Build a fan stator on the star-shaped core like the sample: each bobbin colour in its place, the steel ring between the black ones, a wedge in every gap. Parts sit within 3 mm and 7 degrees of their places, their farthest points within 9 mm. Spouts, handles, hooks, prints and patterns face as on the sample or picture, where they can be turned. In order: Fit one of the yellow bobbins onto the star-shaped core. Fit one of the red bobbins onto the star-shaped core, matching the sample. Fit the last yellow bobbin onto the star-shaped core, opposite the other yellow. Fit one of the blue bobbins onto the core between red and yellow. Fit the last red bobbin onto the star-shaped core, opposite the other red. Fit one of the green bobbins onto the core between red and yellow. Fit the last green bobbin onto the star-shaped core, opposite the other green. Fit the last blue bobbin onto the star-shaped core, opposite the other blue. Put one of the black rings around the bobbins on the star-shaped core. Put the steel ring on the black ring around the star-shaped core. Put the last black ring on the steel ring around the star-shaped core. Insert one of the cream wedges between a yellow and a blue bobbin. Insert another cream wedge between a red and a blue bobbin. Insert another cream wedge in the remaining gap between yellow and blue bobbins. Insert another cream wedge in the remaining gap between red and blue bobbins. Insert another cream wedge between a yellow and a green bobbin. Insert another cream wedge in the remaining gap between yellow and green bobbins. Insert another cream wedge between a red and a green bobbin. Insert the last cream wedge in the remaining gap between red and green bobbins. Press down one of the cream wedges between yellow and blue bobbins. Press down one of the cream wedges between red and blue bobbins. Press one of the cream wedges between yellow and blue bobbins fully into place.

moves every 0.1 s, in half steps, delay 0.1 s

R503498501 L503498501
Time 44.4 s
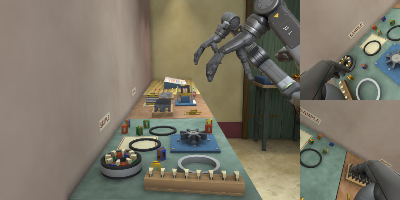C511 R570520568500600500404500529096t515488623i521606624m504606625r487607622l472604602e645518599 L560526446500600500596500470096t515512623i521394624m504394625r487393622l472396602e604533388

Lm500502500
Li498500500m500519499r500511501l500502501
Li496500500m500544485r500542494l502524507
Li495500500m501556462r502564467l506554496
Lm502543456r503553448l507562468
Li498500500m502519468r502525453l504539454
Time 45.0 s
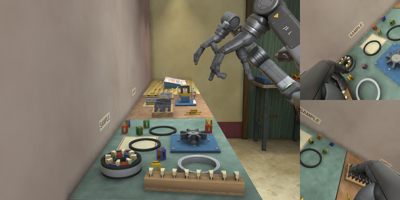C511 R570520568500600500404500529096t515488623i521606624m504606625r487607622l472604602e645518598 L560526446500600500596500471076t515512623i517395624m505446601r488448604l476435606e604533388

Lr501504475l501512464
Lm501501493l501500483
Li499501500m500500495r500500497l501500495
L503500510t500494501i499506501l501500496
L505506522t500489501i500511501l500500498
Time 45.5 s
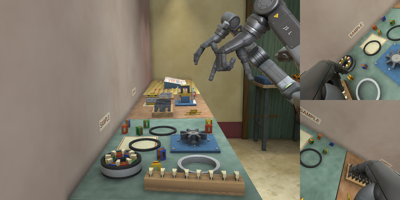C511 R570520568500600500404500529096t515488623i521606624m504606625r487607622l472604602e645518598 L560526446500600500596500471071t515512623i515396624m506456575r490460567l479461561e604533388

L507520546t500488501i500514501
L507534573t500487500i500513500
L508544596500502500500t500487500i500513500
L510550608t500487500i500512500e473484540
L511550610500502500500t500486500i500512500e473480547
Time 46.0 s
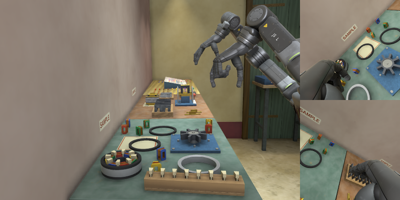C511 R570520568500600500404500529096t515488623i521606624m504606625r487607622l472604602e645518598 L561534463500600500595500470042t515493624i515416625m506456574r490460566l478461560e600531392

L511552612t500493500i500507500m500500499r500499499e468480557
L511552612501502502500t501476496i502523495m500500497r500499498l500499498e464484564
L510554615t500499500i500502500m500501500r500499500l501500500e465484573
L510554613502504499500t500499500i500501500m500500501r500500501e465486579
L510552613t499508501i499490502e467488585
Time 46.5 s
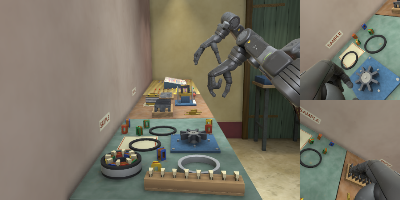C511 R570520568500600500404500529096t515488623i521606624m504606625r487607622l472604602e645518598 L563549493500600499595500468015t516475623i516433624m506457573r490459565l479461559e592526408

L511552610e470492590
L511554612501502502500e473496597
L510554613e476502600
L509552611501502502500e481506603
L511554612502504499500e485512608
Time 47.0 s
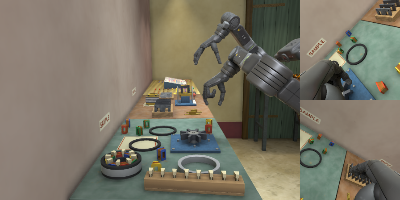C511 R570520569500600500404500529096t515488623i521606624m504606625r487607622l472604602e645518598 L565561519500600499594500467024t515481624i515426625m506456574r490460566l479461560e584524432

L511554610e491516606
L508552602e496520598
L508554594501502502500
L507546572
L504534543
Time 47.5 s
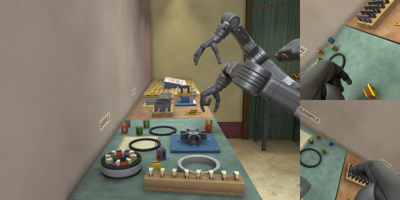C511 R570520569500600500404500529096t515488623i521606624m504606625r487607622l472604602e645518599 L567576547500600499593499465024t515481624i515426625m506456574r490460566l479461560e583528459

L502520514
L501506502
L501498497
hold
hold
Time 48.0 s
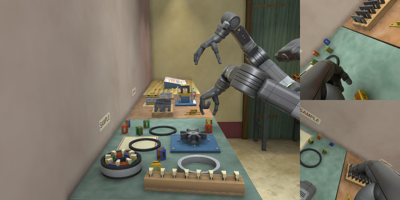C511 R570520569500600500404500529096t515488623i521606624m504606625r487607622l472604602e645518598 L568582554500600499593500464024t515481624i515426625m506456574r490460566l479461560e583531465

hold
hold
L503496495
L503494495
hold
hold
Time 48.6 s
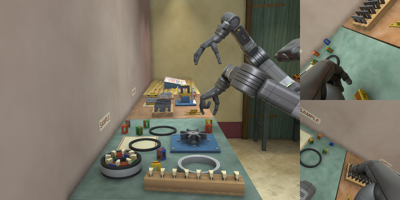C511 R570520569500600500404500529096t515488623i521606624m504606625r487607622l472604602e645518598 L568581553500600500593500464024t515481624i515426625m506456574r490460566l479461560e583531465

hold
L501514496
L501528496
L501542496502498499500
L501544497e492516501
L501538497
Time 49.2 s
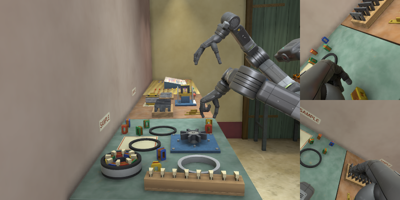C511 R570520569500600500404500529096t515488623i521606624m504606625r487607622l472604602e645518598 L568586553500600500594500465024t515481624i515426625m506456574r490460566l479461560e581533465

L502524499
L501510497
hold
hold
Lt500497500i500502500
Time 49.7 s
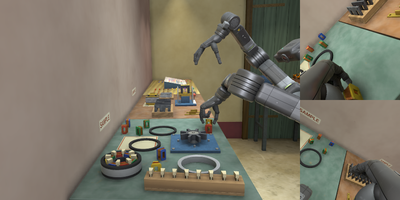C511 R570520569500600500404500529096t515488623i521606624m504606625r487607622l472604602e645518598 L568593553500600500594500465024t515481624i515426625m506456574r490460566l479461560e580535465

Lt500492500i500507500
Lt500489500i500511500
Lt500499500i500502500
Lt501493499i501507499m500500498r500500498l500500499
Lt501486496i502513496m500500497r500500497l500500497
Lt502481495i502518495m500500497
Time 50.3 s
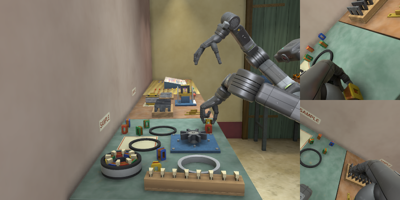C511 R570520569500600500404500529096t515488623i521606624m504606625r487607622l472604602e645518598 L568593553500600500594500465015t515474624i515432625m506456574r490460566l479461560e580535465

Lm500500497r500500497l501500497
Lt502482495i503518494m500500497r500500497l501499497
Li503518494m500500497
Lm500500497r500500497l500500498
Lm500500497r500500497l500500498
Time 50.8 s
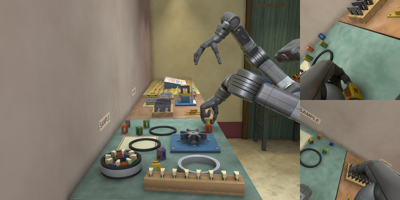C511 R570520569500600500404500529096t515488623i521606624m504606625r487607622l472604602e645518598 L568593553500600500594500465012t515472624i516434625m506456569r490460561l479460555e580535465

L501490497
L501476497m500500497r500499497l500499498
L499454490500508500500
L496430474500520500500
L490424444500534500500m500499498r500499499l500499499e493480420
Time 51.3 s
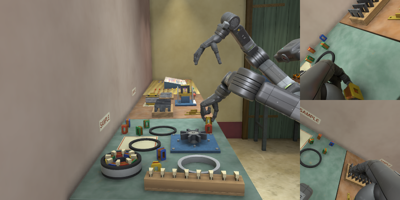C511 R570520569500600500404500529096t515488623i521606624m504606625r487607622l472604602e645518598 L568588553500600500593500463012t515472624i516434625m506456565r490459557l479460552e581534464

L485440410500548500500
L482464386500558500500
L479486378500562500500r499499499
L478498377500564500500e494560355
L479506378500562500500e505564368
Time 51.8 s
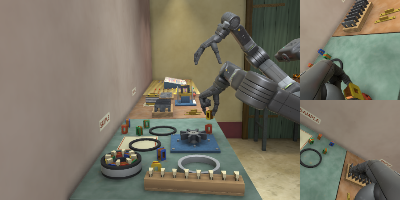C511 R570520569500600500404500529096t515488623i521606624m504606625r487607622l472604602e645518598 L563576530500600500569500428012t515472624i516434625m506455563r490458556l478459551e577537433

L478520389500556500500e512568389
L479540410500546500500e512566416
L484554440498532501500e508556447
L489548472e503534476
L496526493500504500500
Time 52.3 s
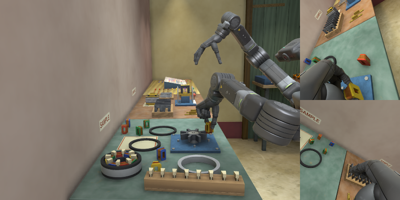C511 R570520568500600500404500529096t515488623i521606624m504606625r487607622l472604602e645518599 L558584505500600501531501405012t515472624i516434625m506455563r490458556l478459551e579553407

L502510499
hold
hold
hold
hold
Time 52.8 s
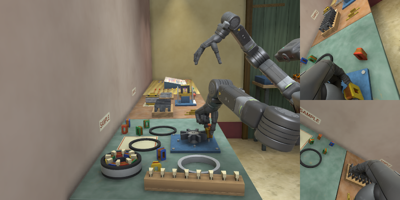C511 R570520568500600500404500529096t515488623i521606624m504606625r487607622l472604602e645518599 L557588504500600501530501405012t515472624i516434625m506455563r490458556l478459551e580555405

hold
L503498501
L503498503
hold
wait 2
L496496499498500501500
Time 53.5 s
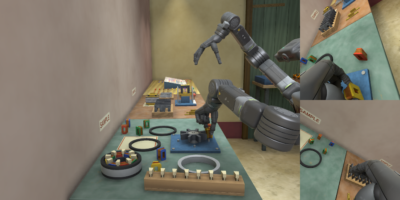C511 R570520569500600500404500529096t515488623i521606624m504606625r487607622l472604602e645518599 L557588504500600501530501405012t515472624i516434625m506455563r490458556l478459551e580555405

L491496497497498499500
L488498496
L488498496
L488498496
L486498496
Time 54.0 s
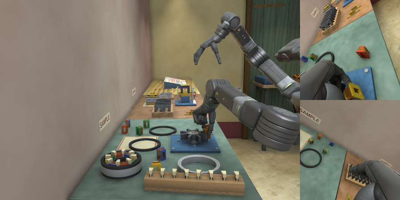C511 R570520569500600500404500529096t515488623i521606624m504606625r487607622l472604602e645518599 L554588503500600499530499405012t516472624i516434625m506455563r490458556l478459551e579555406

L491498497
hold
hold
Lt499481494i502517495r500499500
hold
Lt499490498i501509498
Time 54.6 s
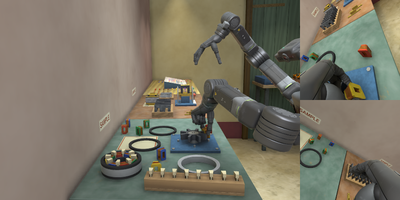C511 R570520569500600500404500529096t515488623i521606624m504606625r487607622l472604602e645518599 L553588503500600499530499405012t517472624i516435625m506455563r490458556l478459551e579555406

Lt500501500i501500500r500501500
Li500499500
Lt500502500i500499500
Lt500502500i500498500
hold
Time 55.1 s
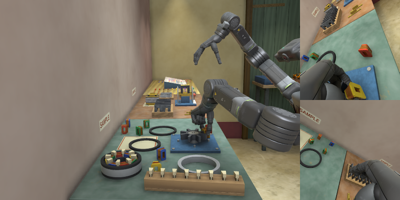C511 R570520568500600500404500529096t515488623i521606624m504606625r487607622l472604602e645518599 L552588503500600499531499405015t517474624i516433625m506455563r490458556l478459551e579555406

hold
Lt500502500i500499500m500501505r500501502l501502502
L504498501499500503500t499502500i500498500m500502507r500501506l501502505
L509500503497502505500i499498500m500502508r500501505l501502505
L521502506497502509500i499498500m500500506l500501503
L530504509497502516500t499501500m500499504r500500502l500500502
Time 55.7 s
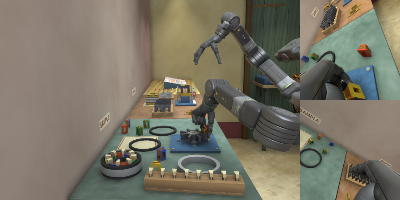C511 R570520568500600500404500529096t515488623i521606624m504606625r487607622l472604602e645518599 L554588503498600498530499405018t516477624i515430625m506457570r490460561l479461556e579555406

L531504511495502518500m500500502r500500502l500500502
L524502509496500514500m500500502r500500502
L516500505498500507500t499495500i500505500r500500503l500500503
L509498501t499490500i500510500r500500503
L504498501t500496499i500504499r500500502l501500501
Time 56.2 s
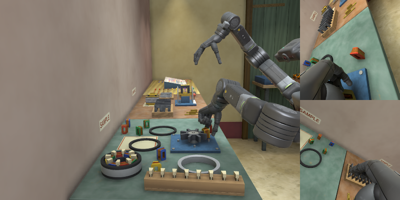C511 R570520569500600500404500529096t515488623i521606624m504606625r487607622l472604602e645518599 L559589505487599496529500404017t515475624i515431625m507457574r490460565l478461559e579553407

L502498499t500500501i500501500
L499498498t500497500i500503500
L497498499t500498501i500502501
L497498499t500495500i500504500
L497498499t501494499i501505499
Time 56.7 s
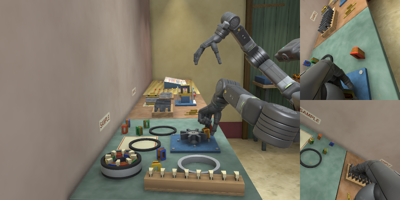C511 R570520569500600500404500529096t515488623i521606624m504606625r487607622l472604602e645518599 L558589505487599496529500404008t515470624i515437625m507457574r490460566l479461559e579553407

L495498497t501486496i502513496m500500497r500500497l500500498
L491498497t500497499i500503499m499500500r500501500l500499500
L488498496t499503501i499497501m500500501r500500501l500500501
L485498494t499508502
L483498493t498507502i499495502
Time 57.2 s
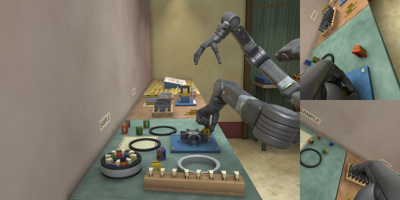C511 R570520569500600500404500529096t515488623i521606624m504606625r487607622l472604602e645518599 L556589504487599496529500404000t517463623i516443624m506457574r490460566l479461559e579554407

L483498493t497506501i499496501
L485498494t497505501i499496501
Li499496501
Lt496503500
Li499496501
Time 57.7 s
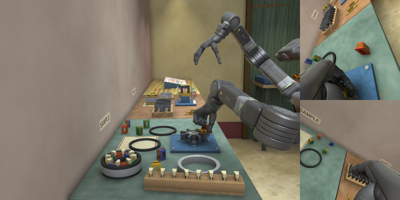C511 R570520569500600500404500529096t515488623i521606624m504606625r487607622l472604602e645518599 L553589503488599496529500404005t516468625i515439625m507457575r490460566l479461560e579554406

hold
hold
Lt497501500i500499500
L499494498
L504484501e503486501
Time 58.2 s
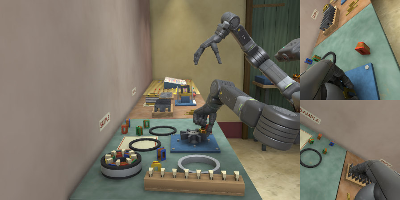C511 R570520569500600500404500529096t515488623i521606624m504606625r487607622l472604602e645518599 L553589503488599496529500404007t515469624i515437626m507457575r490460566l479461560e579554406

L513470506500498500500t497504501i499497500
L520458523499486498500t498510500i500491499
L524456541501472496500t500513500i500489500
L523466558502456493500t502509500i500491500
L521480565506444492500t502504500
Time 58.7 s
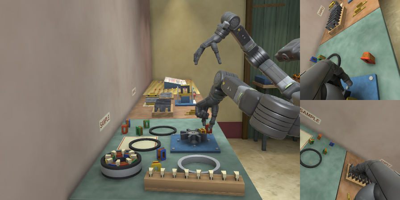C511 R570520568500600500404500529096t515488623i521606624m504606625r487607622l472604602e645518598 L557581509490599495542499409022t513479625i515428626m507457575r490460566l479461560e579548411

L519488565506440494500
L519490563506438494500e498452583
L517494560508442493500
L516498556507448496500
L514508542506464498500
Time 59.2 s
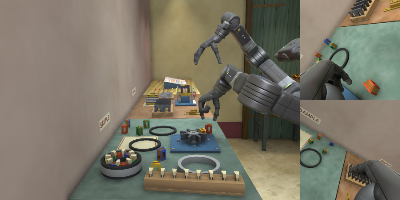C511 R570520569500600500404500529096t515488623i521606624m504606625r487607622l472604602e645518598 L561579524499600497579499439025t514481625i515426626m507457575r490460566l479461560e577536431

L509512529504480499500
L504508511502492499500
hold
hold
hold
hold
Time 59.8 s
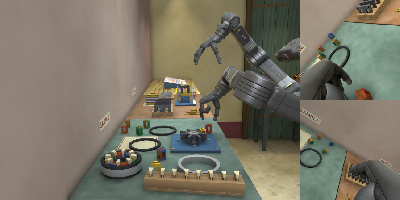C511 R570520569500600500404500529096t515488623i521606624m504606625r487607622l472604602e645518599 L563581531500600499589500454025t514481625i515426626m507457575r490460566l479461560e577535440

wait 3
L501498497
hold
hold
L501512497500498500500
L501528497500496500500
L501542497503496501500
L500544500503496501500e494512502
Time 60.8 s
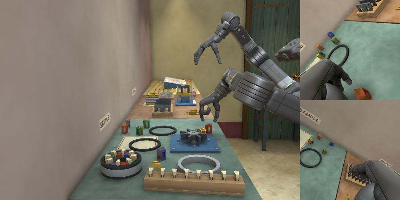C511 R570520569500600500404500529096t515488623i521606624m504606625r487607622l472604602e645518599 L563584531500600499589499455025t514481625i515426626m507457575r490460566l479461560e577536440

L502536499e496510506
L502522499
L501510497
L501502497
hold
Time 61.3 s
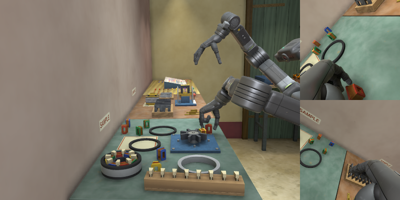C511 R570520569500600500404500529096t515488623i521606624m504606625r487607622l472604602e645518599 L563593531500600500590500457025t514481625i515426626m507457575r490460566l479461560e575539441

Lt501495500i500504500
Lt501489500i500510500
Lt500493500i500512500
Lt500494500i500507500
Lt500495499i501505499
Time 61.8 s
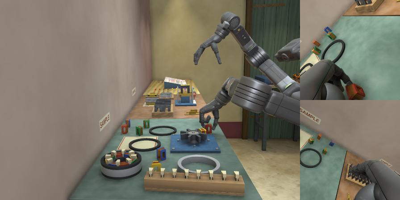C511 R570520569500600500404500529096t515488623i521606624m504606625r487607622l472604602e645518599 L563593531500600500590500457015t515475625i515433626m507457575r490460566l479461560e575539441

Lt501487496i502511496m500500497r500500498l500500498
Lt502480494i503519494r500500497l501500497
Lt502478493i503521493m500500497
Lm500500497r500500497l501499497
Lm500500497r500500497
Lm500500497l500500498
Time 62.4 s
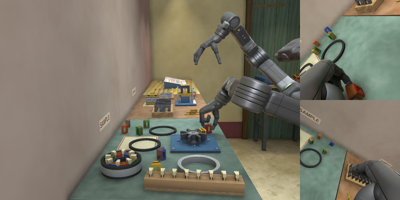C511 R570520569500600500404500529096t515488623i521606624m504606625r487607622l472604602e645518599 L563593531500600500590500457013t515473624i515434626m507456571r490460563l479461557e575539441

Lm500500497r500500497l500500498
hold
Lm500500497r500499497l500499498
L501490497
L501476497m500500497r500499498l500499498
L500452494500496500500
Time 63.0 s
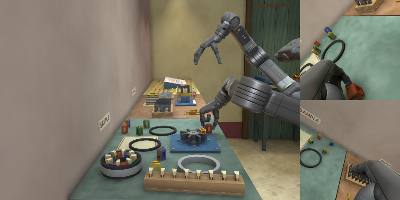C511 R570520569500600500404500529096t515488623i521606624m504606625r487607622l472604602e645518599 L563593531500600500590500457013t515473624i515434626m507456566r490459559l479460553e575539441

L497424484500488500500m500499498r499499498l500499498
L490414457500478500500
L483422423500468500500e524464450
L476448396502460499500m500499499r500498499e524474431
L471474381503458501500
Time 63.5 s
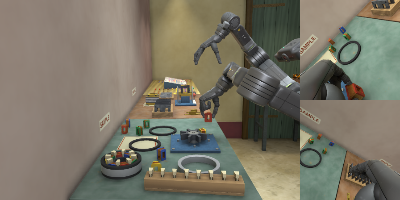C511 R570520569500600500404500529096t515488623i521606624m504606625r487607622l472604602e645518599 L561576523500600500595500470013t515473624i515434626m507455563r490458556l478458551e579531435

L470492377500458500500
L470498377500458500500
L469504380500458500500e521514424
L467514380500458500500e522518427
L468534408498462501500e511524450
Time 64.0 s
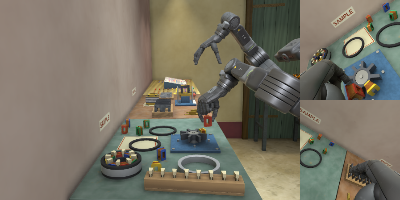C511 R570520569500600500404500529096t515488623i521606624m504606625r487607622l472604602e645518599 L552573491499600502600501508013t515473624i515434626m507455562r490457556l478458551e585532413

L472564452498470501500e491530486
L478572490498480501500e482526508
L488554508
L497528511
hold
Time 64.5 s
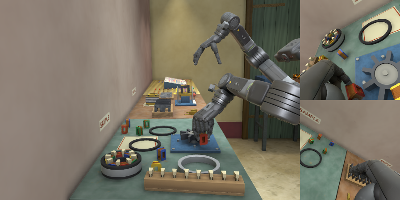C511 R569520569501600500404501529096t515488623i521606624m504606625r487607622l472604602e645518598 L545587479499600502595501531013t515473624i515434626m507455562r490457556l478458551e584539408

hold
hold
hold
hold
hold
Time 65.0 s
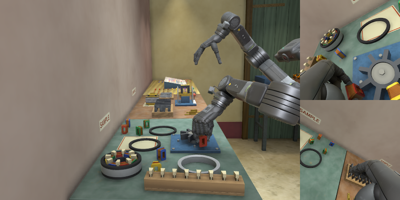C511 R570520568500600500404500529096t515488623i521606624m504606625r487607622l472604602e645518598 L545588480498600501595501531013t515473624i515434626m507455562r490457556l478458551e583539409

L503496501
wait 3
L500498506
L499498509
L497498511
L497498511503500501500
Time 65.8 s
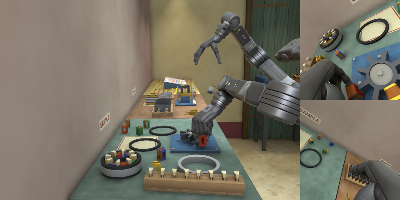C511 R570520568500600500404500529096t515488623i521606624m504606625r487607622l472604602e645518598 L545588481498600501595501531013t515473624i515434626m507455562r490457556l478458551e583539410

L498498513
L500498513
L498496513500500500500
L498496513t504480494
hold
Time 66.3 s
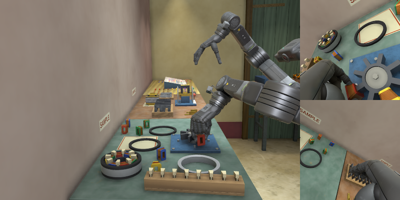C511 R570520568500600500404500529096t515488623i521606624m504606625r487607622l472604602e645518598 L544588484498600502595501531013t514473624i515434626m507455562r490457556l478458551e582539412

hold
hold
Lt503485496i502516495
Lt501495499i501505499
Lt500501500i500499500
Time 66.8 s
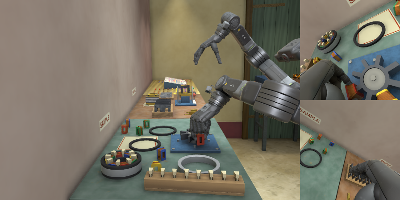C511 R570520568500600500404500529096t515488623i521606624m504606625r487607622l472604602e645518598 L544588485498600502595501531014t515473624i515434626m507455562r490457556l478458551e581539413

Lt500501500
L503498501t500502500i500498500
Lt500502500i500498500
Lt500504500i500496500
Lt500503500m500500501r500501501l500500501
Li500498500m500501505r500502504l500501504
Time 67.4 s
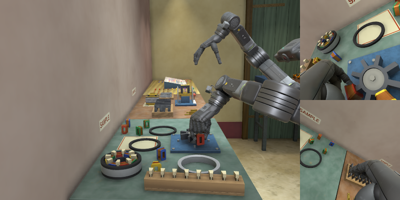C511 R570520569500600500404500529096t515488623i521606624m504606625r487607622l472604602e645518599 L544588486498600502595501531019t514476624i515430626m507455562r490457556l478458551e581539414

Lm500502507l501503504
Lm500502507r500502506l501502505
L503498495503500501500t501500500m499500506r500500504l500500502
L504500488507500502500i500501500m499500505r500500504l500500502
L506502479511502503500m500500502r500500503l500500502
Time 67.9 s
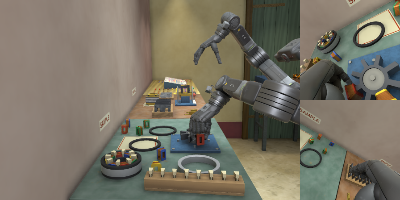C511 R570520569500600500404500529096t515488623i521606624m504606625r487607622l472604602e645518598 L544588485498600503595501531020t514478624i515428626m507457571r490459562l479461556e581539413

L508504472514502504500m500500502
L509504476513502502500r500500502
L507502483509500501500t500497500i500504500r500500502l501500502
L504500492504500501500t500492500i500507500
L503500497t500490500
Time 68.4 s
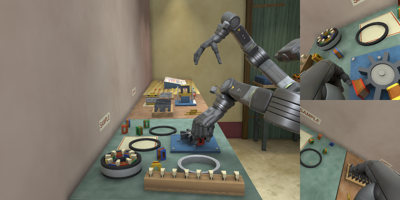C511 R570520568500600500404500529096t515488623i521606624m504606625r487607622l472604602e645518598 L545589480496599513595500530020t515478624i515429626m506457574r490459565l478461558e585543403

L502498499t500496500i500507499
Lt500496500
L501496504t500499499i500505499r500500499
L499498504t500492498i501509498m500500498r500500498l500500498
L499498504t500501500i500499500m500500501r500501500l500501500
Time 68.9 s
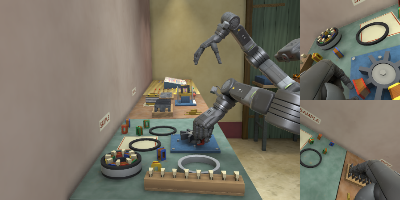C511 R570520568500600500404500529096t515488623i521606624m504606625r487607622l472604602e645518598 L545589480496599514595500530006t515469624i515438625m506457574r490459566l479461560e585543403

L500498506t500494499i500504499m500500499r500500499l500500499
L501498508t500502501i500496501m500500501r500500501l500500501
L499498511t500497499i500503499
L498498513t501491497i502510497m500500497r500500498l500499498
L497496516t500503501i499497501m500500501r500500501l500500501e495488518
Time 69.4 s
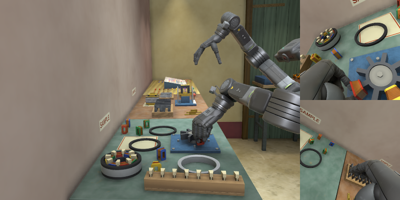C511 R570520568500600500404500529096t515488623i521606624m504606625r487607622l472604602e645518598 L544589482496599513595500530001t515465623i516441624m506457574r490460566l479461559e584543404

L497496518t501500501i500499501m500500501r499500500e495490516
L499496515t501497500i500503499m500500499r500500499l501500499
L499498511t502494498i501506498m500500497r500500497
L500498506t502495499i501504499
Lt502497500i500502500m500500497r500500497l500500497
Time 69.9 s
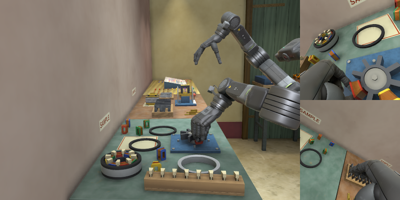C511 R570520568500600500404500529096t515488623i521606624m504606625r487607622l472604602e645518599 L544589485496599513595500530000t514463623i516443624m506456572r490460564l479461558e583541407

Lt502499500i500501500m500500497r500500497
Li500500499m500500497
L503490501t502500500i500499500m500500499r500499499l500499500
L503478495t502500500m500500501r500499501
L504458488m500500502l500500502
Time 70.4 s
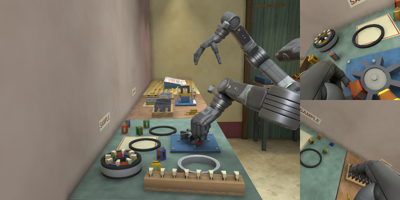C511 R570520568500600500404500529096t515488623i521606624m504606625r487607622l472604602e645518599 L544589485496599513595499530000t514463624i516442624m506456568r490460561l479460555e583541407

L507438483500498500500t501500500m500500502r500500502
L509436482t500504501i499497501m500500502r500500502l500500503
L508450485m500500502r500500502l500500502
L505468490m500500502r500500502
Li500499500m500500502r500500502l500500501
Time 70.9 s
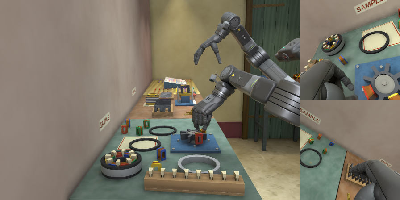C511 R570520568500600500404500529096t515488623i521606624m504606625r487607622l472604602e645518599 L545577481496599514595500531003t515466624i515440626m507456571r490459563l478460558e586538405

Lm500500502
Lm500500502r500501501
Lr500501501l501501501
B501500501
B505499508
B514499522
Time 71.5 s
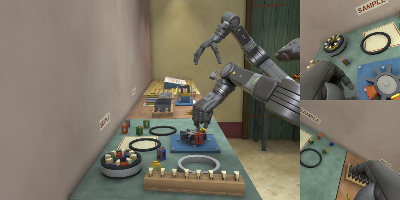C511 R570520568500600500404500529096t515488623i521606624m504606625r487607622l472604602e645518599 L545575480496599513595499531005t515468625i516439626m507457574r490460566l479461560e586538404

B524498538
B533498551
B540498561
B544498567
B546498570
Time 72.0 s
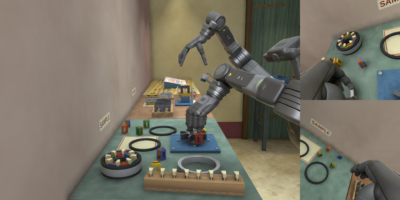C511 R545520554500600500401500514096t515488623i521606624m504606625r487607622l472604602e615518595 L534575463494599513589499545005t515468625i516439626m507457574r490460566l479461560e587538394

B544498568
B540498562
B534498554
B527498542
B517499527
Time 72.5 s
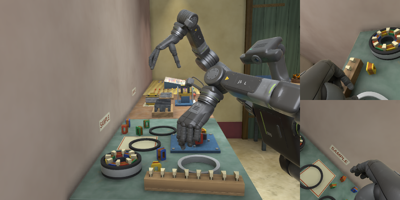C511 R512520523500600500401501489096t515488623i521606624m504606625r487607622l472604602e570517580 L523575432491599511576499565005t515468625i516439626m507457574r490460566l479461560e592537378

B507500512
hold
hold
hold
hold
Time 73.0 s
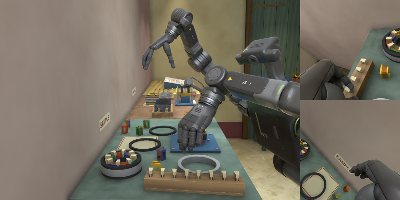C511 R507519516500600500401500484096t515488623i521606624m504606625r487607622l472604602e562517576 L523574425490599510572500569005t515468625i516439626m507457574r490460566l479461560e594537375

hold
hold
hold
L491498505500506500500t501501500i500499500
L474502511497514499500t500507500i499493500
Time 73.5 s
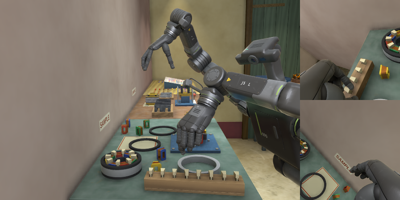C511 R506520515500600500401500484096t515488623i521606624m504606625r487607622l472604602e561518576 L522575425491599510572499569005t515468625i516439626m507457574r490460566l479461560e593538375

L459504518495528497500t500512500i499488500
L451504523492544496500t500512500i500488500
L443506525490556495500
R503498501 L441508526488560496500i500497500e471512516
L443510525489558497500e470512518
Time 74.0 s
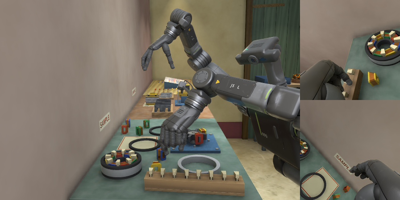C511 R506520516500600500401500484096t515488623i521606624m504606625r487607622l472604602e561518576 L513576429496600508587500549022t515479625i515427626m507456574r490460566l479461560e588540378

L449510523492552501500e473516515
L461516517494538500500
L476518510496522501500
L489508506499510503500
L499502503
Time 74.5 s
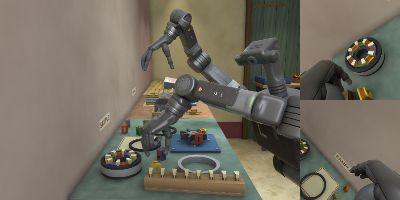C511 R506520516500600500401500484096t515488623i521606624m504606625r487607622l472604602e561518575 L500581434500600500600500507025t515481625i515426626m507456574r490460566l479461560e581543381

hold
hold
hold
L503514501
L503528501
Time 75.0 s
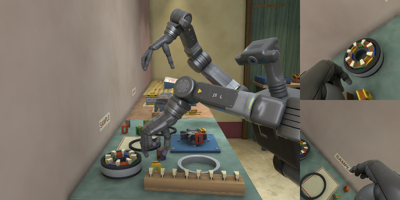C511 R506520516500600500401500484096t515488623i521606624m504606625r487607622l472604602e561518575 L499581435500600500600500505025t515481625i515426626m507456574r490460566l479461560e581544381

L503542501499502498500
L503544501
L503538501
L503524501
L503510501
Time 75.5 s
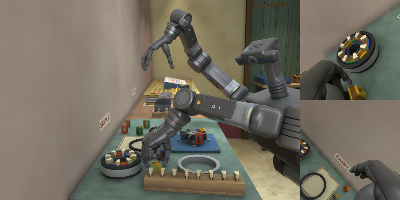C511 R506520516500600500401500484096t515488623i521606624m504606625r487607622l472604602e561518575 L499590435501600500600499505025t515481625i515426626m507456574r490460566l479461560e580548380

L503502501
hold
Lt500495500i500504500
Lt500490500i500509500
Lt500496499i500503499
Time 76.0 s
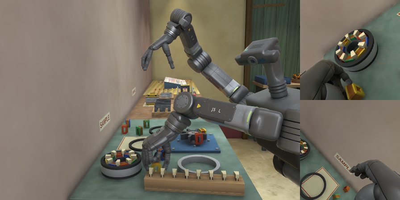C511 R506520516500600500401500484096t515488623i521606624m504606625r487607622l472604602e561518575 L499593435500600500600500505022t515479625i515427626m507456574r490460566l479461560e580549380

Lt501490498i501509498m500500499r500500499l500500499
Lt500497499i500504499m499500500r499500500
Lt501492499i501509499m500500498r500499498
Lt500491498i501510498m500500497r500500497l501500497
Lt500490498i501510498
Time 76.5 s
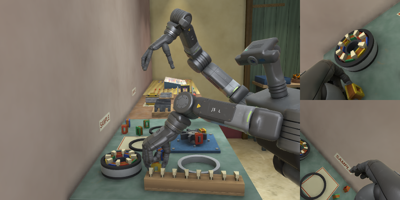C511 R506520516500600500401500484096t515488623i521606624m504606625r487607622l472604602e561518575 L499593435501600500600500505014t515473624i515433625m506457573r490460565l479461559e580549380

Lm500500497r500500497
Lt501490498i501510498m500500497r500500497l501500497
Lt501489497m500500497
Li501511497m500500497r500500497
L500488500t501488497m500500497r500500497l500500498
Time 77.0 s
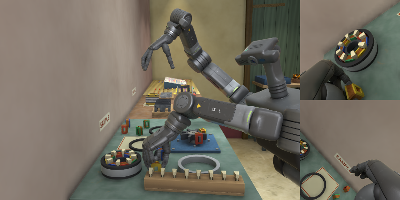C511 R506520516500600500401500484096t515488623i521606624m504606625r487607622l472604602e561518575 L499593435500600500600500505013t515473624i515433625m507456568r491460560l480461554e580549380

L502472499i502512496m500500497e502482506
L506448513500510500500i502512497m500500497r500499498l500499498
L511424534501526502500t501487497l500499499
L519426559500542500500i502513497m500499498
L526446584500556500500r499499499l500499499
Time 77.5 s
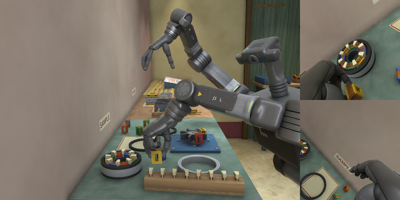C511 R507520516500600500401500484096t515488623i521606624m504606625r487607622l472604602e561517576 L501581439500600500600500492013t515473624i515433625m507456564r491459557l479460552e581545381

L531472599502564499500t502487497i502514496
L534488609502568499500t502485496i502515496r499499499l500499499e468504531
L534494609502568499500t502483495i502517495r500499499
L534496609502568499500t502481494i503519494r500498499l500499500
L533502607502568499500
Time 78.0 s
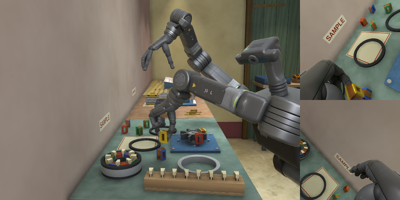C511 R506520516500600500401500484096t515488623i521606624m504606625r487607622l472604602e561518576 L508576466501600500579499439013t515473624i515434625m507455563r490458556l478459551e574544388

L535508606502566499500
L541522598502562499500e457524556
L544542584500554500500
L542550558500538500500
L533546529502520499500
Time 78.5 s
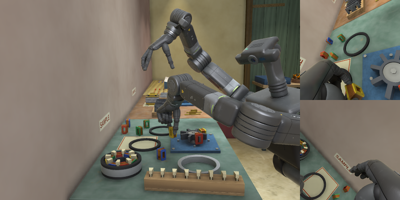C511 R506520516500600500401500484096t515488623i521606624m504606625r487607622l472604602e561517576 L518583491502600500536499407013t515472624i516434625m507455563r490457556l478458551e563550402

L520528508
L508512499
hold
hold
hold
hold
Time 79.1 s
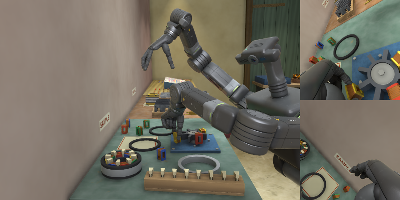C511 R506520516500600500401500484096t515488623i521606624m504606625r487607622l472604602e561518576 L521588493502600500531500405013t515472624i516434625m507455563r490457556l478458551e562555402

hold
L503498497
hold
hold
L502496499
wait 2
L506498500
L511498501503500501500
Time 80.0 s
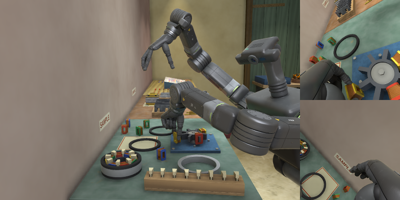C511 R506520516500600500401500484096t515488623i521606624m504606625r487607622l472604602e561518576 L521588493502600500531500405013t515472624i516434625m507455563r490457556l478458551e562555402

L513496502
L514496504
L516498503
L516498503
L516498503
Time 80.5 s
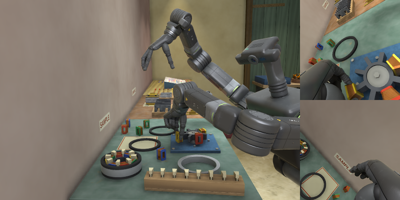C511 R506520516500600500401500484096t515488623i521606624m504606625r487607622l472604602e561518576 L524588494501600502531501405012t515472624i516434625m507455563r490457556l478458551e563555401

L516498503
hold
Lt504482495i502520493
L504498501
hold
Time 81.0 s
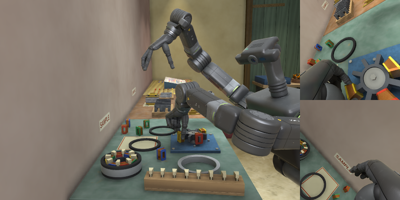C511 R506520516500600500401500484096t515488623i521606624m504606625r487607622l472604602e561518576 L526588494501600502531501405012t515472624i515434625m507455563r490457556l478458551e563555401

hold
Lt502490498i502510498
Lt499500500i500500501
Lt500501500i500499500
Lt500501500i500499500
Lt500502500i500498499
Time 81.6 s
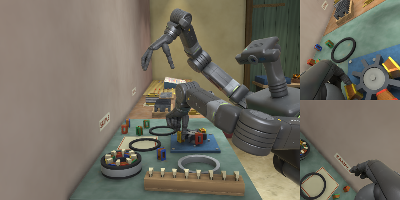C511 R506520516500600500401500484096t515488623i521606624m504606625r487607622l472604602e561518576 L526588494502600502531501405015t514474624i515432626m507455563r490457556l478458551e563555401

Lt500503500i500497500
hold
Lt500503500m500501503r500502502l500501502
Lm500501507r500501504l501502503
Lm500502507r500503504l501502506
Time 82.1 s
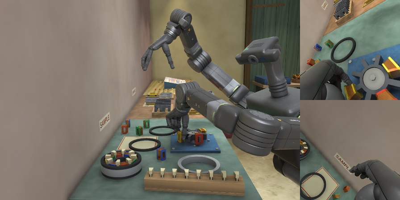C511 R506520516500600500401500484096t515488623i521606624m504606625r487607622l472604602e561518576 L526588494502600502531501405020t514477624i515429626m507456565r490458557l478459552e563555401

L499498498501500497500m500500506r500501506
L495500497503500495500t501500500m500500505r500501503l500500503
L486502496502500493500r500500502l500500502
L477502495503502489500r500500502l500500502
L475502494502502487500
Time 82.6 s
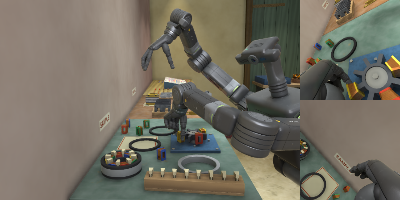C511 R506520516500600500401500484096t515488623i521606624m504606625r487607622l472604602e561518576 L524589494506600503531501405020t515478624i515429626m507457573r490460563l478460558e562556401

L481502494503502489500r500500502
L490500495502502493500t500495500i500506500r500500502e496502508
L495500497t500490500
Lt500490500i500506500l500501501
L502498499t500496500i501506500
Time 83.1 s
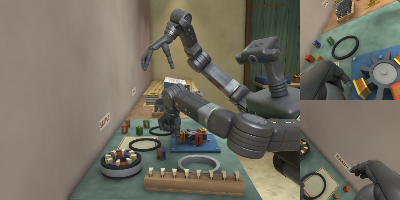C511 R506520516500600500401500484096t515488623i521606624m504606625r487607622l472604602e561518576 L520589493513599504529500404011t515472624i515434626m507457574r490460566l478460559e561558404

L504498499t500501500i500502500
L506498500t500496499i501508498r500500499l501500499
L506498500t500499500i500502500r499500500l501500500
L508496499t500495499i501506499r500500499l501500499
L509496501t501490497i502511497m500500498r500499498l500499498
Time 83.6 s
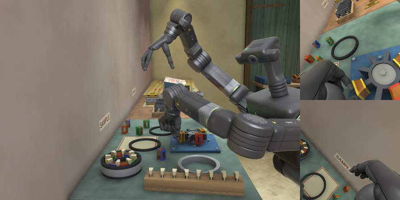C511 R506520516500600500401500484096t515488623i521606624m504606625r487607622l472604602e561518576 L521589493513599504530500404004t515467624i516440625m507457574r490460566l479461559e561558404

L513498502t500500501i500499500m499500501r500500501l500499500
L516498503t500503501i499495501r500500501l500500501
L518498505t499506502i498491502
L519498506t500505501i499494501
L519498506i499495501
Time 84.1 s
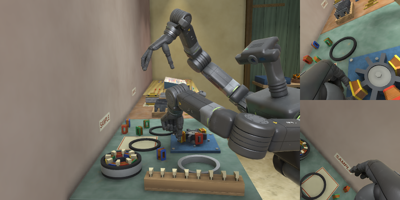C511 R506520516500600500401500484096t515488623i521606624m504606625r487607622l472604602e561518576 L524589494513599504530500405002t514466624i516441625m506457575r490460566l479461560e561558403

L516498505
Lt502503501
hold
hold
L497482499t503501500
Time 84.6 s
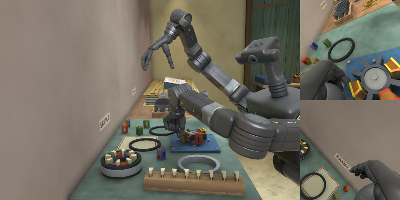C511 R506520516500600500401500484096t515488623i521606624m504606625r487607622l472604602e561518576 L525589495513599504530500405006t514469625i515438626m506457575r490460566l479461560e561558402

L489466493501502502500t503503500i499496501
L482456478499516509500t502509499i499491500
L476460459497534516500t500512499i500488499
L476474451496548520500t498509499i500491499
L479486448497558524500e498508501
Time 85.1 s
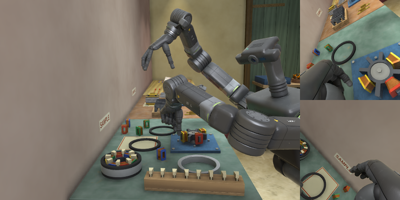C511 R506520516500600500401500484096t515488623i521606624m504606625r487607622l472604602e561518576 L521581489506600501514500401021t516478624i515429625m506457575r490460566l479461560e561556404

L483492449500562525500t499501500
L483492449504562526500
L483496449506562525500
L483498447508562525500
L481498447512562523500e498514501
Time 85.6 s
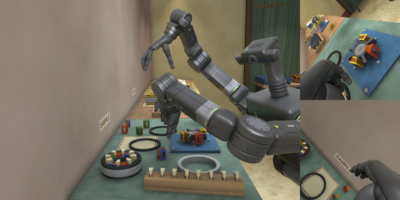C511 R506520516500600500401500484096t515488623i521606624m504606625r487607622l472604602e561518576 L515580476485599507460500408025t515481624i515426625m506457575r490460566l479461560e561560403

L480498446516562522500e497512503
L481500447515558520500e494510508
L482504451516554516500e492510515
L484510459512540511500
L488512470506522506500
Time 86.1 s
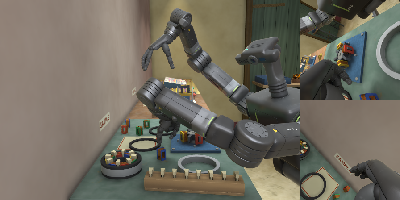C511 R506520516500600500401500484096t515488623i521606624m504606625r487607622l472604602e561518576 L509580464477593529422500437025t515481624i515426625m506457575r490460566l479461560e560563403

L494508483501508504500
hold
hold
L503498501500500500500
hold
L501504504
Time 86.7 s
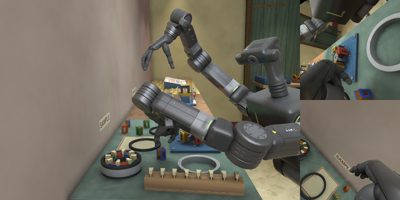C511 R506520516500600500401500484096t515488623i521606624m504606625r487607622l472604602e561518576 L507582460478591534416500445025t515481624i515426625m506457575r490460566l479461560e560564404

L499516511
L497530516
L494540521500502500500
L494538519
L496528512
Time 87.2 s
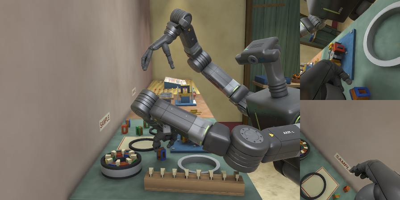C511 R506520516500600500401500484096t515488623i521606624m504606625r487607622l472604602e561518576 L506589464478591534416500446025t515481624i515426625m506457575r490460566l479461560e559568406

L497516505
hold
L503500501
hold
Lt500494500i500505500
Lt500489500i500511500
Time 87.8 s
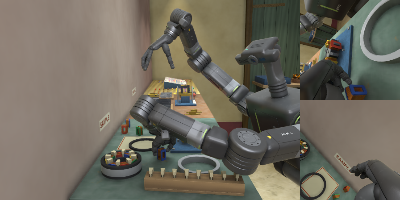C511 R506520516500600500401500484096t515488623i521606624m504606625r487607622l472604602e561518576 L505593465478591534416500446024t515481624i515426625m506457575r490460566l479461560e558570407

Lt500494500i500507500
Lt500495499i500505499m500500499r500500499l500500499
Lt501490497i502510497m500500497r500500497l500500497
Lt501483495i502516495l501500497
Lm500500497r500500497
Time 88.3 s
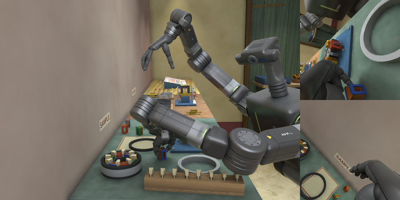C511 R506520516500600500401500484096t515488623i521606624m504606625r487607622l472604602e561518576 L505593465478591534416500446014t515474624i516433625m506457573r490460564l478461558e558570407

Lt501483496i502517495m500500497r500500497l501499497
Lm500500497
Lt502482495i503518495m500500497r500500497
Lm500500497r500500497l500500498
L502494499m500500497l500500498
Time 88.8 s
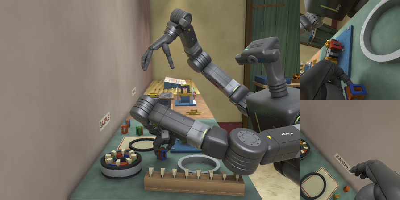C511 R506520516500600500401500484096t515488623i521606624m504606625r487607622l472604602e561518576 L505593465478591534416500446013t515473624i516433625m506457568r490460560l479460554e558570407

L502482499m500500497r500499497l500500498
L504466501500494500500m500500497l500499498
L508452504500476500500e510478480
L513448506500456500500i502518494m500499498r499499499e522480457
L519452506500442500500
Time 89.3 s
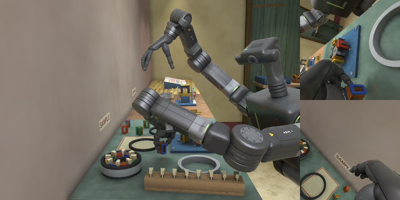C511 R506520516500600500401500484096t515488623i521606624m504606625r487607622l472604602e561518576 L506586466475591531422500437013t515473624i516433625m506457564r490459557l478459551e559567406

L524460509500436500500
L528470514500434500500m500499499r500498499l500499499
L531474517500434500500
L534480520502434499500e532474458
L537486522502434499500e531466465
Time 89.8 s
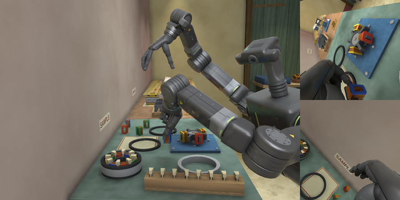C511 R506520516500600500401500484096t515488623i521606624m504606625r487607622l472604602e561518576 L511578468462592514464499407013t515473624i516433625m506455562r490457556l478458551e567564391

L538492521501434497500e524464477
L537496522501434497500e519460487
L537498522502434499500
L535502524502434499500
L533506525502434499500
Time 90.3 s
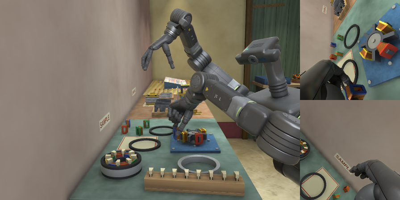C511 R506520516500600500401500484096t515488623i521606624m504606625r487607622l472604602e561518576 L521577473462592489528500404013t515473624i516433625m506455562r490457556l478458550e573553386

L531510524501432497500
L529514524501432497500
L526518523502434499500
L523524524500436500500e474464568
L520530523500442500500e475468571
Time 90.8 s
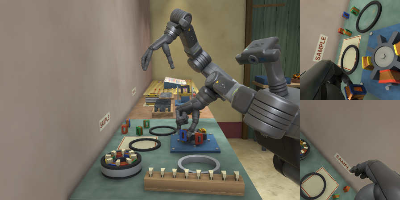C511 R506520516500600500401500484096t515488623i521606624m504606625r487607622l472604602e561518576 L527580478473592472573500432013t515473624i516433625m506455562r490457556l478458550e569542397

L515532520502462499500
L511532515502482499500
L507518508t503481495
L505506503
hold
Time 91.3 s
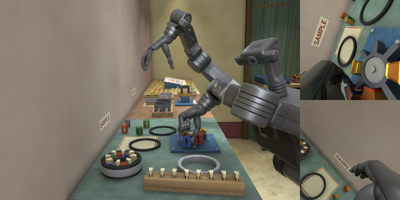C511 R506520516500600500401500484096t515488623i521606624m504606625r487607622l472604602e561518575 L531588482483593466590500456013t515473624i516433625m506455562r490457556l478458550e565539408

hold
hold
L503498503499502498500
L506498506499504498500
L509498510
L509498510
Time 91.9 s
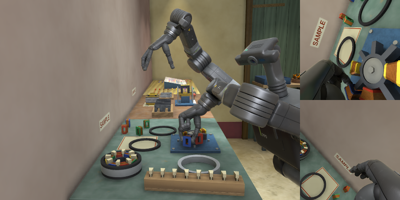C511 R506520516500600500401500484096t515488623i521606624m504606625r487607622l472604602e561518575 L531588483483593466589499454013t516473624i515433625m506455562r490457556l478458550e564539409

L508496510
L508496510499500498500
L507498508
L506498504500500500500
hold
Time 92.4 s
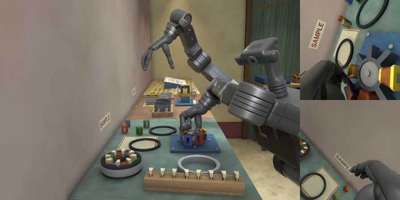C511 R506520516500600500401500484096t515488623i521606624m504606625r487607622l472604602e561518575 L533588485484592466589498454013t515472624i515433625m506455562r490457556l478458550e564539411

hold
Lt501491498i501509498
Lt500501500i500501500
Li500499500
Lt500502500i500499500
Lt500502500i500498500
Lt500503500
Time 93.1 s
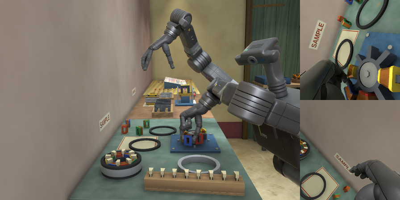C511 R506520516500600500401500484096t515488623i521606624m504606625r487607622l472604602e561518575 L533588485484593466589499454016t515474624i515431625m506455562r490457556l478458550e564539411

Li501498500
hold
L501498497502500499500
L499498496506500498500
L498498492513500494500
L496498487520500491500i500501500m500501503r500502502l500501502
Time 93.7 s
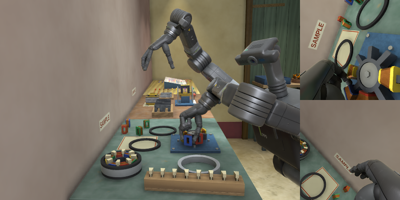C511 R506520516500600500401500484096t515488623i521606624m504606625r487607622l472604602e561518575 L533588486484593467589499454020t515477624i515428625m506455562r490457556l478458550e564539410

L494500483525500487500t500501500m500502507r500501504l500501503
L494502483527500487500m500501508r500502507l501502506
L492500484529500486500m500500506
L492500484529500486500m500500502r500501505l500500503
L493500485529500486500i499500500m500500502r500501503l500500502
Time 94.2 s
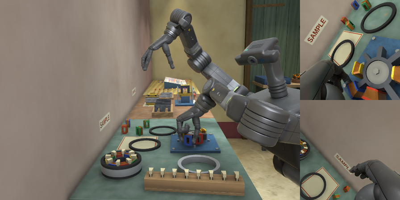C511 R506520516500600500401500484096t515488623i521606624m504606625r487607622l472604602e561518575 L531589483496600491589499454020t515478624i515429625m506456570r490459563l479460556e566548398

L493500485527500487500m500500502r500500502l500500502
L496500487523500488500r500500502e518530465
L497500490516500492500m500500502e515520474
L498500494510500497500t500495500i500506500m500500502l501501501
Lt500490500i500510500
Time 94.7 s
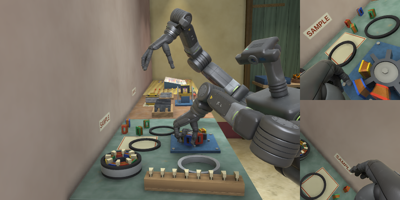C511 R506520516500600500401500484096t515488623i521606624m504606625r487607622l472604602e561517576 L530589480506599511589500454020t515478624i515429625m506457573r490460566l478460558e570556389

L502498499502500499500t501495499i501505499
Lt500499500i500502500
L503498501t500497500i500503500
L503498503t500498501
L504498505t500496500
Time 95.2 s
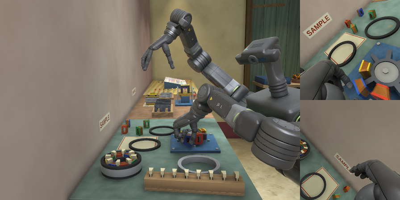C511 R506520516500600500401500484096t515488623i521606624m504606625r487607622l472604602e561518576 L530590480506599512589500454009t515470624i515437626m506457574r490460566l479461559e571557388

L506498504t500495499i501506499
L507498508t501487496i502513496m500500497r500500497l500499498
L508498512t500499500i500499500m500500501r500501500l500500501
L509498514t500503501m500500501r500500501l500500501
L512498517t500507502i499492502
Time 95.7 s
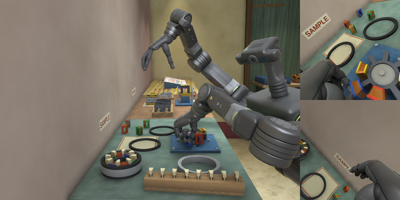C511 R506520516500600500401500484096t515488623i521606624m504606625r487607622l472604602e561518576 L531590482506599512589500454000t515462623i516445624m506457573r490460565l479461559e570557389

L513498519t500506501i499495501
L513496521t501504501i499496501
L509496516
Lt502502501i499497501
hold
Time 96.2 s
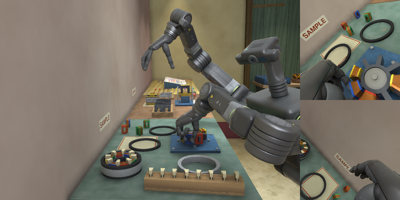C511 R506520516500600500401500484096t515488623i521606624m504606625r487607622l472604602e561518576 L532590486506599512589500454006t514468624i515439625m506457574r490460567l479461560e568556392

hold
Lt503501500i500499500
hold
Ri499500500m500493500r500499500 Lt503500500
Ri497500500m500467494r500480501l501492504 Li500499500
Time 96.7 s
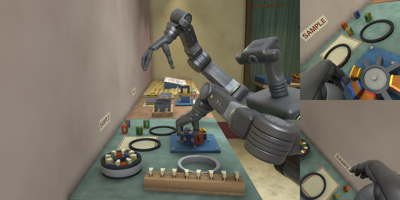C511 R506520516500600500401500484096t515488623i521606624m504606625r487607622l472604602e561518576 L532590486506599512589500454007t515469624i515438626m506457574r490460567l479461560e568556392

Ri495500500m501444473r501448487l503463506 Li500500499
Ri495500500m502448456r502437457l507439486 Lt502499500i500501500
Rm501470460r502456447l507445457
Rr502484459l505472452
Rm501498492r501498486l501496471
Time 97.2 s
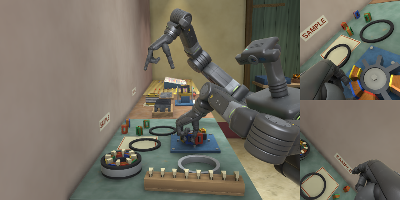C511 R506520516500600500401500484072t515488623i515605624m506544582r489540577l480539579e561518576 L533590486506599512589500454006t515468625i515438626m506457574r490460567l479461560e568556392

Rm501500494r500500498l500501491 Lt502499500
Rr500500498l500500498
Rm500500497r500500498l500500498 Lt502498500
Rr500500498
Rr500500498 Li500501499
hold
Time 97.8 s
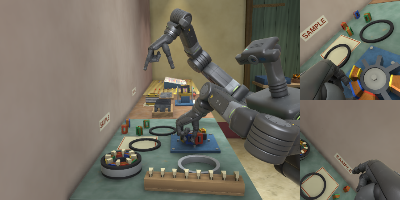C511 R506520516500600500401500484072t515488623i515605624m506543574r490540567l479539560e561518576 L533590486506599512589500454005t515468625i515439625m506457574r490460567l479461560e568556392

hold
Li500501500
R501500502t500504501i500491502 L502494499t501498500
R495510504t500509502i500485502 L498480494
R484522509502500499500t500511501i500484501 L496460487
R471540516504502501500t500513500i500488500 L493434477
R458556520509502501500t500511500i500489500 L499420465496498501500t499501499e521460487
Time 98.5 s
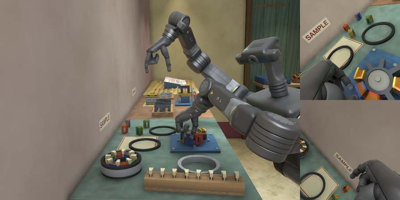C511 R504523517500600501401501484054t515498625i515589626m506543574r490540566l479539559e561519577 L532584484506599512589500453003t516466625i516440625m506457574r490460567l479461560e569555391

R449570523513504502500t500511500i500488500 L526418443492492502500t499501500i500499500e539452470
R445576526518504503500t500512500i500489500 L557430424491486505500
R445578526518504505500t500511500i500495500 L583448412489482506500
R443582525518504505500t500510500i500497500 L593472411489482504500
R439584526520506502500t500506499i501490498m500500499r500501499 L590484414489484504500
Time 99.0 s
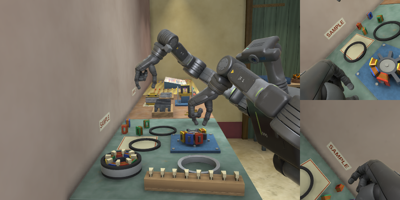C511 R490543524499599515401500488030t515515625i515576626m506543574r490540566l479539559e556526580 L543567466502600506593501463004t515467625i516439625m506457574r490460567l479461560e580545382

R440582528520506502500t500498500i500499500m500501500r500501500 L579492426490486501500
R440582528520504504500t500501500m500500501 L557502448492492501500
R440582528518504505500m500500501 L534510470496496499500
R440584528518504503500
R445578526517504501500
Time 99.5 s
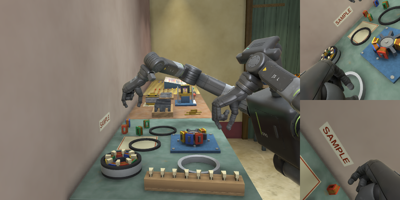C511 R473565532498595532400500492026t515518624i515574626m506544575r490540566l479539559e550535578 L558567452499600500596501471004t515467625i516439625m506457574r490460567l479461560e594545371

R453572524513504502500 L503498501
R463562521509502503500
R477546514
R489526506503500501500
R497512503
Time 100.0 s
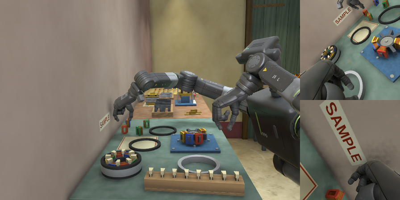C511 R463581537498592540400500494025t515519624i515575626m506544575r490541566l479539559e545543575 L558567452500600500596500471004t515467625i516439625m506457574r490460567l479461560e595545371

hold
hold
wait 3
R504494501 L503498501
hold
L503498503
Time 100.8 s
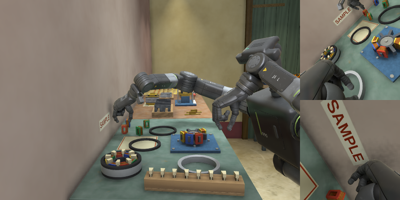C511 R463582537498591541400500494025t515519624i515575626m506544575r490540566l479539559e545544575 L558568452500600500596500471004t515467625i516439625m506457574r490460567l479461560e595545371

hold
hold
hold
R502510508500504500500 L502498499
R501526515500506500500
R500540519500506500500
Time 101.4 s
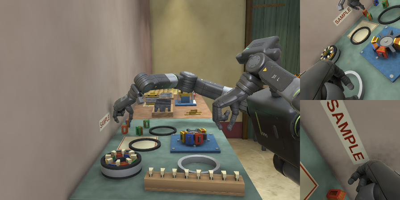C511 R463583538498591541400500495025t515519624i515575626m506544575r490540566l479539559e545544575 L558568452500600500596500471004t515467625i516439625m506457574r490460567l479461560e595545371

R501540521500504500500
R502532518
R502522512
R502510506
hold
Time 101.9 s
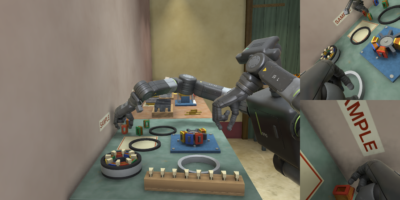C511 R462592542500591541400500498025t515519624i515575626m506544575r490541566l479539559e544548578 L558568452500600500596500471004t515467625i516439625m506457574r490460567l479461560e595545371

hold
Rt500503500i500497500
Rt500509500i500491500
Rt500504500i500495500
Rt500507499i500493499m500500499r500500499l500500499
Rt501514497i502487497m500500497r500500497l500500497
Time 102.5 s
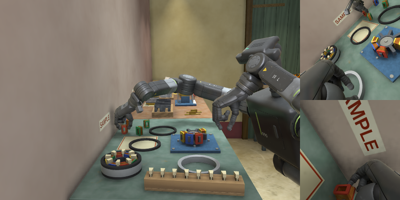C511 R462593542500591541400500498017t515525625i515569626m506543575r490540566l479539559e544548579 L558568452500600500596500471004t515467625i516439625m506457574r490460567l479461560e595545371

Rt501515496i502486496l501500497
Rt500510498i501490498m500500497r500500497
Rt500510497i500489497m500500497r500500497l501501498
Rt501511497i501489497m500500497l501500498
Rm500500497r500500497l500500498
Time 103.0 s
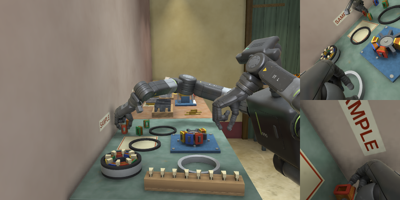C511 R462593542500591541400500498013t515527624i515567625m506544570r490540562l479540556e544548579 L558568452500600500596500471004t515467625i516439625m506457574r490460567l479461560e595545371

Ri502488497m500500497r500500497l500500498
Rt501512497m500500497l500500498
R503490501t501513497i501487496m500500497r500501497l500501498
R503476501m500500497l500501498
R510454499
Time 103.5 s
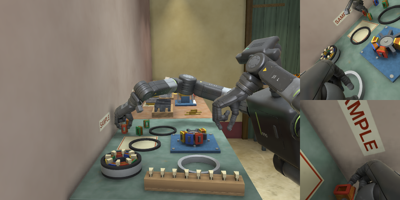C511 R462592542500591541400500498013t515527624i515567625m506544565r490541558l479540553e545548579 L558568452500600500596500471004t515467625i516439625m506457574r490460567l479461560e595545371

R525428494500498500500t501514496i502487496m500501498r499501499l500501499
R554424484498494501500t501515496
R587440476498490501500i502486496l500501499e530466534
R610468470500488500500t501516496i502485496r500501499e535472541 Le504496499
R620486467500488500500t502518495i503483495
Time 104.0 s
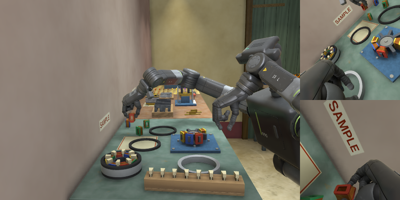C511 R476577538497592540400499493013t515527624i515566625m506545563r490542557l478542551e549541583 L558568452500600500596500471004t515467625i516439625m506457574r490460567l479461560e595545371

R622498466499488498500t502519494i503482494r500501499
R623500464499486498500t501519494i503481494
R623500464499486498500
R623500466497488499500
R621502465497488499500e516478503
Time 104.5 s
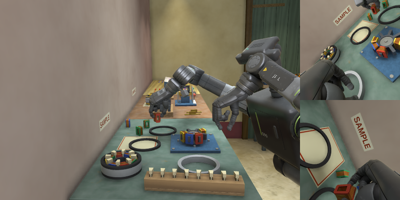C511 R506576529491592539402499481013t515528624i515566625m506545563r490543556l478542551e556537591 L558568452500600500596500471004t515467625i516439625m506457574r490460567l479461560e595544371

R620510461499486498500
R606524459499488498500
R582546456499492498500
R555554461499496498500
R527546472
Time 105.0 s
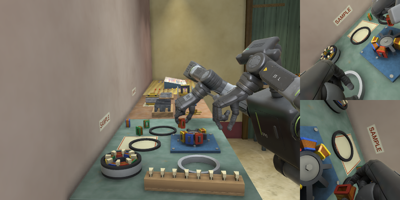C511 R532583519488592537404499471013t515528624i515566625m506545563r490543556l478542551e557533588 L558567452500600500596500471004t515467625i516439625m506457574r490460567l479461560e595544371

R510526484
R504510494
hold
hold
hold
hold
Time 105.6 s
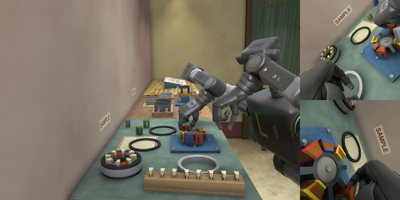C511 R534588516488592537404499471013t515528624i515566625m506545563r490543556l478542551e553534583 L558568452500600500596500471004t515467625i516439625m506457574r490460567l479461560e595544371

hold
R505496496499498498500
R505496490
R506496487
R506496487
R506496487
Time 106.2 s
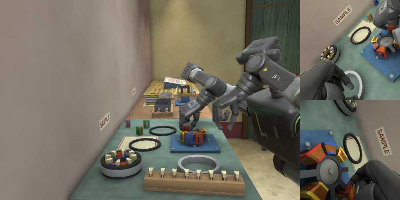C511 R535588514489592537404500470013t515528624i515566625m506545563r490543556l478542551e553533582 L558568452500600500596500471004t515467625i516439625m506457574r490460567l479461560e595544371

R506498487500500500500
R505498490
hold
hold
Rt504518495
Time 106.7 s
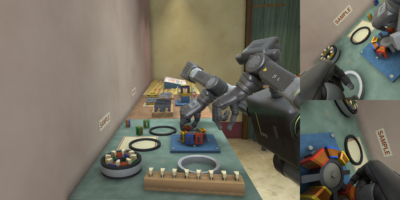C511 R535588512489592537404500471012t513528624i515567625m506545563r490543556l478542551e552532579 L558568452500600500596500471004t515467625i516439625m506457574r490460567l479461560e595544371

hold
Rt502509498i502490498
Rt499500500i500500501
Rt500499500i500501500
Rt500498500i500501500
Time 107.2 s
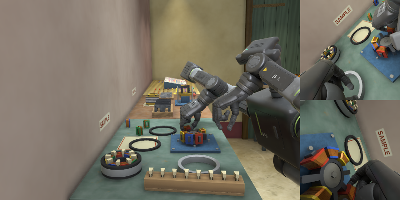C511 R536588512489592537404500471014t513527624i515568626m506545563r490543556l478542551e552532579 L558568452500600500596500471004t515467625i516439625m506457574r490460567l479461560e595544371

Rt500498500i500502499
Rt500498500
hold
Rt501498500i500501500m500499505r500500503l500498504
R501498502497500499500t501498500m500498507r500499504l500499503
R501498504493500498500i500501500m500499509r500498507l501498506
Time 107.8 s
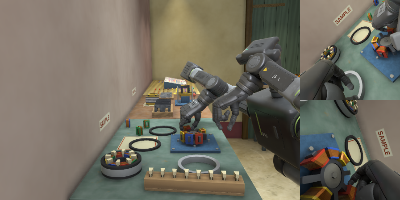C511 R536588512489592537404500470018t514524624i515570625m506544565r490542557l478541552e552532579 L558568452500600500596500471004t515467625i516439625m506457574r490460567l479461560e595544371

R499498509486500496500r500499504l501499503
R499500515479500494500t501499500r500501504l500500502
R495500518472500492500m500500502r500500502l500500502
R495500518470500491500m500500502r500500502e528534573
R495500518469500489500
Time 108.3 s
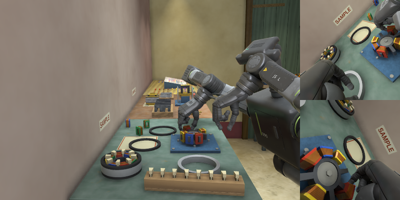C511 R535589514494598521404500470020t515523624i515571625m507543573r490541564l478540557e554538589 L558568452500600500596500471004t515467625i516439625m506457574r490460567l479461560e595544371

R495498518470500491500r500499501l501500502
R495500518468500492500r500499501
R495502516470498491500
R496502514474498492500r500500501
R499500511481500494500r500500501
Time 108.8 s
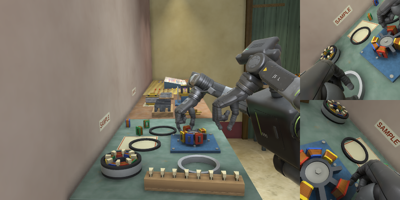C511 R533589517502600493405500470020t515523624i515571625m507543574r490540565l479539559e563548606 L558568452500600500596500471004t515467625i516439625m506457574r490460567l479461560e595544371

R500498506491500497500t500504500i500496500
R501498504496500499500t500510500i500490500
Rt500502500i500498500
R502498499t501509498i502492498m500501498r500500498l500500498
R503498497t500501500i500498500m500501500r500499500l500499500
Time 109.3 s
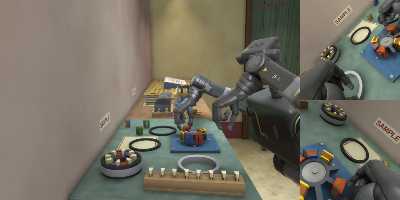C511 R533589518504599486405500470011t515528624i515566625m507543574r490540566l479539559e567553611 L558568452500600500596500471004t515467625i516439625m506457574r490460567l479461560e595544371

R503498495r500500501
R503498495t499500501r500500501l500500501
R503498495t500502501i500498501
R504498492t500506499i501494499m500500499r500500499l500500499
R506498487t500501500i500498500m499500500r499500500l501500500
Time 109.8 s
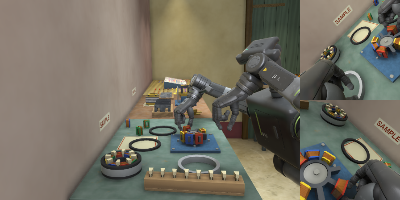C511 R533590517504599486405500470007t515531624i515563626m507544574r490540566l478539559e566552610 L558568452500600500596500471004t515467625i516439625m506457574r490460567l479461560e595544371

R508498485r499500500
R509498482r500500501l500500501
R508496480t501499501
R508496480
R507496483t502499501
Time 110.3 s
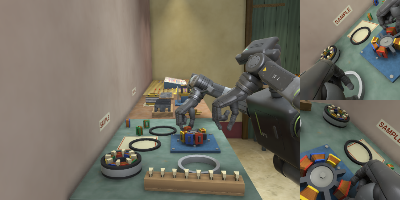C511 R535590514504599487405500470004t514533624i515561625m506544574r490540567l478539560e564551607 L558568452500600500596500471004t515467625i516439625m506457574r490460567l479461560e595544371

hold
Ri500501500
Rt503499500
hold
R502496499
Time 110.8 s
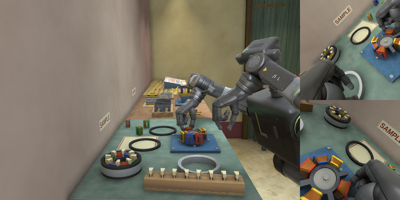C511 R535590512504599486405500470004t514533625i516561625m506544574r490540567l478539560e562550605 L558568452500600500596500471004t515467625i516439625m506457574r490460567l479461560e595544371

R501484504
R495470510t502496500i499504500
R475460521502508499500t502489500i499510500
R451458529503520501500t500486500i500513500e506484500
R430468531504536501500t499490500i500511500e496476487
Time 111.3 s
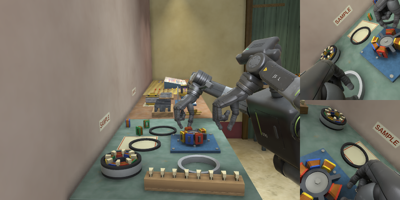C511 R531584515504599487404500473014t517526625i515566625m506544574r490540567l478539560e564549606 L558567452500600500596500471004t515467625i516439625m506457574r490460567l479461560e595544371

R420482531506550500500
R415490530509560501500t499499500
R413492529509562501500t499500500
R414492528508560499500
R414494528508560499500
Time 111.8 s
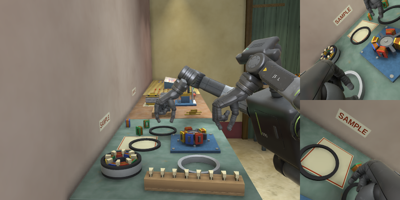C511 R509580523499600492402501520026t515519625i515575625m506544574r490540567l478539560e559543599 L558568452500600500596500471004t515467625i516439625m506457574r490460567l479461560e595544371

R414494528508560499500
R413496529508560498500
R416498527506554498500
R422504526506548498500e471494436
R445508518504530499500
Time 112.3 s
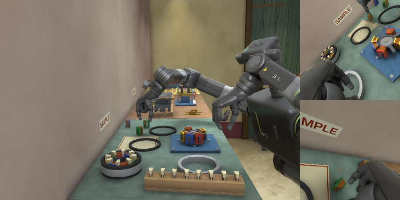C511 R487579531500600498425501566025t515519625i515575625m506544574r490540567l478539560e550540583 L558568452500600500596500471004t515467625i516439625m506457574r490460567l479461560e595544371

R466510511503514501500 L503498501
R485508507
hold
hold
hold
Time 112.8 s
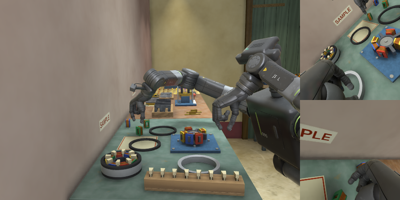C511 R480581533500600500432500573025t515519625i515575625m506544574r490540567l478539560e547540577 L558568452500600500596500471004t515467625i516439625m506457574r490460567l479461560e595544371

R503512501500502500500
R503528503500504500500
R505542503500504500500
R505544503
R503536503
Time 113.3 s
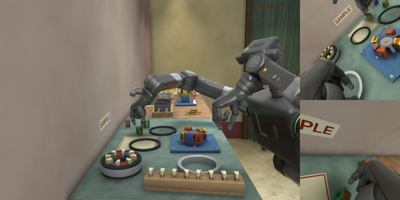C511 R481588533500600500433500574025t515519625i515575625m506544574r490540567l478539560e546543578 L558568452500600500596500471004t515467625i516439625m506457574r490460567l479461560e595544371

R501524502
R503510501
hold
R503498501
Rt500503500i500498500
Rt500509500i500492500
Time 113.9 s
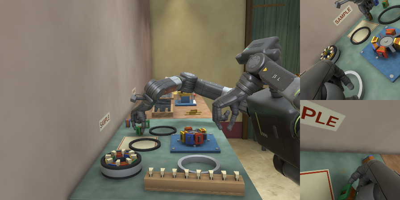C511 R481593534500600500433500574025t515519625i515575625m506544574r490540567l478539560e546545579 L558568452500600500596500471004t515467625i516439625m506457574r490460567l479461560e595544371

Rt500512500i500489500
Rt500504500i500494500r500500499
Rt500505499i500496499l501500499
Rt501512496i501489496m501500497r500500497l501500497
R502498499t502520493i503482494r500500497
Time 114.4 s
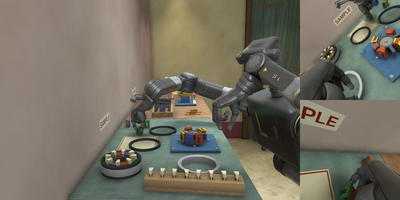C511 R481593534500600500433500574014t515527625i515568625m506544574r490540566l479539559e545545579 L558568452500600500596500471004t515467625i516439625m506457574r490460567l479461560e595544371

Rt502518494m500500497r500500497l501500497
Rt501518495i502482495m500500497r500500497l501500497
Rm500500497r500500497
Rm500500497r500500497l500500498
Rt502518495m500500497r500500497l500500498
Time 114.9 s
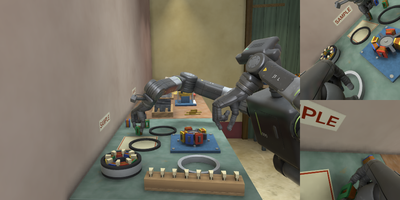C511 R481593534500600500433500574012t515528624i515567625m507544569r490540561l479539555e545545579 L558568452500600500596500471004t515467625i516439625m506457574r490460567l479461560e595544371

hold
Rm500500497r500501497l500501498
R503488501
R503472501m500500497
R511448494500494500500
R530424484500480500500m500501498r499501499l500501499
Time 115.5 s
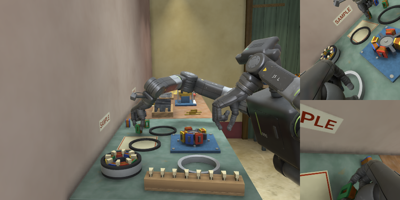C511 R481589534500600500433500574012t515529624i515567625m507544564r490540557l479540552e546544579 L558568452500600500596500471004t515467625i516439625m506457574r490460567l479461560e595544371

R553422470500464500500
R574444461500448500500
R586470453500436500500r500502499l500501499
R589486450500434500500
R591494449501434497500
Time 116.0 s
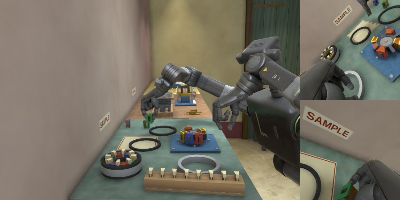C511 R497576524499600500409499541013t515529624i515567625m507545562r490542556l478542551e552538585 L558568452500600500596500471004t515467625i516439625m506457574r490460567l479461560e595544371

R593496449501434497500e519502532
R591496449499434498500e516500524
R592496447500432500500
R591494449500434500500
R591498449499434498500
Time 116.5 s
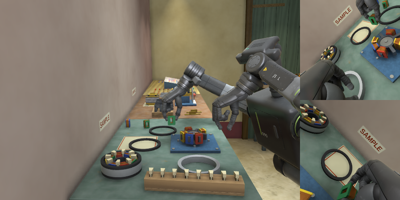C511 R521575510499600501402499482013t515529624i515567625m507545562r490543556l478542550e556538592 L558567452500600500596500471004t515467625i516439625m506457574r490460567l479461560e595544371

R589496450499434498500
R590496447499434498500
R590496447499434498500e491504492
R590496447499434498500e489500485
R594500446499440498500e484496476
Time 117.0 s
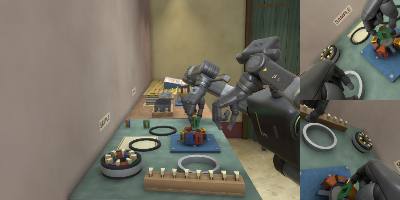C511 R544575497499600501429500430013t515529624i515567625m507545562r490543556l478542550e555540592 L558568452500600500596500471004t515467625i516439625m506457574r490460567l479461560e595544371

R598510445499448498500
R572530457499462498500t500518494
R523552486
R488560508
R480548515
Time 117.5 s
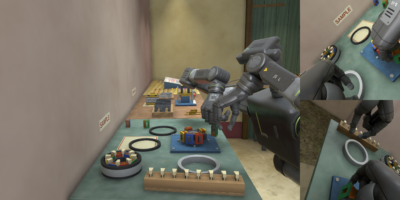C511 R560581488498600501456500410012t514529624i515567625m507545562r490543556l478542550e550541585 L558568452500600500596500471004t515467625i516439625m506457574r490460567l479461560e595544371

R486526509498500501500
R495510504
Rt502517495i503481494
hold
hold
R497498505500504500500
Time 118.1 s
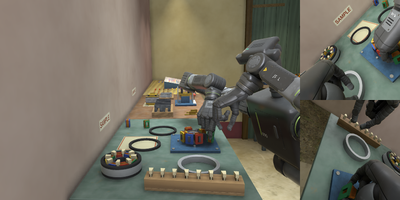C511 R556588489499600500456500410012t514529624i515567625m507545562r490543556l478542550e550547588 L558568452500600500596500471004t515467625i516439625m506457574r490460567l479461560e595544371

R494498508498506501500
R492498509
R490500508498502501500
R488498508
R488498508
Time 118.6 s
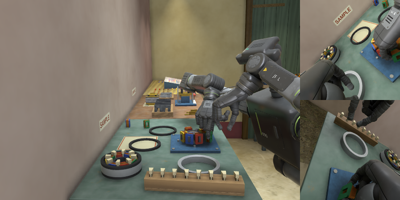C511 R554588491498600499453499412012t514529624i515567625m507545562r490543556l478542550e551548590 L558568452500600500596500471004t515467625i516439625m506457574r490460567l479461560e595544371

hold
hold
R499498503
hold
hold
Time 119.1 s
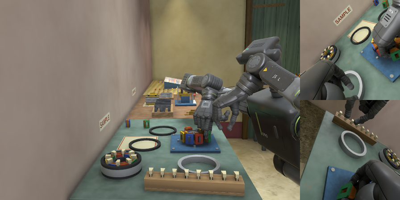C511 R553588492499600499453499412012t515529624i515567625m507545562r490543556l478542550e551549591 L558568452500600500596500471004t515467625i516439625m506457574r490460567l479461560e595544371

Rt500509498i501491498
Rt499500500i500499500
Rt500499500i500501500
Rt500498500i500502500
Rt500498500i500502500
Rt500498500i500502500
Rt500497500m500499502r500499501l500499501
Rt500497500m500499506r500499502l501497503
R504498499m500500507r500498506l500499504
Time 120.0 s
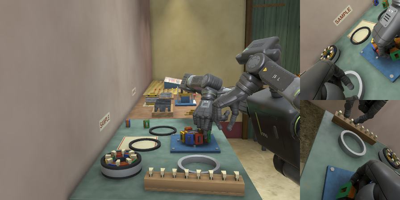C511 R553588492498600499453499412018t515525624i515570625m507545563r490543556l478542551e551549592 L558568452500600500596500471004t515467625i516439625m506457574r490460567l479461560e595544371

R509500495503500503500t500498500m500500506r500499504l501498504e498484488
R516502491507500508500i500501500m500500503l501499505
R525504486509498514500m500500502r500498503l501499504
R525504486509498514500m500500502r500498503l500500503
R520502489508500510500m500500502r500499503l500500502
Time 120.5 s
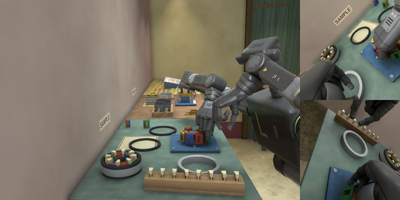C511 R555589490493600503453500412020t515522624i515572625m507544570r490540561l479539557e550544587 L558568452500600500596500471004t515467625i516439625m506457574r490460567l479461560e595544371

R513500494504500507500t500505500i500495500m500500504r500501503
R508500498t500510500i501490500
Rt501503500i501497500m500500502
Rt501509498i501492498m500500498r500501499l500501499
R499498503t500502500i500498500m499500500r500500501l500500501
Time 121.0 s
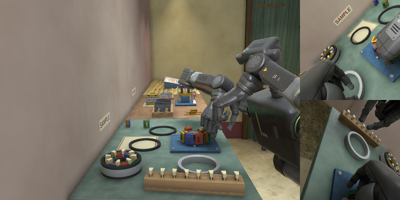C511 R558589488488599507454500411010t515529624i515565625m507544574r490540566l479539559e549541582 L558568452500600500596500471004t515467625i516439625m506457574r490460567l479461560e595544371

hold
R497498503t499500501i499500501m500500501r500500501
R497498503i500499500l501500500
R496498506t501509497i501491497m500500498r500500498l501501498
R492498507t500501500i500499500m500500501r499500500l501500500
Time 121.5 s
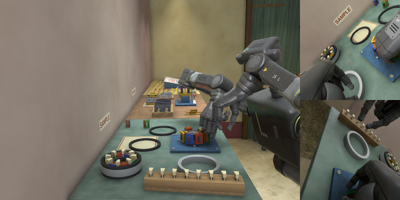C511 R557589489488599507454500411007t515531624i515563625m506544574r490540566l478539560e549542583 L558568452500600500596500471004t515467625i516439625m506457574r490460567l479461560e595544371

R488498508t501507498i501494498m500500499r500500499l500500499
R486498509t501511497i502490497m500500497r500500497l500500498
R484498509t500514495i502487495
R484498509t500513495i502488495m500500497r500500497l501501497
R488498508t499509497i501492497m500500497r500500497
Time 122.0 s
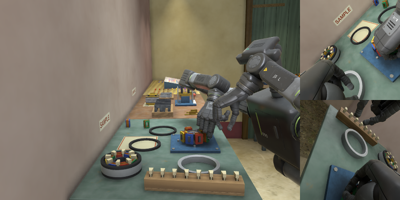C511 R554589490488599506454500411000t518542622i517553622m506544571r490540563l479539557e550544586 L558568452500600500596500471004t515467625i516439625m506457574r490460567l479461560e595544371

R494498506t499506498i501494498m500500497l501501498
Rt498504499i500497499m500500497r500500497l500500498
Rt498500500i500499500m500500497l500500498
Rt497498501i499501501m500500497r500501497l500500498
Rt497496501i499503501l500501498
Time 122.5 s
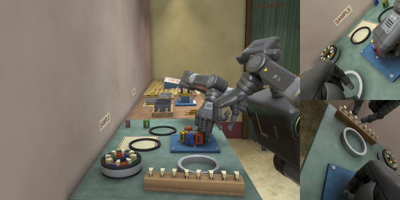C511 R552589491488599506454500411000t518542622i517553623m506544567r490540559l479540554e550544587 L558568452500600500596500471004t515467625i516439625m506457574r490460567l479461560e595544371

R496498506t497495501i499504501m500501500r500502500l500501500
Ri499504501m500500502r500501502l500500501
R495498504t497498501i499504502m500500503r500500503l500499503
Rm500499504r500499503
R497498503t498500501l501499502
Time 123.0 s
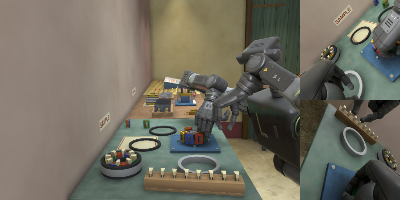C511 R552589491488599506454500411000t518537623i516555623m507544566r490542559l478541553e550545587 L558568452500600500596500471004t515467625i516439625m506457574r490460567l479461560e595544371

Rt498500500m500500503r500500502l501500502
Ri500502500
R500492500t498499500m500500502r500500502
R508478498t497499500l500500501
R507456502500502500500t499500500i500501500
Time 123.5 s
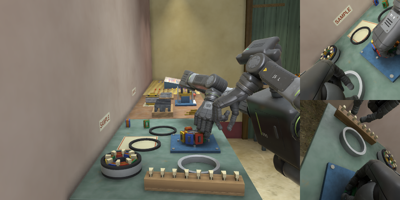C511 R552589491488599507454500411000t518536624i516557624m507544571r491541563l479540557e550544587 L558568452500600500596500471004t515467625i516439625m506457574r490460567l479461560e595544371

R501434515500504500500t501501500i500499500m500500499r500500499l500500499
R476436537500510500500t502500500i500499500l500500499e530482534
R446460566501522502500t501497500i500502500
R423482586503530501500t499491500i499509500m500500502r500500502l500500502
R416494591503534503500t498485500i499515501
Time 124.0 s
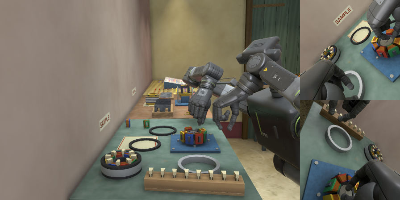C511 R545577501488599508444500417001t518534624i516558624m507544571r491541562l479540556e556541593 L558568452500600500596500471004t515467625i516439625m506457574r490460567l479461560e595544371

R414498589501536504500t498486500i499514501
R414500591503538503500m500500502r499500502l500500501
R414498591503536503500t499496500e529522537
R415496589503536503500r500499501l500499501e527514531
R415498589503536503500i500501500
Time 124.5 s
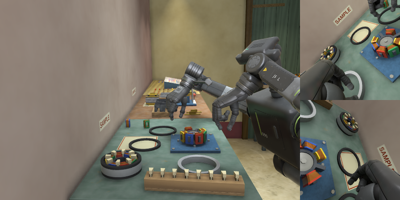C511 R522576525490599513421500439024t515519624i515573625m507544574r490541566l478540559e564549606 L558568452500600500596500471004t515467625i516439625m506457574r490460567l479461560e595544371

R415498587503536503500
R415498587505536503500
R415498589505536503500
R419502586503532503500
R424512577503526501500e498508501
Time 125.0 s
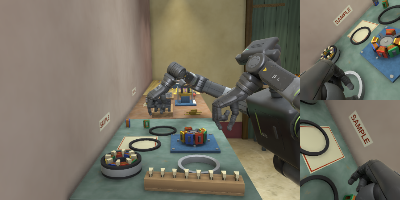C511 R500576548494598519405501467025t515519624i515574625m507544574r490540566l478539560e567552610 L558568452500600500596500471004t515467625i516439625m506457574r490460567l479461560e595544371

R443518559503516501500e498506501
R467522534e501508502
R487518513501502502500
R498508501
hold
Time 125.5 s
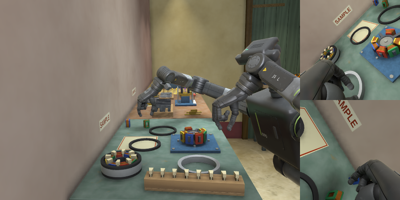C511 R489582559496598520403501477025t515519624i515574625m507544574r490540566l478539560e567554611 L558568452500600500596500471004t515467625i516439625m506457574r490460567l479461560e595544371

R502498499501500502500
R502498499
hold
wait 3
R503496497
hold
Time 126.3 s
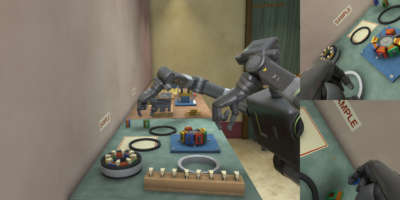C511 R489582559495598520403500477025t515519624i515574625m507544574r490540566l478539560e567554611 L558568452500600500596500471004t515467625i516439625m506457574r490460567l479461560e595544371

hold
hold
R503512503500496500500
R504528505500494500500
R505540509500494500500
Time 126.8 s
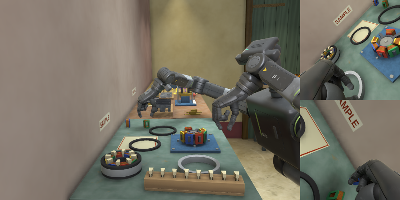C511 R489582559495598520403500476025t515519624i515574625m507544574r490540566l478539560e567555611 L558568452500600500596500471004t515467625i516439625m506457574r490460567l479461560e595544371

R503542510500494500500
R502536508
R501524504
hold
R502502499
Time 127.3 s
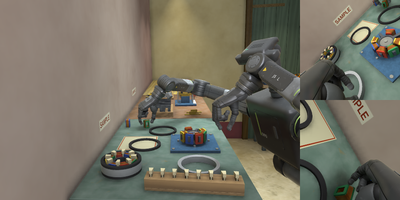C511 R489592561494598520404500473025t515519624i515574625m507544574r490540566l478539560e570559614 L558568452500600500596500471004t515467625i516439625m506457574r490460567l479461560e595544371

hold
Rt500506500i500494500
Rt500511500i500489500
Rt500502500i500498500
Rt501508498i501492498m500500499r500500499l501501499
Rt501514496i502486496m500500497r500500497l501500497
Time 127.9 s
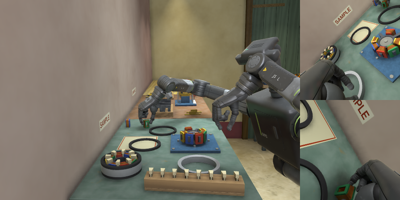C511 R489593561494598520404500473015t515525624i515568626m507544574r490540566l478539560e570559614 L558568452500600500596500471004t515467625i516439625m506457574r490460567l479461560e595544371

Rt501518495i502483495
Rt501516496m500500497r500500497l501500497
Rt501516496m500500497r500500497l501500497
Rt501517496i502484496m500500497r500500497
Ri502484495m500500497r500500497l500500498
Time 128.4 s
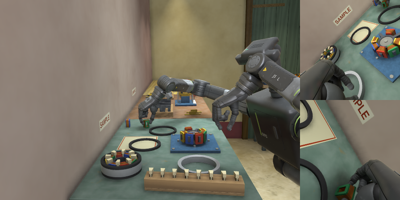C511 R489593561495598520404500473013t515527624i515566625m507544570r491540561l480539555e570559614 L558568452500600500596500471004t515467625i516439625m506457574r490460567l479461560e595544371

Ri502483495m500500497r500500497l500500498
R502494499t502517495i503482494m500500497
R502484499t502518495m500500497r499501498l500501498
R503466497m500500497
R510440486500492500500
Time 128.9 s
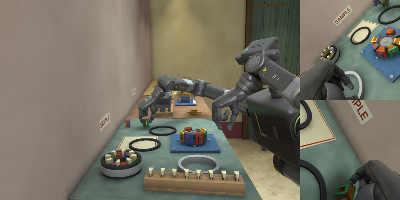C511 R489592561495598520404500473012t515528624i516566625m507544566r491540558l479539553e570559614 L558568452500600500596500471004t515467625i516439625m506457574r490460567l479461560e595544371

R519422468500484500500m500501498r500501499l500501499
R536430438500472500500e489472487
R551450412500460500500e491476484
R561474396498456501500r500501499l500501499e486482483
R562492393497456499500e482490483
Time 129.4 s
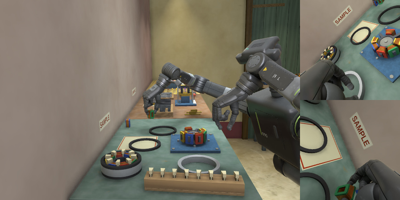C511 R497576547490598518413500451013t515528624i516566625m507545563r490541557l478541551e568553611 L558568452500600500596500471004t515467625i516439625m506457574r490460567l479461560e595544371

R563498391497454499500e475490475
R564500393499456498500r500502499e472488471
R564506395499456498500e468490466
R564514399497456499500e468496466
R559534417497464499500e475504475
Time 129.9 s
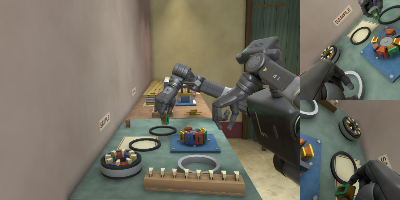C511 R513577519485598512439500421013t515528624i516566625m507545563r490543555l478542550e561550604 L558568452500600500596500471004t515467625i516439625m506457574r490460567l479461560e595544371

R553548438497474499500e479514482
R539546464
R522534484500496500500
R510518497
hold
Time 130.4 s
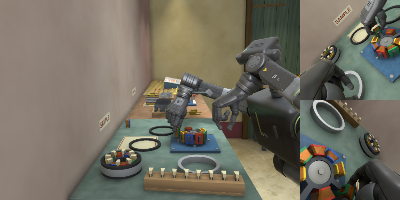C511 R523588507483598509452500412013t515528624i516566625m507545563r490543555l478542550e557552600 L558568452500600500596500471004t515467625i516439625m506457574r490460567l479461560e595544371

R503498501
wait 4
R501498502
Rt503518494
hold
hold
R506498498
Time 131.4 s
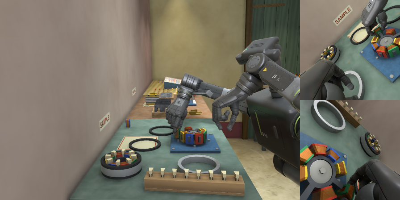C511 R523588507484598509452500412013t516528624i516566625m507545563r490543555l478542550e557553600 L558568452500600500596500471004t515467625i516439625m506457574r490460567l479461560e595544371

R511498496500502500500
R513498496
R515498493
R515498493
R513498494
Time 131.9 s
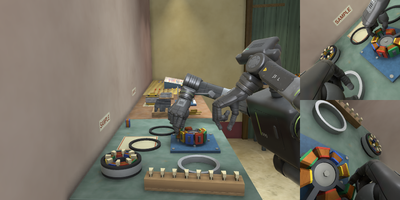C511 R525588506484598509451500413012t516528624i516566625m507545563r490543555l478542550e556552600 L558568452500600500596500471004t515467625i516439625m506457574r490460567l479461560e595544371

hold
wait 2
Rt502509498i501491498
Rt499500500i500499500
Rt500499500i500501500
Rt500498500i500501500
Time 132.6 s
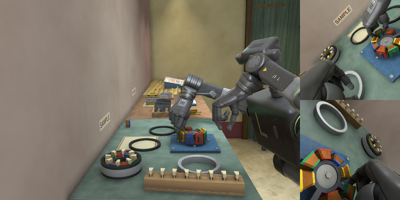C511 R526588506484598509451500413013t515527624i516567625m507545563r490543555l478542550e556552599 L558568452500600500596500471004t515467625i516439625m506457574r490460567l479461560e595544371

Ri500502500
Rt500498500
R503498501i500502500
Rt500498500m500499503r500498502l500499502
R501498502497500497500t500498500m500499506r500499503l501498505
R495498504496500493500m499500507r500498507l500499504
R485500507492498488500i499501500m499500506r500498506l501499506
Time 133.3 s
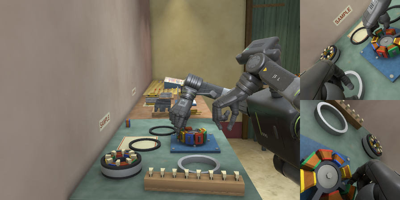C511 R527588505485598509451500413018t515524624i516570625m507544566r490542557l478541552e556552600 L558568452500600500596500471004t515467625i516439625m506457574r490460567l479461560e595544371

R477504512490496482500m500500505r500499502
R475504514489496480500t500499501m500499504r500500502l501499504
R480502511491498484500m500500502r500500502l500500502
R489500506493498492500t500505500i500494500m500500502r500500504l500500502
R495500504i500490500l500500501
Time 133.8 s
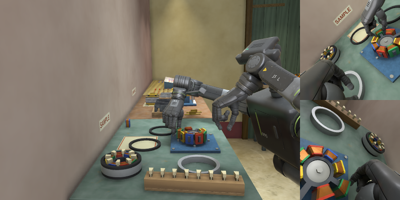C511 R522589508498600501453500412020t515522625i515571625m506543573r490541563l479539559e557557602 L558568452500600500596500471004t515467625i516439625m506457574r490460567l479461560e595544371

R501498502500500500500t500506500i500494500
Rt500504500i500494500
R504498499t500504500
R505498496t500504500
Rt500504499i501495499m500500499
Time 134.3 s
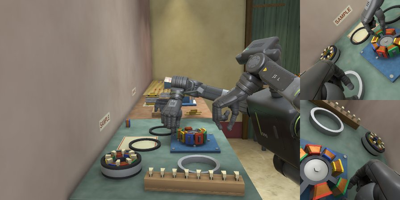C511 R521589508500600499454499411009t515529624i515562626m506543574r490541566l479539560e557557602 L558568452500600500596500471004t515467625i516439625m506457574r490460567l479461560e595544371

R508498498t500501500i500499500m499500500
R510498497t500501500
R513498496
R516496492i500501500
R518498492m501500500
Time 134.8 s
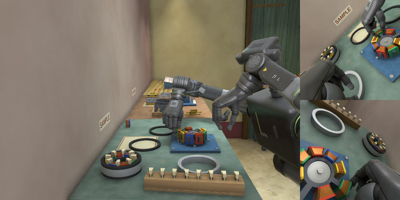C511 R523590507500600500454499411005t515532624i516560626m506543574r490541566l479539560e557557602 L558568452500600500596500471004t515467625i516439625m506457574r490460567l479461560e595544371

R520498489
R520498489t502501500
R516496492i500501500e498492494
R511498496t503501500e501490497
R508498498e500498500
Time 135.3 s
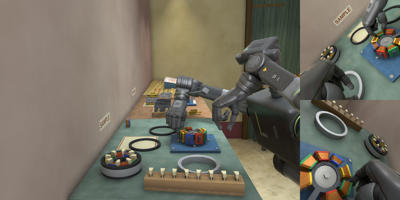C511 R526589505499600500454499411005t513532624i515561626m507544574r490541566l479539560e557556602 L558568452500600500596500471004t515467625i516439625m506457574r490460567l479461560e595544371

Rt503501500e499498498
Rt503501500
Rt503501500
hold
Rt503501500
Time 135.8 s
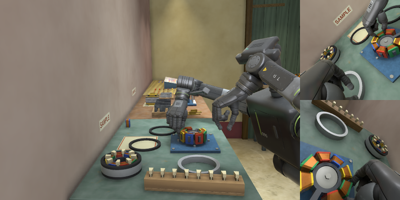C511 R527589505499600499454499411005t514533624i515561626m507544574r490541566l479539560e557555602 L558568452500600500596500471004t515467625i516439625m506457574r490460567l479461560e595544371

R504496499t503501500i500499499
R499484503
R490466508499502498500t503498500i499503500
R477448518495514491500t502491500i499510500
R465442528492528482500t499486500i499514500
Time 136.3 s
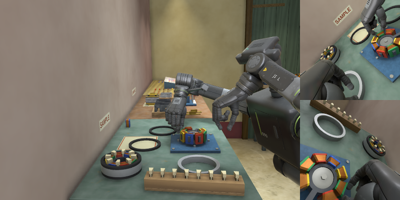C511 R525585506501600499452499412006t517532624i515562625m507544574r490541566l479539560e557554602 L558568452500600500596500471004t515467625i516439625m506457574r490460567l479461560e595544371

R463456533487540473500i500511500
R467476534485548467500t498493500
R471488533484552465500
R474492530484554463500
R477496526484554463500e513502515
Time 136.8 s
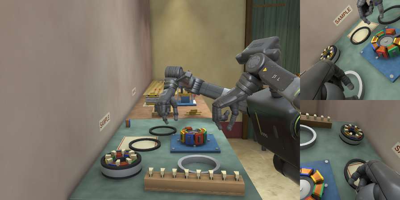C511 R518577513521596484426505433025t516519624i515575625m507544574r490541566l479539560e560554604 L558568452500600500596500471004t515467625i516439625m506457574r490460567l479461560e595544371

R480498528484554463500e516500516
R480498528484554465500
R482498527484554465500
R482500527484554465500t500501500
R482502527484554465500
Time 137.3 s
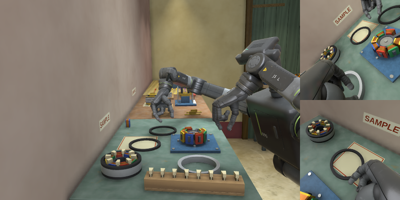C511 R512576520537580452407529477026t515519625i515575625m507544574r490541566l479539560e563555608 L558568452500600500596500471004t515467625i516439625m506457574r490460567l479461560e595544371

R482502527484554465500
R483502526484554465500
R485500526484554465500e514500512
R485500526484554465500e517496513
R485500526484554465500
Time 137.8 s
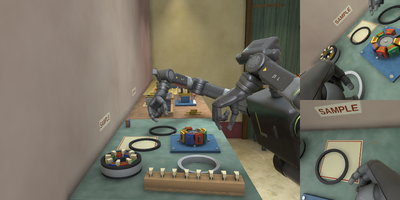C511 R507577526529560425419557515025t515519625i515575625m507544574r490541566l479539560e567557612 L558568452500600500596500471004t515467625i516439625m506457574r490460567l479461560e595544371

R485502526482554466500
R487500525483552468500
R487502525484554465500
R489500523484554465500
R489500523482552466500
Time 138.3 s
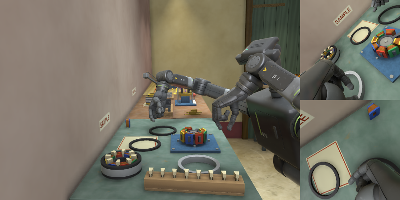C511 R501577532504542409455582536025t515519625i515575625m507544574r490541566l479539560e571557615 L558568452500600500596500471004t515467625i516439625m506457574r490460567l479461560e595544371

R489500523482552466500
R486500521484554465500
R488498521484554465500e504492505
R488498521482554466500
R488498521482554466500
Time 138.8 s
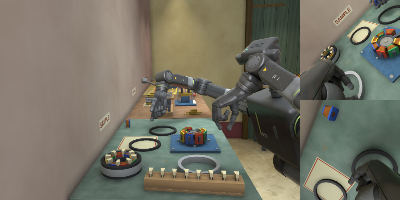C511 R496577538471532410500594533025t515519625i515575625m507544574r490541566l479539560e573557616 L558568452500600500596500471004t515467625i516439625m506457574r490460567l479461560e595544371

R487498519482552466500
R487498519482552466500
R487498517482552466500
R487496517482552464500
R487496517482552466500
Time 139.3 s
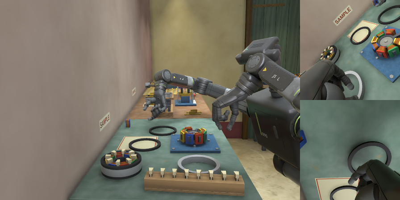C511 R491577544441532426540591508025t515519625i515575625m507544574r490541566l479539560e574557616 L558568452500600500596500471004t515467625i516439625m506457574r490460567l479461560e595544371

R487496517482552466500e495486491
R485494518482552466500
R485492518482552464500
R484496516482552464500
R482496516482550466500
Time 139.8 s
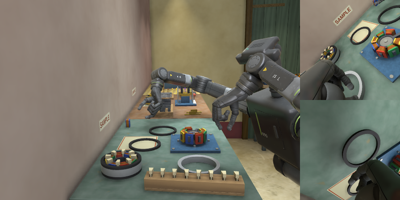C511 R486577550424545453562573469025t515519625i515575625m507544574r490541566l479539560e572554615 L558568452500600500596500471004t515467625i516439625m506457574r490460567l479461560e595544371

R482494516482552466500
R483492518481550466500
R483494518481550466500
R480496517480550464500e486484483
R480496517480550464500
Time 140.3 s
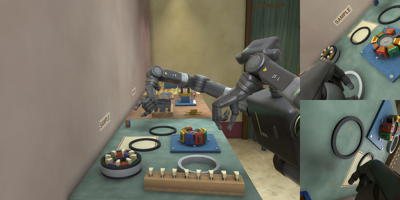C511 R481577555426563478557544431025t515519625i515575625m507544574r490541566l479539560e569552612 L558568452500600500596500471004t515467625i516439625m506457574r490460567l479461560e595544371

R479494520481548466500
R479494520481548466500
R478498522480548464500
R476500523481548466500
R471504528481546468500
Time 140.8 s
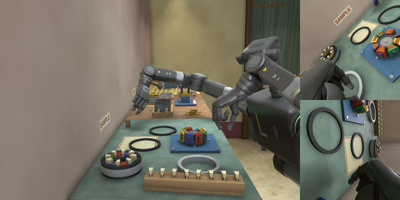C511 R476577562444582494530514406025t515519625i515575625m507544574r490541566l479539560e565549607 L558568452500600500596500471004t515467625i516439625m506457574r490460567l479461560e595544371

R470510531482542470500
R476520525487528479500
R484524516494514489500
R494516506499506496500
R501504502
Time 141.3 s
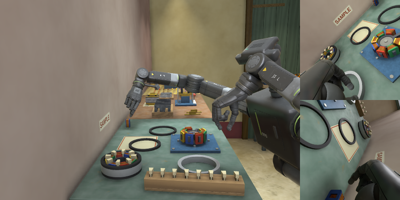C511 R470583568460592497506500400025t515519625i515575625m507544574r490541566l479539560e559550603 L558568452500600500596500471004t515467625i516439625m506457574r490460567l479461560e595544371

hold
hold
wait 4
R503496497
hold
hold
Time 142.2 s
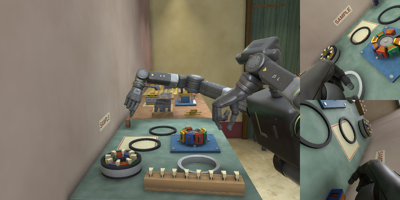C511 R470583568460592497506500400025t515519625i515575625m507544574r490541566l479539560e559551603 L558568452500600500596500471004t515467625i516439625m506457574r490460567l479461560e595544371

hold
R497510499501504502500
R494524500501508502500
R491536499500508500500
R487536498500506500500
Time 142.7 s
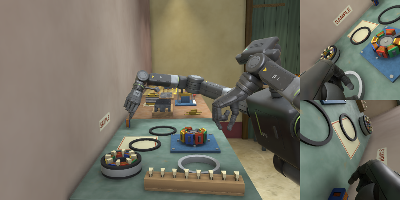C511 R469586568459591499503500400025t515519625i515575625m507544574r490541566l479539560e560552603 L558568452500600500596500471004t515467625i516439625m506457574r490460567l479461560e595544371

R489530497
R493520498
R497508499
hold
hold
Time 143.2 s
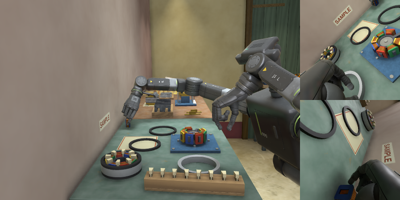C511 R466593568459591500500500400025t515519625i515575625m507544574r490541566l479539560e558555603 L558568452500600500596500471004t515467625i516439625m506457574r490460567l479461560e595544371

Rt500503500i500498500
Rt500509500i500493500
Rt500511500i500489500
Rt500501500i500494501
Rt500505499i501496499m500500499r500500499l500500499
Rt501512496i502489496m500500497r500500497l500500497
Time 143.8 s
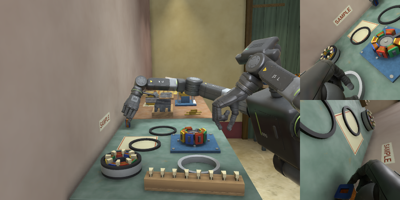C511 R466593568459591500500500400016t515525625i515568626m507543574r490541566l479539560e558555603 L558568452500600500596500471004t515467625i516439625m506457574r490460567l479461560e595544371

Rt502521493i503483494
Ri502484495m500500497r500500497l501500497
Rt501518495i502483495m500500497r500500497l501501498
Rm500500497l501501498
Rm500500497r499500497l500500498
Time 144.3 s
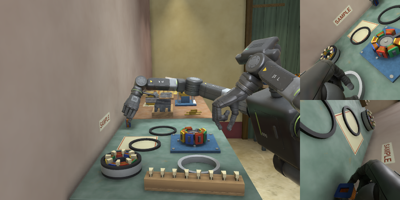C511 R466593568459591500500500400012t516529624i516567625m507544570r491541562l479540556e558555603 L558568452500600500596500471004t515467625i516439625m506457574r490460567l479461560e595544371

Rm500500497l500500498
Rm500500497r500500497l500500498
hold
R504488499t502518495m500500497r500501498l500501498
R504472499
R512448492500496500500
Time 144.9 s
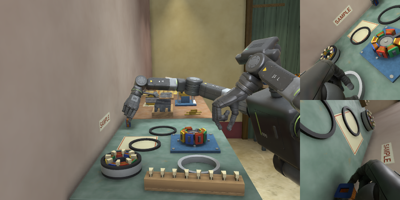C511 R466592568459591500500500400012t515529624i515567625m507544565r490541558l479541552e558554603 L558568452500600500596500471004t515467625i516439625m506457574r490460567l479461560e595544371

R530424482500490500500m500501499r500501499l500501499
R558422466501480502500e522466510
R589446450501468502500
R608472439500460500500r499501499
R615488435497456499500
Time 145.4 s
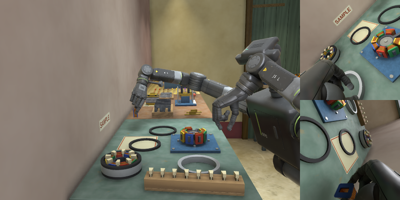C511 R480577560459591493517500402012t516529624i515567625m507545563r490542556l478542551e563548605 L558568452500600500596500471004t515467625i516439625m506457574r490460567l479461560e595544371

R615496433497454499500
R615500433500454500500
R616500430500454500500
R616498430497454499500e514500510
R614498431497454499500
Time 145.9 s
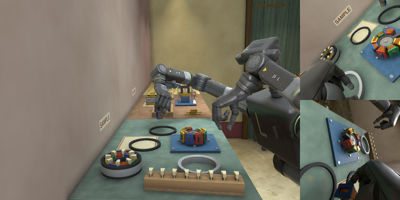C511 R506576544464591479551501414012t516529624i515567625m507545563r489542556l478542551e571551613 L558568452500600500596500471004t515467625i516439625m506457574r490460567l479461560e595544371

R613498434497454499500
R612502432499454498500
R612504432499456498500
R603518435497462499500
R588542440497470499500e483500487
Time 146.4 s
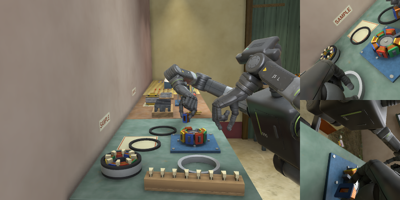C511 R538577524476591465583500444012t516529624i515567625m507545563r489542556l478542551e571550613 L558568452500600500596500471004t515467625i516439625m506457574r490460567l479461560e595544371

R559554455499480498500e483502487
R527548474
R507532489
hold
R502502499
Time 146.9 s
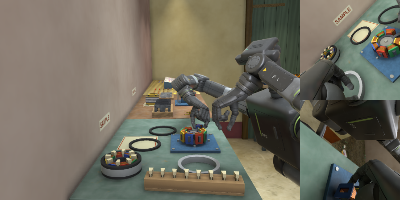C511 R548588516481591462589499454012t516529624i515567625m507545563r489542556l478542551e568551610 L558568452500600500596500471004t515467625i516439625m506457574r490460567l479461560e595544371

hold
hold
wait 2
R499498496
R498498492501498502500
R497498490
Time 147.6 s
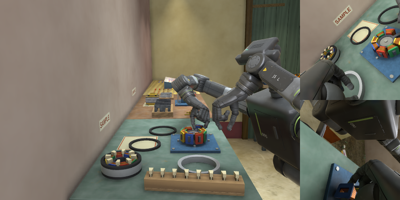C511 R548588516481591462589499454012t516529624i515567625m507545563r489542556l478542551e567551610 L558568452500600500596500471004t515467625i516439625m506457574r490460567l479461560e595544371

R496498489501498502500
R494498489
R494498489
R497498490
R497498490
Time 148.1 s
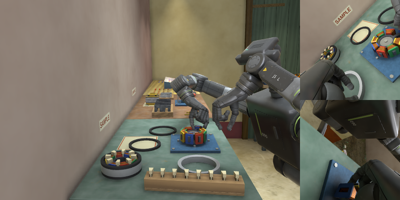C511 R547588513481591462589500455012t516529624i516567625m507545563r489542556l478542551e565550608 L558568452500600500596500471004t515467625i516439625m506457574r490460567l479461560e595544371

R498498492
hold
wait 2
Rt500509498i501491498
Rt500501500i500499500
Rt500499500i500501500
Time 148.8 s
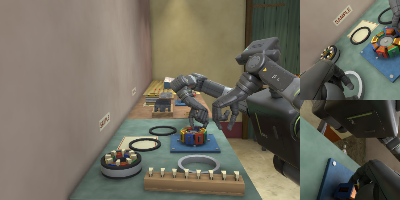C511 R546588512481591462589500455012t516529624i515567625m507545563r489542556l478542551e564550607 L558568452500600500596500471004t515467625i516439625m506457574r490460567l479461560e595544371

Rt500499500i500502500
Rt500498500i500502500
R502498499t500498500
hold
Rt500496500m500499505r500498503l500500502
R503498501502500499500t499497500m500498507r500498506l501498505
R505498503506500498500t499497500m500498507r501498506l500499503
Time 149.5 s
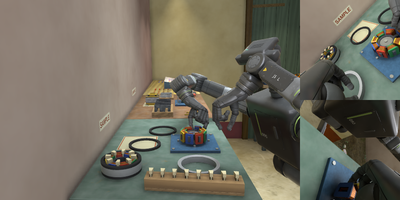C511 R546588512481591462589500455018t516524624i515570625m507544565r490541557l478542552e564550607 L558568452500600500596500471004t515467625i516439625m506457574r490460567l479461560e595544371

R506500506513502494500m499500506r500500503l501498505
R508500510520502489500i500501500m499501504r500500502
R509500510525502487500r500500502
R510500511527502487500r500500502l500500502
R509502510523500488500m500500501r500500502
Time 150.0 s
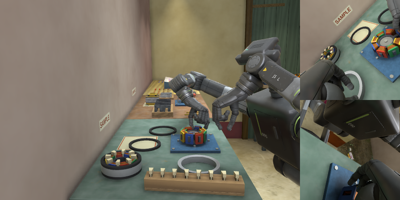C511 R548589514488597477589500454020t515522624i515572625m506543573r490540563l479539558e562547604 L558568452500600500596500471004t515467625i516439625m506457574r490460567l479461560e595544371

R507502508516500492500r500500502
R506500504510500497500t500505500i500496500m500500501r500500502
R504498505t500510500i500490500
R503498503502500499500t500503500i500498500
R502498499t501509498i501492498m500500498r500500498l501500499
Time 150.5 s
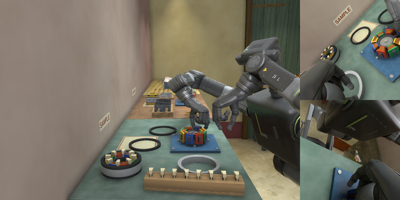C511 R549590516493599487589500454011t515528624i515566625m506543574r490540566l478540559e560544600 L558568452500600500596500471004t515467625i516439625m506457574r490460567l479461560e595544371

Rt500502500i500497500m500500501r500500501l501499501
R501498496m500500501r500500501
R501498496t499500501r500500501
R499498496t500501500i500499500
R498498494t500510497i501490497m500500498r500500498l500501498
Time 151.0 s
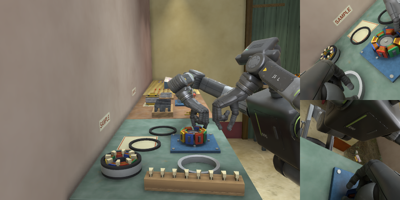C511 R549590516493599488589500454007t515531624i516563625m506543574r490540566l479539560e559544599 L558568452500600500596500471004t515467625i516439625m506457574r490460567l479461560e595544371

R496498489t500502500i500498500m500501500r500500499l500501500
R495498485t501507498i501493498m500500498r500500498l500500499
R492498484t501511496i502489496m500500497r500500497l500500497
R492498484t500513495i502487495l501500497
R492498484t499509497i501492497m500500497r500500497e490492482
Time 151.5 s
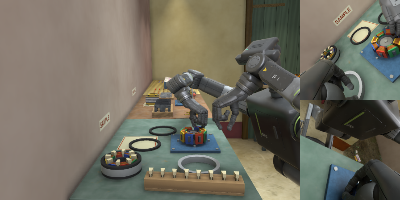C511 R547590513493599488589500454000t518541622i517552622m506543572r490540563l479539557e557544597 L558568452500600500596500471004t515467625i516439625m506457574r490460567l479461560e595544371

R496498487t498506499i500496499m500500497r500500497l501501498e494492487
Rt498503499i500498499m500500497l500500498
R498498492t498501500i500501500m500500497r500500497l500500498
Rt498499500i500503501m500500497r500501497l500500498
Rt497497501i499504502r500501498l500501498
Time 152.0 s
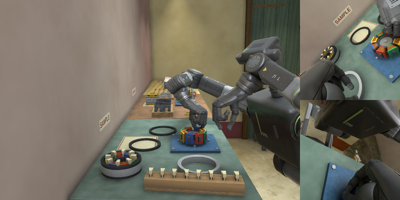C511 R546590511493599488589500454000t518541622i517552622m506544568r490540560l479540554e556542595 L558568452500600500596500471004t515467625i516439625m506457574r490460567l479461560e595544371

Rt497496501i499504502r500502500l500501499
Ri499504501m500500501r500501502l500500501
R498498492t497497501i499503501m500500503r500500503l500500503
Ri499503501m500500504l500499503
Rr500499503
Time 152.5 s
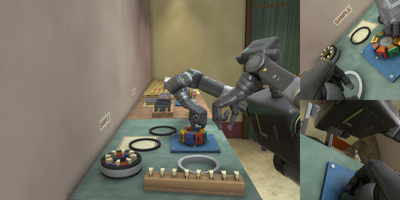C511 R546590511493599488589500454000t518536624i517558625m506544568r490541560l478540555e556542594 L558568452500600500596500471004t515467625i516439625m506457574r490460567l479461560e595544371

Rm500500503l501499502
Rt497499500i499502500
R501498496r500500501
R501490497m500500501l500500501
R502476499t498499500r500500501
R502460499m500500501
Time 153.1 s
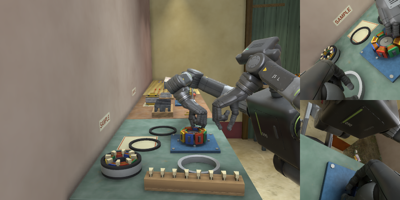C511 R546589511493599488589500454000t517535624i516558624m506544571r491540563l479539557e556542594 L558568452500600500596500471004t515467625i516439625m506457574r490460567l479461560e595544371

R502448499t498499500
R502446499t498500500
R502452499t499501500i500499500m500500499
R502468499t500498501i500502501m500500502r500500502l500500502
hold
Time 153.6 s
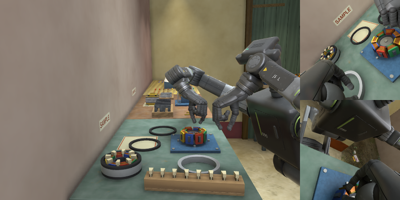C511 R546578510493599488589500454002t515535624i516559625m506544572r491540564l479539558e557538593 L558568452500600500596500471004t515467625i516439625m506457574r490460567l479461560e595544371

Rt500498500
hold
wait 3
R501498502
R501500504
hold
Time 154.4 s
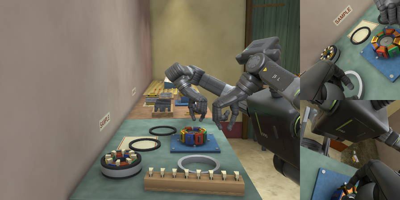C511 R546576511493599488589500454005t515533624i516561626m506544574r491540566l479539560e557538593 L558568452500600500596500471004t515467625i516439625m506457574r490460567l479461560e595544371

R503498501
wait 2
Rt500498501i499504500m500500501
Rt499482503i499517501m499504513r499501504l500500501
Rt498461500i500546495m497527535r498507527l501498513
Rt499446490i501558485m496565538r496542548l497520540
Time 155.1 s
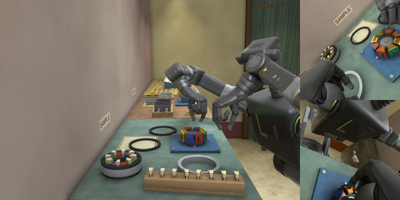C511 R546576511493599488589500454011t515529625i515566626m506544577r490540566l479539560e557538594 L558568452500600500596500471004t515467625i516439625m506457574r490460567l479461560e595544371

Rt499450483i502549481m497579521r496580537l492562540
Rt500466482i506526486m500558502r499576515l489583513
Rt501483487i505511492m502527493r501548494l490566487
Rm502511495l499528483
Rr500511494l502507492
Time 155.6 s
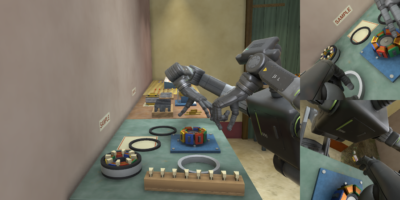C511 R546576511493599488589500454096t514466609i520628609m503624611r487620610l468615594e557538593 L558568452500600500596500471004t515467625i516439625m506457574r490460567l479461560e595544371

R493500498t501501501i501500500m500502500r500504499
R477500495500502500500t500506504i500497502m500498501
R448502490502512499500t500503503i500499502m500499501
R417506483504530499500t500505503i500497502m500498501r500499501e482496470
R392508479503544497500t500500501i500500501m500499502e479494463
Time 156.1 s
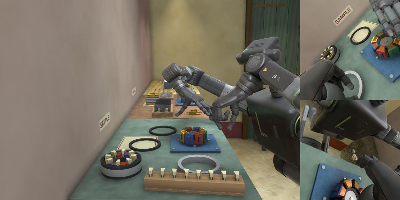C511 R540577510493599488587500451096t515467609i521628608m504628610r488627607l471620590e555538591 L558568452500600500596500471004t515467625i516439625m506457574r490460567l479461560e595544371

R377508477503554497500t500501501i500499501m500499501
R370510475505558496500t500506504i500496502m500498501
R369510473505558496500t500499499i500499501m500499500
R374518474503556497500
R383530477501552497500
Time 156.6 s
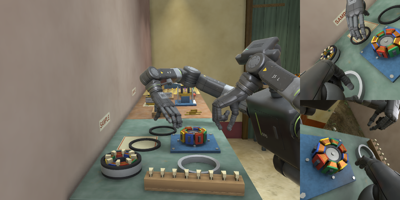C511 R509580504494600496556500417096t515472613i521625611m504626611r488627608l471620589e548538579 L558568452500600500596500471004t515467625i516439625m506457574r490460567l479461560e595544371

R415538484502540499500
R453538492501522502500
R482528497501508502500
hold
hold
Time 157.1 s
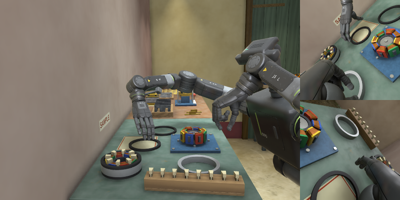C511 R490589500495600499530500405096t515468610i521626610m504626611r488627608l471620589e543543569 L558568452500600500596500471004t515467625i516439625m506457574r490460567l479461560e595544371

hold
hold
R501512502498500501500
R501528502
R501542504
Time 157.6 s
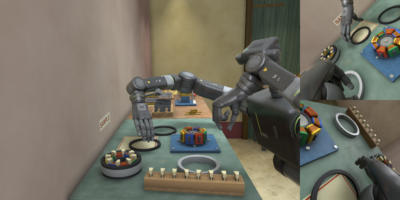C511 R489591500495600498530500405096t515468610i521626610m504626611r488627608l471620589e543544569 L558568452500600500596500471004t515467625i516439625m506457574r490460567l479461560e595544371

R501544502
R500536500
R502524499
R503510501
hold
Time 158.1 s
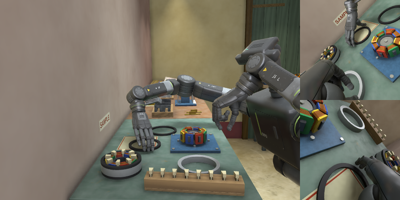C511 R489600500495600498530500405096t515468610i521626610m504626611r488627608l471620589e542549571 L558568452500600500596500471004t515467625i516439625m506457574r490460567l479461560e595544371

hold
Rt500501502i500497503m500498502r500497502l501496504
Rt500508506i500491507m500493507r500492507l501494505
Rt500511508i500488509m500489509r500488509l501494505
Rt500510507i500493505m500492506r500495504l500496503
Rt500500501i500499500m500492504r500495503
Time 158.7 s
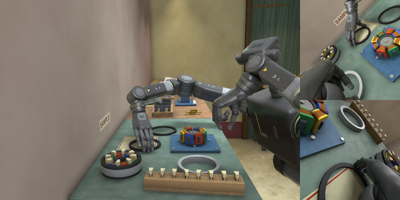C511 R489600500495600498530499405096t515472614i521621615m504623616r488620614l473613596e542549571 L558568452500600500596500471004t515467625i516439625m506457574r490460567l479461560e595544371

Rt500497497i500494502m500497500r500495503l499498501
Rt500501499i500492504m500496501
Rt500503501r500497502
Rt500505503i500496502
Rt500505502i499495502m500496501
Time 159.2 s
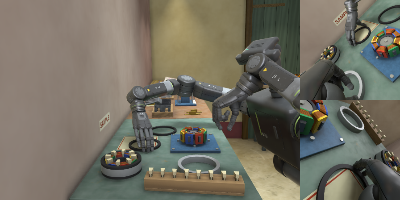C511 R489600500495600497530499405096t515472614i521618617m504621617r488614618l473606601e542549571 L558568452500600500596500471004t515467625i516439625m506457574r490460567l479461560e595544371

Rt499503501i499493503r500497501l499502498
Rt498503501i499492504m500495502
Rt497503501i500490504r501495501
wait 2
R501496502t497506503i499489505m500493502r501496501
R501484502t497507503i499488505e501488491
R503468501
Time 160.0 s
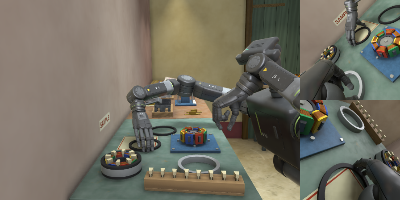C511 R489600500495600498530499405096t516475615i521620616m504620617r488616617l472605601e542549571 L558568452500600500596500471004t515467625i516439625m506457574r490460567l479461560e595544371

R508450499t497507503i499487506
R527434499
R548424499
R575436498t496506502
R596458498
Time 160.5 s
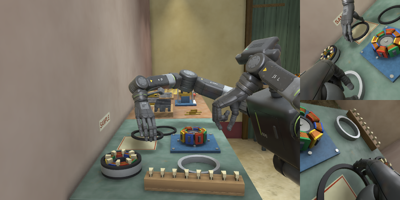C511 R494587500495600498530500405096t515475617i521619617m504620617r488616616l472605601e545541573 L558568452500600500596500471004t515467625i516439625m506457574r490460567l479461560e595544371

R609478498
R611488497e540474550
R614494496e540476546
R613496497e539480542
R602500496e533486536
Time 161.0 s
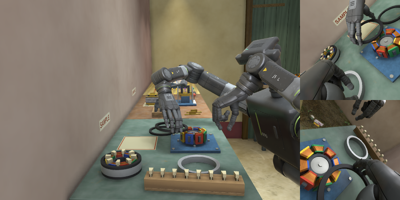C511 R521581499494600498530500405096t515475617i521619617m504620617r487616616l472605601e556533587 L558568452500600500596500471004t515467625i516439625m506457574r490460567l479461560e595544371

R587504497e526490527
R558510498t496505501m501494502r502495502e516494516
R534512500
R515508501
hold
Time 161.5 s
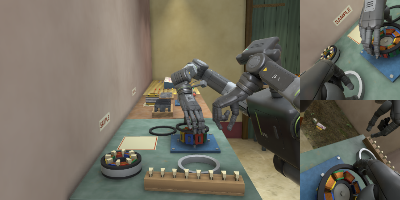C511 R540583498495600498530500405096t515476617i521620617m504620617r488617616l472605601e562530593 L558568452500600500596500471004t515467625i516439625m506457574r490460567l479461560e595544371

Rm500493502r501493503
hold
hold
R500500500503500495500t497503500r501492503
R501504502503500491500
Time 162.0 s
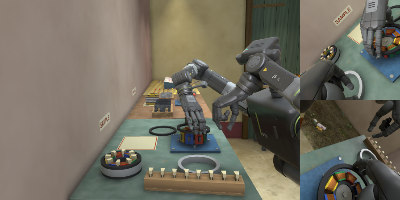C511 R540583499495600498530500405096t515476617i522620617m504620617r488616616l472606601e562530593 L558568452500600500596500471004t515467625i516439625m506457574r490460567l479461560e595544371

R501510502503500489500
R501514502503500491500
R501520502t495503501
R502524499
R503526501
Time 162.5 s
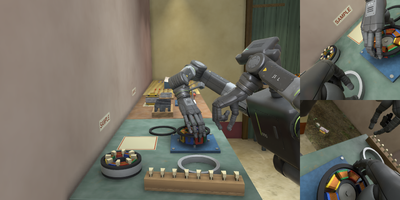C511 R540586499503600501530500405096t515475616i521620617m504620617r488616617l472606601e559532591 L558568452500600500596500471004t515467625i516439625m506457574r490460567l479461560e595544371

R503526501
R501522502
R503516501
R502508499
hold
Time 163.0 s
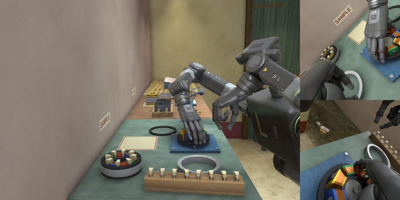C511 R540593499503600501530500405096t514475616i521619617m504620617r488616617l472606601e558534591 L558568452500600500596500471004t515467625i516439625m506457574r490460567l479461560e595544371

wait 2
Rt498502501i499494503m500497501r501496502l500501499
Rt499500500i500500501m500500501r500500501l500500501
Rt500499499i500501499m500501499r500501499l500501499
Rt499498499i500501499m500501499r500501498l500503498
Rt499498498i500501498m500502497r500502498l500504497
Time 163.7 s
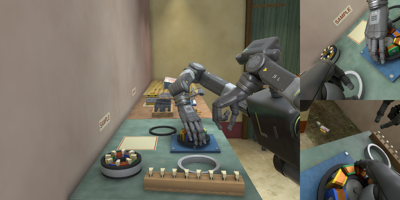C511 R540593499503600501530500405096t515474616i522621616m504622617r488617616l472606601e558534591 L558568452500600500596500471004t515467625i516439625m506457574r490460567l479461560e595544371

Rt497497498i500502498m500503498r500503498l500504498
Rt497492492i500508492m500508493r500509493l500509492
Rt499493492i500506494m500505496r500508493l498514487
Rt500495493r500507494
Rt502499497i499500500
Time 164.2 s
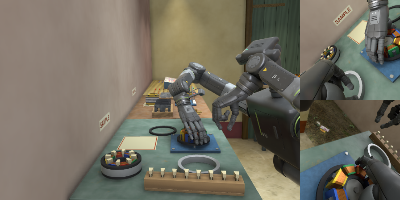C511 R540593499502600501530500405096t513464607i522628609m504628611r488626609l471619590e558534591 L558568452500600500596500471004t515467625i516439625m506457574r490460567l479461560e595544371

Rt502501500m500499500
Rt501502501
Rt501503502
Rt501503502
Rt501503503
Rt501503503
Rt501503503
R502498499
R502486499t501503502
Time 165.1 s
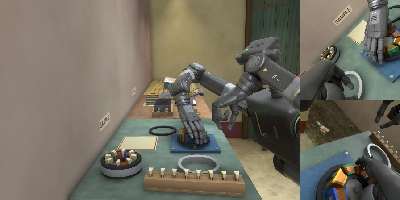C511 R540593499503600501530500405096t515466608i521627610m504627611r487628607l470623586e558534591 L558568452500600500596500471004t515467625i516439625m506457574r490460567l479461560e595544371

R502472499
R504454499
R503444501t499499500
R503448501
R503462501
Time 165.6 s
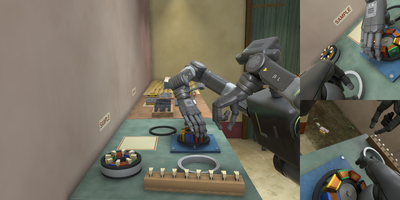C511 R540587499502600501530500405096t516468610i521627610m504627611r487628607l470623586e560532591 L558568452500600500596500471004t515467625i516439625m506457574r490460567l479461560e595544371

R500480500
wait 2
R503498501
hold
Lt503499500i499495501m500500501
Lt522494499i499472501m499498517r500502505l500500501
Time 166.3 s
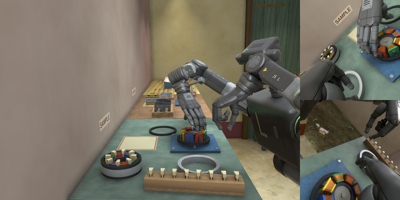C511 R540580499503600501530500405096t515467609i521627610m504627611r487628607l470623586e560530591 L558568452500600500596500471004t515467625i516439625m506457574r490460567l479461560e595544371

Lt543475488i505444492m498473545r498491535l499499517
Lt548458472i514429475m497421545r493449554l490476542
Lt533454465i518443468m498395511r487398526l477433535
Lt514467472i512472480m502416483r489405498l473419507
Lt501484486i507488487r494443477l480441484
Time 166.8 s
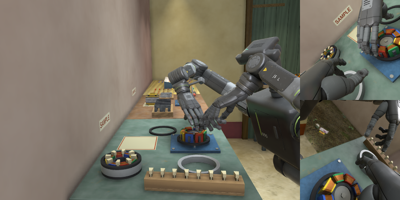C511 R540580499503600501530500405096t515467609i521627610m504627611r487628607l470623586e560530591 L558568452500600500596500471031t564438609i523375613m504410627r486436615l477452591e595544371

Lt497493495i503495494m502487487r499484486
Lm500493492r499492491l498492490
Lt499498499
Lt500499499
Lr500499499
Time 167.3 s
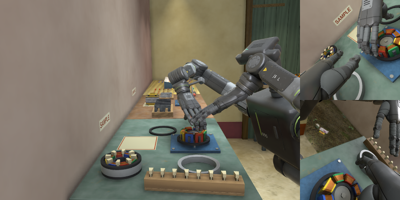C511 R540580499503600501530500405096t515467609i521627610m504627611r487628607l470623586e560530591 L558568452500600500596500471049t568413587i534354594m506344599r477354596l451378584e595544371

Rt504502502i501501499
Rt528522510i504506496m500506500r499502499
Rt554556506i509513491m500516497r497508497l496501500
Rt557590488i510514489m501522493r493514492l491501498
Rt534595470i510513487m501522488r492514491l485501497
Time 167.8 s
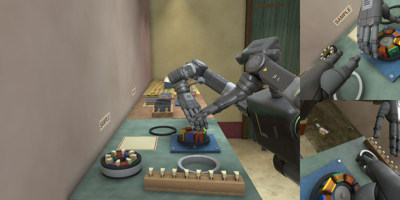C511 R540580499503600501530500405096t555499619i527637604m504639610r486633605l468623586e560530591 L558568452500600500596500471049t569412587i534354593m505343598r477352593l451376582e595544371

Rr493512490l488502496
Rt490534486m501506494l490502495
Rt491514495l494501497
Rt493508497
Rt495506497i499495506m500494507r500494507l499496505 L499498498500504500500i500505506m500506507r501505506l501506507
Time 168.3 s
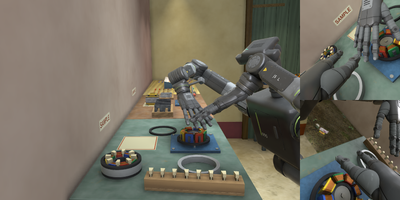C511 R540580499503600501530500405054t574582589i535646593m506656598r478648594l453624582e560530591 L558568452500600500596500471049t569412587i534354593m505343598r477352593l451376582e595544371

Ri498490512m500488513r501489512l501491510 L494500494501512497500i499511512m500512513r502511512l503510512
Ri498490511m500486515r501488512l502491509 L491500490503524495500m500513514r502511511l503511512
Ri498489510m500484514r502487511l502492507 L488500489504540492500i498511510m500515513r502512511l503513511
Ri499491507m500480513r502482513l503490508 L489500491503552489500i498516511m500519513r502518513l503513509
Ri498484510m500482510r502487509l504485510 L489502491502558487500i497519512m500519512r502519512l501505503
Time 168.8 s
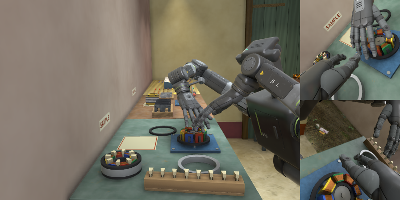C511 R540580499503600501530500405033t569588587i532633607m506639616r479633609l454613593e560530591 L556568450505600501587497451034t569412587i533367607m505360615r479366608l454391597e596549369

Ri499493505m500489506r501488507l502492505 L491500492501560485500i499509506m500512507r501510506l502508504
Ri499489506r501493503l502492504 L492500494499562485500m500502501r500501501l501500500e472520511
Ri500499501m500498501r500499500l500499500 L492500496498562486500t498499499i499504502m500504501r500505502l501503502e464510520
Rt498501500i500497501m500496502r500497502l501497502 L491500497496562487500t496497499i499508504m500507503r501509504l502505502
R503498501t500499500i499496502m500499500r500499501l500498501 L491500497494562487500t495496498i499508504m500509504
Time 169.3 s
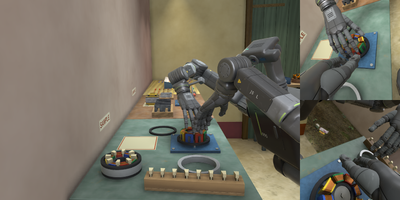C511 R540580499502600501530500405019t569588587i531620615m506624624r481618617l457601601e560530591 L554569448517598495547487413018t567412586i530382616m505376624r481382618l457398601e591556370

Rt500499500 L492502496492562490500t502501501i500501500m500499500r500499500l500502501
Rt501499500m500502499 L492502496491562490500i500497498
L494500496491562490500t504503501
L495500497489562491500e458484545
L495500497487562492500e471462541
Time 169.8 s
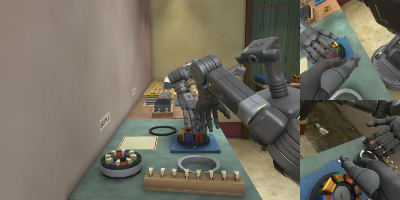C511 R540580499503600501530500405018t569587587i530616617m506624624r481617619l457599602e560530591 L551569446519595477492478403017t569412587i530384617m505377624r481384619l457401602e578557380

L495500497485562494500e481444540
L497500497486562496500e489440537
L497500497487564498500e492440539
L498502494485562499500e496444539
R501492497500498500500 L498502492485562501500e502440537
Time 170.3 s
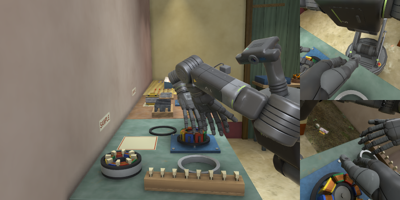C511 R540580499503600501530500405018t569587587i530616617m506624624r481617619l457599602e560530591 L549570444505591458441468426018t569413587i530384617m505376624r481383619l457401602e573544390

R500478494503492501500 L498500494486562502500e512432536
R500474487504480501500 L498502494487562504500e514442531
R496468476508464499500 L498498492487562506500e515450527
R497476472510452499500 L499500492488562508500e519456519
R496484470513444500500 L499502490489562510500e528450516
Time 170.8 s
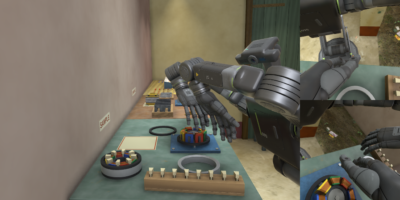C511 R539575496502600505548504412018t569587587i530616617m506624624r481617619l457599602e557529585 L547570442476584452413459473018t569413587i530384617m505376624r481383619l457401602e576529398

R497490472513442502500 L501502489490562509500e532456508
R499490471514440504500 L501502489491562511500e536460501
R499492471513440506500 L500504487491562511500e532478488
R499494471513440508500 L498502488494562513500e525496475
R499496473511440509500 L498504488496562512500e521512462
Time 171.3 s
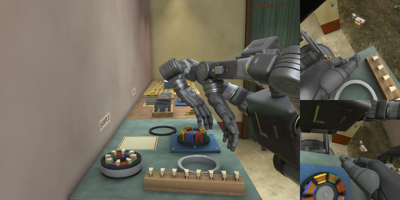C511 R538573489495599515582513445018t569587587i530616617m506624624r481617619l457599602e549528563 L545571440447577465415451521018t569413587i530384617m505376624r481383619l457401602e584518399

R498496473509440510500 L496502489496562514500e527514453
R498496473509440510500 L498502488499562515500
R498498475508440512500 L498502486501562515500
R500498475506440513500 L495504485502560514500
R499498477504440513500 L494506487502556512500
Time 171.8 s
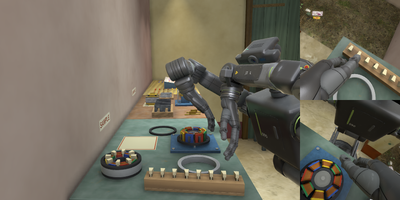C511 R536572482475596515597525502018t569587587i530616617m506624624r481617619l457599602e548528543 L543572438426567504451442565018t569413587i530384617m505376624r481383619l457401602e592524386

R499498477504440513500e519482454 L494508489501546510500
R498496480502440514500e526470464 L496510493502532508500
R498496480501440515500e520478472 L497508497501518504500
R498498480498440513500e514486485
R498500480496440514500e518478492
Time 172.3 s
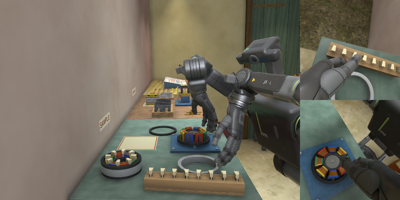C511 R535572474459591499578535552018t569587587i530616617m506624624r481617619l457599602e552523533 L541574436427562528477438575018t569413586i530384617m505376624r481383619l457401602e599533374

R496498482496440512500e519476500
R496498482496440512500
R496498480493440511500
R493498479491440511500
R494498481490440509500
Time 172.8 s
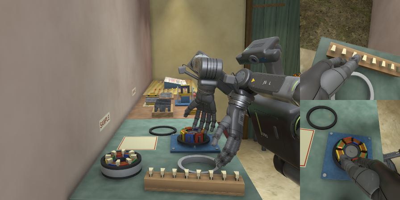C511 R533572468458586471535545582018t569587587i530616617m506624624r481617619l457599602e555520534 L541575436427562528477438575018t569413587i530384617m505376624r481383619l457401602e599534374

R494498481490440508500
R492498482488442508500
R491500480487442506500
R491498480487440504500
R491500478488440502500e480526534
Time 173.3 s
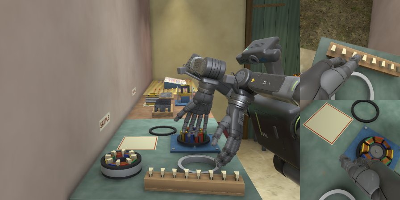C511 R531572461475579444486554583018t569587587i530616617m506624624r481617619l457599602e551523542 L541575436427562528477439575018t569413586i530384617m505376624r481383619l457401602e599534374

R489498478486440502500e479530532
R489500478485440501500e478534528
R489502478487440498500
R489500472487442498500
R488502468489444497500
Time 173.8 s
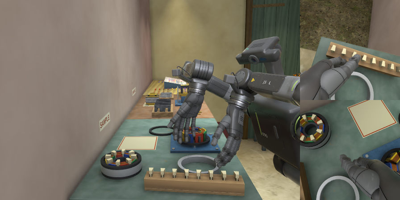C511 R530572455506572431450562561018t569587587i530616617m506624624r481617619l457599602e546531549 L541574436427562528477438575018t569413587i530384617m505376624r481383619l457401602e600533374

R488506468491456497500
R491512473495472497500
R498510482496486499500
R502504493498494501500
R503500501
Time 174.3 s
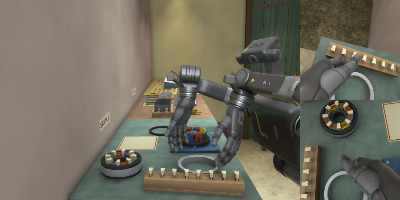C511 R528574447531567432435567536018t569587587i530616617m506624624r481617619l457599602e541539547 L541575436427562528477438575018t569413587i530384617m505376624r481383619l457401602e600533374

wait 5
R501496504 L501498504
hold
hold
hold
R503512501 L501512504
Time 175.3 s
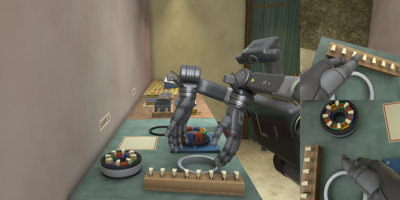C511 R528574447531567433435567536018t569587587i530616617m506624624r481617619l457599602e541540547 L541575436427562528477439575018t569413587i530384617m505376624r481383619l457401602e599533374

R504526501499500498500 L499526504503500501500
R506536498 L500536506
R506534498 L498534507
R509528495 L497526509
R511516494 L494514513
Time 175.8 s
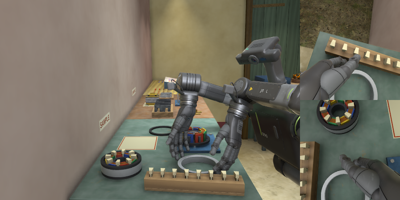C511 R529582446532567433435567536018t569587587i530616617m506624624r481617619l457599602e540543547 L540582437426561529477437575018t569413587i530384617m505376624r481383619l457401602e597536373

R513504489 L492506513
R513500489 L490500514
R513498489 L488498514r500501500
R515498487m500498501r500497501 L485498518
R517498486m500496502r501495502 L485498518m500505502r500505502
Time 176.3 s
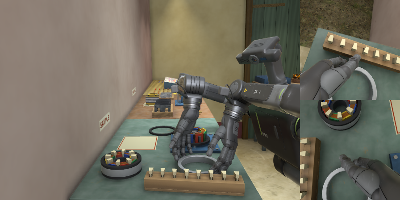C511 R531583444531567433435566537020t569587587i530616617m506628622r480621616l457599602e540543545 L538584440427563528476439575020t569413587i530384617m505371622r481379616l457401602e593536376

R518498484m500494503r501492503 L485498518m500508503r500508504
Rm500491504r501489505 L488500514m500511505r500511506
R513500489m499489505r501487506 Lm500513507r500514507
Rm499487506r502485508 Lm500516508r500517508
Rm499486507r502483508 Lm500517509r500518508
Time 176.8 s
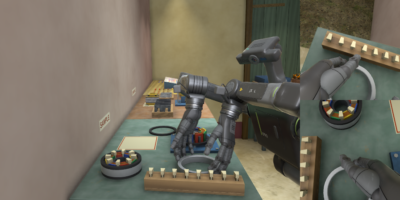C511 R532583443530569434434565538021t569587587i530616617m506631620r480625614l457599602e540542543 L537584441428564526474440576022t569413587i530384617m505367619r481374614l457401602e591535378

Rm500484507r502482509 Lm500519509r500520509
R511496490m500483508r502480509 L489494512m500520509r500521509
R513490489m499482508r502479509 L489488512m500521509r501522509
R515478489m499482508r503478509 L490478514m500522509r501523509
R518466490m500481508r503477509 L492464513m501523509r502524509
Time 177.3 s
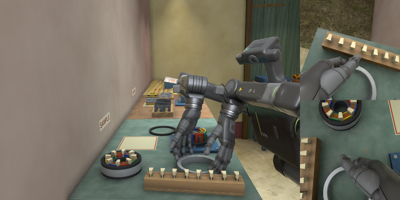C511 R531583443530570435434564539020t569587587i530616617m505629621r479623615l457599602e541542543 L537583441429565526474441576021t569413586i530384617m504370621r479377615l457401602e591535379

R520452496m500479508r504475509 L494450519m502524509r503525509
R523442505492500494500m500478509r504474509 L495440529507504508500m502525509r503525509
R522440522492502494500m500477509r504473510 L493438549507508508500m502525509r503526509
R523444545492504494500m499477509r504472509 L495440573507510508500m502526509r503526509
R527454569492506494500m499476508r504471509e509484571 L496450596507510508500m502527509r503527509e469458561
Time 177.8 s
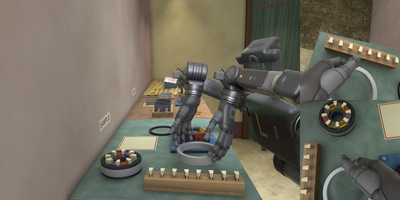C511 R531571449528570434434564540020t569587587i530616617m506628622r480621616l457599602e542537546 L538572445429565528476441577020t569413586i530384617m505372622r480380617l457401602e591530381

R530466585492508494500m499476508r504471509e512492589 L498462614507510508500r504527508e464456575
R531478595492508494500m499476508r504470509e513502599 L499472626509512508500m502527508r504527508e458462585
R532484597491508492500m499476508r504470509e517514602 L500480628509514510500m502527508r504528508e458470590
R531486593489508493500m499475508r504469509e522516600 L499482625509514510500m501528508r503528508e462476588
R529486587489506493500r504469509 L500484622511512509500r503528508e467480586
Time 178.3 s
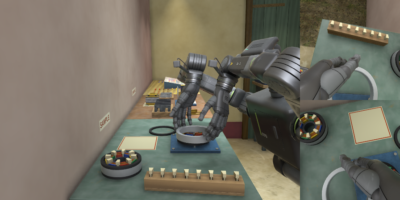C511 R534565475521570432438563546019t569587587i530616617m506627623r480620617l457599602e547534569 L540565471432566532482442580019t569413586i530384617m506374623r481381617l457401602e583519401

R527488577491506492500m499474508r504468509 L499486612511512509500m500528508r503529508e474486580
R527492563491504492500r504467509 L498488595511510509500e480492568
R525496538492502494500m498473508r505467509 L495492567m500528508r503530508e487498542
R519496506r505467509 Lm500529508
R516494484 L492492520513504508500
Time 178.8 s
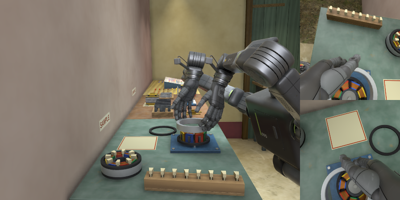C511 R536564496517570431441563550018t569587587i530616617m505625623r480618618l457599602e554538589 L542564491434566536486443581018t569413587i530384617m506376624r481382618l457401602e578515420

Rm499474508 Lr503530508
R516496478
L491494518r503531508
Rr506469508
R517496480487502494500 L491494518511508509500
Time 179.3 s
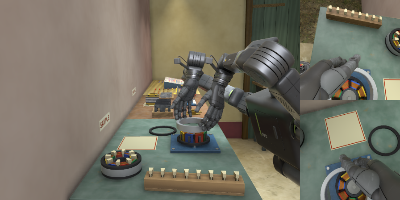C511 R536564496517571432441563550018t569587587i530616617m506624624r480617618l457599602e555538590 L542564490434566536487442580018t569413587i530384617m506376624r481382618l457401602e578515420

R517498480487508494500 L491494518511512509500r503531508
R519498481488514496500r506468507 L491496518513516506500
R518500484490516495500 L490498522513518506500m499528508r503532508
R517500488490516495500 L492498528513520508500
R516502491488516496500 L492498532513520508500
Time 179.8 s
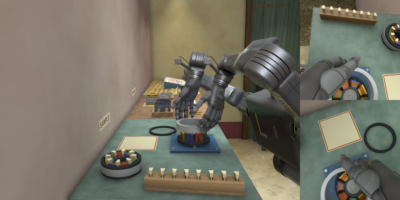C511 R536565498510571430447563556017t569587587i530616617m506624624r481617618l457599602e556537591 L542565491438566543495442582018t569413587i530384617m506376624r481383618l457401602e577516417

R516502492488514496500 L493498536513518506500
R516500492488510496500 L494496540513516506500
R516498491488508496500m498475507 L496496539515512506500
R515498487 L495494535515510508500
R513498481486502496500 Lm501529508
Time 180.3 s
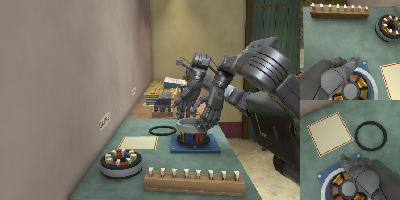C511 R537566502502571430453563562018t569587587i530616617m506624624r481617618l457599602e557537593 L542566495444567549504443582018t569413587i530384617m505376624r480383618l457401602e575518417

Rm497475507
Rr505467507 L495494523
Lr504532508
hold
R512498473 L495496523
R514506472 L497504522
R514514472r506467507 L499510521
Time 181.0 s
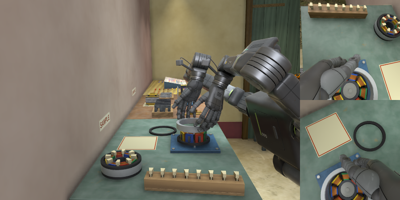C511 R537566502501571430454563563018t569587587i530616617m506624624r480617618l457599602e558537594 L542566495444566550505443582018t569413587i530384617m506376624r481383618l457401602e575518418

R512516473 L497514522e493508498
R512516473 L495514523r504533508
R512516473 L495514523m500530508
R512518473 L495514523
R510518473 L495514523
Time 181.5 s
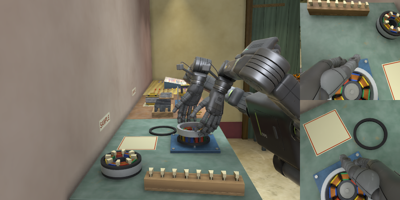C511 R538571502501571430454563563018t569587587i530616617m506624624r480617618l457599602e557539594 L543571495444566550505443582018t569413587i530384617m506376624r481383618l457401602e574519418

R512518473 L495514525
R510518473486498496500 L494516525
R510518473e499508503 L493514523
R510518472m496476507r505469507e495514504 L491514524r502532507
R512516473e494516502 L493512523
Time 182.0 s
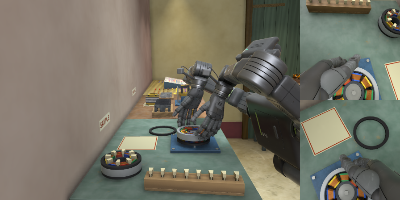C511 R538575502501572430453562563017t569587587i530616617m506623624r481616618l457599602e557541595 L543575495444566549505443582017t569413587i530384617m507377624r482384619l457401602e572521418

R512514473m496477507 L494510525m498528507
R512514473 L494510525
R510512473r505470508 L494508525m497527507r502531507
R510512473 L492508526
R510512472m496478507 Lr501530507
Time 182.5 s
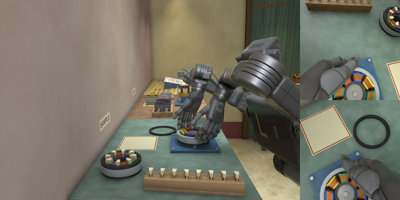C511 R538578502500572431453561563017t569587587i530616617m506623624r481616618l457599602e557542595 L543579495444567549505444583017t569413586i530384617m508378625r483385619l457401602e571522419

Rm495478507 Lm496525507r500529507
hold
Rm495479507 Lm495524507r500528507
R510508473i501505497m495486506r503477507l499505498 L493504523i501495498m495518506r499522507l499496498
R505506484i502511494m494496503r502487506l498510495 L496504514i502489494m494507504r498512505l498491495
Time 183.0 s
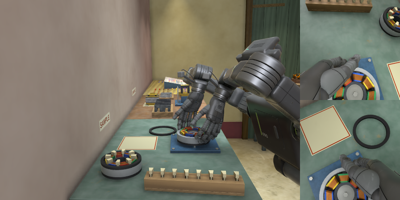C511 R538579502500573431453561564017t569587587i530616617m506623625r482616619l457599602e556542595 L543579495444567548505444583017t569413586i530383617m507378625r482385619l457401602e571522419

R501504496m494498501r502490505 L501502502m494505503r497509504
R497502509m496500500r502492504 L506498485m496503502r498507503
R495496523m498502499r502494503 L511494475m498500500r499504502e514502453
R492486526m500506497r501499500 L512486473m499496498r499499500
R493474523m504510494r500507497 L512474473m503488494r500490496
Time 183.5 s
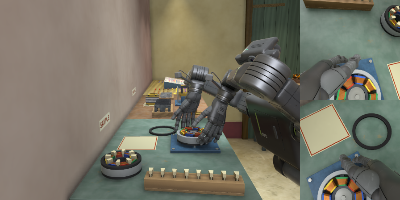C511 R536579506503568427454566560024t569587587i532627612m501625624r483611622l455608597e559545599 L544578492443563554507439579022t569413586i532373611m502378626r479389621l455392598e573523413

R497466516m505510494r498515492 L510466480m504487493r501485492
R500460506r497514492 L507460489m504490494r501487492
R501458502r498510494 L503458495r501492495
R501458502 L503458495
R501462502 L503462495
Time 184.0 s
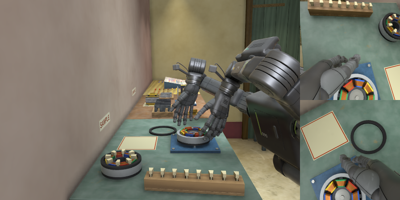C511 R535570509503567426454567558029t569587587i532627612m505636618r480627613l455608597e561544602 L545569489443561555508438578029t569413586i532373611m506364618r479373613l455392598e577521408

R503468501 L503468497
R502480499 L503480497
hold
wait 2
R502498499
hold
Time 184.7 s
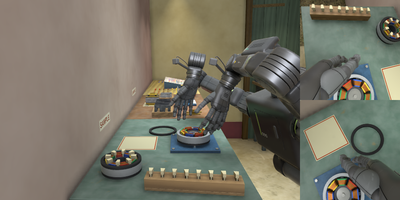C511 R535564509503567426454567558029t569587587i532627612m505636618r480628613l455608597e562542601 L545564488443561555508438578029t569413586i532373611m506364618r480372613l455392598e579519407

R501498497 L503500497
R503498495
hold
L501498497
R502498499
hold
Rt502497501i499501499m500500499
Rt511473514i497502498r500501499
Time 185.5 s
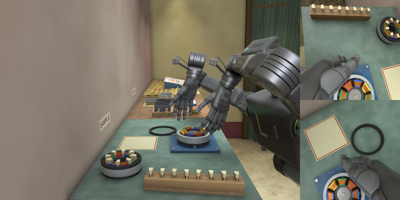C511 R535564509503567426454567558029t569587587i532627612m505636618r480628613l455608597e562542601 L545564488443561555508438578029t569413587i532373611m506364618r480372613l455392598e579519407

Rt502435529i493502497m499500496r502501497l502503498
Rt472405529i491502497m499499493r505502496l507509494
Rt439403508i493502497m499495491r507504494l510513490
Rt447436495i496501498m499496493r506502494l511513489
Rt468466486l507508491
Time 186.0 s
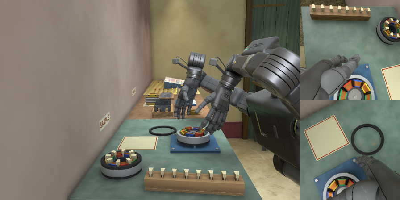C511 R535564509503567426454567558096t550497620i523629608m505633612r484630609l461617592e562542601 L545564488443561555508438578029t569413586i532373611m506364618r480372613l455392598e579519407

Rt488488492l504504495
Rt496495495l502502497
Rt497499497
R497500505t499502501r500497503l501499501 L503498491502498499500e508498491
R490506514503498501500t499508505i500495503m500497501e507504508 L505498475501494497500
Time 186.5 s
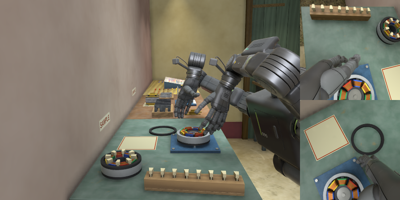C511 R535564509503567426454567558096t516464607i521630607m504631608r488630605l470623586e562542601 L546564488443561555508438578029t569413587i532373611m506364618r480372613l455392598e579519407

R478512528513490502500t499502502i500498502m500498502r500499502 L506496460504484494500
R465516541527476504500t500506504i500497503m500498502r500499501l500501499 L505496452509468489500
R455522550538464507500t500517510i499491505m500494503 L505496452513456483500
R450526554545458508500t500499500i500499500m500499500 L504496454515448480500e512498486
R450526554549456514500t500509505i500494503m500496502 L505496458517444480500e513494489
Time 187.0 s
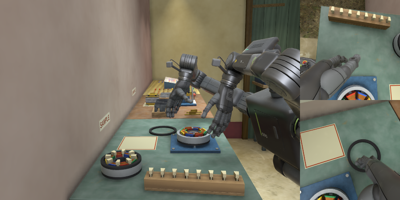C511 R527570520513581442440553560096t515476615i521622612m504626611r488628607l470622587e562544602 L546564477437563544482432572029t569413586i532373611m506364618r480372613l455392598e582520401

R453526555548454518500t500490494i500505498m500502501 L505494458517442480500
R455528555547454520500i500503499m500501501 L505496458517442480500
R455534555545454523500 L503496459517442482500
R460540551544456524500 L501496460517440482500e512504479
R466548545538460525500 L503496459517440482500e515502480
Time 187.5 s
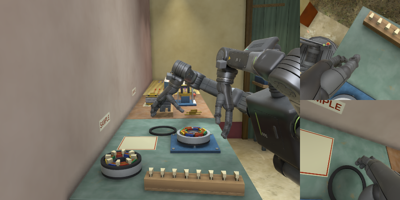C511 R514579536513598486412518545096t515468610i521626610m504627612r488628607l470622587e560546602 L546564465432570519440431540029t569413586i532373611m506364618r480372613l455392598e585520397

R477548533528470520500 L503494459517440482500e514506479
R489540518514482512500e509516516 L503494459519440481500e513510475
R496526506506494506500 L501496458519440481500e514512472
R500510500 L500496456519440481500e516512472
R502502499500500500500 L500496456519440481500
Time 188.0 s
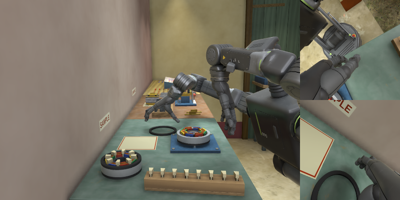C511 R509589543501600505404500529096t515468610i521626610m504627612r488628608l470622587e563550606 L547563454441581496420441489029t569413586i532373611m506364618r480372613l455392598e589521391

L498494456519440481500
L499496458520440479500
L500496456520440479500e521518468
L500494456520440479500
L500494454522442478500e517536463
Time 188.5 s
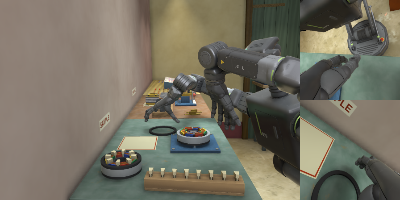C511 R509589543502600505404500528096t515468610i521626610m504627612r488628608l470622587e563551606 L547563442464592485431463438029t569413586i532373611m506364618r480372613l455392598e593526382

L498498454524442475500e515544461
L497498453524442475500
L498496450524444475500
L502502447522450476500
L500508449519460481500
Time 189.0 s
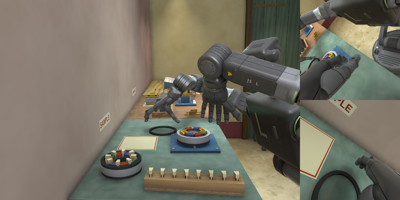C511 R509589543502600505404500528096t515468610i521626610m504627612r488628608l470622587e563551606 L547563432489599492464488408029t569413586i532373611m506364618r480372613l455392598e600536372

R502498499 L501512460511476488500
L502510474504490494500e513510489
L503504489
hold
hold
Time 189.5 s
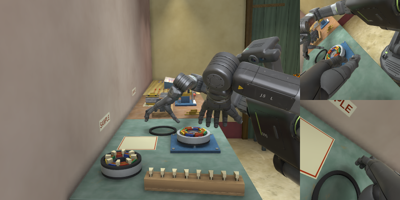C511 R509589543502600505404500528096t515468610i521626610m504627612r488628608l470622587e563550606 L548565423500600500483500402029t569413586i532373611m506364618r480372613l455392598e605541367

hold
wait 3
L501498504
hold
hold
hold
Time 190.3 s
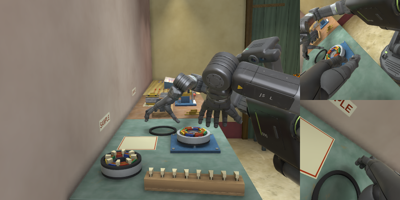C511 R509589543502600505404500528096t515468610i521626610m504627612r488628608l470622587e563550606 L547565423500600500482500402029t569413586i532373611m506364618r480372613l455392598e605541368

R503512501
R504528505 L502496499
R504542505
R503544503
R503536503 L503498501
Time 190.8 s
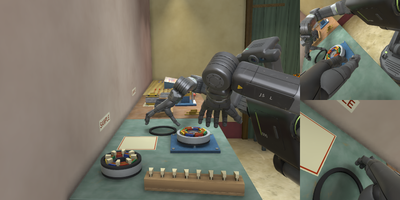C511 R509594543502600505404500528096t515468610i521626610m504627612r488628608l470622587e563553607 L547565423500600500482500402029t569413586i532373611m506364618r480372613l455392598e605541368

R503524503
R503510501
R502504499
hold
Rt500502502i500498502m500497502r500497503l501497503
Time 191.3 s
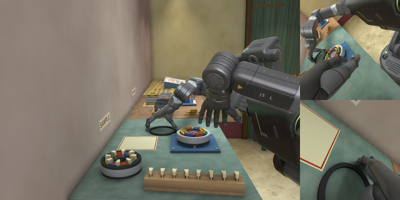C511 R509600544502600505404500528096t515468610i521626610m504627612r488628608l470622587e563555608 L547565423500600500482500402029t569413586i532373611m506364618r480372613l455392598e605541368

Rt500508506i500492506m500491507r500491507l502492508
Rt500512508i500489509m500488509r500488509l501490509
Rt500505504i500499500m500499500r500495503l501497503
R503502501500500500500t500502501i500500499m500499498
Rm500501497r500501499
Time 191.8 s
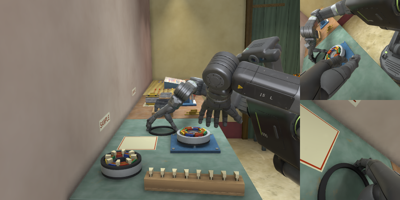C511 R509600544501600505404499529096t515473615i521621615m504622617r488618615l472613595e563555608 L548565423500600500482500402029t569413586i532373611m506364618r480372613l455392598e605541368

Rt500504502i500497502m500498501l500499501
hold
Rt500505502i500496502m500496502l500498502
Rt501506503i500495503m500495503r500499501l500498502
Rt501507503
Rm500496502r500499501
Rt500508503i499495502r500498501
Rm500495502l500499501
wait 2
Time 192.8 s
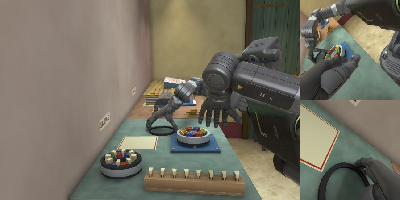C511 R509600544501600505404499528096t515474615i521621615m504622616r488618615l472613596e563555608 L547565423500600500482500402029t569413586i532373611m506364618r480372613l455392598e605541368

R503494501t500510505i500492504m500494502r500497501
R503484501i500491504m500493502
R502470499t499511505
R503458497m501495502
R509440489500498500500
R519428475500494500500e494466483
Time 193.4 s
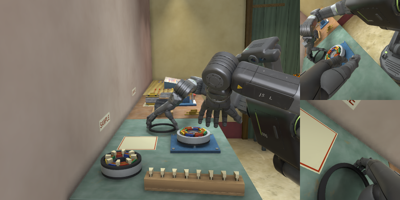C511 R509595543501600505404500529096t516475615i521620615m504621616r488617615l472612597e563554607 L547565423500600500482500402029t569413586i532373611m506364618r480372613l455392598e605541368

R532434451500492500500e487458473
R545450433500490500500e477456457
R554470421500490500500
R559482416500488500500
R560492413500488500500
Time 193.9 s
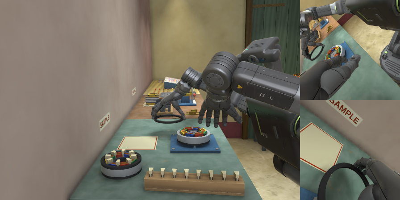C511 R518581530501600505402500522096t515475615i521620615m504621616r488618615l472612597e559544599 L547565423500600500482500402029t569413586i532373611m506364618r480372613l455392598e605541368

R558494414500490500500i499492504r500497502e476452434
R558496414499490498500e485442427
R557496418500490500500t499510504r501496502e483454423
R551500424500492500500r501495502e479470425
R541506440500494500500e484480438
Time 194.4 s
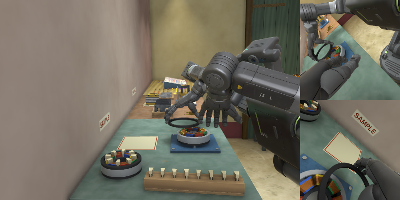C511 R533580507500600506401499512096t515475615i521620615m504621616r488617616l472612597e553532581 L547565423500600500482500402029t569413586i532373611m506364618r480372613l455392598e605541368

R529510459497496499500
R518510479
R508506493
hold
Rt497509504r500494502
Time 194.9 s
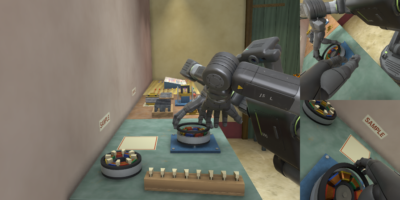C511 R539583498500600505400500509096t516475615i521620615m504621616r488617616l472612597e550529571 L547565423500600500482500402029t569413586i532373611m506364618r480372613l455392598e605541368

hold
hold
hold
R501498504
R500498506r501495502
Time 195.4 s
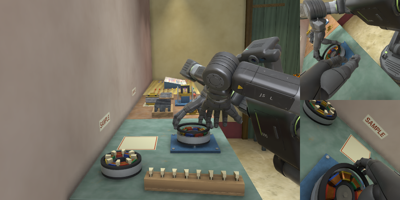C511 R539583497500600505400500509096t514475616i521620615m504621616r488617616l472612597e550529571 L547565423500600500482500402029t569413586i532373611m506364618r480372613l455392598e605541368

Rt499509503
Rm500496501
hold
hold
R504506501503500501500
R506514500r501494503
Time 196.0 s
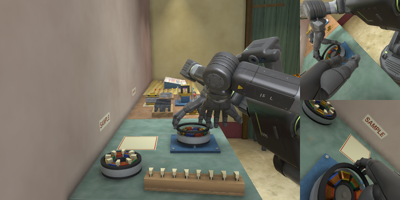C511 R539583498500600505400500509096t516475615i521620615m504621616r488617616l472612597e550530571 L547565423500600500482500402029t569413586i532373611m506364618r480372613l455392598e605541368

R506518500
R504514501
R503508501m501495501r500492503
hold
hold
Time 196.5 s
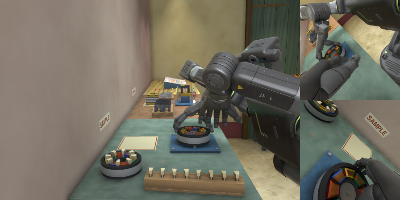C511 R540586497500600506400499509096t516475615i521620615m504621616r488617616l472612597e549531570 L547565423500600500482500402029t569413586i532373611m506364618r480372613l455392598e605541368

hold
Rt498504502i500496502m500498501r501496502
Rt499500500i501500500m500500501r501500500
Rt500499499i500501499m500501499r500501499l500501499
Rt498498499i500501499m500501499r500501499l500502498
Rt499497498i499502498m500502497r500502498l500503498
Rt500496497i500502498m500502497r500502498l500504496
Rt501494495i500505496m500505495r500509493l500506495
Ri500503497m500503497r500509493l499508492
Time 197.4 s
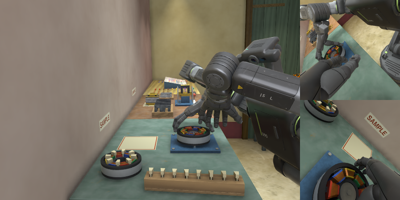C511 R540587497500600506400499509096t515472614i521624613m504624614r488620614l472614595e549531570 L547565423500600500482500402029t569413586i532373611m506364618r480372613l455392598e605541368

Rt500497497r500506494l498509491
Rl499505494
hold
hold
Rt500499500
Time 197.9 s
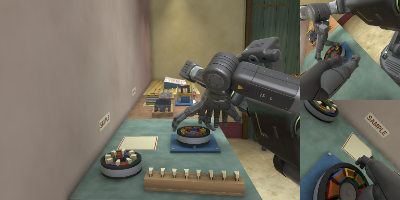C511 R540587497500600506400499509096t515467609i521627610m504627611r488628607l470623586e549531570 L547565423500600500482500402029t569413586i532373611m506364618r480372613l455392598e605541368

Rl500500501
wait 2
Lt501502502i499501501m500501500
Lt505522515i494506505m499521508r501509504l500501501
Lt494555532i489513509m498565503r505544509l504517506
Lt462583536i487518511m500584475r509580485l517555499
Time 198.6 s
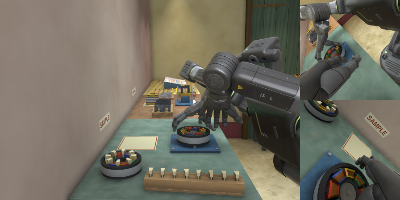C511 R540587497500600506400499509096t515466609i521627610m504627611r488628607l470623587e549531570 L547565423500600500482500402031t571417590i530374612m506369620r480374614l455392598e605541368

Lt446574523i490516508m502567451r509574456l523566472
Lt457549507i494511504m503531457r506543447l517548458
Lt479525497i497505502l510517466
Lt493512497m500502493
Lt493505498m500500495r500500496l501500494
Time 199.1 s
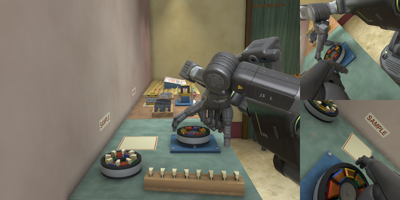C511 R540587497500600506400499509096t515466609i521627610m504627611r488628607l470623587e549531570 L547565423500600500482500402064t524504625i516394623m506456580r490460574l478461570e605541368

Ll500499497
Lt496500500l500499497
R503490501 L502498499t498490501i500505501
R503476501 L501500497t499485502i500511502l500500499
R501448504e517476507 L500502494t500485501i500512501
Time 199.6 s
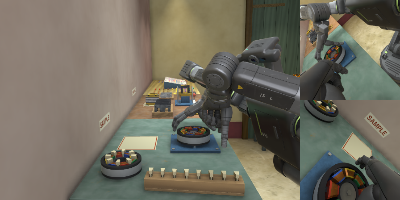C511 R540586497500600506400499509096t515466609i521627610m504627611r488628607l470623587e549530570 L547565423500600500482500402069t515510623i515396624m506456574r490460566l479461560e605541368

R499418504e539448510 L502504493500498500500t500488500i500513500
R497392509498504501500e549442514 L502502493t500490500i500512500
R495380516498508501500e543454515 L502502493502500499500t500487500i500512500
R483380533497510499500e535472524 L499502492t500487500i500513500
R469388554496512499500 L499504492t500489500i500512500
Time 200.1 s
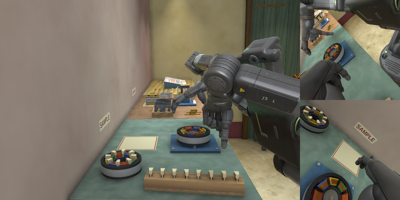C511 R539565499500600505401499512096t515466609i521627610m504627611r488628607l470623587e558520573 L547566420500600501483501401038t515489625i515416625m506456574r490460566l478461560e605542367

R455412580496512499500 L501508489t500491500i500512500
R444444600496512501500 L499508485502498499500t500499499i500504499
R437470611496512501500 L498510482t501480495i502521495m500500498r500500498l501500498
R436482614498512501500e519534570 L500510481502500499500t500498500i500503500m500500501r500500499l501500500
R436486612498510501500e521534563 L499510479503500501500t500499501m500500501
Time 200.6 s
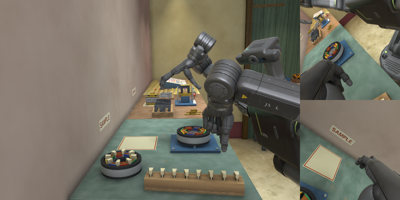C511 R527545519501600502402500522096t515466609i521627610m504627611r488628607l470623587e564522587 L547569417501600502484503401016t515475624i516432624m506457574r490460566l479461560e606544365

R441490603499508503500e517534553 L500510481t501489497i501510497m500500499r500500499l500500499
R452500585499506503500e511532541 L501512483502500499500t500503501i499497501m499500500r500500501l500500501
R471508554 L500508487m500500501
R486510528500502500500 L501508489t499509502m500500501l500500501
R497504509 L502506493
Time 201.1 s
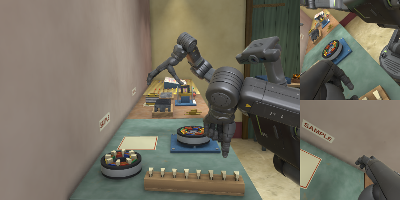C511 R513544543500600500404501528096t515466609i521627610m504627611r488628607l470623587e568530600 L546572412501600504483504401009t515470624i515436625m506457574r490460566l479461560e608547364

R501498502 L503506495
L501506496
L501506496502500499500
L501506497
L501506497
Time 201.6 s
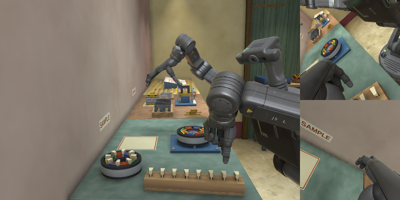C511 R512545544501600500404501529096t515466609i521627610m504627611r488628607l470623587e568531601 L546574410501600505483505401014t515474624i515433626m506456574r490460566l479461560e608548364

hold
hold
hold
hold
L501510504501494502500
L501524504501488502500
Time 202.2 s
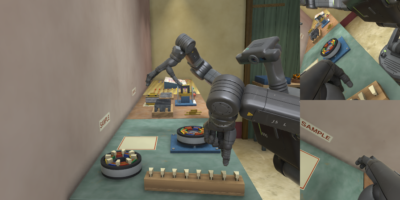C511 R512545544501600500404501529096t515466609i521627610m504627611r488628607l470623587e568531600 L546575410501600505483505402014t515474624i515433626m506456574r490460566l479461560e608548363

L501538504500488500500
L501542504500490500500e511510494
L501538504
L501526504
L501512502
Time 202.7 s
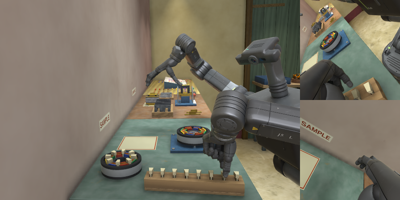C511 R512545544501600500404501529096t515466609i521627610m504627611r488628607l470623587e568531600 L546585411500600505492506400014t515474624i515433626m506456574r490460566l479461560e612552361

hold
L503498501
Lt500497500i500504500
Lt500495500i500506500
Lt500495500
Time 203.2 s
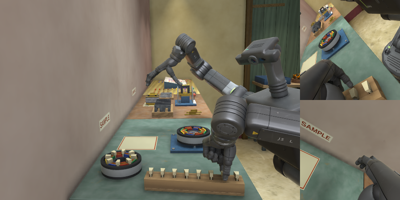C511 R512545544501600500404500529096t515466609i521627610m504627611r488628607l470623587e568531600 L546586411500600506492506400014t515474624i515433626m506457574r490460566l479461560e612552361

Lt500496500i501506500
Lt500496500
Lt501495499i501506498r500500499l500500499
Lt501489496i502512495m500500497r500500497l500500497
Lt502483494i503517493l501500497
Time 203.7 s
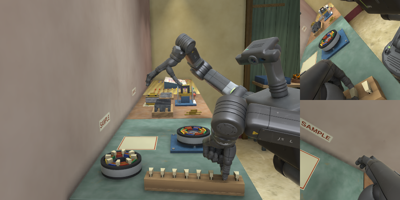C511 R512545544501600500404501529096t515466609i521627610m504627611r488628607l470623587e568531600 L546586411500600506492506400006t515469625i516440626m506457574r490460566l479461560e612552361

Li503515494m500500497r500500497
Lt502483495i502515495m500500497r500500497l501499498
Lm500500497r500500497l500500498
Lm500500497r500500497l500500498
Lm500500497r500500497l500500498
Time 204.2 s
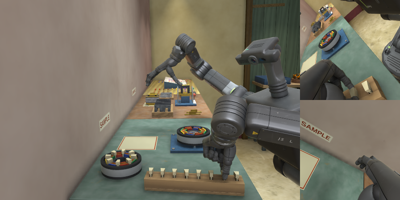C511 R512545544501600500404501529096t515466609i521627610m504627611r488628607l470623587e568531600 L546586411500600506492506400005t515468624i516441625m506456569r490460561l479460555e612552361

hold
Lm500500497r500499497l500499498
hold
L503488501m500500497l500499498
L503474501
L501452504m500499498r499499499
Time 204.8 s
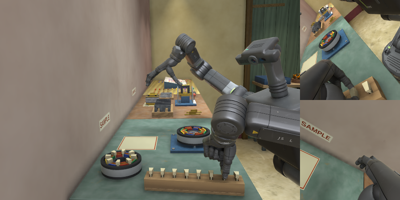C511 R512545544501600500404501529096t515466609i521627610m504627611r488628607l470623587e568531600 L546585411500600506492506400005t515468624i516441625m507456564r491459557l478459552e612552361

L501430508500496500500
L496424527500482500500
L492438558500460500500i503516494r500498499l500499499e505466509
L490460577503444501500e512474504
L490478577503436501500e514494498
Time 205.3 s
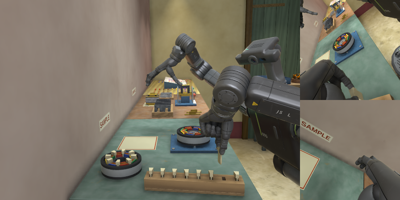C511 R512545544501600500404501529096t515466609i521627610m504627611r488628607l470623587e568531600 L544570419499600506511506401005t515468624i516441625m507455563r490458556l478458551e611547363

L490492571503434501500e512496498
L488496571503434503500
L488496573503434503500e500480506
L492496572503434503500e485476513
L492498572503432503500e469474521
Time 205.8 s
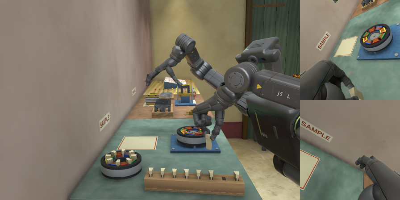C511 R512545544501600500404501529096t515466609i521627610m504627611r488628607l470623587e568531600 L541568437494600505564508424005t515468624i516441625m507455563r490457556l478458551e613542364

L490496573503432503500e456464531
L488498573503432503500e440454547
L488496573504434505500e437438565
L489496575502432506500e426436581
L490496573501432504500
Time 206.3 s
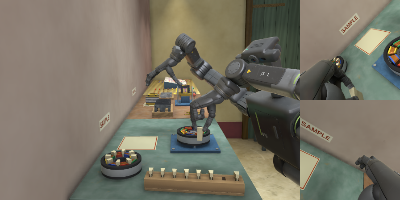C511 R512545544501600500404501529096t515466609i521627610m504627611r488628607l470623587e568531600 L537568456489599502596511473005t515468624i516441625m507455563r490457556l478458551e601531374

L490496573501432504500e424440615
L488496573501432504500e427448629
L490498573501434504500
L490498573499434503500
L489498575499438503500
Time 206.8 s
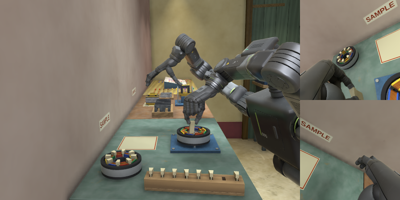C511 R512545544501600500404501529096t515466609i521627610m504627611r488628607l470623587e568531600 L534568475487599495594514532005t515468624i516441625m507455563r490457556l478458551e583516405

L486504585499442503500
L488514571499458503500
L494522546499478503500e470522569
L499520517e474526523
L501510504
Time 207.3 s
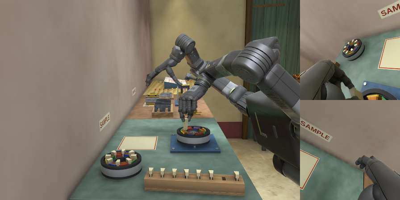C511 R512545545501600500404501529096t515466609i521627610m504627611r488628607l470623587e568531600 L531571492488599488575517564005t515468624i516441625m507455563r490457556l478458551e575514436

hold
hold
hold
L503498495504498499500
L502500493508496498500t503484495
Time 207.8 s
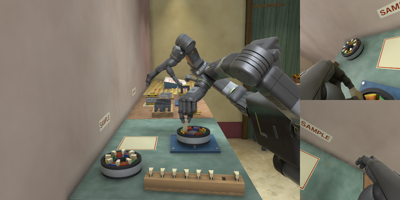C511 R512545544501600500404501529096t515466609i521627610m504627611r488628607l470623587e568531600 L531572492488599489575517564005t515468624i516441625m507455563r490457556l478458551e573516437

L502504493508494498500
L503506495506496498500
L501508497504498499500
L501508497
hold
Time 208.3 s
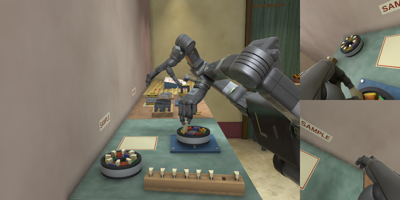C511 R512545544501600500404501529096t515466609i521627610m504627611r488628607l470623587e568531600 L531574491490599493573512567005t516468624i516441625m507455563r490457556l478458551e572517435

hold
L504500499
hold
hold
L504508499498504501500t502482494i502517494
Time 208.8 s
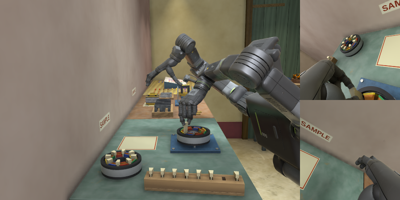C511 R512545544501600500404501529096t515466609i521627610m504627611r488628607l470623587e568531600 L531574491490599493573512567005t516468624i516441625m507455563r490457556l478458551e572518435

L504516499498508501500i502517493
L504526499497508499500
L504530499497508499500t502482494
L502532499
L504528499t501486496i502513496
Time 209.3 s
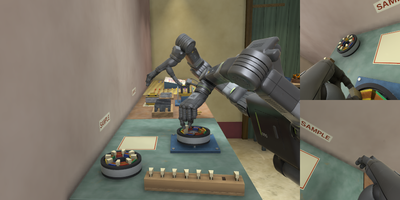C511 R512545544501600500404501529096t515466609i521627610m504627611r488628607l470623587e568531600 L531579491489599492577513562005t516468624i516441625m507455563r490457556l478458551e571519435

L504518499t501495499i501505499
Lt500501500i500499500
L502502499t500502500
L502494499t500502500i500499500
L502486499501500497500t500502500i500498500
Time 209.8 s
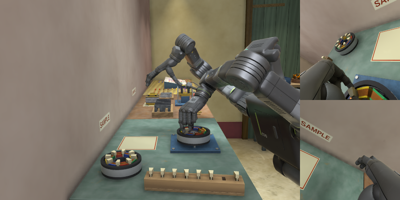C511 R512545544501600500404501529096t515466609i521627610m504627611r488628607l470623587e568531600 L531582491490599492577513562008t516470624i516439625m507455563r490457556l478458551e570521435

L504478499506500494500t500503500i499497500
L506472500511500488500t500502500
L510470505513500483500i500497500m500502503r500502504l500502503
L514484512512500486500t499500500m500503505r500501504l500501503
L517504513510500491500i500498500m500501507r500502507l501502506
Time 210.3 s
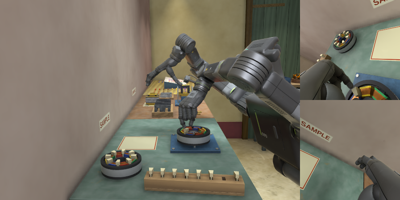C511 R512545544501600500404501529096t515466609i521627610m504627611r488628607l470623587e568531600 L533576493499600500578501563012t516473624i515435625m507456564r490458558l478459552e570520432

L514516510504500494500m500500504l500500504
L507518502m500500503r500500504
L504524499m500500502r500500502l500500502e496506499
L501524497i500497501m500500502r500500502e496506499
L504518499i499495501m500500502e496506499
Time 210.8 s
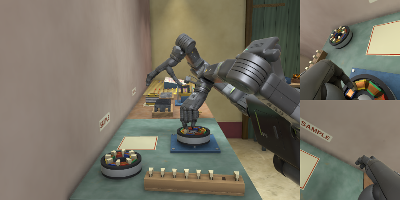C511 R512545544501600500404501529096t515466609i521627610m504627611r488628607l470623587e568531600 L535579495502600502578497563010t515473624i516437624m507458571r490459564l478460557e569522432

L504518499m500500502e494508500
Li499493502l501501501
Li498492502m499499501
Li498489503m499499501
L503502497501502497500t500502500i498487503r500500501
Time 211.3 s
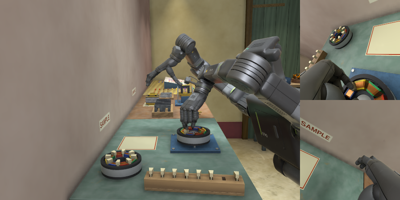C511 R512545544501600500404501529096t515466609i521627610m504627611r488628607l470623587e568531600 L535579495501600503578497563009t515473624i516439623m506457573r490459565l479461559e569522432

L502482493502500499500i498485503m500499501
L490472470501496502500i498485503
L473472431499488503500i499493501m500500501
L463482399498480501500i500504499
L458490383498470501500i501508499e514504432
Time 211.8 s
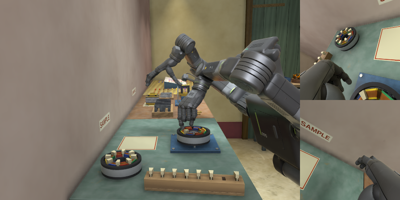C511 R512545544501600500404501529096t515466609i521627610m504627611r488628607l470623587e568531600 L531575486501600503575498567019t515475624i514424627m506456574r490459566l479461559e570521427

L453494376497462503500i501507499l500500501e519498443
L453494376495460504500e527488453
L453494376494460502500e520494460
L451492375496460501500e513504462
L451494375496462501500
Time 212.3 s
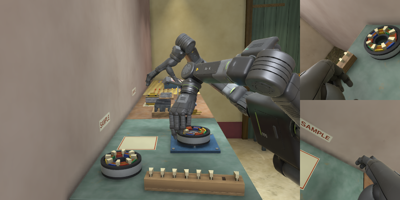C511 R512545544500600500404500529096t515466609i521627610m504627611r488628607l470623587e568531600 L518574454499600500549501587016t515475624i515432626m506457574r490459566l479461560e575520412

R501500497 L453496376494462502500
L455498382494464502500
L457500388496468501500e496518482
L466506410496480501500
L478510440496490501500
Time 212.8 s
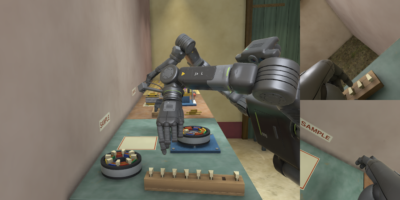C511 R512545544501600500404501529096t515466609i521627610m504627611r488628607l470623587e568531601 L506574424499600496519504598016t515475624i515432626m506457574r490459566l479461560e576525404

L491512471498496501500
L499506490
hold
hold
L502512499
L504528499
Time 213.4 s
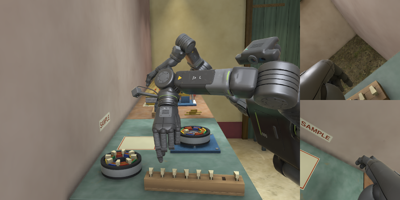C511 R512545544501600500404501529096t515466609i521627610m504627611r488628607l470623587e568531601 L504576418499600495516505599016t515475624i515432626m506457574r490459566l479461560e575527402

L503540497498498501500
L503542497
L503536497
L503524497
hold
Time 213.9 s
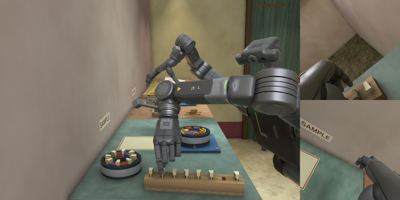C511 R512545544501600500404501529096t515466609i521627610m504627611r488628607l470623587e568531601 L504585417499600494516506599016t515475624i515432626m506457574r490459566l479461560e574531400

L502502499
hold
Lt500495500i500506500
Lt500490500
Li500506500
Lt500496500i500506500
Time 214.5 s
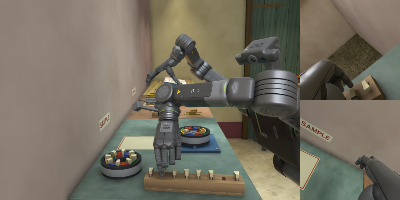C511 R512545544501600500404501529096t515466609i521627610m504627611r488628607l470623587e568531601 L504586417499600494516506599010t515471624i515436626m506457574r490459566l479461560e573531400

Lt500499499i500505499l500500499
Lt501494497i502511496m500500498r500500498l500500498
Lt502486495i503515494m500500497r500500497l501500497
Lt502483494i503515494
Lt502482494i502514495m500500497r500500497l501499497
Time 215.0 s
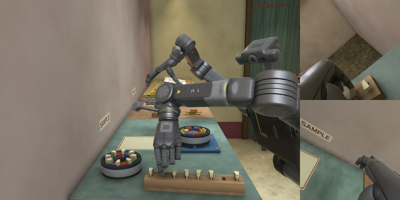C511 R512545544501600500404501529096t515466609i521627610m504627611r488628607l470623587e568531601 L504586417499600494516506599005t515469624i516441625m506457573r490459564l479461558e573531400

Lm500500497r500500497
Lt502483495m500500497l500500498
Lm500500497r500500497l500500498
hold
Lm500500497r500499497l500499498
hold
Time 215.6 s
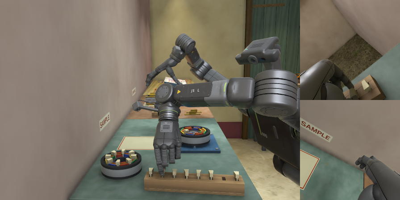C511 R512545544501600500404501529096t515466609i521627610m504627611r488628607l470623587e568531601 L504586417499600494516506599004t515468624i516440625m506456567r490459559l479460554e573531400

Lm500500497r500499498l500499498
hold
Lm500499498r499499498
L503500497
hold
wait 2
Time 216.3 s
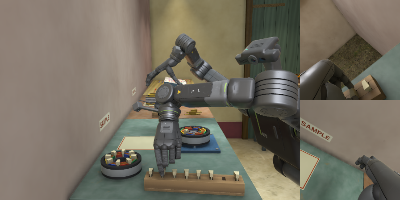C511 R512545544501600500404501529096t515466609i521627610m504627611r488628607l470623587e568531601 L504587417499600494516506599005t515468624i516440625m506455564r490458556l478459551e573531400

L502480499e502490508
L502462499e506482511
L502440499501500502500
L506432504501504502500
L519442532500520500500
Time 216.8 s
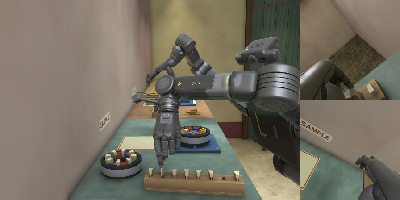C511 R512545544501600500404501529096t515466609i521627610m504627611r488628607l470623587e568531601 L504578417499600495516505599005t515468624i516440625m506455564r490458556l478459551e575528401

L532462559502538499500
L534480565502554499500e528480482
L531490555502562499500e529488474
L526494546502566499500e529498465
L524496542504566499500e525508462
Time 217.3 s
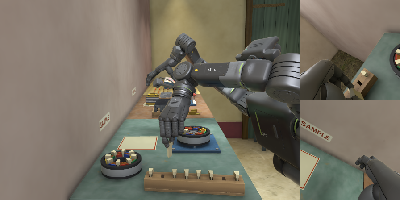C511 R512545544501600500404501529096t515466609i521627610m504627611r488628607l470623587e568531601 L510571430497600496550505587005t515468624i516440625m506455564r490458556l478459551e581522398

L523492545502568499500e524510463
L525494544501568497500e520514464
L525494544501566497500e517516467
L525496544501566497500e515520468
L523496545501566497500e510522472
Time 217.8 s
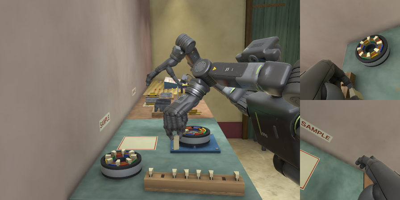C511 R512545544501600500404501529096t515466609i521627610m504627611r488628607l470623587e568531601 L516570443498600499593503537005t515468624i516440625m506455564r490458556l478459551e587525389

L523494545501566497500e506524475
L526494546501568497500e501526479
L526496546501568497500e496528482
L523494545501566497500e492522490
L523496545499566498500
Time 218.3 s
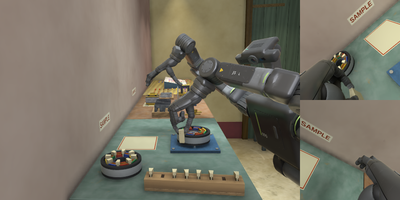C511 R512545544501600500404501529096t515466609i521627610m504627611r488628607l470623587e568531600 L522569455500600500597500478005t515468624i516440625m506455564r490458556l478459551e589531383

L523494545499568498500
L524494547499568498500
L523494545499568498500
L525496544499568498500
L526496546499568498500e462522525
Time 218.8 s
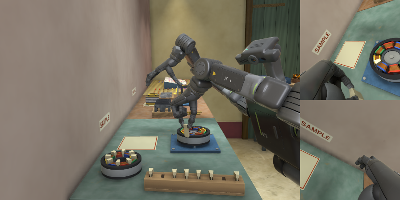C511 R512545544501600500404501529096t515466609i521627610m504627611r488628607l470623587e568531600 L528568466501600499572498430005t515468624i516440625m506455564r490458556l478459551e583537383

L526496546498566501500e460518532
L526494546498566501500e458516539
L526496548498566501500e454518547
L529500556497564499500e451518556
L530506560498556501500e457512556
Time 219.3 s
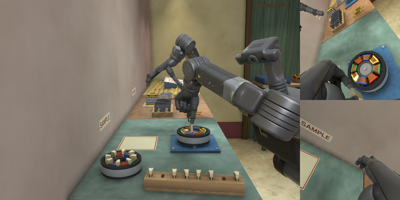C511 R512545544501600500404501529096t515466609i521627610m504627611r488628607l470623587e568531600 L534568480500600496513496401005t515468624i516440625m506455564r490458556l478459551e573542392

L526514548498536501500
L518520528500516500500
L509514510
hold
hold
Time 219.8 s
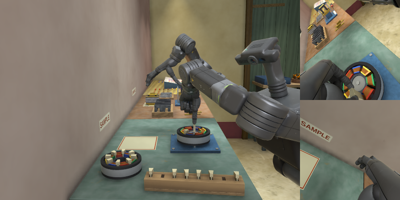C511 R512545544501600500404501529096t515466609i521627610m504627611r488628607l470623587e568531600 L539571489499600495491495401005t515468624i516440625m506455564r490458556l478459551e566545401

hold
L500502500497496499500
L500504500496492499500
L500506500494492500500
L502508499496494499500
L502510499
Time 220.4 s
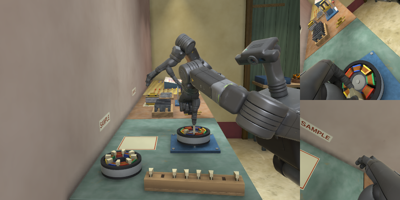C511 R512545544501600500404501529096t515466609i521627610m504627611r488628607l470623587e568531600 L538572489500600493494493400005t515468624i516440625m506455564r490458556l478459551e566544401

L504510499
L504506499
hold
hold
L501508497504500501500t503482494i503516494m500500499r500499499l500499499
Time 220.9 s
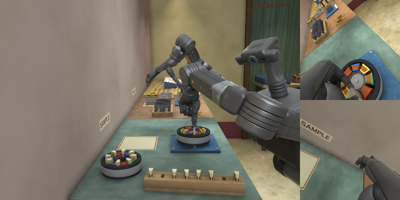C511 R512545544501600500404501529096t515466609i521627610m504627611r488628607l470623587e568531600 L539574489501600492496492400005t515468624i516440625m506455564r490458556l478459551e566544401

L501516496510500499500
L500524494516500499500
L501528496516500499500t502482494
L503532497510500499500
L504530499t501487496i501513496
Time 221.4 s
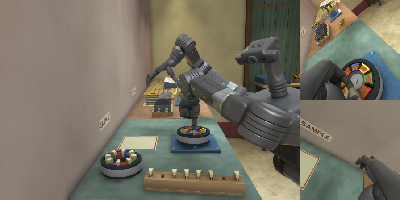C511 R512545544501600500404501529096t515466609i521627610m504627611r488628607l470623587e568531600 L538578489501600501496501400005t515467624i516440625m506455563r490457555l478458550e566550397

L502520499t501496499i500504499
Lt501501500i500499500e500502500
L501502497t501502500i501499500
L501496497t500502500i500498500
L504480499498502501500t500502500i500498500
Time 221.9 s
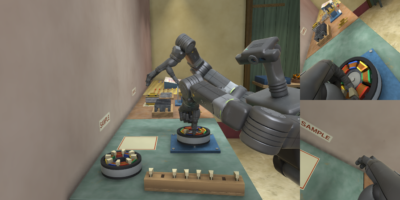C511 R512545544501600500404501529096t515466609i521627610m504627611r488628607l470623587e568531600 L538582489502600503496503400007t515469624i516438626m506455563r490457555l478458550e566552396

L503466497494502502500t500503500i500498500
L503468482490500503500t500502500
L502482468490500503500i500498500m500501502r500501502l500501501
L500504468i499498500m500501506r500502504l500501503
L501520483498500501500m500501508r500502507l501502506e506506487
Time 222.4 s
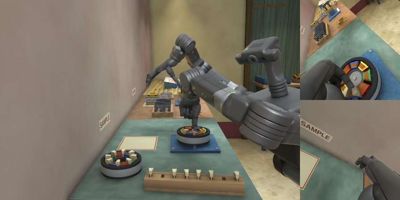C511 R512545544501600500404501529096t515466609i521627610m504627611r488628607l470623587e568531601 L538577485500600497496497400011t515472624i516435626m506455563r490457556l478458551e567548396

L501526496t500501501m500500508l501501504
L502526499
L501520497t500501500i499498500r500500502l500500502
Li499495501r500500502
hold
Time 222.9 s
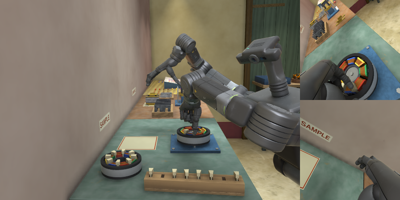C511 R512545544500600500404500529096t515466609i521627610m504627611r488628607l470623587e568531601 L538579484500600498496498400011t515473625i516437624m506456572r490459563l478460556e568550394

Li499494502
Li498493502l501501501
L501504497t500501500i498491502m500500501r500500501l501500501
L501484497498500501500i498490502
L501474479501500502500r500500501l500500501
L505472444501502504500i500497500m500500501
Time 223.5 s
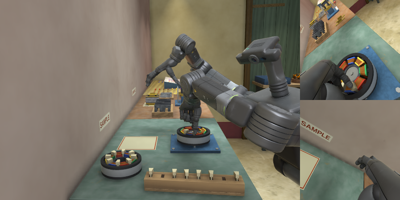C511 R512546544501600500404501529096t515466609i521627610m504627611r488628607l470623587e568531600 L538579483500600497496497400015t515474624i515431626m506456573r490459565l479460558e568550394

L508480409502504506500i501503499e545506439
L509488386503506510500i501504499r500500501
L509492379506506511500
L506494378506506511500i500502500
L507494380503508510500e567528440
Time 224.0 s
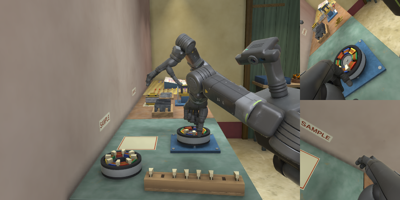C511 R512545544501600500404501529096t515466609i521627610m504627611r488628607l470623587e568531600 L539575464494600500493499400016t515474624i515431625m507456574r490459566l478461559e580553379

L505494380503508510500e567520448
L506494382505508509500e565522455
L507496380506508511500e560522464
L506496384503506510500
L506502395502504508500
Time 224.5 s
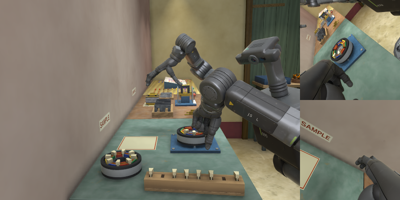C511 R512545544501600500404501529096t515466609i521627610m504627611r488628607l470623587e569531601 L540573429484598507485504401015t515474624i515432625m507456574r490459566l478461559e598560365

L503508419502504506500
L502512449
L503510476
hold
hold
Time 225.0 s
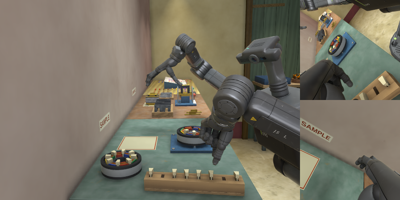C511 R512545544501600500404501529096t515466609i521627610m504627611r488628607l470623587e569531601 L540575411480598509482505402015t515474624i515432625m507456574r490459566l478461559e606564361

hold
hold
L501498502
hold
L501498504
hold
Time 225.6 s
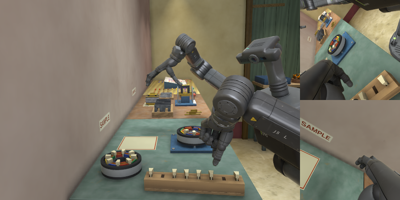C511 R512545544501600500404501529096t515466609i521627610m504627611r488628607l470623587e569531601 L540576411480598509482505402015t515474624i515432625m507456574r490459566l478461559e606564361

hold
hold
L499512503500498500500
L495526504
L491540505500498500500
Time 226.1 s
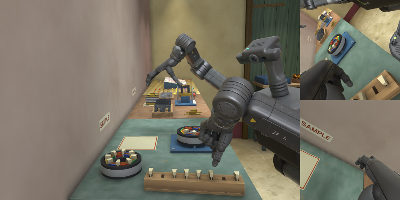C511 R512545544501600500404501529096t515466609i521627610m504627611r488628607l470623587e569531601 L540576411480598508483505402015t515474624i515432625m507456574r490459566l478461559e606564361

L491544505500498500500
L495536504e503508497
L497522503e502502499
L499510503
hold
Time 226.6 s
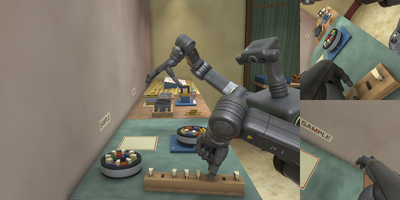C511 R512546544501600500404501529096t515466609i521627610m504627611r488628607l470623587e568531600 L538586412480598508484505401015t515474624i515432625m507456574r490459566l478461559e607567361

hold
Lt501499500i500503500
Lt500493500i500505500
L501496502t500491500i500505500
Lt500496500i500505500
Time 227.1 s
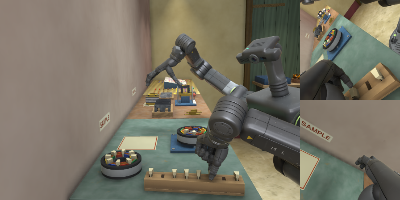C511 R512545544501600500404501529096t515466609i521627610m504627611r488628607l470623587e569531601 L537587412480598508484505401010t515471624i515435626m507456574r490459566l478461559e607567361

Lt500502500i500505500
Lt500498499i500504499
Lt501490497i501509497m500500498r500500498l501500499
Lt502482495i502513495m500500497r500500497l501500497
Lt502482495i503514495
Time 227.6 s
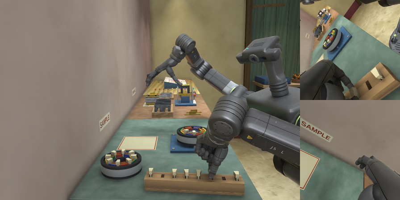C511 R512545544501600500404501529096t515466609i521627610m504627611r488628607l470623587e569531601 L537587412480598508484505401005t515468624i516440625m507456573r490459565l479461559e607567361

Lm500500497r500500497
Li502515495m500500497r500500497l500500498
Lm500500497l500500498
L503498501m500500497r500500497l500499498
hold
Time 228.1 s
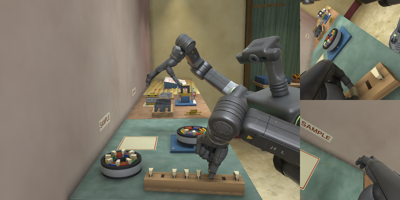C511 R512545544501600500404501529096t515466609i521627610m504627611r488628607l470623587e569531601 L537587412480598508484505401004t515467624i515439625m507456569r490460561l479460555e607567361

Lm500500497r500499497l500499498
hold
L503490501m500500497r500499497l500499498
L503474501
L501454502m500499497r500499498l500499498
L501436502
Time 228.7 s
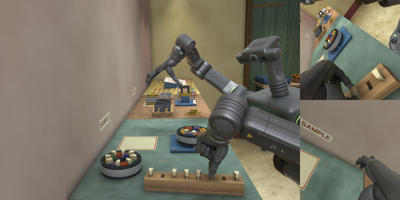C511 R512545544501600500404501529096t515466609i521627610m504627611r488628607l470623587e569531601 L538585412480598508484505401004t515467624i515439625m507456565r490459557l478459552e607566361

L504436524500502500500
L509450565502506499500e469476514
L512468601502514499500e455476523
L514480620504524499500e439482533
L515486628504532499500e433488539
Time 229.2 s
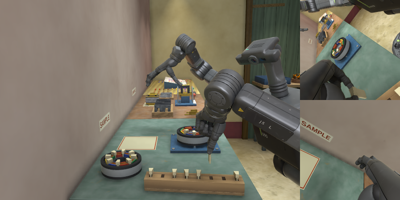C511 R512545544501600500404501529096t515466609i521627610m504627611r488628607l470623587e568531600 L539572424481598510479506402005t515467624i515439625m507455563r490458556l478458551e599561364

L515494630506534498500e425492548
L514490632506534498500e422490557
L514490632506534498500e419488569
L515492628506534498500e420492577
L515492628506534498500e423490586
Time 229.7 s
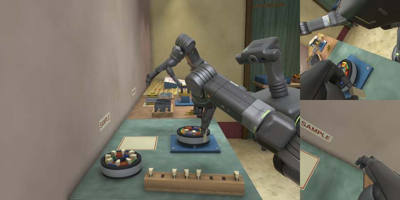C511 R512545544501600500404501529096t515466609i521627610m504627611r488628607l470623587e568531600 L542570458487597518452510413005t515467624i515439625m507455563r490458556l478458551e580557378

L513492630506534498500e425490598
L513490628506534498500e431490609
L513494624503530497500e443490609
L514500620503524497500e453492608
L512510593502516499500
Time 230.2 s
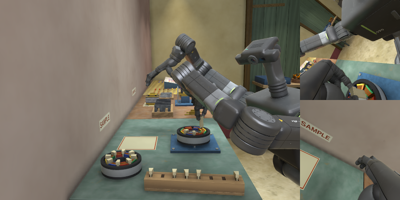C511 R512545544501600500404501529096t515466609i521627610m504627611r488628607l470623587e568531600 L546568492496597525428515432005t515467624i515439625m507455563r490458556l478458551e561554404

L509518552
L504518520
hold
hold
L501498497
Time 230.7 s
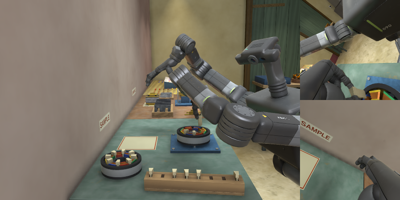C511 R512545544501600500404501529096t515466609i521627610m504627611r488628607l470623587e568531600 L547571506499597525424515437005t515467624i515439625m507455563r490458556l478458551e557555416

hold
hold
hold
L503498497
L504498494
hold
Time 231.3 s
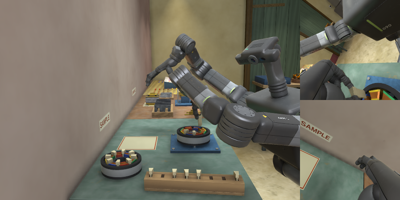C511 R512545544501600500404501529096t515466609i521627610m504627611r488628607l470623587e568531600 L547572505499597525424515437005t515467624i515439625m507455563r490458556l478458551e557555416

hold
hold
L504504499504500499500
L504510499
L503512497
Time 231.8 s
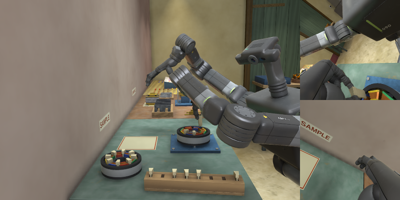C511 R512545544501600500404501529096t515466609i521627610m504627611r488628607l470623587e568531600 L547572505499596526424516437005t515467624i515439625m507455563r490458556l478458551e557556415

L501512497
hold
hold
hold
L504508499497498505500t501483494i503517493r499499500
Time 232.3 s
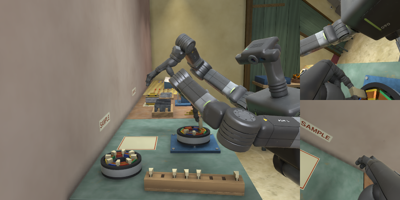C511 R512545544501600500404501529096t515466609i521627610m504627611r488628607l470623587e568531600 L547574505499596527424517438005t515467624i515439625m507455563r490458556l478458551e557558414

L504516501494498508500i503518493
L504522501491500511500
L504528499489500512500e501490502
L504532499e501496497
L501532497497500503500t502487496i502513496
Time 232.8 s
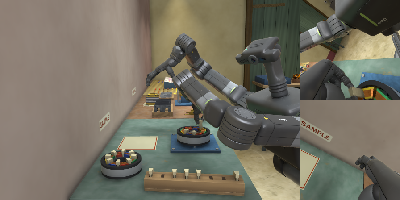C511 R512545544501600500404501529096t515466609i521627610m504627611r488628607l470623587e568531600 L548578505492597522423509436004t514466624i516439625m507455563r490457556l478458550e557556414

Lt501496499i501505499
Lt500501500i500499500
L500502500i500499500
L500498500t500502500i500499500
L502488499496500499500t500503500i500499500
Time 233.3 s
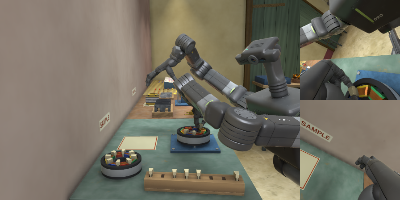C511 R512545544501600500404501529096t515466609i521627610m504627611r488628607l470623587e568531600 L548582505491597521423507436006t515467624i515437625m507455563r490457556l478458550e557557413

L502480499489500499500t500503500i500498500
L499472498482500495500i500498499
L495468497475500494500
L487482492475500494500t500502500i500499500m500501505r500501502l500501501
L483500487480500496500m500501506r500502506l501502505
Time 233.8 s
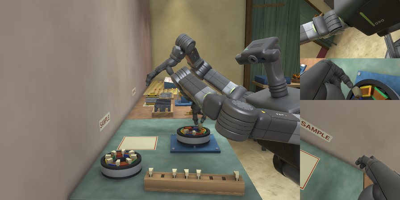C511 R512545544501600500404501529096t515466609i521627610m504627611r488628607l470623587e568531600 L547577505494599509423501436011t515471624i515435625m507455563r490457556l478458550e557551420

L489514487489500497500m500500506r500501505l500502504
L498520492m500500502r500501503l501501506
L501524497m499502504r500500502
L501524497m499501504r500500502l501501504e499508496
L499520498i499497501r500500502l500500502
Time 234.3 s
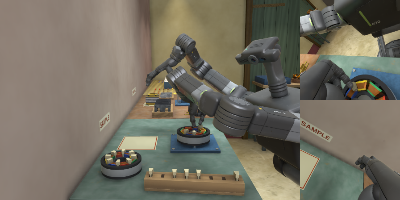C511 R512545544501600500404501529096t515466609i521627610m504627611r488628607l470623587e568531600 L544579503497600500423497436011t514472624i516436625m507456569r490459561l478460557e556550423

Lr500500502l500500501
Li499496502m500499501
Li499495502r500500501
Lr500501501
L501506496499500503500t500502500i499494501m500500501
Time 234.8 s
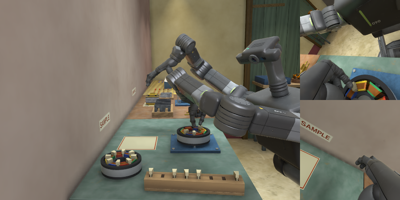C511 R512545544501600500404501529096t515466609i521627610m504627611r488628607l470623587e568531600 L545579503498600500423498436011t514472624i515435625m506457573r490459564l478461559e556550423

L503484495500500500500i499493501r500500501
L507472470500498500500m500500501r500500501l501500501
L514470432503492501500i500499500m500500501e519490435
L516480394503484501500i501502500e531498397
L516490375501476497500i501503499e545510380
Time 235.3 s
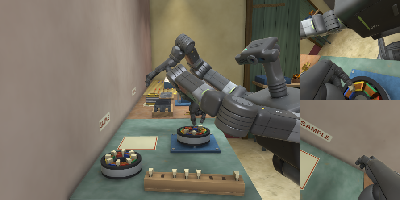C511 R512545545501600500404501529096t515466609i521627610m504627611r488628607l470623587e568531600 L545576496498600501425499434017t514474624i514429626m506456574r490460566l479461560e558549417

L514494369501470496500e557514378
L514496369501468497500e568518381
L515496373501468497500e576520391
L516494370501468497500e581520402
L516494370503468495500e587518413
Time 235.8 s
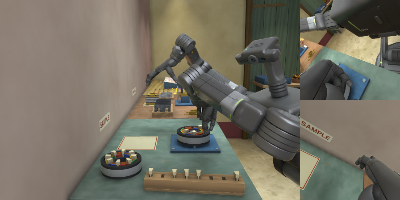C511 R512545544501600500404501529096t515466609i521627610m504627611r488628607l470623587e569531601 L548574463499600502444501417015t514474624i516432625m506457574r490460566l479461560e574552385

L515496371503468497500
L514496369501468497500
L514496369501468497500
L513498374501470497500e584516456
L514502382501476497500e577510466
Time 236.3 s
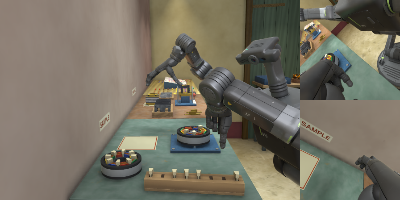C511 R512545544501600500404501529096t515466609i521627610m504627611r488628607l470623587e568531601 L552573430501600505471505405015t514474624i516432625m506457574r490460566l479461560e598559365

L512506408499484498500e554514478
L508512442e528512489
L504512473498498501500
L501504491
hold
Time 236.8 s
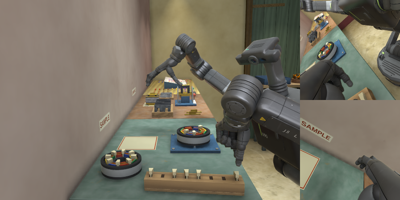C511 R512545544501600500404501529096t515466609i521627610m504627611r488628607l470623587e568531600 L554575409501600506483506402015t514474624i516432625m506457574r490460566l479461560e611562360

hold
hold
hold
L501498502
L499498504
L500498506
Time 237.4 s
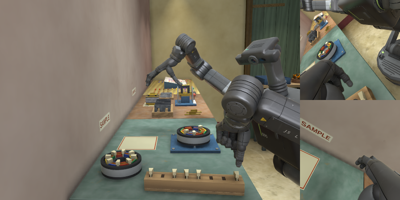C511 R512545544501600500404501529096t515466609i521627610m504627611r488628607l470623587e568531600 L554576408501600506483506402015t514474624i516432625m506457574r490460566l479461560e611562360

hold
hold
hold
L503512503500498500500
L503526503499496498500
L503538503
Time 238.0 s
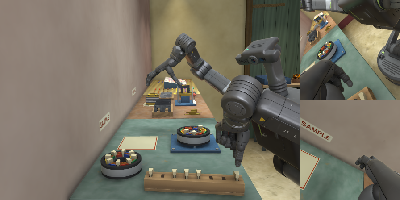C511 R512545544501600500404501529096t515466609i521627610m504627611r488628607l470623587e568531600 L554577409501600505484506401015t514474624i516432625m506457574r490460566l479461560e611562360

L501540504500498500500
L501534504
L503522503
L503510501
hold
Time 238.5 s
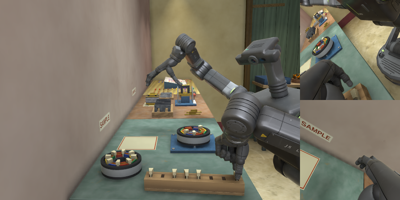C511 R512545544501600500404501529096t515466609i521627610m504627611r488628607l470623587e568531600 L554585410501600505485506401015t514474624i516432625m506457574r490460566l479461560e614565359

hold
Lt501499500i500501500
Lt501493500i500506500
Lt501497500i500504500
Lt500496499i500504499m500500499r500500499l500500499
Lt500500501i499500500m500500501r500500501l500501500
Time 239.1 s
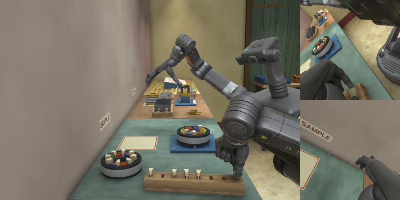C511 R512545544501600500404501529096t515466609i521627610m504627611r488628607l470623587e568531600 L554586410501600505486506401009t515470624i516436625m506457574r490460566l479461560e614565359

Lt500498501i500503501m500500501r500500501
Lt500498501i500502501r500500501
Lt500495500i500504500
Lt500495499i500504499m500500499r500500499l500499500
Lt501489497i501510497m500500497r500500497l500499498
Lt502484494i503516494l501500497
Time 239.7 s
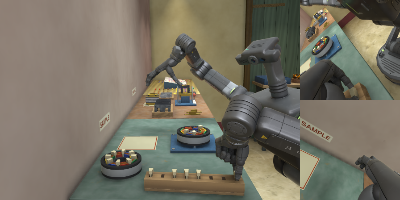C511 R512545544501600500404501529096t515466609i521627610m504627611r488628607l470623587e568531600 L554586410501600505486506401006t515468625i515438626m506457574r490460566l479461560e614565359

Lt502483494i503517494m500500497r500500497l501499497
Lt501483494i503517494m500500497r500500497l501499497
Lm500500497r500500497
Lm500500497r500500497l500500498
Lm500500497r500500497l500500498
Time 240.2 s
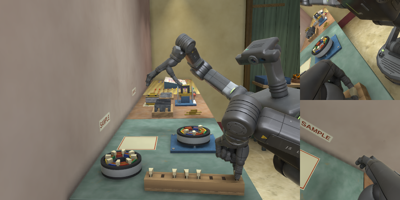C511 R512545544501600500404501529096t515466609i521627610m504627611r488628607l470623587e568531600 L554586410501600505486506401004t515467624i516439625m506456570r490460561l479460555e614565359

hold
Lm500500497r500499497l500499498
hold
Lt502483494m500500497l500499498
L503490501
L503474501m500499498r500499499
L502450506
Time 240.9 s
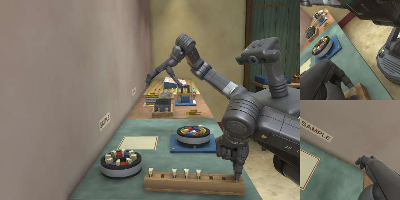C511 R512545544501600500404501529096t515466609i521627610m504627611r488628607l470623587e568531600 L554585410501600506485506401004t515467624i516439625m507456564r490459557l478459552e614565359

L499428511
L496424539m500500499r500499499l500499499e465464516
L489438583502498499500
L486460618
L482484632504498499500e431478533
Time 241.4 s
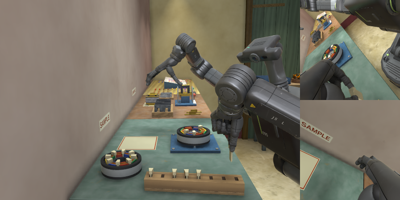C511 R512545544500600500404500529096t515466609i521627610m504627611r488628607l470623587e569530601 L553570421501600506486506401004t515467624i516439625m507455563r490458556l478458551e606559362

L480492637506498500500e432478537
L483496634506496500500e433482541
L485494635e430476550
L485496635506498500500e427476560
L483496634506498500500e429478565
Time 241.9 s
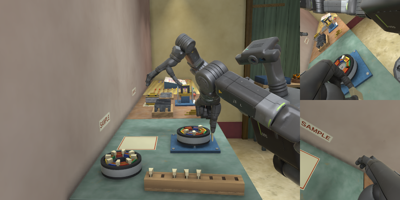C511 R512545544501600500404501529096t515466609i521627610m504627611r488628607l470623587e568531600 L548568453502600509488509401004t515467624i516439625m507455563r490458556l478458551e588553373

L481496635507496502500e429480574
L481496635507496502500e433476583
L481496635e438478588
L484498630504498501500e446476591
L484504623504498501500e452484591
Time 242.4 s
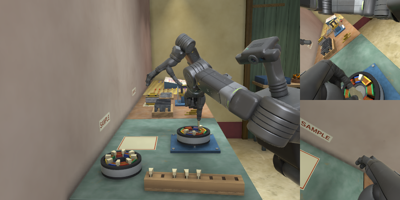C511 R512545544501600500404501529096t515466609i521627610m504627611r488628607l470623587e568531600 L543567492502599513490514401004t515467624i516439625m507455563r490458556l478458551e570546393

L486512597504498501500e464494575
L493520555
L496520520
L499512503
hold
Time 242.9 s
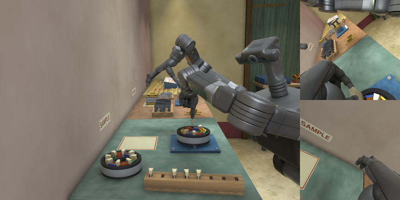C511 R512545544501600500404501529096t515466609i521627610m504627611r488628607l470623587e568531600 L540572509502599515491515402004t515467624i516439625m507455563r490458556l478458551e562544408

L502498499501498502500
hold
hold
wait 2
L503498497
L503498495t503483495r499499500
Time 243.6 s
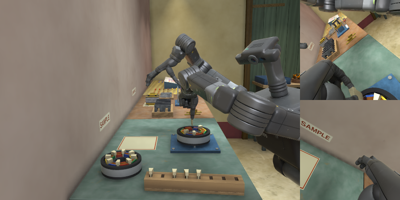C511 R512545544501600500404501529096t515466609i521627610m504627611r488628607l470623587e568531600 L540572509502599515492516402004t515467624i516439625m507455563r490458556l478458551e562545408

hold
hold
hold
L503500497504500499500
L503502495506500498500
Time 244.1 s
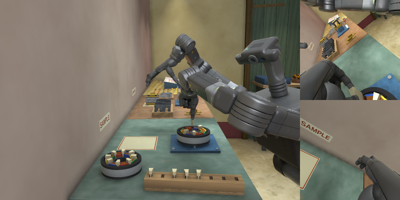C511 R512545544501600500404501529096t515466609i521627610m504627611r488628607l470623587e568531600 L540572509502599516492516402004t516467624i516439625m507455563r490457556l478458551e563545408

L503506495506500498500
L503506497504500499500
L504508499
L504508499
hold
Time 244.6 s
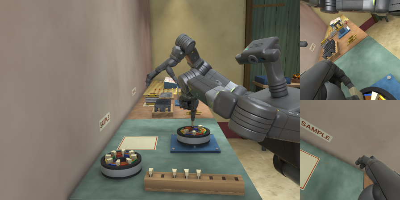C511 R512545544501600500404501529096t515466609i521627610m504627611r488628607l470623587e568531600 L540573509503598519492519402004t516467624i516439625m507455563r489457556l478458551e562548406

hold
hold
L502496499
L504488499
L504484499
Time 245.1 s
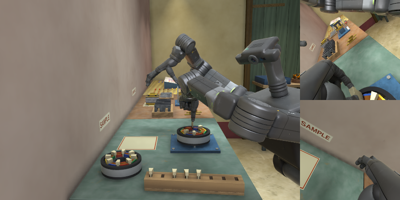C511 R512545544501600500404501529096t515466609i521627610m504627611r488628607l470623587e568531600 L540574509503598519492519402004t516467624i516439625m507455563r489457556l478458551e562548406

L503484497
L503490497
hold
hold
hold
L501500502501504502500
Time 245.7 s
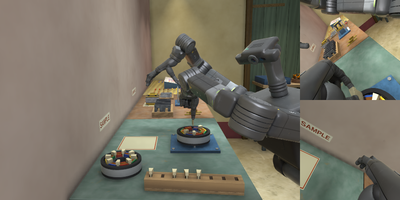C511 R512545544501600500404501529096t515466609i521627610m504627611r488628607l470623587e568531600 L541572508503598519492519402004t516467625i516439625m507455563r489457556l478458551e563547406

L499504503499506503500
L499506503
L500508500498502501500
L501508497
L501508497
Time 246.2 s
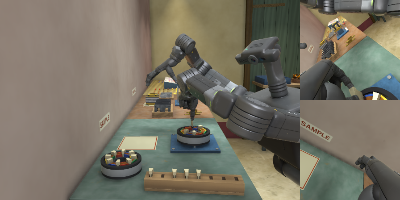C511 R512545544501600500404501529096t515466609i521627610m504627611r488628607l470623587e568531600 L540573509503598518489518402004t516467625i516439625m507455563r489457556l478458551e562548407

hold
L504502499t501483494i503517494
hold
hold
hold
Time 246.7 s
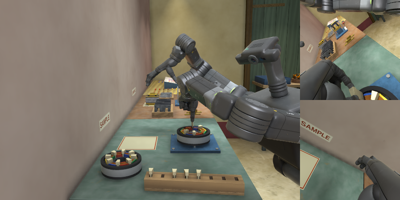C511 R512545544501600500404501529096t515466609i521627610m504627611r488628607l470623587e568531600 L540574509503598518489518402004t516466624i517439625m507455563r489457556l478458551e561549407

L502506499495500504500t501482494i502519493
L502512499489500506500e501484510
L504522501487500506500e500484513
L504528499487500504500t502482494e501488508
L504532499490500503500
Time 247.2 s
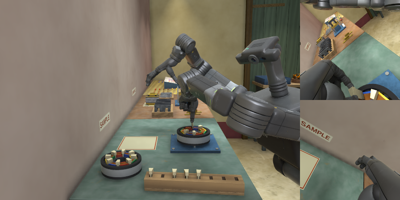C511 R512545544501600500404501529096t515466609i521627610m504627611r488628607l470623587e568531601 L540576509500599513488513401004t515466624i516439625m507455563r489457556l478458551e562546409

L502530499
L501524497
hold
hold
hold
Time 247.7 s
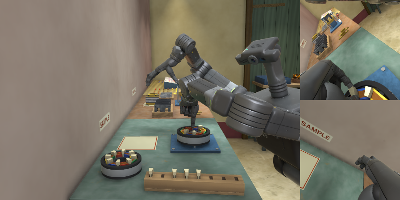C511 R512545544501600500404501529096t515466609i521627610m504627611r488628607l470623587e568531600 L540581509499600509488509401004t516466624i516439625m507455563r489457556l478458551e561546409

L501500497t500491497i501510497
L502496499500500500500t500499500i500501500
L502494499t500501500i500499500
L502490499t500501500i500498500
L502480499496500499500t500501500i500498500
L501470497489502499500t500502500i500498500
L501476483483502499500t500505500i500496500m500501504r500502503l501502503
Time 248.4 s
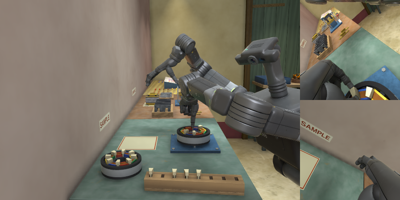C511 R512545544501600500404501529096t515466609i521627610m504627611r488628607l470623587e568531600 L540579509499600508488508401008t516469625i515437625m507455563r489457556l478458551e561545410

L499490471483500499500t500504500i500497500r501503504l500501503
L498508473489500499500t499503500m500501508r500502507l501502506
L499520485r500501505l500501503
L503526497498500501500l501502504e497508499
L502528499m499499503r500500502l501501503e498504501
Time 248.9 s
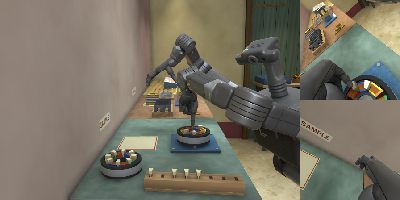C511 R512545544501600500404501529096t515466609i521627610m504627611r488628607l470623587e568531600 L540578505500600498488498401013t515473625i516434625m507457570r490460562l478460556e562542411

L502520499i499498501m500500502r500500502
Lm500500502r500500502
Li499495502m500500502r500500502l500500501
hold
Li499494501
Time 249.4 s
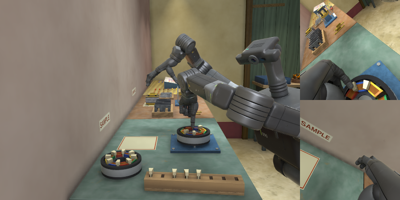C511 R512545544501600500404501529096t515466609i521627610m504627611r488628607l470623587e568531600 L540579505499600499488499401012t515473625i516437625m506457574r490460566l479461559e562542411

L501506496t500501499i498492501
L501484496500502500500i498491501
L498472475503500501500t500501500i498491502
L492472437i500498500
L488482399502498506500i501503499e532510424
L484490379502498508500e541516413
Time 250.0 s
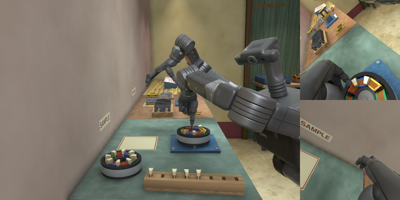C511 R512545544501600500404501529096t515466609i521627610m504627611r488628607l470623587e568531600 L538575499499600499488499401018t515474624i514427626m506456574r490460566l479461559e564543406

L481494372503498510500i500503500e548522410
L479496372503498510500e550528416
L480496376503496510500i500501500e550530427
L480496376502496508500e553530432
L480494374503496510500e554526440
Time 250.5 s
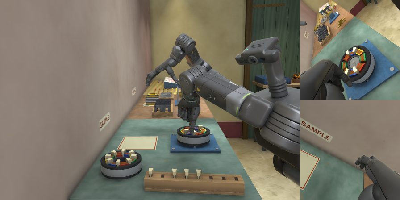C511 R512545544501600500404501529096t515466609i521627610m504627611r488628607l470623587e568531600 L533574467491600503490502400015t515475625i515432626m506456574r490460566l479461559e576549384

L480496374503498510500e551522450
L480498374502498508500e547522457
L480496374502496508500e541520465
L481498378502496508500e539520470
L482500388502498508500e529518478
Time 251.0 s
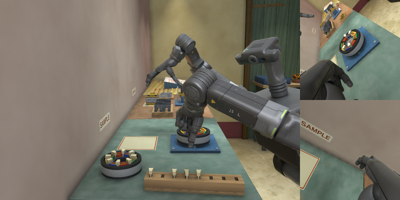C511 R512545544501600500404501529096t515466609i521627610m504627611r488628607l470623587e568531601 L527573435483598506493505400015t515475625i515432625m506456574r490460566l479461559e590555371

L486508412e519512487
L490514442
L496508474499500503500
L501508491
hold
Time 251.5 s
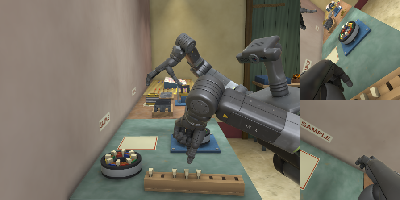C511 R512545544501600500404500529096t515466609i521627610m504627611r488628607l470623587e569530601 L523576415480598507494506400015t515475625i515432625m506456574r490460566l479461559e596558367

hold
hold
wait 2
L501496504
L502496506
hold
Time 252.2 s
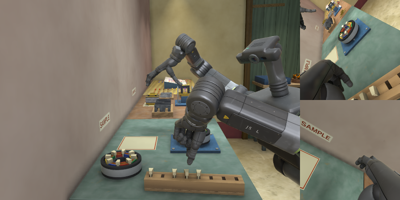C511 R512545544501600500404501529096t515466609i521627610m504627611r488628607l470623587e569530601 L523576415479598507494506400015t515475625i515432625m506456574r490460566l479461559e596558367

L503498501
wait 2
L500512500
L497528499499498498500
L493540498
L492544501
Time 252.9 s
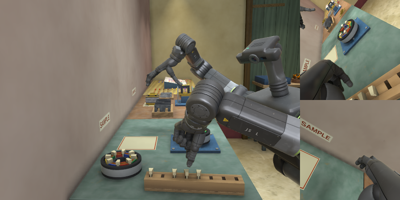C511 R512545544501600500404501529096t515466609i521627610m504627611r488628607l470623587e569530601 L523579415480598507494506400015t515475625i515432625m506456574r490460566l479461559e596559366

L494536502
L499524503
hold
hold
L500498500
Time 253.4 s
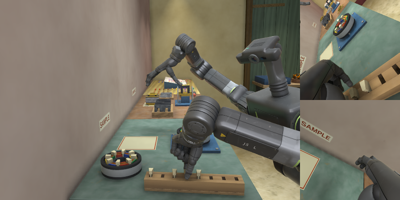C511 R512545544501600500404501529096t515466609i521627610m504627611r488628607l470623587e569530601 L521587415480598506495505400015t515475625i515432625m506456574r490460566l479461559e596563366

Lt500494500i500505500
Li500510500
Lt500494500i500504500
L503496501t500495500i500505500
Lt500496499i500503499
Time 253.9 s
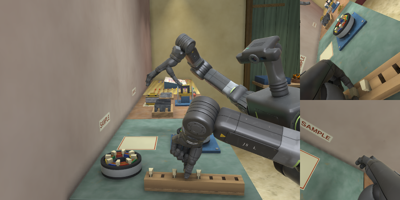C511 R512545544501600500404501529096t515466609i521627610m504627611r488628607l470623587e569530601 L521587415480598506495505400007t515469625i515438626m506456574r490460566l479461559e596563366

Lt501491497i502511497m500500498r500500498l500499498
Lt502485494i503516494m500500497r500500497l501500497
Lt502483494i503517494m500500497
L503498501m500500497r500500497l501499497
Lm500500497r500500497l501499498
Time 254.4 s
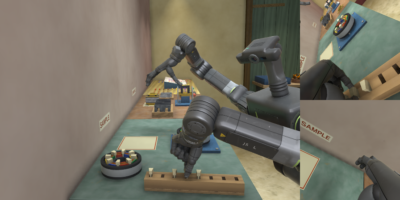C511 R512545544501600500404501529096t515466609i521627610m504627611r488628607l470623587e569530601 L521587415480598506495505400004t515468624i516440625m506456572r490460563l479461557e596563366

Lm500500497l500500498
Lm500500497r500500497l500500498
hold
Lm500500497r500499497l500499498
hold
L503496501
L503482501m500500497r500499498l500499499
L503464501
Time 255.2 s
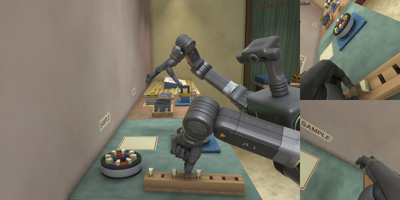C511 R512545544501600500404501529096t515466609i521627610m504627611r488628607l470623587e569530601 L521587415480598506495505400005t515468624i516440625m507456566r490459558l479459552e596563366

L501440504e489472510
L504422511500496500500e487462513
L505414542500478500500m500499499r499498499l500500499
L509422579503458501500
L512450606503444501500
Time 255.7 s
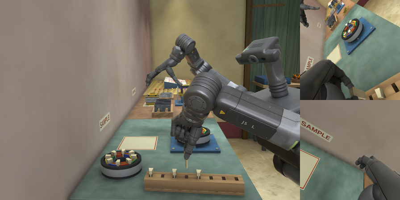C511 R512545544501600500404501529096t515466609i521627610m504627611r488628607l470623587e568531601 L521572418480598505501506400005t515468624i516440625m507456563r490458556l478459551e594556368

L515478617503438501500e506466504
L515494622505434503500e501454515
L513498624506434504500e487442530
L513500622506434504500e471436545
L515498622506434504500e460420570
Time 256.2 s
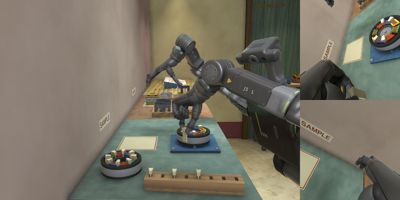C511 R512545544501600500404501529096t515466609i521627610m504627611r488628607l470623587e568531600 L524565447478597496553508416005t515468624i516440625m507455562r489457556l478459551e593544372

L515498623506434504500e453408595
L514500620506434504500e449408622
L512498620504432505500e451410646
L511502618504436505500e457424664
L513510616504444505500e462448666
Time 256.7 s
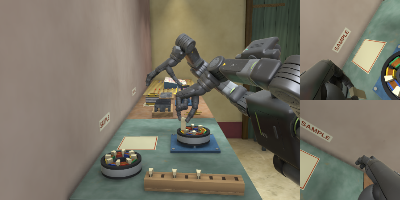C511 R512545544501600500404501529096t515466609i521627610m504627611r488628607l470623587e568531600 L527565478480597486590513459005t515468624i516440625m507455562r489457556l478459551e582521399

L512520606501456504500e456488647
L510528570501474502500e462514595
L506532530e477518539
L503518503
hold
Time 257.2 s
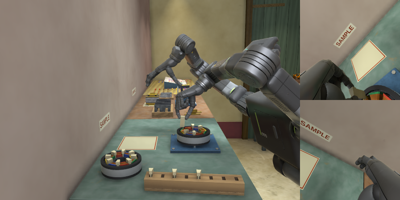C511 R512546544501600500404501529096t515466609i521627610m504627611r488628607l470623587e568531600 L529571500482596480598516491005t515468624i516440625m507455562r489457556l478459551e573517428

L504498499
hold
hold
Lt503483495
hold
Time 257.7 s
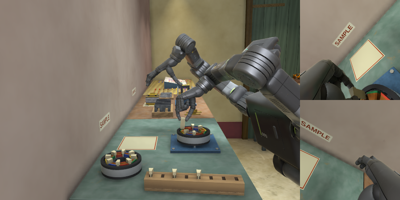C511 R512545544501600500404501529096t515466609i521627610m504627611r488628607l470623587e568531600 L529572500482596481598516490005t515468624i516440625m507455562r489457556l478459551e573517429

L503498495
hold
hold
L501498497
hold
hold
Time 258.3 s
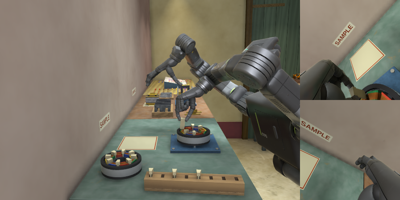C511 R512545544501600500404501529096t515466609i521627610m504627611r488628607l470623587e568531600 L529572500482597481598516490005t516467624i516440625m507455562r489457556l478459551e573517428

L503500497501500502500
L503506495
L503510495503498501500
L501510497
hold
hold
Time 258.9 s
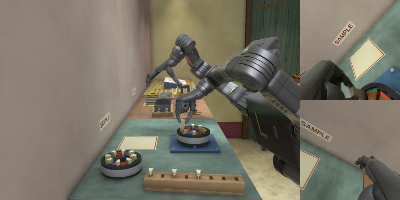C511 R512545544501600500404501529096t515466609i521627610m504627611r488628607l470623587e568531600 L529574499482597481598517491005t516467624i516440625m507455562r489457556l478459551e572518428

hold
L503500497
Lt502483494i503518493
L501506497499500496500t502482494
L500514500499500490500i503519493
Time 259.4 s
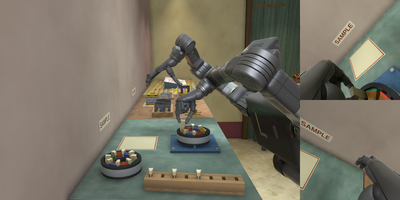C511 R512545544501600500404501529096t515466609i521627610m504627611r488628607l470623587e568531600 L529575499482597482598517491005t516467624i516440625m507455562r489457556l478459551e572518427

L500524500499500485500
L500530500499500485500
L502532499
L504530499t501486496i502514495
L503518497t501495499i501505499
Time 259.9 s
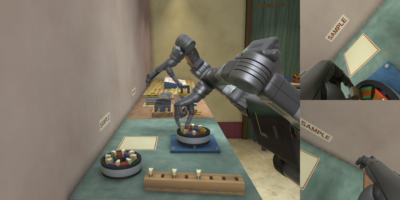C511 R512545544501600500404501529096t515466609i521627610m504627611r488628607l470623587e568531600 L529580499491598481599508491005t516467624i516440625m507455562r489457556l478459551e570522428

L503506497t500501500i500499500
L501500497t500501500
L501498497t501502500i500498500
L501490497503500497500t501502500i500498500
L503480497509500495500t501504500i500496500
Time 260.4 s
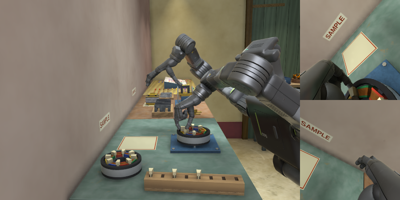C511 R512545544501600500404501529096t515466609i521627610m504627611r488628607l470623587e568531600 L529582499491598481599508491008t515470624i516438625m507455562r489457556l478459551e569522428

L506470494518500490500t500503500e505500469
L510466492522502484500m500501504r500501502l500501501
L518480492520502485500t499500500i499499500m500501506r500502506l501502505
L525502494515500489500t499500500r500502504l501501504
L518514498509500495500m500502505r501503504l501501506
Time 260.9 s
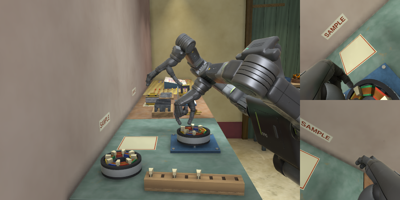C511 R512545544501600500404500529096t515466609i521627610m504627611r488628607l470623587e568531600 L531576499501600495600499491013t516473624i516434625m507456565r490458558l478460552e570523420

L508518499m500502504r501502504
L504522499i500499500m500501504l501501504
L503526497499500498500r500500502l500500502
Lr500500502l500500501
L503516497m500499501r500499501
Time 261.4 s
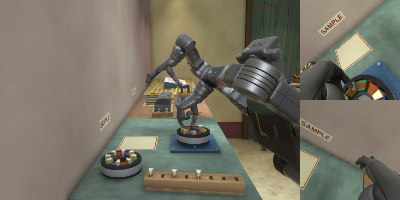C511 R512545544501600500404501529096t515466609i521627610m504627611r488628607l470623587e568531601 L533579499502600499600498491011t515473624i515435625m507458572r491461564l479461559e569525418

L503516497499500496500i500497501m499499501r500499501
hold
Li500496502m500499501
L503504497t500501500i500494502m500499501r499500501
L500482494500500500500i499494502
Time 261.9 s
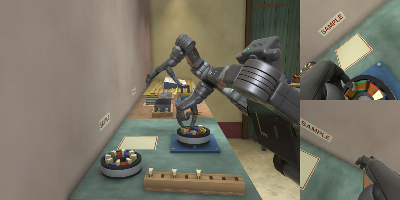C511 R512545544501600500404501529096t515466609i521627610m504627611r488628607l470623587e568531600 L533579499502600500600498491012t515473624i516436624m506457573r491460565l478461559e569526418

L488470470501492502500i499493502m500500501r500500501
L469470432501478502500i499498500e521490462
L460480404501462502500i500502499e524492456
L455490395501448502500l500500501e520496464
L452494394499438503500e515496474
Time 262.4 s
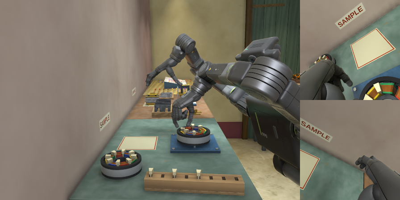C511 R512545544501600500404501529096t515466609i521627610m504627611r488628607l470623587e568531600 L526575485501600501599499510015t515474624i515431626m506457574r490460566l478461559e572524411

L453496395497434503500e510496486
L452494394497434503500e507498489
L454496393497434503500e502502493
L454494393497434503500e499504496
L452494394497434503500e492508502
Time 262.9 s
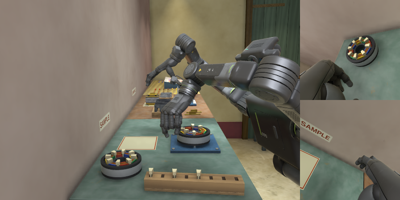C511 R512545544501600500404501529096t515466609i521627610m504627611r488628607l470623587e568531600 L513574457499600499577502564015t515474624i515432625m506457574r490460566l478461560e575524406

L453496395496434501500e486512509
L453494395496434501500e482514514
L454498397496438501500e478520516
L454500397496446501500e478522516
L462506416498462501500
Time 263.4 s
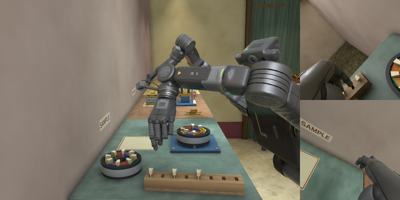C511 R512545544501600500404501529096t515466609i521627610m504627611r488628607l470623587e568531601 L500573430499600496529504596015t515474624i515432625m506457574r490460566l478461560e572527407

L476512440499480503500
L488512470
L498504488
L501500497
hold
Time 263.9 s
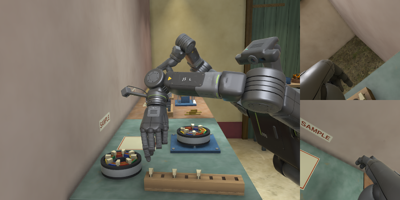C511 R512545544501600500404501529096t515466609i521627610m504627611r488628607l470623587e568531601 L495575419499600495516505599015t515474624i515432625m506457574r490460566l478461560e570530408

hold
hold
hold
L504498501
hold
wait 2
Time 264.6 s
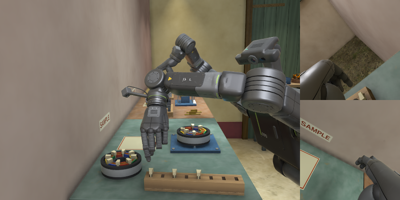C511 R512545544501600500404501529096t515466609i521627610m504627611r488628607l470623587e568531601 L495575419499600495516505599015t515474624i515432625m506457574r490460566l478461560e570530408

L503510497499494498500
L504526494499490498500
L504540494500490500500
L504544494500492500500
L503538495
L503526497
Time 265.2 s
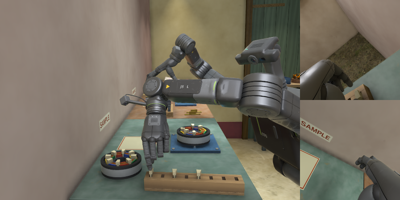C511 R512545544501600500404501529096t515466609i521627610m504627611r488628607l470623587e568531601 L496583419500600495510505599015t515474624i515432625m506457574r490460566l478461560e568534407

L502512499
hold
L502498499
Lt500497500i500503500
Lt500495500i500505500
Li500505500
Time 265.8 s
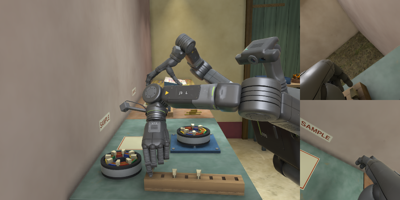C511 R512545544501600500404501529096t515466609i521627610m504627611r488628607l470623587e568531601 L496587418500600495509505599014t515474624i515432625m506457574r490460566l478461560e567536406

Lt500495500i500505500
Lt500495500i501506500
Lt500497500i500503500
Lt500494498i501506498m500500499r500500499l501500499
Lt501488495i502512495m500500497r500500497l501500497
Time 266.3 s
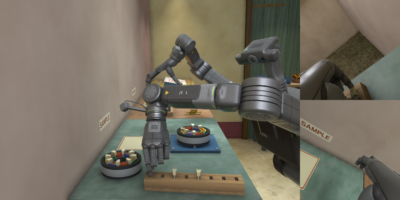C511 R512545544501600500404501529096t515466609i521627610m504627611r488628607l470623587e568531601 L496586418500600495509505599006t515468625i516438626m506457574r490460566l478461560e567536406

Lt502483494i503516494
Lm500500497r500500497
Lm500500497r500500497l501500497
Lm500500497
Lm500500497r500500497
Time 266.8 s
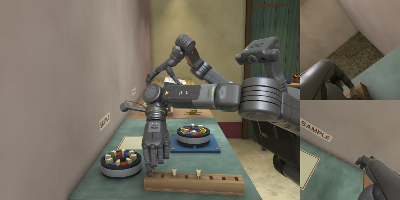C511 R512545544501600500404501529096t515466609i521627610m504627611r488628607l470623587e568531601 L496587418500600495509505599004t515467624i517440625m507456570r490460562l479461557e567536406

Lm500500497r500500497l500500498
hold
Lm500500497r499499497l500500498
L504490499
L504476499e503486510
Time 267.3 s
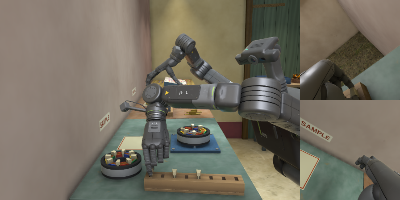C511 R512545544501600500404501529096t515466609i521627610m504627611r488628607l470623587e568531601 L496586418500600495509505599004t515467624i517440625m507456565r490460558l479461553e567536406

L502456499m500499498r500499499l500499499
L502440499
L514438517500504500500
L534448546500510500500r500499499l500499499e524456515
L553466573502526499500e532450506
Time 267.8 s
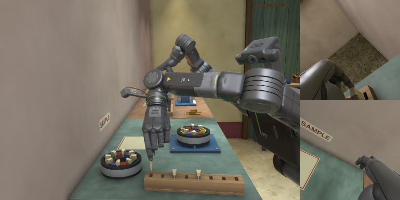C511 R512545544501600500404501529096t515466609i521627610m504627611r488628607l470623587e568531601 L497576419500600495510505599005t515467624i517440625m507455563r490459557l479460552e569531409

L565480590502544499500e537458490
L569490595504558499500e534470481
L567492594506562498500
L564492593506562498500
L567494594505564496500
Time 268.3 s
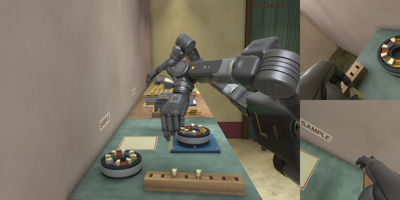C511 R512545544501600500404501529096t515466609i521627610m504627611r488628607l470623587e568531601 L514571445499600497553503585005t515467624i517440625m507455563r490458556l478459551e578520407

L567492594503564497500t503484495r499499500l500499500
L565492595503564495500
L565492595503564495500
L567492596503564495500
L567492596503564495500
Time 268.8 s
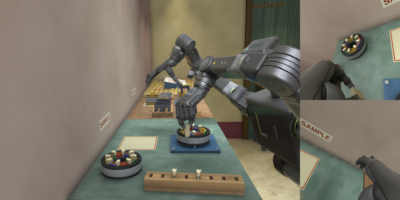C511 R512545544501600500404501529096t515466609i521627610m504627611r488628607l470623587e568531600 L530569470501600499591499542005t516467624i517440625m507455563r489457556l478458551e580518405

L565494595503564495500
L564496593503556495500
L563502591503544495500
L551508572501530497500e488494542
L530518541
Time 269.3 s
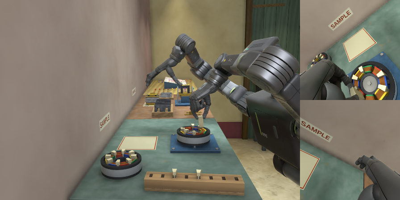C511 R512545544501600500404501529096t515466609i521627610m504627611r488628607l470623587e568531600 L547569494505600498600495495005t516467624i517440625m507455563r489457556l478458551e577518413

L515518514
L505510503502500499500
hold
hold
hold
L503498495502496499500
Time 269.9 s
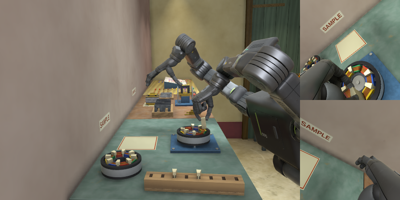C511 R512545544501600500404501529096t515466609i521627610m504627611r488628607l470623587e568531600 L549572498505600499599495491005t516467624i517440625m507455563r489457556l478458551e576518416

L504500492502494499500
L504504492501494497500
L503506497499494498500
L502508499
L502508499
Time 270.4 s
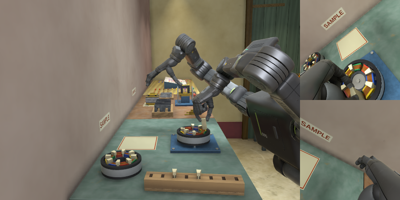C511 R512545544501600500404501529096t515466609i521627610m504627611r488628607l470623587e568531600 L550573497507600500600493495005t516467624i517440625m507455563r489457556l478458551e576518416

hold
hold
L503500497
hold
hold
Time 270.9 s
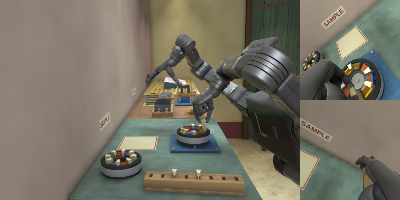C511 R512545544501600500404501529096t515466609i521627610m504627611r488628607l470623587e568531600 L550574497506600499600494496005t516467624i517440625m507455563r489457556l478458551e575518417

hold
L504506499502500506500t503483494i502516494
L504514499502500512500t503482494i502517494
L504522499501500515500
L504528499500500513500t502482494
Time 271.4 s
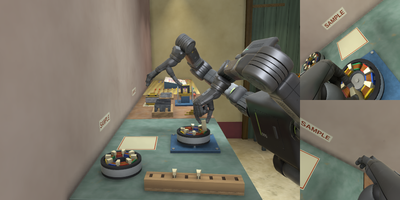C511 R512545544501600500404501529096t515466609i521627610m504627611r488628607l470623587e568531600 L550575497503600500600497496004t517467624i516439625m507455563r489457556l478458551e575518416

L502532499501500508500i502518493
L501530497t502487496i502514496
Lt501495499i501505499
Lt500501500i500499500
L503502497t500501500i500499500
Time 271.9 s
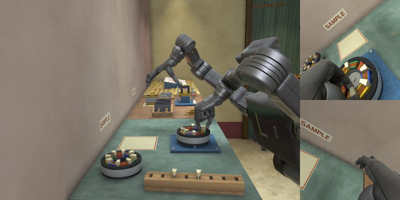C511 R512545544501600500404501529096t515466609i521627610m504627611r488628607l470623587e568531600 L550581497496600501600504496005t516467624i516439626m507455563r489457556l478458551e574519417

L501496497t500502500i500498500
L502480499499500498500t500502500i500498500
L504466501500500494500t500503500i500497500e510488497
L519470500499500492500
L534484500499500492500m500501503r500501502l500501501
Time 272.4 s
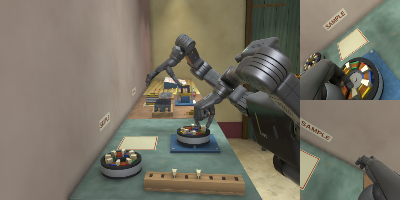C511 R512545544501600500404501529096t515466609i521627610m504627611r488628607l470623587e568531600 L550579497498600500600502496009t516470624i516436626m507455563r489457556l478458551e575518417

L529504499500500494500t499501500i499499500m500500506r500502504l501502505
L515518499t499501500m500500506r500501503l500501503
L506526498m500500503r500501506l501502505
L503526497m500500502l501501504
L503518497i500498500m500500502r500501504l501501503
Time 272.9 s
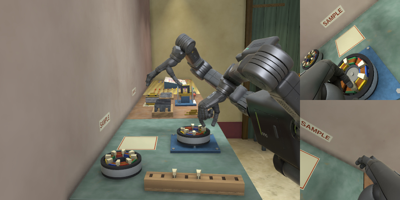C511 R512545544501600500404501529096t515466609i521627610m504627611r488628607l470623587e568531600 L555579497502600500600498496012t515472624i515435625m507456569r490459560l478460555e576517417

hold
L504516499i499495501m499500502l500500501
Lm499500502
Li499494502
L503502497t500502500i499491502m500500502r500500501
L501482496500500500500i499491503
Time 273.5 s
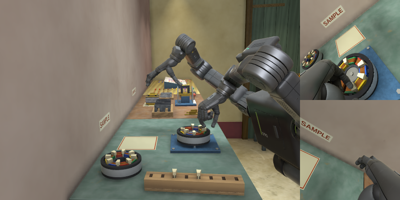C511 R512545544501600500404501529096t515466609i521627610m504627611r488628607l470623587e568531600 L554580497502600501600498496011t515473624i515437624m506456572r490460564l478461559e575518417

L494472475501494502500i499491502m500500502r500500501l501500501
L484472438501486502500i500498500
L476482407501472502500i500503499e531502433
L470490390501454502500i500504499r500500501e536500438
L468492384499442503500e535500446
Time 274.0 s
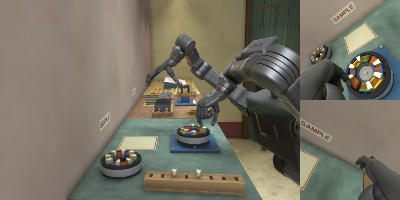C511 R512545544501600500404501529096t515466609i521627610m504627611r488628607l470623587e568531600 L551575486501600501600499506017t515474624i515429626m506456574r490460565l479461560e579518408

L468494384497440503500e529502455
L468494384497440503500e526506458
L468492384497438503500e525508460
L466494385497438503500e520510466
L466494385496438501500e518510471
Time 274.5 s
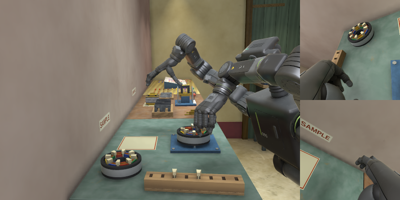C511 R512545544501600500404501529096t515466609i521627610m504627611r488628607l470623587e568531600 L542574456498600500583501556016t515475624i515431625m506456574r490460566l479461560e588519395

L466494385496438501500e513510475
L466494385496438501500e510512478
L468496389496444501500
L470502394496454501500
L474506416496470501500
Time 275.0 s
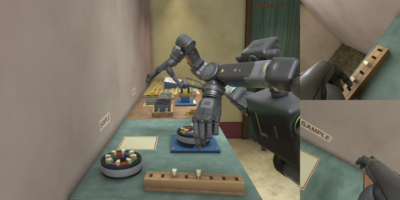C511 R512545544500600500404500529096t515466609i521627610m504627611r488628607l470623587e568531600 L534573429498600497546503589016t515475624i515431625m506456574r490460566l479461560e592522388

L486512444496484501500
L496510474
L499504492
L500500500
hold
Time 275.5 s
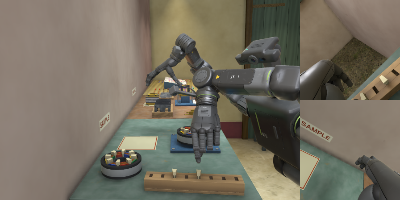C511 R512545544501600500404501529096t515466609i521627610m504627611r488628607l470623587e568531600 L529575413499600495528505596016t515475624i515431625m506456574r490460566l479461560e593526384

hold
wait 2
L502512499501496502500
L502528499503492501500
L501542497502492499500e487512500
L501544497500494500500e488510502
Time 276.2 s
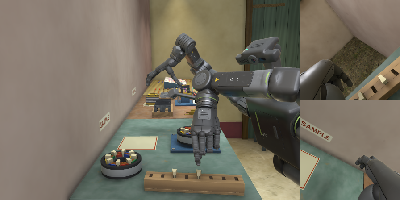C511 R512545544501600500404501529096t515466609i521627610m504627611r488628607l470623587e568531600 L529577414498600495527505596016t515475624i515431625m506456574r490460566l479461560e591527384

L501538497
L502526499
hold
L502502499
L502498499
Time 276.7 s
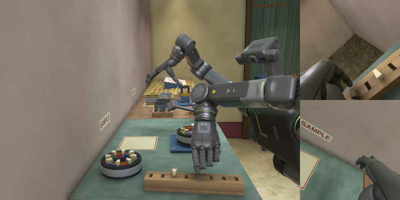C511 R512545544501600500404501529096t515466609i521627610m504627611r488628607l470623587e568531600 L529587413499600495523505597016t515475624i515431625m506456574r490460566l479461560e590529383

Lt500495500i500506500
Lt500490500i501510500
Lt500496499i500505499r500500499
Lt499500500i500502500r501500500
Lt500498499i500504499
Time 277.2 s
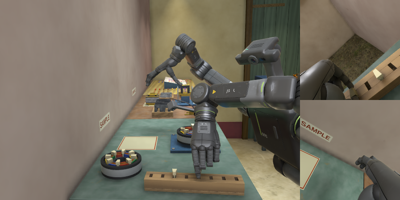C511 R512545544501600500404501529096t515466609i521627610m504627611r488628607l470623587e568531600 L529587413499600495523505597007t515469624i515438625m506456574r490460566l479461560e590529383

Lt501490498i502510498m500500498r500500498l500500498
Lt502484496i503516495m500500497r500500497
Lt502483495i503516494m500500497l501500497
Li502516494m500500497r500500497
Lm500500497r500500497l501499497
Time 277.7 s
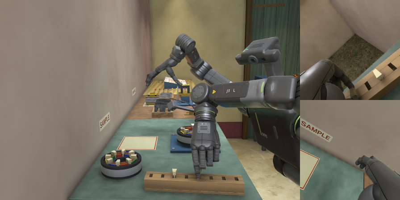C511 R512545544501600500404501529096t515466609i521627610m504627611r488628607l470623587e568531600 L529587413499600495523505597005t515468624i516440625m506456571r490460563l479461557e590529383

Lm500500497
Lt502483494m500500497r500500497l500500498
Lm500500497r500500497l500500498
hold
Lt502484495m500500497r500499498l500500498
L502496499
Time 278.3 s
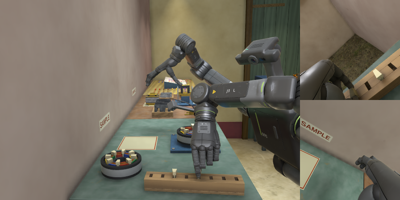C511 R512545544501600500404501529096t515466609i521627610m504627611r488628607l470623587e568531600 L529587413499600495523505597005t515468624i516440625m506456567r491460559l479460554e590529383

L502482499
L502466499m500499498r499499499l500499499
L502446499
L504434507500502500500
L510442537500514500500r500499499l500499499e506472519
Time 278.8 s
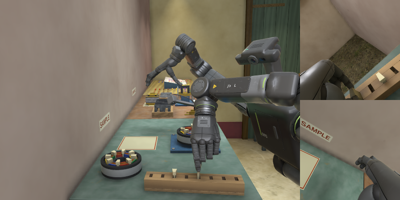C511 R512545544501600500404501529096t515466609i521627610m504627611r488628607l470623587e568531600 L529581413499600495523505597005t515468624i516440625m506455563r490459557l479459552e591527384

L517458570502530499500e503472522
L520474580502548499500e504482513
L518488574502560499500e508494498
L517494566504564499500e508502491
L517494564504564499500e507506489
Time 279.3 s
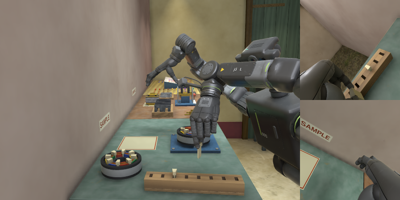C511 R512545544501600500404501529096t515466609i521627610m504627611r488628607l470623587e568531600 L532571428498600497552504585005t515468624i516440625m506455563r490458556l478459551e593522387

L517494566503564497500e503508491
L516494568503566497500e501510491
L515494566503566497500
L517494566501564497500
L515492566501564497500
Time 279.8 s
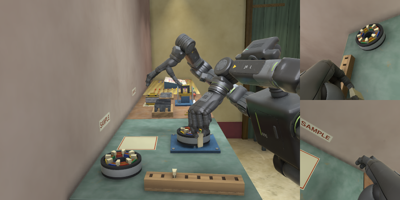C511 R512545544501600500404501529096t515466609i521627610m504627611r488628607l470623587e568531600 L536570446500600500591500542005t515468624i516440625m506455563r490458556l478459551e594524385

L515494566501564497500
L515496566501566497500e484514501
L515494566501566497500e482512504
L516492568501564497500
L518494568501564496500
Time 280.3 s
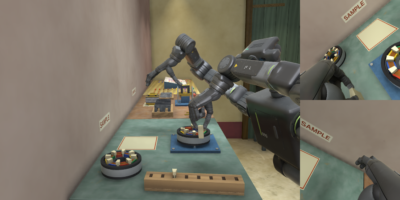C511 R512545544501600500404501529096t515466609i521627610m504627611r488628607l470623587e568531600 L540569464502600499599498484005t515468624i516440625m506455563r490458556l478459551e590527385

L515496566501566496500
L516496568499564498500
L518498574499558498500e456514538
L519504578499550498500e456508546
L514514556500532500500e466510537
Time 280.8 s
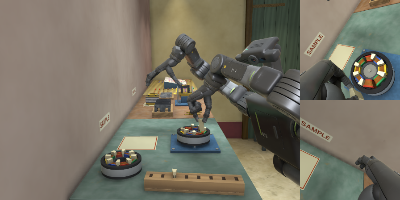C511 R512545544501600500404501529096t515466609i521627610m504627611r488628607l470623587e568531600 L544568482504600497574495433005t515468624i516440625m506455563r490458556l478459551e579531392

L510520530e481508519
L508514510e493504504
L504504499
hold
hold
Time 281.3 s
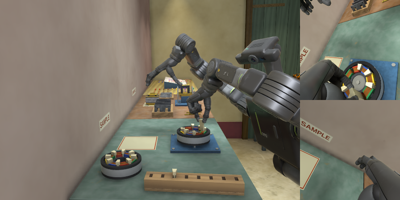C511 R512545544501600500404501529096t515466609i521627610m504627611r488628607l470623587e569531601 L546572491503600496564495423005t515468624i516440625m506455563r490458556l478459551e575532397

hold
L502498499
L502498499
L502500499499498498500
L500504500496496495500
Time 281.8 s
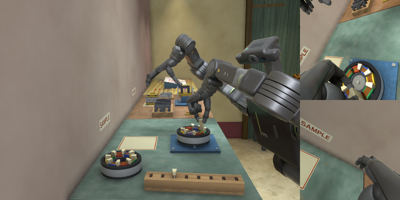C511 R512545544501600500404501529096t515466609i521627610m504627611r488628607l470623587e568531601 L546572491503600496564495424005t515468624i516440625m506455563r490458556l478459551e575532397

L500506500496494495500
L502508499497496497500
L502508499
L502508499
L504506499
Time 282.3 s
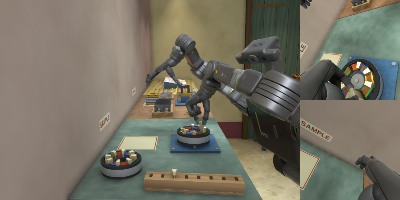C511 R512545544501600500404501529096t515466609i521627610m504627611r488628607l470623587e568531601 L546574491507600494567491426005t515468624i516440625m506455563r490458556l478459551e574532398

L504502499
hold
hold
L501506497503498503500t501482494i503517494r500499499
L501512497509498508500
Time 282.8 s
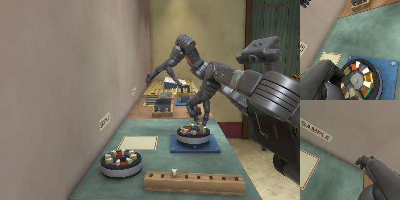C511 R512545544501600500404501529096t515466609i521627610m504627611r488628607l470623587e568531601 L546575491507600494567491426005t515468624i516440625m506455563r490458556l478459551e574532398

L503520495511500509500t501481494
L503528495513500506500t502482494i503518493
L503530497508500504500t503482494
L504530499
L504520499
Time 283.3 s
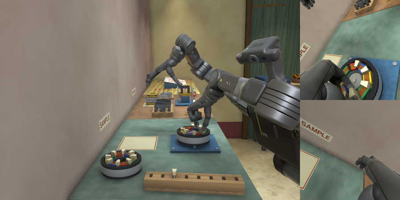C511 R512545544501600500404501529096t515466609i521627610m504627611r488628607l470623587e568531601 L546580491501600502567501426005t514467624i516440625m506455563r490457555l478458551e574536394

hold
hold
hold
L502500499t502491498i502510497e503496497
L502496499t500501500i500501500
L502494499i500499500
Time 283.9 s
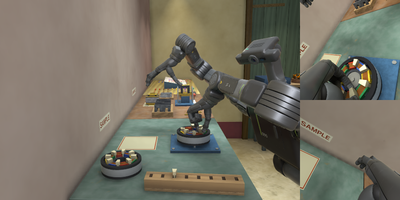C511 R512545544501600500404501529096t515466609i521627610m504627611r488628607l470623587e568531600 L546581491501600502567501426005t514468624i516440625m506455563r490457555l478458551e574537393

L502490499t500501500i500498500
L504478499498500501500t500501500i500498500
L505466496496500499500t500502500i500497500
L516474484495500497500t500503500i499497500
L525490473495500497500m500500503r500501502l500501501
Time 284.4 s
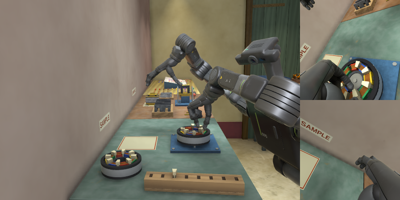C511 R512545544501600500404501529096t515466609i521627610m504627611r488628607l470623587e568531600 L546577490502600500567499426010t514470624i516436626m506455563r490457555l478458551e575535394

L522510476t501502500m500501507r500502506l500502505
L511520490i500499500m500503506r500502504l500501504
L504524499m500501506r500501507l500500505
L502526499i500499500m500501504l501501504
L502520499m500500502
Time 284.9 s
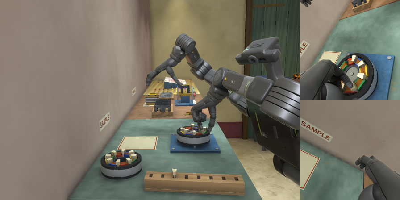C511 R512545544501600500404501529096t515466609i521627610m504627611r488628607l470623587e568531600 L549579487502600499568498426011t515473624i515436625m506457570r490459562l478460556e577535391

Lm500500502r500500502
L503516497i499495501
Lm500499501
Li499494501
Li499493502
hold
Li499492502
Li499491502
hold
Li499490503
hold
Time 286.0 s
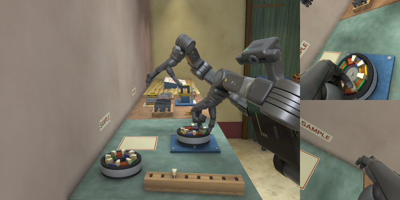C511 R512545544501600500404501529096t515466609i521627610m504627611r488628607l470623587e568531600 L549580487502600500567499426011t515473624i516436624m507456573r490459565l479461558e577536391

Li498490503
L501506497t500501500i498487502m500500501l500500501e501494502
L499486496497500499500
L489474480501504502500i498487501r500500501
L476472445501512504500t500501500i500500499
L460480410497524505500i501507499
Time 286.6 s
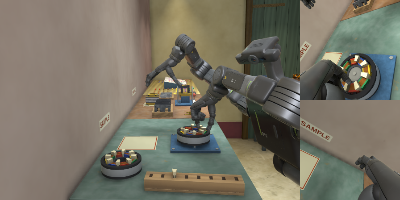C511 R512545544501600500404501529096t515466609i521627610m504627611r488628607l470623587e568531600 L547576484501600499566499425019t515474624i514423627m507456574r490459566l479461559e578535390

L453490389496538508500i501508499
L449494384497546511500e537560439
L449496382498550513500
L449494382498550513500
L449494384498550513500
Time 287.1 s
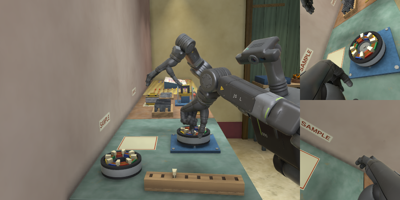C511 R512545544501600500404501529096t515466609i521627610m504627611r488628607l470623587e568531601 L534574455492600499535502406015t515474624i515431626m507456574r490459566l479461559e587549374

L449494384500550513500
L447496383502550512500e497526497
L448498387502546512500e487514506
L453500395502540512500e479508513
L461506414501530508500e476504516
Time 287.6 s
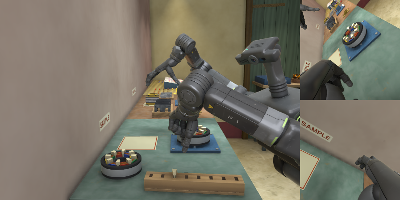C511 R512545544501600500404501529096t515466609i521627610m504627611r488628607l470623587e568531601 L520573425483598507493506400015t515474624i515431626m507456574r490459566l479461559e588558371

L476512445499516504500
L487512473
hold
hold
L503498501
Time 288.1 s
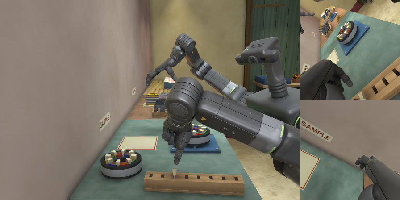C511 R512545544501600500404500529096t515466609i521627610m504627611r488628607l470623587e568531600 L515576415481598509482506402015t515474624i515431626m507456574r490459566l479461559e585559373

hold
L500500500
L499510503498498501500
L496524506498496501500
L494538506
L492544507500496500500
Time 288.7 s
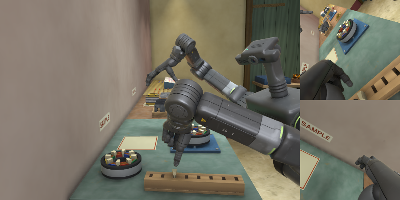C511 R512545544501600500404501529096t515466609i521627610m504627611r488628607l470623587e568531600 L514577415480598508483505402015t515474624i515431626m507456574r490459566l479461559e585560373

L494538506
L497526503
L498512501
hold
hold
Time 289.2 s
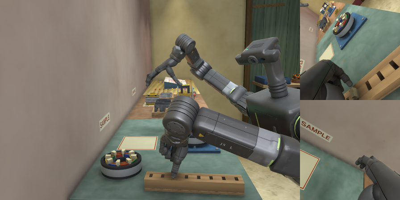C511 R512545544501600500404501529096t515466609i521627610m504627611r488628607l470623587e568531600 L512587416480598508485505401015t515474624i515431626m507456574r490459566l479461559e585565372

Li500503500
Lt500494501i500506500
L503496501t500491500i500506500
Lt500496500i500506500
Lt501495500i501506500
Lt501496498i501506498
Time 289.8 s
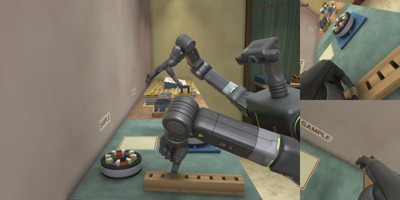C511 R512545544501600500404501529096t515466609i521627610m504627611r488628607l470623587e568531600 L512587416480598508485505401007t515468625i515437626m507456574r490459566l479461559e585565373

Lt501488496i502511496m500500498r500500497l500499498
Lt502482494i503516494m500500497l501500497
Ll501499497
Lm500500497r500500497l501499497
Li502516494m500500497
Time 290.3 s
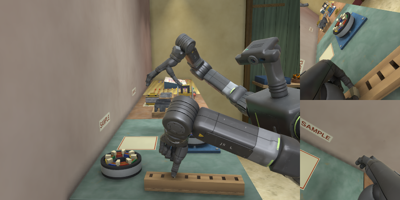C511 R512545544501600500404501529096t515466609i521627610m504627611r488628607l470623587e568531600 L512587416480598508485505401004t515467624i516440625m507456571r490460563l479461557e585565373

Lm500500497r500500497l500500498
Lm500500497r500500497l500500498
hold
Lm500500497r499499497l500499498
hold
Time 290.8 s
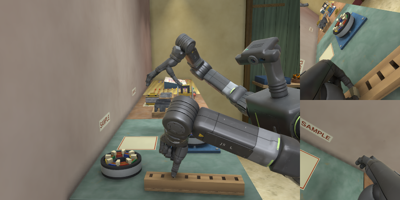C511 R512545544501600500404501529096t515466609i521627610m504627611r488628607l470623587e568531600 L512587416480598508485505401004t515467624i516440625m507456566r490459559l479460553e585565373

Lm500500497l500499498
Lr500499498
L503498501
Lm500499499r500499499
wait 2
L501482502
L501462504
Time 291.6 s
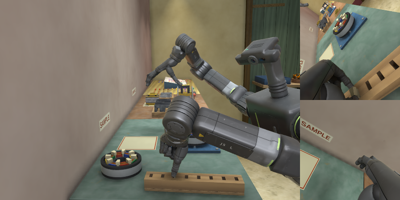C511 R512545544501600500404501529096t515466609i521627610m504627611r488628607l470623587e568531600 L512587416480598508485505401005t515467624i516440625m507455563r490458556l478459551e585565372

L504436507e490466514
L508424516500498500500e490460516
L514424556501488502500e495464510
L523444596502476499500e499478504
L529466621504468499500e503484501
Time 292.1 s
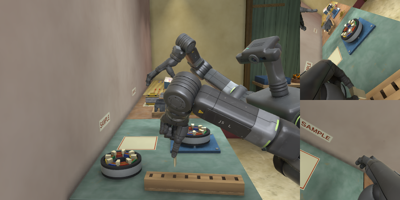C511 R512545544501600500404500529096t515466609i521627610m504627611r488628607l470623587e569531601 L513572421480598507489505401005t515467624i516440625m507455563r490458556l478459551e584557375

L532478630506464500500e501482504
L533490632507462502500e497476509
L533490632507460502500
L533492632507460502500
L534492634505460503500
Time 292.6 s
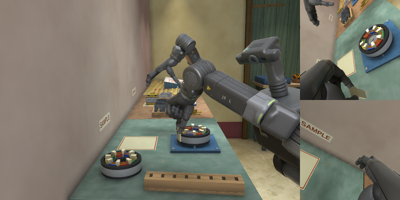C511 R512545544501600500404500529096t515466609i521627610m504627611r488628607l470623587e568531601 L521567454478597504520508402005t515467624i516440625m507455563r490458556l478459551e583551377

L532490635505460503500e473434557
L534490634507462502500e470426575
L532492630505462503500e470424590
L532494629505464503500e470428607
L527508609505474503500e475448597
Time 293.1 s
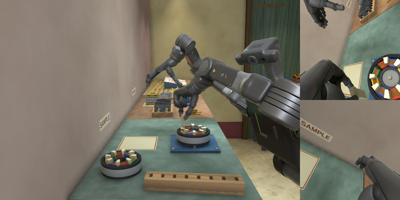C511 R512545544501600500404501529096t515466609i521627610m504627611r488628607l470623587e568531600 L529565489476597499552512416005t515467624i516440625m507455563r490458556l478459551e576534394

L523526583503486503500e477474577
L512534544503494501500e484494541
L506530513
L502518499
hold
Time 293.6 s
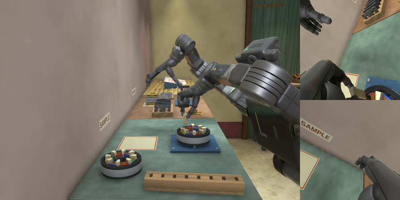C511 R512545544501600500404501529096t515466609i521627610m504627611r488628607l470623587e568531600 L533571507474597498562515423005t515467624i516440625m507455563r490458556l478459551e571527410

hold
hold
L503498497
L503500495502500499500
L502502493504498501500
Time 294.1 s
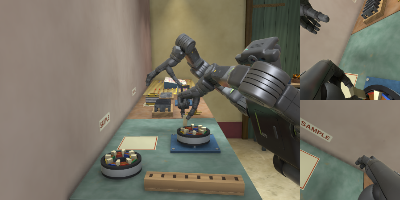C511 R512545544501600500404501529096t515466609i521627610m504627611r488628607l470623587e568531600 L533572507475597498562515423005t515467624i516440625m507455563r490458556l478459551e571527410

L500504494506498500500
L501506496504498501500
L501508497
L503508497
L504506499
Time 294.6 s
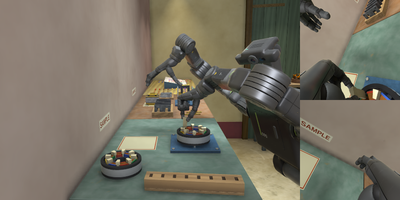C511 R512545544501600500404501529096t515466609i521627610m504627611r488628607l470623587e568531600 L533574506474597501563518425005t515467624i516440625m507455563r490458556l478459551e570529409

hold
hold
hold
L502506499497500497500t503482494i503517494r500499500
L500512500493500492500
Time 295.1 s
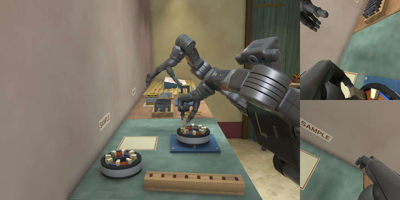C511 R512545544501600500404501529096t515466609i521627610m504627611r488628607l470623587e568531600 L533575506474597501564518425005t515467624i516440625m507455563r490458556l478459551e570529409

L500520500490500489500
L500528500490500489500i502518493
L502532499
L503532497497500497500
L504522499
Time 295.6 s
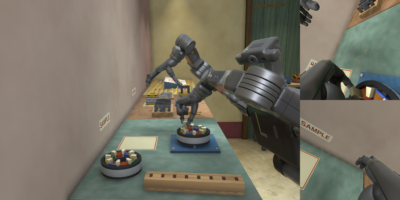C511 R512545544501600500404501529096t515466609i521627610m504627611r488628607l470623587e568531600 L533579507481598495565508424004t515467624i516440625m507455563r490457556l478459551e568530412

L504512499
hold
hold
L504500499t501491497i501509497
L503496497500500500500t501500500i500501500
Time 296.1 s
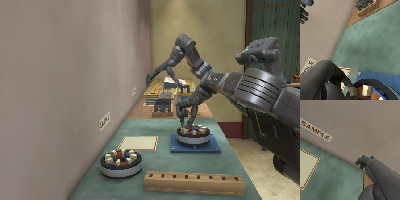C511 R512545544501600500404501529096t515466609i521627610m504627611r488628607l470623587e568531600 L532581506481598494565508424004t515467624i516440625m507455563r490457556l478459551e568531412

L501494497t500501500i500499500
L501492497t500502500i500499500
L501486497501500496500t500502500i500498500
L501480497503500489500t500502500i500498500
L506474492504500480500t500503500i500497500e501500497
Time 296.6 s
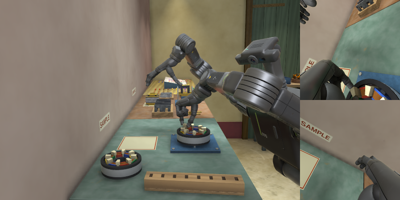C511 R512545544501600500404501529096t515466609i521627610m504627611r488628607l470623587e568531600 L532579506484599495565507424009t515470624i515437626m507455563r490457556l478459551e568531412

L512472486504500473500m500501503r500501502l500501501
L515486482503500476500t500502500m500502504r500503504l500501503
L514506485503502482500m500502508r500502506l501503504
L510518491i500499500m499500505r500501503l501501505
L505522496m499500504r500500502
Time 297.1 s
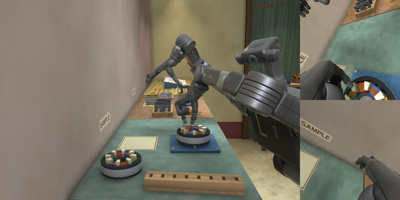C511 R512545544501600500404501529096t515466609i521627610m504627611r488628607l470623587e568531600 L535577503502600497565497424012t515472624i515434625m507457569r490460561l479461554e568533409

L503526497m500500502r500500502l500500503
L503528497m500500502
L501520497i499499500m500500502r500500502l500500502
L503518497r500500502
Li499498501m500499502r500500502
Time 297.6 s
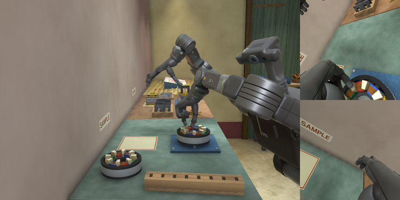C511 R512545544501600500404501529096t515466609i521627610m504627611r488628607l470623587e568531600 L535579504501600499565498424011t515472624i515435625m506457572r490460564l479461558e567535408

hold
hold
L503486495497500499500t500507500i499490501
L503456497500500500500t500512500i500483501r500500501e511480501
L507420496i500485500
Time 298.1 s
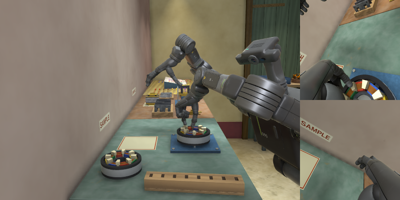C511 R512546544501600500404501529096t515466609i521627610m504627611r488628607l470623587e568531600 L535578503502600499564498424018t515476624i515429626m506456574r490460565l479461559e567535408

L517400488i500495500l500500501
L524398477i500502500
L529404472e529466491
L525422473e525472492
L519444481e519480494
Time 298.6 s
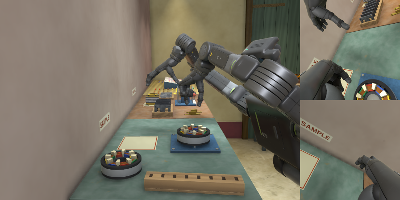C511 R512545544501600500404501529096t515466609i521627610m504627611r488628607l470623587e568531600 L540554499501600499564499424030t515484624i515422626m506456574r490460566l478461560e573526407

L511472488
L505488496
hold
hold
hold
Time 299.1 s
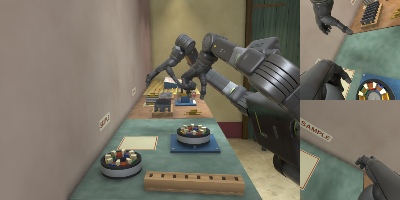C511 R512545544501600500404501529096t515466609i521627610m504627611r488628607l470623587e568531600 L542549497501600499564499424030t515484624i515422626m506456574r490460566l478461560e576523406

hold
hold
L503500495
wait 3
L496512493500502500500t500497500i500504500
L489530485500508500500t500491500i500509500
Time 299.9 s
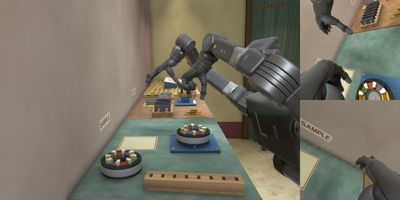C511 R512545544501600500404501529096t515466609i521627610m504627611r488628607l470623587e568531600 L542549497501600499564499424030t515484624i515422626m506456574r490460566l478461560e576523406

L479560473499520498500t500498500i500503499
L469584464497530499500t500491499i501509498m500500499r500500499l501500499
L466598461497536499500t500498500i500505500m500500501r499500500l501500500e472582465
Re498502501 L469596464498534501500t500497500i500503500r499500500e479576469
L482574478500522500500t500498501i500502501m500500501r500500501e489552478
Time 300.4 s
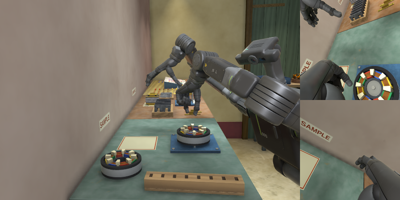C511 R512545544501600500404501529096t515466609i521627610m504627611r488628607l470623587e568531600 L536563491502600498551497414019t515477624i515430625m506456573r490460566l479461559e571537399

L494548489500510500500t500501500i500501500
L501530497t501493498i501508498m500500498r500500499l500500499
L499522498t500498500i500501500m499500500r500500499l500500499
L497520499t500493499i500505499m500500499
L499520496t501489498i501509498m500500497r500500497l500500498
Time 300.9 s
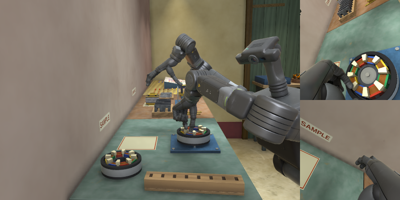C511 R512545544501600500404501529096t515466609i521627610m504627611r488628607l470623587e568531601 L532579487501600497539497408010t516472623i516438624m506456573r490460566l479461559e569546395

L501520496t500501501i499494502m500500501r500500501l500500501
Li499491502r500500501
Li498486504m500500502
Li497483504m500500501
Lt500501500i497481505
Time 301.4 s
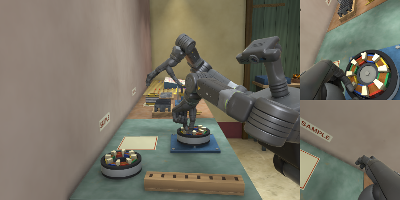C511 R512545544501600500404501529096t515466609i521627610m504627611r488628607l470623587e568531600 L532581487501600498539497408007t515472625i517444622m506457574r490460566l478461560e569547395

Li497479504
L498500501i497478504
L499484503500500500500i497476504
L505474515500508500500i497476503
L516470537500522500500i497477502
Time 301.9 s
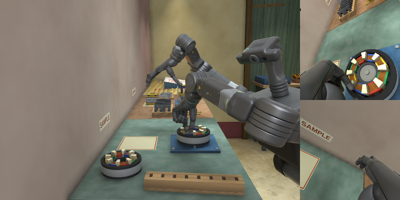C511 R512545544501600500404501529096t515466609i521627610m504627611r488628607l470623587e568531600 L532580486501600497539497408009t515473625i516440624m506457575r490460566l478461560e569547395

L526474555500536500500i500502500
L531478561500548500500i501513499
L531486561498550501500i502515499e467506566
L528496558500546500500e472506562
L521508544500534500500
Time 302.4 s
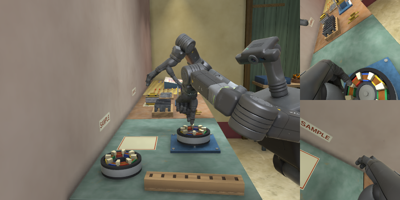C511 R512545544501600500404501529096t515466609i521627610m504627611r488628607l470623587e568531601 L537574500500600497507497400015t515473625i515430626m506457574r490460566l478461560e562547407

L511518522
L506520504500504500500
L503516497
L501512497
L502512499
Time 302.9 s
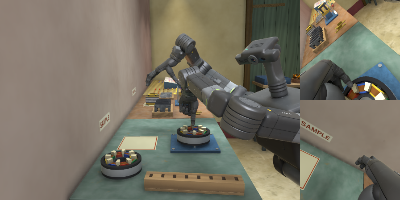C511 R512545544501600500404501529096t515466609i521627610m504627611r488628607l470623587e568531600 L540578506500600496491496400013t515473625i515433626m506457574r490460566l478461560e559549413

L503512501
L503516501i499500500
L502518499i499499500
hold
hold
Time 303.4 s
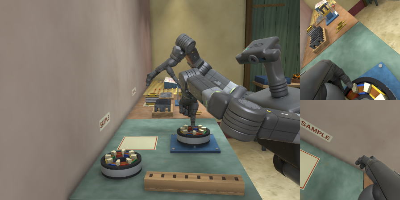C511 R512545544501600500404501529096t515466609i521627610m504627611r488628607l470623587e568531600 L540579507500600498492498400012t515473625i515435625m506457574r490460566l478461560e559550413

L500512494i500497501
L501510491
L501508491i499497501
L501506491
L502504493
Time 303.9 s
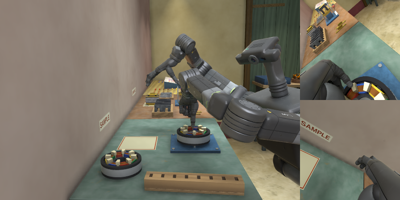C511 R512545544501600500404501529096t515466609i521627610m504627611r488628607l470623587e568531600 L540579506500600498491498400013t515473625i515433625m506457575r490460566l478461560e559551413

L500500494
L501490496
L500478494498496501500
L496472480501482502500i500501500
L491476465501464502500e524470463
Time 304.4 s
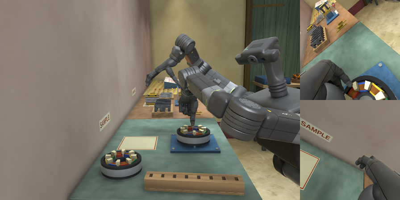C511 R512545544501600500404501529096t515466609i521627610m504627611r488628607l470623587e568531600 L539577505500600497494497400014t515473625i514432626m506457575r490460566l478461560e559550413

L488486456500452500500
L485490454500444500500
L483494455500442500500
L483496455500442500500
L486498456500446500500e532472469
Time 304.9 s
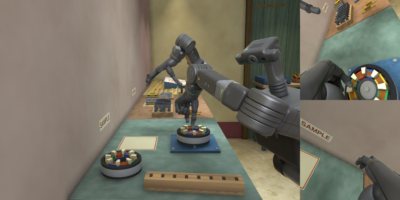C511 R512545544501600500404501529096t515466609i521627610m504627611r488628607l470623587e568531600 L535574494501600497539497408013t515473625i515433626m506457575r490460566l478461560e566542401

L488502464500454500500e526476477
L491512473500468500500e517486486
L496518482500484500500
L499514492
hold
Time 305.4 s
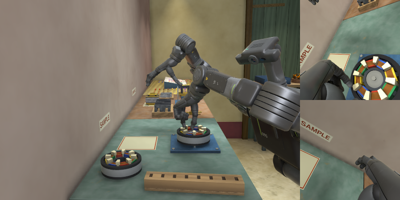C511 R512545544501600500404501529096t515466609i521627610m504627611r488628607l470623587e568531600 L532577487502600498564497423013t515473625i515433626m506457575r490460566l478461560e572538395

hold
hold
hold
L495500491
L489504485
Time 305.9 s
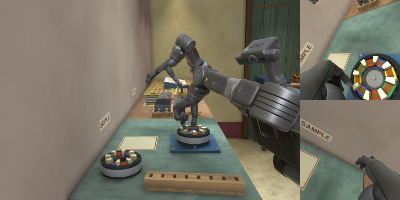C511 R512545544501600500404501529096t515466609i521627610m504627611r488628607l470623587e568531600 L532577487502600498564497423013t515473625i515433626m506457575r490460566l478461560e572538395

L487510485500498500500
L490514489
L496514495
L504514499
L507510502
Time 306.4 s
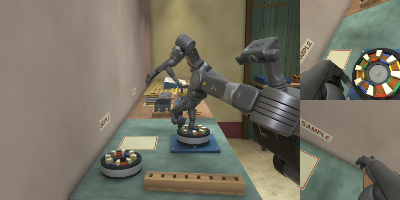C511 R512545544501600500404501529096t515466609i521627610m504627611r488628607l470623587e568531600 L530580485502600497565497424013t515473625i515433626m506457575r490460566l478461560e572540394

L507504502
L507500502
L505498503
L505498503
Li501501500
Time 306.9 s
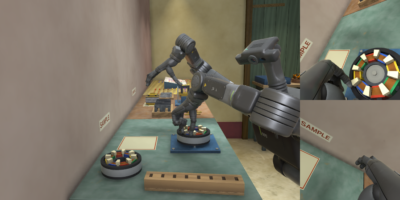C511 R512545544501600500404501529096t515466609i521627610m504627611r488628607l470623587e568531600 L531582485502600497565497424013t515473625i515433626m506457575r490460566l478461560e572541394

hold
Li501501499
Li500501499
hold
L504498501
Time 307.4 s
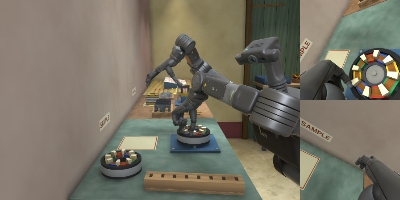C511 R512545544501600500404501529096t515466609i521627610m504627611r488628607l470623587e568531600 L531582485502600497565497424013t515473625i515434625m506457575r490460566l478461560e572541394

hold
L507498502
L504494501
L502486499
L502480499
L507478502i499500500
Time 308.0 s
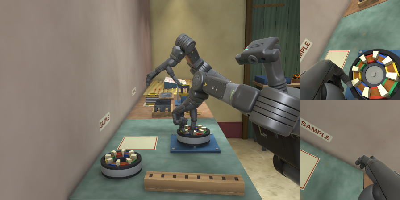C511 R512545544501600500404501529096t515466609i521627610m504627611r488628607l470623587e568531600 L531581486502600498565497424013t515473625i515434625m506457575r490460566l478461560e572540394

L510486505
L511498509
L509508508
L506510504
L504510501
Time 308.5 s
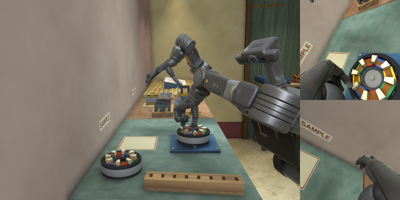C511 R512545544501600500404501529096t515466609i521627610m504627611r488628607l470623587e568531600 L533579488502600497564497424013t515473625i515434625m506457575r490460566l478461560e572539396

L504512499i500499501
L502512499i500498501
L502512499497500499500e499496504
Li500495502e499496504
hold
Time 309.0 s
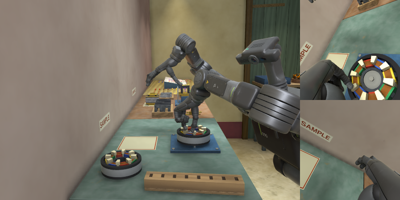C511 R512545544501600500404501529096t515466609i521627610m504627611r488628607l470623587e568531600 L533579488501600498565498424011t515473625i515437624m506457574r490460566l478461560e572539396

Li500493502
L503508497i499492502
L503488497497500499500
L504462499500500500500t500501500i499490501
L512430498t499507500i499488500
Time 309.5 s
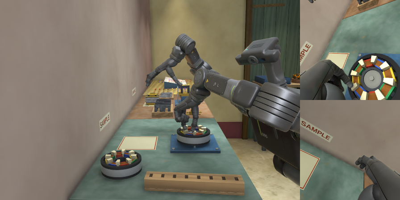C511 R512545544501600500404501529096t515466609i521627610m504627611r488628607l470623587e568531600 L533578488502600497565497424014t515473625i515431627m506457575r490460566l478461560e572538396

L527414493t500511500i500491499
L546416487i500495499e530458494
L558430483e534464487
L554446484
L540464487
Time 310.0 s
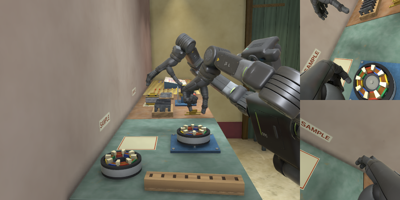C511 R512545544500600500404500529096t515466609i521627610m504627611r488628607l470623587e568531601 L543559486501600498565498424029t515484625i515422625m506457575r490460566l478461560e578530395

L521480493
hold
L504498499
hold
L502498499
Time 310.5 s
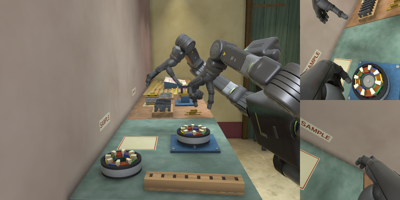C511 R512545544501600500404501529096t515466609i521627610m504627611r488628607l470623587e568531600 L546555485501600498565497424029t515484625i515422625m506457575r490460566l478461560e580528394

L502498499
hold
hold
hold
hold
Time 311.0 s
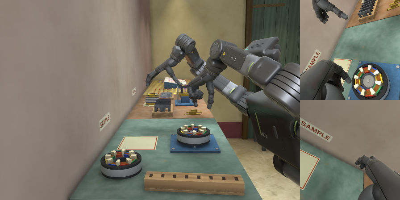C511 R512545544501600500404501529096t515466609i521627610m504627611r488628607l470623587e568531600 L546555485501600498565497424029t515484625i515422625m506457575r490460566l478461560e580528394

done
